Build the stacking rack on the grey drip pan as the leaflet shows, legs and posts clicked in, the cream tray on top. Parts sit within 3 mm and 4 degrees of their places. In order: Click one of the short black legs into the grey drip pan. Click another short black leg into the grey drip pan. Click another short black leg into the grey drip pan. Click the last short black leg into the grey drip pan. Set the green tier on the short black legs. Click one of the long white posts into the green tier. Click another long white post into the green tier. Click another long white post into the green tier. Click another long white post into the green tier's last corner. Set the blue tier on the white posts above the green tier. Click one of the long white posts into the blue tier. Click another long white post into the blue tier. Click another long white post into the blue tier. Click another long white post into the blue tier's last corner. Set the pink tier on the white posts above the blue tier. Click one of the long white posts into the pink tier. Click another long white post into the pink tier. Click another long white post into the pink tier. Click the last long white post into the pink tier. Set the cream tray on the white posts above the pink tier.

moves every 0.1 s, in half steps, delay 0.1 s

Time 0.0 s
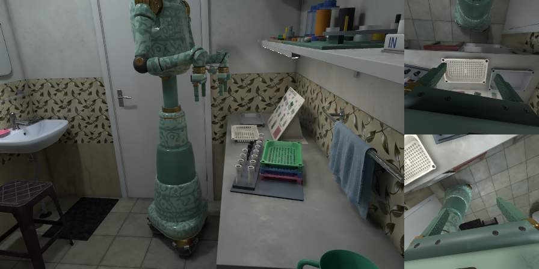C520 R496575601501600500470501405110e423529604 L532584676500600500529500596110e483531731

hold
R498502502
R497514509506506501500
R492534517515514504500
R488554530521524505500e494504513
R482574541527536506500e489504518
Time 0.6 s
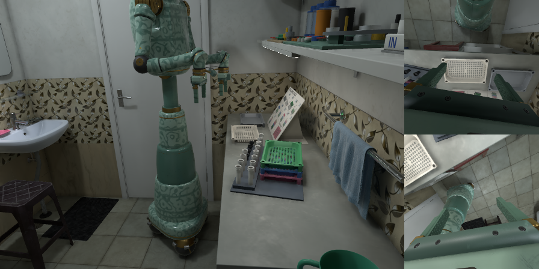C520 R495582604499600510461508408110e423529606 L532585676500600500529500596110e483531731

R475590550533546507500e485506524
R468604557538556509500e484506529
R459614563538566511500e483506533
R449620562535574515500e479506537
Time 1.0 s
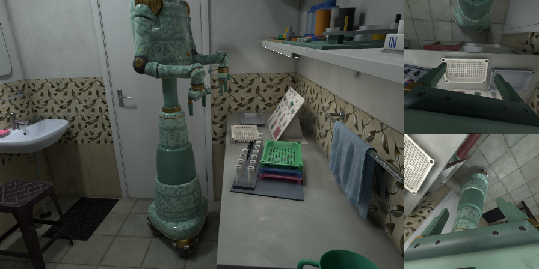C520 R490600614500595532433524430110e420530612 L532585676500600500529500596110e483531731

R436624558529580516500e478506540
R419626555521582519500e476504542
R402622547513584522500e476502542
R385616543506582525500e476502542
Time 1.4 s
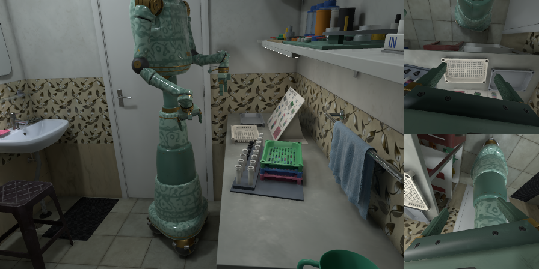C520 R476626625511587547404522483110e417532620 L532585676500600500529500596110e483531731

R370604540500576528500e476500540
R362590537494568529500e477500538
R361572533490558530500e481498533
R373554527488548528500e484496529
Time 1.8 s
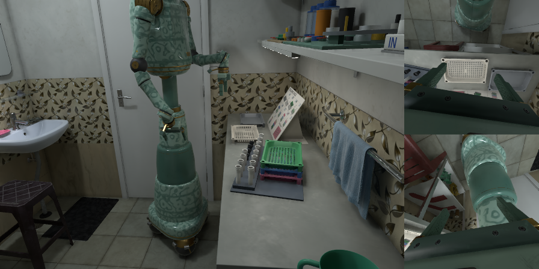C520 R449647633517590540406502535110e413532628 L532585676500600500529500596110e483531731

R388536525487538524500e487496524
R414524519489526518500e490498518
R445514512494514511500e494498511
R477506506497506507500e497500507
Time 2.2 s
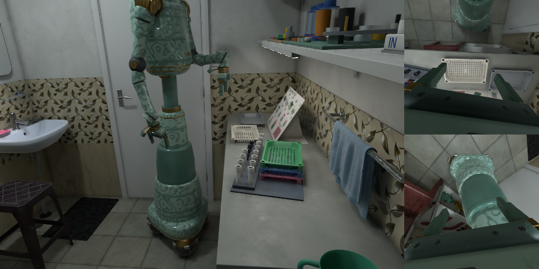C520 R428655638511595529418492557110e411531631 L532585676500600500529500596110e483531731

hold
hold
R500500500
L505494503500500498500
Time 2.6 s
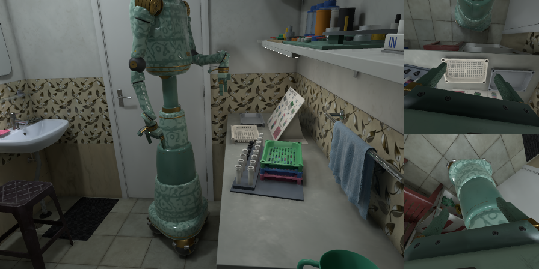C520 R426655638510595528419491558110e411531632 L532585676500600500529500596110e483531731

L518482511497500494500e511502519
L540460522494502487500e527502543
L555436532491506481500e544498564
L557416542489512477500e555492585
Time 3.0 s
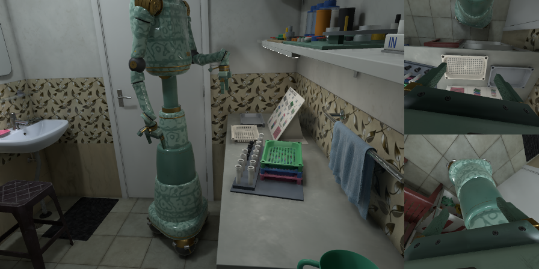C520 R426655638510595529419491558110e411531632 L537579679507600497530501595110e488531738

L546404548489516477500e559484598
L525400549489520479500e560474602
L505408546493524483500e555468597
L488424542496524486500e545466584
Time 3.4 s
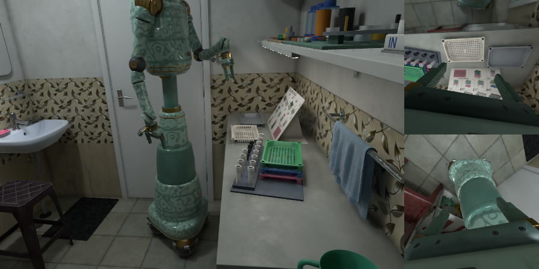C520 R426655638510595528419491558110e411531632 L545559689522597487542502591110e500526759

L483444535499520492500e532470566
L485466524499512496500e520478541
L492486511502506500500e511488519
R500500498 L498496502
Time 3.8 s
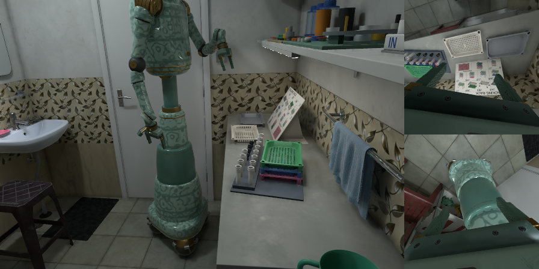C520 R426655638510595528419491558110e410531632 L542549695527595483553500585110e504522769

hold
hold
hold
B502496498
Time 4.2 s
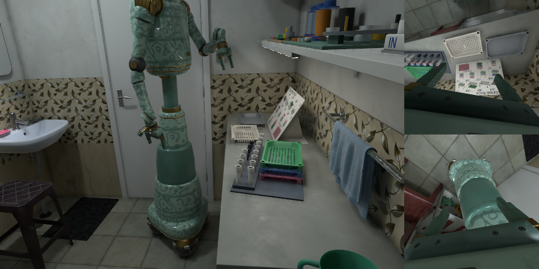C520 R426655638510595528419491558110e411531632 L542549695526595484553500585110e505521768

B505488494
B509477488
B513467482
B516458478
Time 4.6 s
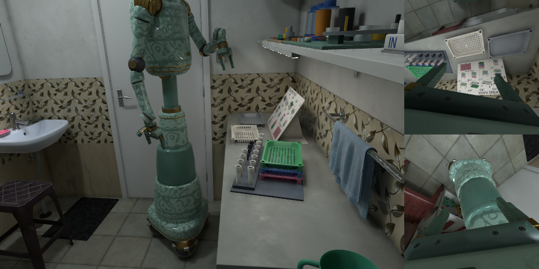C520 R426655632510596528421491560110e410531623 L543549687526595483555500583110e508521757

B519451474
B521444471
B523440469
B524438468
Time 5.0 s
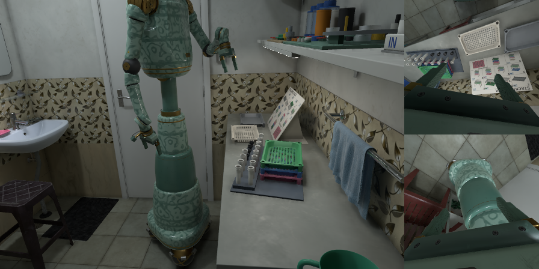C520 R422655610512595527426491566110e405531602 L543549656524595481562500579110e514521728

B524437467
B523439468
B522443470
B520448473
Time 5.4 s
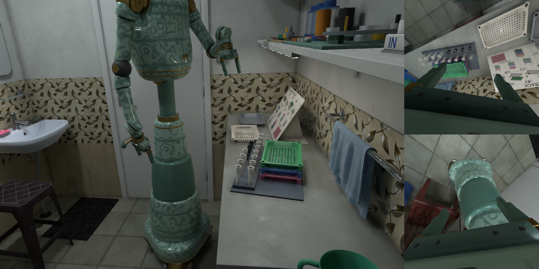C520 R416655585515595526432491573110e399531579 L541549618522595479569500573110e519521694

B517455477
B514464481
B510474486
B506485492
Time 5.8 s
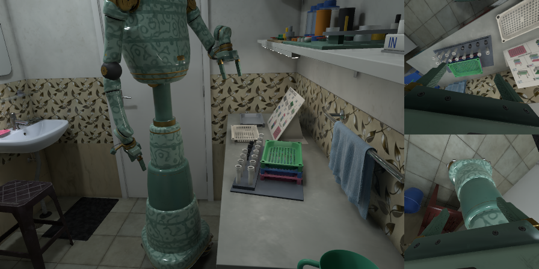C520 R410655568517595525437491577110e393531566 L537549594521595478573499568110e520521673

L501500508498500500500
hold
hold
hold
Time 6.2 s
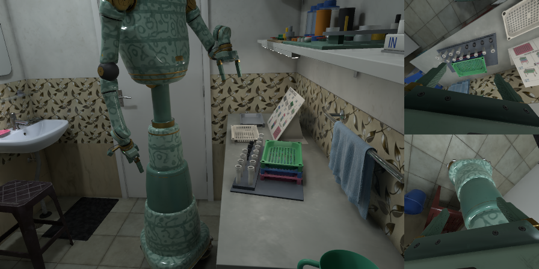C520 R410655567517595525438491578110e393531564 L536549592521595477574500568110e520521672

L497498496
hold
hold
hold
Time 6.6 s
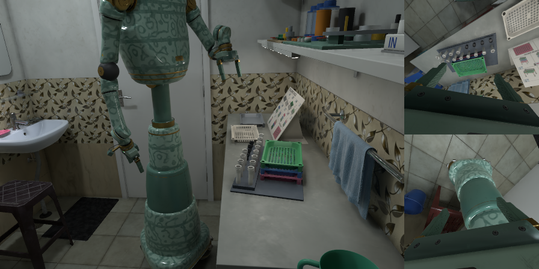C520 R410655566517595525438491578110e393531564 L536548591521595477574500568110e520521672

hold
hold
hold
R500502500 L500502498
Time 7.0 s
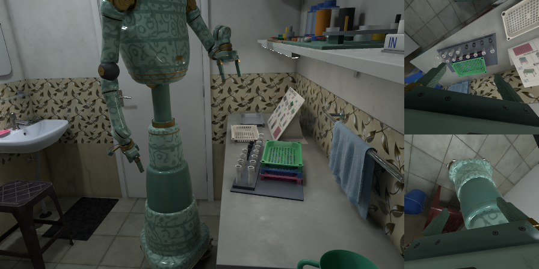C520 R410655566517595525438491578110e393531564 L536548591521595477574500568110e520521672

R500508500e500510502 L500508500e504506501
R500516500e498518502 L500516502e509512503
R500526500e498526502 L500524502e510520502
R500532500e500532502 L500532500e509528503
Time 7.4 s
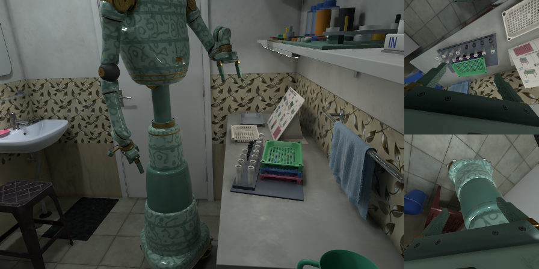C520 R410657566517595525438491578110e393534565 L536551591521595477574500568110e521524672

R500540500e502540502 L500540500e507534503
R498546500e510546497 L500546500e507538503
R500552500e523550489 L500552500e505540503
R500552500e526550486 L500552500e503540504
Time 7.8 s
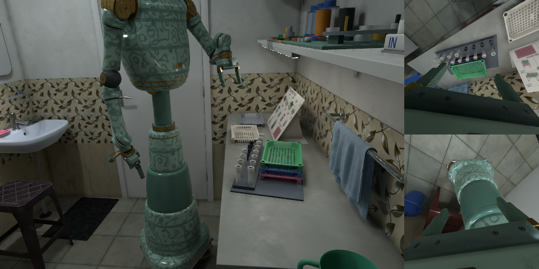C520 R409668566517595525438491578110e396544564 L536562591521595477574500568110e522532673

R500546500e513546494 L500544500e505540503
R500542502e500542502 L500540500e504538501
R500542502e496542503 L498540500e504540501
R500546500e507546495 L498546502e504540501
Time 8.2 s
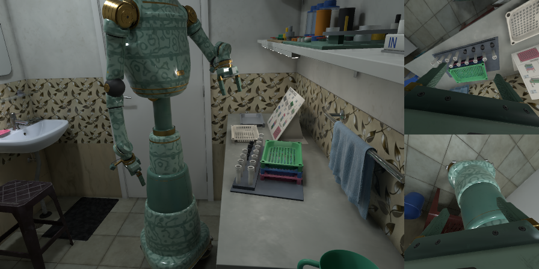C520 R410676566517595525438491578110e397553563 L536570591521595477574500568110e523540673

R498544498e500544500 L500542500e504540501
R500542500e498544502 L500542500e504540501
R498540502e495542505 L500540500e504540499
R500544500e506544497 L500544500e504540501
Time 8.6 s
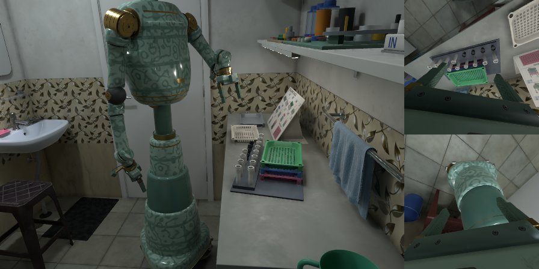C520 R410685566517595525438491578110e398562563 L536579591521595477574500568110e524548674

R500542500e500544500 L500542500e504540499
R502544500e506544497 L500544500e504542501
R498542500e502544500 L500542500e504540501
R500542500e500542500 L500542500e504540499
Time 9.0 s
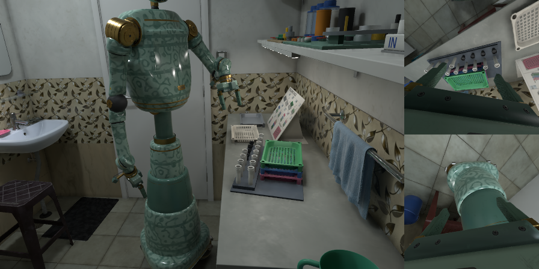C520 R410695566517595525438491578110e399571563 L536588591521595477574500568110e525557674

R498540500e495542505 L500540500e504540499
R500544500e504544499 L498542500e504542501
R500542500e500544500 L498542500e504542501
R500544500e504544497 L500544500e504540501
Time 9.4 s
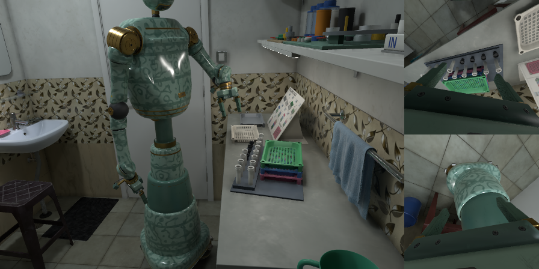C520 R410704567517595525438491578110e398580563 L536597591521595477574500568110e525566674

R498542500e498542500 L502542500e506540501
R500542500e502544500 L500544502e504542501
R498540500e497540505 L500540502e504540499
R500540500e498542502 L498540500e506540499
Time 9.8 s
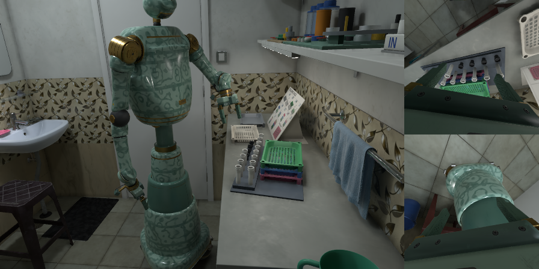C520 R409713566517595525438491578110e398589563 L536606591521595477574500568110e526574674

R498542500e500542500 L500540500e506540499
R500544498e505544495 L500544500e506542499
R500544500e507544495 L500546500e506542499
R500540500e500542502 L500542500e506540499
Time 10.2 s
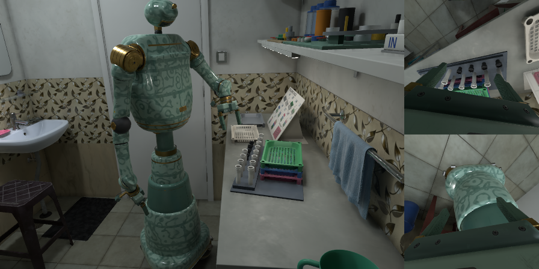C520 R409721566517595525438491578110e399598562 L536615591521595477574500568110e528583674

R500542500e502542502 L500540500e506540499
R498542500e500542502 L500540500e508542499
R500544500e504544499 L500544500e508542499
R500540500e498542502 L500542500e510540499
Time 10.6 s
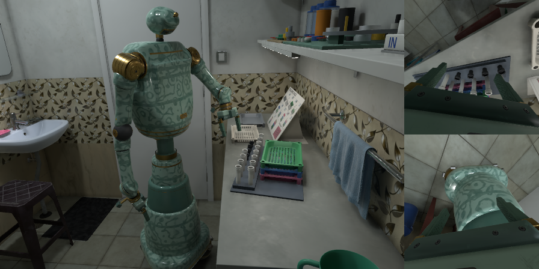C520 R409730566517595525438491578110e399607563 L536624591521595477574500568110e529591674

R502536500e489538510 L500536500e512538498
R500528500e478532517 L500526500e514536496
R500520500e486524512 L500518500e512524498
R500512500e497514505 L498512500e508510499
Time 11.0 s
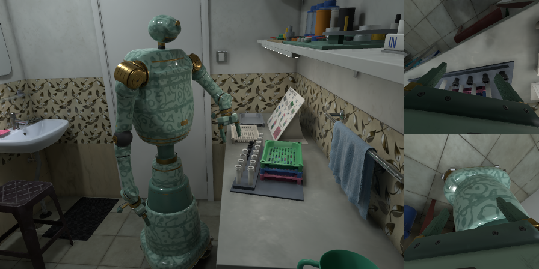C520 R409737566517595525438491578110e396614565 L536631591521595477574500568110e532598674

hold
hold
L502500500500498500469
L513502504503494504500
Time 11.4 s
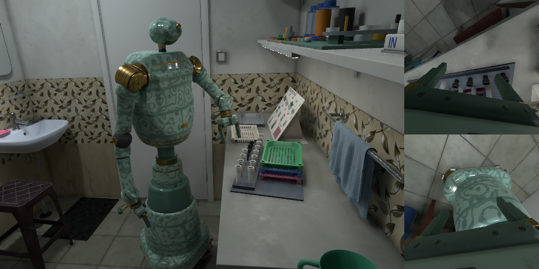C520 R410738566517595525438491578110e397614565 L536632591521595477574500568110e532599674

L527502506505488505460
L539500502509480509462
L544498497512472510500
L546498495510470515500
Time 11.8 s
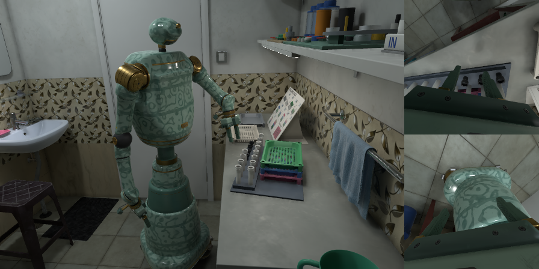C520 R410738566517595525438491578110e397614565 L542632592519597484566500575041e535597670

L548498497510470515500
L548498497510470515500
L546498495510470515500
L542494494508470515500
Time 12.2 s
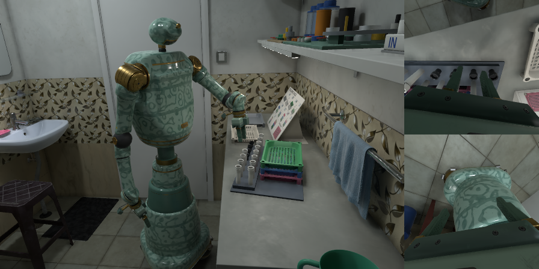C520 R410738566517595525438491578110e397614565 L552632591510599494548500588041e540593664

L538490494506472515500
L528500498504480512500
L518510499503486508500
L508510501
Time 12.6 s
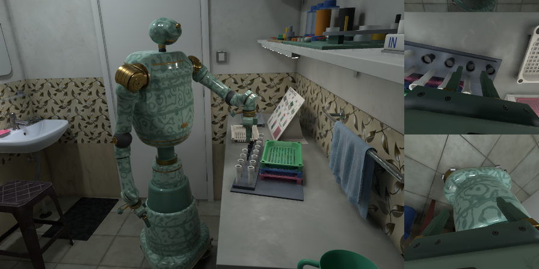C520 R410738566517595525438491578110e397614565 L559632590501600500532500595041e543590660

hold
hold
hold
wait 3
L500518498
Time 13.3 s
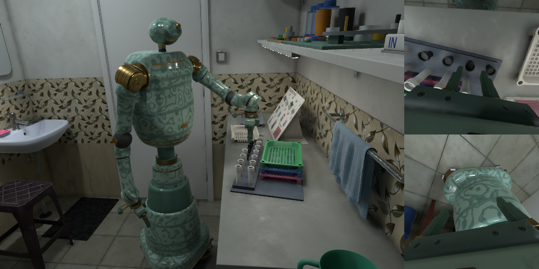C520 R410738566517595525438491578110e397614565 L560632590500600500530500595041e543590660

L499536496
L497544496e477526493
L497540496
L500532498
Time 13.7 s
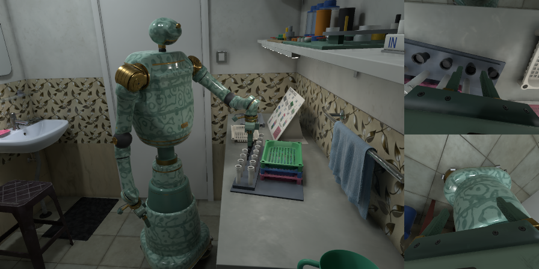C520 R410738566517595525438491578110e397614565 L560639589500600500530500595041e539594658

L500524498
hold
L498504500
hold
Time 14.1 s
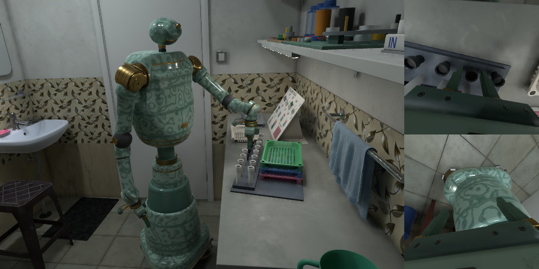C520 R410738566517595525438491578110e397614565 L560644589500600500530500595041e538595658

L500500500500500500460
hold
hold
hold
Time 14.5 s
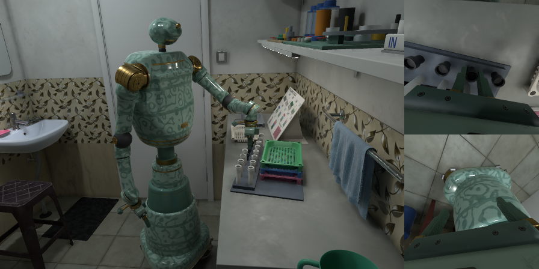C520 R410739566517595525438491578110e397614565 L560644589500600500530500595025e538595658

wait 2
L500480500
L500460502
L503448510500510500500
L507448519500520502500
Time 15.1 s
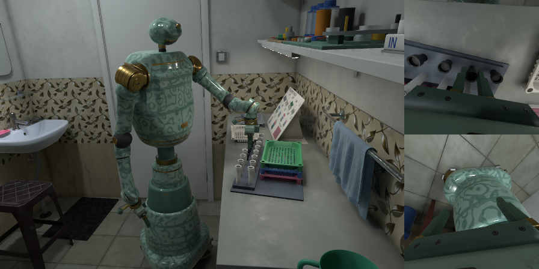C520 R410739566517595525438491578110e397614565 L560637590500600500532500595025e541592659

L514452536500530502500
L518458552500536500500
L522464565500538500500e509482557
L525470573500536502500e501484561
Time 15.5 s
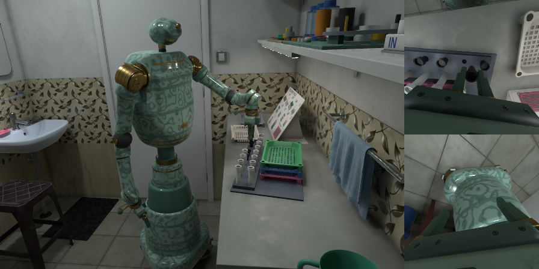C520 R410738566517595525438491578110e397614565 L563629598501600500551500586025e544588669

L528478577500536502500e497484563
R500500500 L530482580500538500500e494484566
L531488582500538500500e489486564
L531492584502536500500e485486561
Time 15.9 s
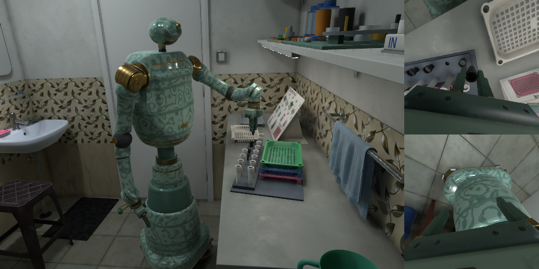C520 R410739566517595525438491578110e397615565 L569624614500600499572501569025e542584682

L531498584502536500500
L531502582500538500500
L531506582500538500500
L533508584500538500500e473494547
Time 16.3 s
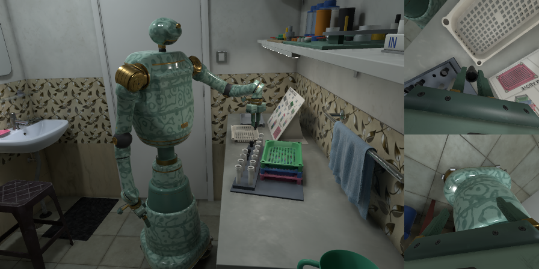C520 R410739566517595525438491578110e397615565 L576624634499600499590501544025e538582695

L531508582502538500500e472498541
L530508578502536498500
L530508578502536498500
L530506578500538500500
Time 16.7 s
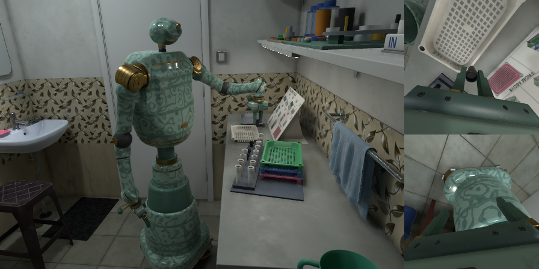C520 R410739566517595525438491578110e397615565 L582626649500600500597500522025e533581703

L528506579500538500500e480496525
L528504579500538500500e479500521
L529504583502538500500e483498519
L531504584502538498500e486496516
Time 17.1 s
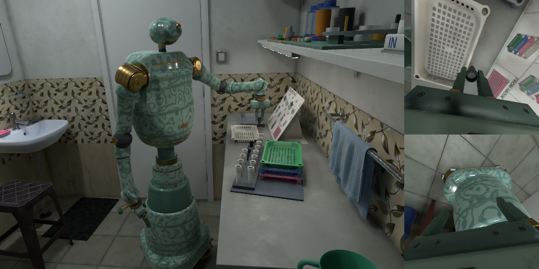C520 R410739566517595525438491578110e397615565 L588627665499600499600501495025e529580708

L533506588502538498500e488498512
L534506590500538500500e493500505
L534508592502536500500e498502500
L533510588502536498500
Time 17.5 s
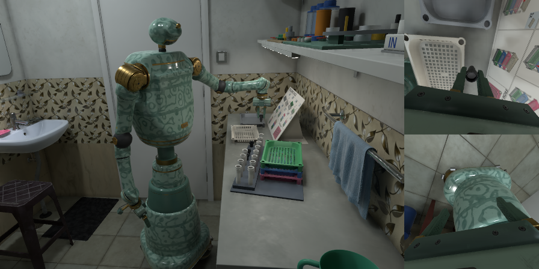C520 R410739566517595525438491578110e397615565 L595629684499600499595501468025e527579709

L530514580502536498500
L524518569502536500500
L517520548502528500500
L510518525502520498500
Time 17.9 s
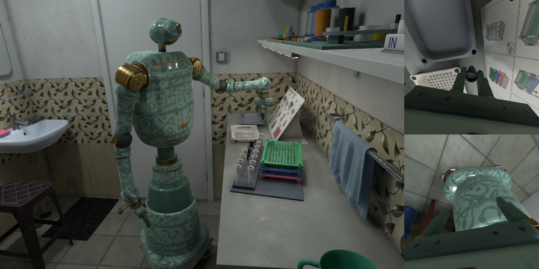C520 R410739566517595525438491578110e397615565 L601632701499600500583501444025e529579708

L505510509
L500504502500504500500
hold
hold
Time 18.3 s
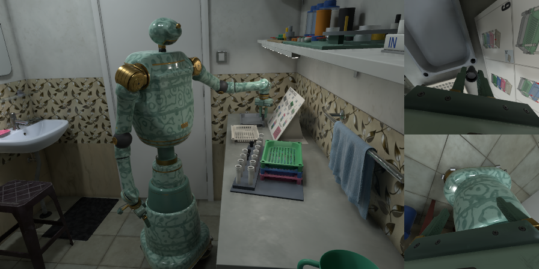C520 R410739566517595525438491578110e397615565 L601634702500600500580500440025e529580707

hold
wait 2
L507506507
L514514514502500500500
L512520512
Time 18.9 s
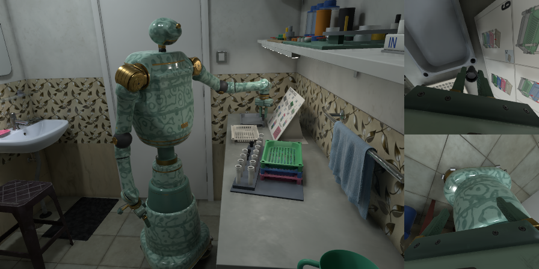C520 R410739566517595525438491578110e397615565 L602635703499600500580500440025e531580706

L505520507
L500520502
L500520500
L500522500
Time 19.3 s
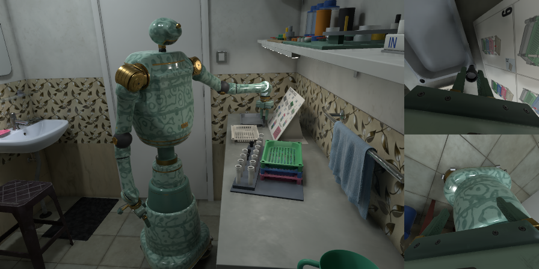C520 R410739566517595525438491578110e397615565 L603639704500600501580501440025e531581704

L500520500
L500512500
hold
hold
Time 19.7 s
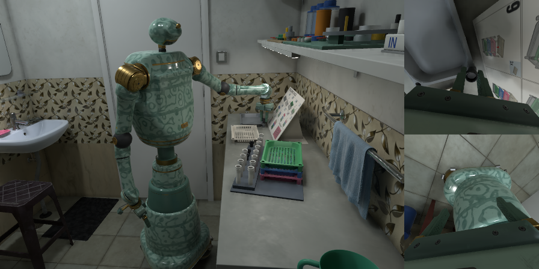C520 R410739566517595525438491578110e397615565 L603642704500600501580500440025e531582703

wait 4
L500510500
L500514500
L500518500
L500520500
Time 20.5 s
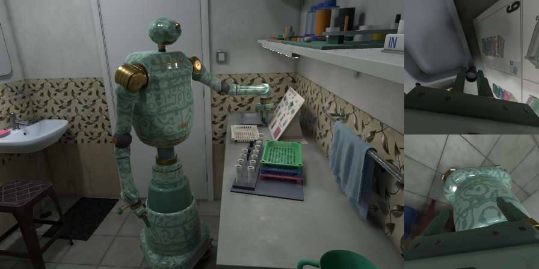C520 R409739566517595525438491578110e397615565 L603642704500600501580500440025e532582703

hold
hold
L500510500
L500502500
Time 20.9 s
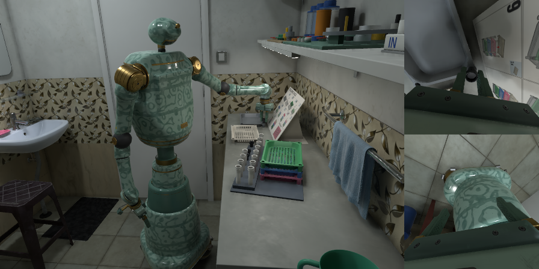C520 R409739566517595525438491578110e397615565 L603642704500600501580501440025e532582703

L500494500
L500488500
hold
hold
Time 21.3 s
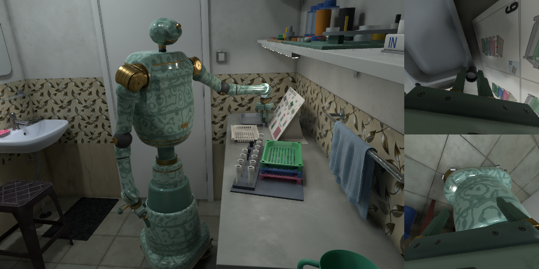C520 R410739566517595525438491578110e397615565 L604641704500600500580500440025e531581704

hold
L500498500
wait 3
L500498500
hold
L500496500
hold
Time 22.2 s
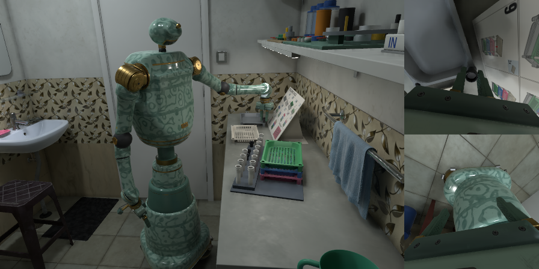C520 R410739566517595525438491578110e397615565 L604641704500600500580500440025e531581704

hold
hold
L500504500
L498510500500500500516
hold
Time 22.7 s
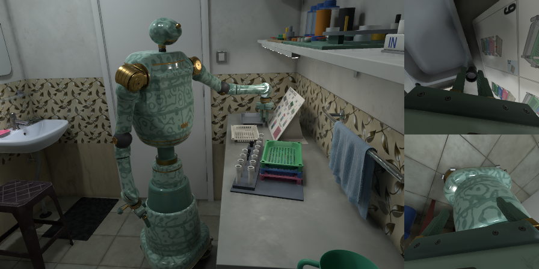C520 R410739566517595525438491578110e397615565 L604642704500600500580500440040e531581703

hold
L500500500
L500496500
L500478500
L500458498
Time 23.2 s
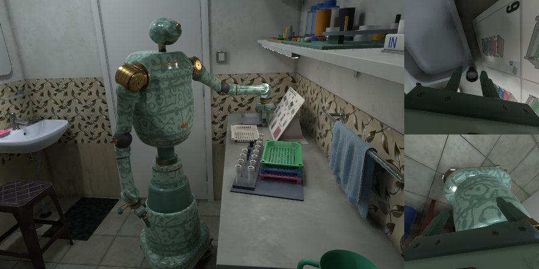C520 R410739566517595525438491578110e397615565 L604642704500600500580500440041e531581704

L494448489500506502500e496490511
L486450474500512502500
L474460449500516500500
L462470425500520500500
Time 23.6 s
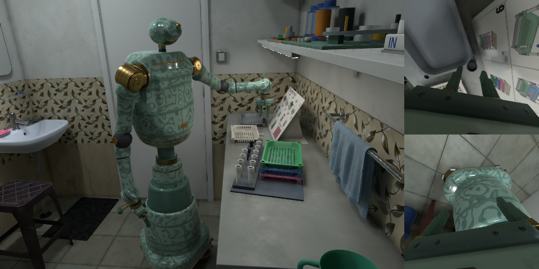C520 R410739566517595525438491578110e397615565 L602631701500600501576501436041e529579707

L452482410500522502500
L449488402498524502500
L449494400498524502500e493510497
L450496398498524502500e500512490
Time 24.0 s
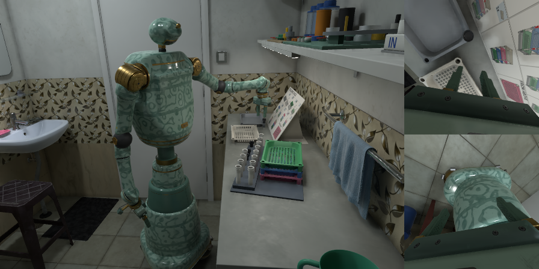C520 R410739566517595525438491578110e397615565 L591627680500600502564501423041e526580709

L452496398498524502500e510510484
L454494398498524502500e515508480
L456494395498524502500e520510473
L456496395498524502500e523514464
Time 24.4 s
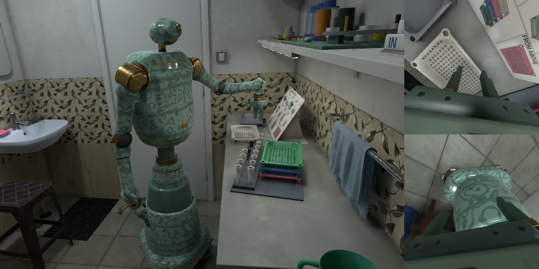C520 R410739566517595525438491578110e397615565 L583626661500600502551501414041e528582705

L456502395498526502500e524522456
L458504397498526500500e523524448
L460508395498526500500e521528440
L462508394498526500500e520528432
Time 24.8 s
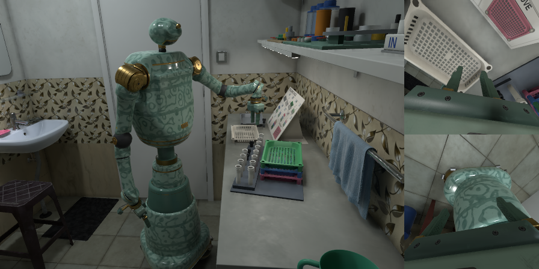C520 R410739566517595525438491578110e397615565 L574627640500600502535501406041e533587695

L464508394498524502500e519528426
L468504396498522500500e518524420
L472506397498522500500e514524417
L476510405498522500500
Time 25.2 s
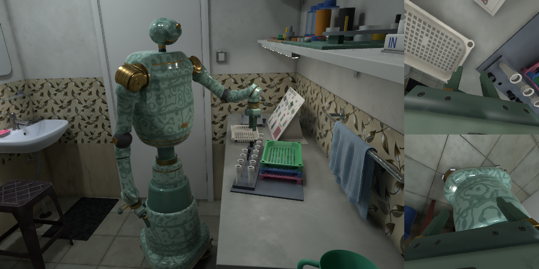C520 R410739566517595525438491578110e397615565 L567628618500600501518501402041e537592678

L483516426498518500500
L489520453498514500500
L495514479498508500500
hold
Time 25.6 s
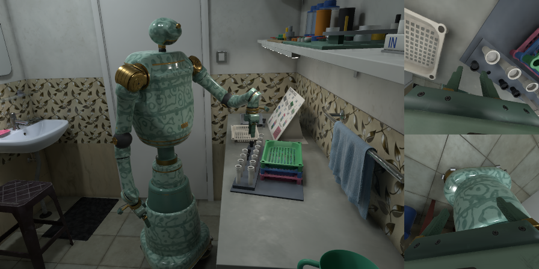C520 R410739566517595525438491578110e397615565 L564632604499600501506501400041e537596668

L500500500
hold
hold
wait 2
L500518500
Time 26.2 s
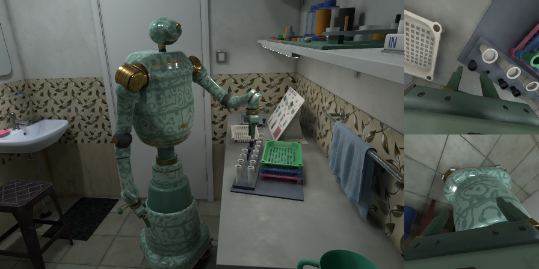C520 R410739566517595525438491578110e397615565 L564632604499600500505500400041e536596668

L500536500
L500544498e470528488
L502540498
L500536498500502498500
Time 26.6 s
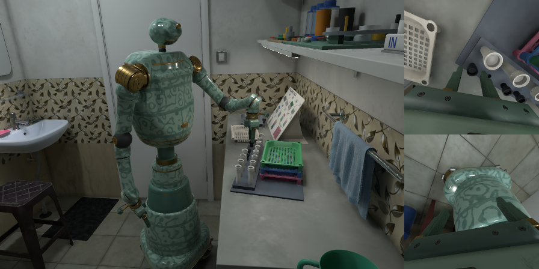C520 R410739566517595525438491578110e397615565 L564640603499600500505500400041e531601666

L500526500
hold
L500502500
hold
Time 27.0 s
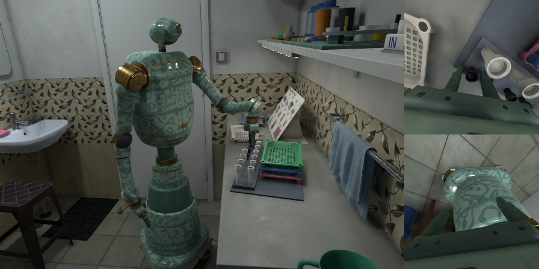C520 R410739566517595525438491578110e397615565 L564644603500600500505500400041e530602666

L500500500500500500460
hold
hold
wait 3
L500480500
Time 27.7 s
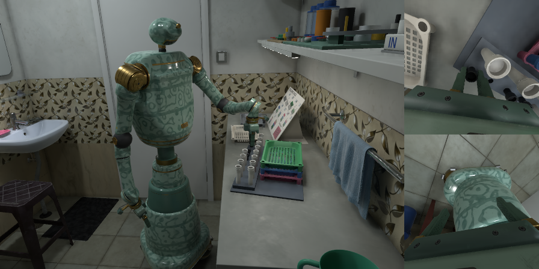C520 R410739566517595525438491578110e397615565 L564644603500600500505500400025e530602666

L500462500
L500452510
L500454526500504502500
L504462554500506502500e512480551
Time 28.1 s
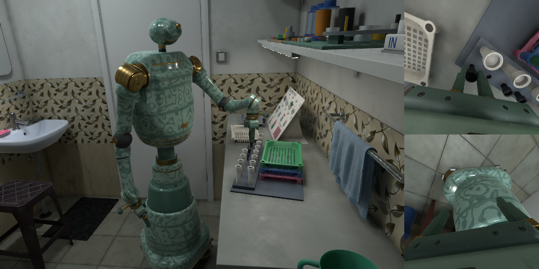C520 R410739566517595525438491578110e397615565 L564636605500600500504500400025e534598669

L506472580500508500500e499482573
L505484598500510500500e485482589
L504490607500510502500e475480593
L502494611502508502500e469478592
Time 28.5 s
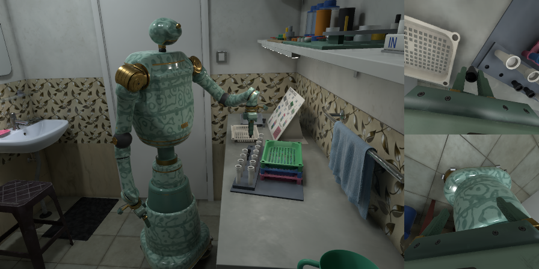C520 R410739566517595525438491578110e397615565 L565631622500600499498499400025e531594686

L502496611502508500500e463476588
L502496611502508500500e456476583
L502496611500508500500e451476576
L498498611500508502500e446478569
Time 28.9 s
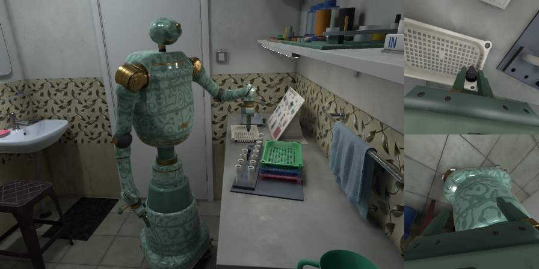C520 R410739566517595525438491578110e397615565 L566630644500600500492500400025e522590704

L498500611502508502500e442484559
L496502610502510500500
L496502610502510500500
L494500610502510500500e435500528
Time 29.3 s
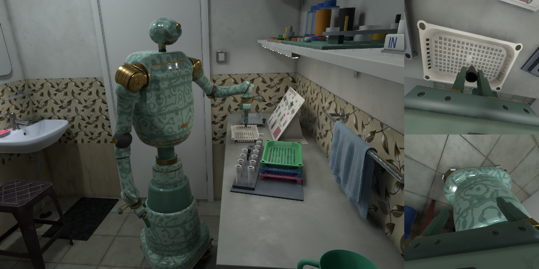C520 R410739566517595525438491578110e397615565 L565630667500600499486499401025e509587715

L492500610502510500500e438506517
L490500611502510500500e441508513
L490500611502510500500e451506509
L490504609502510500500e458508502
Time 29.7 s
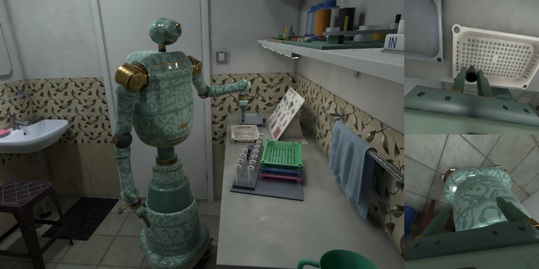C520 R410739566517595525438491578110e397615565 L563630693500600499477499403025e496589718

L491508600502510500500e467512497
L491516576502508502500e478516489
L493522550502506502500
L498516525502504500500
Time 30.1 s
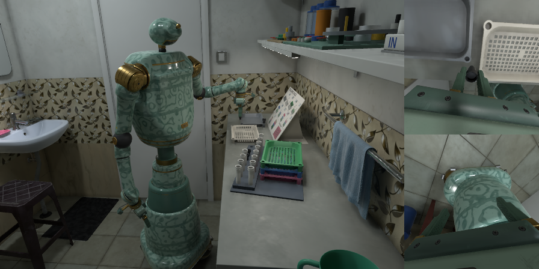C520 R410739566517595525438491578110e397614565 L562632708500600499472499404025e491592716

hold
hold
hold
hold
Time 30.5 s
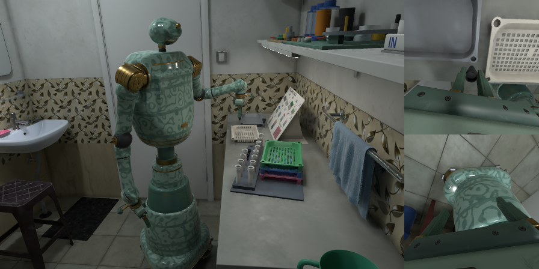C520 R410739566517595525438491578110e397615565 L562634710500600500471500404025e491592715

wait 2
L514508496502500500500
L525516492
L523520492
L511522494
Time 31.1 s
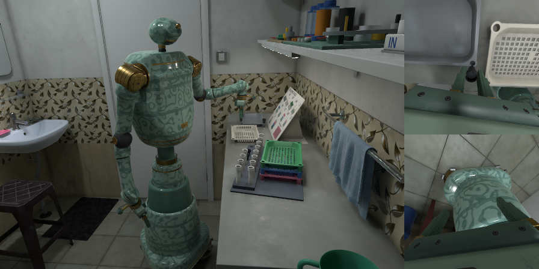C520 R410739566517595525438491578110e397615565 L566637709500600501471501404025e494594714

L502522498
L500520500
L500522500502500500500
L500520500
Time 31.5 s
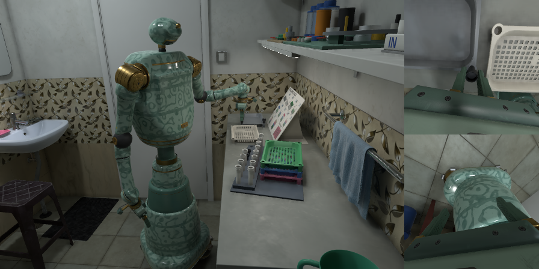C520 R410739566517595525438491578110e397615565 L566641709500600501471501404025e494596711

L500512500
hold
hold
hold
hold
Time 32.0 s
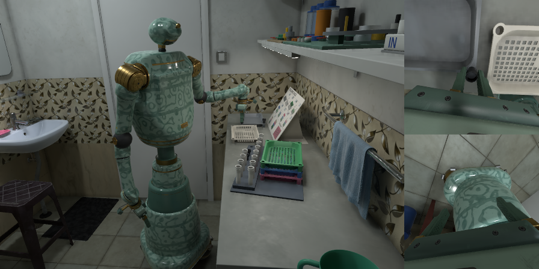C520 R410739566517595525438491578110e397615565 L566642708500600502471502404025e494596711

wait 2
L498510500
L500516500e498512488
L500518500
L500520500
hold
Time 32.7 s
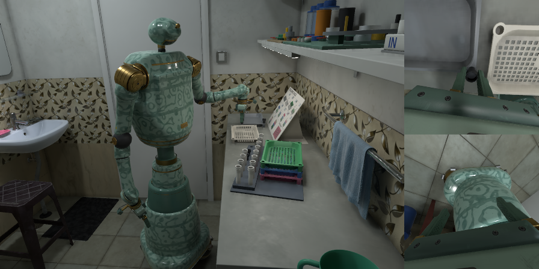C520 R409739566517595525438491578110e397615565 L566643708500600502471502404025e494597710

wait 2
L500510500
L500504500
L500496500
L500490500
L500488500
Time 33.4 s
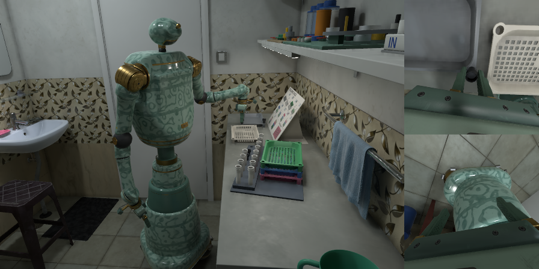C520 R410739566517595525438491578110e397615565 L566642708500600502471501404025e494597711

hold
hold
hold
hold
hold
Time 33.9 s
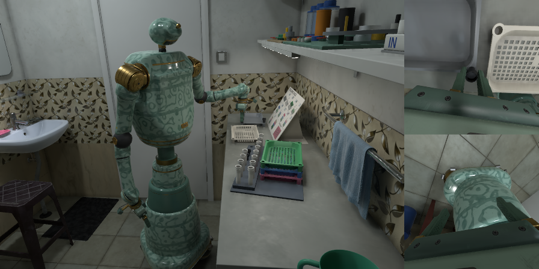C520 R410739566517595525438491578110e397615565 L566641708500600501471501404025e494596711

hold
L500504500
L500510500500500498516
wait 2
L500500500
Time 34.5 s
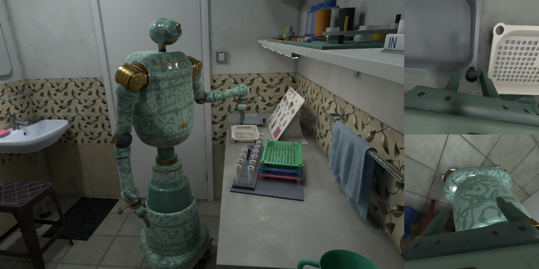C520 R410739566517595525438491578110e397615565 L566642708500600501471501404041e494597710

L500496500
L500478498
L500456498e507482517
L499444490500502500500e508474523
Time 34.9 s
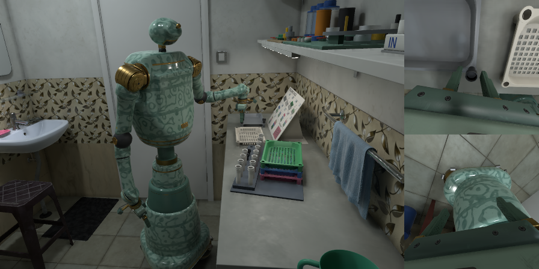C520 R410739566517595525438491578110e397615565 L566639708501600501471501404041e494595712

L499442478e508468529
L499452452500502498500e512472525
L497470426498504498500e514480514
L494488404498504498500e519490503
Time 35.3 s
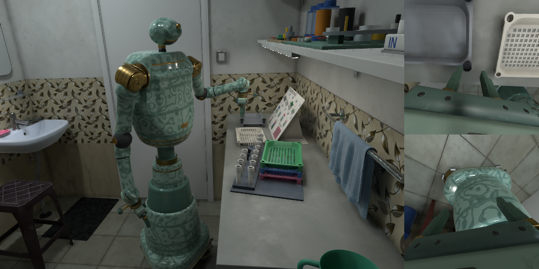C520 R410739566517595525438491578110e397615565 L566629701502600502469502405041e496590717

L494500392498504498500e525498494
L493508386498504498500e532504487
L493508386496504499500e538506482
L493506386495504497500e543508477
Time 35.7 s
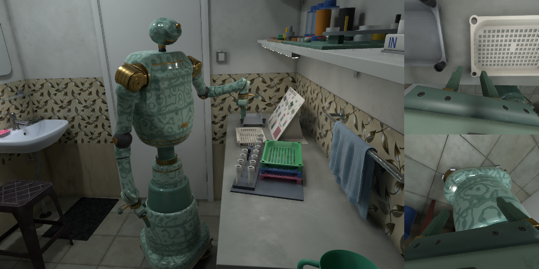C520 R410739566517595525438491578110e397614565 L564629679503600501467502406041e503590715

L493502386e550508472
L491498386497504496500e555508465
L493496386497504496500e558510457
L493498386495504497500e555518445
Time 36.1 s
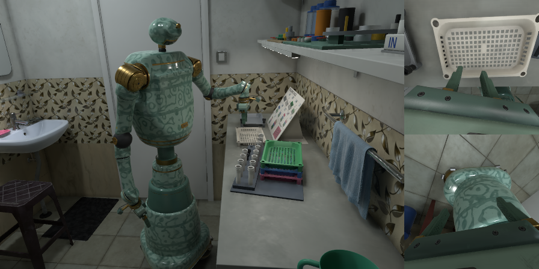C520 R410739566517595525438491578110e397615565 L563629653506600500464502407041e515591708

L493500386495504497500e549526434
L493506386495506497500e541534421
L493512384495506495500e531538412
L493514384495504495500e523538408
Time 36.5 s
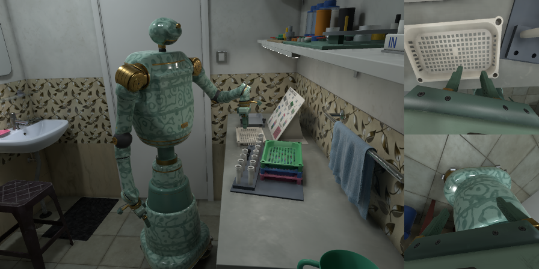C520 R410739566517595525438491578110e397615565 L561630632508600498461501408041e524597692

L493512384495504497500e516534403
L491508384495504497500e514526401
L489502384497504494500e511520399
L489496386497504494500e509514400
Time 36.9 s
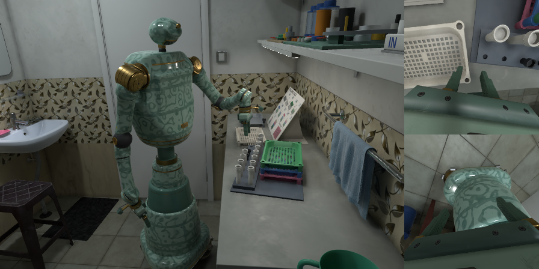C520 R410739566517595525438491578110e397615565 L560632609511599495459500409041e527603672

L489492386497504496500e507508398
L487492387497504496500e503502398
L486494393497504494500e498496407
L489500415497504494500e496496430
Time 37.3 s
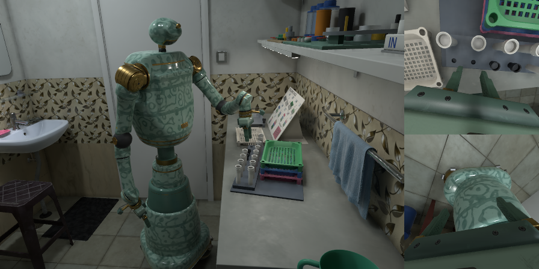C520 R410739566517595525438491578110e397615565 L557631586513599494456500410041e528603651

L493506442497504496500e493498455
L496506472
L499502490
L500500498
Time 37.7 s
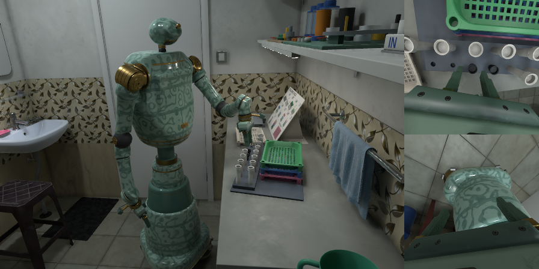C520 R410739566517595525438491578110e397615565 L556632575515599493454501411041e527603645

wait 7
L498500500
hold
hold
L500500500
L500502500
L500518500
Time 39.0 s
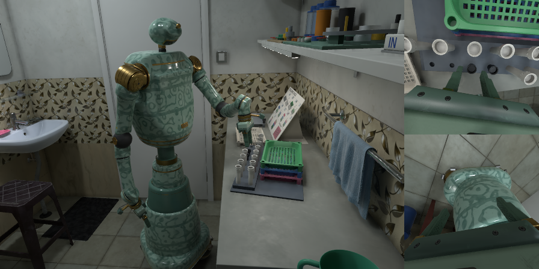C520 R410739566517595525438491578110e397615565 L556632575515599492454500411041e527603645

L500534500
L500542500
L500538500
L498532498
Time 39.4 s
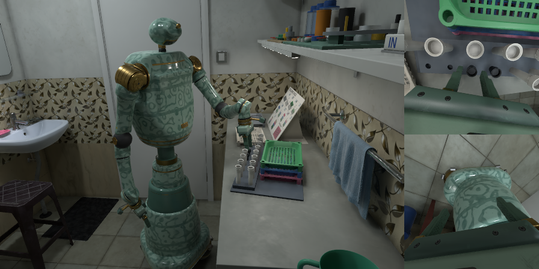C520 R410739566517595525438491578110e397615565 L556639575515599493454500411041e526604646

L498524500
L500514500
hold
hold
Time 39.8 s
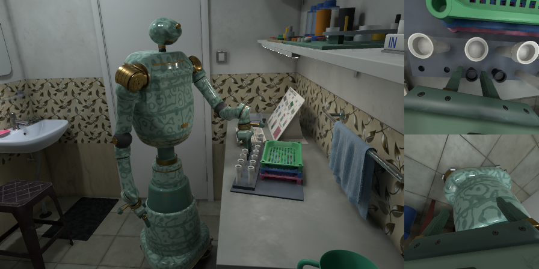C520 R410739566517595525438491578110e397615565 L556644575515599493454500411041e526604647

L500498500498500500460
hold
hold
hold
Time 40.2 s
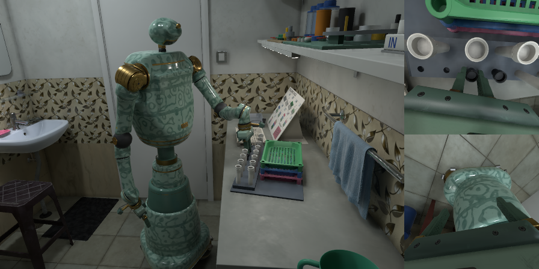C520 R410739566517595525438491578110e397615565 L556644575515599492454500411025e526604647

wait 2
L500480500
L500460502
L502450514500494500500e502498498
L503456532502488500500e500502510
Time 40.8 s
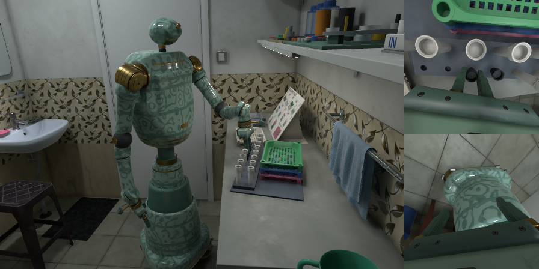C520 R410739566517595525438491578110e397615565 L556637576515598492456499410025e526604647

L507466562502484500500e500506538
L511476587500482500500e500506567
L514486605500482500500e497504587
L513494613500482500500e496500596
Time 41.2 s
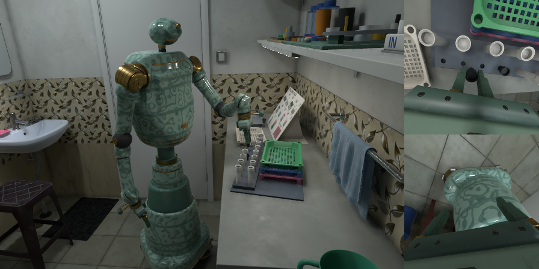C520 R410739566517595525438491578110e397615565 L558632589517598493465499406025e526605659

L513498613500484502500e491494600
L513500613500484502500e486490599
L513500613502484500500e480484598
L509500616502482500500e476480599
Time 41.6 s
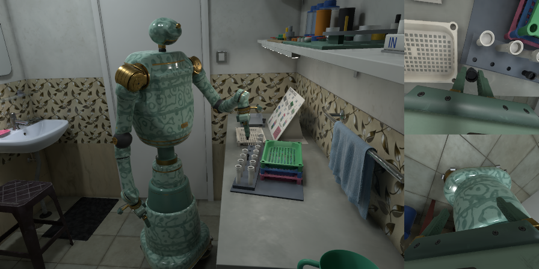C520 R410739566517595525438491578110e397615565 L561631613517598494477498403025e523603680

L509496616502482500500e472474597
L509494614500482502500e467470592
L509492614500480502500e462464587
L507490614502480502500e458464581
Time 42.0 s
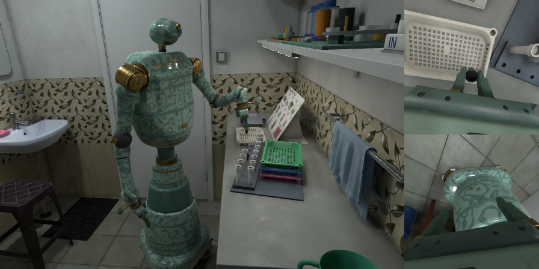C520 R410739566517595525438491578110e397615565 L563630639518598496492498400025e515597700

L505488615502480500500e452464572
L505488613502478500500e449468562
L505488615504478499500e445474551
L505488615504478501500e445482539
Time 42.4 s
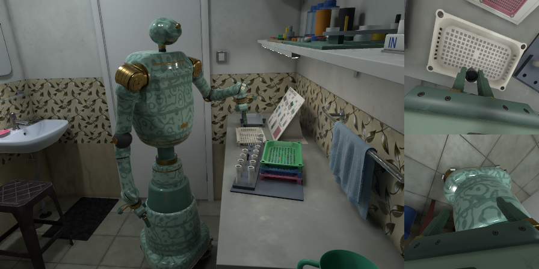C520 R410739566517595525438491578110e397615565 L564628660518598499505498400025e504591713

L505490615502478502500e446488528
L505492615502478500500e448492520
L505494615502478500500e453496513
L507496616502478502500e462500506
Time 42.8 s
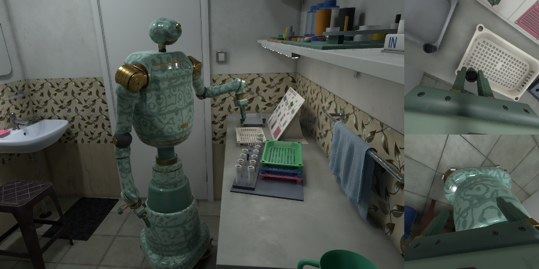C520 R410739566517595525438491578110e397615565 L565626683517598502520499402025e493590718

L507498616502478502500
L507502614502480500500
L507504614502480500500
L507506616502480500500e493504497
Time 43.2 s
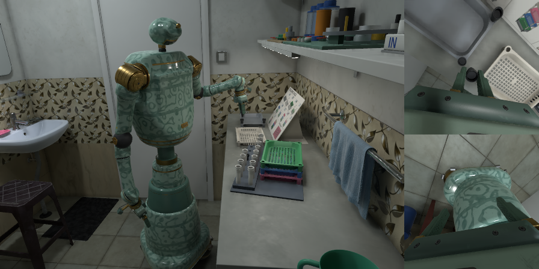C520 R410739566517595525438491578110e397615565 L566625707516599505534499406025e488589718

L507506616502480500500e501506496
L507506614502482500500e510502499
L507508614502482500500e516496502
L507510614502480500500e523490505
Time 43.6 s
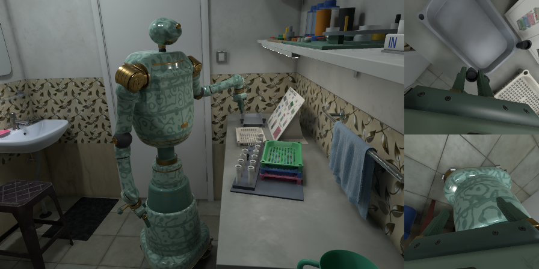C520 R410739566517595525438491578110e397615565 L568627731515599507546499411025e490589718

L505512615502480500500e529488506
L507512614504482499500
L506516610504480499500
L505520604504480499500
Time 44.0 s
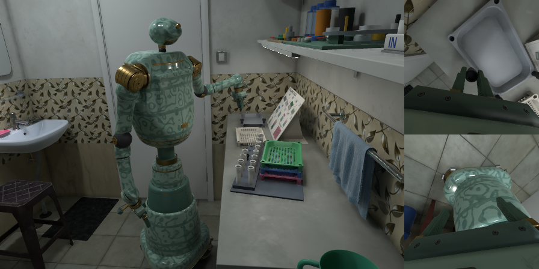C520 R410739566517595525438491578110e397615565 L570630757513599509560500420025e498585720

L502522581502482500500
L500522555502484500500
L498514527
L497506509502496500500
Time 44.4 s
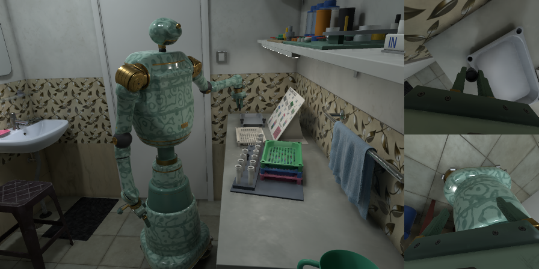C520 R410739566517595525438491578110e397615565 L570633769512599511568500426025e504581721

hold
L500502500
hold
L500500500
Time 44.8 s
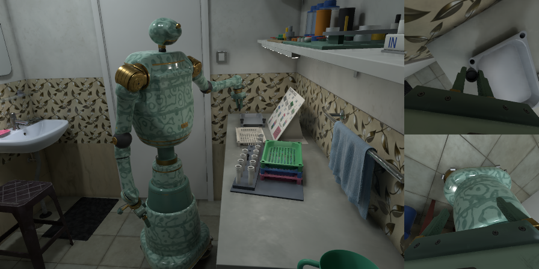C520 R410739566517595525438491578110e397615565 L570634770512599512568500427025e504581721

hold
hold
L511508508
L521518517
L517522516
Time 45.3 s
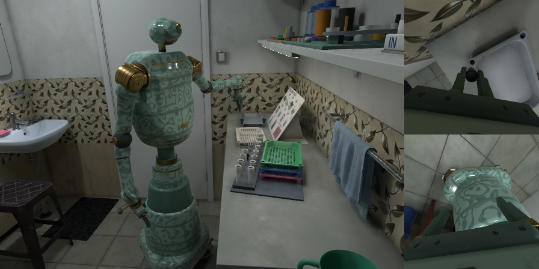C520 R410739566517595525438491578110e397615565 L571635771512599511568500427025e508579721

L507522507
L500520502
L500520500
L500520500
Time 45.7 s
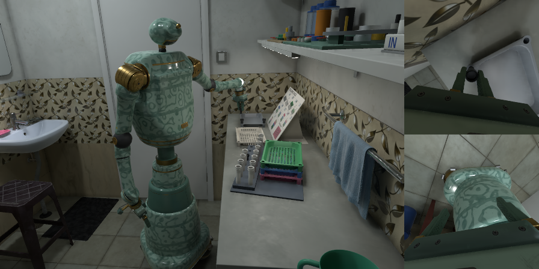C520 R410739566517595525438491578110e397615565 L573640772512599511568500427025e510578720

L500520500
L500512500
hold
hold
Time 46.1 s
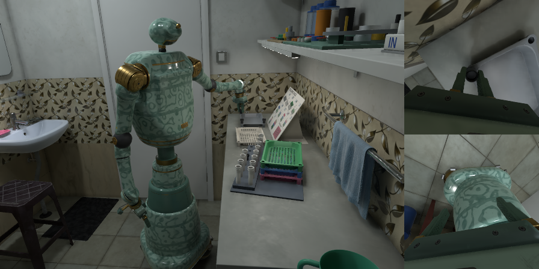C520 R410739566517595525438491578110e397615565 L573643772513599512568500427025e511579720

hold
L498504500
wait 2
L498510500
L498516500
L500518500
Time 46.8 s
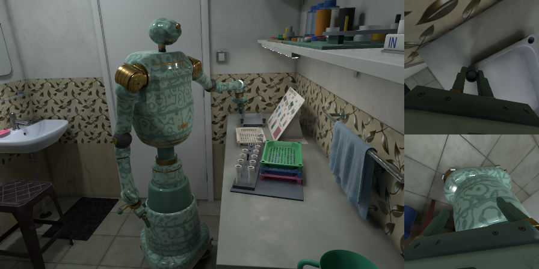C520 R409739566517595525438491578110e397615565 L573643772513598512568500427025e511579720

L500520500
L500520500
hold
hold
L498512500
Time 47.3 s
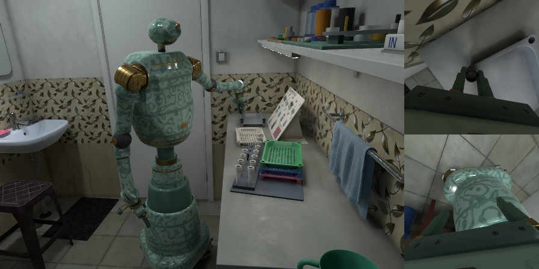C520 R409739566517595525438491578110e397615565 L573643772513598512568500427025e512578720

L498504500
L500496500
L500490498
L500488498
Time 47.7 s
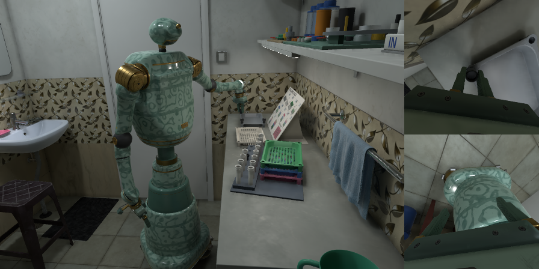C520 R410739566517595525438491578110e397615565 L573642772512599512568500427025e511579720

hold
L500498500
hold
hold
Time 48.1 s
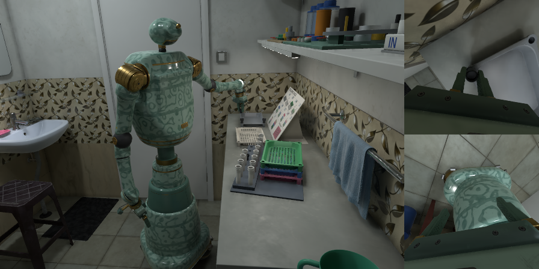C520 R410739566517595525438491578110e397615565 L573642772512599512568501427025e511579720

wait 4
L500498498
hold
L500498498
hold
hold
L500504500
L500508500500500500516
L500506498
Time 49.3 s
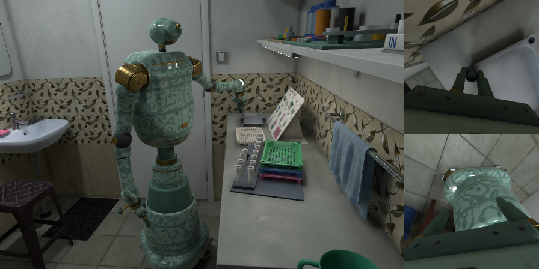C520 R410739566517595525438491578110e397615565 L573642772512599512568500427025e511579720

hold
hold
L498496500
L498478498
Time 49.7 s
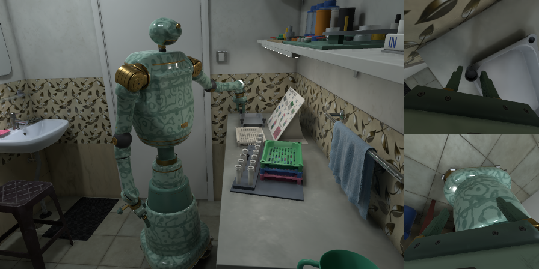C520 R410739566517595525438491578110e397615565 L573643772512599512568501427041e511579720

L495456493500502500500
L493440483502508498500
L494434471503514495500
L500442445503518493500
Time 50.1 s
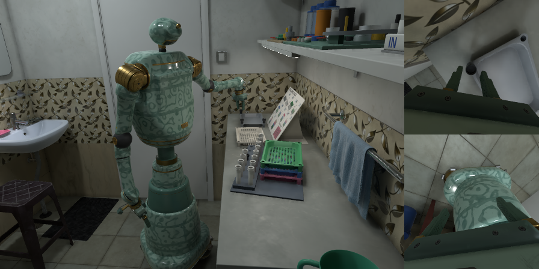C520 R410739566517595525438491578110e397615565 L572633770514598513565501424041e503581722

L504454420505522493500
L507472400505524491500e457540482
L508486390505526491500
L509498385505526491500
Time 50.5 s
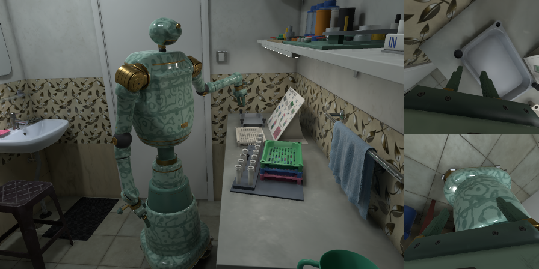C520 R410739566517595525438491578110e397615565 L573624750523596515551501414041e494588719

L511502385503524491500
L509504383503524491500e476530477
L509504381503524491500e480528475
L507502382500526490500e482526476
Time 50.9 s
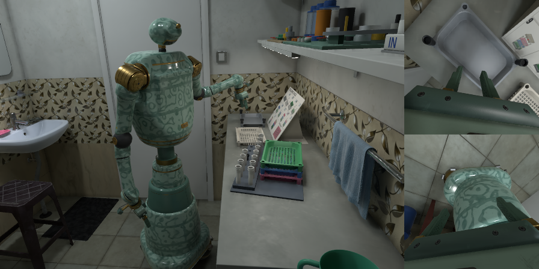C520 R410739566517595525438491578110e397615565 L575625729531594514537502407041e488594714

L505500382500528490500e487522480
L501498383500528490500e489520479
L500494381500528490500e495518481
L498494381499530490500e499516482
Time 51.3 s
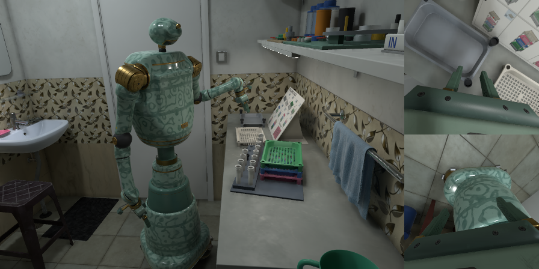C520 R410739566517595525438491578110e397615565 L575624705540591509519502402041e486598710

L496494381499530490500e501516482
L494494380499532490500e505516479
L494496380499532490500e511516478
L494498382499532490500e515516476
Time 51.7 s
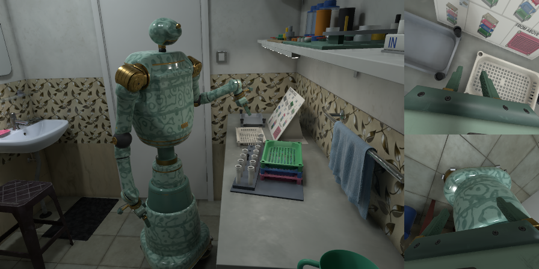C520 R410739566517595525438491578110e397615565 L574623681547588500498501400041e486602706

L494500382497532490500e516518473
L494502382497532490500e518518471
L492504380497532490500e519518467
L488506380495534491500e517518465
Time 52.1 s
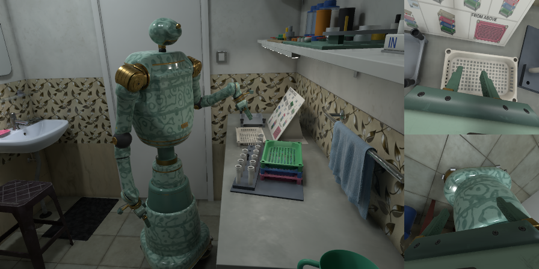C520 R410739566517595525438491578110e397615565 L573623656552585488476501403041e490605700

L486506381495534491500e517520463
L482506381495532491500e518520461
L480504382495532491500e518518459
L476504382493532491500e516516459
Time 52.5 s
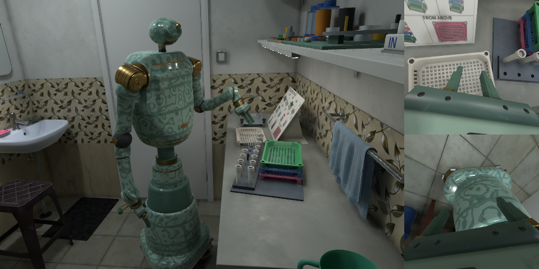C520 R410739566517595525438491578110e397615565 L570624632553581474454501411041e494610692

L472502383493532493500e516516457
L469500385493532493500e516514455
L467498386493532493500e515514453
L463498386491532493500e515512453
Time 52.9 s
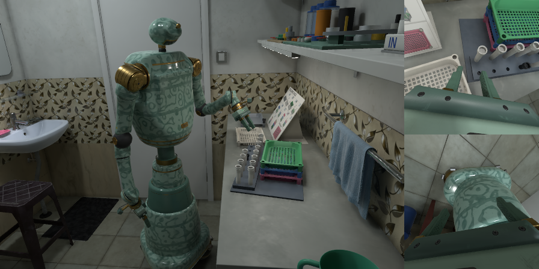C520 R410739566517595525438491578110e397615565 L564625608550576459435501424041e497613682

L461498387491532493500e515510453
L461498387489532494500e515508453
L459500387489532494500e517506453
L459502391489534494500e520504457
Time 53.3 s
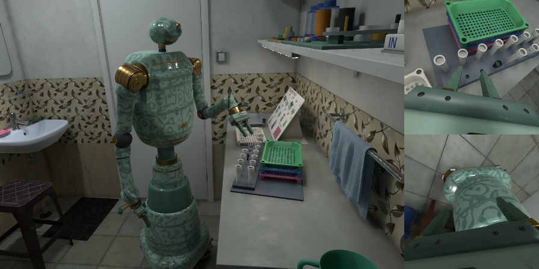C520 R410739566517595525438491578110e397615565 L557624584543571444420500440041e501615671

L463506400489534494500e536496470
L475510427489528496500e550486495
L488514457492520499500e550482511
L495510482496512501500e530486512
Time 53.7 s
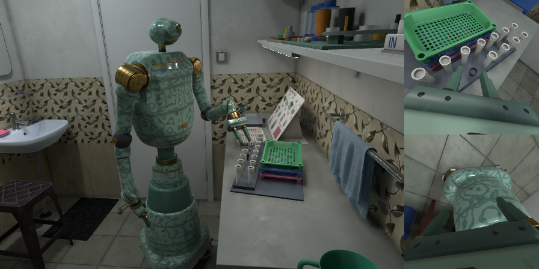C520 R410739566517595525438491578110e397615565 L550626565531565431409500459041e509613668

Le513494506
hold
hold
hold
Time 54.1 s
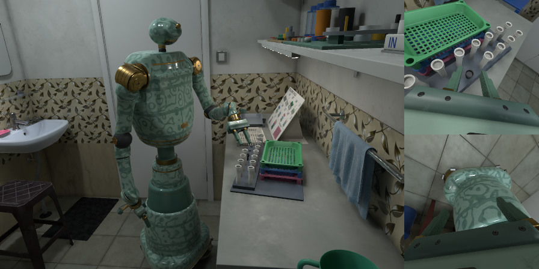C520 R410739566517595525438491578110e397615565 L550627564529565430408500461041e511612669

hold
hold
L501516494e511496504
L504534487e519492505
L506546485e514494500
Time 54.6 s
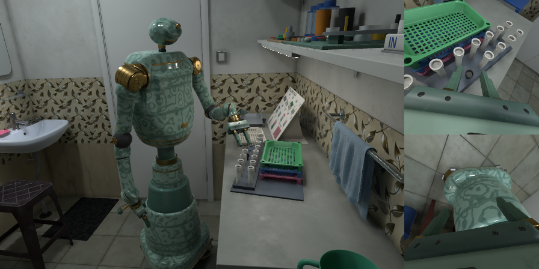C520 R410739566517595525438491578110e397615565 L550630563530565430408500461041e513611669

L506548485e512494496
L506544485e516494498
L504538487e511496494
L503530491e503500493
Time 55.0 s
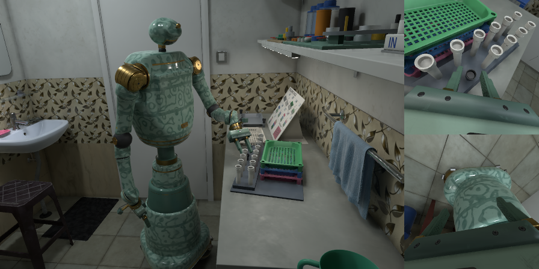C520 R410739566517595525438491578110e397615565 L551639560529565430408500461041e515610668

L503522493
L501512496
L500504498
hold
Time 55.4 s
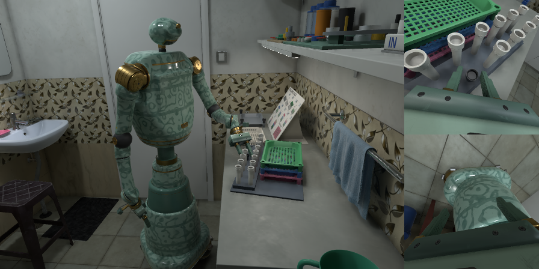C520 R410739566517595525438491578110e397615565 L552643559529565430408500461041e515610667

L498500500500500500460
hold
hold
hold
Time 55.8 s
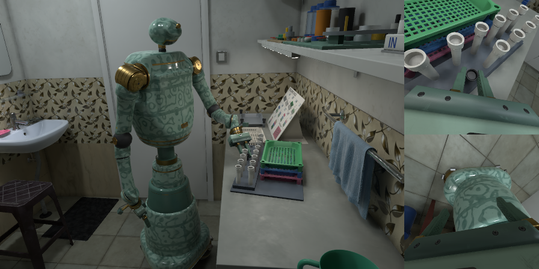C520 R410739566517595525438491578110e397615565 L552643559529565429408500461025e515610667

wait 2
L500480500
L500462502500498500500
L506458513500490500500
L510468529500482500500
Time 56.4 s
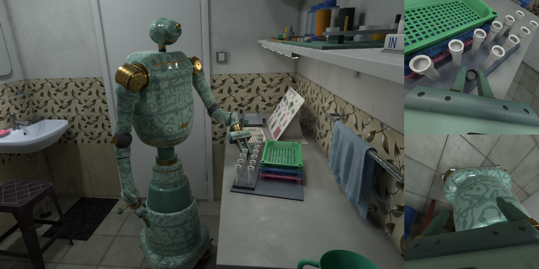C520 R410739566517595525438491578110e397615565 L552637560531565430409500459025e515610668

L519476560500474500500e468508531
L527480587500468498500e461506550
L530486605500466498500e461500564
L531490611502468500500e464494568
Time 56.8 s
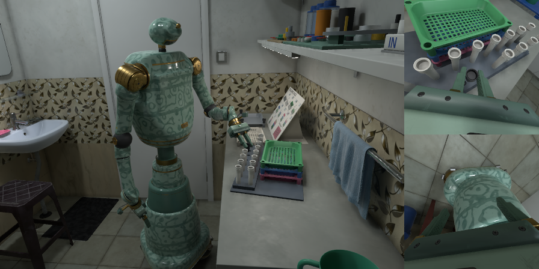C520 R410739566517595525438491578110e397615565 L557633576545564438419500441025e509611678

L533492612502468500500e464488570
L533494612500470500500e466484570
L533496612500470500500e468480568
L533496612502470500500e467476566
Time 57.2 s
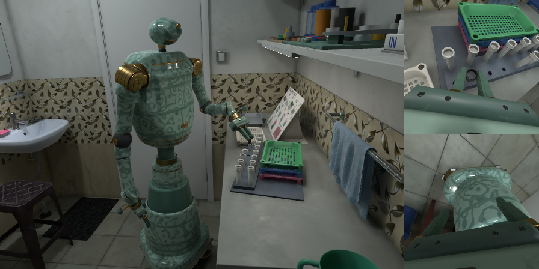C520 R410739566517595525438491578110e397615565 L563631599557565449434499425025e502608692

L533496612502470498500e469470561
L533498612500470498500e468470559
L535498612500472500500e468470553
L535498612502472500500
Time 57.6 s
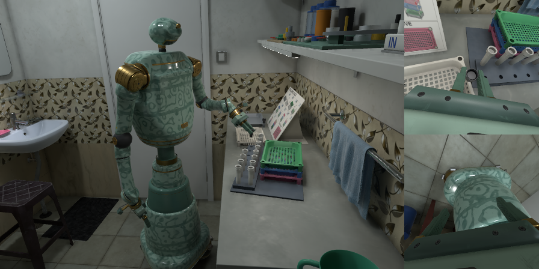C520 R410739566517595525438491578110e397615565 L570631623566564462451499413025e495601705

L535496614502470500500
L535496614500468500500
L535496614500470500500e470474531
L535498614502470500500
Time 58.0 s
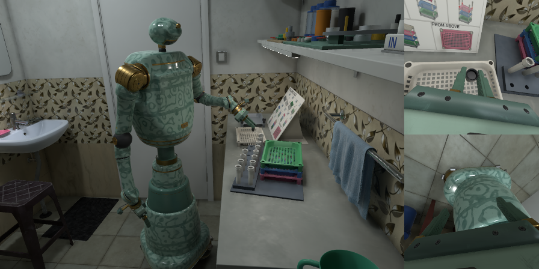C520 R410739566517595525438491578110e397615565 L577630646573565476470499405025e490594714

L533498614502470500500
L533498614502470500500e476484518
L533496614502470498500
L533496614502468498500
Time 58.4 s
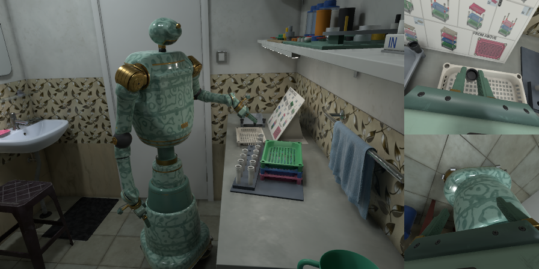C520 R410739566517595525438491578110e397615565 L584629670576565492490500400025e485590718

L533496614500468500500
L531498615500470500500e495490507
L531496615500470500500e499494504
L529498615502470500500e505494503
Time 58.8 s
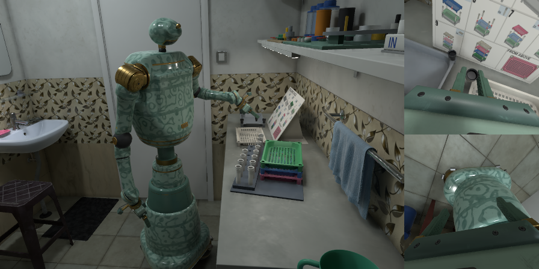C520 R410739566517595525438491578110e397615565 L591628693576564509512499401025e484587720

L529496615502470500500e511494504
L529496615502470500500e515494504
L529496615500470500500e521494503
L527496615500470500500e525494502
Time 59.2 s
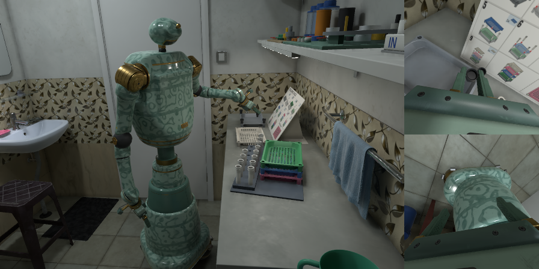C520 R410739566517595525438491578110e397615565 L597628717572565525532500405025e487585722

L527496613500470500500e531494501
L527496613502470500500e536494501
L527496615502470500500e542492500
L527498613500470500500e548490497
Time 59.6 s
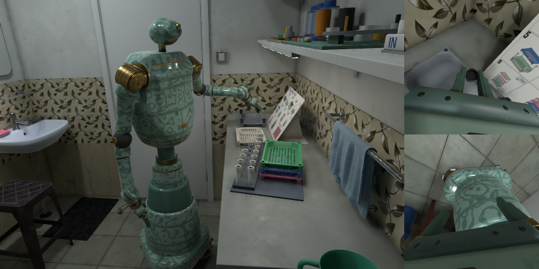C520 R410739566517595525438491578110e397615565 L603627744564565541553500415025e495583722

L527498613500470500500
L525500612502468500500
L524506608502466500500
L523510598502466500500
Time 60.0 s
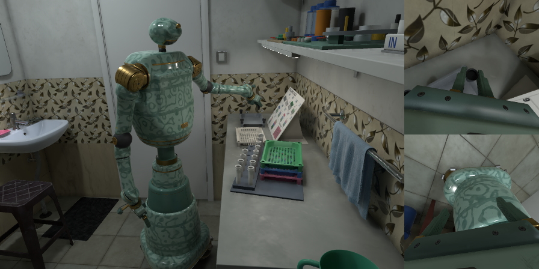C520 R410739566517595525438491578110e397615565 L608628764555565553569500428025e508580721

L515514571502470500500
L506514540500478500500
L500510514
L499502504500496500500
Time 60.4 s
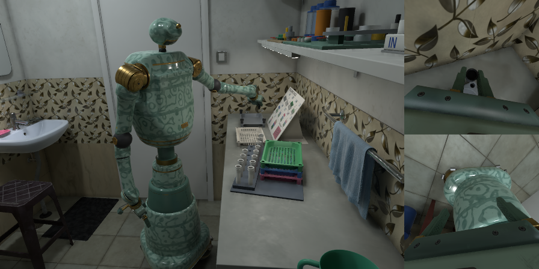C520 R410739566517595525438491578110e397615565 L610631774546565561579500439025e519578716

hold
hold
hold
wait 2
L508514483500500498500
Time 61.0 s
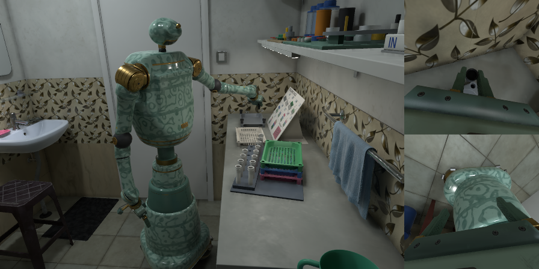C520 R410739566517595525438491578110e397615565 L610631774546565561580500440025e519578716

L516526469
L512532474500500498500
L506528487
L500524498
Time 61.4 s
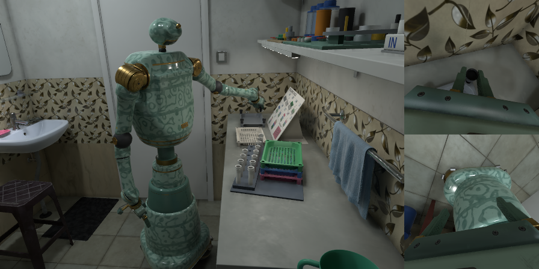C520 R410739566517595525438491578110e397615565 L613637769547564561580499440025e521581712

L498522500
L500522500
L500522498
L500512500
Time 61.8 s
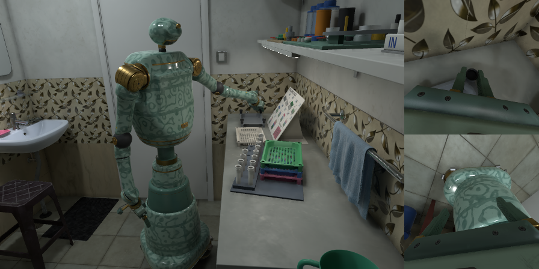C520 R410739566517595525438491578110e397615565 L613641769547564561580499440025e524582710

hold
hold
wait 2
L498506500498500500500
hold
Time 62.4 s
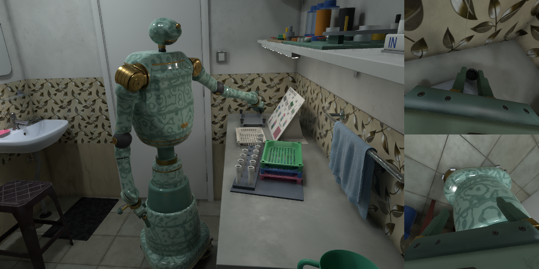C520 R410739566517595525438491578110e397615565 L613641769547564561580499440025e524582710

hold
L498510500
L500516498
L500518498
L500520500
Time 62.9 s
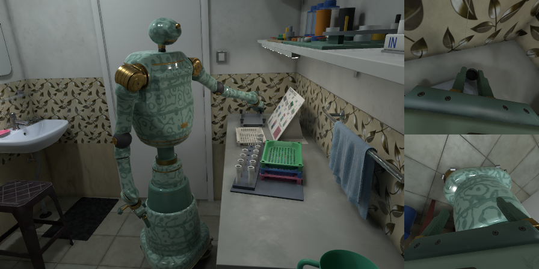C520 R409739566517595525438491578110e397615565 L613641769547563561580499440025e524582709

L498520500
hold
hold
L500512498
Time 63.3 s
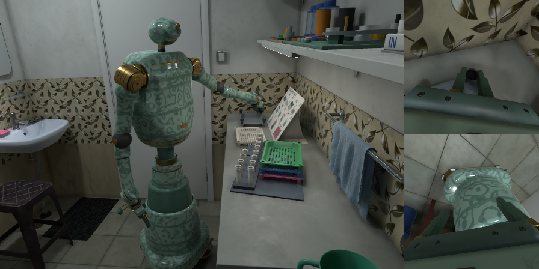C520 R409739566517595525438491578110e397615565 L613642769547563561580498440025e524582709

L500504498
L500496498
L500490498
L500488498
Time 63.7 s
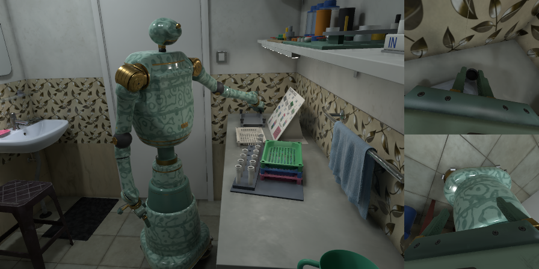C520 R410739566517595525438491578110e397615565 L613641769547564560580498440025e523582710

hold
hold
hold
hold
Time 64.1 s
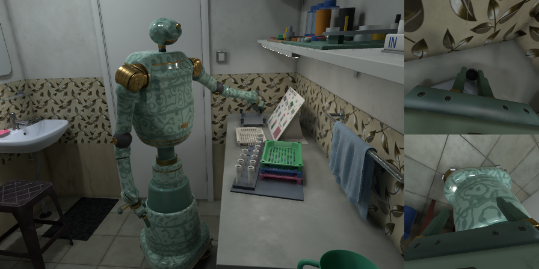C520 R410739566517595525438491578110e397615565 L613640769547564561580498440025e523582711

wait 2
L498504500
L498510500500500500516
L500508500
hold
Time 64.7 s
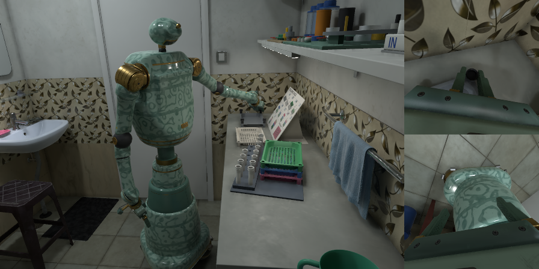C520 R410739566517595525438491578110e397615565 L612641769547564561580498440041e523582710

hold
L498498498
L490486485
L479474471498502502500e449512524
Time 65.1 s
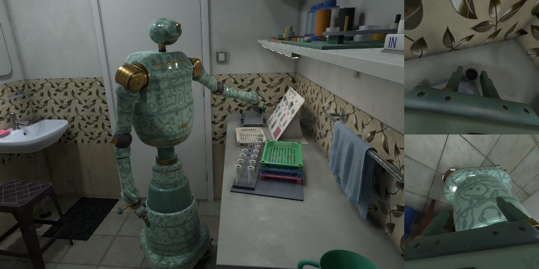C520 R410739566517595525438491578110e397615565 L612641768547564561580498440041e521582711

L473460452496506503500
L470456434492510503500
L475462413488516504500
L483472397487520506500
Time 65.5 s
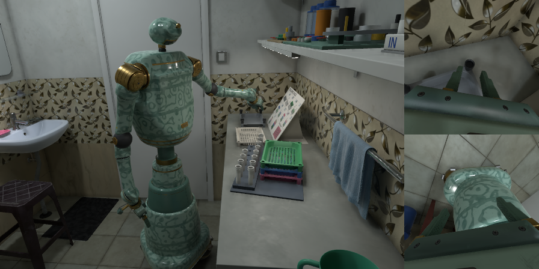C520 R410739566517595525438491578110e397614565 L607633758549567556576498436041e507585717

L491480388485522506500
L497488383485522508500e485512496
L503494382485522508500e499512492
L504498380485524510500e507510491
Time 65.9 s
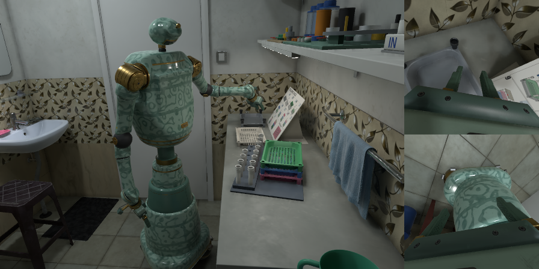C520 R410739566517595525438491578110e397615565 L605629734553574541566494425041e503587717

L504498380485524510500
L505496382487524510497
L503494382487522510500
L500494381485522510500
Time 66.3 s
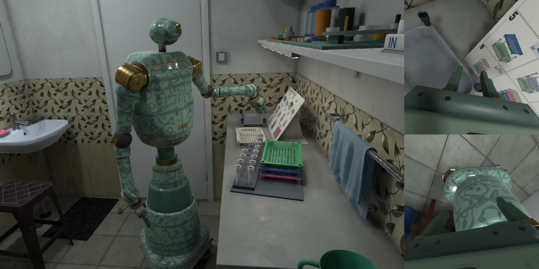C520 R410739566517595525438491578110e397615565 L606629710554581525553491416038e507588715

L498492381486522512500e532504481
L498488381488524512500e535504479
L498488381490524512500e539502476
L497488383490524512497e543500473
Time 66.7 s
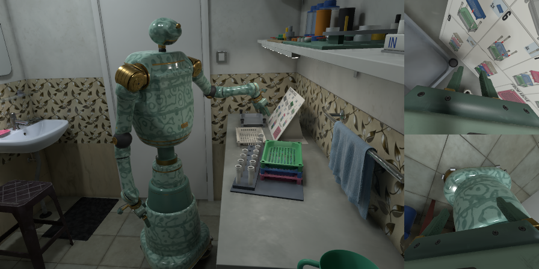C520 R410739566517595525438491578110e397615565 L605627686550586510540487409038e514588711

L495488384488522512500e546502467
L494490382488524514500e547506461
L494492382490524514500e547508452
L497492383490524514500e548508444
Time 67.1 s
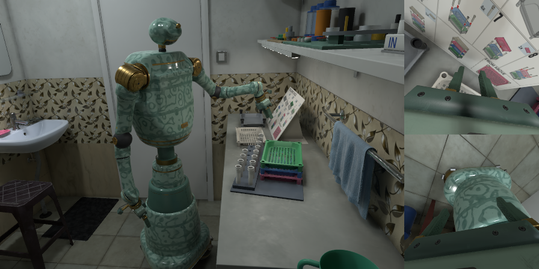C520 R410739566517595525438491578110e397615565 L604625662542591496526484405035e524589703

L497492383490524514500e547510438
L495494384492526513500e547510432
L495492385492524513500e544508427
L495490385492524513500e543504421
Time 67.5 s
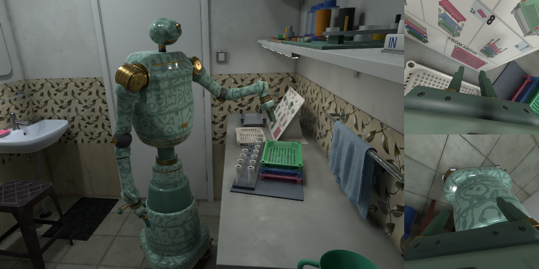C520 R410739566517595525438491578110e397615565 L604624637532594484510480402035e533591689

L495490385494524515500e540498415
L495490387494524515500e537494412
L495488387494522513500e535488410
L494488390496522513500e531484408
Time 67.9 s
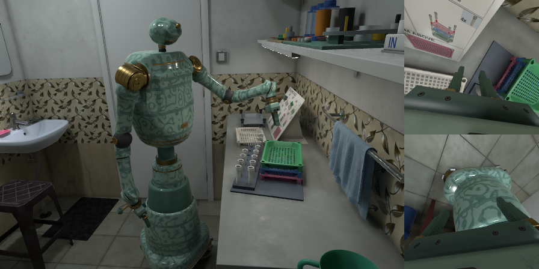C520 R410739566517595525438491578110e397615565 L603621611516596475494476403035e542590670

L494486390496522513500e530476403
L494488390496524515500e525470399
L494492392496524515500
L493496398496524515500
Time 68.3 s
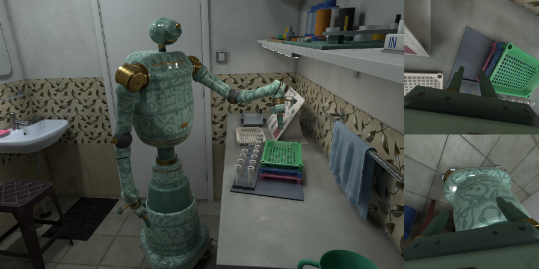C520 R410739566517595525438491578110e397615565 L602619590503596472482473405035e547583649

L493504424498520512500
L493510455499516508500
L497508482499508504500
hold
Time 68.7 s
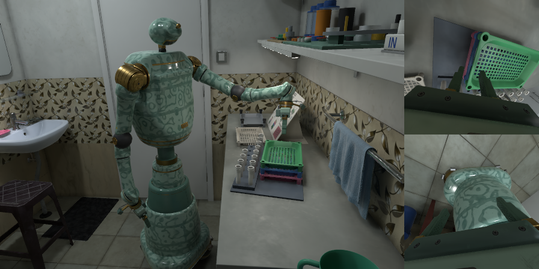C520 R410739566517595525438491578110e397615565 L600620576491595472472470409035e549576636

L500500500
L500500500
hold
hold
hold
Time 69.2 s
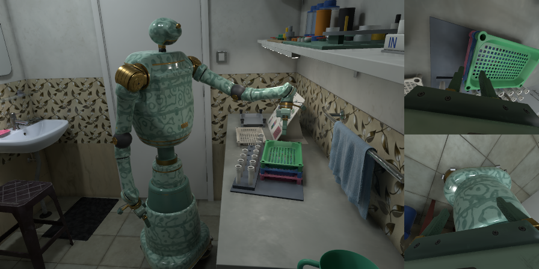C520 R410739566517595525438491578110e397615565 L600620576491595471472470409035e549576636

hold
L497516494
L494534489500502500500
L494542485
L496538486
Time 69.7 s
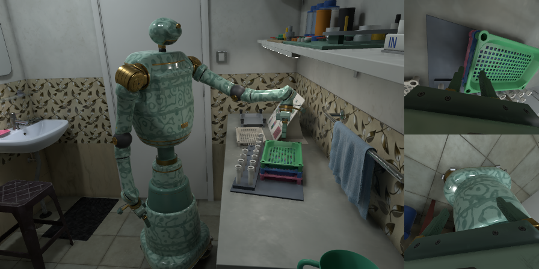C520 R410739566517595525438491578110e397615565 L599627574490595471471470409035e548577634

L497532490500500498500
L495526493
L497516496
hold
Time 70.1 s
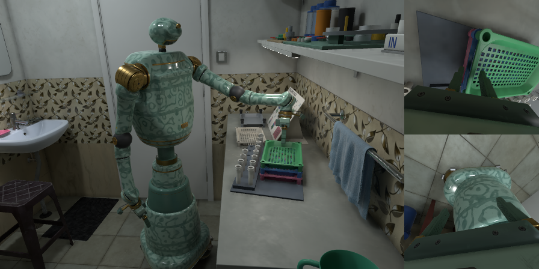C520 R410739566517595525438491578110e397615565 L599632572491595471471470409035e547577633

hold
L500498500500500500465
hold
hold
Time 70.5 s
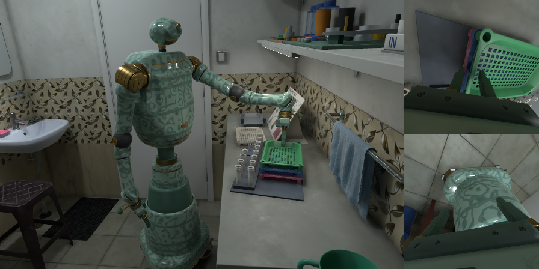C520 R410739566517595525438491578110e397615565 L599632572491595471471470409011e547577632

hold
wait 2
L500484500
L500470500
L500464500
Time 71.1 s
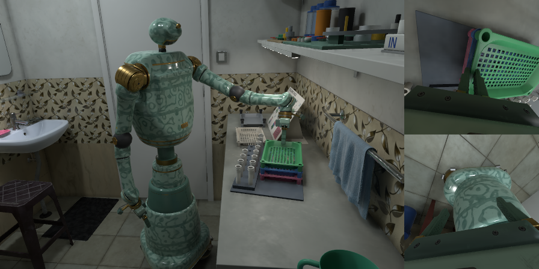C520 R410739566517595525438491578110e397615565 L599630572491595472471470409011e547577633

L498468500
L500480500
hold
hold
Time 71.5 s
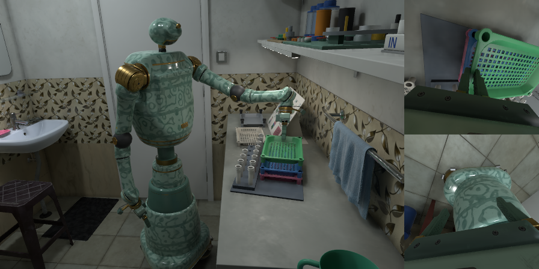C520 R410739566517595525438491578110e397615565 L599625572491595472471470409011e548576633

L498498498
hold
hold
hold
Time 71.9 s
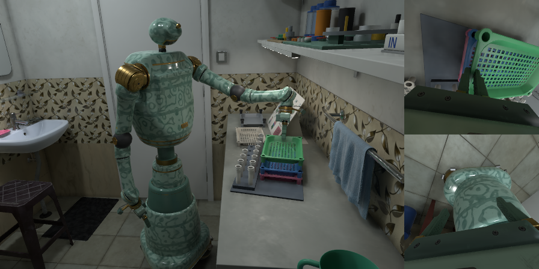C520 R410739566517595525438491578110e397615565 L599625572491595472471470409011e548576633

hold
hold
Le495504495
Le490508487
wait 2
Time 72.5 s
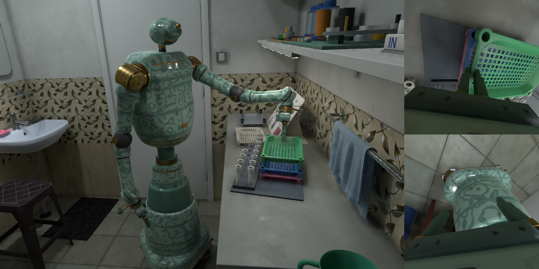C520 R410739566517595525438491578110e397615565 L599625572491595472471470409011e546577632

hold
L497488505498492500500e493514505
L492478513498482500500
L480468529500474500500
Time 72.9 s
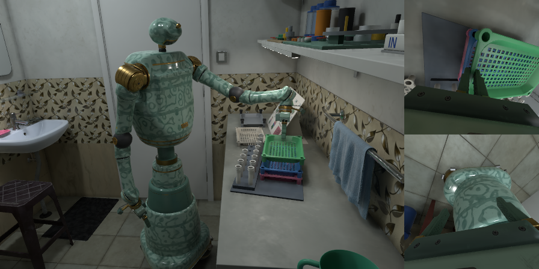C520 R410739566517595525438491578110e397614565 L598623573493595471476470408011e545580633

L467462549500468502500
L457460565500464502500
L451460576500462502500
L448460583501462504500
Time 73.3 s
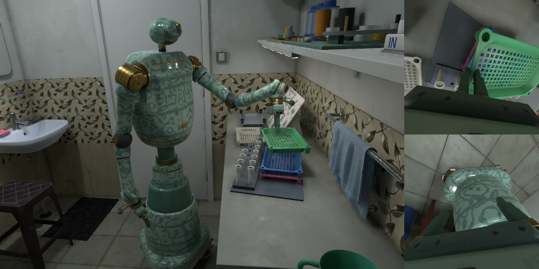C520 R410739566517595525438491578110e397615565 L590615586502595470500470405011e540592647

L449460589501462504500
L449462591501464504500e505492627
L449464593501464504500e506474635
L450464596501464504500e499466630
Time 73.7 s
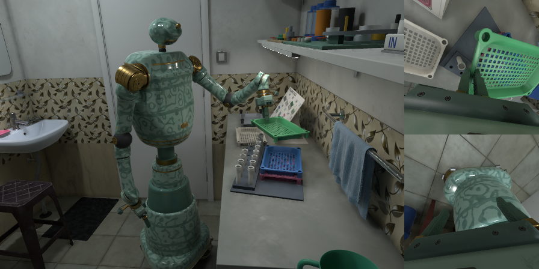C520 R410739566517595525438491578110e397615565 L580607604510595471527470409011e539592672

L454462596500464502500e490462621
L458462597500464502500e483454616
L464464600501462504500e476446613
L470464599499462504500e469442606
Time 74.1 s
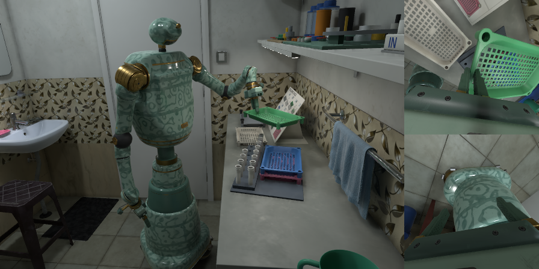C520 R410739566517595525438491578110e397614565 L571599625517595474550469419011e535584696

L476464599500462502500e462442599
L484464595500462502500e458444585
L490466593500462502500e454454570
L495468588502462502500e454468555
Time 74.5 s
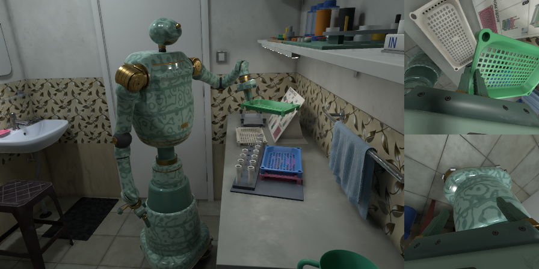C520 R410739566517595525438491578110e396615565 L567592645522595479571469436011e526573714

L498472583502462500500e456482541
L502476579502462500500e460490530
L503478574500462500500
L506482568500460502500
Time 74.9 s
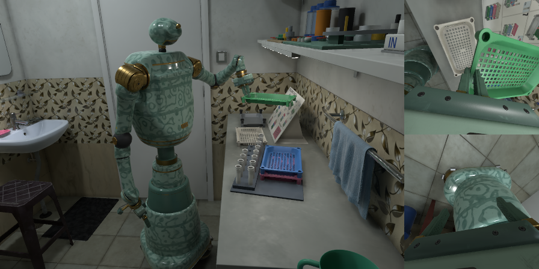C520 R410739566517595525438491578110e397615565 L567587661527595486585469458011e517571721

L505488560502460502500
L504492552502462500500
L503496546500462500500
L500502540500460500500
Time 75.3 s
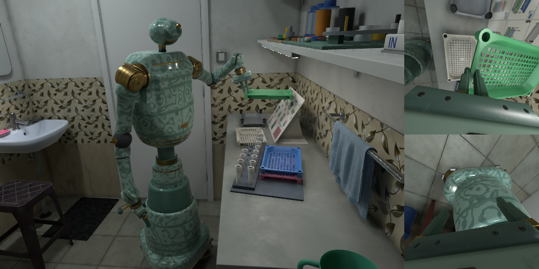C520 R410739566517595525438491578110e397615565 L568586673529595494594470484011e512569724

L499506536502460500500
L497508531502462500500
L498512529500464500500
L498516527500464500500e488504502
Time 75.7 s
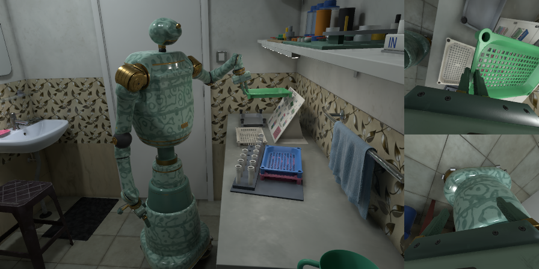C520 R410739566517595525438491578110e397615565 L567587679530595503595470511011e509568727

L500520524500462500500
L502522524502462498500
L504526526502462500500
L506530525500462500500
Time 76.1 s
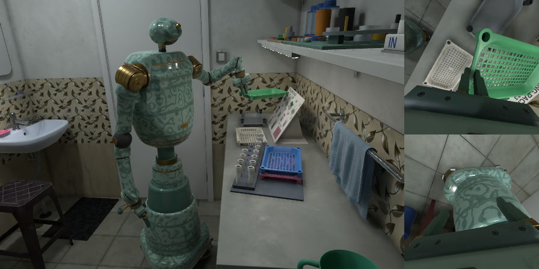C520 R410739566517595525438491578110e397615565 L568593685527595511588470537011e507568727

L508534527500462500500
L513536530500464498500
L515538532500464498500e497516492
L519540534502462498500e499516494
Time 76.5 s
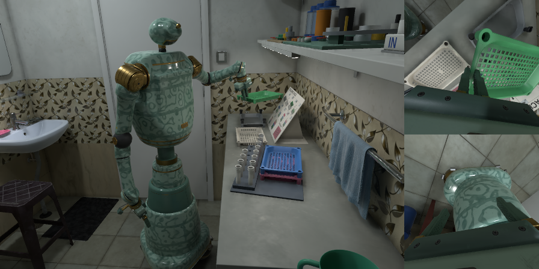C520 R410739566517595525438491578110e397615565 L570600691523596518575471560011e506569727

L524544537502462500500e505512493
L528546538500462500500
L528548538500462498500
L528548540502462498500
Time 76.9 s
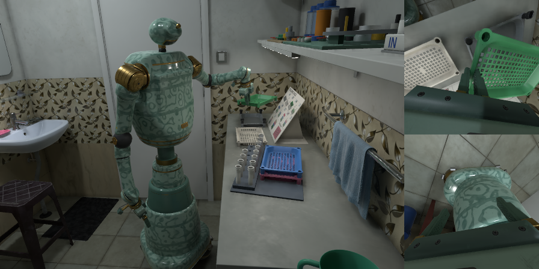C520 R410739566517595525438491578110e397615565 L576610699517596524555471578011e507572725

L530550540502464498500
L532550538502464498500
L530550536502462498500e522512485
L527548532502462498500e524512482
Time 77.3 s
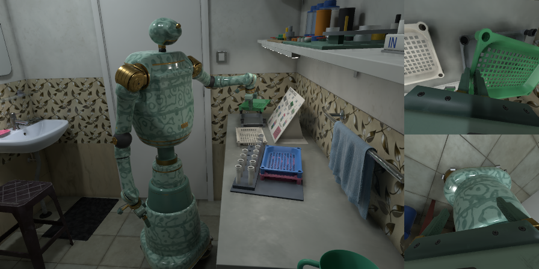C520 R410739566517595525438491578110e397615565 L583623708508596528528470591011e511573723

L522546527502466498500
L515534518502474498500
L507522509500480498500
L502510502
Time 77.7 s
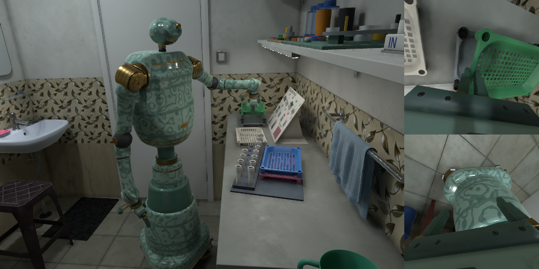C520 R410739566517595525438491578110e397615565 L585629711504595530512470595011e515575720

hold
L500498500502500500500
L500498500
hold
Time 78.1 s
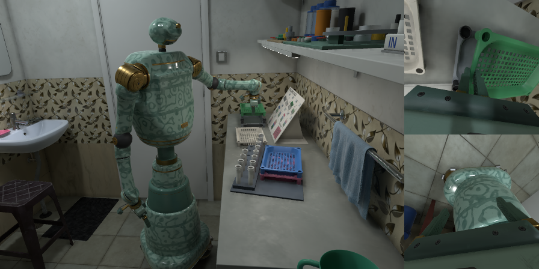C520 R410739566517595525438491578110e397614565 L585630711504595530510470595011e515575720

hold
hold
L497502480502500500500
L495508464
L498512470502498500500
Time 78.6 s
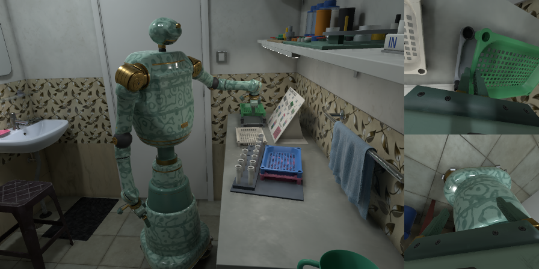C520 R410739566517595525438491578110e397614565 L585631708504595531510469595011e516575719

L500516486
L499516496
L498516500
L500516500
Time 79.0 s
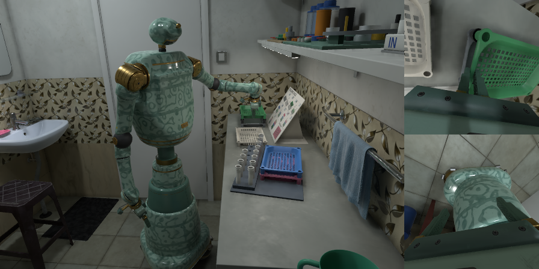C520 R410739566517595525438491578110e397614565 L585634706503595531510469595011e517576718

L500516498500500500500
hold
hold
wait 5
L500502500500500500524
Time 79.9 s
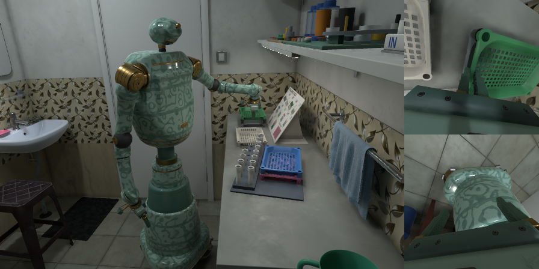C520 R410739566517595525438491578110e397615565 L585636706503595530510469595011e517578718

hold
hold
L500498500
L499486496
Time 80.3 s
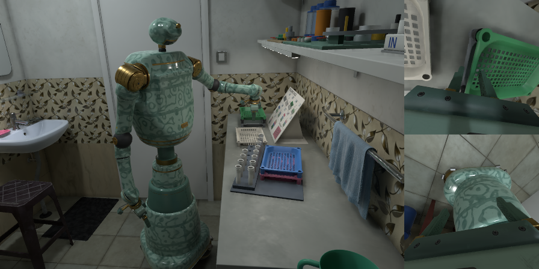C520 R410739566517595525438491578110e397615565 L585637706503595530510469595035e517578717

L499468490
L499456478498504500500
L500458460495510497500e505488505
L501470437491516495500e506500497
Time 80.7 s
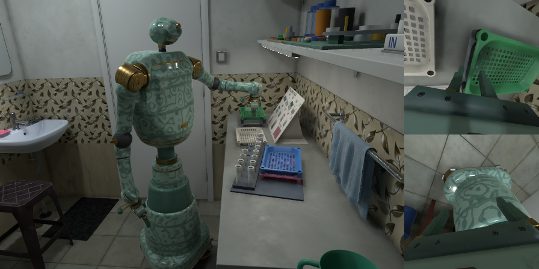C520 R410739566517595525438491578110e397615565 L585630702504595529512470595035e518574719

L499484411489520496500e512508488
L500492393489520494500e521512479
L499496385489520494500e526520472
L499496383489522494503e527526466
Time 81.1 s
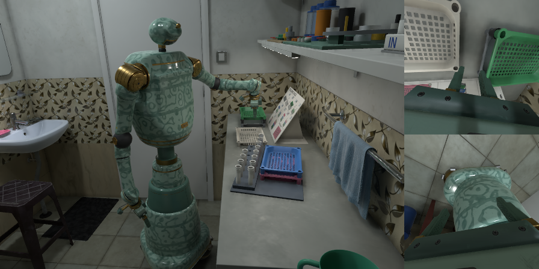C520 R410739566517595525438491578110e397615565 L585627683512597522523476594035e522577715

L496496381487524494500e526530458
L496494381487524494500e525534452
L496492381487524496500e526536446
L494490382485524496504e526536442
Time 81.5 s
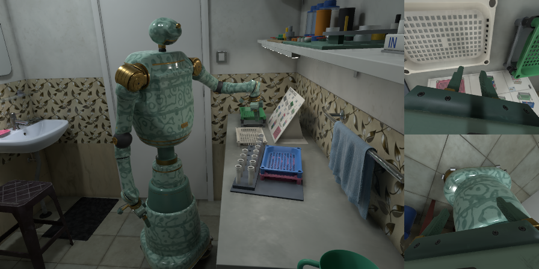C520 R410739566517595525438491578110e397615565 L584626659519597512538482591038e527583705

L492488382485524496500e523534440
L488486382485524496500e523532436
L487484385486524498500e520530432
L485482385486524498500
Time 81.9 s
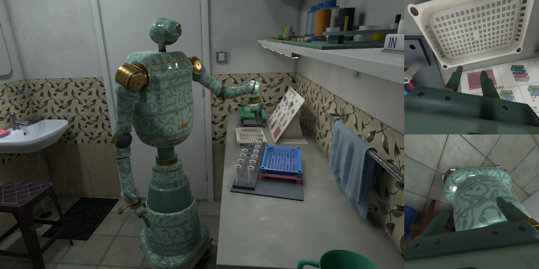C520 R410739566517595525438491578110e397615565 L582623632523597497555490583042e532590692

L485480385486524498500
L483480389488522498500
L484484393488520498500e511520426
L484494409488518498500e500522435
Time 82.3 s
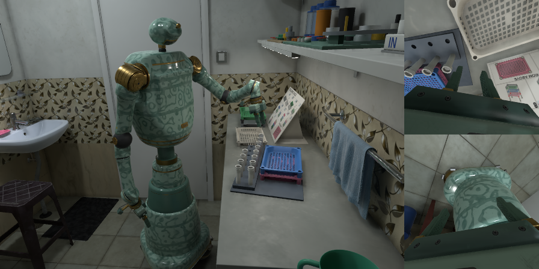C520 R410739566517595525438491578110e397615565 L579619611523596486566495575042e536594677

L488506435488516500500e492522457
L492512463492512499500
L498508486
hold
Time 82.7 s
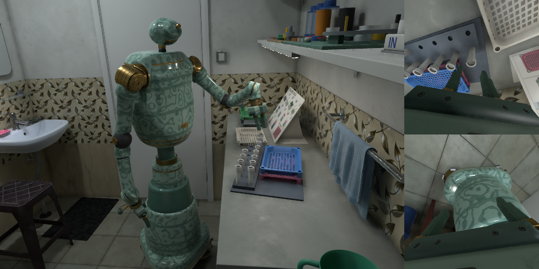C520 R410739566517595525438491578110e397615565 L577620599521595478573500568042e535597670

hold
hold
hold
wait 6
L498518502
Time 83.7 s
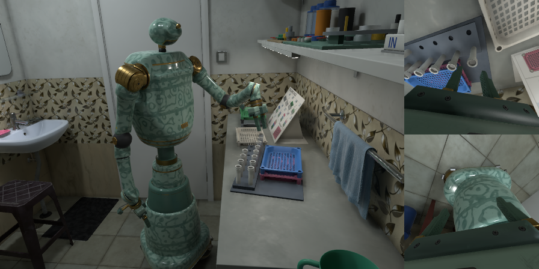C520 R410739566517595525438491578110e397615565 L577620599521595478573500568042e535597670

L498536502
L498542500
L500538498
L498532498
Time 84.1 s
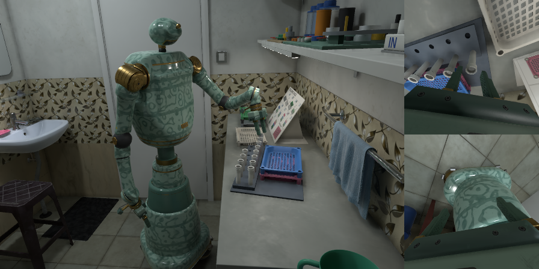C520 R410739566517595525438491578110e397615565 L577628599521595478573500568042e532600671

L498524500
hold
L500502500
L500500500
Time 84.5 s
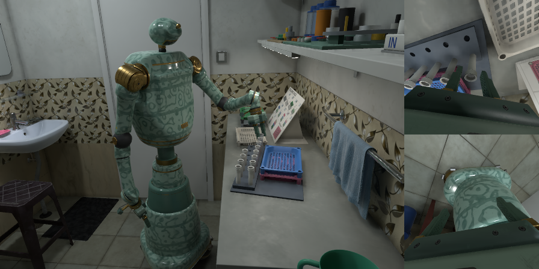C520 R410739566517595525438491578110e397615565 L577631599521595478573500568042e531600671

L500500500498500500460
hold
L500498500500500500500
hold
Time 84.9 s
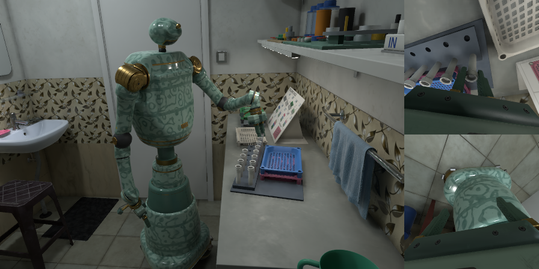C520 R410739566517595525438491578110e397615565 L577632599521595477573500568025e530601672

hold
hold
L498480500
L500462502
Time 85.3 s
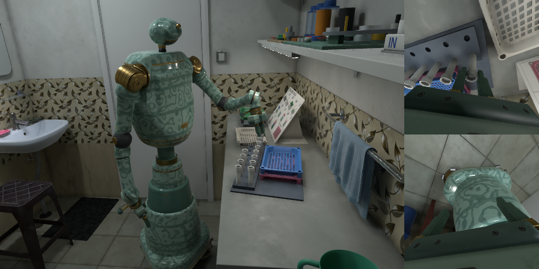C520 R410739566517595525438491578110e397615565 L577630599521595477573500568025e531600671

L504454512
L508458527e513484516
L516466556e506482540
L522476582e499480563
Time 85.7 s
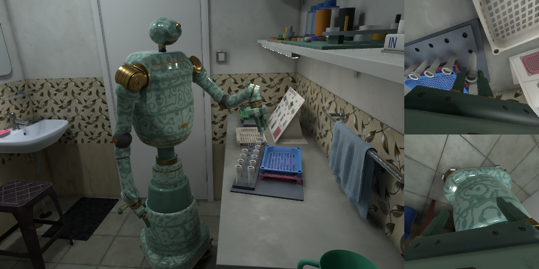C520 R410739566517595525438491578110e397615565 L579622605521595477573500568025e533597676

L527484597e493476576
L530488603e487474577
L530488603e483474573
L530486603e480472568
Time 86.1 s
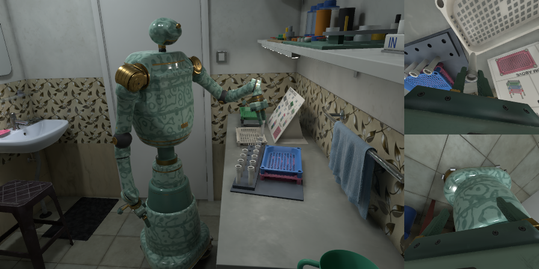C520 R410739566517595525438491578110e397615565 L585619626521595477573500568025e531592692

L530484603e481470563
L530482603e480470558
L530484603e479474550
L530482603e480476543
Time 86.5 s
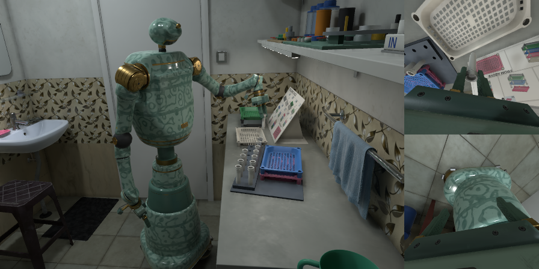C520 R410739566517595525438491578110e397615565 L592615650521595477573500568025e526586704

L530486605e481480535
L530488605e484484529
L530488603e487484522
L530486603e493484519
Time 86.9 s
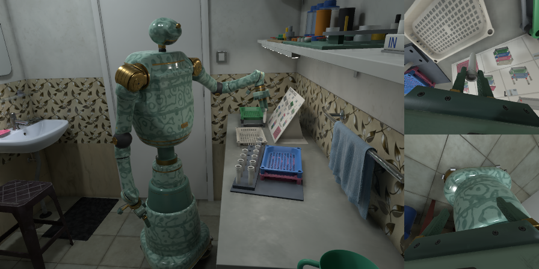C520 R410739566517595525438491578110e397615565 L598612672521595477573501568025e523582710

L530482603e498480516
L529480601e504478514
L529480601e509478509
L526484595
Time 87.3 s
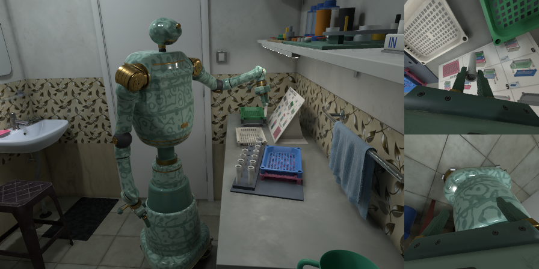C520 R410739566517595525438491578110e397615565 L604608693521595476574501568025e523578713

L519496574
L513506549
L508508523
L503504508
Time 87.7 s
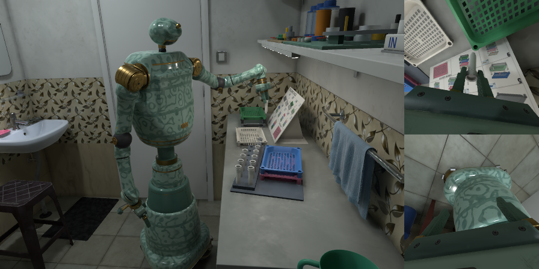C520 R410739566517595525438491578110e397615565 L606609702521595477573501568025e525575714

hold
hold
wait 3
L493506505
L487512510502500500500
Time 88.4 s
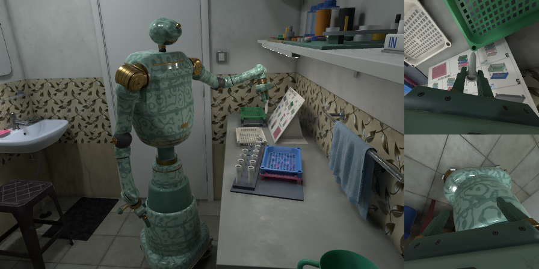C520 R410739566517595525438491578110e397615565 L606609702521595477573500568025e525576714

L487518510
L495520505
L498522500
L500522498
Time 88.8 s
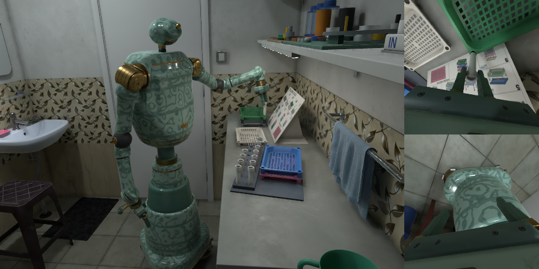C520 R410739566517595525438491578110e397615565 L605614704521595478573500568025e523578713

L498522500
L498520500
hold
L500504500
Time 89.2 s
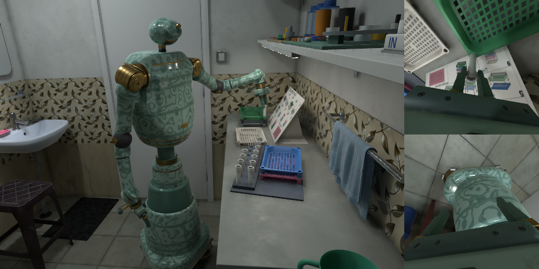C520 R410739566517595525438491578110e397615565 L604617703521595478573499568025e522580712

hold
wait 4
L500510500
L498516500
L498518500
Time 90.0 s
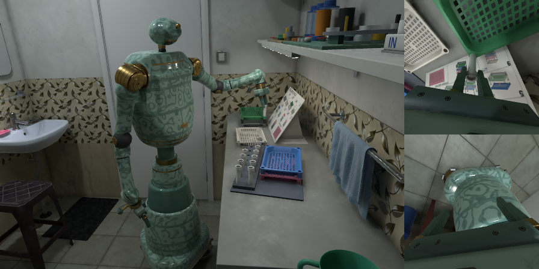C520 R409739566517595525438491578110e397615565 L604617703522595478573499568025e522580712

L500520500
L500522500
hold
hold
L498512500
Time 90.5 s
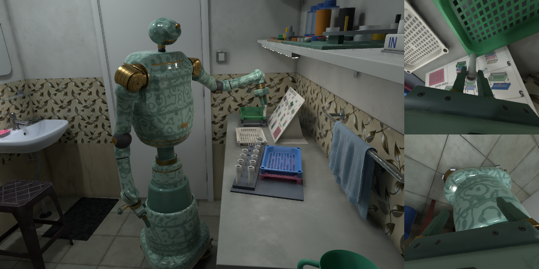C520 R409739566517595525438491578110e397615565 L604617703522595478573499568025e522581712

L498504500e501504496
L498496500
L498490500
hold
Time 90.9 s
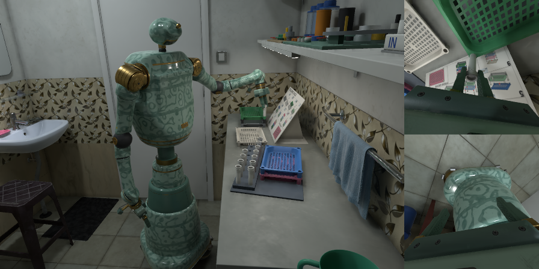C520 R410739566517595525438491578110e397615565 L604617703521595478573500568025e522581712

L500492500
hold
L500498500
hold
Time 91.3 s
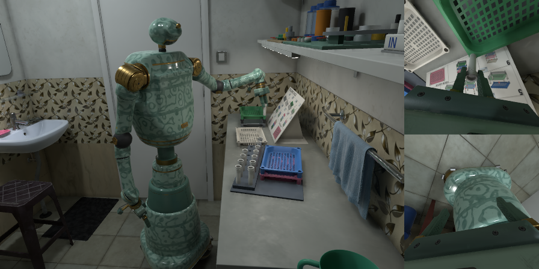C520 R410739566517595525438491578110e397615565 L604616704521595478573500568025e522580712

hold
hold
L500504500
L500510500500500500516
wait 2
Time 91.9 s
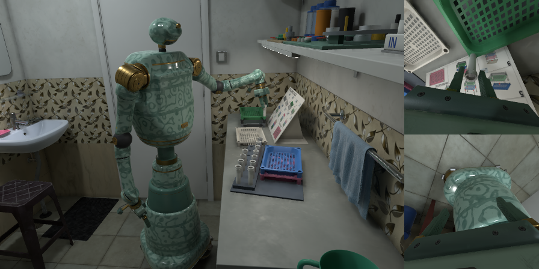C520 R410739566517595525438491578110e397615565 L604618704521595478573500568041e522581712

hold
L498496500
L494480503
L491460507
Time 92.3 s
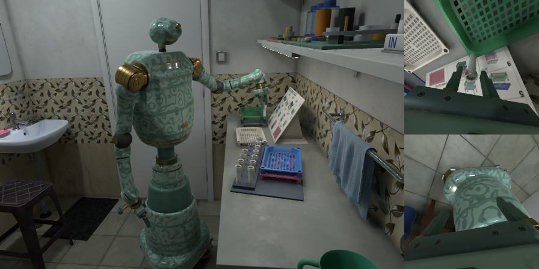C520 R410739566517595525438491578110e397615565 L604616704521595478573500568041e522580712

L487448506500504500500
L483446496500506500500
L482460474500510500500
L482478450500512502500
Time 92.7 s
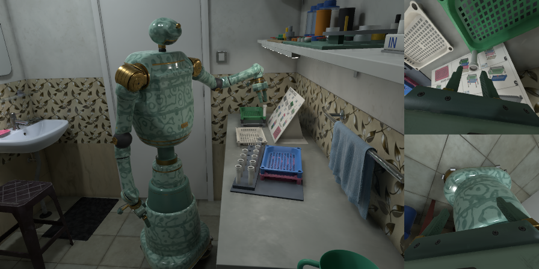C520 R410739566517595525438491578110e397615565 L601606703521595477576499565041e521576716

L483498424500514502500e499508496
L482514406498514500500e500518488
L480522396498514500500e502520486
L478522394498514500500e508516483
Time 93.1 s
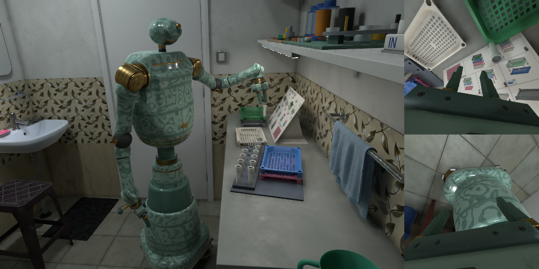C520 R410739566517595525438491578110e397614565 L597608685518595476582499557041e521578715

L476518392498516500500e511516482
L474512393498516500500e515512480
L472510393498518500500e521510477
L472506393498518500500e524510474
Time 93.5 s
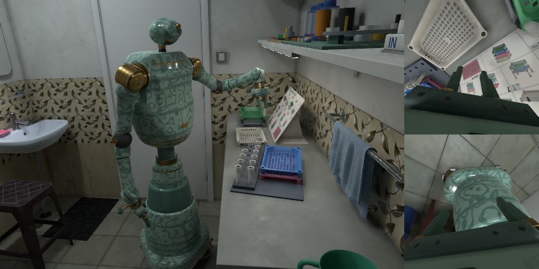C520 R410739566517595525438491578110e397614565 L592611662515595474588499548041e524581711

L472508393498518500500e528512468
L472508393498518500500e530516459
L474512393498518500500e529522449
L474516393498518500500e528528441
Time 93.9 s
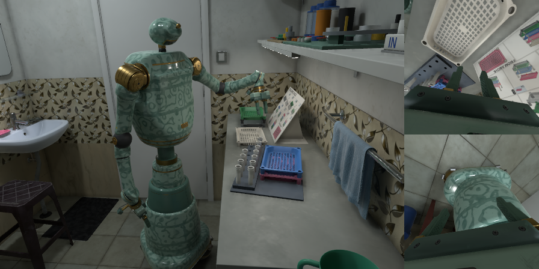C520 R410739566517595525438491578110e397615565 L586613640511595472593500536041e530584703

L474514393498518500500e527528435
L474514393498518500500e526528429
L474512393498516500500e523526426
L474510393498516500500e521524422
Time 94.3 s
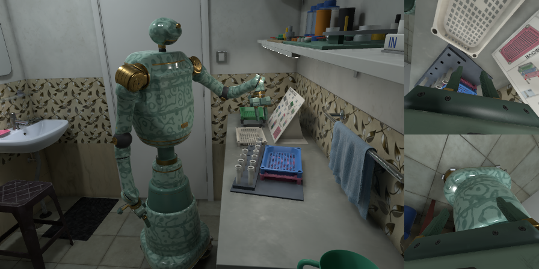C520 R410739566517595525438491578110e397615565 L580616615507595470597500523041e535589688

L472506395500516500500e518520418
L472504395500516500500e516518417
L472506397498516498500e510516416
L474510405498514498500e504514420
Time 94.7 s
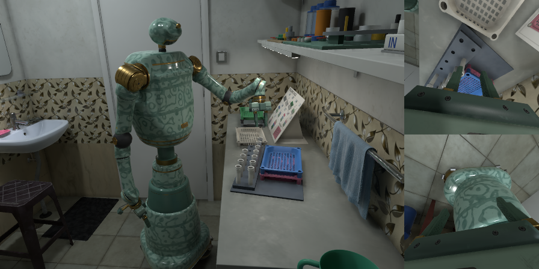C520 R410739566517595525438491578110e397615565 L575618594503595470599500511041e539593670

L479514426498512500500e497512438
L487518451500510500500
L495512479500506500500
L499504494
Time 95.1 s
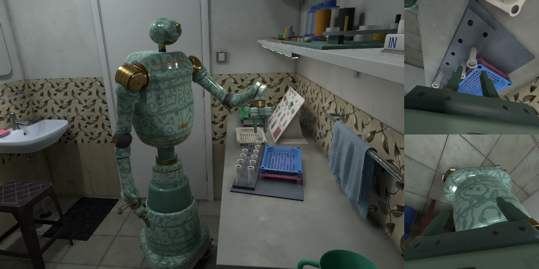C520 R410739566517595525438491578110e397615565 L572620585501595470600500505041e539595660

hold
hold
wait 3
L498516500
L498534500
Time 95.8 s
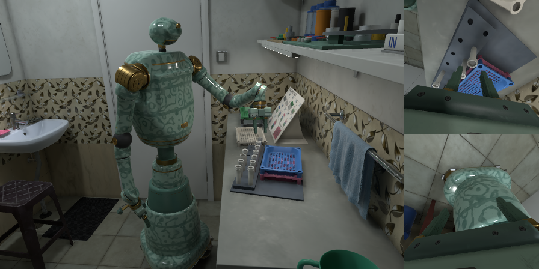C520 R410739566517595525438491578110e397615565 L572621585501595469600500505041e538595661

L498542500
L500538500
L500532500
L498524498
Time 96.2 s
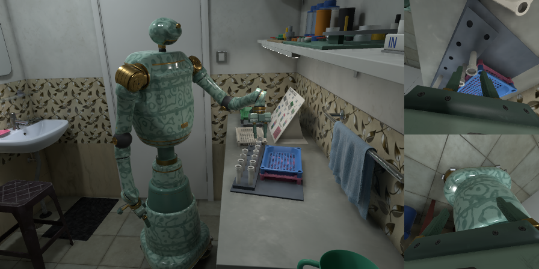C520 R410739566517595525438491578110e397615565 L572629585501595470600501505041e535598661

L498512500
L500504500
hold
L500498500500500498460
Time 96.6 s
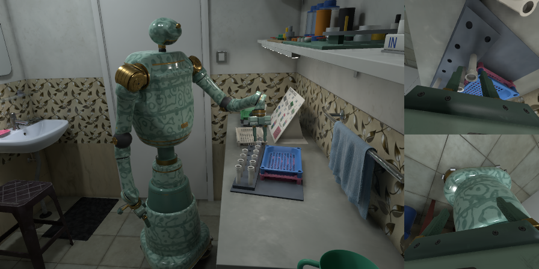C520 R410739566517595525438491578110e397615565 L572632584501595470600501505041e534599661

L500498500
L500500500500500500500
hold
hold
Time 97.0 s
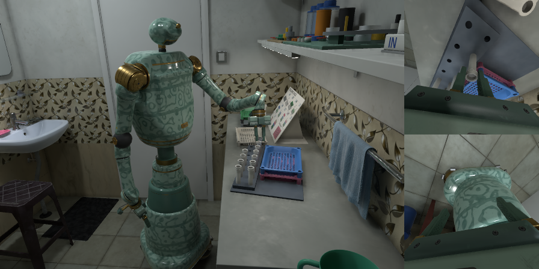C520 R410739566517595525438491578110e397615565 L572631584502595469600500505025e534599661

hold
L498480500
L498462502e510492500
L500452512500496500500e513488508
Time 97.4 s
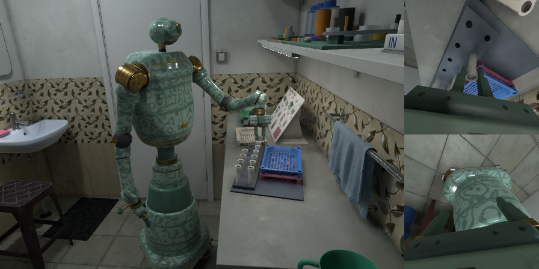C520 R410739566517595525438491578110e397615565 L572626585502595469600500506025e535598661

L500456528500492500500e512486525
L499464559500488502500e506486556
L497474587500486502500e498488581
L495482604500484502500e486488599
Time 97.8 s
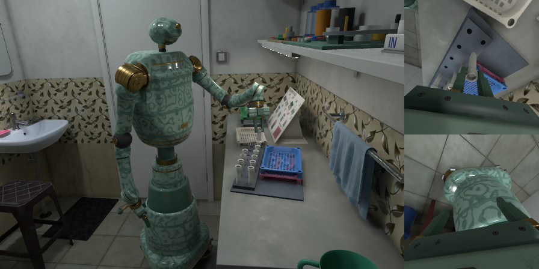C520 R410739566517595525438491578110e397615565 L572620596504595469599500513025e536595671

L496488610500484502500e479484602
L496490610500484502500e473478603
L496490612500484500500e467472602
L496488612502484500500e460466599
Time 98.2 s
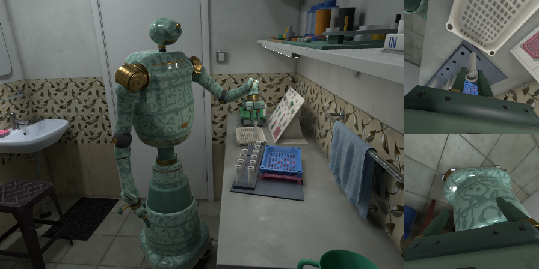C520 R410739566517595525438491578110e397615565 L571618619508595469597500525025e530591693

L496486612502484500500e455462594
L498484609500482502500e450462586
L498484609500482502500e443468577
L498486611502482500500e436478562
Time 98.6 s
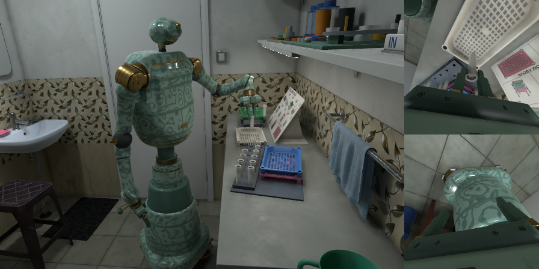C520 R410739566517595525438491578110e397615565 L570614642511595470593501537025e520584711

L496490612502480500500e430490549
L496490612502480502500e431498537
L497490614502482502500e433502528
L497488614502482500500e438500521
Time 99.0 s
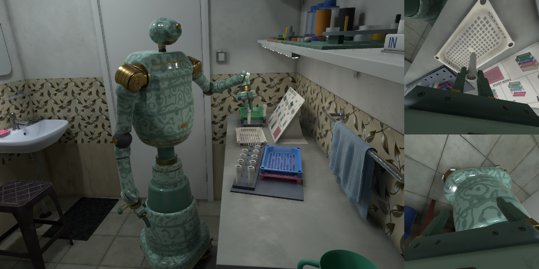C520 R410739566517595525438491578110e397615565 L570612665515595472587501549025e505584719

L497488614502482500500e444498518
L497484614502484500500e454494515
L496484612502484502500e461494512
L498484609502484502500
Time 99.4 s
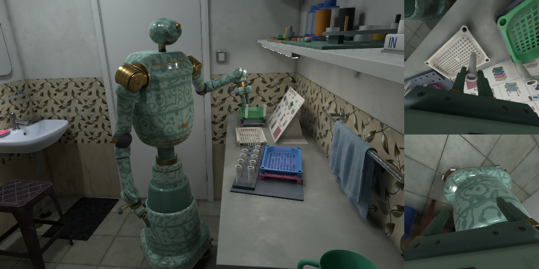C520 R410739566517595525438491578110e397615565 L569609688518595474581500559025e495583722

L497490604502484500500
L496500583502484500500
L496510557500486500500
L499508531
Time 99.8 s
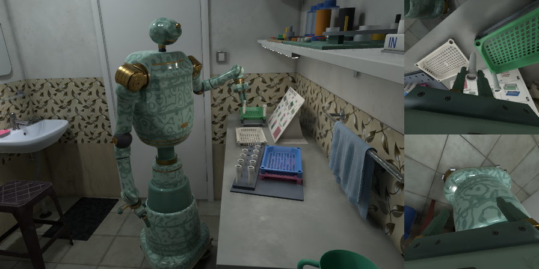C520 R410739566517595525438491578110e397615565 L568609705521595477574501568025e490583723

hold
L500500502
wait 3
L500500500
hold
hold
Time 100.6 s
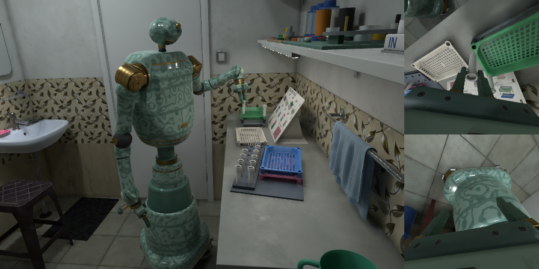C520 R410739566517595525438491578110e397615565 L568609706521595477573500568025e490583723

L493506507
L486514512
L487520510e488520488
L494520503e496520486
L498522500
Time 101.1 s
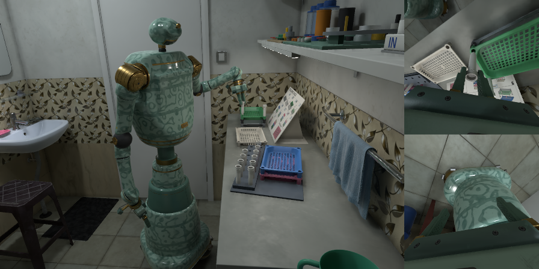C520 R410739566517595525438491578110e397615565 L566612708521595477573500568025e487587721

L500522500
L500522500
L500522500
L500512500
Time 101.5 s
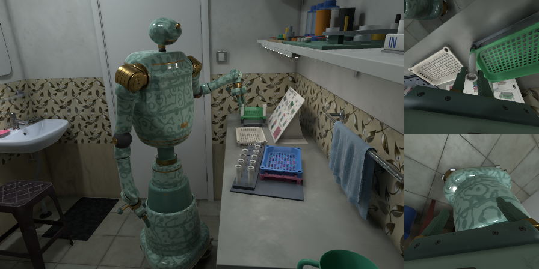C520 R410739566517595525438491578110e397615565 L566617708521595477573500568025e487589719

hold
L500506500
L500506500500500502500
hold
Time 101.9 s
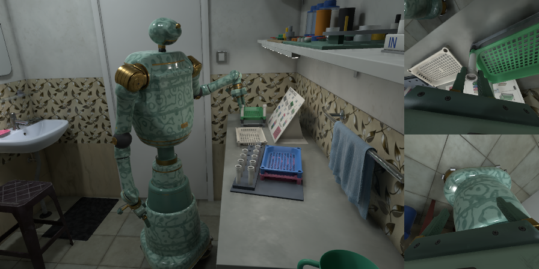C520 R410739566517595525438491578110e397615565 L566617708521595477574500568025e487589718

hold
hold
L500512500
L500516500
L500518500
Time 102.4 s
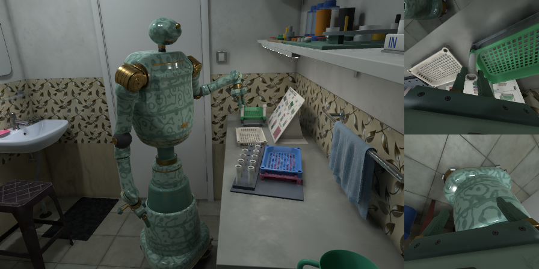C520 R409739566517595525438491578110e397615565 L566617708521595477574500568025e487590718

L500520502
hold
hold
L500512500
L500504500
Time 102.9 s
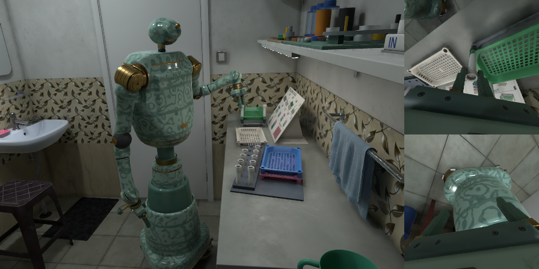C520 R409739566517595525438491578110e397615565 L566617708522595477574500568025e487590718

L500496500
L500490500
L500490500
hold
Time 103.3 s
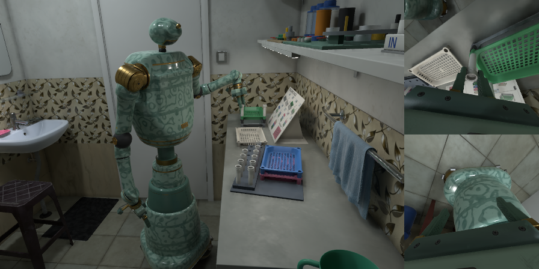C520 R410739566517595525438491578110e397615565 L566616708520595477574501568025e487588719

hold
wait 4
L500504500
L500508500502500500516e500512490
L500506500
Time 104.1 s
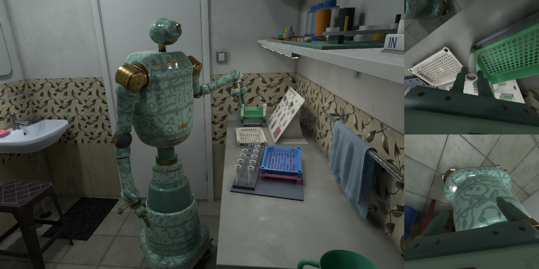C520 R410739566517595525438491578110e397615565 L566617708520595477574501568025e487589719

L500504500500500500500
hold
L498496500
L495478505
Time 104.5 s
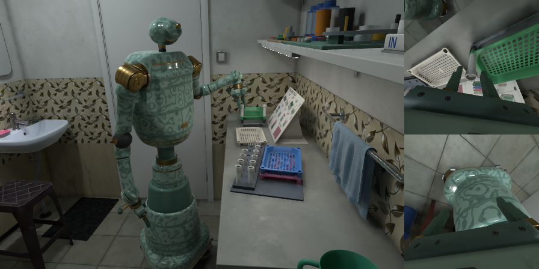C520 R410739566517595525438491578110e397615565 L566617708520595477574500568041e487589718

L491460507
L490448503500502498500
L491446493498502498500
L494460471496502499500
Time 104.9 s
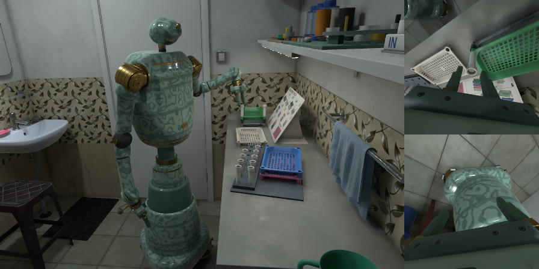C520 R410739566517595525438491578110e397615565 L564608708521595477574500567041e486583723

L500480445495502497500e504498501
L506500418495502497500e512518488
L509514400495502497500
L508520392495504497500
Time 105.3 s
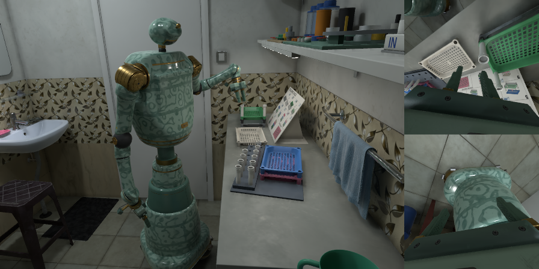C520 R410739566517595525438491578110e397615565 L565606696523594474575500566041e488585722

L508522392495504495500
L508520392493502495500e529526475
L505516388493502497500e537526474
L504512388495504497500
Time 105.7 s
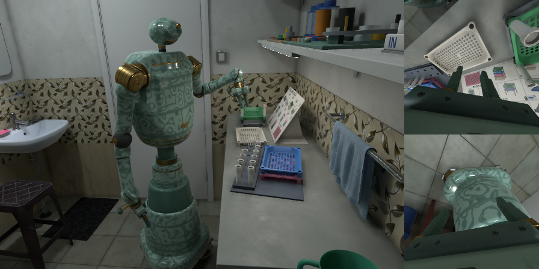C520 R410739566517595525438491578110e397615565 L567610673525592471576500565041e495589718

L503508386495504495500
L501504387493504495500e550514472
L499502387493504497500e555516463
L500504389493504497500e558518455
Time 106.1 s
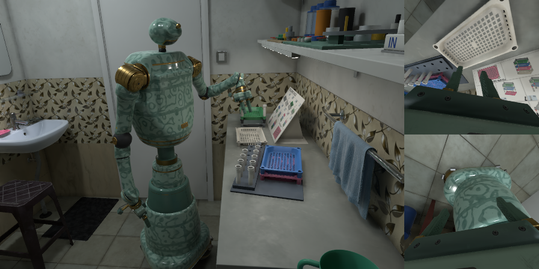C520 R410739566517595525438491578110e397615565 L567612650527591467578500563041e506591712

L502508389493504495500e555524445
L504512388493504495500e551532434
L504514388493504495500e543536423
L504514388493504497500e536538414
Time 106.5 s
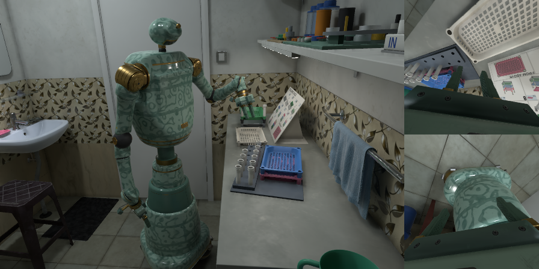C520 R410739566517595525438491578110e397615565 L568614626528589464579500561041e517597699

L503512386493504497500e529538407
L503510386493504495500e522534404
L501508387495504495500e516528403
L501504387495506495500e514522403
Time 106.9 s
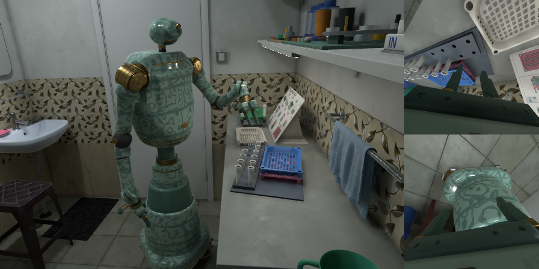C520 R410739566517595525438491578110e397615565 L568617603529586459581500559041e522604679

L501502387493506495500e510516403
L502504389493504495500
L501506397493504495500
L500512419493504495500
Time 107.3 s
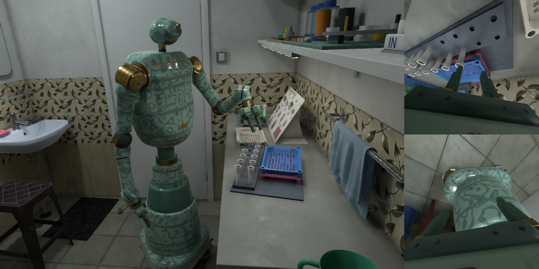C520 R410739566517595525438491578110e397615565 L569618577531584455583500556041e524606660

L500516445495504497500
L500512474
L501504492498502498500
hold
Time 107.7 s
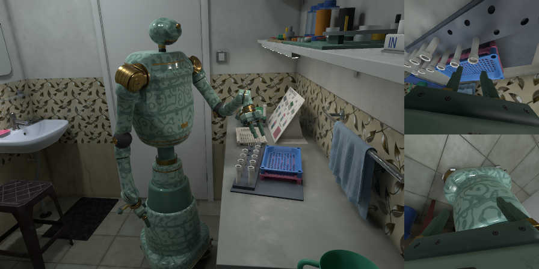C520 R410739566517595525438491578110e397615565 L569620570531582452584500554041e524606656

hold
hold
L500500500
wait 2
L500516500
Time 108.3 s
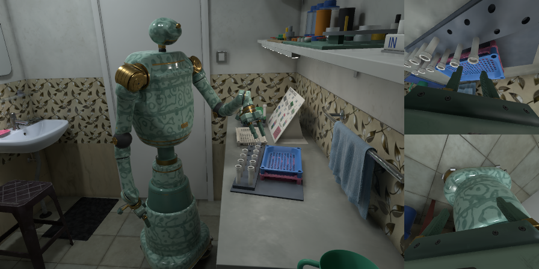C520 R410739566517595525438491578110e397615565 L569620570531582452584500554041e524606656

L500534498
L500542500
L498540500
L498532500
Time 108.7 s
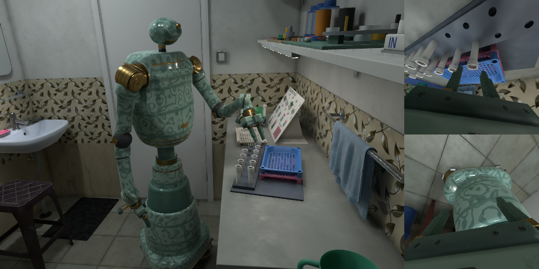C520 R410739566517595525438491578110e397615565 L569627570531582452584500554041e522608658

L498522500
L500512500
L500504500
hold
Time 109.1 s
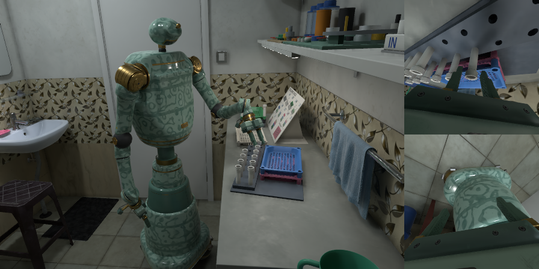C520 R410739566517595525438491578110e397615565 L569631570531582452584500554041e521608658

L500498500500500500460
hold
hold
hold
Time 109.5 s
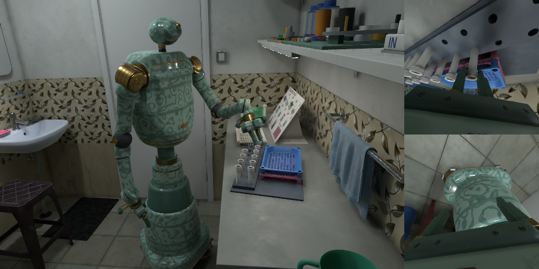C520 R410739566517595525438491578110e397615565 L569631570531582452584500554025e521608658

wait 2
L500480500
L500462502500498500500
L502452514500494500500
L505454534500488500500
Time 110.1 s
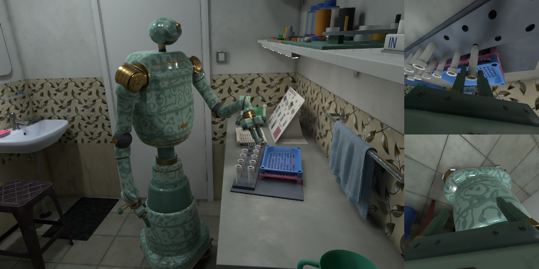C520 R410739566517595525438491578110e397615565 L569625571532582452583500556025e522607658

L509460563500486500500
L513466589500484500500
L516472605500482500500
L516478609500482502500e487496575
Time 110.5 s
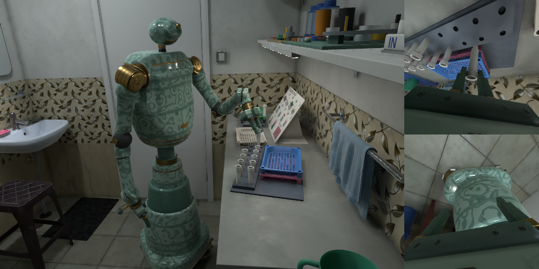C520 R410739566517595525438491578110e397615565 L572617590538581456575500566025e521607669

L517484611502484502500e483492577
L517486611502484500500
L517486613500484500500
L517486613500482500500
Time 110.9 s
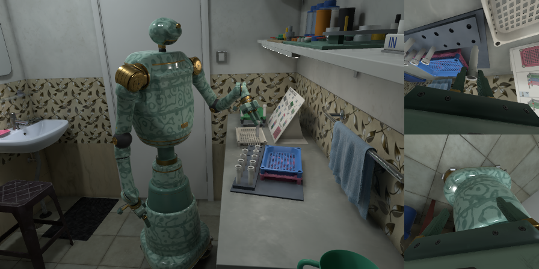C520 R410739566517595525438491578110e397615565 L575614610542582460568501573025e517604686

L517486613502482500500e469476577
L515486611502482500500e464476570
L513484611502480500500e459476565
L513484613500478502500e458476559
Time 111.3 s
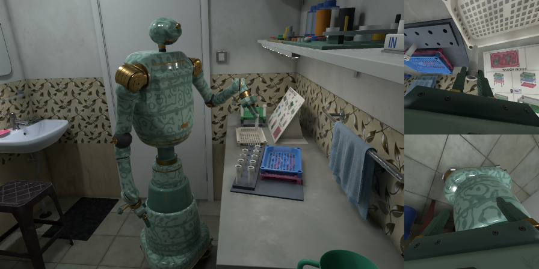C520 R410739566517595525438491578110e397615565 L578611633547582466558500581025e510599701

L513482615500476502500e457480549
L513482615502474500500e458482541
L511480614502472500500e458484533
L511478614502470500500e462486528
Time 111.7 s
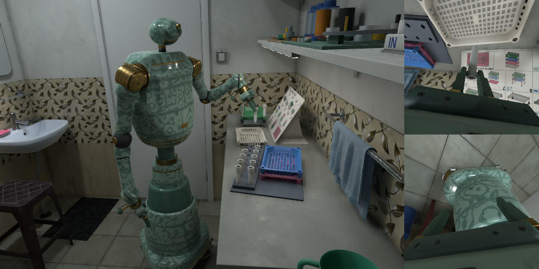C520 R410739566517595525438491578110e397615565 L580607657552582475543501590025e501595710

L511478614502470502500e467488523
L511480616502470502500e472488518
L511480616502470502500e476490516
L513482615502470500500
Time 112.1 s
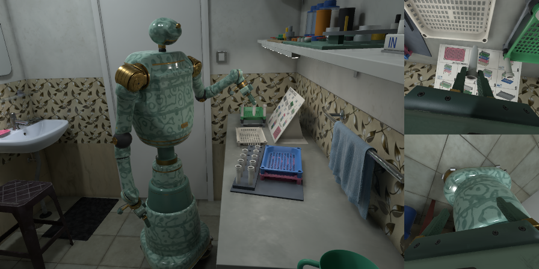C520 R410739566517595525438491578110e397615565 L582602681555582486523501597025e495593714

L515484615502472500500
L519488614502472500500
L525490614500474500500e507492505
L529494613500476500500e516494502
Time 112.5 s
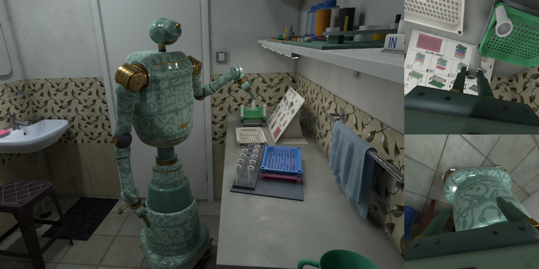C520 R410739566517595525438491578110e397615565 L586600704556582497504501600025e494591716

L535498612502478500500e523492503
L537500610502478500500e529488504
L541504609502480500500
L542506607502480498500
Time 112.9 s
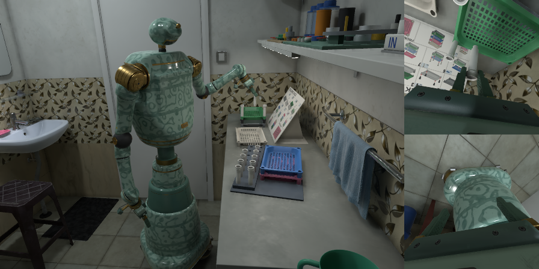C520 R410739566517595525438491578110e397615565 L594600727556583505490501599025e499588717

L544510607502482498500
L546510606502482498500
L548512604502482498500
L548516602504480499500
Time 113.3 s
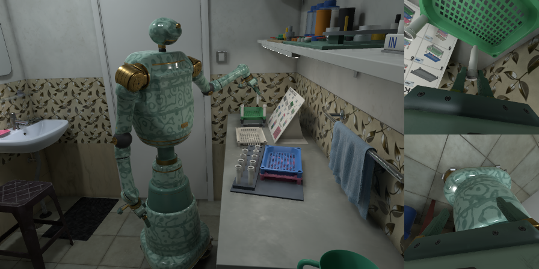C520 R410739566517595525438491578110e397615565 L603602748555583512478501597025e509582718

L547520600504480499500
L544522592502480498500
L533522572502482498500
L522520549504484499500
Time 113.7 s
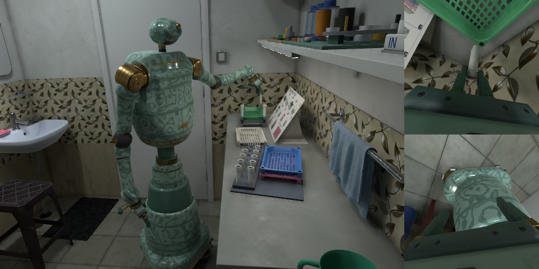C520 R410739566517595525438491578110e397615565 L612607766553582519465501594025e521571719

L508512527504490499500
hold
hold
L500500500
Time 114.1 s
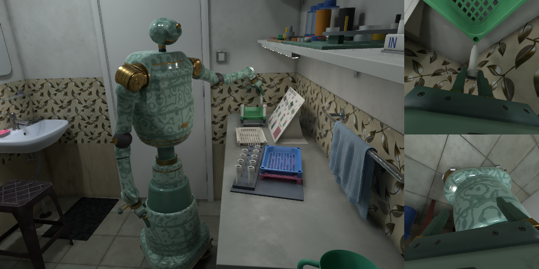C520 R410739566517595525438491578110e397615565 L613609770553582522461500592025e523569718

hold
hold
hold
L495506497
L491514491
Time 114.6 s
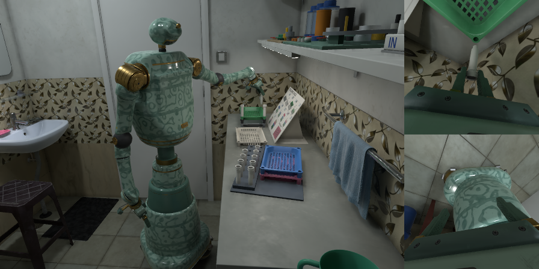C520 R410739566517595525438491578110e397615565 L614609769553582522461500592025e523569718

L493520493
L495522497
L498522498
L498522500
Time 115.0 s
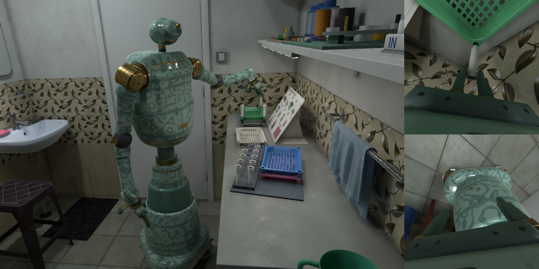C520 R410739566517595525438491578110e397615565 L612613768553582522461500592025e522572718

L500520500
L500520500
hold
hold
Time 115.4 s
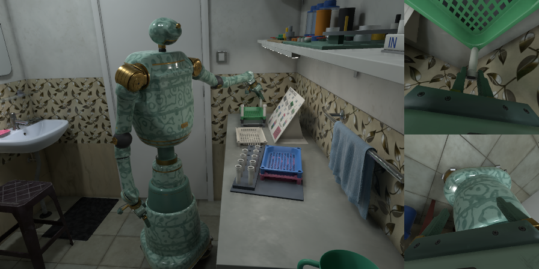C520 R410739566517595525438491578110e397614565 L612617768553582523461500592025e522573717

hold
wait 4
L500510500
L498516500
L498518500
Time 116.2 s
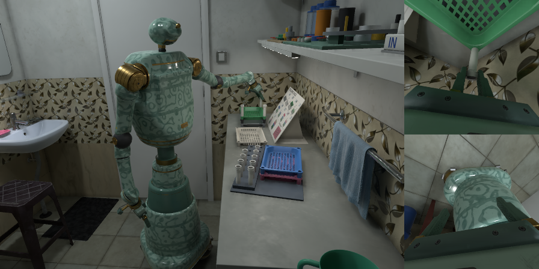C520 R409739566517595525438491578110e397614565 L612617768554581523461500592025e522573717

L498520502
hold
L500520502
hold
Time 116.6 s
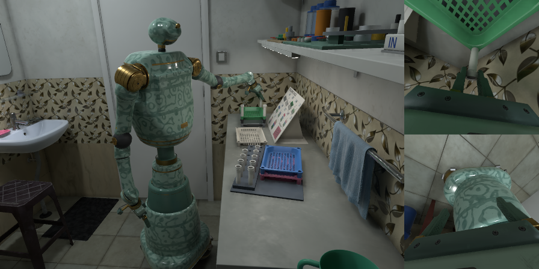C520 R409739566517595525438491578110e397615565 L612617768554581523461500592025e522573717

hold
L498510500
L498502500
L498496500
L498490500
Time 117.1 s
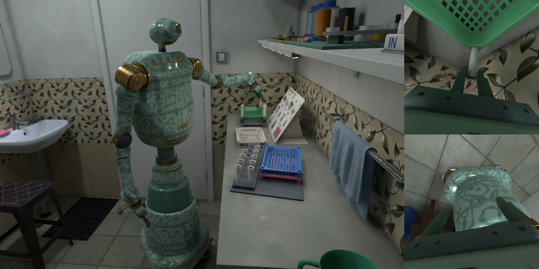C520 R410739566517595525438491578110e397615565 L612617768553582522461500592025e522573717

L500488500
hold
hold
hold
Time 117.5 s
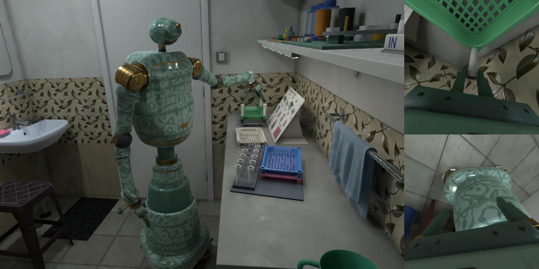C520 R410739566517595525438491578110e397615565 L612616768553582523461499592025e522573717

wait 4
L498504500
L498510500500500500516
hold
hold
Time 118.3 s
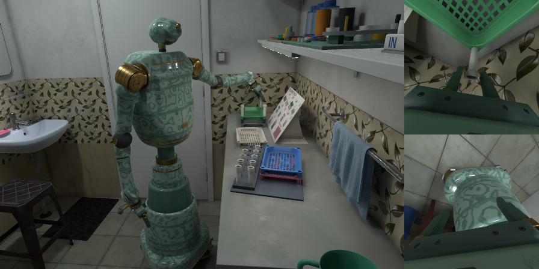C520 R410739566517595525438491578110e397615565 L612617769553582523461499592041e522573717

hold
L498496498
L489482494
L478464485500502500500
L466450473498508502500
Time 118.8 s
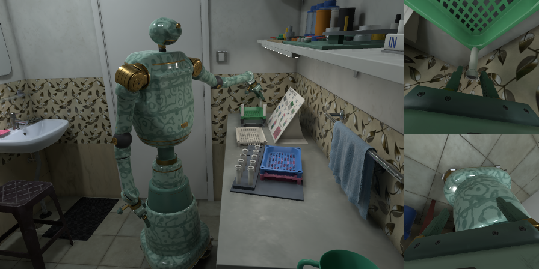C520 R410739566517595525438491578110e397615565 L611615768553582523461499592041e518575718

L459446458499516504500
L459456431499524504500
L464472408499530504500
L470488391499532506500
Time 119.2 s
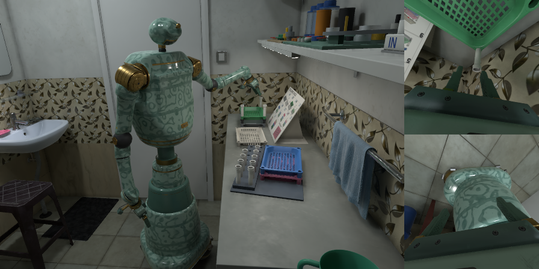C520 R410739566517595525438491578110e397615565 L603605757554583516473499596041e509581719

L475498384497532507500
L478508380497532507500
L480512380497530507500
L482514379499530506500
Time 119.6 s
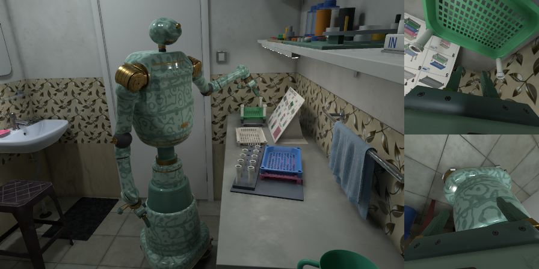C520 R410739566517595525438491578110e397615565 L598605733553585504495499600041e502586718

L482514379499530506500
L480512380499530506500
L480510380499530504500
L478508380499530504500
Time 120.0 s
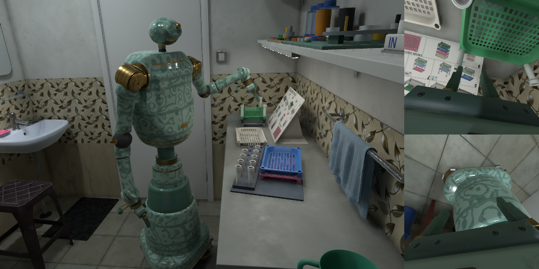C520 R410739566517595525438491578110e397615565 L594607709550587494515498599041e500588717

L476504380499530506500e510498499
L476502380499530506500e518494499
L476500380499530506500e526490500
L476500382499528504500e532486499
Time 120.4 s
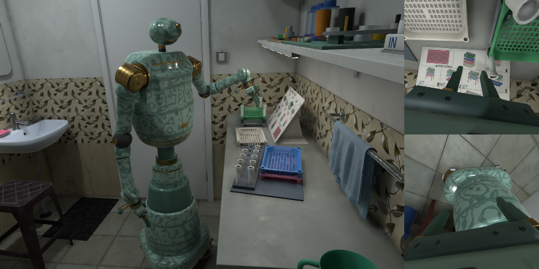C520 R410739566517595525438491578110e397615565 L589608684544588484535499594041e503587717

L474500383501528504500e540484496
L474502381501530504500e547482493
L474504381501530506500e555482488
L476506382501530506500e562484479
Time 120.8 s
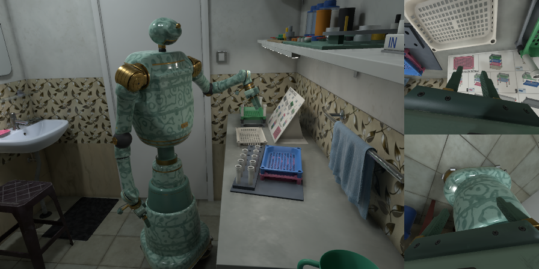C520 R410739566517595525438491578110e397615565 L584608660538590477553499585041e513583716

L477508384501530504500e562492468
L477510384501530504500e562502456
L475512384501530504500e560516440
L477512384501530504500e554528425
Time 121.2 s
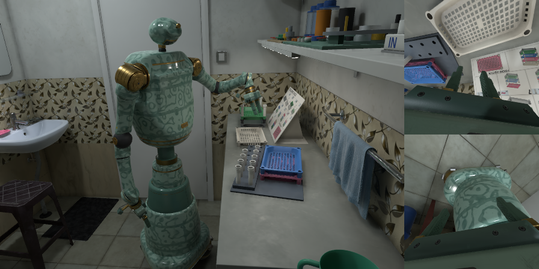C520 R410739566517595525438491578110e397615565 L579610636530591472570499572041e526583707

L476512382500530502500e548534414
L476512382502528502500e542534405
L477512384502528502500e536532400
L477508384502528502500e531526396
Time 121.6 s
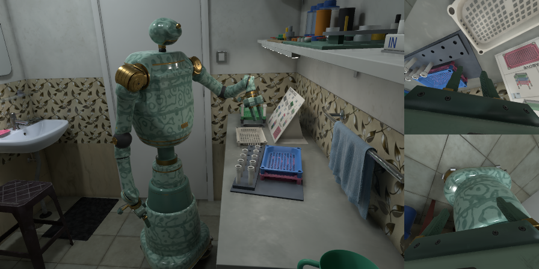C520 R410739566517595525438491578110e397615565 L575613612522592469583500556041e535590688

L477508384502528502500e525520395
L477508386502528502500e521514394
L477508386502528502500e515508395
L475508386502528502500e510504393
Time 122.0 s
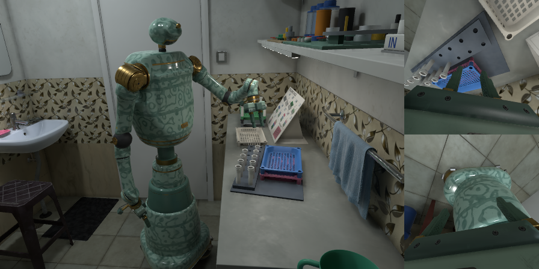C520 R410739566517595525438491578110e397615565 L570615588514593467592500538041e540593666

L475508388504530501500e504498392
L476512390504532501500
L478516396504532499500
L485520425502526500500
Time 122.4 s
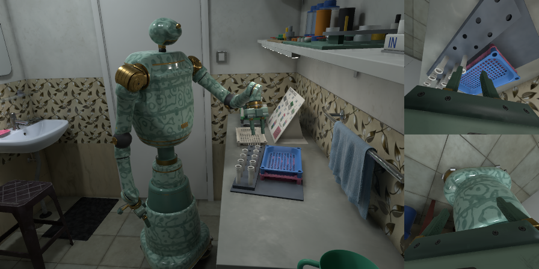C520 R410739566517595525438491578110e397615565 L565617565505595469599501517041e540592644

L490518457500520500500
L496512484
hold
L500500500500500498500
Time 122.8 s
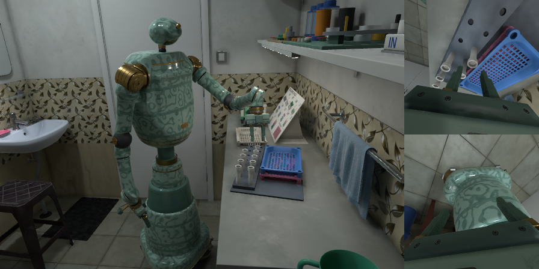C520 R410739566517595525438491578110e397615565 L563621557501595469600501505041e539591639

hold
L500500500
hold
hold
L500516500
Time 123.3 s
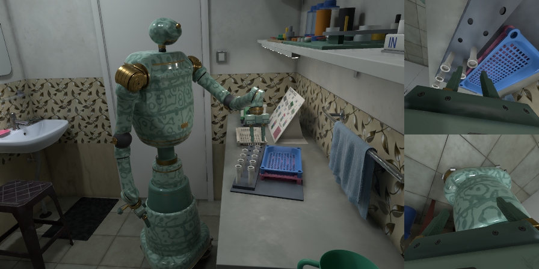C520 R410739566517595525438491578110e397615565 L563621556502595469600500505041e539591639

L500534500
L500542500
L500536498
L500530498500500500500
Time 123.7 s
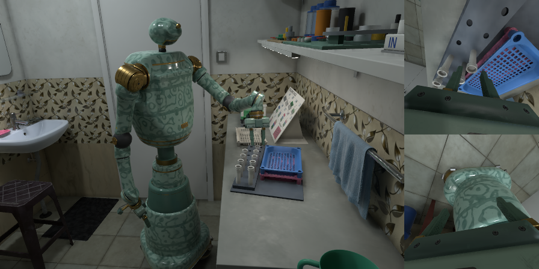C520 R410739566517595525438491578110e397615565 L564627556502595469600500505041e537593639

L498524500
hold
L500504500
hold
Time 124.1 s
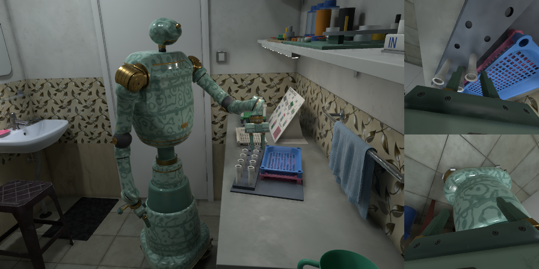C520 R410739566517595525438491578110e397615565 L563631556501595469600500505041e536594639

L500498500500500500460
hold
hold
hold
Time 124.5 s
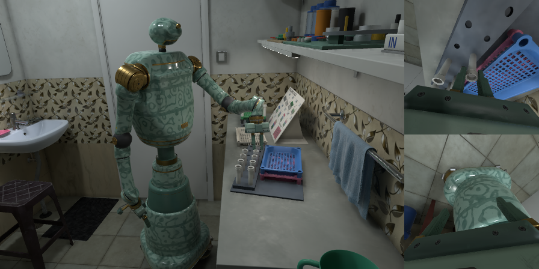C520 R410739566517595525438491578110e397615565 L563631556501595469600500505025e536594639

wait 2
L500480500
L500460502
L502452514500492500500
L503454532500484500500
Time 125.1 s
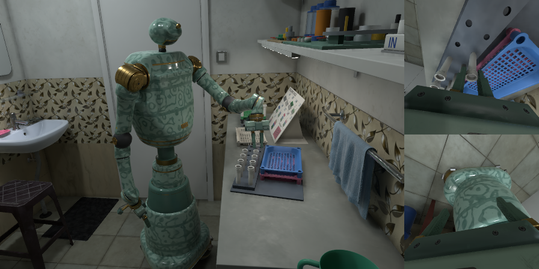C520 R410739566517595525438491578110e397615565 L564625557502595469600500507025e538593640

L505460562500480502500e509504549
L509468588500476502500e507508574
L511476603500476502500e506506592
L510482610500476502500
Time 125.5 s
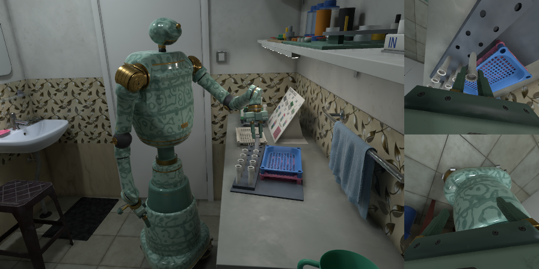C520 R410739566517595525438491578110e397615565 L565618571507595469598500522025e539594654

L511488612500478502500
L511492614500478500500
L513494613500478500500e485490605
L513494611500478502500e479486602
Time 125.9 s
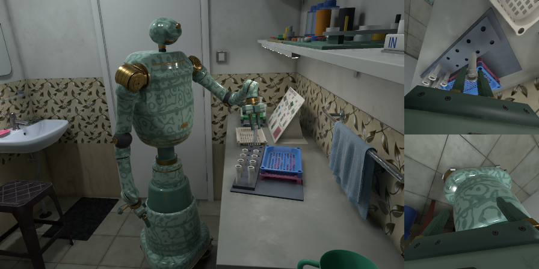C520 R410739566517595525438491578110e397615565 L567616594512594469593500537025e538592676

L513494611500478502500e475476603
L515494613500478500500e469468604
L515496613500478500500e463464603
L515496613500476500500e458460597
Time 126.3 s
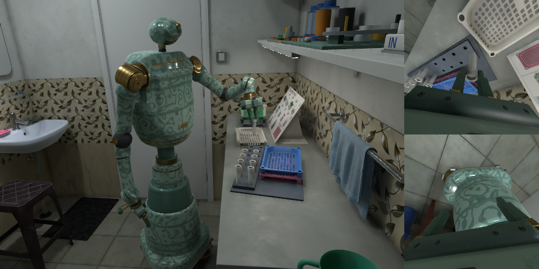C520 R410739566517595525438491578110e397614565 L570614617516594471586501551025e532586698

L517494613500474500500e453456592
L517494613502474500500e449458580
L515494611502474500500e441468567
L515494611502474500500e435484554
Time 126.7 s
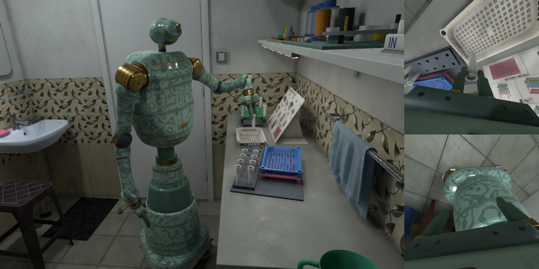C520 R410739566517595525438491578110e397614565 L573613640522594474575501566025e520578715

L513494613502474500500e433500538
L511494614502472500500
L511494614502470500500
L509492614502472500500
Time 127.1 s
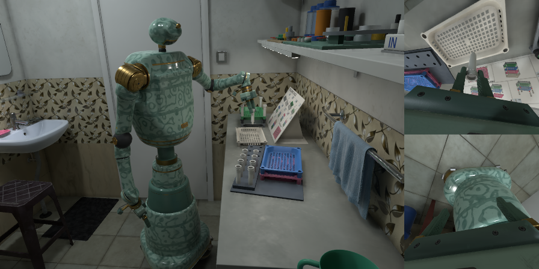C520 R410739566517595525438491578110e397615565 L576612664527594478561501579025e506579721

L507492616502472502500e449510510
L505492616502472502500e456510507
L503494615504470501500e462506506
L501494615504470501500e468502505
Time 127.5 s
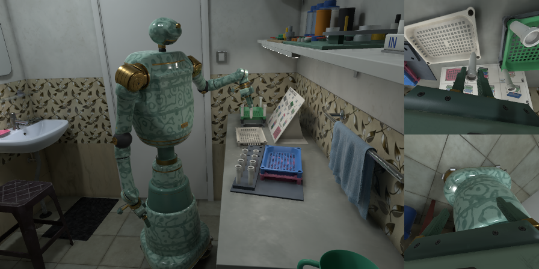C520 R410739566517595525438491578110e397615565 L577610687530594484544501590025e497581723

L501492615502472502500e474500504
L499492615502474502500e481498505
L499492615502474502500e486498504
L497494616502474502500
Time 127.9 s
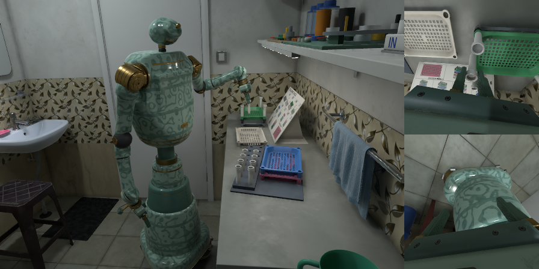C520 R410739566517595525438491578110e397615565 L577608711531595491526500597025e492581724

L497494616500474502500
L497494616502476502500
L497494616502476502500
L495496614502476502500
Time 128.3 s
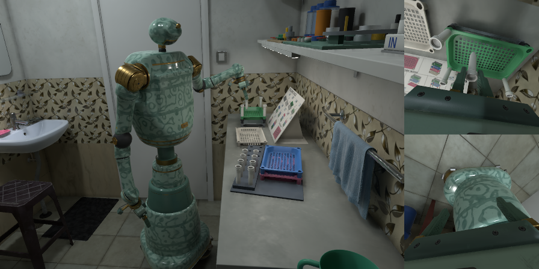C520 R410739566517595525438491578110e397615565 L577606735531595497509501600025e493578725

L495498614502478500500
L495502614502478500500e529488502
L496506612502476502500e536484501
L498510606502474502500
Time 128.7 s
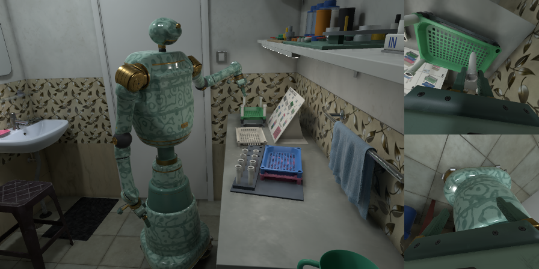C520 R410739566517595525438491578110e397615565 L576606761531595502491501600025e499575726

L498514579502476500500
L495518549502480500500
L495512523
L497506507
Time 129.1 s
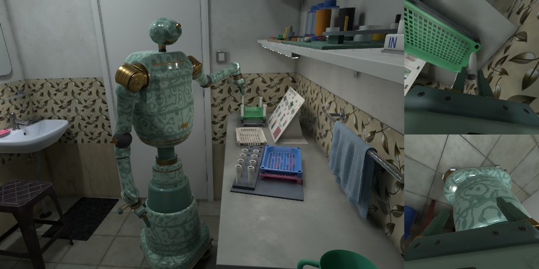C520 R410739566517595525438491578110e397615565 L576609773530595506478500598025e503572727

hold
hold
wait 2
L500500500
hold
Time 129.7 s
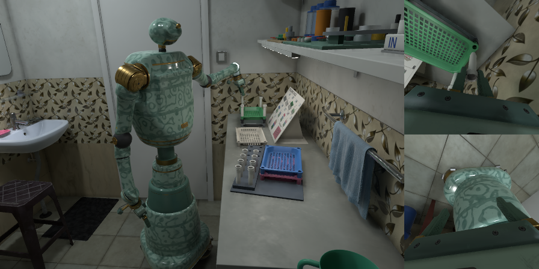C520 R410739566517595525438491578110e397615565 L576609773530595507478500598025e503572727

hold
L491508497
L483516496
L484520498
L492520499
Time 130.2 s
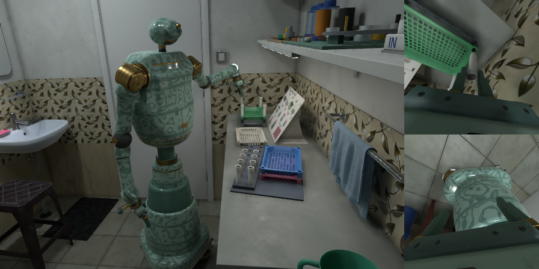C520 R410739566517595525438491578110e397615565 L574612773530595507478500598025e501574726

L498522498
L500522500
L500520500
L500518500
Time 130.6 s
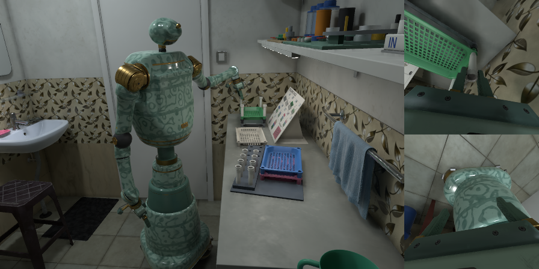C520 R410739566517595525438491578110e397615565 L573617773530595506478500598025e500576725

L498512500
hold
hold
hold
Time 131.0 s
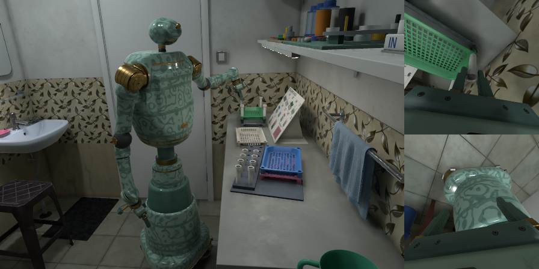C520 R410739566517595525438491578110e397615565 L573617772530595507478500598025e500576725

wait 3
L500510500
L500516500
L500518500
L498520500
hold
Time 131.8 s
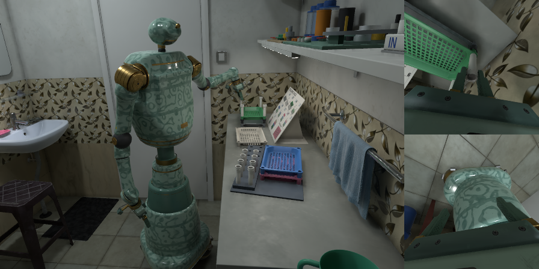C520 R409739566517595525438491578110e397615565 L573618772531595507478500598025e500577725

hold
L498512500
L500504500
L500496500
L500490500
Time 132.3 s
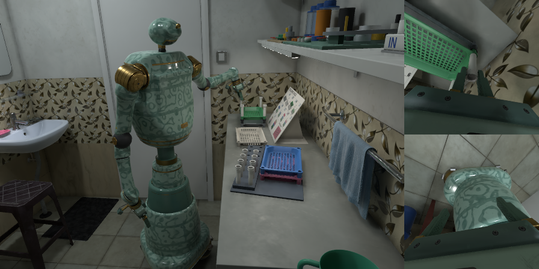C520 R410739566517595525438491578110e397615565 L573618772530595507478500598025e500576725

hold
L500492500
hold
hold
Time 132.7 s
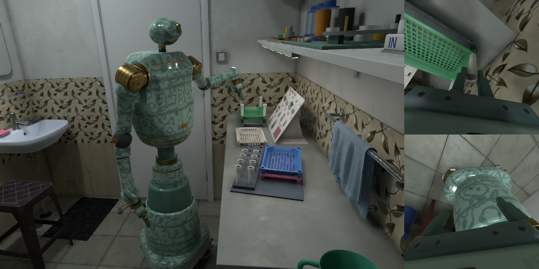C520 R410739566517595525438491578110e397615565 L573617773530595507478500598025e500576725

hold
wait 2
L500504498
L500508498500500500516
hold
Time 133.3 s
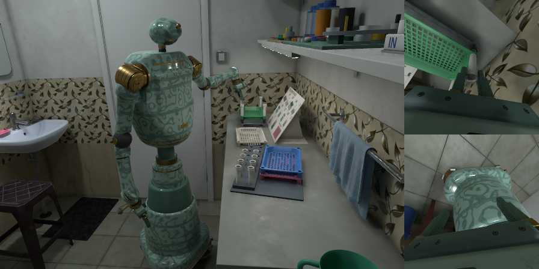C520 R410739566517595525438491578110e397615565 L573617772530595507478499598042e500576725

L498502500
hold
L498498500
L493478497
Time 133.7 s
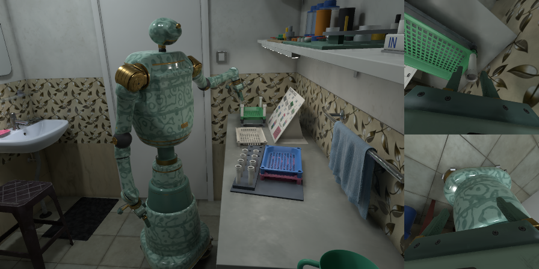C520 R410739566517595525438491578110e397615565 L573618773530595507478500598041e500576725

L487458494
L486448486498496502500
L488452473495492507500
L499468450493488509500
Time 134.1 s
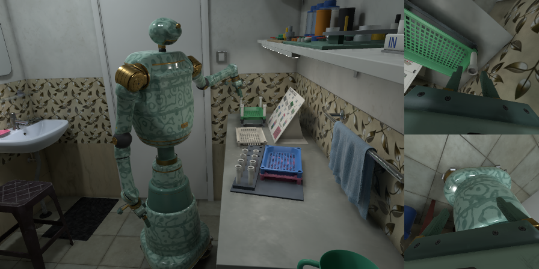C520 R410739566517595525438491578110e397615565 L571608770528596507475501597041e498575727

L509490428491486509500
L519512408490484512500
L525526397490484512500
L526534393489484510500
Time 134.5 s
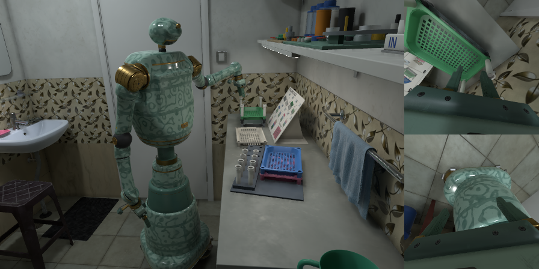C520 R410739566517595525438491578110e397615565 L574609752520598504464504593041e497575727

L526538391489484510500
L524540391487484508500
L522540392487484508497
L520536388487486508500
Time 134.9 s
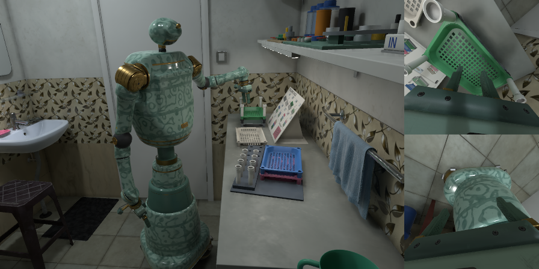C520 R410739566517595525438491578110e397615565 L579618730514599499453508588038e500575726

L515532386489486508500
L509528385487486508500e525504490
L505524384485486506500
L501518383485484506500
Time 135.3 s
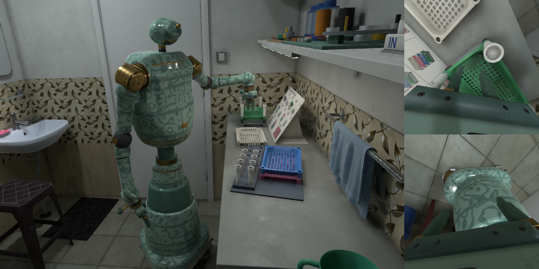C520 R410739566517595525438491578110e397615565 L581624706509599492444512582038e505575724

L497516383487484508500
L492512382485486508500
L488510380485486506497e530500487
L486508381485486506500e530504483
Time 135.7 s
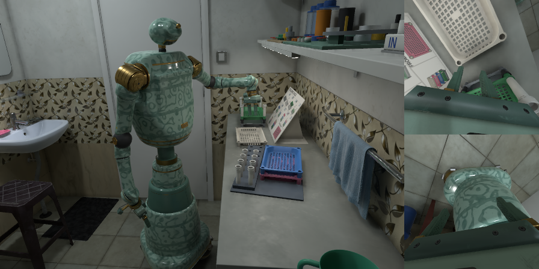C520 R410739566517595525438491578110e397615565 L580626682505599484435516574035e512573723

L485506383485486506500e534506481
L485506383487486506500e535510477
L485508383487486506500e534520469
L486508381485488506500e533530461
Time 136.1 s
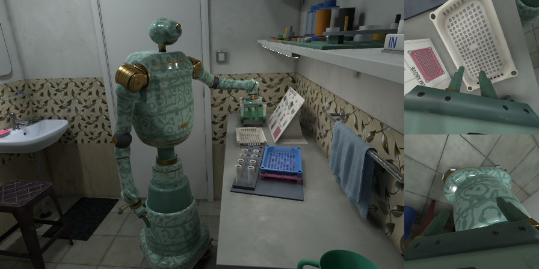C520 R410739566517595525438491578110e397615565 L577628658503597476427519566035e519575718

L486508381485488506500e529540453
L486508381486488504500e526548446
L487506383486488504500e523552438
L486504381486488504500e522552432
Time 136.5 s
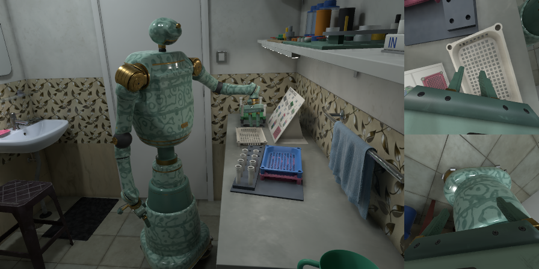C520 R410739566517595525438491578110e397615565 L574630634501594467421521557035e526584706

L486502381486488504500e519548426
L488500380486490504500e517546423
L488498382486490504500e516542419
L488496382486492504500e514538417
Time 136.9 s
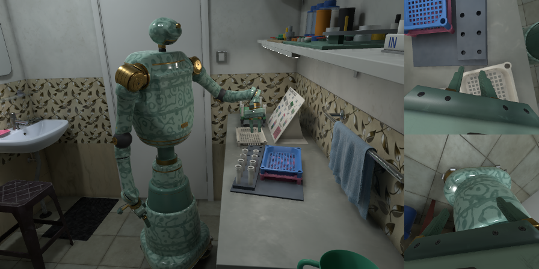C520 R410739566517595525438491578110e397615565 L572630609501591459416523549035e530594690

L490494382486492502500e509532414
L490492382486492502500e507528410
L490490382486492502500
L492490382486492502500
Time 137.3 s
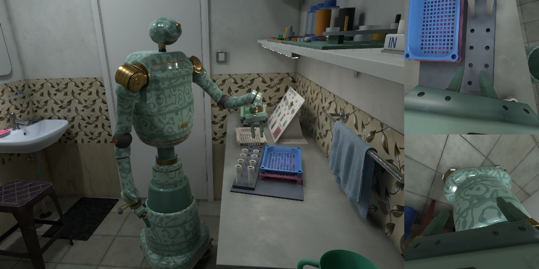C520 R410739566517595525438491578110e397615565 L569629585501587450413525542035e532599672

L492490382486492500500
L492492382486490500500
L493496388484490500500
L497502411486492500500
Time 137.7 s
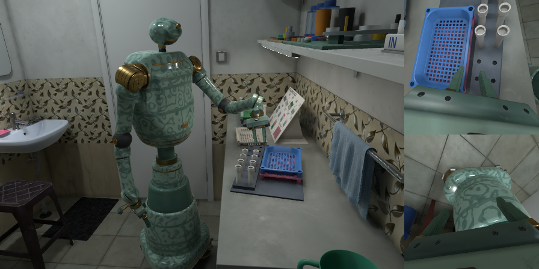C520 R410739566517595525438491578110e397615565 L568627561503581442410528534035e531601653

L499508439488494498500
L501506469
hold
L502500498500498500500
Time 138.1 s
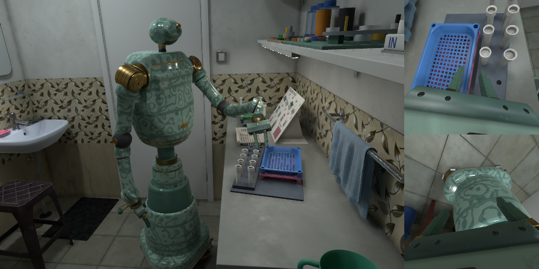C520 R410739566517595525438491578110e397615565 L568628553505578438409530530035e529602648

L500500500500498500500
hold
hold
hold
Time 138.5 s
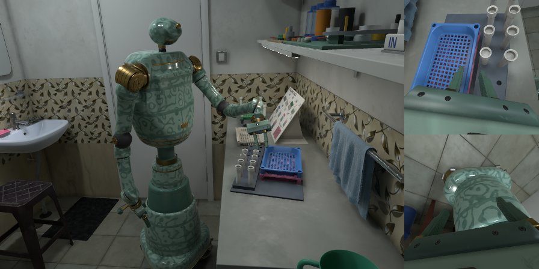C520 R410739566517595525438491578110e397615565 L568628553506578438409530529035e529602648

L502512486
L502524471
L501530467500500498500
L503532477
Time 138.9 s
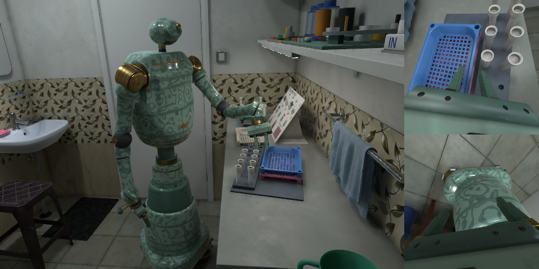C520 R410739566517595525438491578110e397615565 L568632548506578438409530530035e528602644

L506530487
L507526495
L506516499
hold
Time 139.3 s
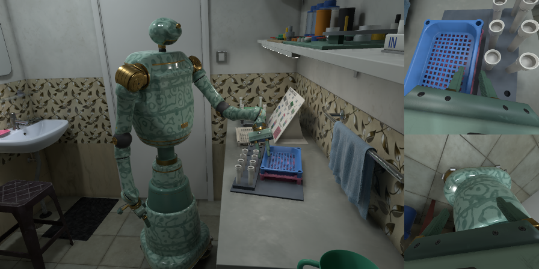C520 R410739566517595525438491578110e397615565 L570638546506578438409530529035e528602642

hold
L500498500500498500465
hold
hold
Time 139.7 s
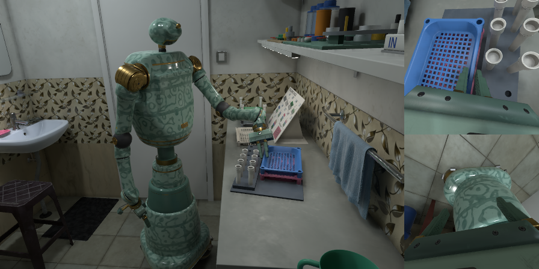C520 R410739566517595525438491578110e397615565 L570638546507578438409530529011e527602642

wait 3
L500486500
L500472500
L500464500
L498466500
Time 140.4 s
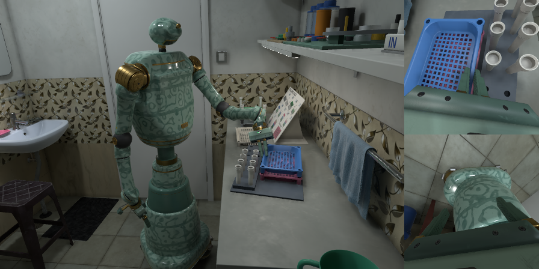C520 R410739566517595525438491578110e397615565 L570633546507578438409530529011e528601642

L498478500
L500492500
hold
hold
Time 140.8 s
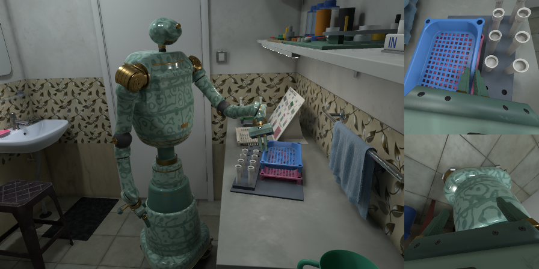C520 R410739566517595525438491578110e397615565 L570631546507578438409530529011e529601642

hold
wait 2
L501476508
L503454520
L509442547500502498500
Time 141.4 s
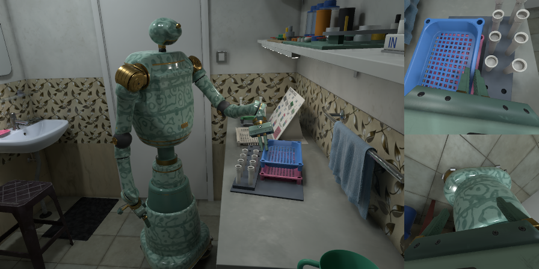C520 R410739566517595525438491578110e397615565 L570626548507578438409530528011e530600643

L515444573500504500500
L516452595500504500500
L516462605500504500500
L511470612500504500500
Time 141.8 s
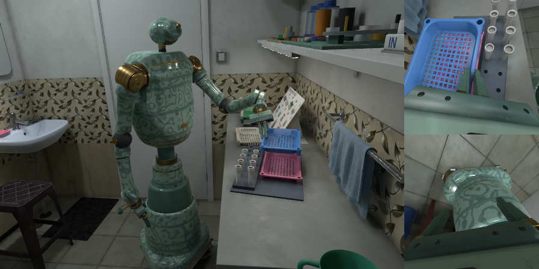C520 R410739566517595525438491578110e397615565 L573617566506578438410531530011e534599658

L507474614500504502500
L501474613e492486598
L497474614500502500500e486484599
L491476613e481478604
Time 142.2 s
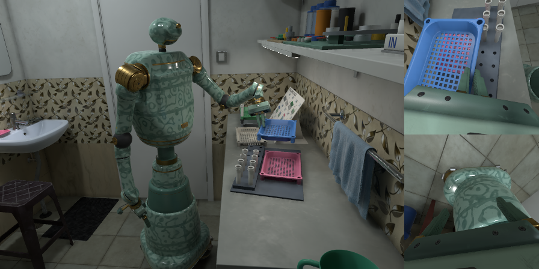C520 R410739566517595525438491578110e397615565 L574611589505578437410531532011e532597679

L484474612500500500500e475470605
L482474610500496502500e467464604
L478474610500496502500e459460601
L478476610500496500500e448460597
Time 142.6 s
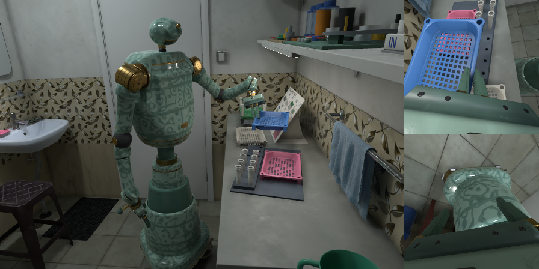C520 R410739566517595525438491578110e397615565 L570606613506578437410531530011e525590701

L478476612502494500500e438464586
L480480612502494500500e430472571
L487484613500494502500e425482556
L495490614500494502500e427492541
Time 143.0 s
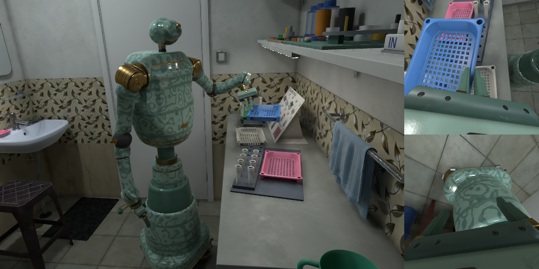C520 R410739566517595525438491578110e397614565 L566602636509578438408531526011e511585716

L503496615502492500500e436496530
L511500616502492500500e445496522
L517504615502492500500e458496514
L521506616502492500500e469494511
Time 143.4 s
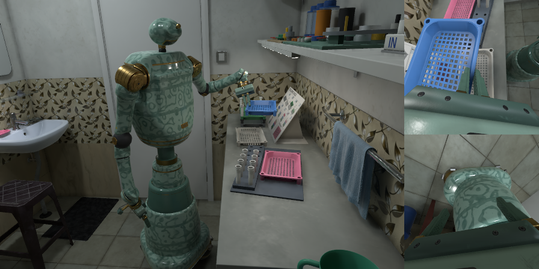C520 R410739566517595525438491578110e397615565 L568602660512578438407531521011e499584721

L523508616502492500500e479490511
L525506616500494500500e488488512
L523506614500494500500e496486511
L519504614500494500500e501482510
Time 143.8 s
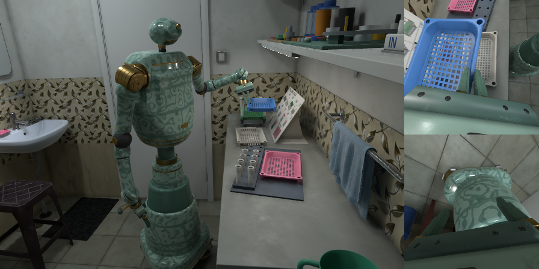C520 R410739566517595525438491578110e396615565 L572604683514578439406530516011e496582723

L517500617502494500500e506478511
L513498617e510474513
L507496616502496500500e514472514
L505494616502496500500e518468513
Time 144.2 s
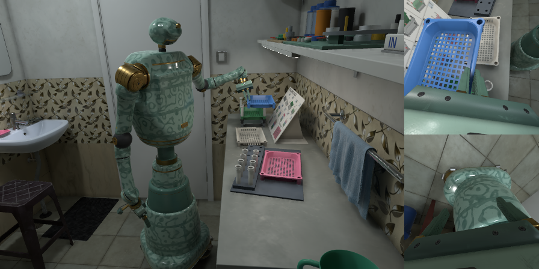C520 R410739566517595525438491578110e397614565 L575604707516578439406530514011e497577725

L503494617502496500500e524464513
L501494615502496500500e530460512
L498496609502496500500e536458509
L495502588502496500500e533468503
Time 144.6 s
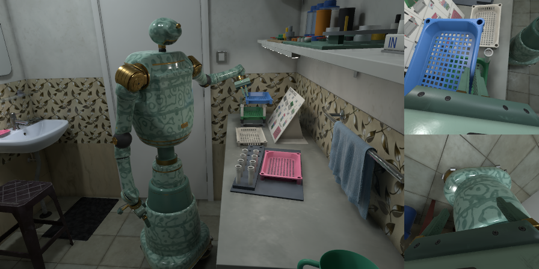C520 R410739566517595525438491578110e397615565 L575603731517578440405530511011e504569728

L495506559502496500500
L497506531
hold
L500500502
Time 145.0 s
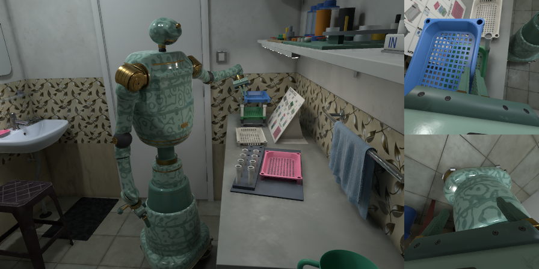C520 R410739566517595525438491578110e397615565 L574604739518578441405530510011e507566728

hold
L500498500
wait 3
L478502503498500498500
L458506504497500496500
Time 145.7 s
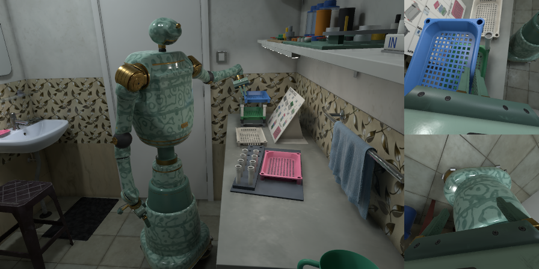C520 R410739566517595525438491578110e397614565 L574604739518578441405530510011e506566728

L462512504499500496500
L482514501
L498516500
L500518500
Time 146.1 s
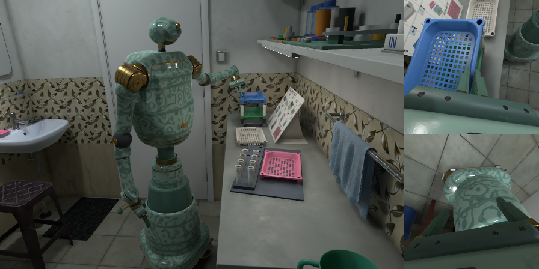C520 R410739566517595525438491578110e397614565 L568607740520578440406532510011e501570728

L500516500500500500500
L498514500500500502500
L498510500
L500504500
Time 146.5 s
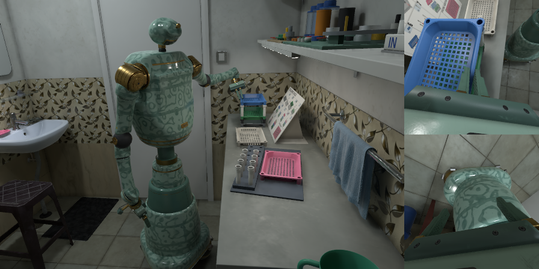C520 R410739566517595525438491578110e397614565 L568610740519578440405530510011e502571727

hold
hold
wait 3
L500500500500500500523
hold
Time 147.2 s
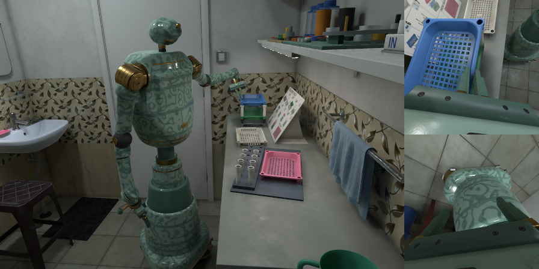C520 R410739566517595525438491578110e397615565 L568610740519578440405530510016e502571727

hold
hold
L498492498
L494480499
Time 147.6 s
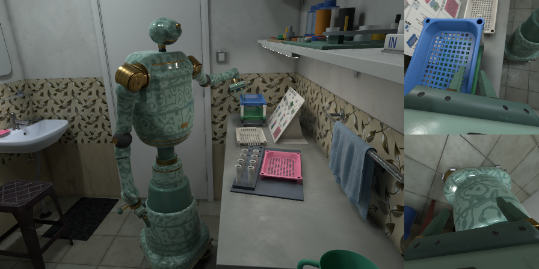C520 R410739566517595525438491578110e397615565 L568610740519578440405530510034e501571728

L490472501
L490470501
L494478501
L498488498
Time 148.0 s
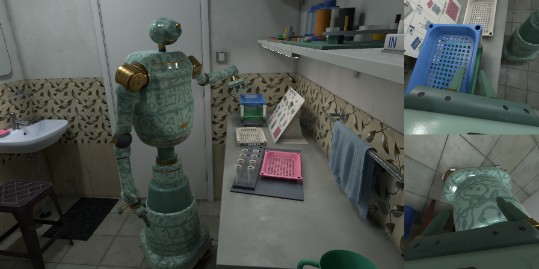C520 R410739566517595525438491578110e397614565 L566604740519578441405530510034e499568729

hold
hold
hold
Le507512493
Le514524488
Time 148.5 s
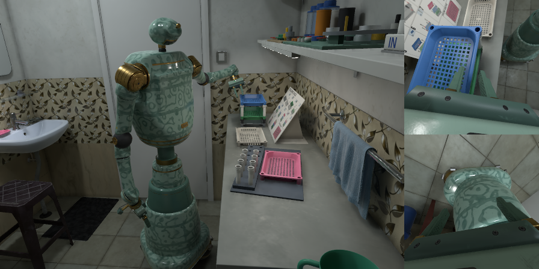C520 R410739566517595525438491578110e397614565 L566604740519578440405530510034e499569729

Le520528483
Le520526483
Le520522483
Le516516487
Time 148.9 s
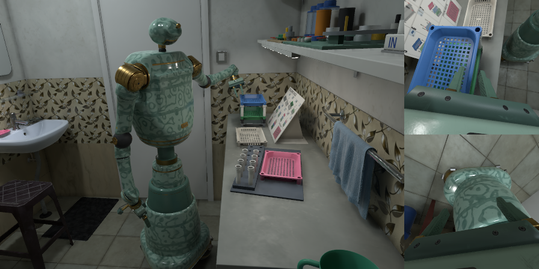C520 R410739566517595525438491578110e397615565 L566604740519578440405531510034e503574725

hold
hold
hold
L496494484504506501500
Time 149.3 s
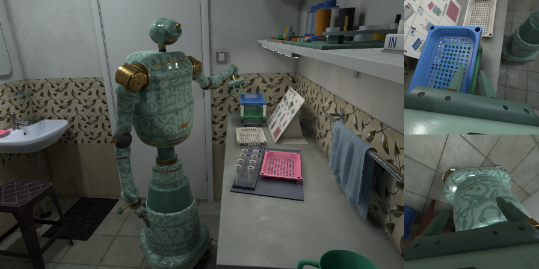C520 R410739566517595525438491578110e397615565 L566604740519578440405530510034e504575725

L493488465508514501500
L490488433512518502500e453502511
L490490404514518502500e444498515
L489494388514516502500e447496512
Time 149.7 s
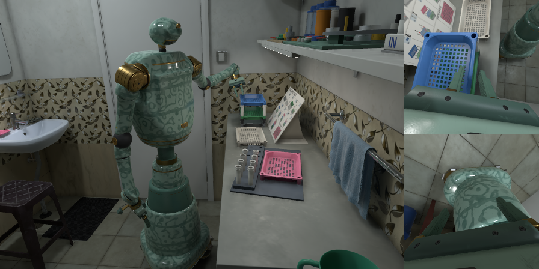C520 R410739566517595525438491578110e396615565 L565602730512583445406528521034e496576726

L491496386512516500500
L491498386510516499500
L491498386510516499500
L491498386512518500500e509506495
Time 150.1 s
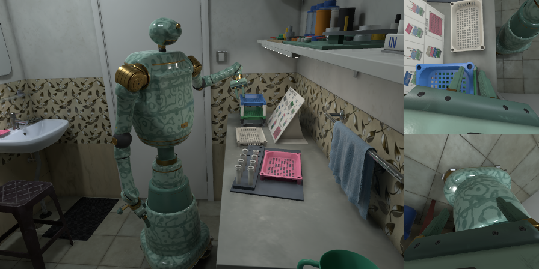C520 R410739566517595525438491578110e397615565 L563602707507588453409525534034e491576727

L491498386512520498503e521504495
L491498386512522498500e532500495
L489500386512524498500
L489500386512528496500
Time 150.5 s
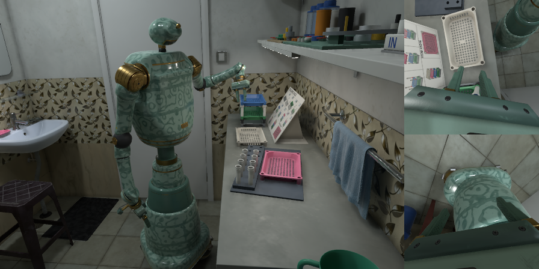C520 R410739566517595525438491578110e397615565 L561602684501592461416522549037e497576726

L487500389512532496500
L486500395511536494500e573472489
L487502403509538495503e577470485
L488506409509538493500e578460482
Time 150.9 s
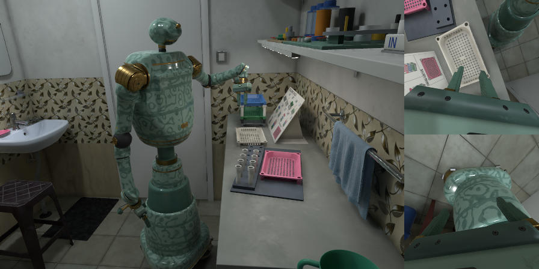C520 R410739566517595525438491578110e397615565 L558602659495596472433518572040e512570724

L487508415509538493500e580446480
L489508427507532493500e571444477
L493508440503526493500e557464473
L496508448503522493500e546500467
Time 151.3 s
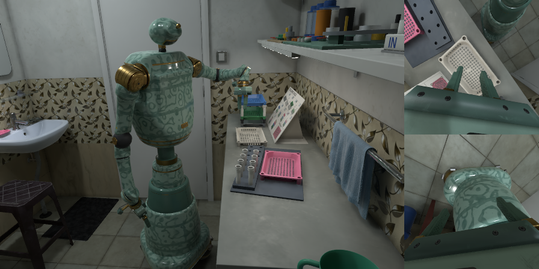C520 R410739566517595525438491578110e397614565 L556604645494598479450515585040e527559720

L494514434505526493500e547556438
L493520412507532491500e553588409
L494524394506536489500e556588388
L493524388506534487500e551570381
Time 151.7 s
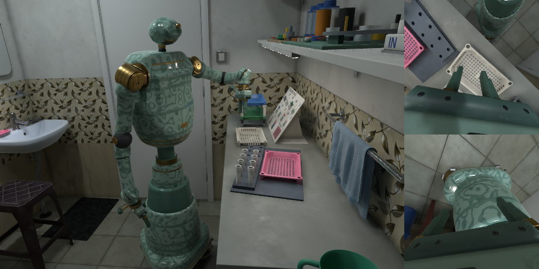C520 R410739566517595525438491578110e397615565 L555608630496599484470513594040e538573702

L491522388506534487500e541556379
L492520390506532485500e529546380
L492520390504532485500e519538382
L489518388504532485500e511532383
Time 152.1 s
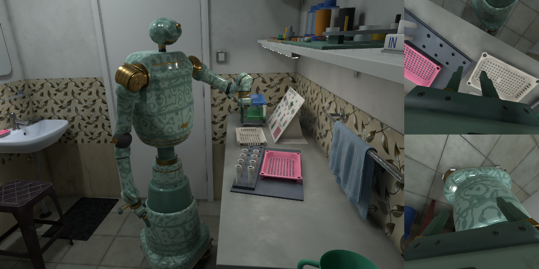C520 R410739566517595525438491578110e397614565 L554613603503599490498510599040e545583677

L489516388502532486500e501528383
L487512387502532486500
L487510387500532486500
L487508387500532484500
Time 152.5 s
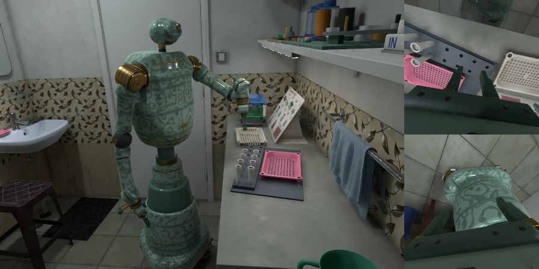C520 R410739566517595525438491578110e397615565 L552615582510599491519506598040e545587652

L485508389500534484500
L486508391498534484500
L487512399496534484500
L489516411496534484500
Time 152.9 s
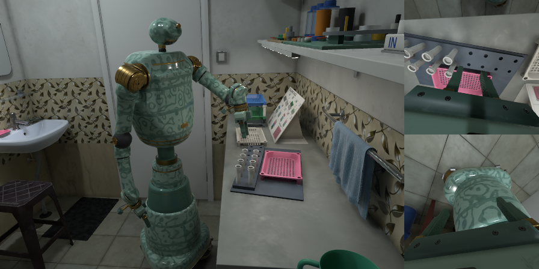C520 R410739566517595525438491578110e397615565 L549617559519598488543502590040e538588632

L491518437496530486500
L494518462495522491500
L500514486495514495500
L502508498
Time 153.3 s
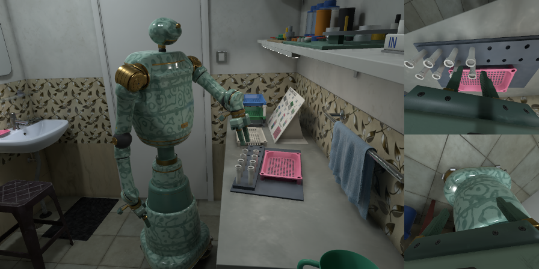C520 R410739566517595525438491578110e397615565 L547620547524595483560499580040e535589626

hold
hold
hold
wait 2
L500518500
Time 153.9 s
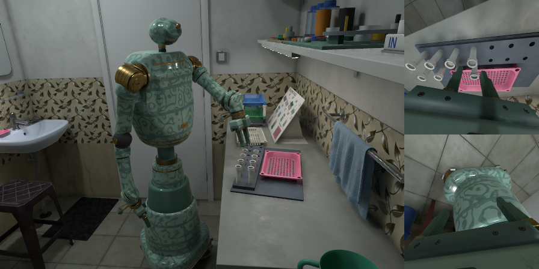C520 R410739566517595525438491578110e397615565 L547621547525595481561500579040e535589627

L498534500
L498542500
L498538500
L500532500
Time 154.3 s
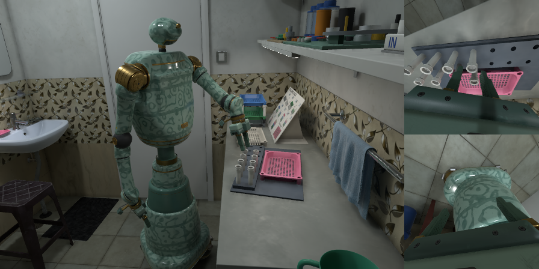C520 R410739566517595525438491578110e397615565 L547627547524595482561500580040e533591628

L500522500
L498512500
hold
hold
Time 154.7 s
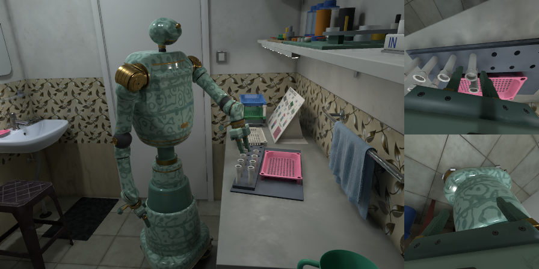C520 R410739566517595525438491578110e397615565 L547632547524595482561500580040e533592628

L500498502500500500460
hold
L500500500
hold
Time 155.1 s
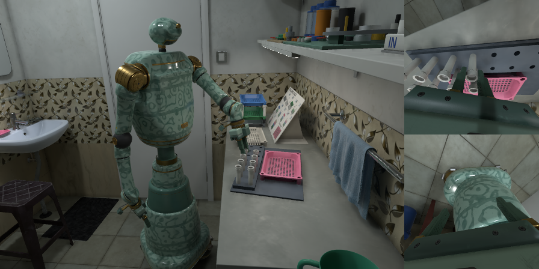C520 R410739566517595525438491578110e397615565 L547631547524595482561500580025e533592628

hold
hold
L500480500
L500460502
L502448516500498500500
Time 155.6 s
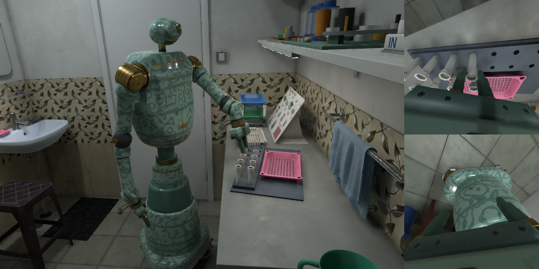C520 R410739566517595525438491578110e397615565 L547627547524595481561500579025e533591628

L503446534500496500500
L505444560500496502500
L506444582502496502500
L510450596502496502500
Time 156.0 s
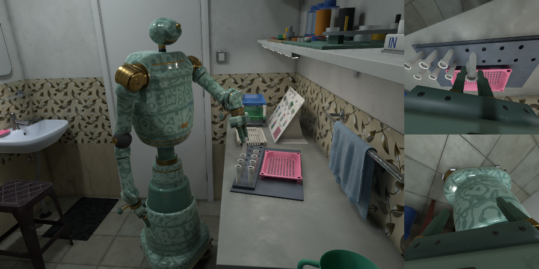C520 R410739566517595525438491578110e397615565 L548616558525595481559501581025e538591636

L513456601502496502500
L515462603e550460594
L520466604
L526470605
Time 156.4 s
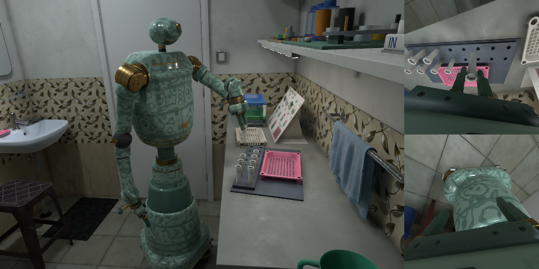C520 R410739566517595525438491578110e397614565 L551607579525595482557501582025e547584655

L528476607
L532484606500502502500e496484610
L536488606e480492610
L538492606500504500500
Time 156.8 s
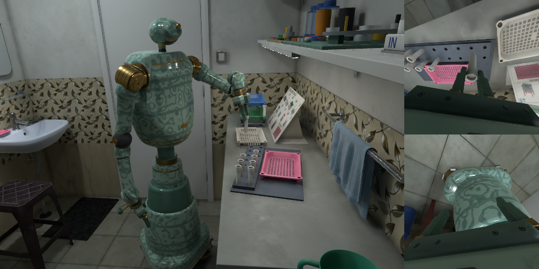C520 R410739566517595525438491578110e397615565 L558604601524595481558502581025e547581678

L536494604498504498500
L534494604e458474613
L532494606500502498500e452464610
L526494607500502498500e445452605
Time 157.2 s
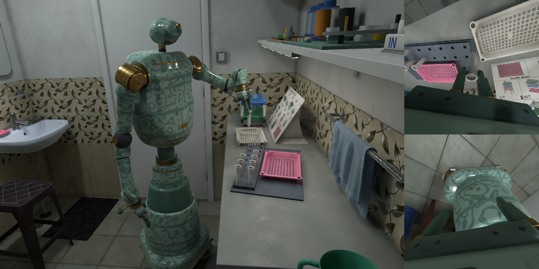C520 R410739566517595525438491578110e397615565 L565602623524595479560503580025e538575701

L522490608e436448601
L515486603e433456583
L510486596
L508486596502498498500
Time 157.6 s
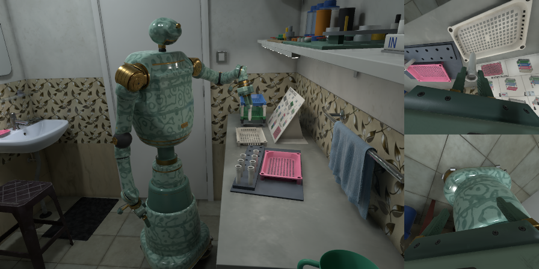C520 R410739566517595525438491578110e397614565 L568600644525594478561503579025e524567719

L505482604502496498500
L502478611502492500500
L498478611504492501500
L498476609504492501500
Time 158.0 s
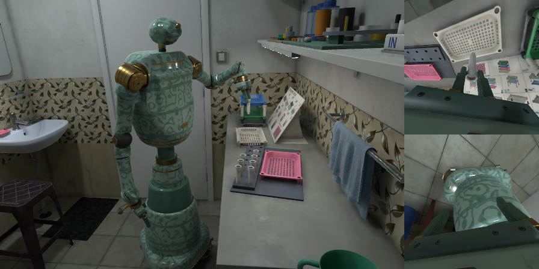C520 R410739566517595525438491578110e397614565 L569596666526594479558502581025e508574724

L498472607502492502500e451512509
L498468607502490502500e461504510
L498466607504488501500e468492513
L500466605504488501500e476484514
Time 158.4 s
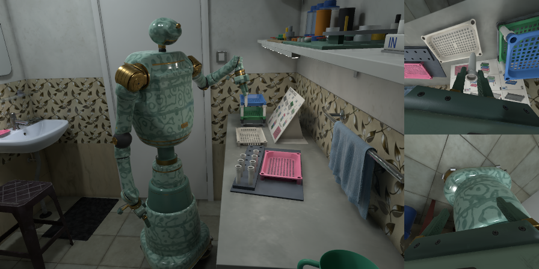C520 R410739566517595525438491578110e397615565 L568588691528595483553500585025e498575726

L501466601503488504500e482482513
L500478583503488504500
L499492563502488502500
L499502536
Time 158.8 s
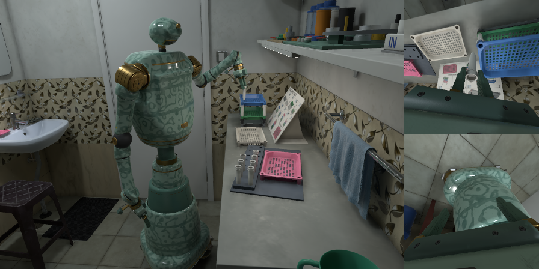C520 R410739566517595525438491578110e397615565 L568584706527595485547500588025e495572728

hold
hold
hold
L498500500
hold
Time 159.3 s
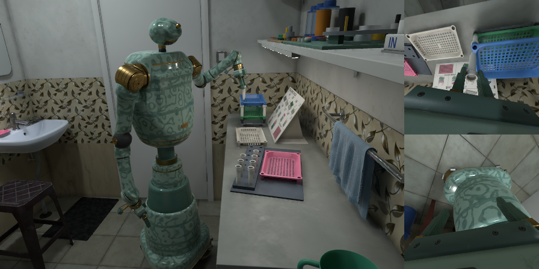C520 R410739566517595525438491578110e397615565 L568584707527595486546500589025e495572728

hold
hold
L493506505
L485514510
L487518508502500500500
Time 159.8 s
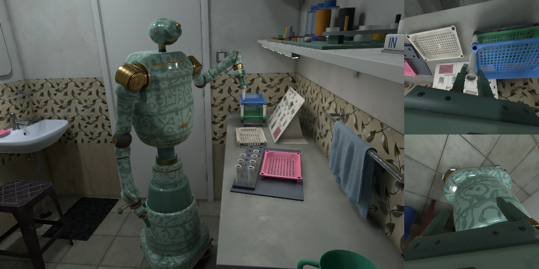C520 R410739566517595525438491578110e397615565 L567585708527595486546500589025e493574728

L492520503
L498520500
L500522500
L500520500
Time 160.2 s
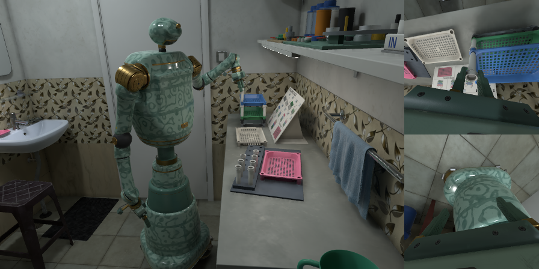C520 R410739566517595525438491578110e397615565 L566589709527595487546499589025e491577726

L500520500e500520488
L500512500e502516490
hold
hold
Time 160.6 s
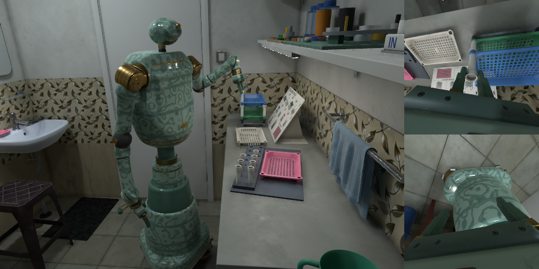C520 R409739566517595525438491578110e397614565 L566592709528595487546499589025e491580725

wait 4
L500510500
L500516500
L500518500
L502520500
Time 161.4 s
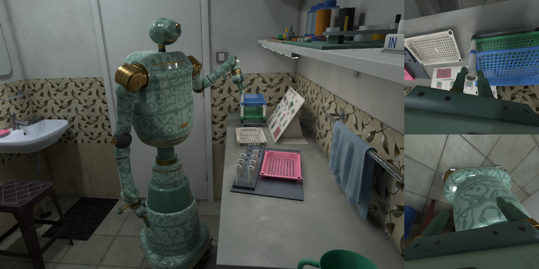C520 R409739566517595525438491578110e397614565 L566592709528595487546499589025e491581724

hold
hold
L500512502
L500504502
L502496502
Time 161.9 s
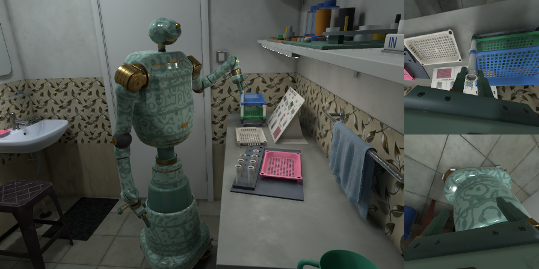C520 R410739566517595525438491578110e397615565 L566592709528595487546499589025e491580725

L500490500
L500490500500500502500
hold
hold
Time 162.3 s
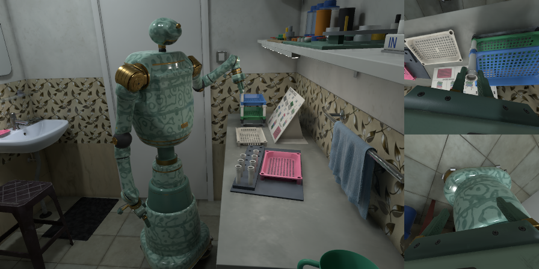C520 R410739566517595525438491578110e397615565 L566591709527595486546500589025e492578726

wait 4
L498504500
L498508500500500500516
L500508500
hold
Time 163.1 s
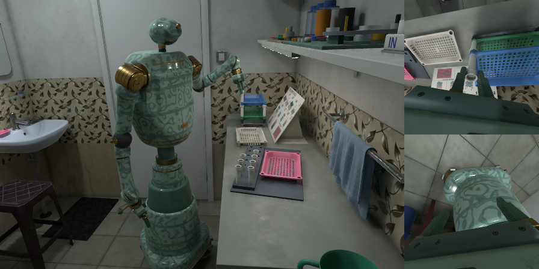C520 R410739566517595525438491578110e397615565 L566592709527595486546500589041e491579725

hold
L498494500
L492476503
L486458504
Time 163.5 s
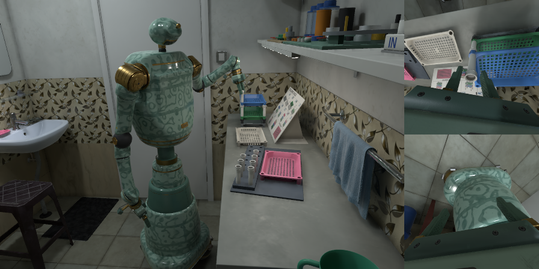C520 R410739566517595525438491578110e397615565 L566592709527595486546500589041e491577726

L486446498500506498500
L485448484500512498500e504472514
L490466461497518496500e509486505
L496490436495520497500e514500498
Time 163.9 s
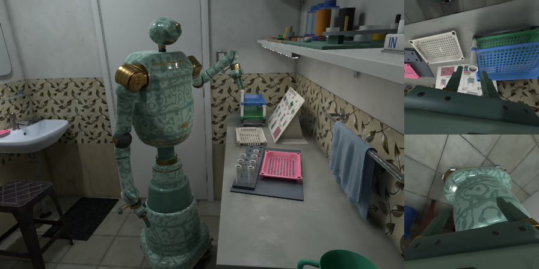C520 R410739566517595525438491578110e397614565 L563582707527595485551499586041e491572729

L503514413495522497500
L507530398495524495500
L508538390495526495500
L507540388495526495500e537534474
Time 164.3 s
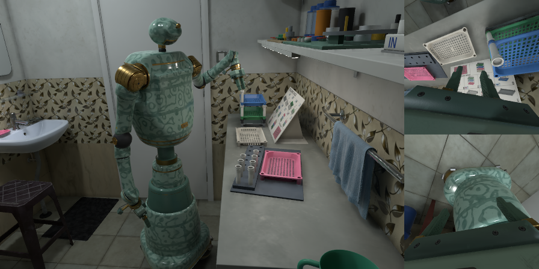C520 R410739566517595525438491578110e397615565 L564586686527593477566499575041e496576726

L505538388495526497500e542532471
L505534386493526497500e546526471
L503528384493528495500e548520471
L499524383493528495500e552516470
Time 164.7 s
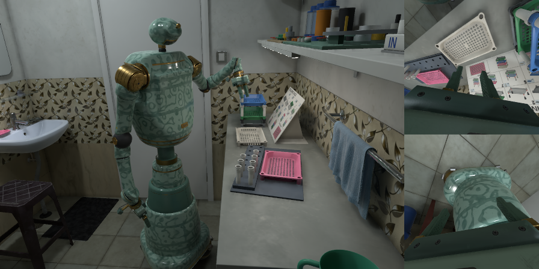C520 R410739566517595525438491578110e397615565 L565593665524592470577500563041e506581721

L497522383493530497500e558510467
L497520383493530497500e563508462
L497520383493530497500e564512454
L495520384493530497500e562522440
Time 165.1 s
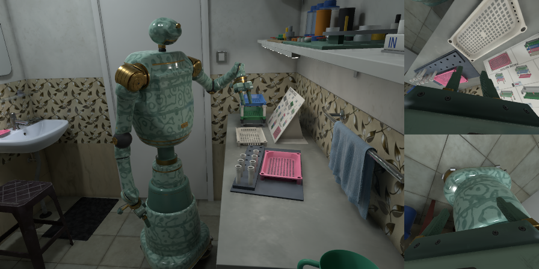C520 R410739566517595525438491578110e397615565 L564598641519591463589500545041e519582713

L495522384491528497500e554534427
L494524382491528497500e548544414
L495524384493528497500e538548403
L495524384494526499500e529546397
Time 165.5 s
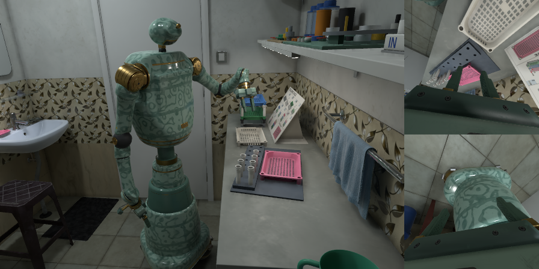C520 R410739566517595525438491578110e397615565 L563603617512589456597500526041e530589696

L495524384492524499500e521544394
L493526384494524499500e514540393
L493524384494524499500e508532392
L492522382494522499500e502524393
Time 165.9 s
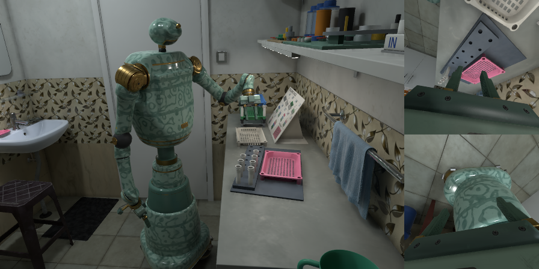C520 R410739566517595525438491578110e397615565 L562608593504587451600501508041e534597674

L492520382494522499500e498518393
L491520384494522499500e495512396
L491520384494522499500e493504398
L491520384492520499500e491498400
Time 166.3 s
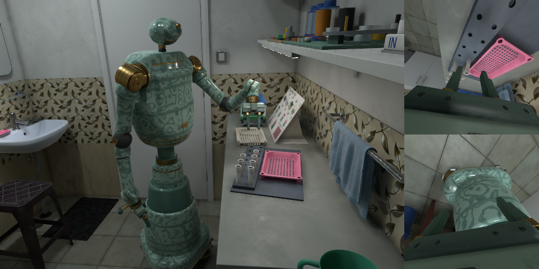C520 R410739566517595525438491578110e397615565 L561612569495585448600501492041e534599652

L489524386492522499500e490490404
L488526395494522499500e489484411
L490528421494520499500
L494526448494516499500
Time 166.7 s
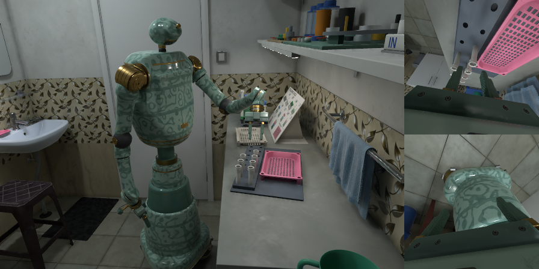C520 R410739566517595525438491578110e397615565 L559617546486583446597501476041e532596634

L498518476
L499506492
L498500498500500500500
hold
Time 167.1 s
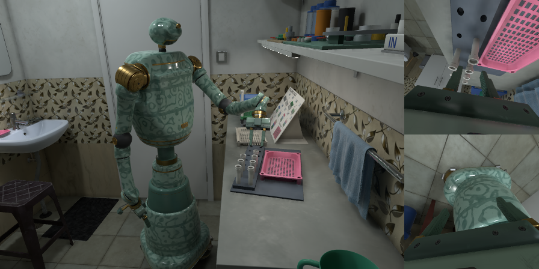C520 R410739566517595525438491578110e397615565 L558620542483582445596500471041e531596632

hold
hold
hold
L500516500
L500534498
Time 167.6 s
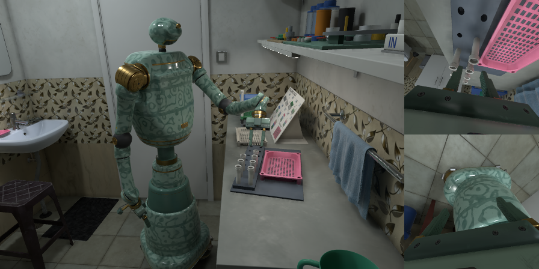C520 R410739566517595525438491578110e397615565 L558620542483582445596500471041e531596632

L500540498
L500536498
L500532500
L500524500
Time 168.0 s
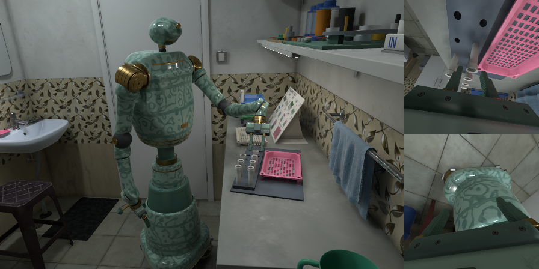C520 R410739566517595525438491578110e397615565 L558628541483582445596501471041e529597632

L500512500
hold
L500500500
L500500500500500500460
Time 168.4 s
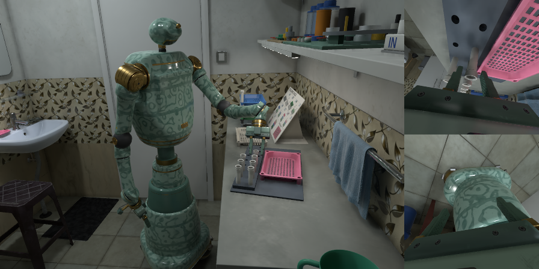C520 R410739566517595525438491578110e397615565 L558631541483582445596500471041e529598632

hold
hold
hold
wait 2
L500478502
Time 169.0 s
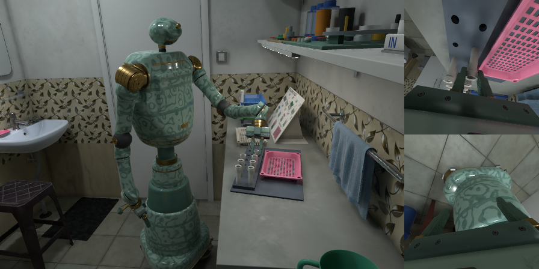C520 R410739566517595525438491578110e397615565 L558631541483582445596501471025e529597632

L501460504
L504450516500494500500
L511452533500488500500
L519456560500484500500
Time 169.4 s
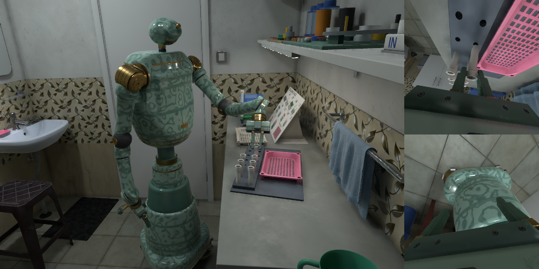C520 R410739566517595525438491578110e397615565 L559622544486582444597500475025e531597635

L525462585500482500500e508514568
L529466601500482502500e508514578
L530470605500484502500e510508583
L532474604502484502500e511502585
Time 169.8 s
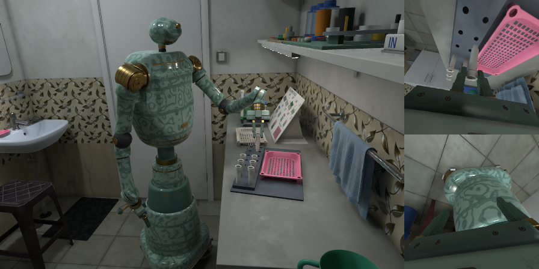C520 R410739566517595525438491578110e397615565 L565615564493582443599500488025e533600651

L532476604502482502500e507496588
L532476606500482500500e503492589
L530476607500484500500e501488589
L530474607500484502500e499484587
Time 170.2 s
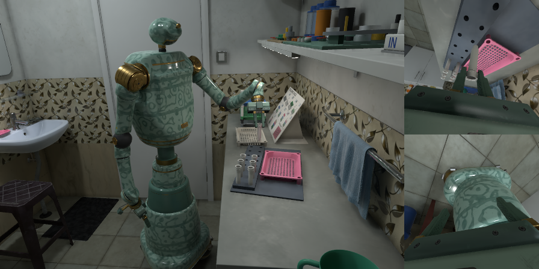C520 R410739566517595525438491578110e397615565 L571609586501582442600500501025e533599669

L532474606500482502500e497478585
L534472606500480500500e492476584
L532472606502480500500e490472580
L532472606502482500500e485470577
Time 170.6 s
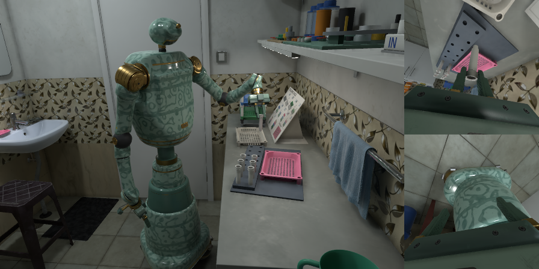C520 R410739566517595525438491578110e397615565 L578604608508582443599500514025e531594687

L532472606500482500500e481470574
L532472606500480500500e478470570
L532474606500480500500e477472562
L532474608502480500500e476474554
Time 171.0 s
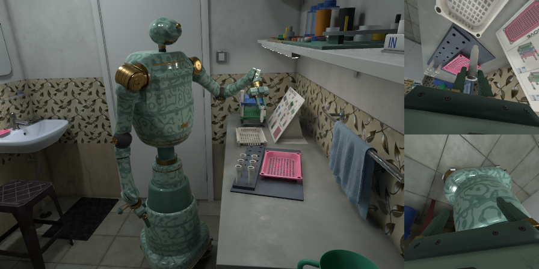C520 R410739566517595525438491578110e397615565 L584598630516582444596500528025e527588701

L532474608502480502500e477476548
L532474608500480502500e478476542
L532474608500482500500e479478535
L532474608502482500500e482478531
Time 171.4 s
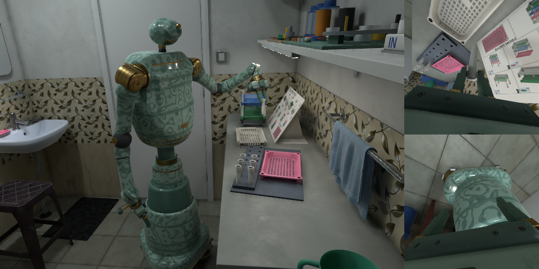C520 R410739566517595525438491578110e397615565 L591593652523582447592501540025e522584710

L532472608502482500500e488478526
L532472606500480500500e491478524
L532472608500482500500e495476521
L532472608502482500500e500474516
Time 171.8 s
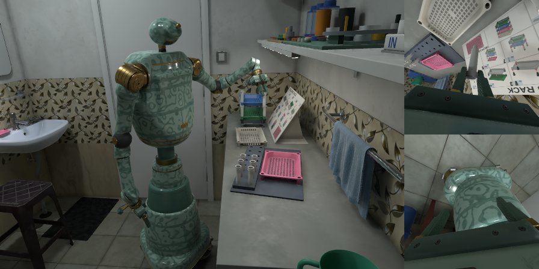C520 R410739566517595525438491578110e397615565 L597587674529582450586501551025e520579715

L532474608502482500500e504474514
L530478607502480500500e506476511
L530484603502480500500
L524496581502480500500
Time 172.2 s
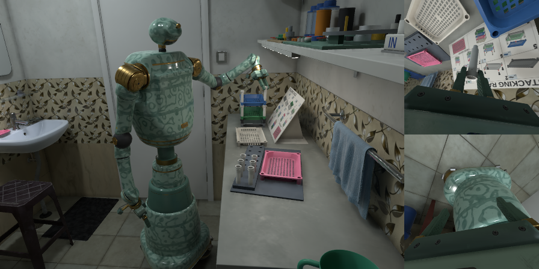C520 R410739566517595525438491578110e397614565 L604582698536582455577500563025e521574717

L516508556502484500500
L506510527500490500500
L501504510
hold
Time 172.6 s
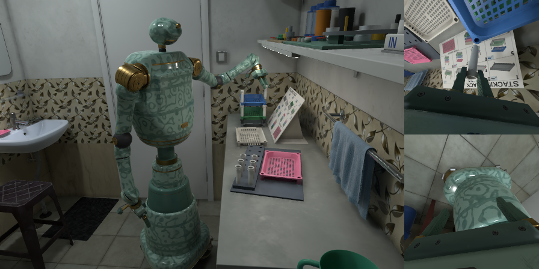C520 R410739566517595525438491578110e397615565 L606584703539582458573501568025e521574717

hold
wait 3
L496506503
L495512505
L496518503
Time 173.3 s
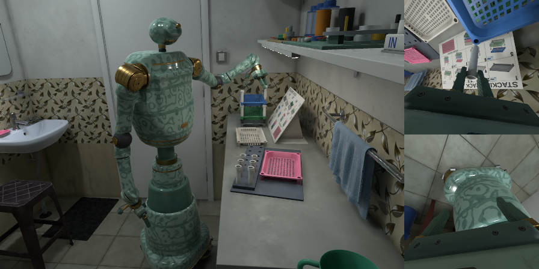C520 R410739566517595525438491578110e397614565 L605585704539582458573500568025e521574717

L498520500
L500520500
L500520500
L498522500
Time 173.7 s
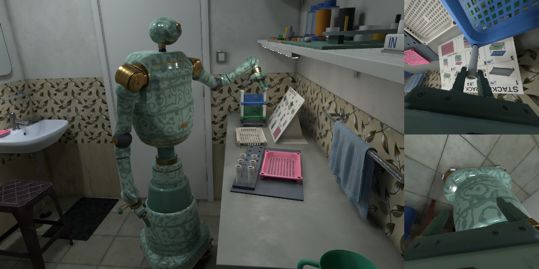C520 R410739566517595525438491578110e397614565 L605589704539582458573501568025e520577716

L498522500
L500512500
hold
hold
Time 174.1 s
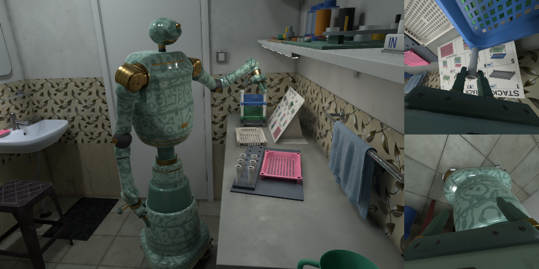C520 R410739566517595525438491578110e397614565 L605592704539582458573500568025e520579715

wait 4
L500510500
L500514500
L498518500
L500520500
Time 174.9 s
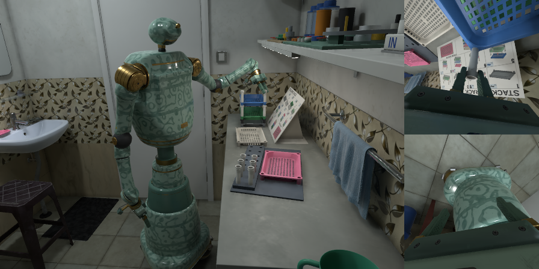C520 R409739566517595525438491578110e397614565 L605592704540581457573500568025e519579715

hold
hold
L500510502
L500504502
L500496500
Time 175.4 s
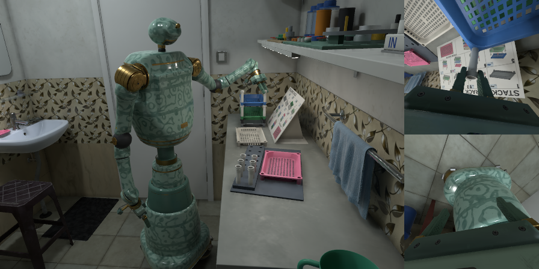C520 R410739566517595525438491578110e397615565 L605592703539582458573500568025e519579715

L500490500
L498488500
L498492500
hold
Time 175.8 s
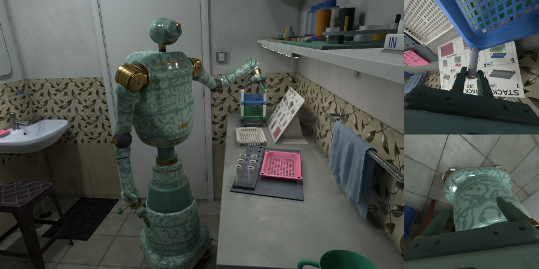C520 R410739566517595525438491578110e397615565 L605591704539582457573501568025e519578716

L500498500502500502500
hold
hold
hold
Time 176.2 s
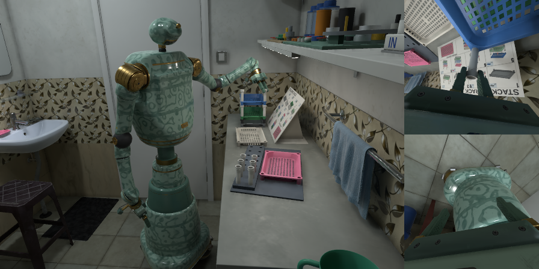C520 R410739566517595525438491578110e397614565 L605591704538582458573501568025e520577716

L500506500
L500510500500500500516e501512492
hold
L498502500
hold
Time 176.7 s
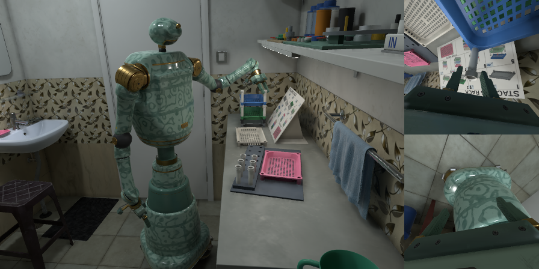C520 R410739566517595525438491578110e396615565 L605592704538582458573500568041e520579715

L498498500
L491482507
L482462517500502500500
L474450518500506500500
L469448509502512502500
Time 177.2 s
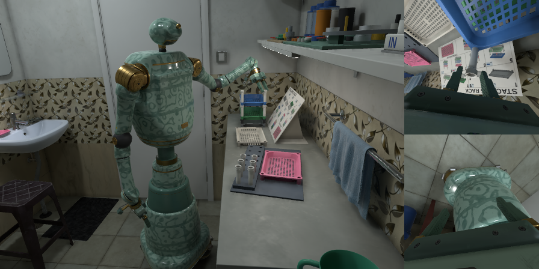C520 R410739566517595525438491578110e397615565 L602587706538582457574500567041e518576718

L469462482503516504500
L471478454503520504500
L473500425503522504500
L473516403505524503500
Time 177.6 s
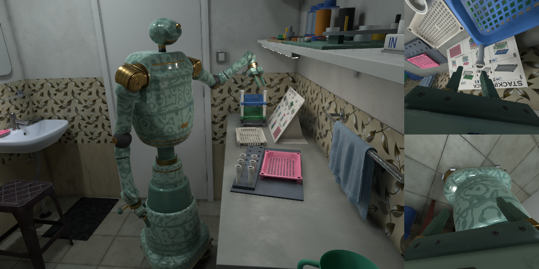C520 R410739566517595525438491578110e397615565 L596580701532584455581500558041e517572721

L476530392505524503500e502518488
L478534390503522504500e508522483
L478536390503522504500e511520482
L476536390502524502500
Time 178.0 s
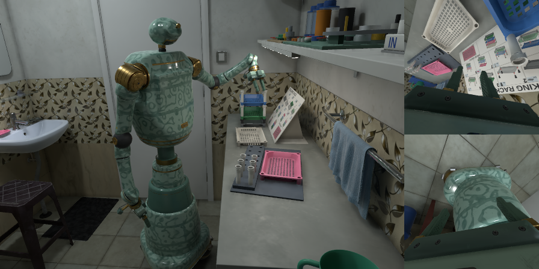C520 R410739566517595525438491578110e397615565 L591586679522586454590500544041e518576718

L472534393502524502500
L468534394502526502500
L464532392502530502500e525512476
L460528393502532500500e530514469
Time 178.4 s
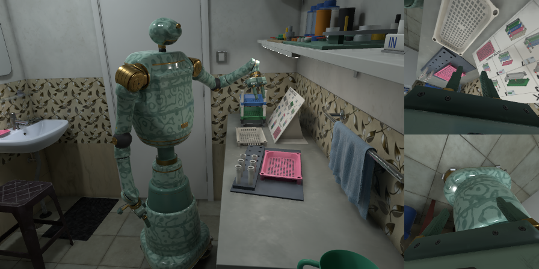C520 R410739566517595525438491578110e397615565 L585594657513588453596501527041e522577714

L456524393502534500500e531512467
L452522396502536500500e535510462
L450520396502536500500e539514452
L450520396504538499500e542520441
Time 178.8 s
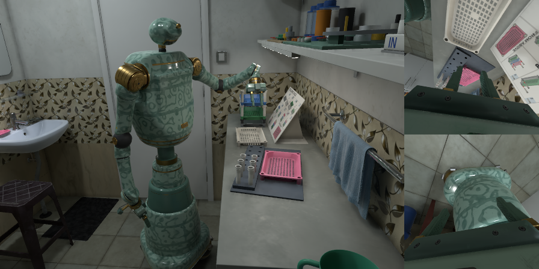C520 R410739566517595525438491578110e397615565 L576599635501589454600500503041e530580706

L452520394504538499500e544524429
L456522393504538499500e540528417
L460522393502538500500e537528408
L464520392502536500500e534526400
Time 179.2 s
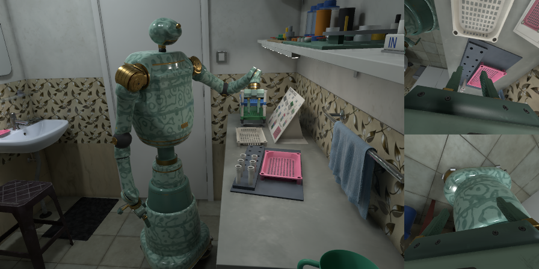C520 R410739566517595525438491578110e397614565 L566604613489590459597501476041e538585690

L466520392504534497500e527522395
L466520392504532497500e520518392
L466518392504530497500e514514391
L466518392503528495500e508512390
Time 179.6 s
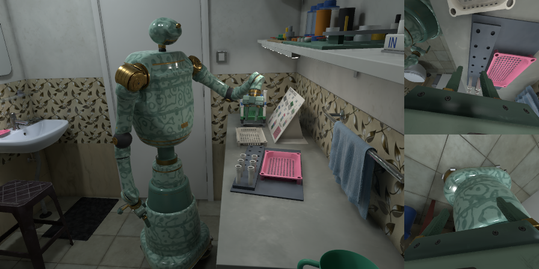C520 R410739566517595525438491578110e397614565 L559608591481592465589501453041e543589668

L468516392503526495500e500508389
L468516392501524496500
L466516392501524496500
L466516392501522496500
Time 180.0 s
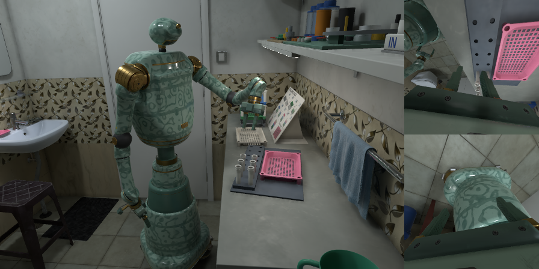C520 R410739566517595525438491578110e396615565 L552612566476593472577501436041e542589645

L466516392501522496500e469488387
L466518394501524496500e461482387
L466522396501524496500
L469524401501524494500
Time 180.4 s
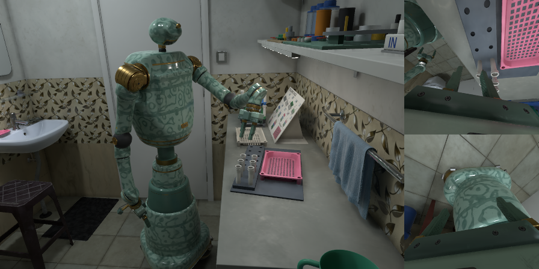C520 R410739566517595525438491578110e397614565 L546616547474594478566501425041e535584621

L475524427501522494500
L485522454501518494500
L495514479
hold
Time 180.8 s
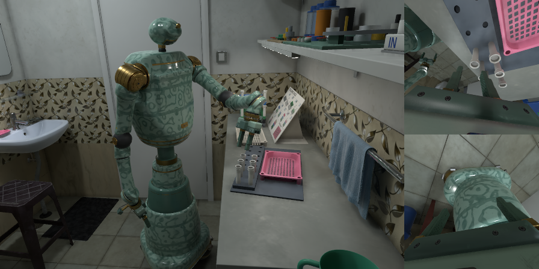C520 R410739566517595525438491578110e397614565 L541620533473595484554501416041e530578609

hold
hold
L500500500
hold
hold
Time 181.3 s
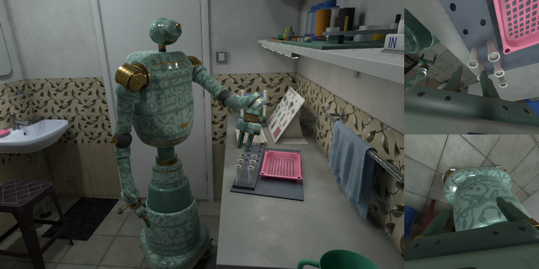C520 R410739566517595525438491578110e397614565 L541621533474595483555500416041e530579609

L500516500
L500534498
L498542498
L498538500
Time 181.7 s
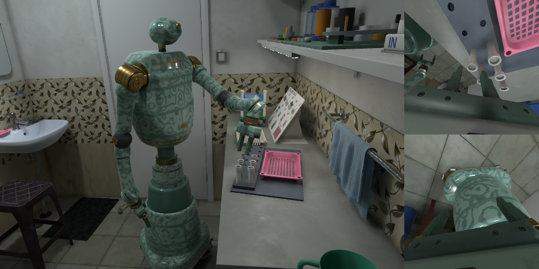C520 R410739566517595525438491578110e397614565 L541626532474595484555500416041e529580609

L500530500
L500522500
L500512500
hold
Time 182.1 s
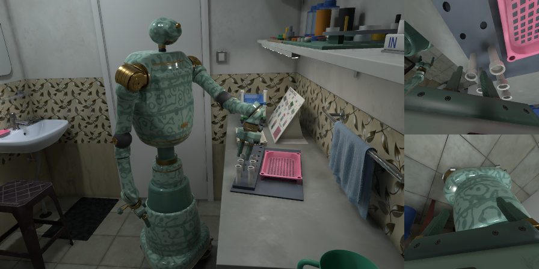C520 R410739566517595525438491578110e397614565 L541632532474595483555500416041e528581609

L500500500
L500500500500500500460
hold
hold
hold
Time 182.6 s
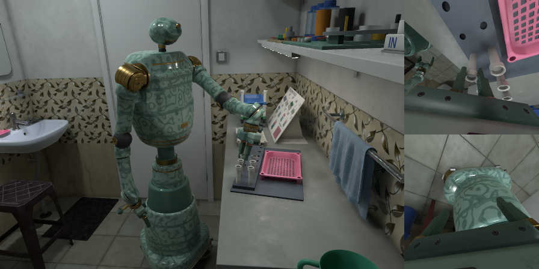C520 R410739566517595525438491578110e397614565 L541632532474595483555500416025e528581609

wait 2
L500480500
L500460502
L501452510500490500500
L503456522500478502500
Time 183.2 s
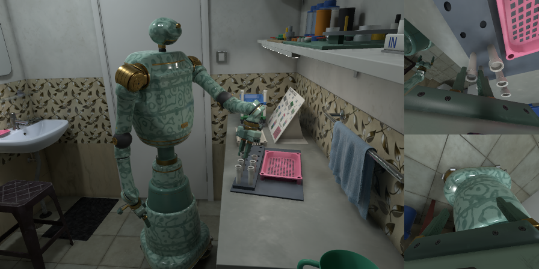C520 R410739566517595525438491578110e397614565 L541626533475595483555500417025e529581610

L509460547498470502500
L512462569498466502500
L515466589499462504500
L519470598501462504500
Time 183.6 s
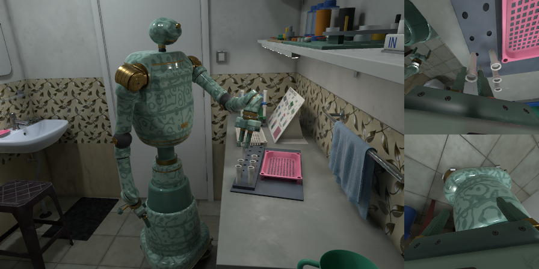C520 R410739566517595525438491578110e397614565 L543618543479595476573498431025e534589625

L520474604501464504500
L522478606501466504500e526516607
L522480608499466504500e518512608
L522480608499466504500e515504611
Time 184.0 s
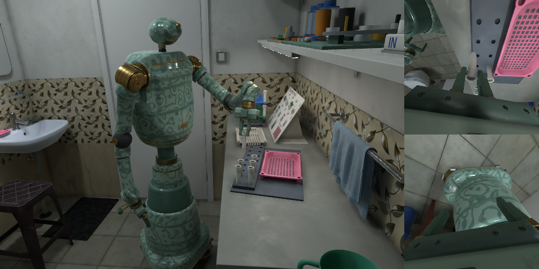C520 R410739566517595525438491578110e397615565 L548613565485594469588499453025e540593648

L524480608498466502500e511494612
L526482607498466502500e504490611
L528482607498466502500e496484612
L530482607500464502500e490480611
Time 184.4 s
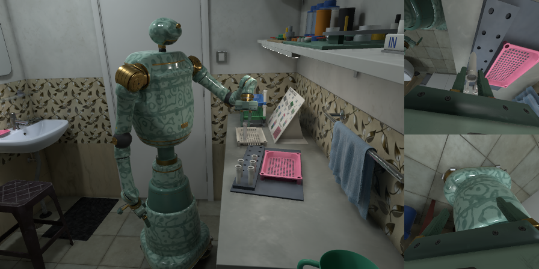C520 R410739566517595525438491578110e397615565 L553609587492593464597499476025e540591672

L530482607500464502500e484474608
L530482607498464500500e476472607
L532482606498464500500e469466606
L532482608500464500500e462460601
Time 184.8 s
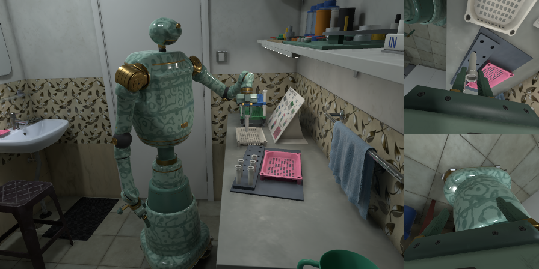C520 R410739566517595525438491578110e396615565 L559605609501592462600499502025e535586694

L534480608500464500500e458458595
L532480608500462500500e450458586
L532480608500462500500e446466575
L530478609502462500500e444476559
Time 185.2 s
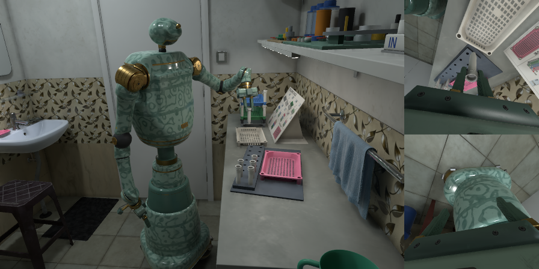C520 R410739566517595525438491578110e397614565 L566601631511592462596500528025e525578712

L528478609502460500500e444490545
L526476609502460500500e445496535
L524476610502460502500e450498528
L522474610502462502500e457496523
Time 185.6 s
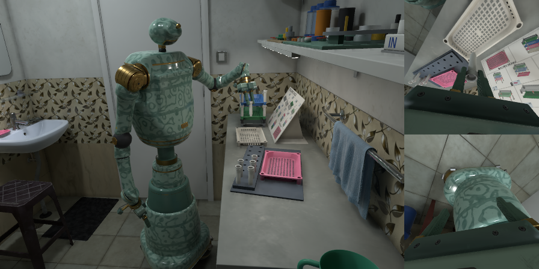C520 R410739566517595525438491578110e397614565 L572595657522592468583500556025e513577720

L519476610504462501500e461496520
L517474611504460501500e464492519
L515474611503460504500e470488519
L513474611503460504500e474486516
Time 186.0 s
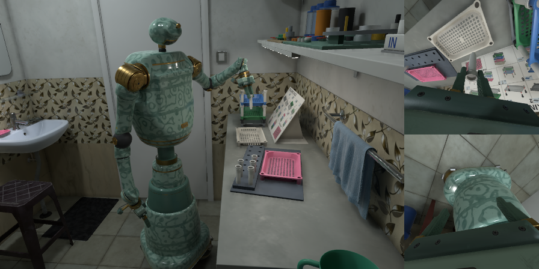C520 R410739566517595525438491578110e397615565 L575590679528593476565500576025e506576724

L511474612505460503500e476486516
L509474612504460501500
L507478612502460502500
L505478613503460504500
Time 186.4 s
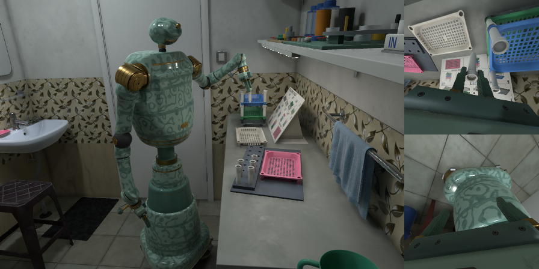C520 R410739566517595525438491578110e397615565 L577585699532593484544500590025e501573726

L503480613503460504500
L503482613503460504500e495488507
L501484615502460502500
L499486615502460502500
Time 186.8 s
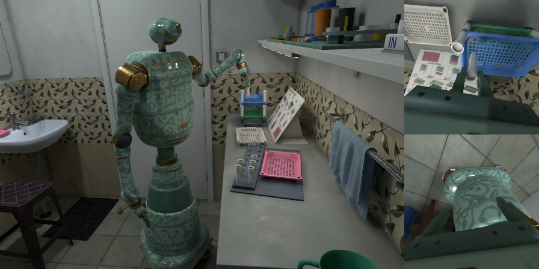C520 R410739566517595525438491578110e397614565 L577581722533594494518500598025e500570728

L497490616502460502500
L497494616500460502500
L497498614500460502500e520494497
L496500610502462502500
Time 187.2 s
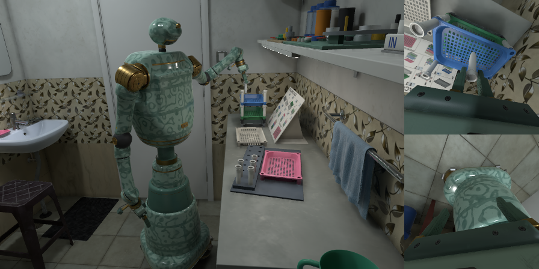C520 R410739566517595525438491578110e397615565 L577580746532595502490501599025e502567729

L495504604502460502500
L494508596502460502500
L495514586502460500500
L495516572504464499500
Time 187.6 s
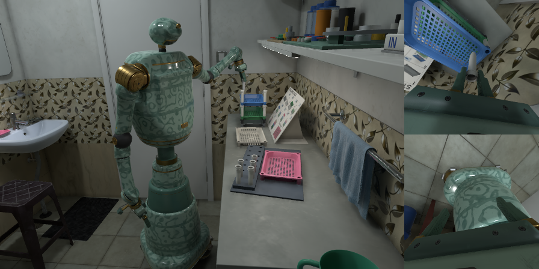C520 R410739566517595525438491578110e397615565 L576581766529595510463501593025e507564728

L495516547502470500500
L496512525502478500500
L496508511502488500500
hold
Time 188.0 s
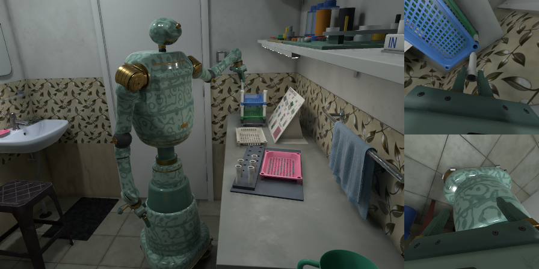C520 R410739566517595525438491578110e397615565 L575584775526595517446500584025e508564728

hold
L500500500
hold
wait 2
L493508493
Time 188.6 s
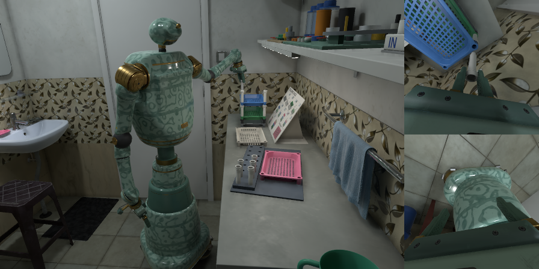C520 R410739566517595525438491578110e397615565 L575584775526595517446500584025e508564728

L486516488
L486520490
L491522495
L498522498
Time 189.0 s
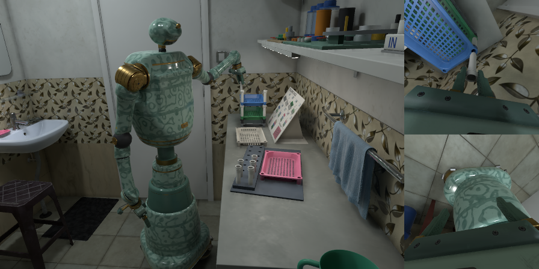C520 R410739566517595525438491578110e397615565 L573589773526595517446500584025e505568728

L500522500
L500520500
L498524500
hold
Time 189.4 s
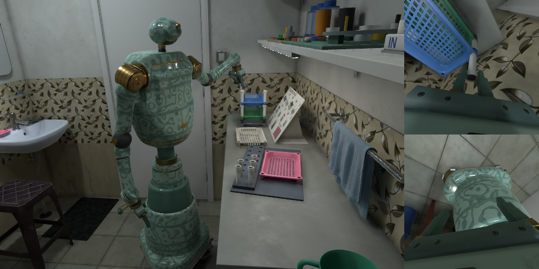C520 R410739566517595525438491578110e397615565 L573593773526595517446500584025e504570727

L500504500
hold
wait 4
L500510500
L500516500
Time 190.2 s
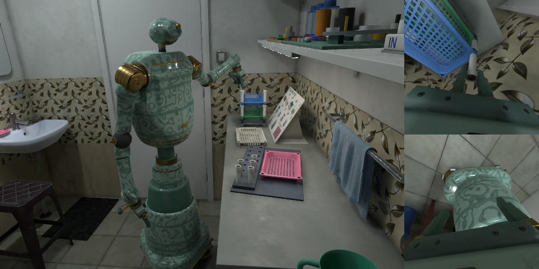C520 R410739566517595525438491578110e397615565 L573593773526595518446500584025e504570727

L500518500
L500520502
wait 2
L500510502
L500502502
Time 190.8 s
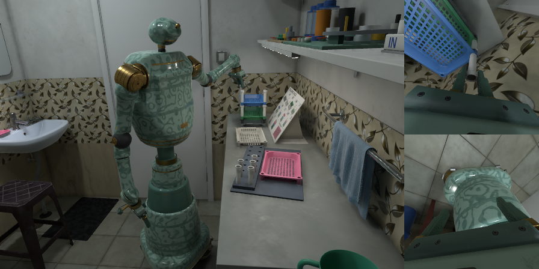C520 R409739566517595525438491578110e397615565 L573593773527595518446500584025e504571727

L500496502
L500490500
L500488500
hold
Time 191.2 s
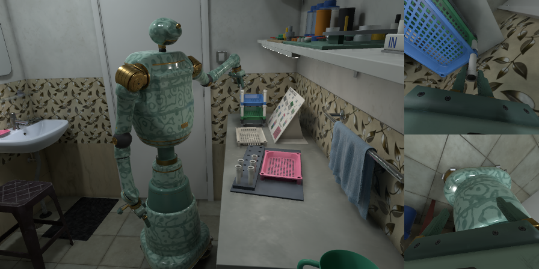C520 R410739566517595525438491578110e397615565 L573592773526595517446499584025e504570727

hold
hold
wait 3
L498504500
L498510500500500500516
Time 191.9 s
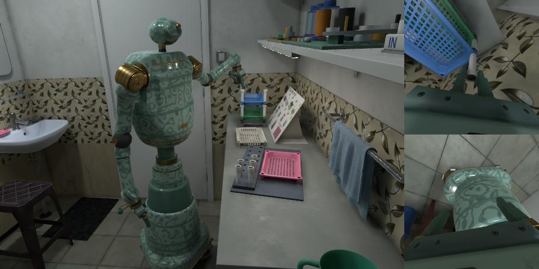C520 R410739566517595525438491578110e397615565 L573592773526595517446500584025e504570727

hold
hold
L500500500
hold
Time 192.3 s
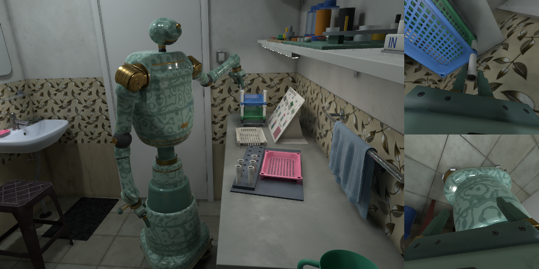C520 R410739566517595525438491578110e397615565 L573593773526595517446500584025e504570727

hold
L498496498
L493478495
L488456490500502500500
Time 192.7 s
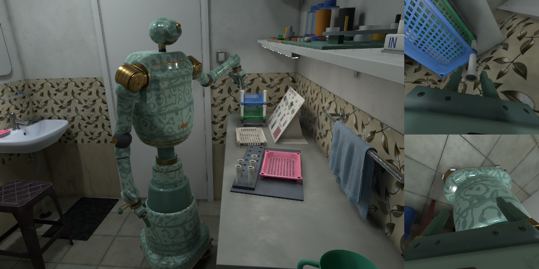C520 R410739566517595525438491578110e397615565 L573592773526595517446500584041e504570727

L487442480500508500500
L489442465500514498500
L497456442502520498500
L506474420502524498500
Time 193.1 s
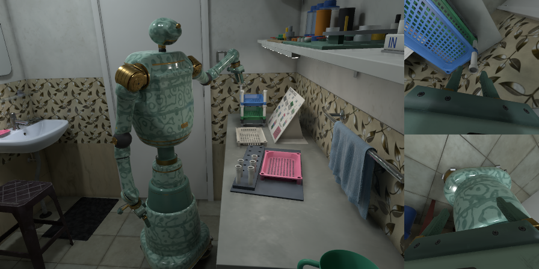C520 R410739566517595525438491578110e397615565 L570581768528595516452500588041e502568729

L514496401501528496500
L520512390499528496500
L521524386499528496500
L521530386499526496500e494526489
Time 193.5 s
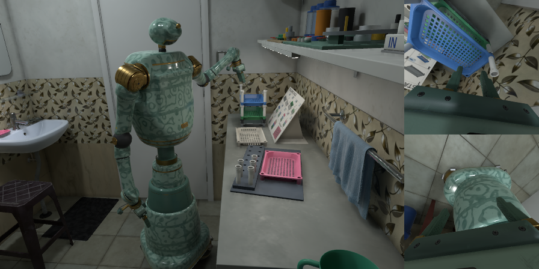C520 R410739566517595525438491578110e397615565 L574581744534593512471499596041e497572728

L521532384497526496500e500528486
L521532384497526496500e504524487
L519530384497526496500e506520487
L515528385497526496500e510516488
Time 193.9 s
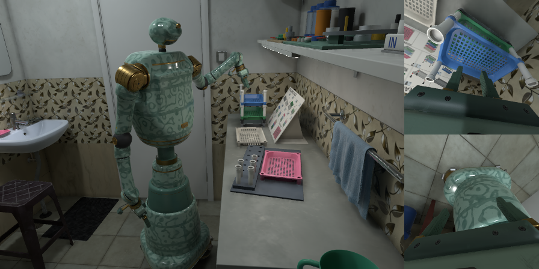C520 R410739566517595525438491578110e397615565 L578587724538592506487499599041e498577725

L513524383497526496500e514514488
L511524381499526496500e519512489
L509522381499528496500e523506491
L504520380497528496500e529504490
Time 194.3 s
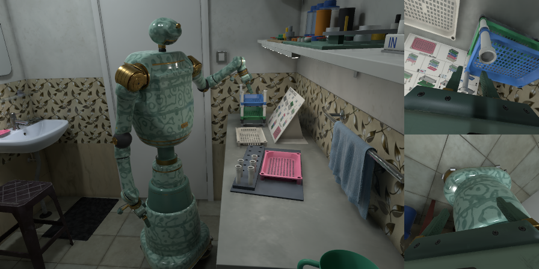C520 R410739566517595525438491578110e397615565 L581592700541591500505498600041e501579723

L502518380497528496500e533500489
L502518380497528496500e537498488
L500518381497528496500e542494486
L496520379496528499500e548492485
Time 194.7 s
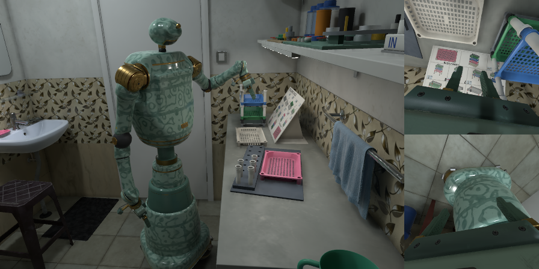C520 R410739566517595525438491578110e397614565 L581597672542590490526498597041e509578721

L492520380495528497500e552490480
L490520380495530497500e553490478
L486520381497532496500e554496470
L485522383497532496500e552510458
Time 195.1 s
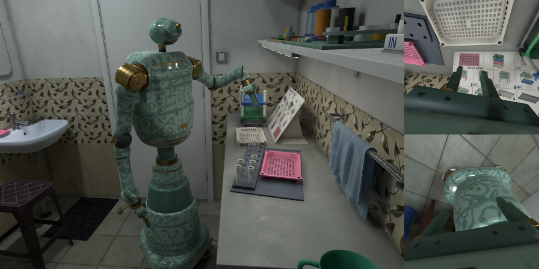C520 R410739566517595525438491578110e397614565 L580601651541590482543499590041e521575717

L480524382495530497500e546532445
L478526382493530497500e536550432
L474526383493530497500e529558423
L472524383495530497500e524558416
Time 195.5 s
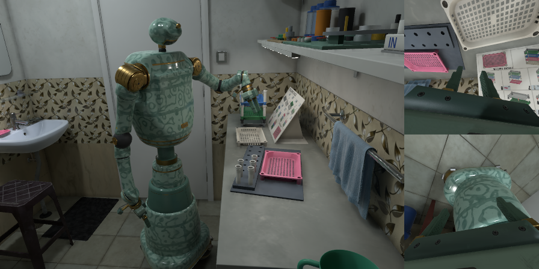C520 R410739566517595525438491578110e397614565 L576606627538588472561499579041e529584703

L470522383495530497500e519556410
L470520383495528497500e515550409
L470518383496526499500e510544405
L472516383496524499500
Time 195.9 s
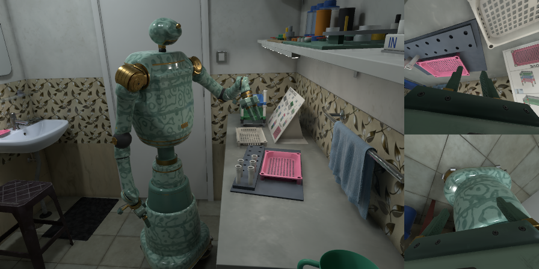C520 R410739566517595525438491578110e397615565 L571611603533587463575499566041e533594684

L472514383495522497500
L472512383495520497500
L472508383496520499500
L474508383496518499500
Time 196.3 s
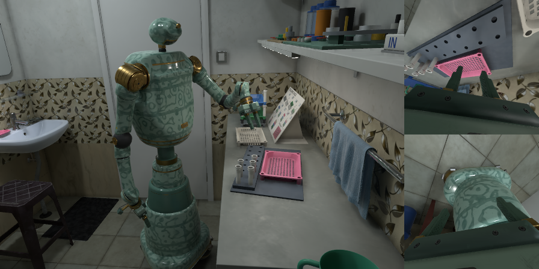C520 R410739566517595525438491578110e397614565 L565614579528586457584500554041e534598664

L476508382495518497500
L474506383495518497500
L474506383494520499500
L474508383494520499500
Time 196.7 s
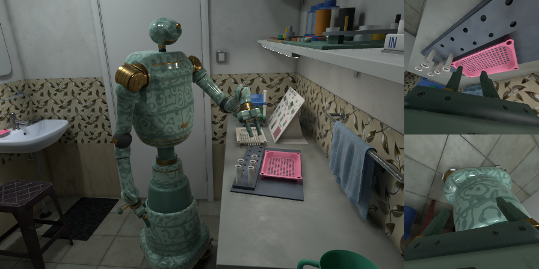C520 R410739566517595525438491578110e397614565 L560615555523584452591500542041e534598645

L477510384495520497500
L478512392495522497500
L484516418494520499500
L490516447494516499500
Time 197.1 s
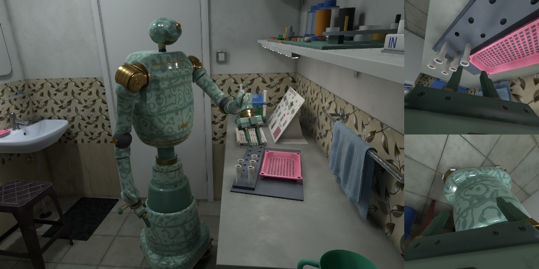C520 R410739566517595525438491578110e397614565 L555619531515583446596501527041e532593629

L496510476496510499500
L499502492
hold
hold
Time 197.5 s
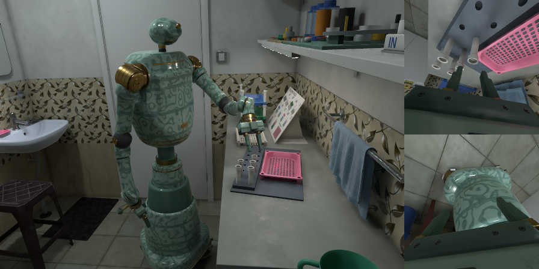C520 R410739566517595525438491578110e397614565 L555620528513582444597500523041e531593627

hold
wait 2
L498518500
L498534498
L498540498
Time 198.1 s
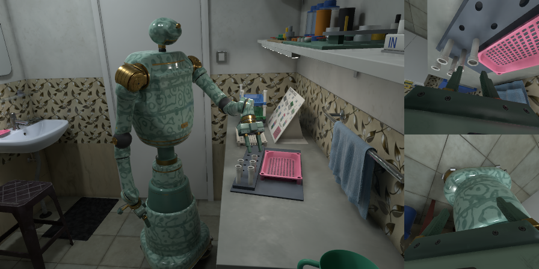C520 R410739566517595525438491578110e397615565 L555624527512582444597501523041e530594627

L500536498
L498532500
L498524500
L500512500
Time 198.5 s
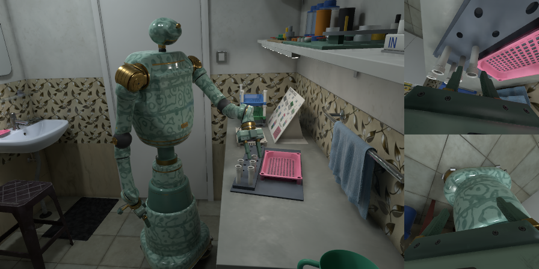C520 R410739566517595525438491578110e397615565 L554631527512582444597501523041e529595628

hold
hold
L500498502500500500460
hold
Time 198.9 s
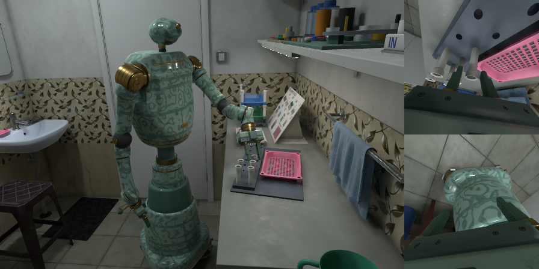C520 R410739566517595525438491578110e397614565 L554631527512582444597501522039e529595628

hold
hold
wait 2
L500480500
L500460502
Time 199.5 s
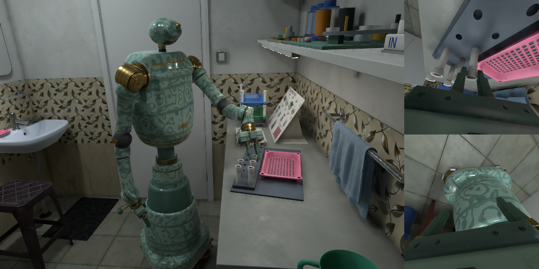C520 R410739566517595525438491578110e397615565 L554631527512582444597501522025e529595628

L504448516500492500500
L511446535502482500500
L519444562502474500500
L527444585502472500500
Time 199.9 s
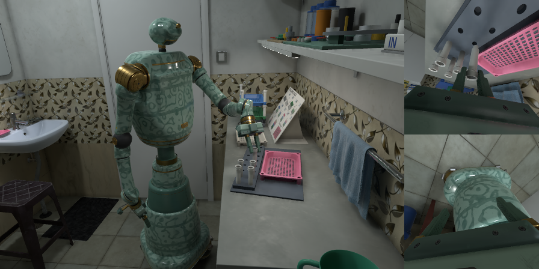C520 R410739566517595525438491578110e397614565 L556620532517582445595500531025e531595632

L529448597500472500500e509516557
L531450600502474502500
L531452602502474502500
L531454602502474500500
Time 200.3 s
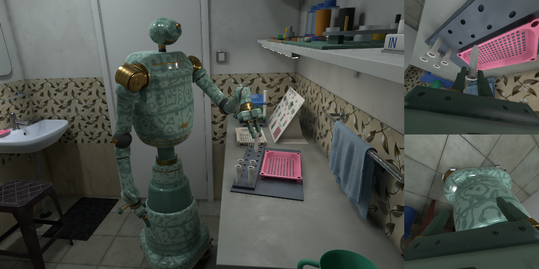C520 R410739566517595525438491578110e397615565 L562609552527582450587500548025e534598644

L530458605502474500500
L530458605502476502500
L530458607502476502500
L530458607502476502500e516484566
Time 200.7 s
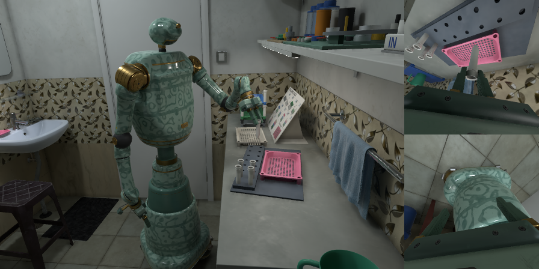C520 R410739566517595525438491578110e397615565 L569598577537582456576500565025e537596658

L528460607502474502500e516480568
L528462607502474502500e517472574
L528460607502474500500e516464582
L528460607502474500500e513456587
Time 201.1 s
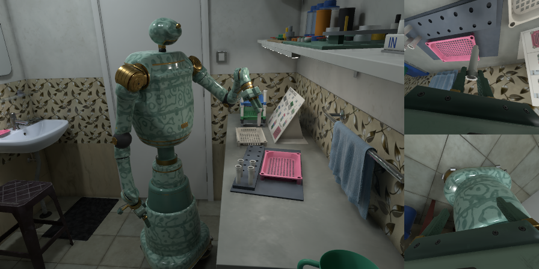C520 R410739566517595525438491578110e397615565 L574591596543582463565500576025e540591674

L526462609502474500500e507452590
L526462609500474502500e499450591
L527462611500472502500e493448590
L527462611502472500500e484448585
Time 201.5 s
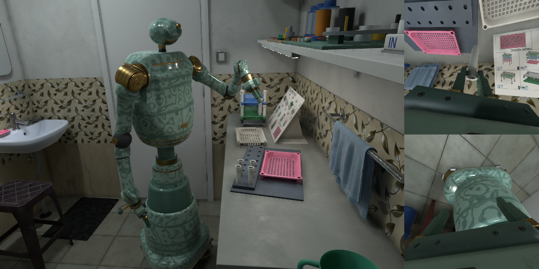C520 R410739566517595525438491578110e397615565 L580583618549582471550501587025e540581692

L526464609502474500500e476452580
L524464610500474500500e469458575
L527466611500476500500e465468564
L527466611502476500500e465482550
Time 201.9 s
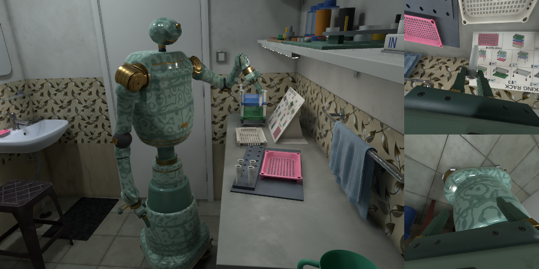C520 R410739566517595525438491578110e396615565 L585576641554582481533501594025e533574707

L529466611502476498500e465492538
L529468611502478498500e470500527
L529472611502478498500e474504518
L529474613500478498500e479506511
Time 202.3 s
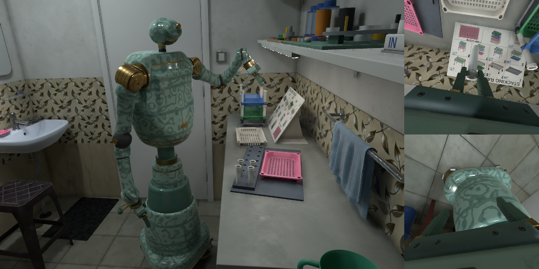C520 R410739566517595525438491578110e397615565 L591569664557581489518500598025e527574713

L529476613500478500500e485506508
L529480615500478500500e484496515
L529486615502478498500
L527490615502478498500
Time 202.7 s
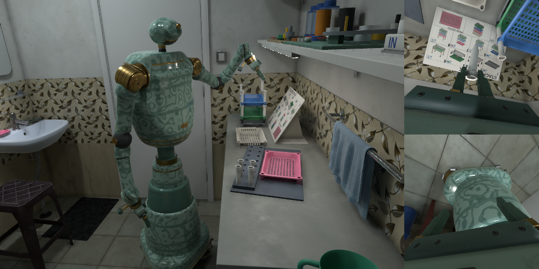C520 R410739566517595525438491578110e397614565 L597565687558581497503501600025e524574715

L527496615502476498500
L528502617502474500500e508512487
L526508617502474500500
L523514616502474500500
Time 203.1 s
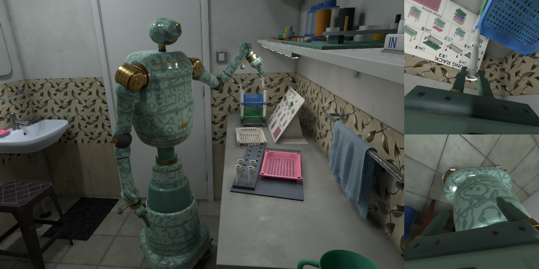C520 R410739566517595525438491578110e397615565 L603564714558581508485501599025e525576713

L519522616502472500500
L519526616502470500500
L519530614502470500500
L519532614502468500500e512488498
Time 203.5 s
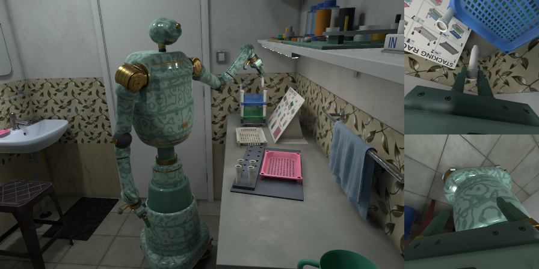C520 R410739566517595525438491578110e397614565 L607569735556581518468501595025e527575712

L517538613502468502500
L517540611502466502500
L514542607502464500500
L513542597502464500500
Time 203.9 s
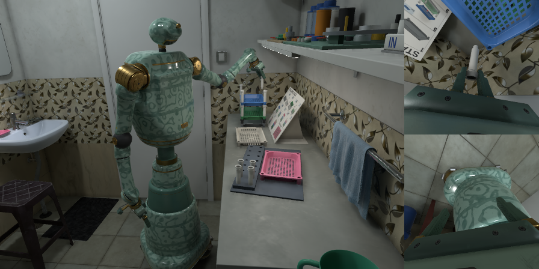C520 R410739566517595525438491578110e397615565 L611578760548582531445501583025e529569714

L511536571502472500500
L507524544502480500500
L503512520502488500500
hold
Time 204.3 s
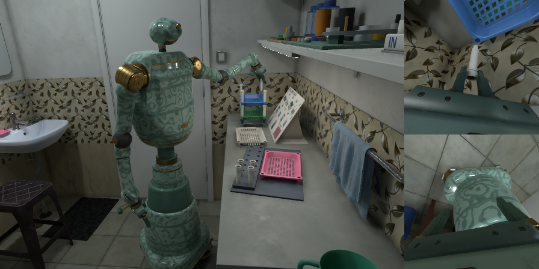C520 R410739566517595525438491578110e397615565 L613584771542582538433500574025e530563716

L498500502
hold
hold
L500500500
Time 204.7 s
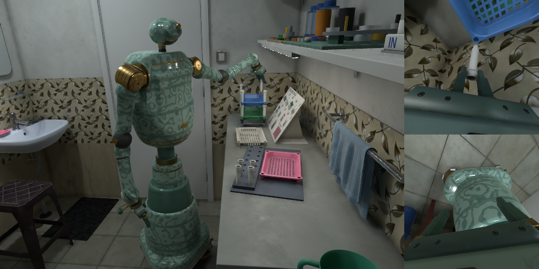C520 R410739566517595525438491578110e397615565 L612584771542582539432500573025e530563716

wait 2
L497506494
L494514489
L497520490
L497520496
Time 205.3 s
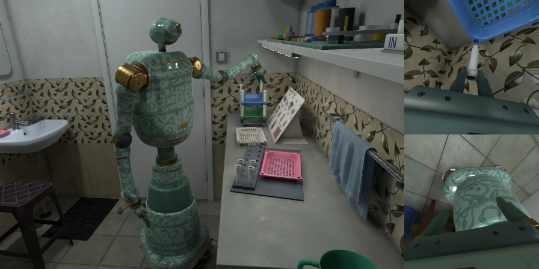C520 R410739566517595525438491578110e397615565 L612586770542582539432500573025e530566715

L500520498
L500520498
L498520500
L498522500
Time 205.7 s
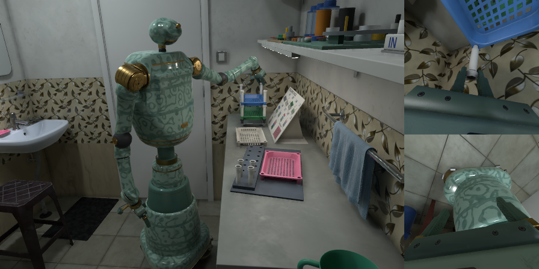C520 R410739566517595525438491578110e397615565 L612590769542582539432500573025e529568715

hold
hold
hold
hold
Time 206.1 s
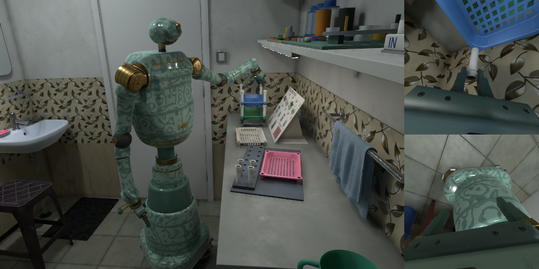C520 R410739566517595525438491578110e397614565 L612592770542582539432500573025e529569714

L500504500
hold
hold
L500510500
L500516500
L500518500
L500520500
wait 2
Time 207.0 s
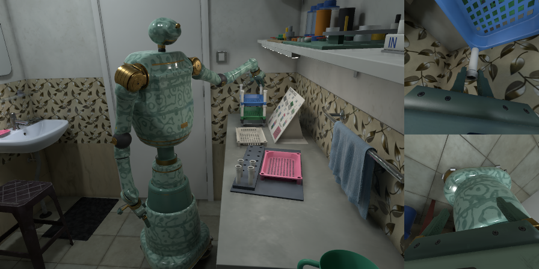C520 R409739566517595525438491578110e397614565 L612592769543581540432500573025e528570714

hold
L500510500
L500504500
L500496500
L500490500
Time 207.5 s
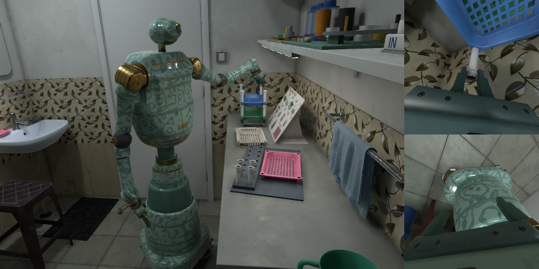C520 R410739566517595525438491578110e397615565 L612592769542582539432500573025e529569714

L500488500
hold
hold
hold
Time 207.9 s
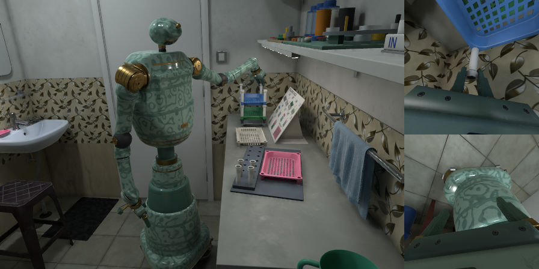C520 R410739566517595525438491578110e397615565 L612591769542582539432500573025e529569714

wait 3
L498504500
L498510500500500502516
hold
hold
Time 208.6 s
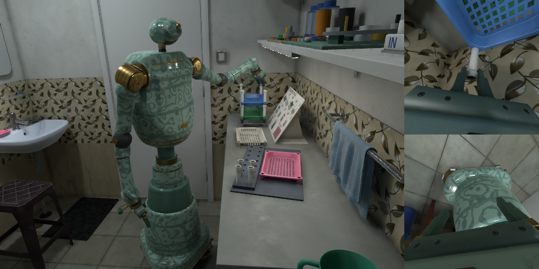C520 R410739566517595525438491578110e397614565 L612592770542582539432499573041e529569714

hold
L497496496
L490482489
L483464480500502500500
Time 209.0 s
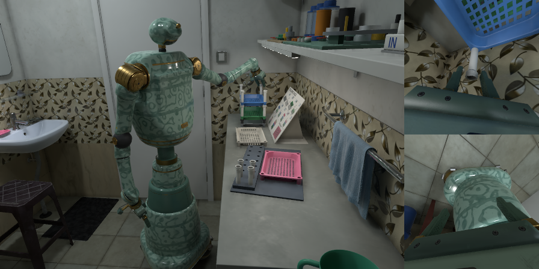C520 R410739566517595525438491578110e397615565 L610590768541582539432499573041e528570714

L475456465500510500500
L471460452498520502500e481528497
L468480434499530504500e480542489
L470500420501536504500e479552481
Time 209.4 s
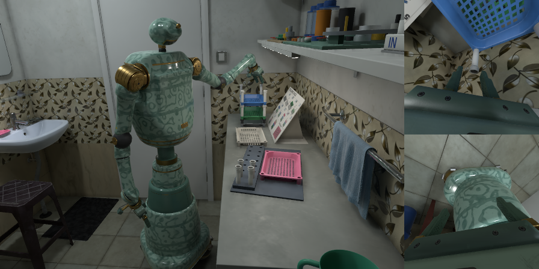C520 R410739566517595525438491578110e396615565 L605583759546582534442499582041e525576713

L473518411501538504500
L476526407501540506497
L476528407501540506500
L474526407501540506500
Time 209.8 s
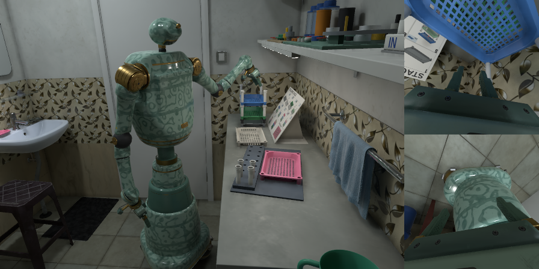C520 R410739566517595525438491578110e397615565 L600587740551583522467496594038e520588707

L474522407501540504500
L476518409501542504497
L478518410501542504500
L479520412501540504500
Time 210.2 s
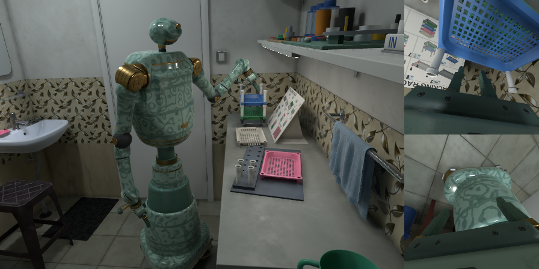C520 R410739566517595525438491578110e397615565 L595591722554584508495494600035e515595703

L481524412501540504500e478522487
L480526410501542504500e482520485
L480526410503542504500e482520485
L478526410503540504500e480518487
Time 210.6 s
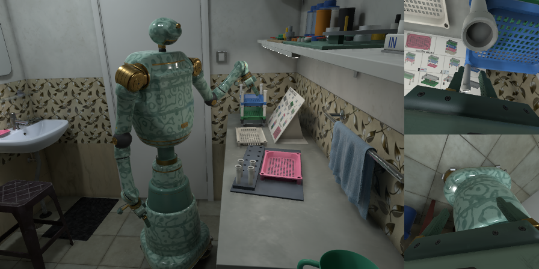C520 R410739566517595525438491578110e397614565 L591596704552585495523492597035e510600700

L478526408503540504500e482518487
L476524407502542502500e484516486
L474522405502542502500e484516486
L474520409500538502500e488514486
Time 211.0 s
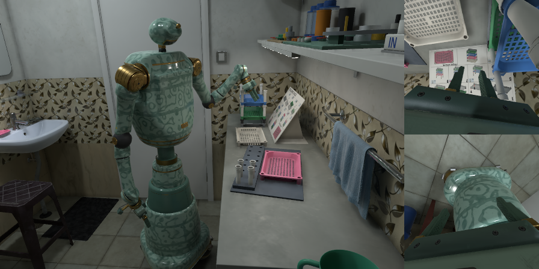C520 R410739566517595525438491578110e397615565 L586601685548586483550490586035e507603697

L479516426500530502500e492510487
L484512448500524502500
L490506473
L497502490500504500500
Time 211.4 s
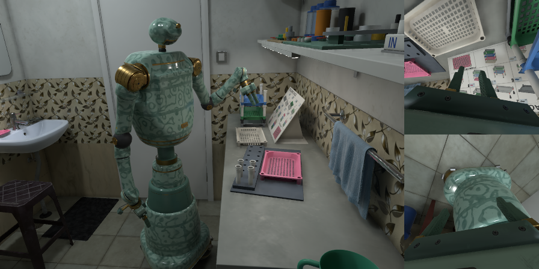C520 R410739566517595525438491578110e397614565 L583604673544587476564489577035e505604696

hold
hold
B501499500
B505495498
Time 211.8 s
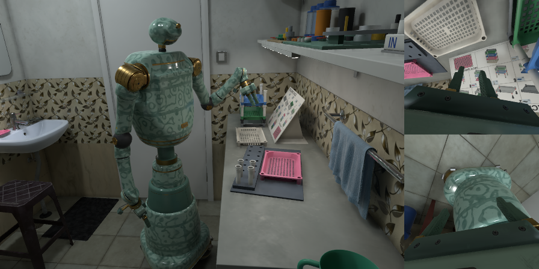C520 R410739566517595525438491578110e397614564 L583604673544587476564489576035e505605695

B513486493
B521477489
B528470486
B531467485
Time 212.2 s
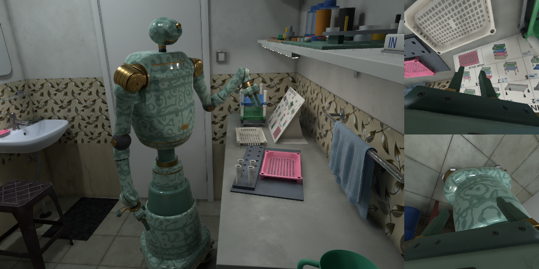C520 R410739556518595524440491579110e398614554 L586604658543587474566489575035e510605682

B531466484
B528470486
L498498500 B522477489
B514486493
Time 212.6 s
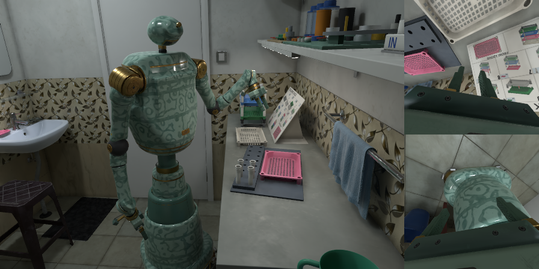C520 R411739540518595524443490582110e398614540 L591604634542587473569489572035e516605663

hold
hold
hold
hold
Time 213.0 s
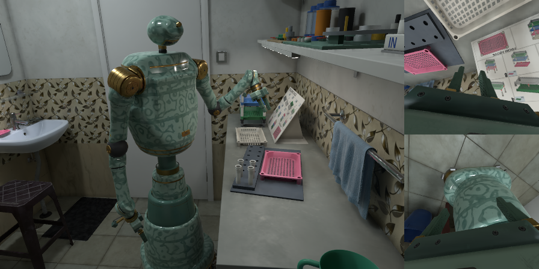C520 R411739539519595523443491582110e398614538 L592604633542587472569489572035e516605661

hold
hold
hold
L502508490503508504500
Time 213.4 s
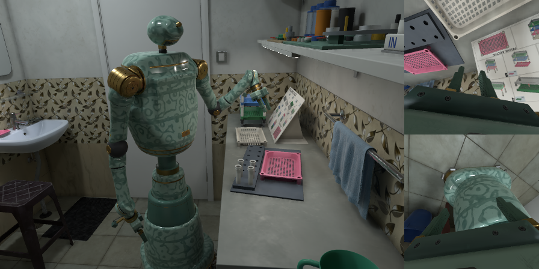C520 R411739539519595524443491582110e398614538 L592604632542587472569489572035e516605661

L506516473503516508500
L510528456506526511500
L512540446508532513500e536494481
L515546435510534513500e540498468
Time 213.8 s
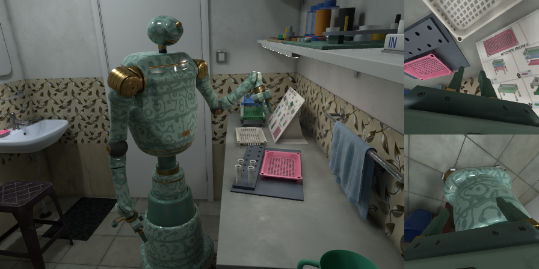C520 R411739539519595524443491582110e398614538 L594609624530591470581492558035e522603659

L516546429510534513500e543498461
L514546429512536512500e542496455
L514546431512536510500e541496449
L512544429514536510500e538498446
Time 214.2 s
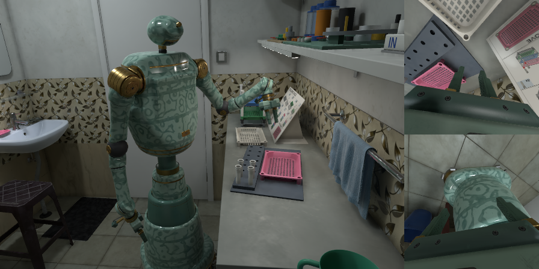C520 R411739539519595524443491582110e399614538 L597619610514595472594496535035e531602650

L510542430513536508500e536496444
L508538430513536506500e538486456
L504536433513536506500e536484458
L500534435513536506500
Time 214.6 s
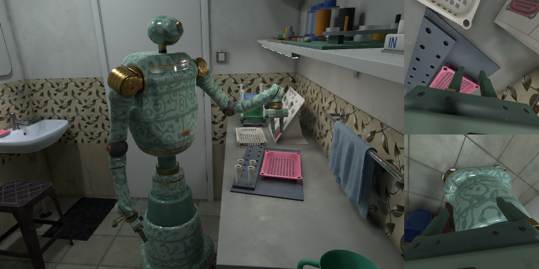C520 R411739539519595524443491582110e398614538 L599628595502598480600500509035e539600640

L500530435513536504500
L498526436514536502500
L495522438514536502500
L493520442512538502500
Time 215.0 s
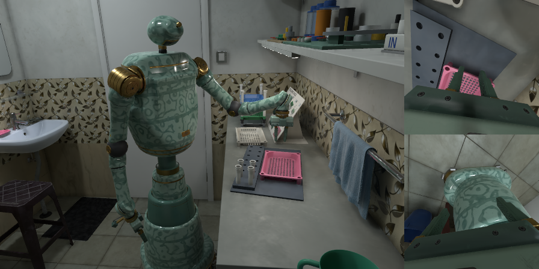C520 R411739539519595524443491582110e398615538 L598634582495599491598504483035e544598627

L494516444512536500500
L492512445514536500500
L490510445514536498500
L490506447514538498500
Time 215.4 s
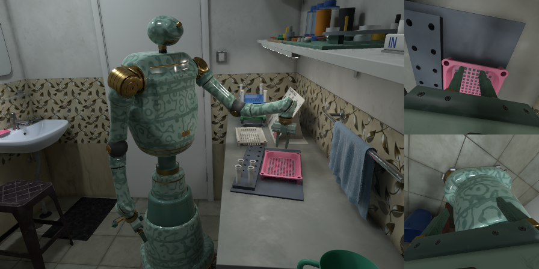C520 R411739539519595524443491582110e398615538 L597637570493600503590508458035e546594615

L488502449514536498500
L487496451514536496500
L485494454513536494500
L483492456513536494500
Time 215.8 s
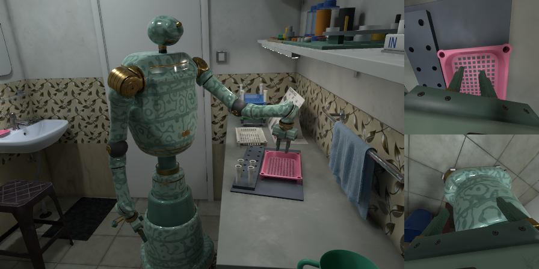C520 R411739539519595524443491582110e398615538 L594637560498599515576511436035e547591605

L481490456513536494500
L481488454513536492500
L479488453513536492500
L479486453513536492500
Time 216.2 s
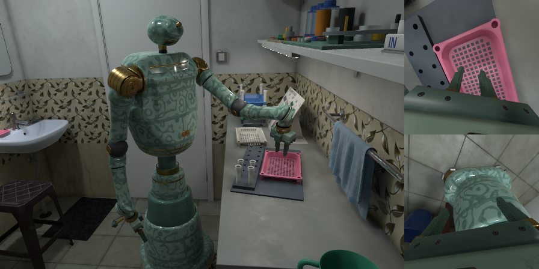C520 R411739539519595524443491582110e398615538 L590634549510596525555516418035e545589597

L477486453513536490500
L476488449512536488500
L476490447510536488500
L476492445511536490500
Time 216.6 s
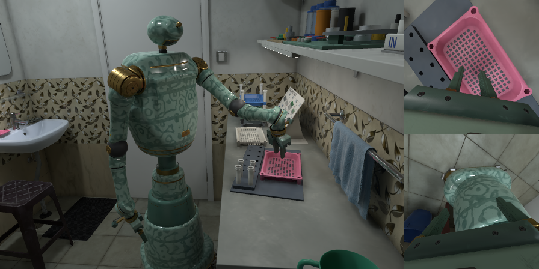C520 R411739539519595524443491582110e398615538 L585632540523593529536519409035e542587589

L475492443508538489500
L475494441508538487500
L475496439506536487500e477494467
L475498439506536487500
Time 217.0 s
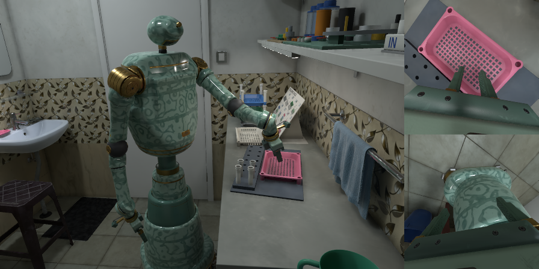C520 R411739539519595524443491582110e398615538 L580631527538589527513523404035e538585582

L475502441506538487500
L477504443504538487500
L480506444502536486500
L482512450502536486500
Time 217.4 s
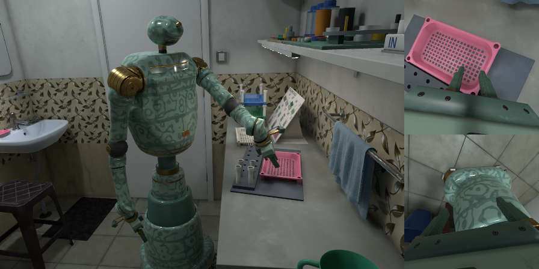C520 R411739539519595524443491582110e398615538 L575632515553583518490527404035e535583577

L486516458502536488500
L492516471500528490500
L496514484499520492500
L499510494
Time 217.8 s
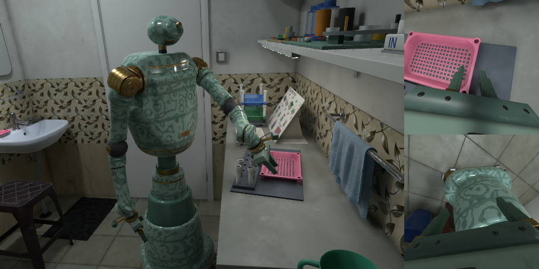C520 R411739539519595524443491582110e398615538 L573635508562578507473530409035e534584576

L500504498500504500500
hold
hold
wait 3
L516510502
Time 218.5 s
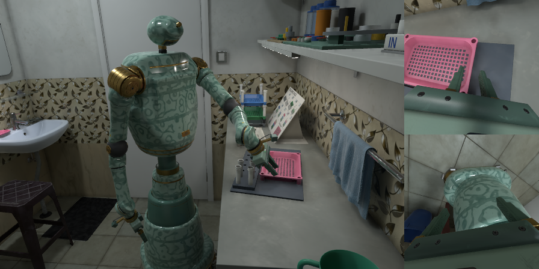C520 R411739539519595524443491582110e398615538 L573636508562578506471530409035e534584576

L531522501
L533528503
L523530505
L513530506
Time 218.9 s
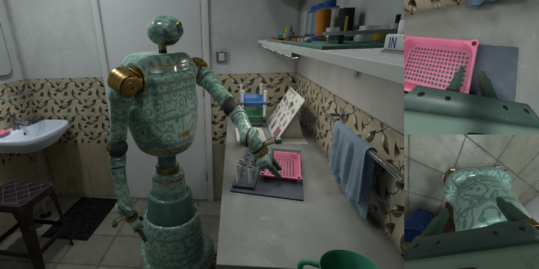C520 R411739539519595524443491582110e398615538 L579640508562578507471531409035e534582575

L505526507
L501516506
hold
hold
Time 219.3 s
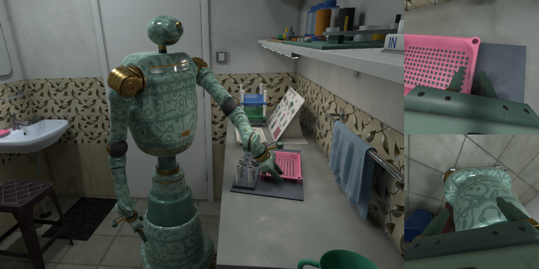C520 R411739539519595524443491582110e398615538 L580645510562578506471530409035e533583575

L500498500500500498465
hold
hold
hold
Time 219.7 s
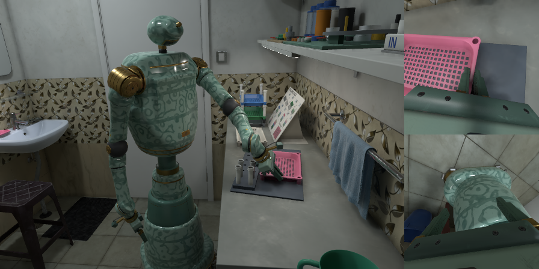C520 R411739539519595524443491582110e398615538 L580645509563578506471531409011e533583575

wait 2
L500484500
L500470500
L500464500
L500468500500500500500
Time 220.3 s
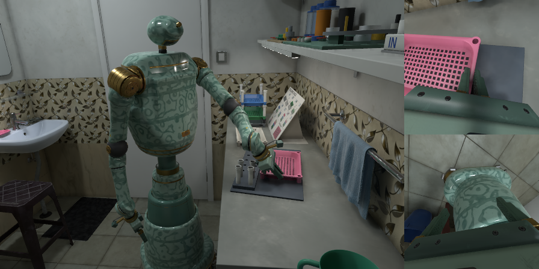C520 R411739539519595524443491582110e398615538 L580641509562578506471530409011e535583576

L500480502
hold
hold
hold
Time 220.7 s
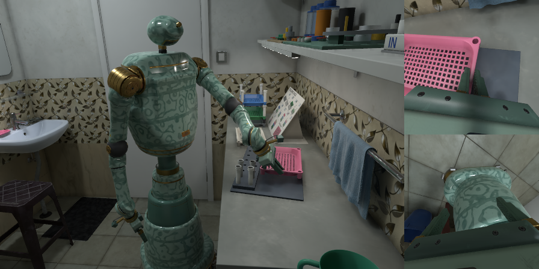C520 R411739539519595524443491582110e398615538 L580638510562578506471530409011e536583577

hold
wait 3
Le490508500
Le482516499
L498500500e480518499
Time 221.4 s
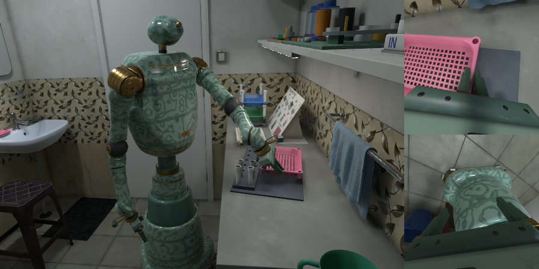C520 R411739539519595524443491582110e398614538 L580638509562578506471530409011e534584577

Le488512498
hold
L500498500
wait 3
Le488508498
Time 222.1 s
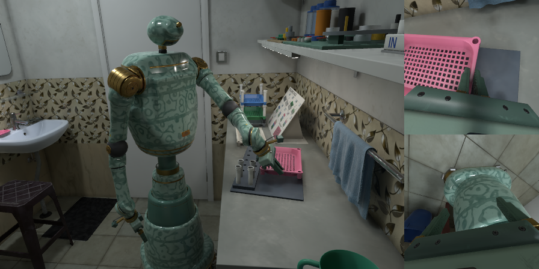C520 R411739539519595524443491582110e398615538 L580638509562578506471530409011e533586577

Le479514497
Le475516496
hold
hold
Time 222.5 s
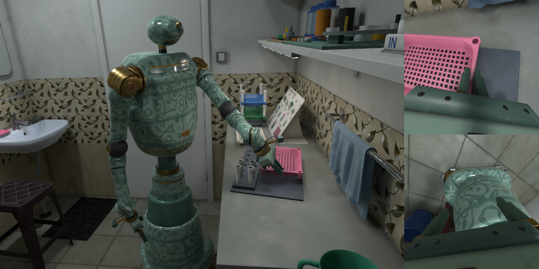C520 R411739539519595524443491582110e398614538 L580638509562578506471530409011e529588577

hold
hold
Le490506498
Le481510495
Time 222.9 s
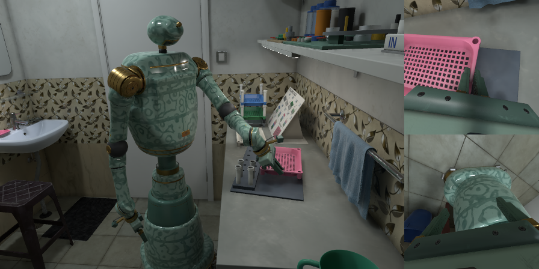C520 R411739539519595524443491582110e398615538 L580638510562578506471530409011e528589577

hold
hold
hold
L503486518502498500500
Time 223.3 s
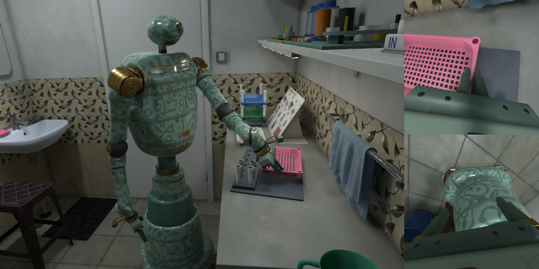C520 R411739539519595524443491582110e398615538 L580638510562578506471530409011e526590576

L504470540502494500500
L510460569500490500500
L515454589502486498500e490548558
L519452600502486498500
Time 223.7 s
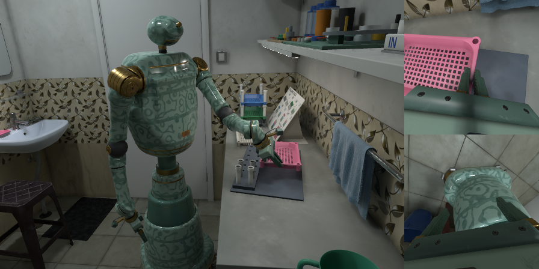C520 R411739539519595524443491582110e398615538 L582630522562578509477530407011e526598586

L521452602504486497500
L525452601504486499500
L527452601504486499500
L531452599504488499500
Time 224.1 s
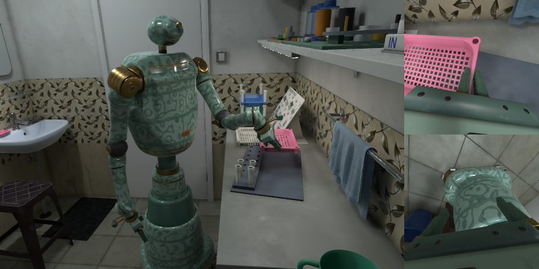C520 R411739539519595524443491582110e398615538 L587621543561578515485530406011e524604596

L533450598504488497500
L535448598502488498500
L535450598502488500500
L537450596504490499500
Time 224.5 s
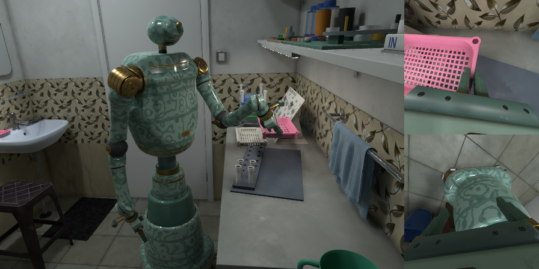C520 R411739539519595524443491582110e398615538 L594610563560577520493531405011e525607602

L537450596504490499500
L537450596502490498500
L537452596502492498500
L537454596504492499500
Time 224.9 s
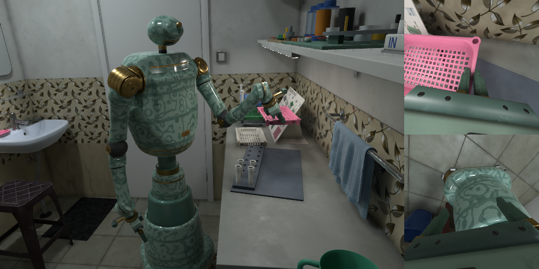C520 R411739539519595524443491582110e398615538 L601601583560576525499532405011e529606607

L537454598504492499500
L535456598
L533458600502494498500
L531462600
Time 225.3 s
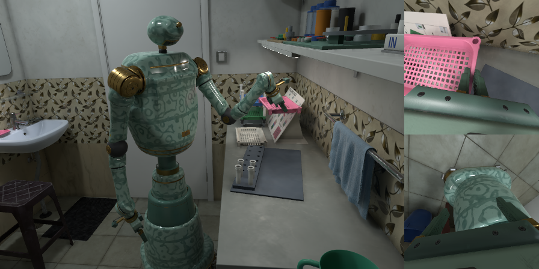C520 R411739539519595524443491582110e398615538 L609592603559576528503533406011e535604614

L527464601502496500500
L524468604e525484557
L522472604504498499500
L518476607
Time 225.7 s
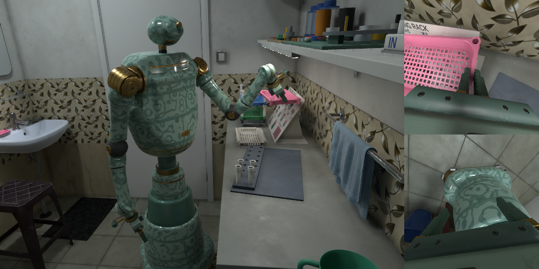C520 R411739539519595524444491582110e399614538 L615585627558576530504534406011e540600625

L514480607
L510482606
L506484606502500500500
L502486607502502500500
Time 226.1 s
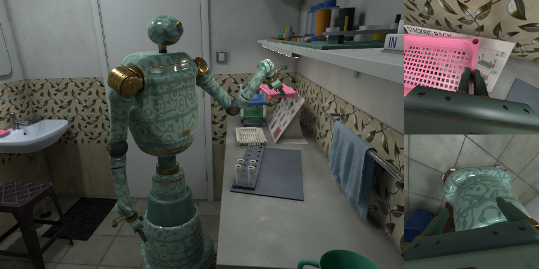C520 R411739539519595524443491582110e399614538 L617582647558576530504534406011e541598640

L496488608502504500500
L490490609502504500500
L484492608500504500500e477490560
L477492606500504500500e477494550
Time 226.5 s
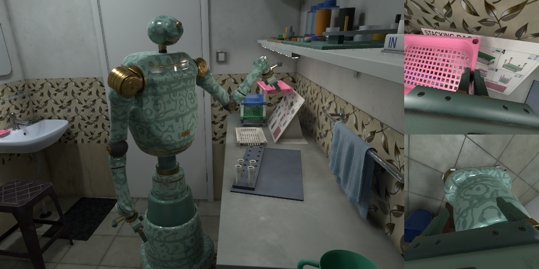C520 R411739539519595524443491582110e399614538 L615580670559576527500534406011e537595656

L469492604500504500500e476494544
L459492601500504500500e472494541
L450492596500506502500e461490552
L439492590500506502500e449488562
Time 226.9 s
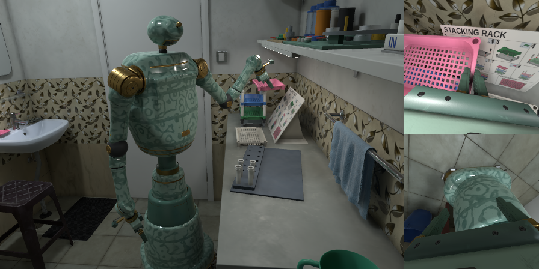C520 R411739539519595524444491582110e398614538 L607579691560576523496532405011e530594665

L432490583500506502500e448490556
L426490576498506502500e447492548
L427492568498506502500e448492542
L441498553
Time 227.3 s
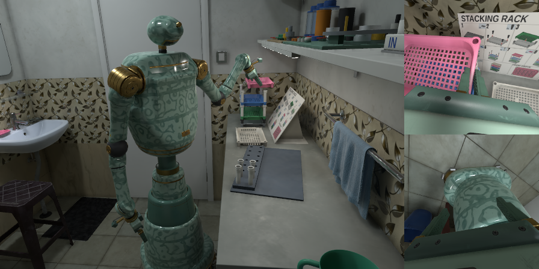C520 R411739539519595524443491582110e398615538 L592578707561577519491531405011e519592676

L461506538500502502500
L481506521
hold
hold
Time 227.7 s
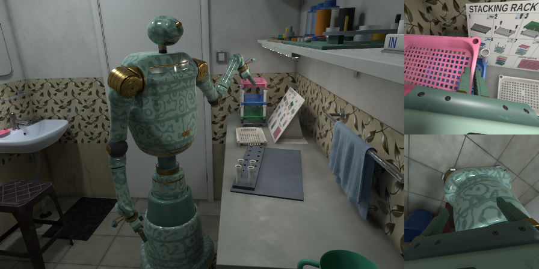C520 R411739539519595524443491582110e398615538 L587579712560578518489530405011e516592677

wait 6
L500498498
hold
hold
hold
L493502479502498500500
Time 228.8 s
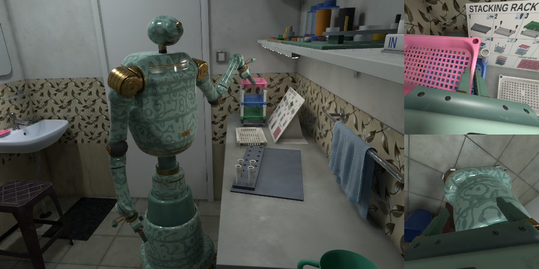C520 R411739539519595524443491582110e398615538 L587579712560578518489530405011e516592677

L488508461504498501500
L491512465
L495514482
L499516496
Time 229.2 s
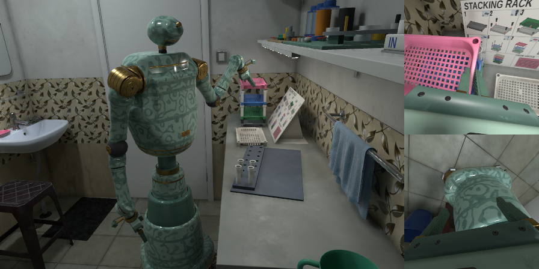C520 R411739539519595524443491582110e398615538 L585581706559578520490532406011e513595675

L500518500e502514484
L500518500e504512483
L500514498500498500500e500510488
L500510498e499504494
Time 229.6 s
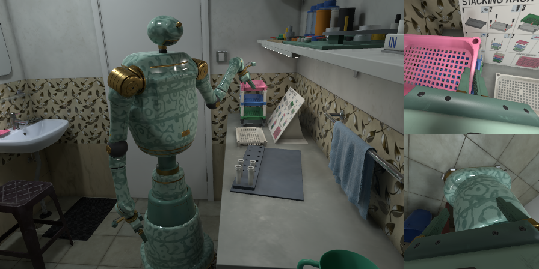C520 R411739539519595524443491582110e398614538 L585585706559578520490532406011e513598673

L500502500500500500500e500502498
hold
hold
hold
L498500500
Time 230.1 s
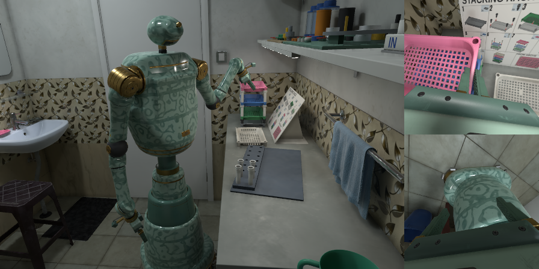C520 R411739539519595524443491582110e398615538 L585585706559578520490531406011e513598672

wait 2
L500500500
hold
L500500500500500500523
hold
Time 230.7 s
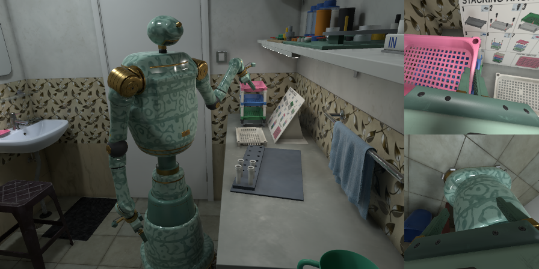C520 R411739539519595524443491582110e398615538 L585585706560578520491531405029e513598672

L500500500
L500500500500500502500
L500496498
L499478494e491482524
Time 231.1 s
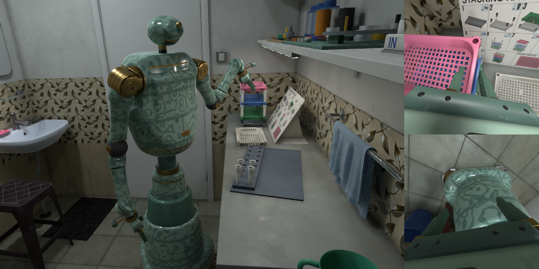C520 R411739539519595524443491582110e398615538 L585585706559578520490531405034e513598673

L498460484e482468543
L501464469498504498500e484470539
L507480450496508499500e491484520
L515500425494508499500e496498503
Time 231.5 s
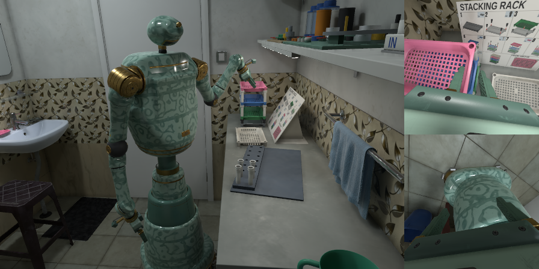C520 R411739539519595524443491582110e398615538 L586579700560578517488530405034e510593679

L520514404494506501500e499506494
L521526394494506501500e500510490
L520530390494506501503e504512487
L518532388492506501500e508512485
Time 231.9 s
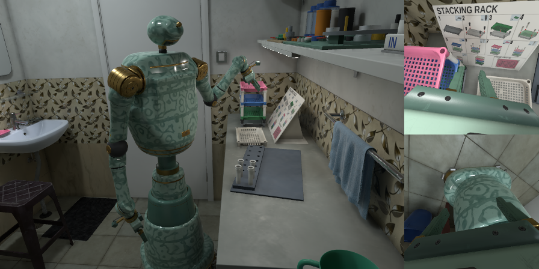C520 R411739539519595524443491582110e398615538 L590583679560579512484527405037e510594677

L518532388492506501500e512510484
L515532386e516508483
L513532385494504501500e522506483
L509530385494506501500e526506482
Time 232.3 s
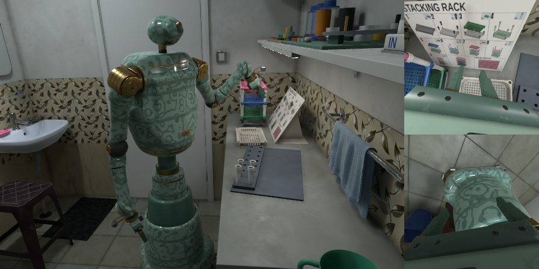C520 R411739539519595524443491582110e398614538 L594591652560580507481522404037e514596674

L505528386494508501503e529506479
L501526385496508499500e531506477
L499524385496508499500e534506473
L495522384494508499500e537508464
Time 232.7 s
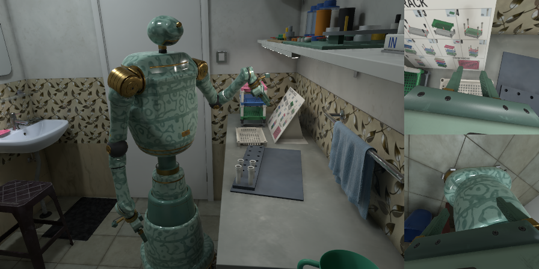C520 R411739539519595524443491582110e398615538 L594596632560580503477521405040e520597670

L492520382494508499500e538510456
L488518382493510497500e535514448
L483514383493512497500e530520441
L474514383491514497500e521524436
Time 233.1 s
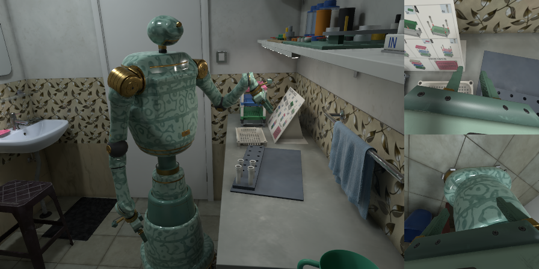C520 R411739539519595524443491582110e398615538 L592600608561579496471517406040e528600659

L468514383491514497500e514524433
L463514386491514497500e504524435
L455514389493516495500e499522437
L448516395493516495500e492522447
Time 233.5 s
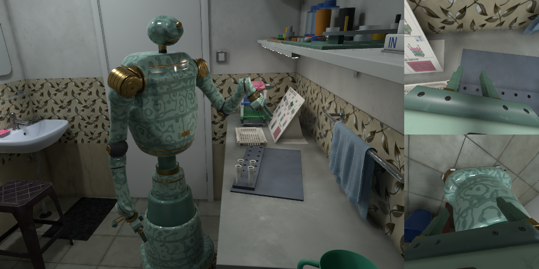C520 R411739539519595524444491582110e399614538 L584603584562577486462514408040e529605645

L442518397491518495500e489520451
L437520400489518496500
L433522405491518497500
L428524410491518497500
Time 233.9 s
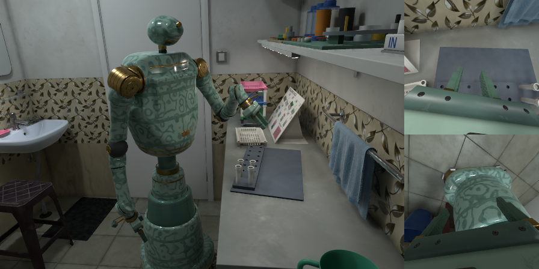C520 R411739539519595524443491582110e398614538 L571607563562574474452510413040e526609635

L426526410491518497500
L424526412489518496500
L423528415489518496500
L423530416490520498500
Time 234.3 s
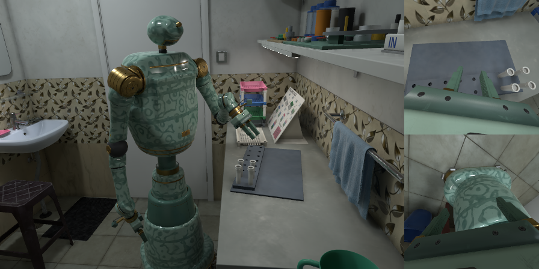C520 R411739539519595524443491582110e398614538 L553613542560570460440506420040e524611628

L423532416490520498500
L423534418490520498500
L428534422490520500500
L446534439492518499500
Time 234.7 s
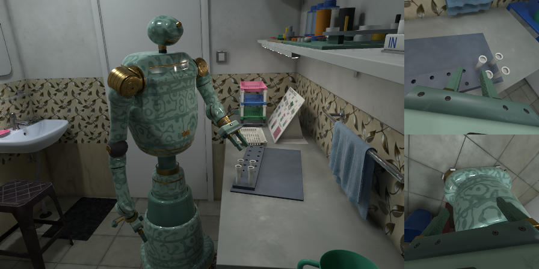C520 R411739539519595524443491582110e398614538 L540620527555566449431502428040e522611621

L466530459494514499500
L485518480496508501500
hold
L500500500
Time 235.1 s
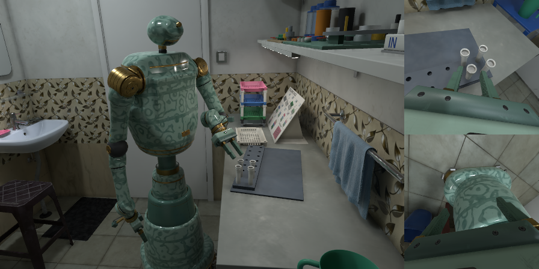C520 R411739539519595524443491582110e398614538 L535624522552564444427500432040e523611619

hold
hold
L502500500
hold
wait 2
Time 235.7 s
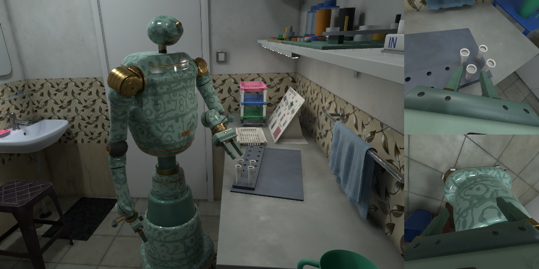C520 R411739539519595524443491582110e398614538 L535624521552564444427500432040e523611619

L503514495
L509532491
L512544488
L514546488
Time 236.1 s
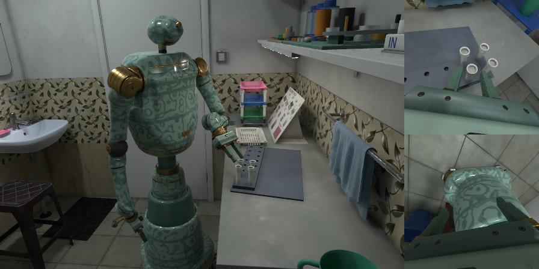C520 R411739539519595524443491582110e398614538 L537629520552564444427500432040e524610619

L512542488
L508538489
L507530491
L505520495
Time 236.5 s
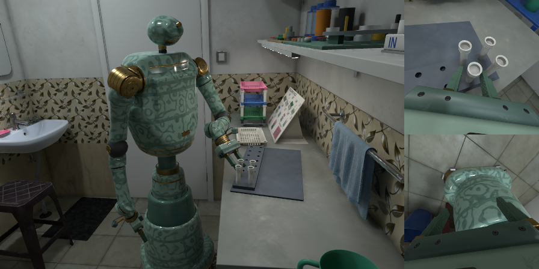C520 R411739539519595524443491582110e398614538 L539637517552564444427500432040e525610619

L502510498
hold
L500500500
L500500500500500500460
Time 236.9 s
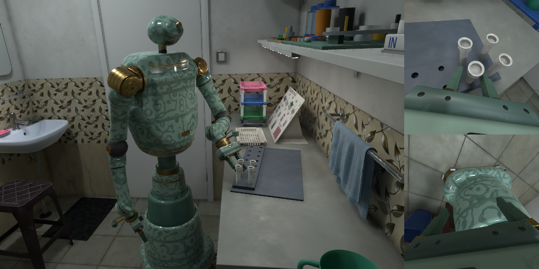C520 R411739539519595524443491582110e398614538 L539639517552564444427500432040e526610619

hold
hold
hold
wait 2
L500478500
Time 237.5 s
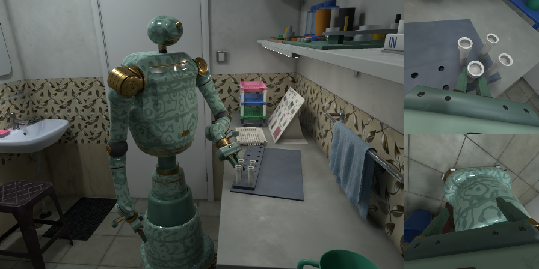C520 R411739539519595524443491582110e398614538 L539639517552564444427500432018e526610619

L501460504500498500500
L511454517500492500500
L522460537500484500500
L536466565500476500500
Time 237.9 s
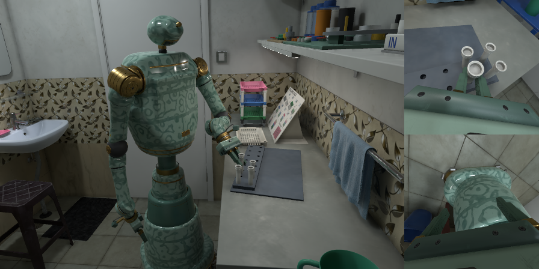C520 R411739539519595524443491582110e398614538 L542631521555564447430500428018e525610620

L549472588502470500500
L558476601502468500500
L558480605502468500500
L558482605502468500500
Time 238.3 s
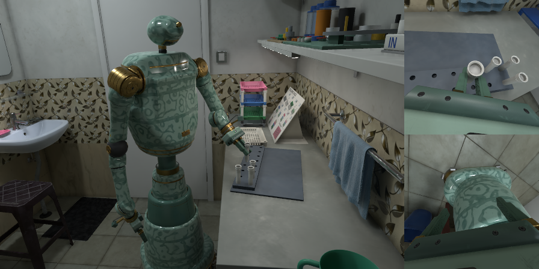C520 R411739539519595524443491582110e398614538 L552625540564565460447500415018e523611632

L556484605502468502500
L556486607502470502500
L556488607504470501500
L558490607504470501500e488488556
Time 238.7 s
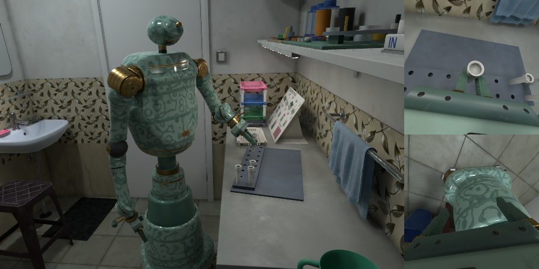C520 R411739539519595524443491582110e398614538 L564622562570566475466500406018e522609645

L556490607502470502500
L555490609502470502500
L555490609502468502500
L554488607502470502500
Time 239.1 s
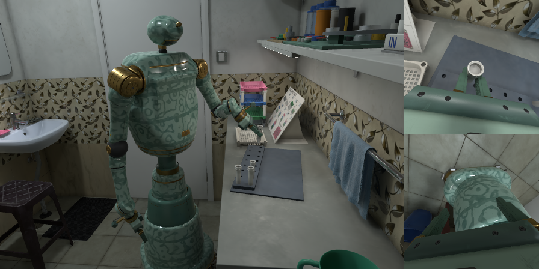C520 R411739539519595524443491582110e398614538 L575620584573568490486501401018e520605657

L552486607502470502500
L549484610502472502500
L545480611501472504500
L539474611501474504500
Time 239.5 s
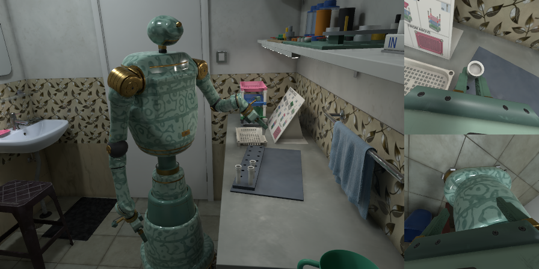C520 R411739539519595524443491582110e398614538 L585617607572569505506501400018e520598669

L535470610500476502500e485464551
L530464609502478500500e481464549
L526460609502480502500e479464546
L522456608500482502500e472466543
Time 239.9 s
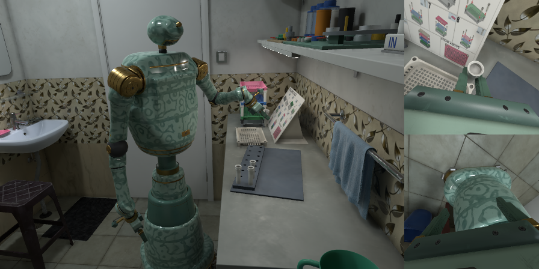C520 R411739539519595524443491582110e398614538 L592610629569571516521501402018e516589680

L516452607500484500500e465474538
L510448606500486498500e460480530
L504446605502488498500e457486525
L495444604502488498500e456490517
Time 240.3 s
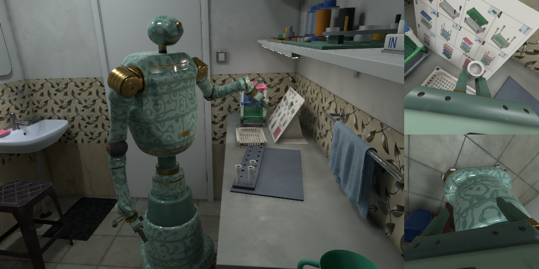C520 R411739539519595524443491582110e398615538 L594600651568570522530501405018e508585687

L489442603502490498500e455494513
L483440600502492498500e455496511
L476440597502494498500
L470440596502496498500
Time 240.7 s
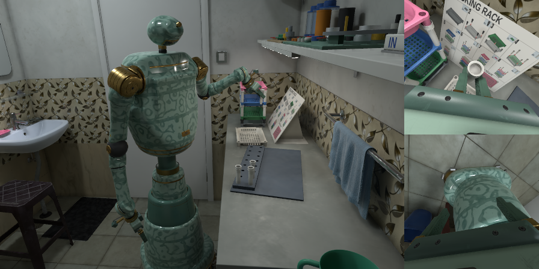C520 R411739539519595524443491582110e398614538 L590588671567569525535501406018e498584689

L466440594501498496500
L461442591501498496500
L457442589501498496500
L452442588501498496500e468498501
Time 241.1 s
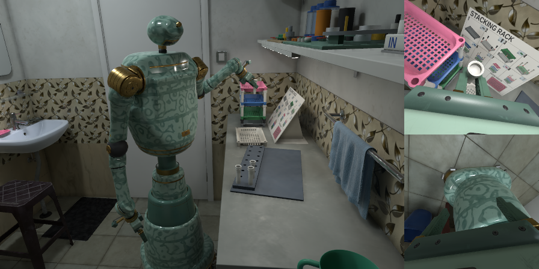C520 R411739539519595524443491582110e398614538 L581574693569567526536500407018e489583690

L450444586501500496500
L450450584501500496500
L451458580501498496500
L461476566501494496500
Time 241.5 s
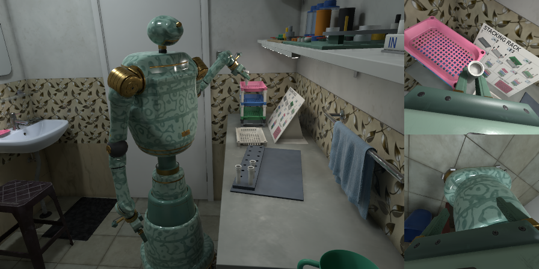C520 R411739539519595524443491582110e398614538 L572565708571565527536500407018e483581691

L473496547502492498500
L487504524e499512492
hold
hold
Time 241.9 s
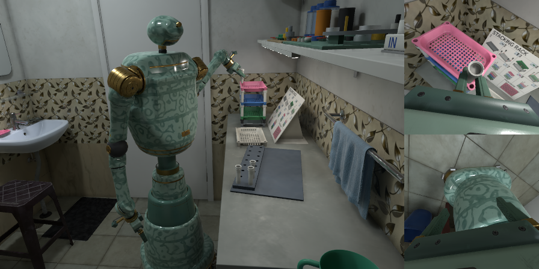C520 R411739539519595524443491582110e398615538 L568565715571564529539500408018e482583689

hold
L498498500
hold
L500500500
hold
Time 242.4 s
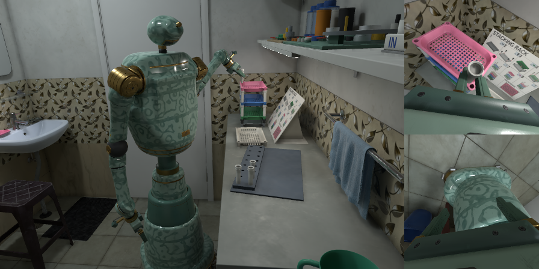C520 R411739539519595524443491582110e398614538 L568565715570565530539500408018e482583690

hold
hold
L500512484
L500526470
L500530474
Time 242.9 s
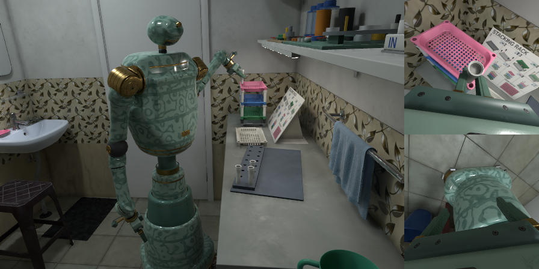C520 R411739539519595524443491582110e398614538 L568568711570564530539500408018e481585688

L500526486
L499524496
L500522500
L500522500
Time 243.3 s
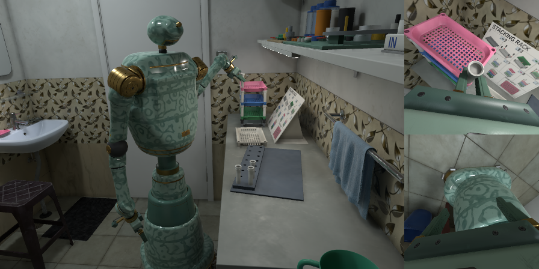C520 R411739539519595524443491582110e398614538 L568573710570565530539500408018e479589685

L500520500
L500512500
hold
hold
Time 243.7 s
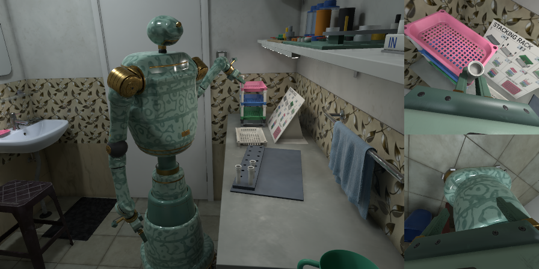C520 R411739539519595524443491582110e398614538 L568575710571564530539500408018e479591683

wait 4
L500510500e505510491
L500516500
L500518500
L502520502
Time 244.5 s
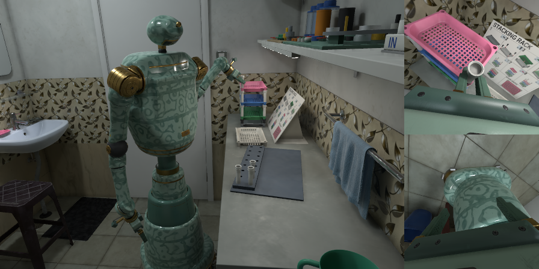C520 R411739539519595524443491582110e399614538 L567575710571563530539500408018e480592681

hold
hold
hold
L503510504
L503504504
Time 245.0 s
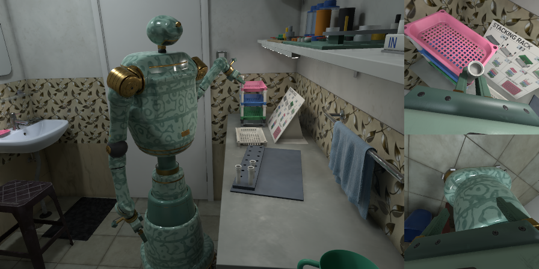C520 R411739539519595524443491582110e399614538 L567575709571563530539500408018e479592682

L503496504
L502490500
hold
L500492500
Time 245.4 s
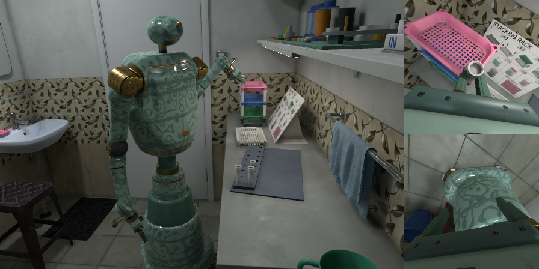C520 R411739539519595524443491582110e398614538 L568574710570565529539500408018e480590684

L500496500
hold
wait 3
L498504500
L498508500502500500524
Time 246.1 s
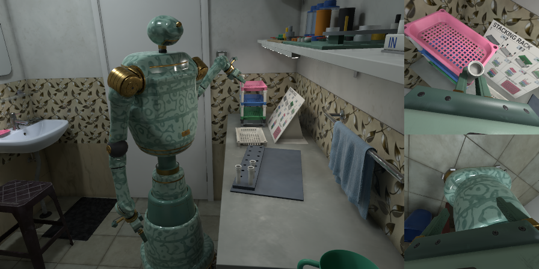C520 R411739539519595524443491582110e398614538 L568574710570565529539500408018e479590684

L500508500
hold
L500500498
L498496498
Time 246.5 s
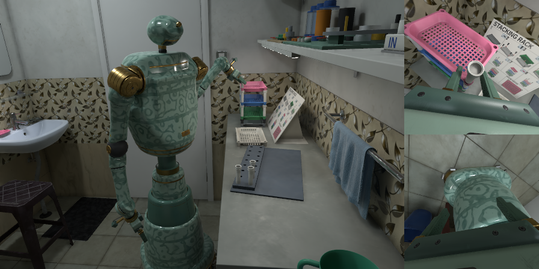C520 R411739539519595524443491582110e399614538 L568575710570565530539500408042e479591683

L483484492
L467470485
L456460476498506500500
L455460468498512500500e463472512
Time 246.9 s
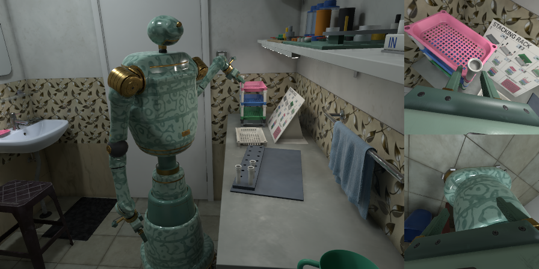C520 R411739539519595524443491582110e399614538 L563571708570564530539500408042e474587685

L470476462496516503500e475480508
L493500456495520505500
L524528446493524509500
L545552435494526511500
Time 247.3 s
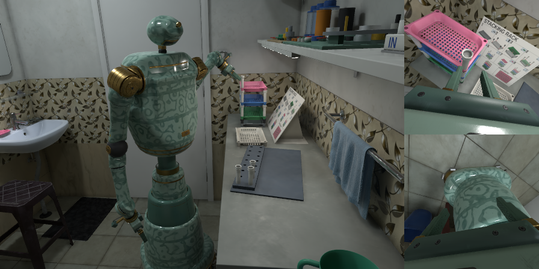C520 R411739539519595524443491582110e398614538 L559568699572567519527498404042e471585686

L558564429494526511500e539526492
L560568428493524509500e547532487
L559566424495520509500e546530485
L557564421497516507500
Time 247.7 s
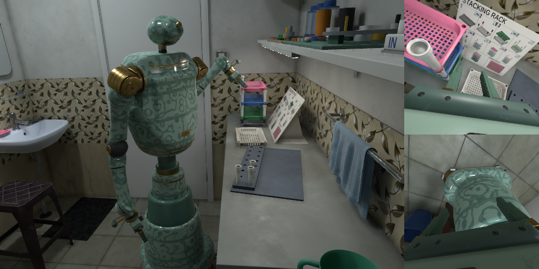C520 R411739539519595524443491582110e398615538 L571582685569572503510495401042e480590684

L552560415499514504500
L547558410499512504500
L543552407499510504500e543526479
L540548403498508502500e545526475
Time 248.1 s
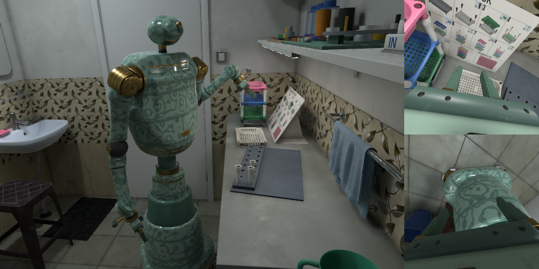C520 R411739539519595524443491582110e398614538 L582594667566575496500495400042e489596680

L535544398500506502500e545526473
L529540395500506500500e544522469
L524536393500506500500e542524467
L520534392500506498500e541524464
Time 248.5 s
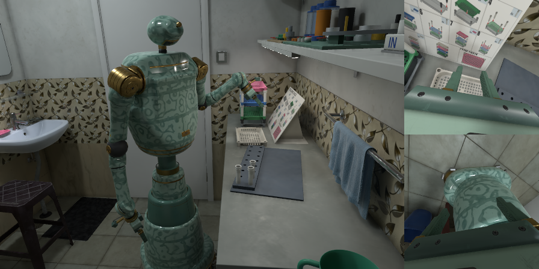C520 R411739539519595524443491582110e398614538 L589603645565576493496495400042e499600673

L514530389500506498500e540526458
L509528387499506496500e537526452
L501522387499508496500e532526447
L495520385499510496500e526526444
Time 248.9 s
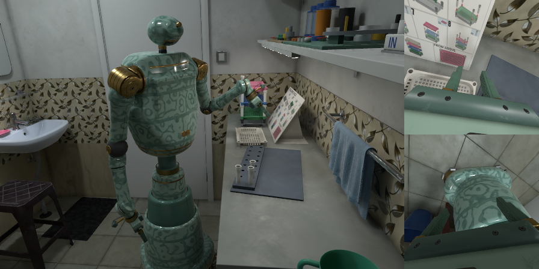C520 R411739539519595524443491582110e398615538 L592610622566575491491496400042e507606664

L487516385499512494500e520524442
L481512386499514492500e514522445
L471510387499516492500e506520447
L463508388499516492500
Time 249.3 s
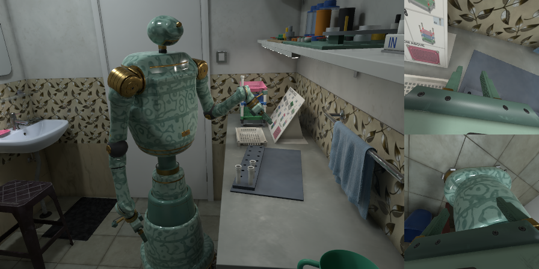C520 R411739539519595524443491582110e398615538 L589613598568572485483496402042e510611651

L457504389499518492500
L453504392499520490500
L448504395497522490500e494512460
L444504395497524492500e492510461
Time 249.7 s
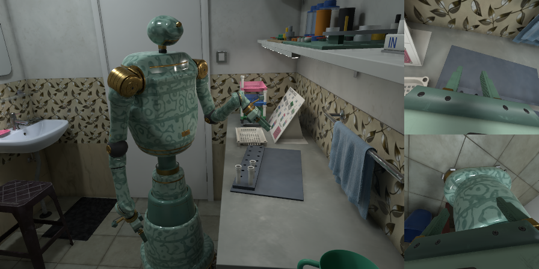C520 R411739539519595524443491582110e398614538 L580614575570567476470498405042e510614642

L442504395497524492500e496508462
L440508398497524492500e499506464
L440510398497524492500e499506466
L439512400497526492500e501504464
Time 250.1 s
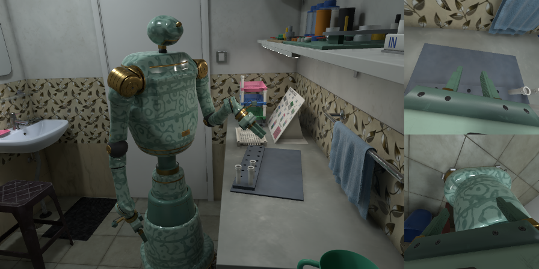C520 R411739539519595524443491582110e399614538 L568615553569563464454498411042e509615633

L439514400497526492500
L439518400495526493500
L441522402495528493500
L446526407495528495500
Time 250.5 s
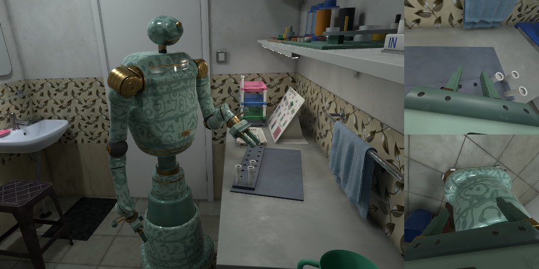C520 R411739539519595524443491582110e398614538 L555618532565558450439500421042e510615625

L461528427495524497500
L476526449498520498500
L488518475
L497508494498504500500
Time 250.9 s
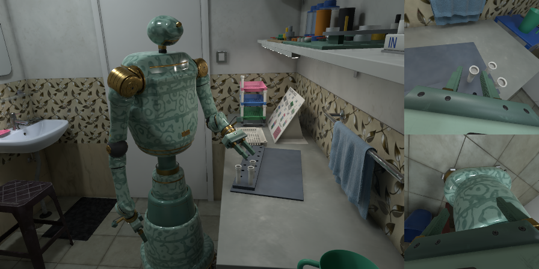C520 R411739539519595524443491582110e398614538 L548623518558555439427501431042e514614621

hold
hold
hold
hold
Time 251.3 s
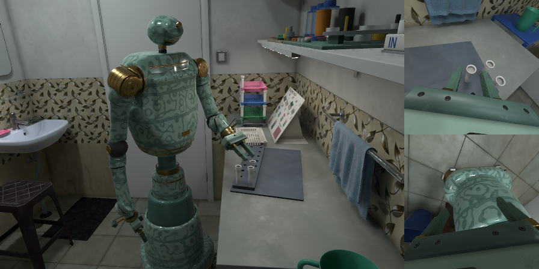C520 R411739539519595524443491582110e398614538 L547624518557554438427500432042e514614621

hold
L505514495
L511530490
L514542486
L512544486
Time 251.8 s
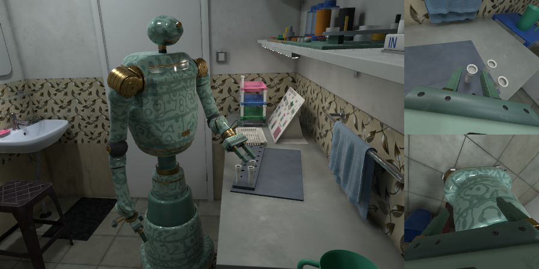C520 R411739539519595524443491582110e398614538 L549628516557554439427500432042e515614621

L510540486
L510534488
L509528491
L505520495
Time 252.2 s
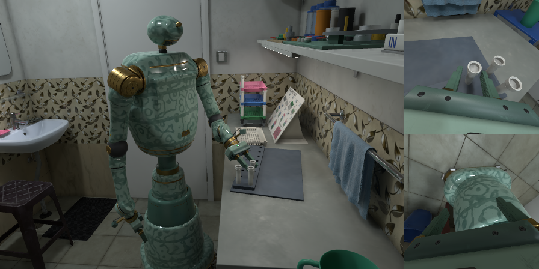C520 R411739539519595524443491582110e398614538 L552636513557554439427500432042e516613619

L502510498
hold
hold
L500498500500500500460
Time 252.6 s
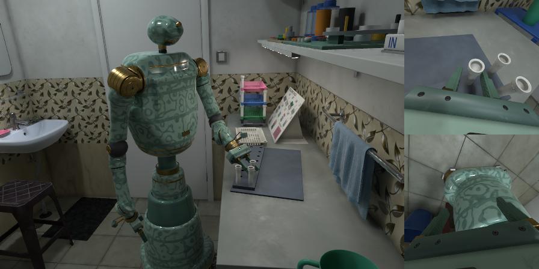C520 R411739539519595524443491582110e398614538 L552638513557554438427500432042e517613619

L500500500500500500460
L500500500500500500473
hold
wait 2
L500478500
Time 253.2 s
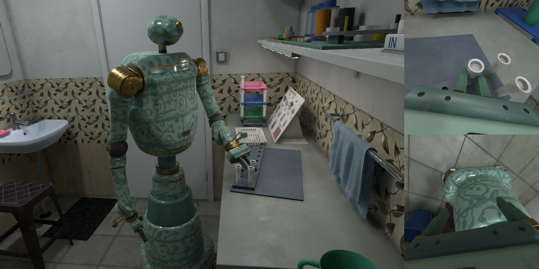C520 R411739539519595524443491582110e398614538 L552638513557554438427500432018e517613619

L502458502
L510448515500492500500e490504498
L523450533500484500500
L539454561500476500500
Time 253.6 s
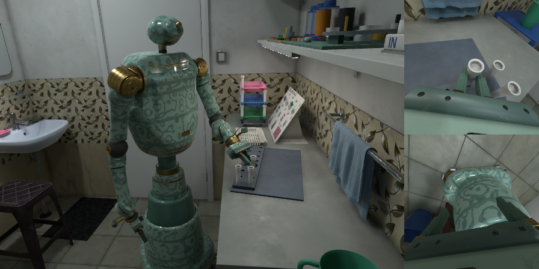C520 R411739539519595524443491582110e398615538 L553630515559554440429500429018e515614619

L553460583500472500500
L561468598502470498500
L562474602502470498500
L562478604500472500500
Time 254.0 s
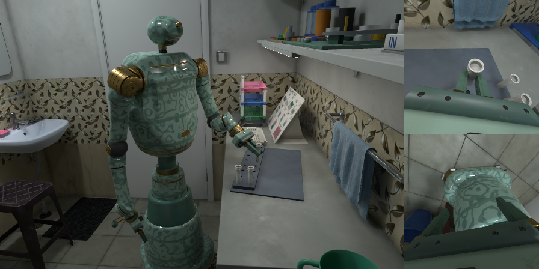C520 R411739539519595524443491582110e398615538 L566622535570554454446500416018e514614628

L562478604500472500500e491498548
L560480606500472500500
L559482609502472498500
L555482609502474498500
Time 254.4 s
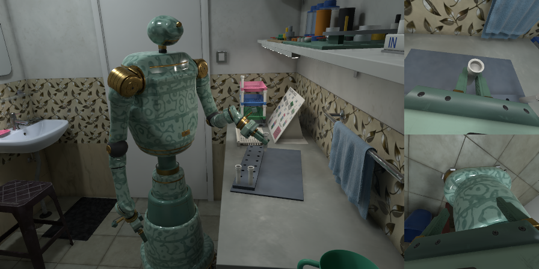C520 R411739539519595524443491582110e398614538 L576618554577555466460499408018e513613639

L553480609500474500500
L551478610500474500500
L549478610502474500500e495488545
L545476611502476500500e493486546
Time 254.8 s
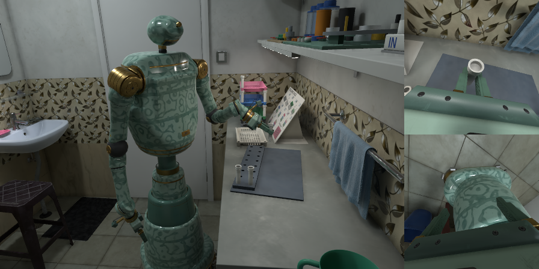C520 R411739539519595524443491582110e398614538 L587614577582554481477500403018e513611649

L541476613500476500500e493484548
L537474614500478500500e493482550
L535472614502478500500
L533468612502480500500
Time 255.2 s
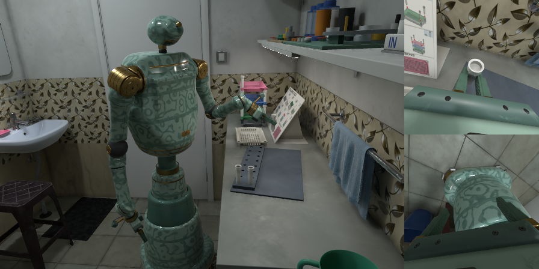C520 R411739539519595524443491582110e398615538 L595609600583555493493499400018e512607660

L529468613500480500500
L525464612500480500500e488476544
L523462612502482500500e488476538
L521460610502482500500e487476536
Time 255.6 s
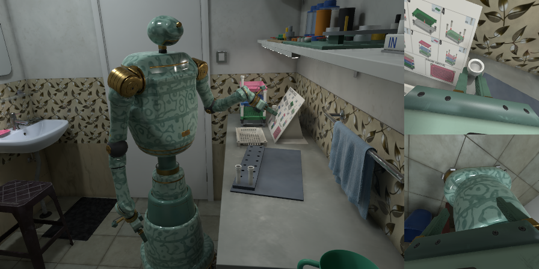C520 R411739539519595524443491582110e398614538 L602601626583555506508500400018e509601670

L519460610500482500500e487474536
L514458609500484500500e487476534
L512454609502486498500e487476532
L510450608502488498500e488476530
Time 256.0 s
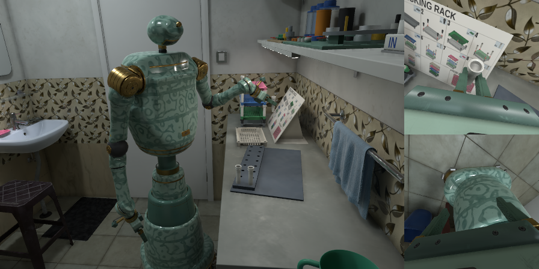C520 R411739539519595524443491582110e398615538 L605594646582555514517499402018e506595677

L508450606500488500500e492476526
L504448605500488500500e493476523
L502446605502490500500e495476521
L500444605502490500500e499476520
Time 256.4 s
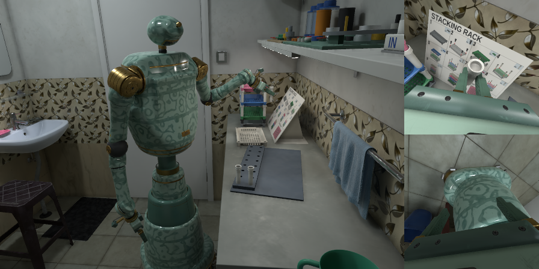C520 R411739539519595524443491582110e398614538 L606583669581555521525499403018e505590683

L499444603500492500500e503476520
L497442602500492500500
L497442602502492500500
L495446600502490500500
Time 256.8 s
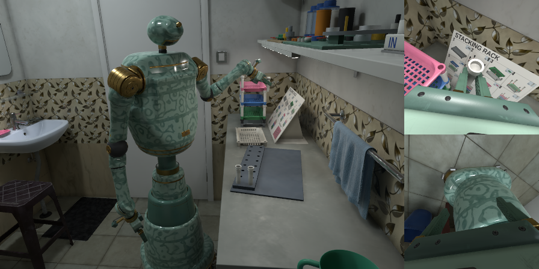C520 R411739539519595524443491582110e398615538 L606572690580555525530500405018e506585687

L494454594500490498500
L495474576500488498500
L498492553502488500500
L500500526
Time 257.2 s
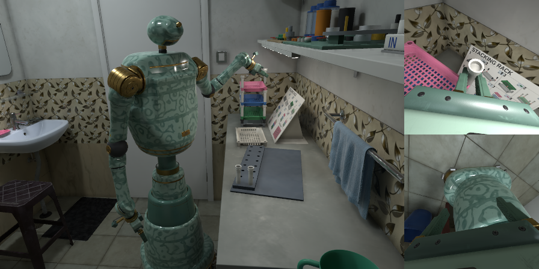C520 R411739539519595524443491582110e398615538 L605564708578555530537499407018e507581689

hold
hold
hold
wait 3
L504512485
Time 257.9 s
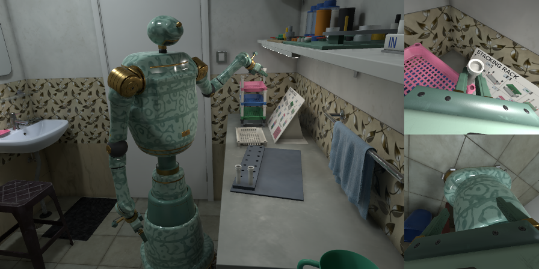C520 R411739539519595524443491582110e398614538 L605564710577554532539500408018e507581689

L508524473
L507528477
L502526490
L499524496
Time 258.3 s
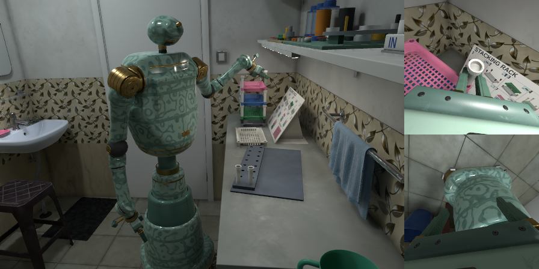C520 R411739539519595524443491582110e398615538 L606569706577554533539500408018e506584688

L500522498
L500522500e494516489
L500520500
L500512500
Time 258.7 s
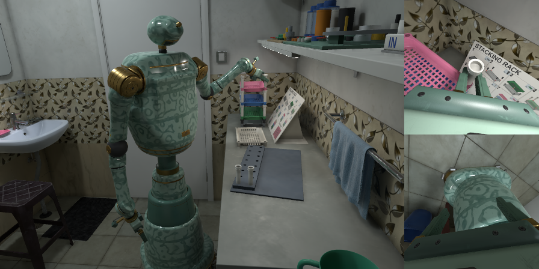C520 R411739539519595524443491582110e399614538 L606574706577554532539500408018e505586686

hold
hold
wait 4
L500510500
L500516500
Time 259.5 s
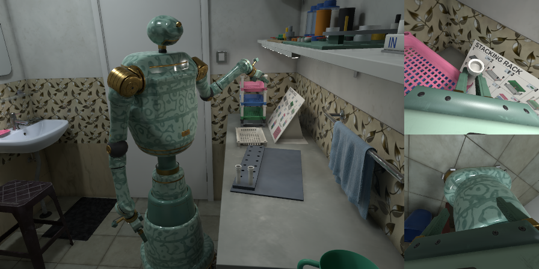C520 R411739539519595524443491582110e399614538 L606574706578554533539500408018e504587686

L500518500
L500520502
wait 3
L503510504
L503502504
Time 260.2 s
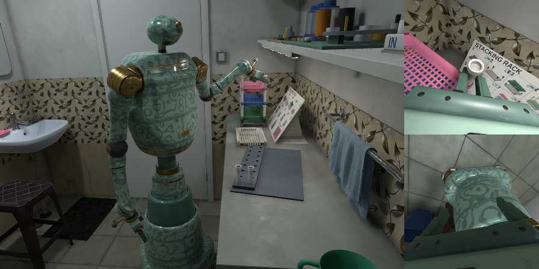C520 R411739539519595524443491582110e399614538 L606575705578553533538500408018e504587686

L500496502
L500490500
L500488500
hold
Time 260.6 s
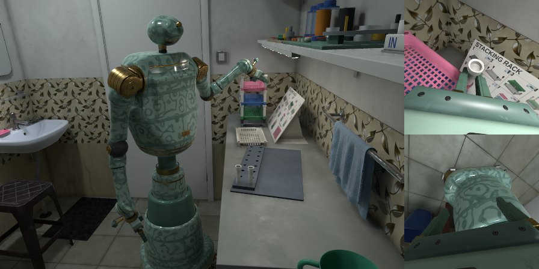C520 R411739539519595524443491582110e398614538 L606573706577555532539500408018e505586686

hold
hold
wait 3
L500504500
L500510500502500500524
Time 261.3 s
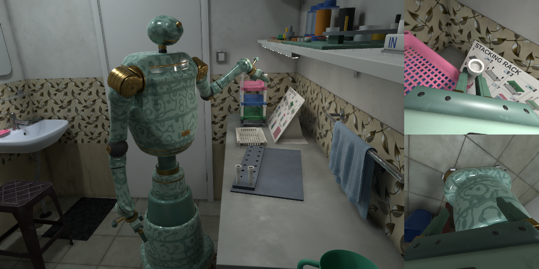C520 R411739539519595524443491582110e399614538 L606573706577554532539500408018e505586686

hold
hold
hold
L500500500500500500500
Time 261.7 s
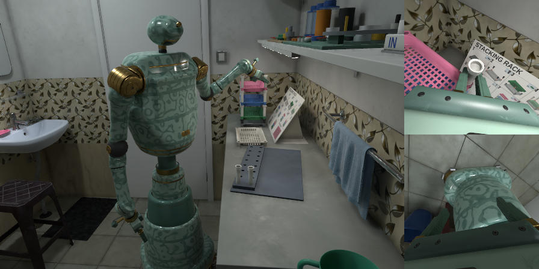C520 R411739539519595524443491582110e399614538 L606574706577554533539500408020e504586686

hold
L496498499
L481488493
L467478483
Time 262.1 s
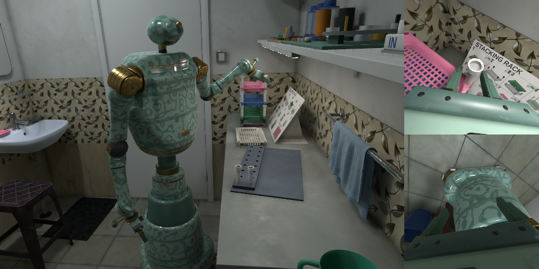C520 R411739539519595524443491582110e399614538 L605574706577554533539500408042e503586686

L461476471500504500500
L465484457498508502500
L478504435499510504500e489508496
L491526414497510507500
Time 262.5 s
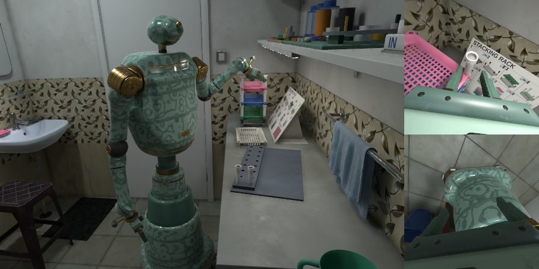C520 R411739539519595524443491582110e399614538 L598570698578555530535500406042e500587686

L504542402497510509500
L509550398497508509500
L513552397497508509500
L513550397497508507500e527508490
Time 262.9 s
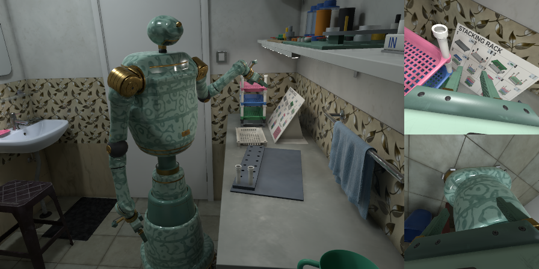C520 R411739539519595524443491582110e399614538 L599579678577559524530500404042e502588685

L513550395497510507500e530510485
L510548393497510507500
L506544392497510507500
L502542391497512505500
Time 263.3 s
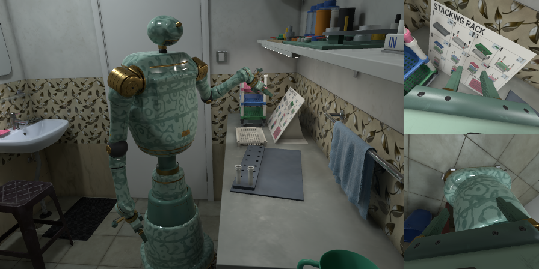C520 R411739539519595524443491582110e398614538 L601589656576563519524500403042e509590682

L498538391496514503500e537510478
L494534390498516502500e538514472
L487528387498516502500e541514466
L485522385498516502500e542518459
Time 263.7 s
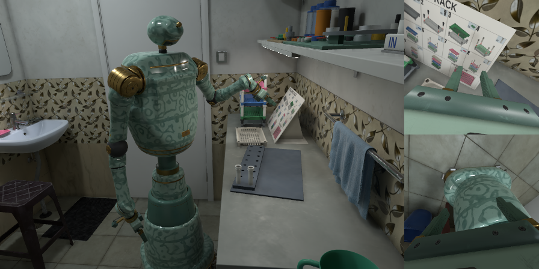C520 R411739539519595524443491582110e398614538 L601597633576564511515500401042e517592677

L481518386498518500500e540522454
L477514386498518500500e534526446
L473510387498520498500e529530437
L469506385498520498500e524532432
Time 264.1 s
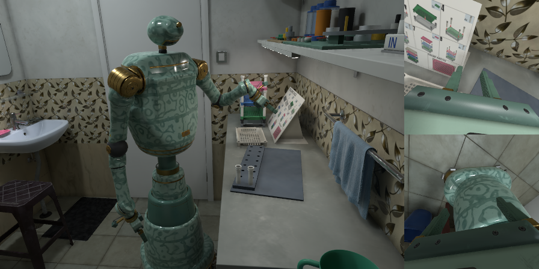C520 R411739539519595524443491582110e398614538 L597601610576564502503499400042e525598665

L465502386498520498500e520532428
L463498388498520498500e515528425
L457498389497522496500e509526428
L453500392497522496500e504524431
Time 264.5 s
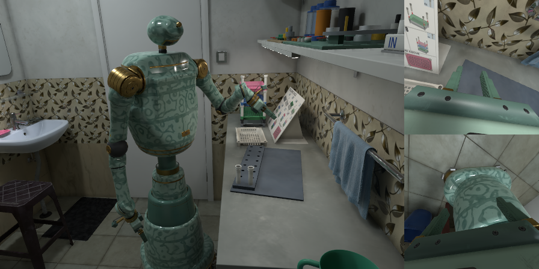C520 R411739539519595524443491582110e398614538 L589601586577563490489498401042e528604649

L448502395497522494500
L444502397497522494500
L439506400499524494500
L435510403499524494500
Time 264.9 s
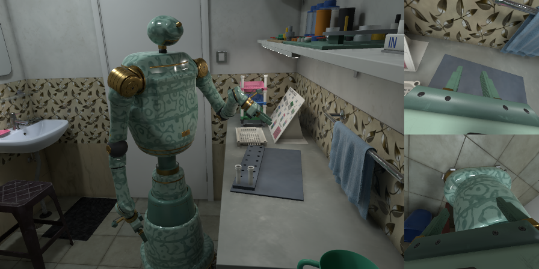C520 R411739539519595524443491582110e398614538 L577602561577559476471498404042e528608636

L432516407497522492500
L428520410495522493500
L424524412497524492500
L423528416497524494500
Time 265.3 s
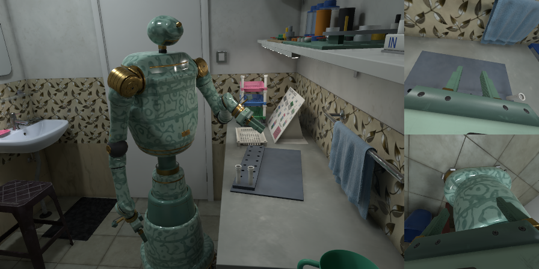C520 R411739539519595524443491582110e398614538 L562605542575554463456499410042e526610626

L423532418497524494500
L421534421495524493500
L422538423495524493500
L424542422495524493500
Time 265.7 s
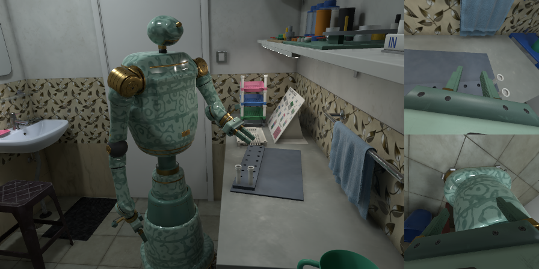C520 R411739539519595524443491582110e398614538 L547611527572550451444499417042e524610619

L426546424495524495500
L433548429495524495500
L451544445495522497500
L474536461498518498500
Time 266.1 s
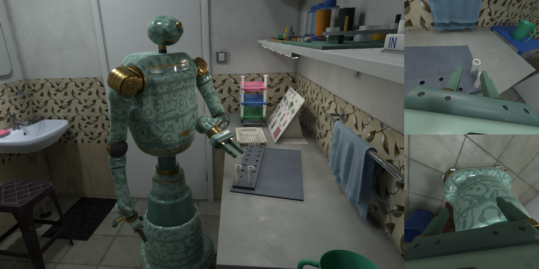C520 R411739539519595524443491582110e398614538 L533621512565545439431500428042e523610611

L491522479
L499508494500504500500
hold
L500500502
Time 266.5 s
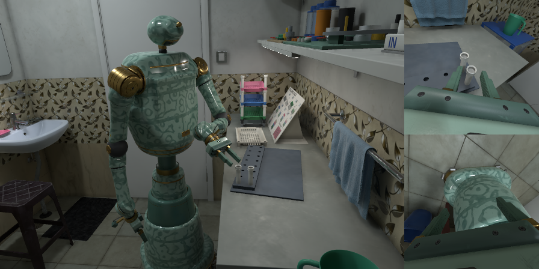C520 R411739539519595524443491582110e398614538 L531624508561544434427501432042e525609611

hold
hold
hold
L505514495
L510528488
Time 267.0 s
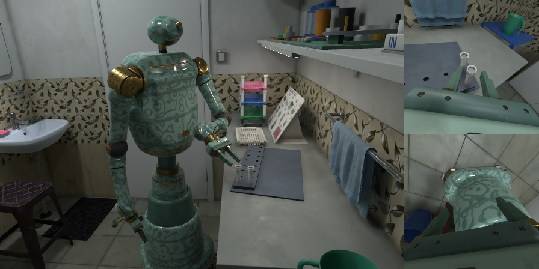C520 R411739539519595524443491582110e398614538 L531625507561544434427500432042e525609610

L514538484
L514542484
L512540486
L510532488
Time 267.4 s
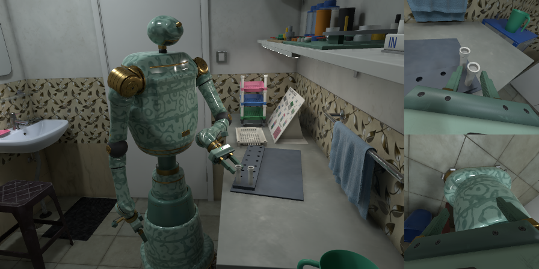C520 R411739539519595524443491582110e398614538 L534635504562544434427501432042e525608608

L507524493
L505518495
L504510497
L502504498
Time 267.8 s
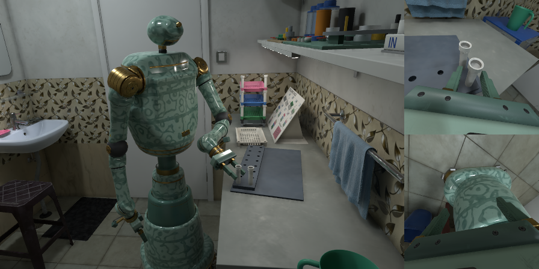C520 R411739539519595524443491582110e398614538 L535638503561544434427500432042e525608607

hold
L498500500500500500460
hold
hold
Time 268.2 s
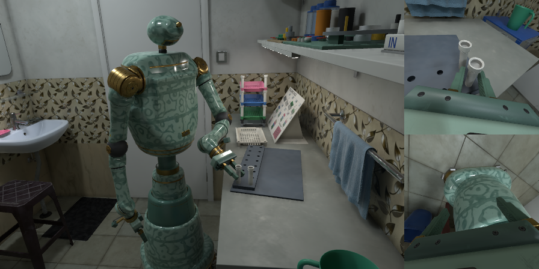C520 R411739539519595524443491582110e398614538 L535638502561544434427500432018e525608607

hold
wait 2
L500478500
L503458504e512494500
L517450516500492500500
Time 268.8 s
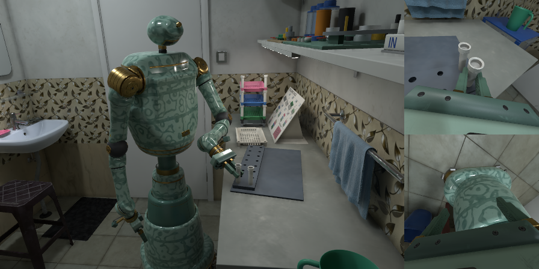C520 R411739539519595524443491582110e398614538 L535634503561544434427500432018e526607607

L535450533500484500500
L552448553500480500500
L567446569500478500500
L574446578500478500500
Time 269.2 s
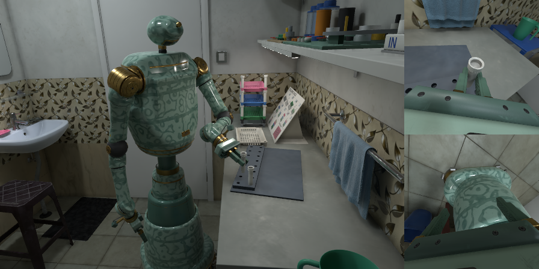C520 R411739539519595524443491582110e398614538 L545623513569544442436500423018e528608614

L575448580500478498500
L575450580500478498500
L575450580500478498500
L573452582500480500500
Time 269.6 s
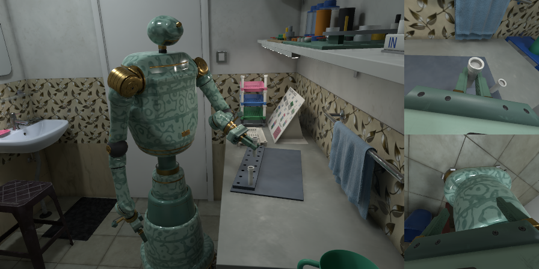C520 R411739539519595524443491582110e398614538 L562611532577544454449500414018e532606625

L573452584500480500500
L572452586500480498500e524480553
L570454587500480498500
L570454589500478500500
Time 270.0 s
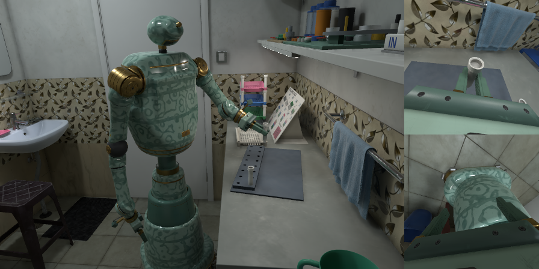C520 R411739539519595524443491582110e398615538 L577602549583544465461500408018e537602636

L568454589500478500500
L566456589500478498500
L564456592500478498500
L561456596500478498500
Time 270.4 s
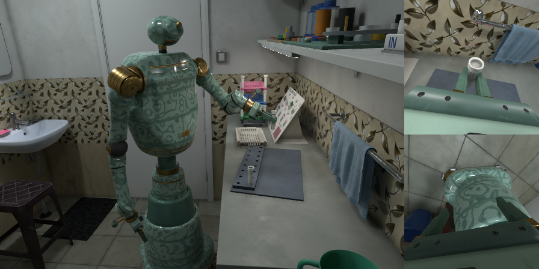C520 R411739539519595524443491582110e398615538 L589594566587543476474499404018e540597647

L557456599500478498500
L553458599500478498500
L549460600500478498500
L546460602502476498500
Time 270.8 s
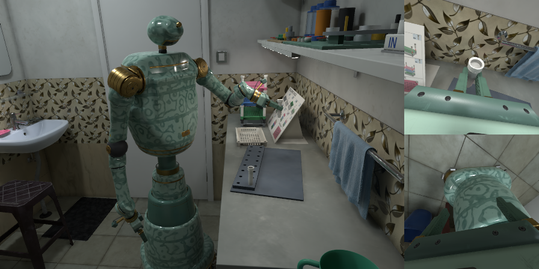C520 R411739539519595524443491582110e398615538 L600585587590542489488499401018e541589659

L542460607502476498500
L538462608500476498500
L533464610500478498500
L529464613502478498500e476446566
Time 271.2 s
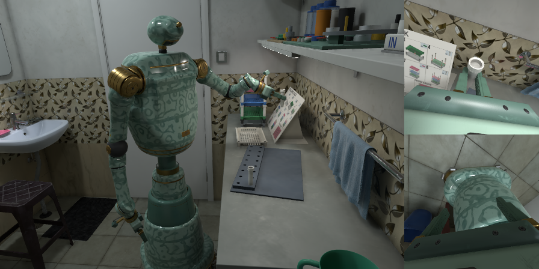C520 R411739539519595524443491582110e398615538 L608577609591541504505499400018e539578673

L525466612502480498500e466460558
L521468612502480498500e456484545
L519468614501480496500
L517468617501482496500
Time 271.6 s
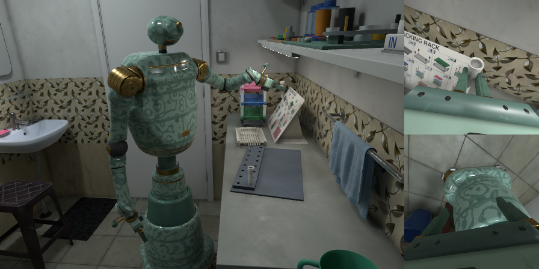C520 R411739539519595524443491582110e398614538 L613569635591539517519499402018e530573684

L515472617501484496500
L512474618502486498500
L510474618502488498500
L508476618502488498500
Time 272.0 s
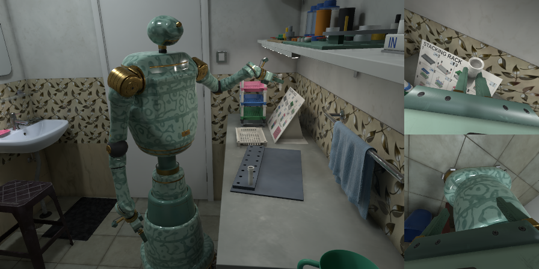C520 R411739539519595524443491582110e398614538 L616564657590537524527499404018e520577687

L505478616502488498500
L501482617502488498500
L499484617502488500500
L497486618500490500500
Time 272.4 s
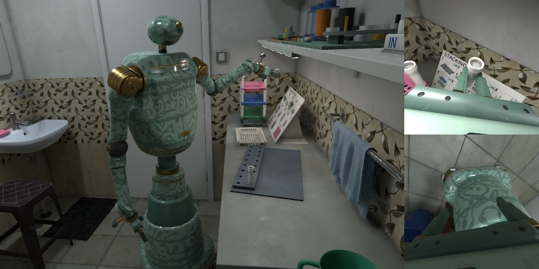C520 R411739539519595524443491582110e398614538 L616560681588536532534500406018e513579689

L495488616500490500500
L495490614500488500500
L493494612500488502500
L490496611500488502500
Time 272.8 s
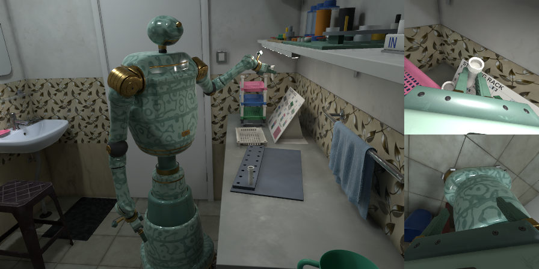C520 R411739539519595524443491582110e398614538 L615558705585537538541500409018e509578690

L488498611500488502500
L489498613500486502500
L489500613498486502500e509488505
L487502615498486502500
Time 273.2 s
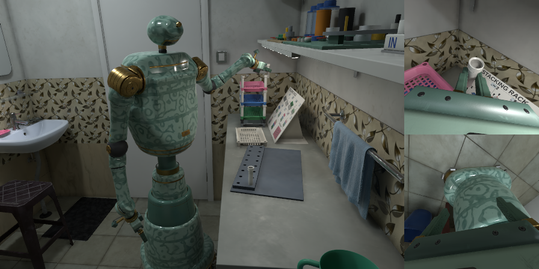C520 R411739539519595524443491582110e398614538 L613558732580540545549500413018e509576692

L485504617498486502500
L485506617498484502500
L485508615499482504500
L487512613501480504500
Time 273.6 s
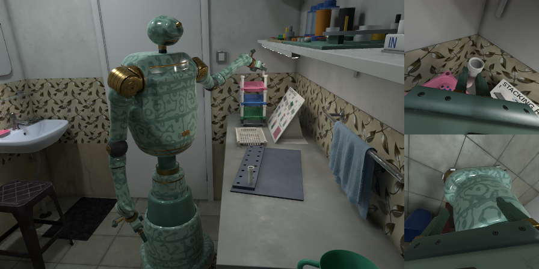C520 R411739539519595524443491582110e398615538 L610560753575542552557499418018e513570694

L488516607500480502500
L490518584500482502500
L494516557500484502500
L498510529
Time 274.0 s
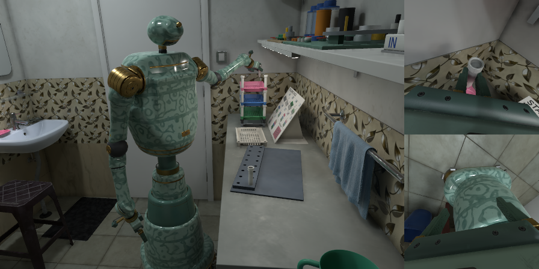C520 R411739539519595524443491582110e398615538 L608563771567544560567500425018e519563694

hold
L500500500
hold
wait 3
L515512492
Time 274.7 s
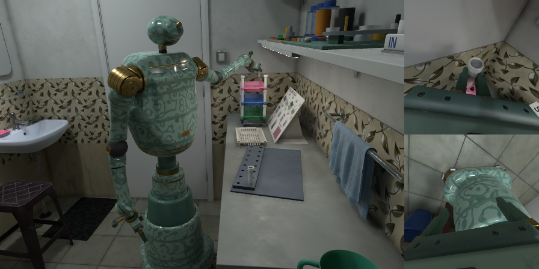C520 R411739539519595524443491582110e398615538 L608564773566544561568500427018e519562694

L528526486
L524530486
L511528492
L502524498
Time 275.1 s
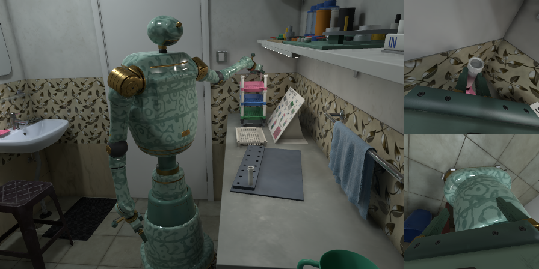C520 R411739539518595524443491582110e398615538 L612569770566543561568500427018e521563693

L498522500
L500520500
L500520500
hold
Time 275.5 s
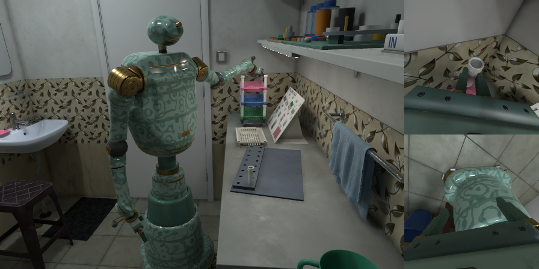C520 R411739539519595524443491582110e398615538 L612574770566543561568500427018e520564693

hold
L500504500
L500504500
hold
hold
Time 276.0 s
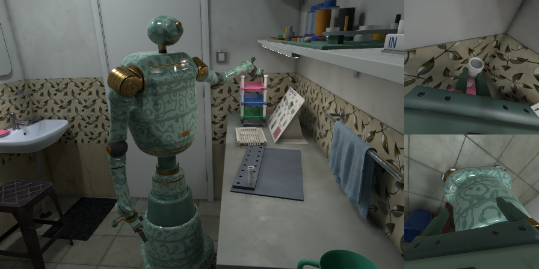C520 R411739539519595524443491582110e398615538 L612574770566543561568500426018e520565693

hold
L500510500
L500514500
L500516500
L500518500
hold
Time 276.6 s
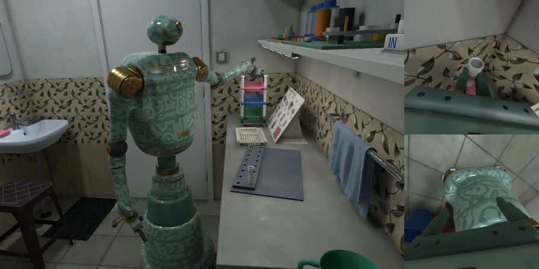C520 R411739539519595524443491582110e398614538 L613575770567542562568500426018e520565693

L498518502
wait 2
L498510502
L498502502
L500494502
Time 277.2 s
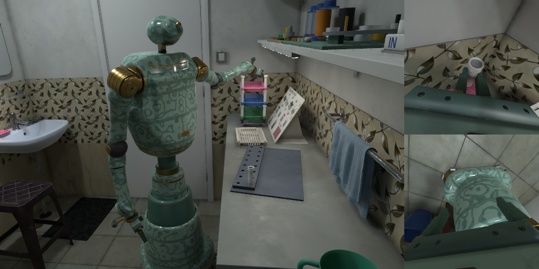C520 R411739539519595524444491582110e398615538 L613575770566544561568500426018e520565693

L500488502
L500488500
hold
hold
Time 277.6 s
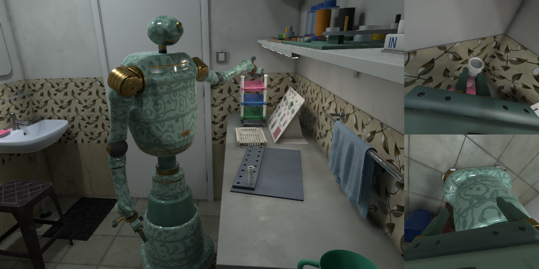C520 R411739539519595524443491582110e398615538 L613573770566543561568500427018e520564693

hold
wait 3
L500504500
L500508500500500500524
L500506500
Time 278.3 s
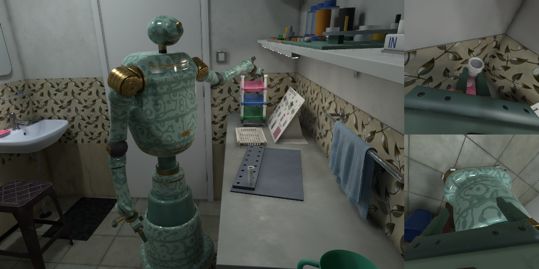C520 R411739539519595524443491582110e398614538 L613574770566544561568500426026e520564693

hold
hold
L498500498
L491494491
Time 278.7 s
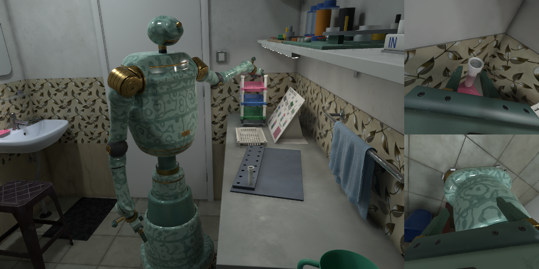C520 R411739539519595524443491582110e398615538 L612574770566543561568500427042e520565693

L481488483
L477486481
L481486483
L490492489
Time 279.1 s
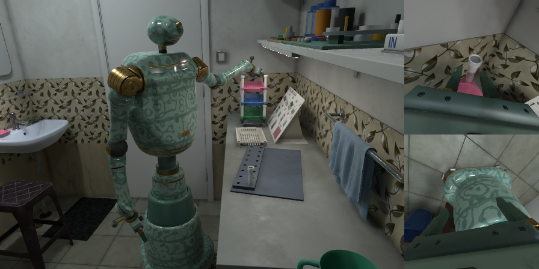C520 R411739539519595524443491582110e398614538 L609572767566543561568500426042e515568693

hold
hold
hold
Le495492505
Le486480512
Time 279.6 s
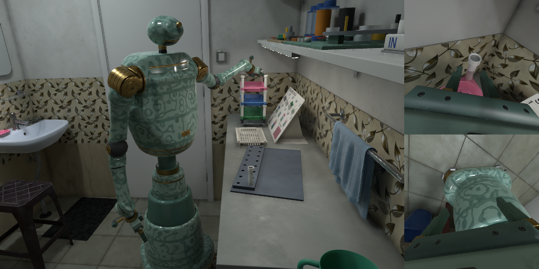C520 R411739539519595524443491582110e398614538 L608572766566543561568500427042e514568694

Le480472517
Le480470517
Le484472515
hold
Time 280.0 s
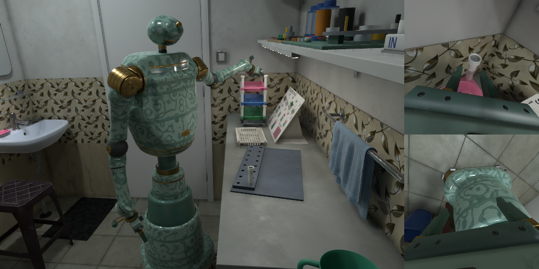C520 R411739539519595524443491582110e398614538 L608572766566543561568500427042e511562697

hold
hold
L487490482498504500500e482512501
L472480462498510500500e465530499
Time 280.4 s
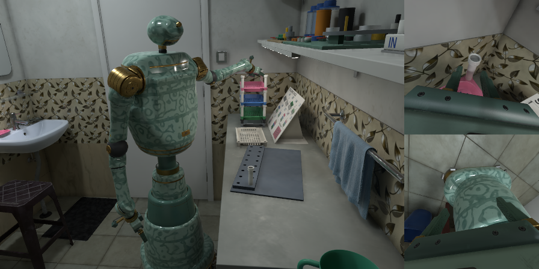C520 R411739539519595524443491582110e398614538 L608571766566543561568500426042e509563697

L462468435498516502500e449536498
L461464413498520502500
L465466398499522504500
L470470393497522505500e459522494
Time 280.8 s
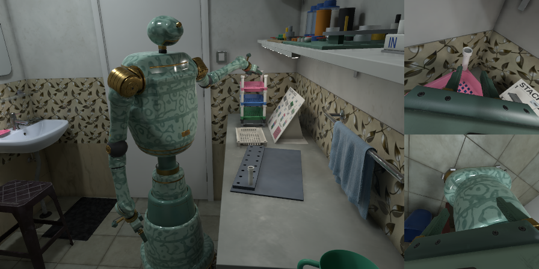C520 R411739539519595524443491582110e398615538 L600564748573545551557500418042e498569697

L478472390497524505500e476528489
L483476387497524505500e479518493
L485482385497526505500e477508497
L487486383497526505500
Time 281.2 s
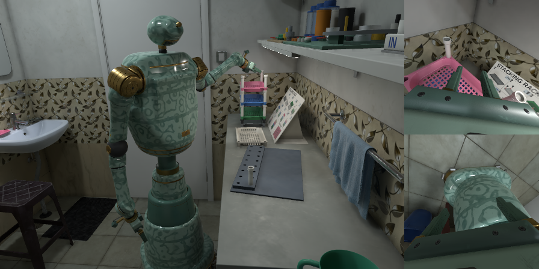C520 R411739539519595524443491582110e398614538 L596560728578548540545500411042e492573696

L490492380497526505500e491510495
L494498380497528505500e505518491
L498504381497530505500e505514493
L498512381499530504500e503506495
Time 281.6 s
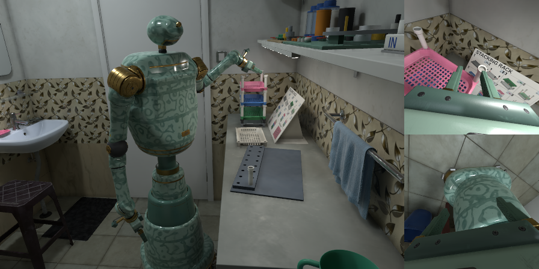C520 R411739539519595524443491582110e398615538 L594558704583550524527500404042e491576694

L500522381499532504500
L503528382499532504500
L507536384499532504500
L507542388499532504500
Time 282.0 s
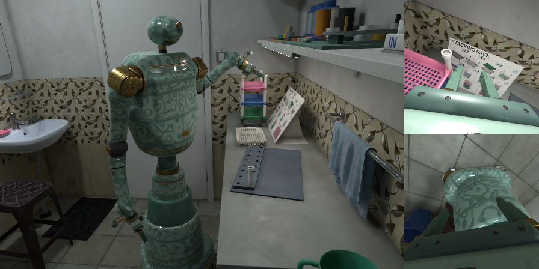C520 R411739539519595524443491582110e398614538 L594563680585552505506500400042e492577694

L508548390499534504500
L508550392498534502500
L510552391500532502500
L508552392500530502500e527518488
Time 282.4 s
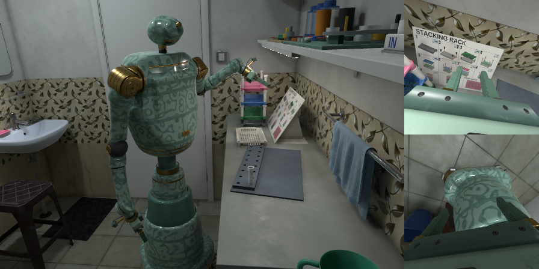C520 R411739539519595524443491582110e398614538 L596573657583554486484499401042e495579692

L506550392500530502500e531504493
L504548392500528502500e534496499
L502548391500528502500e542496496
L498546389501526504500e549502491
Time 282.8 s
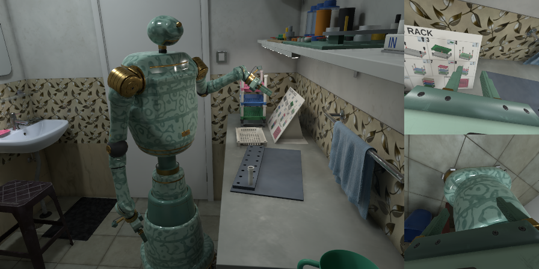C520 R411739539519595524443491582110e398615538 L598584635578556470465500407042e502580691

L494542390501524504500e553502488
L489538388500524502500e556502484
L481536390500522502500e558502481
L478534390500522502500e561502475
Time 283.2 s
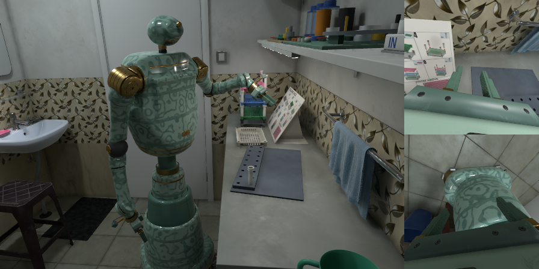C520 R411739539519595524443491582110e398615538 L596593609570558457448499415042e514580688

L472532391502520502500e560506469
L468530392502520502500e559516459
L462528392500518502500e551528450
L460528395500518502500e541542439
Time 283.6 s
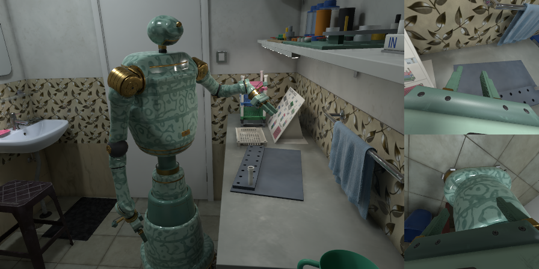C520 R411739539519595524443491582110e398615538 L591599590563559450438500421042e526584679

L456524395500518502500e530552429
L452524396500516502500e518558420
L448524397502516502500e512556417
L446524399502516502500e503554415
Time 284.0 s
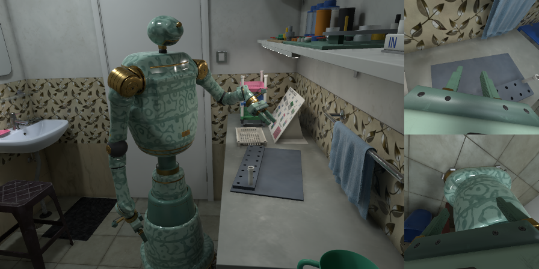C520 R411739539519595524443491582110e398614538 L581605568557560444430499429042e530596663

L445524401500516502500e497550413
L445524401500516500500e493544414
L443522401500516500500e491536414
L441522404502514502500e488530417
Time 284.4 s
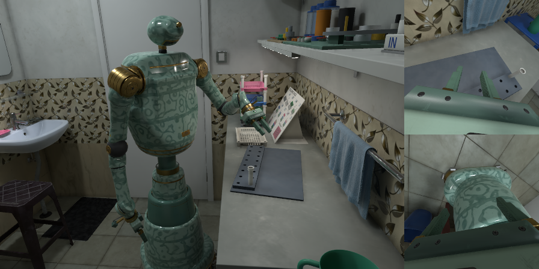C520 R411739539519595524443491582110e398615538 L569610545549561438421500438042e529605644

L441524406502514502500e486524419
L441524406500514502500e484520421
L439526406500516502500e485516425
L439526406502516502500e485510427
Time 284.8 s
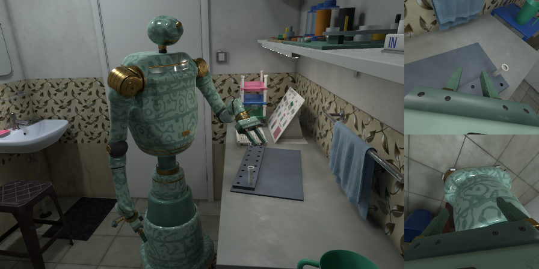C520 R411739539519595524443491582110e398615538 L558615527543562435416500445042e526610627

L442528410502518502500e488504431
L447528415500518502500
L460528433500518502500
L477524455500514500500
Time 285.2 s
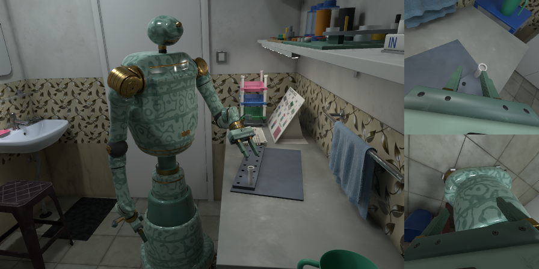C520 R411739539519595524443491582110e398614538 L545622507533564430409500458042e524610614

L491514479500508500500
hold
L500500502
hold
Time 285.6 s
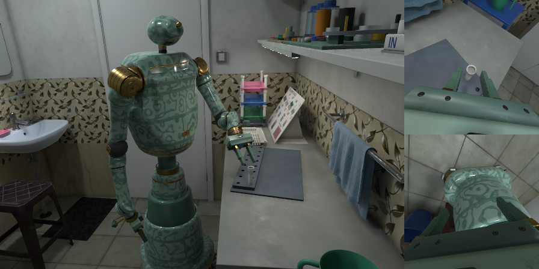C520 R411739539519595524443491582110e398614538 L544623504530564429408500461042e525609613

hold
hold
hold
L503516495
L504532489
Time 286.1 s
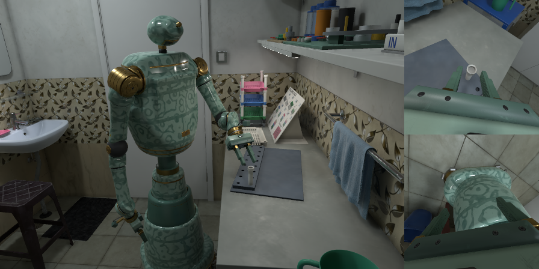C520 R411739539519595524443491582110e398614538 L545626503530564429408500461042e525609613

L506542483
L506546483
L506544485e493502491
L504536487e493502491
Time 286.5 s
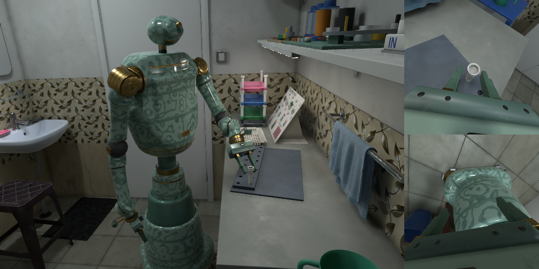C520 R411739539519595524443491582110e398614538 L546635500530564429408500461042e525609611

L503528491e495500493
L503520493e499500496
L501512496e500500498
Le500500498
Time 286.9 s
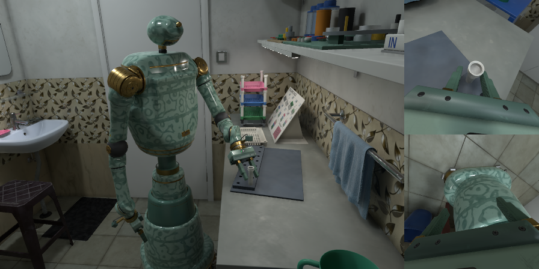C520 R411739539519595524443491582110e398615538 L547639498530564429408500461042e524609610

hold
L498500502500500500460
hold
hold
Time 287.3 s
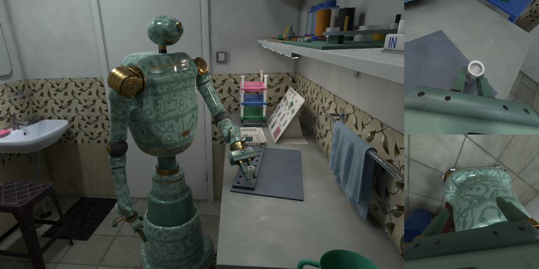C520 R411739539519595524443491582110e398614538 L546639499530564429408500461018e524609610

hold
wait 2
L500478500
L502458502
L512450514500490500500
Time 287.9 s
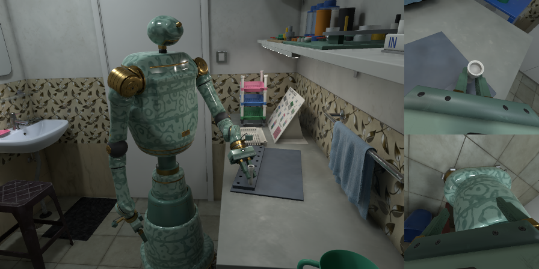C520 R411739539519595524443491582110e398614538 L547635499530564429408500461018e525609610

L525452533502480500500
L539448557502472500500e483512519
L552444577502468500500e484512529
L560446590500466500500e489510536
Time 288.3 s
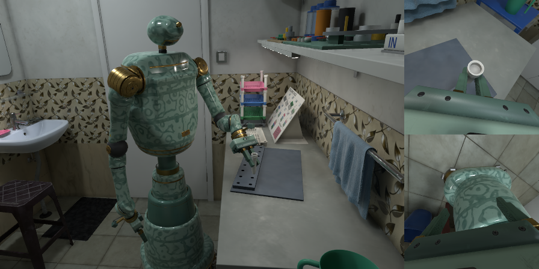C520 R411739539519595524443491582110e398614538 L554624510542564436416500445018e522610614

L562450592500468500500e493508535
L563454594502468500500e495506533
L561454596502470500500e494504529
L559456596502470500500
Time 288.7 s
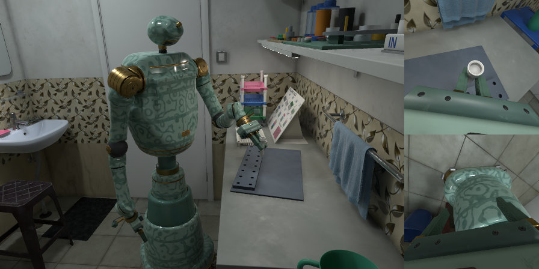C520 R411739539519595524443491582110e398614538 L568613532556565448432500427017e521612621

L559456598502470500500
L559458598502470500500
L558460601502470500500e499500520
L558460601500470500500e498500516
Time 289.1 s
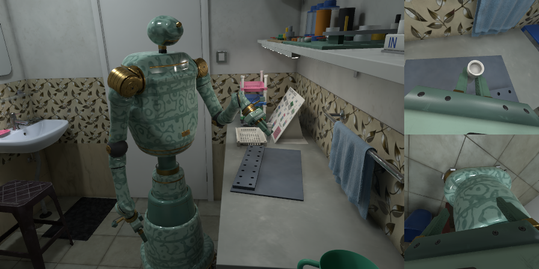C520 R411739539519595524443491582110e398614538 L578605550564565459446500416017e522612627

L556460601500470500500e502498514
L554462603502470500500e506496513
L552464605502470500500e506496511
L550464608502468500500
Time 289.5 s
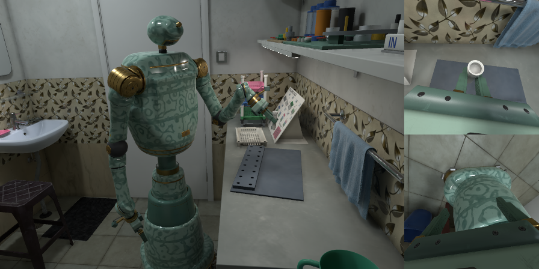C520 R411739539519595524443491582110e398614538 L589597571571565473465500406018e522611630

L548466608502468500500
L545468611500468500500
L541470613500468500500e509494509
L536472616502466500500e507496507
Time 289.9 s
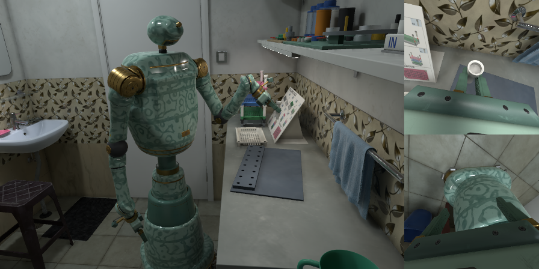C520 R411739539519595524443491582110e398614538 L599590594575565489486500401018e525610633

L530474617502464498500e508496511
L522478620502462498500e505496518
L512482624502462498500e499496520
L502486623502462498500
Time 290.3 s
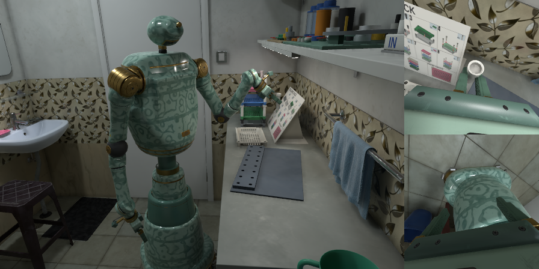C520 R411739539519595524443491582110e398614538 L603586618576564509512500401018e525609636

L494488622502462498500
L484490624502460498500
L478490625501460496500
L474486623501462496500
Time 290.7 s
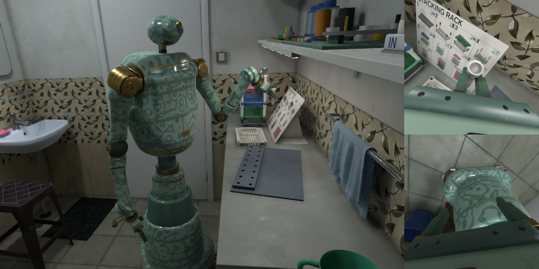C520 R411739539519595524443491582110e398614538 L601584644572563529538500407018e523609642

L473480619502462498500
L475474619502464500500
L477470617502464500500
L479466616502466498500
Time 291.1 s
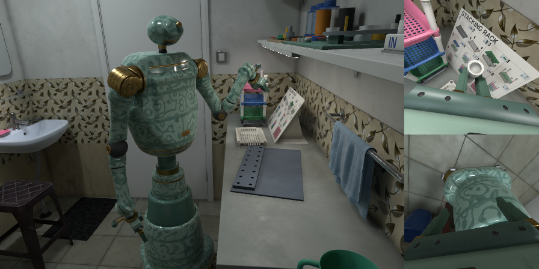C520 R411739539519595524443491582110e398614538 L596579668563562547560500420018e524607646

L481462616502466498500
L481460616502468500500
L481460614502470500500
L481460614502470500500
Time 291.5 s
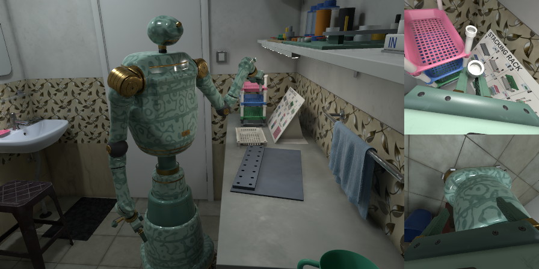C520 R411739539519595524443491582110e398614538 L591570695550561561578500437018e529601654

L481460614502470500500
L480462612500472500500
L478464612500474498500
L475470615500474500500
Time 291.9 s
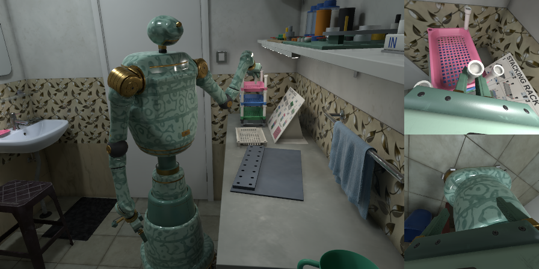C520 R411739539519595524443491582110e398614538 L588564715538562569588499452018e533593665

L473474615502474500500
L470480614500476500500
L467484614500476500500
L464490613500476500500
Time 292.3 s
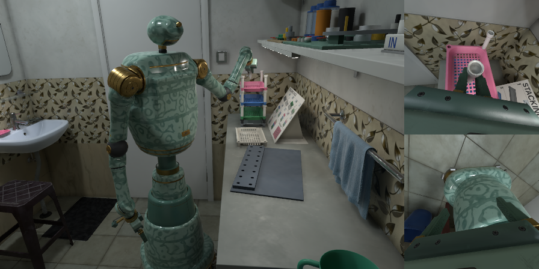C520 R411739539519595524443491582110e398614538 L581560739525563574595500468018e531584676

L462494613500476500500
L462500613500476500500
L460504611500474500500
L461512603500472500500
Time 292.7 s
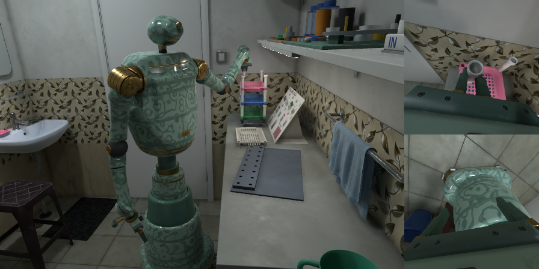C520 R411739539519595524443491582110e398614538 L574560762511564576599500485017e528574685

L463518592500472500500
L473520565500474500500
L485516535500480500500
L492510513
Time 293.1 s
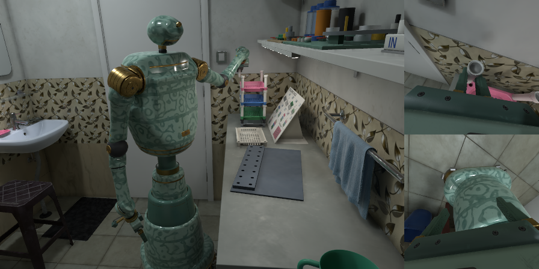C520 R411739539519595524443491582110e398614538 L568564776498565576600500503018e528566688

L496504503502496500500
hold
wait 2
L500498500
L500498500
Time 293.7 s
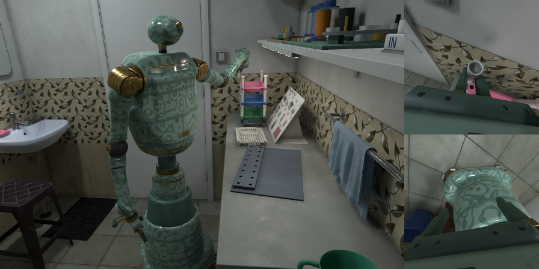C520 R411739539519595524443491582110e398614538 L568565777496564576600500505018e528566689

hold
hold
L515512494502500500500
L528526488
L525532488502500502500
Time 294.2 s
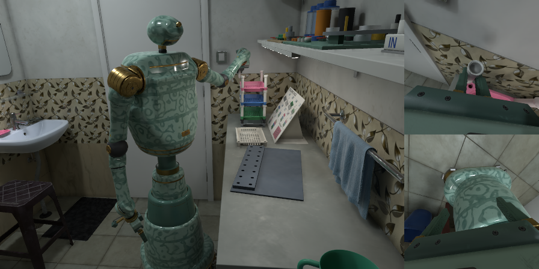C520 R411739539519595524443491582110e398614538 L571567776496563577600500505018e528567688

L511528494
L502524498
L500520500
L500522500
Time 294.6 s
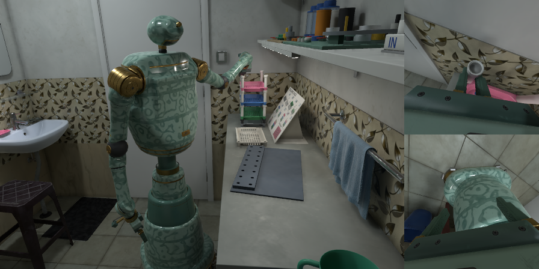C520 R411739539519595524443491582110e398614538 L572573775496563577600500505018e528570687

L500520500
L500512500
hold
hold
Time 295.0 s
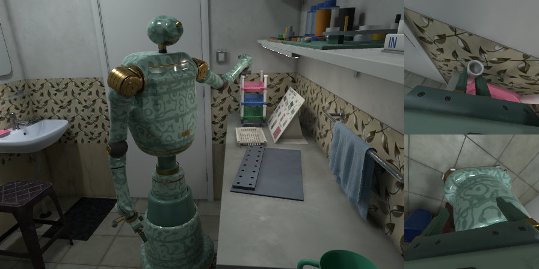C520 R411739539519595524443491582110e398614538 L572575775496563578600500505018e527571687

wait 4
L500510500
L500516500
L500518500
L500520500
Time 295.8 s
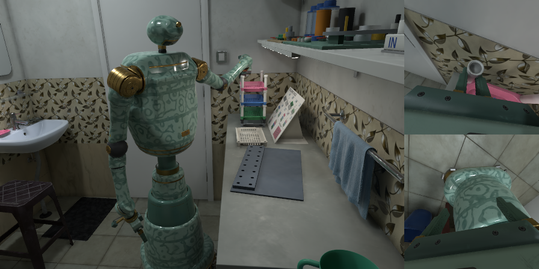C520 R411739539519595524443491582110e398614538 L572575775496562579600500505018e527571687

hold
hold
L500512502
L500502502
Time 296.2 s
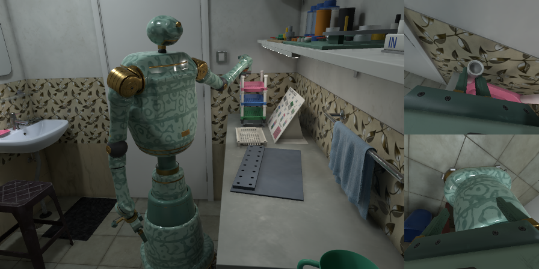C520 R411739539519595524443491582110e398614538 L572575775496562578600500505018e527571687

L500496502
L500490500
L500488500
hold
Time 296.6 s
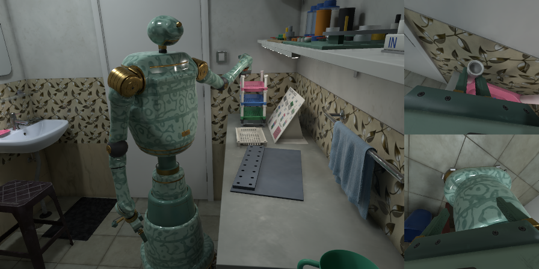C520 R411739539519595524443491582110e398614538 L572574775496563578600500505018e527570687

L500496498500500498500
hold
hold
hold
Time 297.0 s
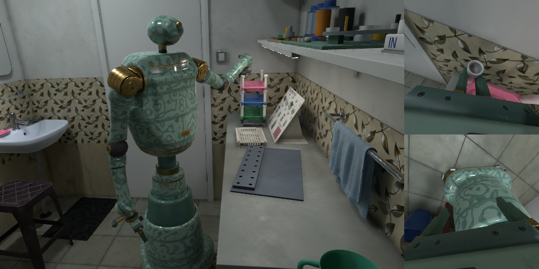C520 R411739539519595524443491582110e398614538 L572574775496563578600500505018e527571687

hold
L500504500
L500510500500500500524
hold
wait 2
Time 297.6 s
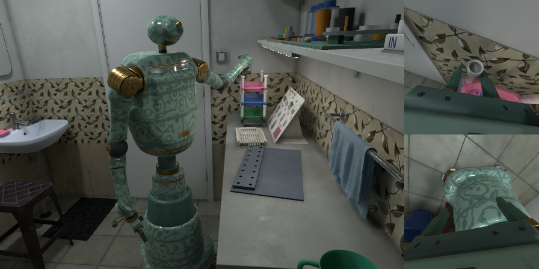C520 R411739539519595524443491582110e398614538 L572575775496563578600500505042e527571687

L499498496
L499486482
L501472464
L504458443498502498500
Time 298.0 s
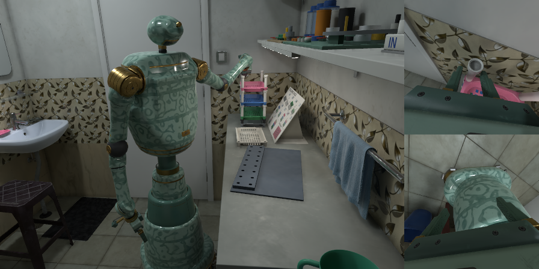C520 R411739539519595524443491582110e398614538 L572572771496563578600500505042e528573686

L507450424497504496500
L513450409497506494500
L517458398497508492497e527526464
L522472390495512491500
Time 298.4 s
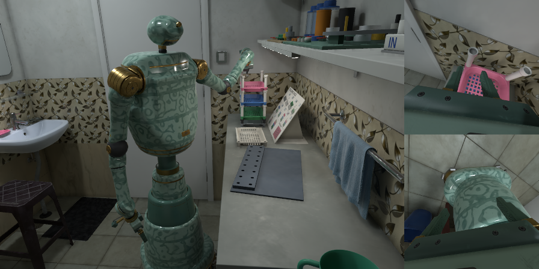C520 R411739539519595524443491582110e398614538 L575563753503564577600495500038e532578679

L526488387492514489500
L530502386492514487497
L532514388492514487493
L534526390494512487500
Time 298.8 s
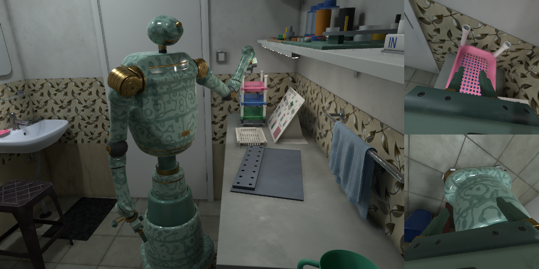C520 R411739539519595524443491582110e398614538 L581562730516566574599486490032e539586666

L534534392494510489496
L532542392492508489500
L530546392492508489496
L526546393492508489500
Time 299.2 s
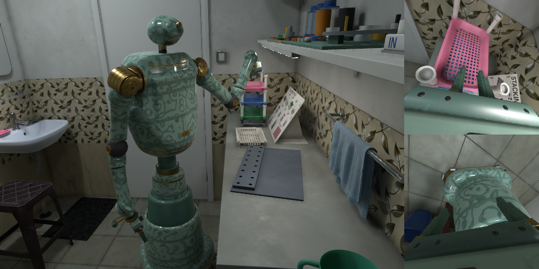C520 R411739539519595524443491582110e398614538 L587570707527567570596477485024e540595650

L524546393492508489500
L521550394492508489500
L519552394493508491500e465540441
L515556397493508491500e458538448
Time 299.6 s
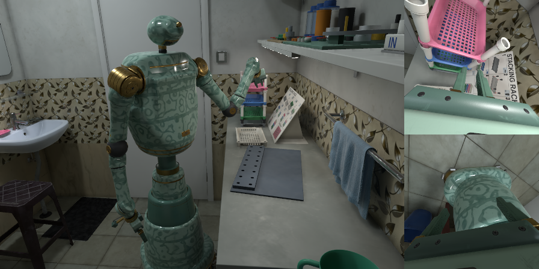C520 R411739539519595524443491582110e398614538 L592580686536567565593469481024e535604637

L513562399493508493500e452536453
L514566401493508493500e447534459
L512568403493508493500e445528468
L512572405493508493500e444526476
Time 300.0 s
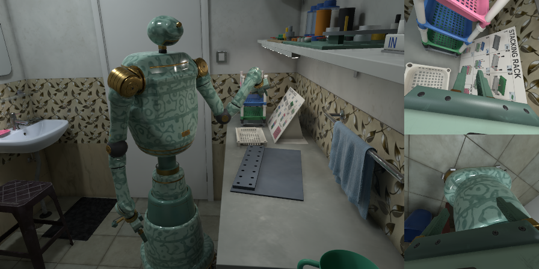C520 R411739539519595524443491582110e398614538 L595593665543568560590463477024e524611628

L510574407493506495500e447522482
L510574407493506495500
L511572409493508495500
L511570409493508495500
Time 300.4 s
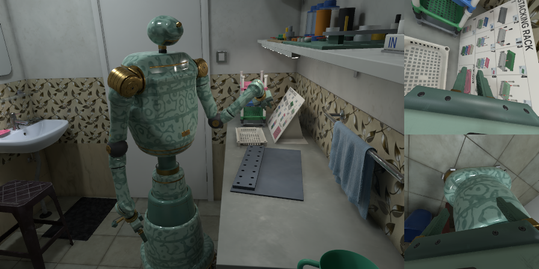C520 R411739539519595524443491582110e398614538 L597608646548568555587458475024e513615625

L511566413493508493500
L507550428495508495500
L506532447495506497500
L504516471
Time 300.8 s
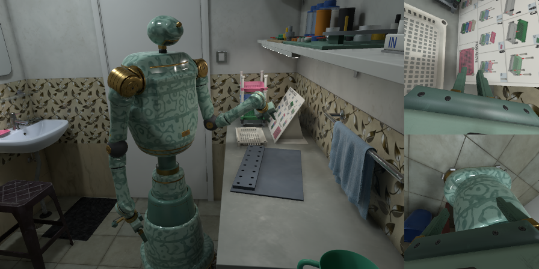C520 R411739539519595524443491582110e398614538 L599619630553568551585454473024e509616623

L500506490498502498500
hold
hold
L500498502
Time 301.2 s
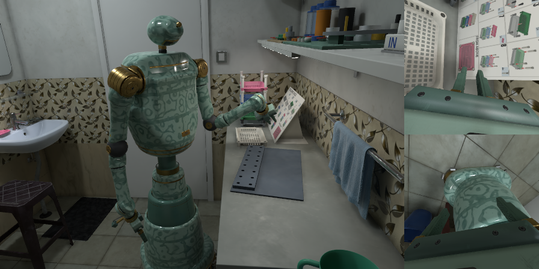C520 R411739539519595524443491582110e398614538 L599620629554568549584453472024e508616623

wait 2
L500498502
hold
L500500502
hold
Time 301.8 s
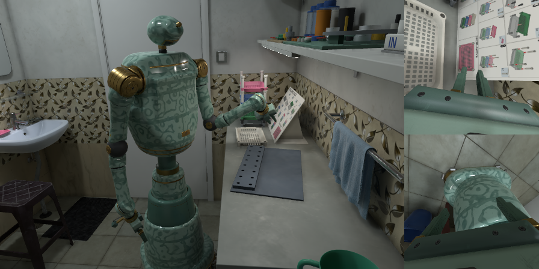C520 R411739539519595524443491582110e398614538 L599620629554568549584453472024e508616623

hold
B498498504
B493493514
B486487529
B479480544
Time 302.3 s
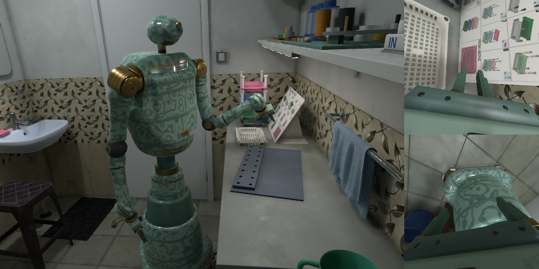C520 R409739537517595524440491580110e396614535 L594620635552568552585454476024e503616625

B473475556
B469471564
B468469568
B468468569
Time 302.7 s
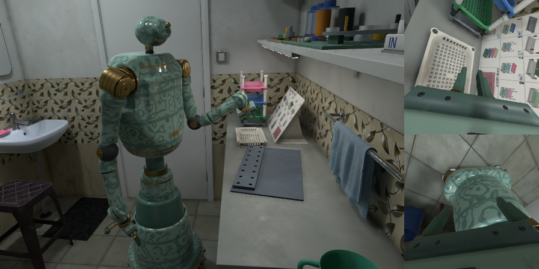C520 R400739527512595527425491566110e389614525 L560620661541568561588453493024e478616632

B469471564
B473475555
B479480543
B486487529
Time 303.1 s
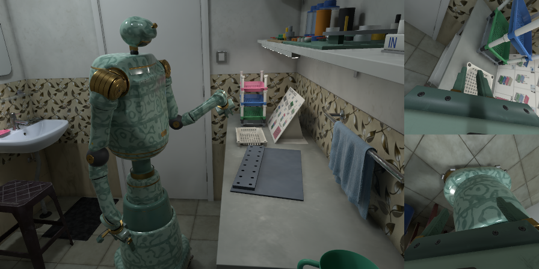C520 R395739519508595529416491554110e383614514 L533619674531568566588453506024e454616634

B494495513
hold
hold
hold
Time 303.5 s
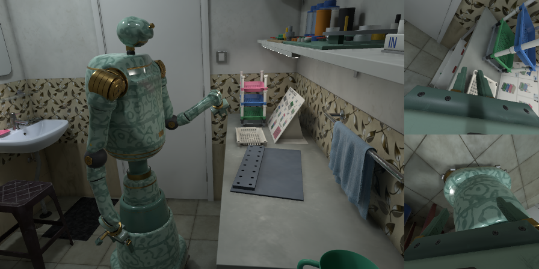C520 R395739518508595529416491553110e383615512 L532620676530568567588453508024e451616634

hold
hold
hold
L506510489497504496500
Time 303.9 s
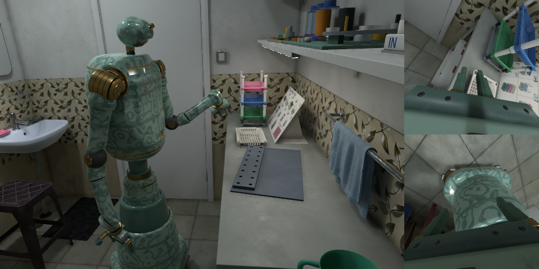C520 R395739518508595529416491553110e383614512 L532620675530568567588453508024e451616634

L513520476493510493500
L521532465488516490500
L526540456486520486500
L529548449485522484500
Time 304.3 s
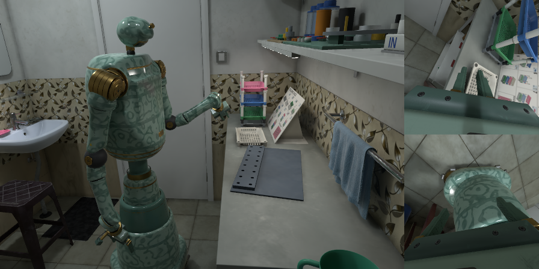C520 R395739518508595529416491553110e383614512 L536626669541570558585448502024e447617635

L532552447483524484500
L531548449484524486500
L527540453484522488500
L521534465488518490500
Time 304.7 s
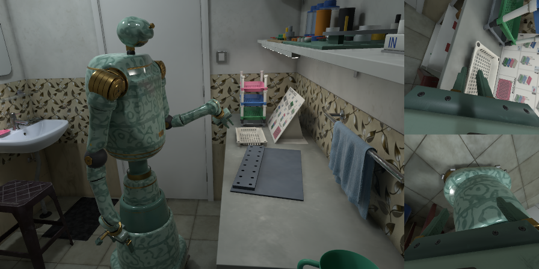C520 R395739518508595529416491553110e383614512 L542636658556571543579439496024e441617640

L519526479493512493500
L511516490495506497500
hold
hold
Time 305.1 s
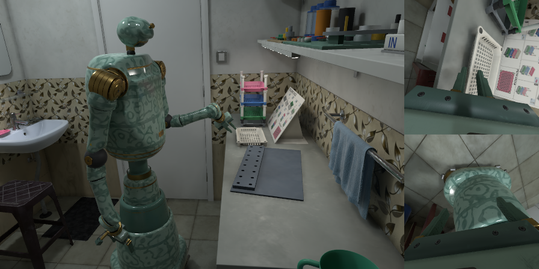C520 R395739518508595529416491553110e383614512 L545639655561570537577437494024e441616642

hold
hold
hold
L500500500
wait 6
L511514494
L521526489
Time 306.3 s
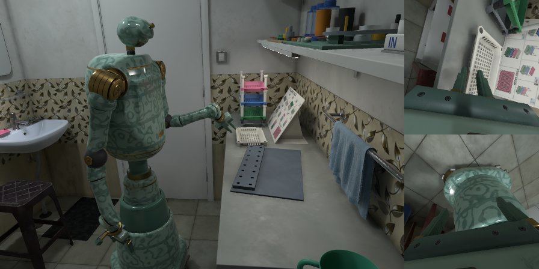C520 R395739518508595529416491553110e383614512 L545639655561570537577436494024e441616642

L527530490
L525528492
L521526495
L516520498
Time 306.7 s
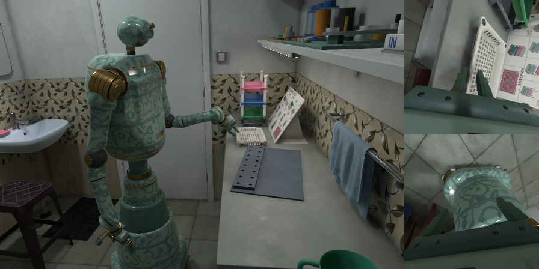C520 R395739518508595529416491553110e383614512 L550646654561570537577437494024e446616642

L510512499
L504504499500502500500
hold
L498498500500500498477
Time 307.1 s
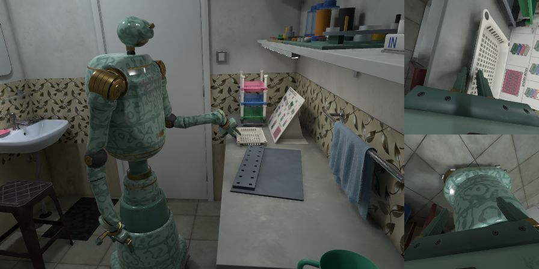C520 R395739518508595529416491553110e383614512 L552648653561570537577437493024e447616642

hold
L500500500500500500500
hold
hold
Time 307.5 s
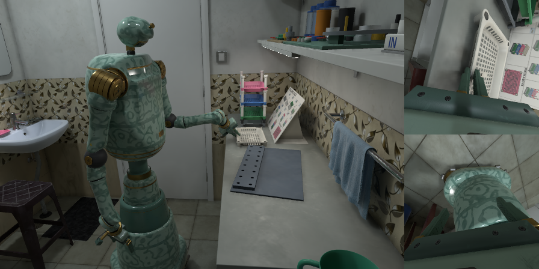C520 R395739518508595529416491553110e383614512 L552648653561570537577436493010e446616642

hold
L500486500
L500472500
L500464500
L500468498
L500480500
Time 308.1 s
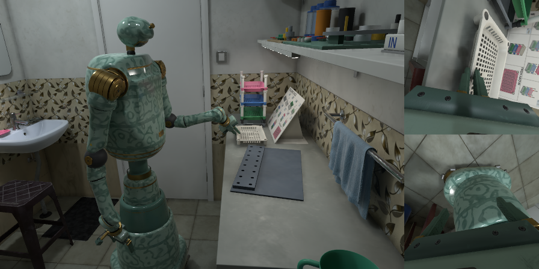C520 R395739518508595529416491553110e383614512 L552642653561570537577436493010e447616642

hold
L500498500
hold
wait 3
L503474504
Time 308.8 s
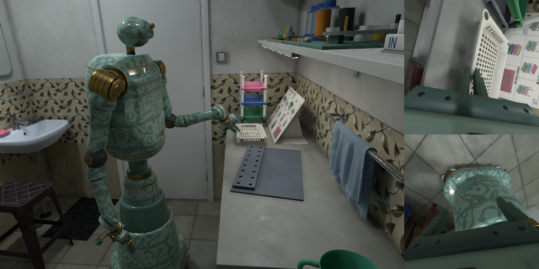C520 R395739518508595529416491553110e383614512 L552641653561570537577436493010e447616641

L507446507500502500500
L512418512500504500500
L515400516500504498500
L517390520500504498500
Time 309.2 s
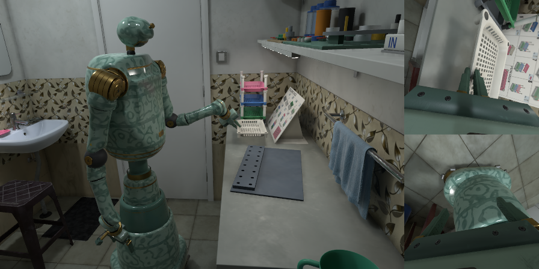C520 R395739518508595529416491553110e383614512 L554629655562570536577436492010e453615641

L520388523500506500500
L522388525500506500500
L522388525502506500500
L522390525502506498500
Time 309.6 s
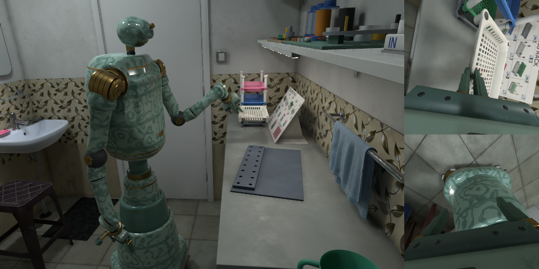C520 R395739518508595529416491553110e383614512 L558606660563570532576436489010e467610639

L520390527500506498500
L523390529500506498500
L523390531500506500500
L523392533500506500500
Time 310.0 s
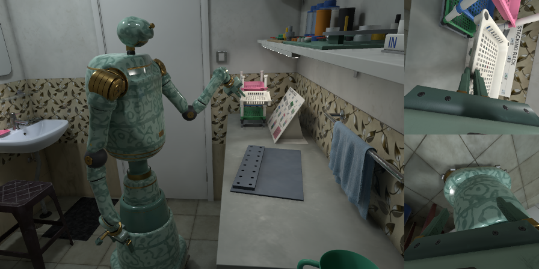C520 R395739518508595529416491553110e383614512 L562583665565570529575436484010e484599638

L525394535500506498500
L526396541502506498500
L527398545500506498500
L528406554500506498500
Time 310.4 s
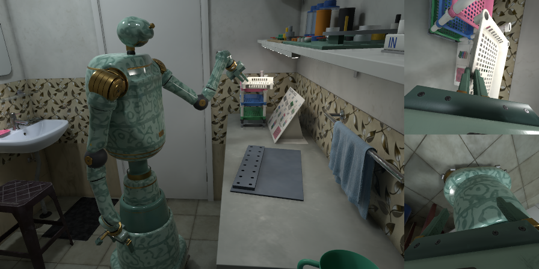C520 R395739518508595529416491553110e383614512 L568561673566570526575437481010e499582640

L532416564500506498500
L532438580
L530458595
L526478605
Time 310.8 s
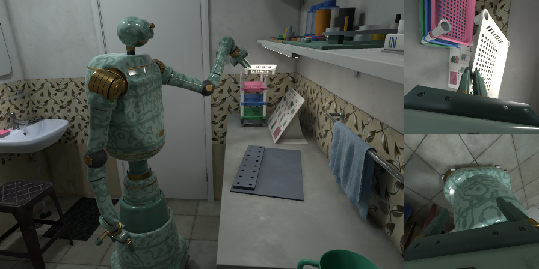C520 R395739518508595529416491553110e383615512 L574546688567571524574437478010e504565653

L519490612502496498500
L509500616502492498500
L499504615502488498500
L489510615501486496500
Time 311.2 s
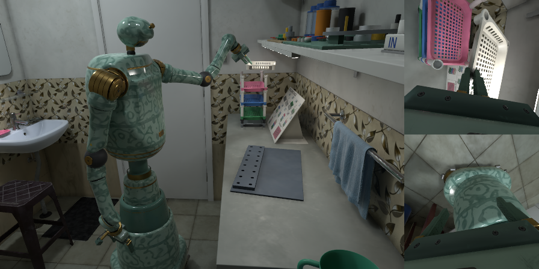C520 R395739518508595529416491553110e383615512 L578545714566571526575437482010e499556669

L483516616502484498500
L478524610502484498500
L477530601502484498500
L481536576502488500500
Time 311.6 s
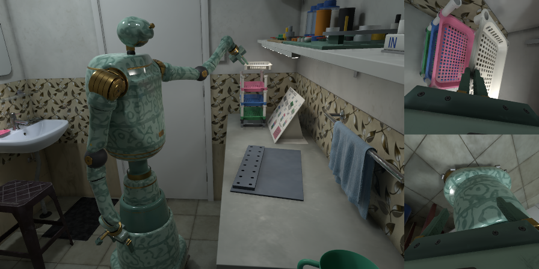C520 R395739518508595529416491553110e383614512 L574549734563570532576436489010e493551679

L489534546502492500500
L495522519
hold
L500500500
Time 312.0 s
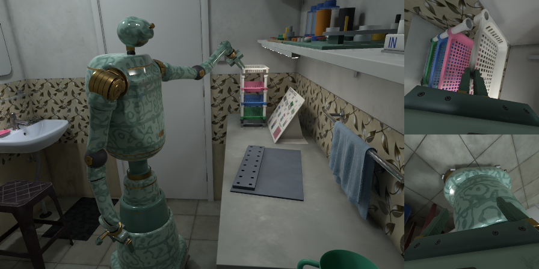C520 R395739518508595529416491553110e383614512 L572554743562570536577436492010e491552682

hold
hold
hold
hold
L493500493500500498500
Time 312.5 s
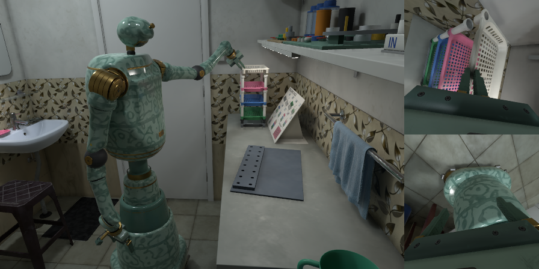C520 R395739518508595529416491553110e383614512 L572554743562570536577436492010e491551682

L486502488501502496500
L488508490
L493514495
L498516498
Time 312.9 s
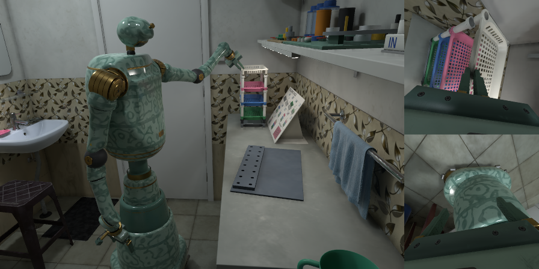C520 R395739518508595529416491553110e383614512 L570556741563569536575435491010e489557681

L498516500
L498516500
L498516500500500502500
hold
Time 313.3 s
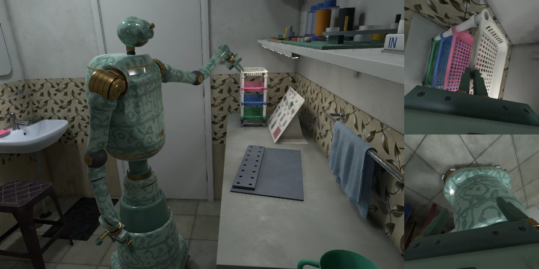C520 R395739518508595529416491553110e383614512 L570560741563569536576435491010e488560682

hold
L500500500500500500500
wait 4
L500500500500500500513
hold
hold
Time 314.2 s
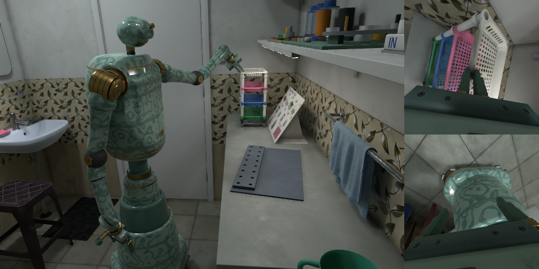C520 R395739518508595529416491553110e383614512 L570560741563569535576435491023e488560682

hold
L492490499
L480474501e504498497
L464458505500500500509
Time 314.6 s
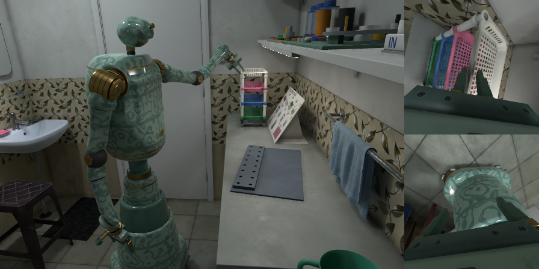C520 R395739518508595529416491553110e383615512 L568558742563569535576435491023e489560681

L453444509
L444432515500500500524
L438426517
L444432515
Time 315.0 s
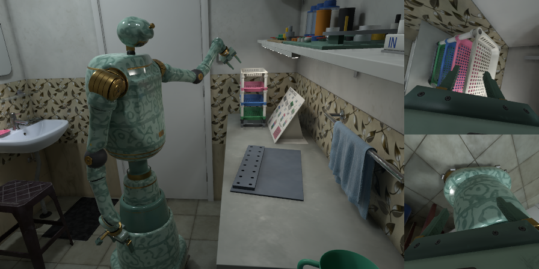C520 R395739518508595529416491553110e383615512 L557545744563569535576435491056e488556683

L457448510
L473468508
L488486504
hold
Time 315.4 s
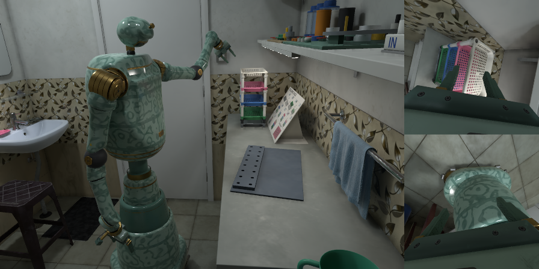C520 R395739518508595529416491553110e383615512 L551538746563569535576435491056e488551685

hold
hold
hold
hold
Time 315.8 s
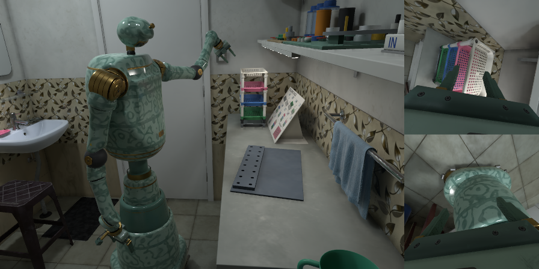C520 R395739518508595529416491553110e383615512 L551538746563569535576435491056e488551685

hold
hold
hold
hold
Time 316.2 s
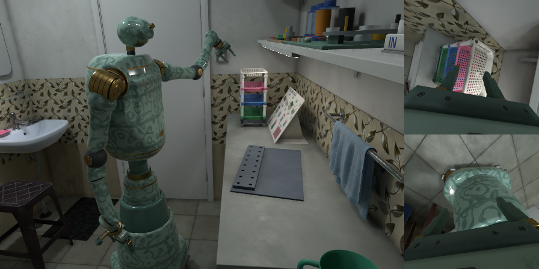C520 R395739518508595529416491553110e383615512 L551538746563569535576435491056e488551685

done
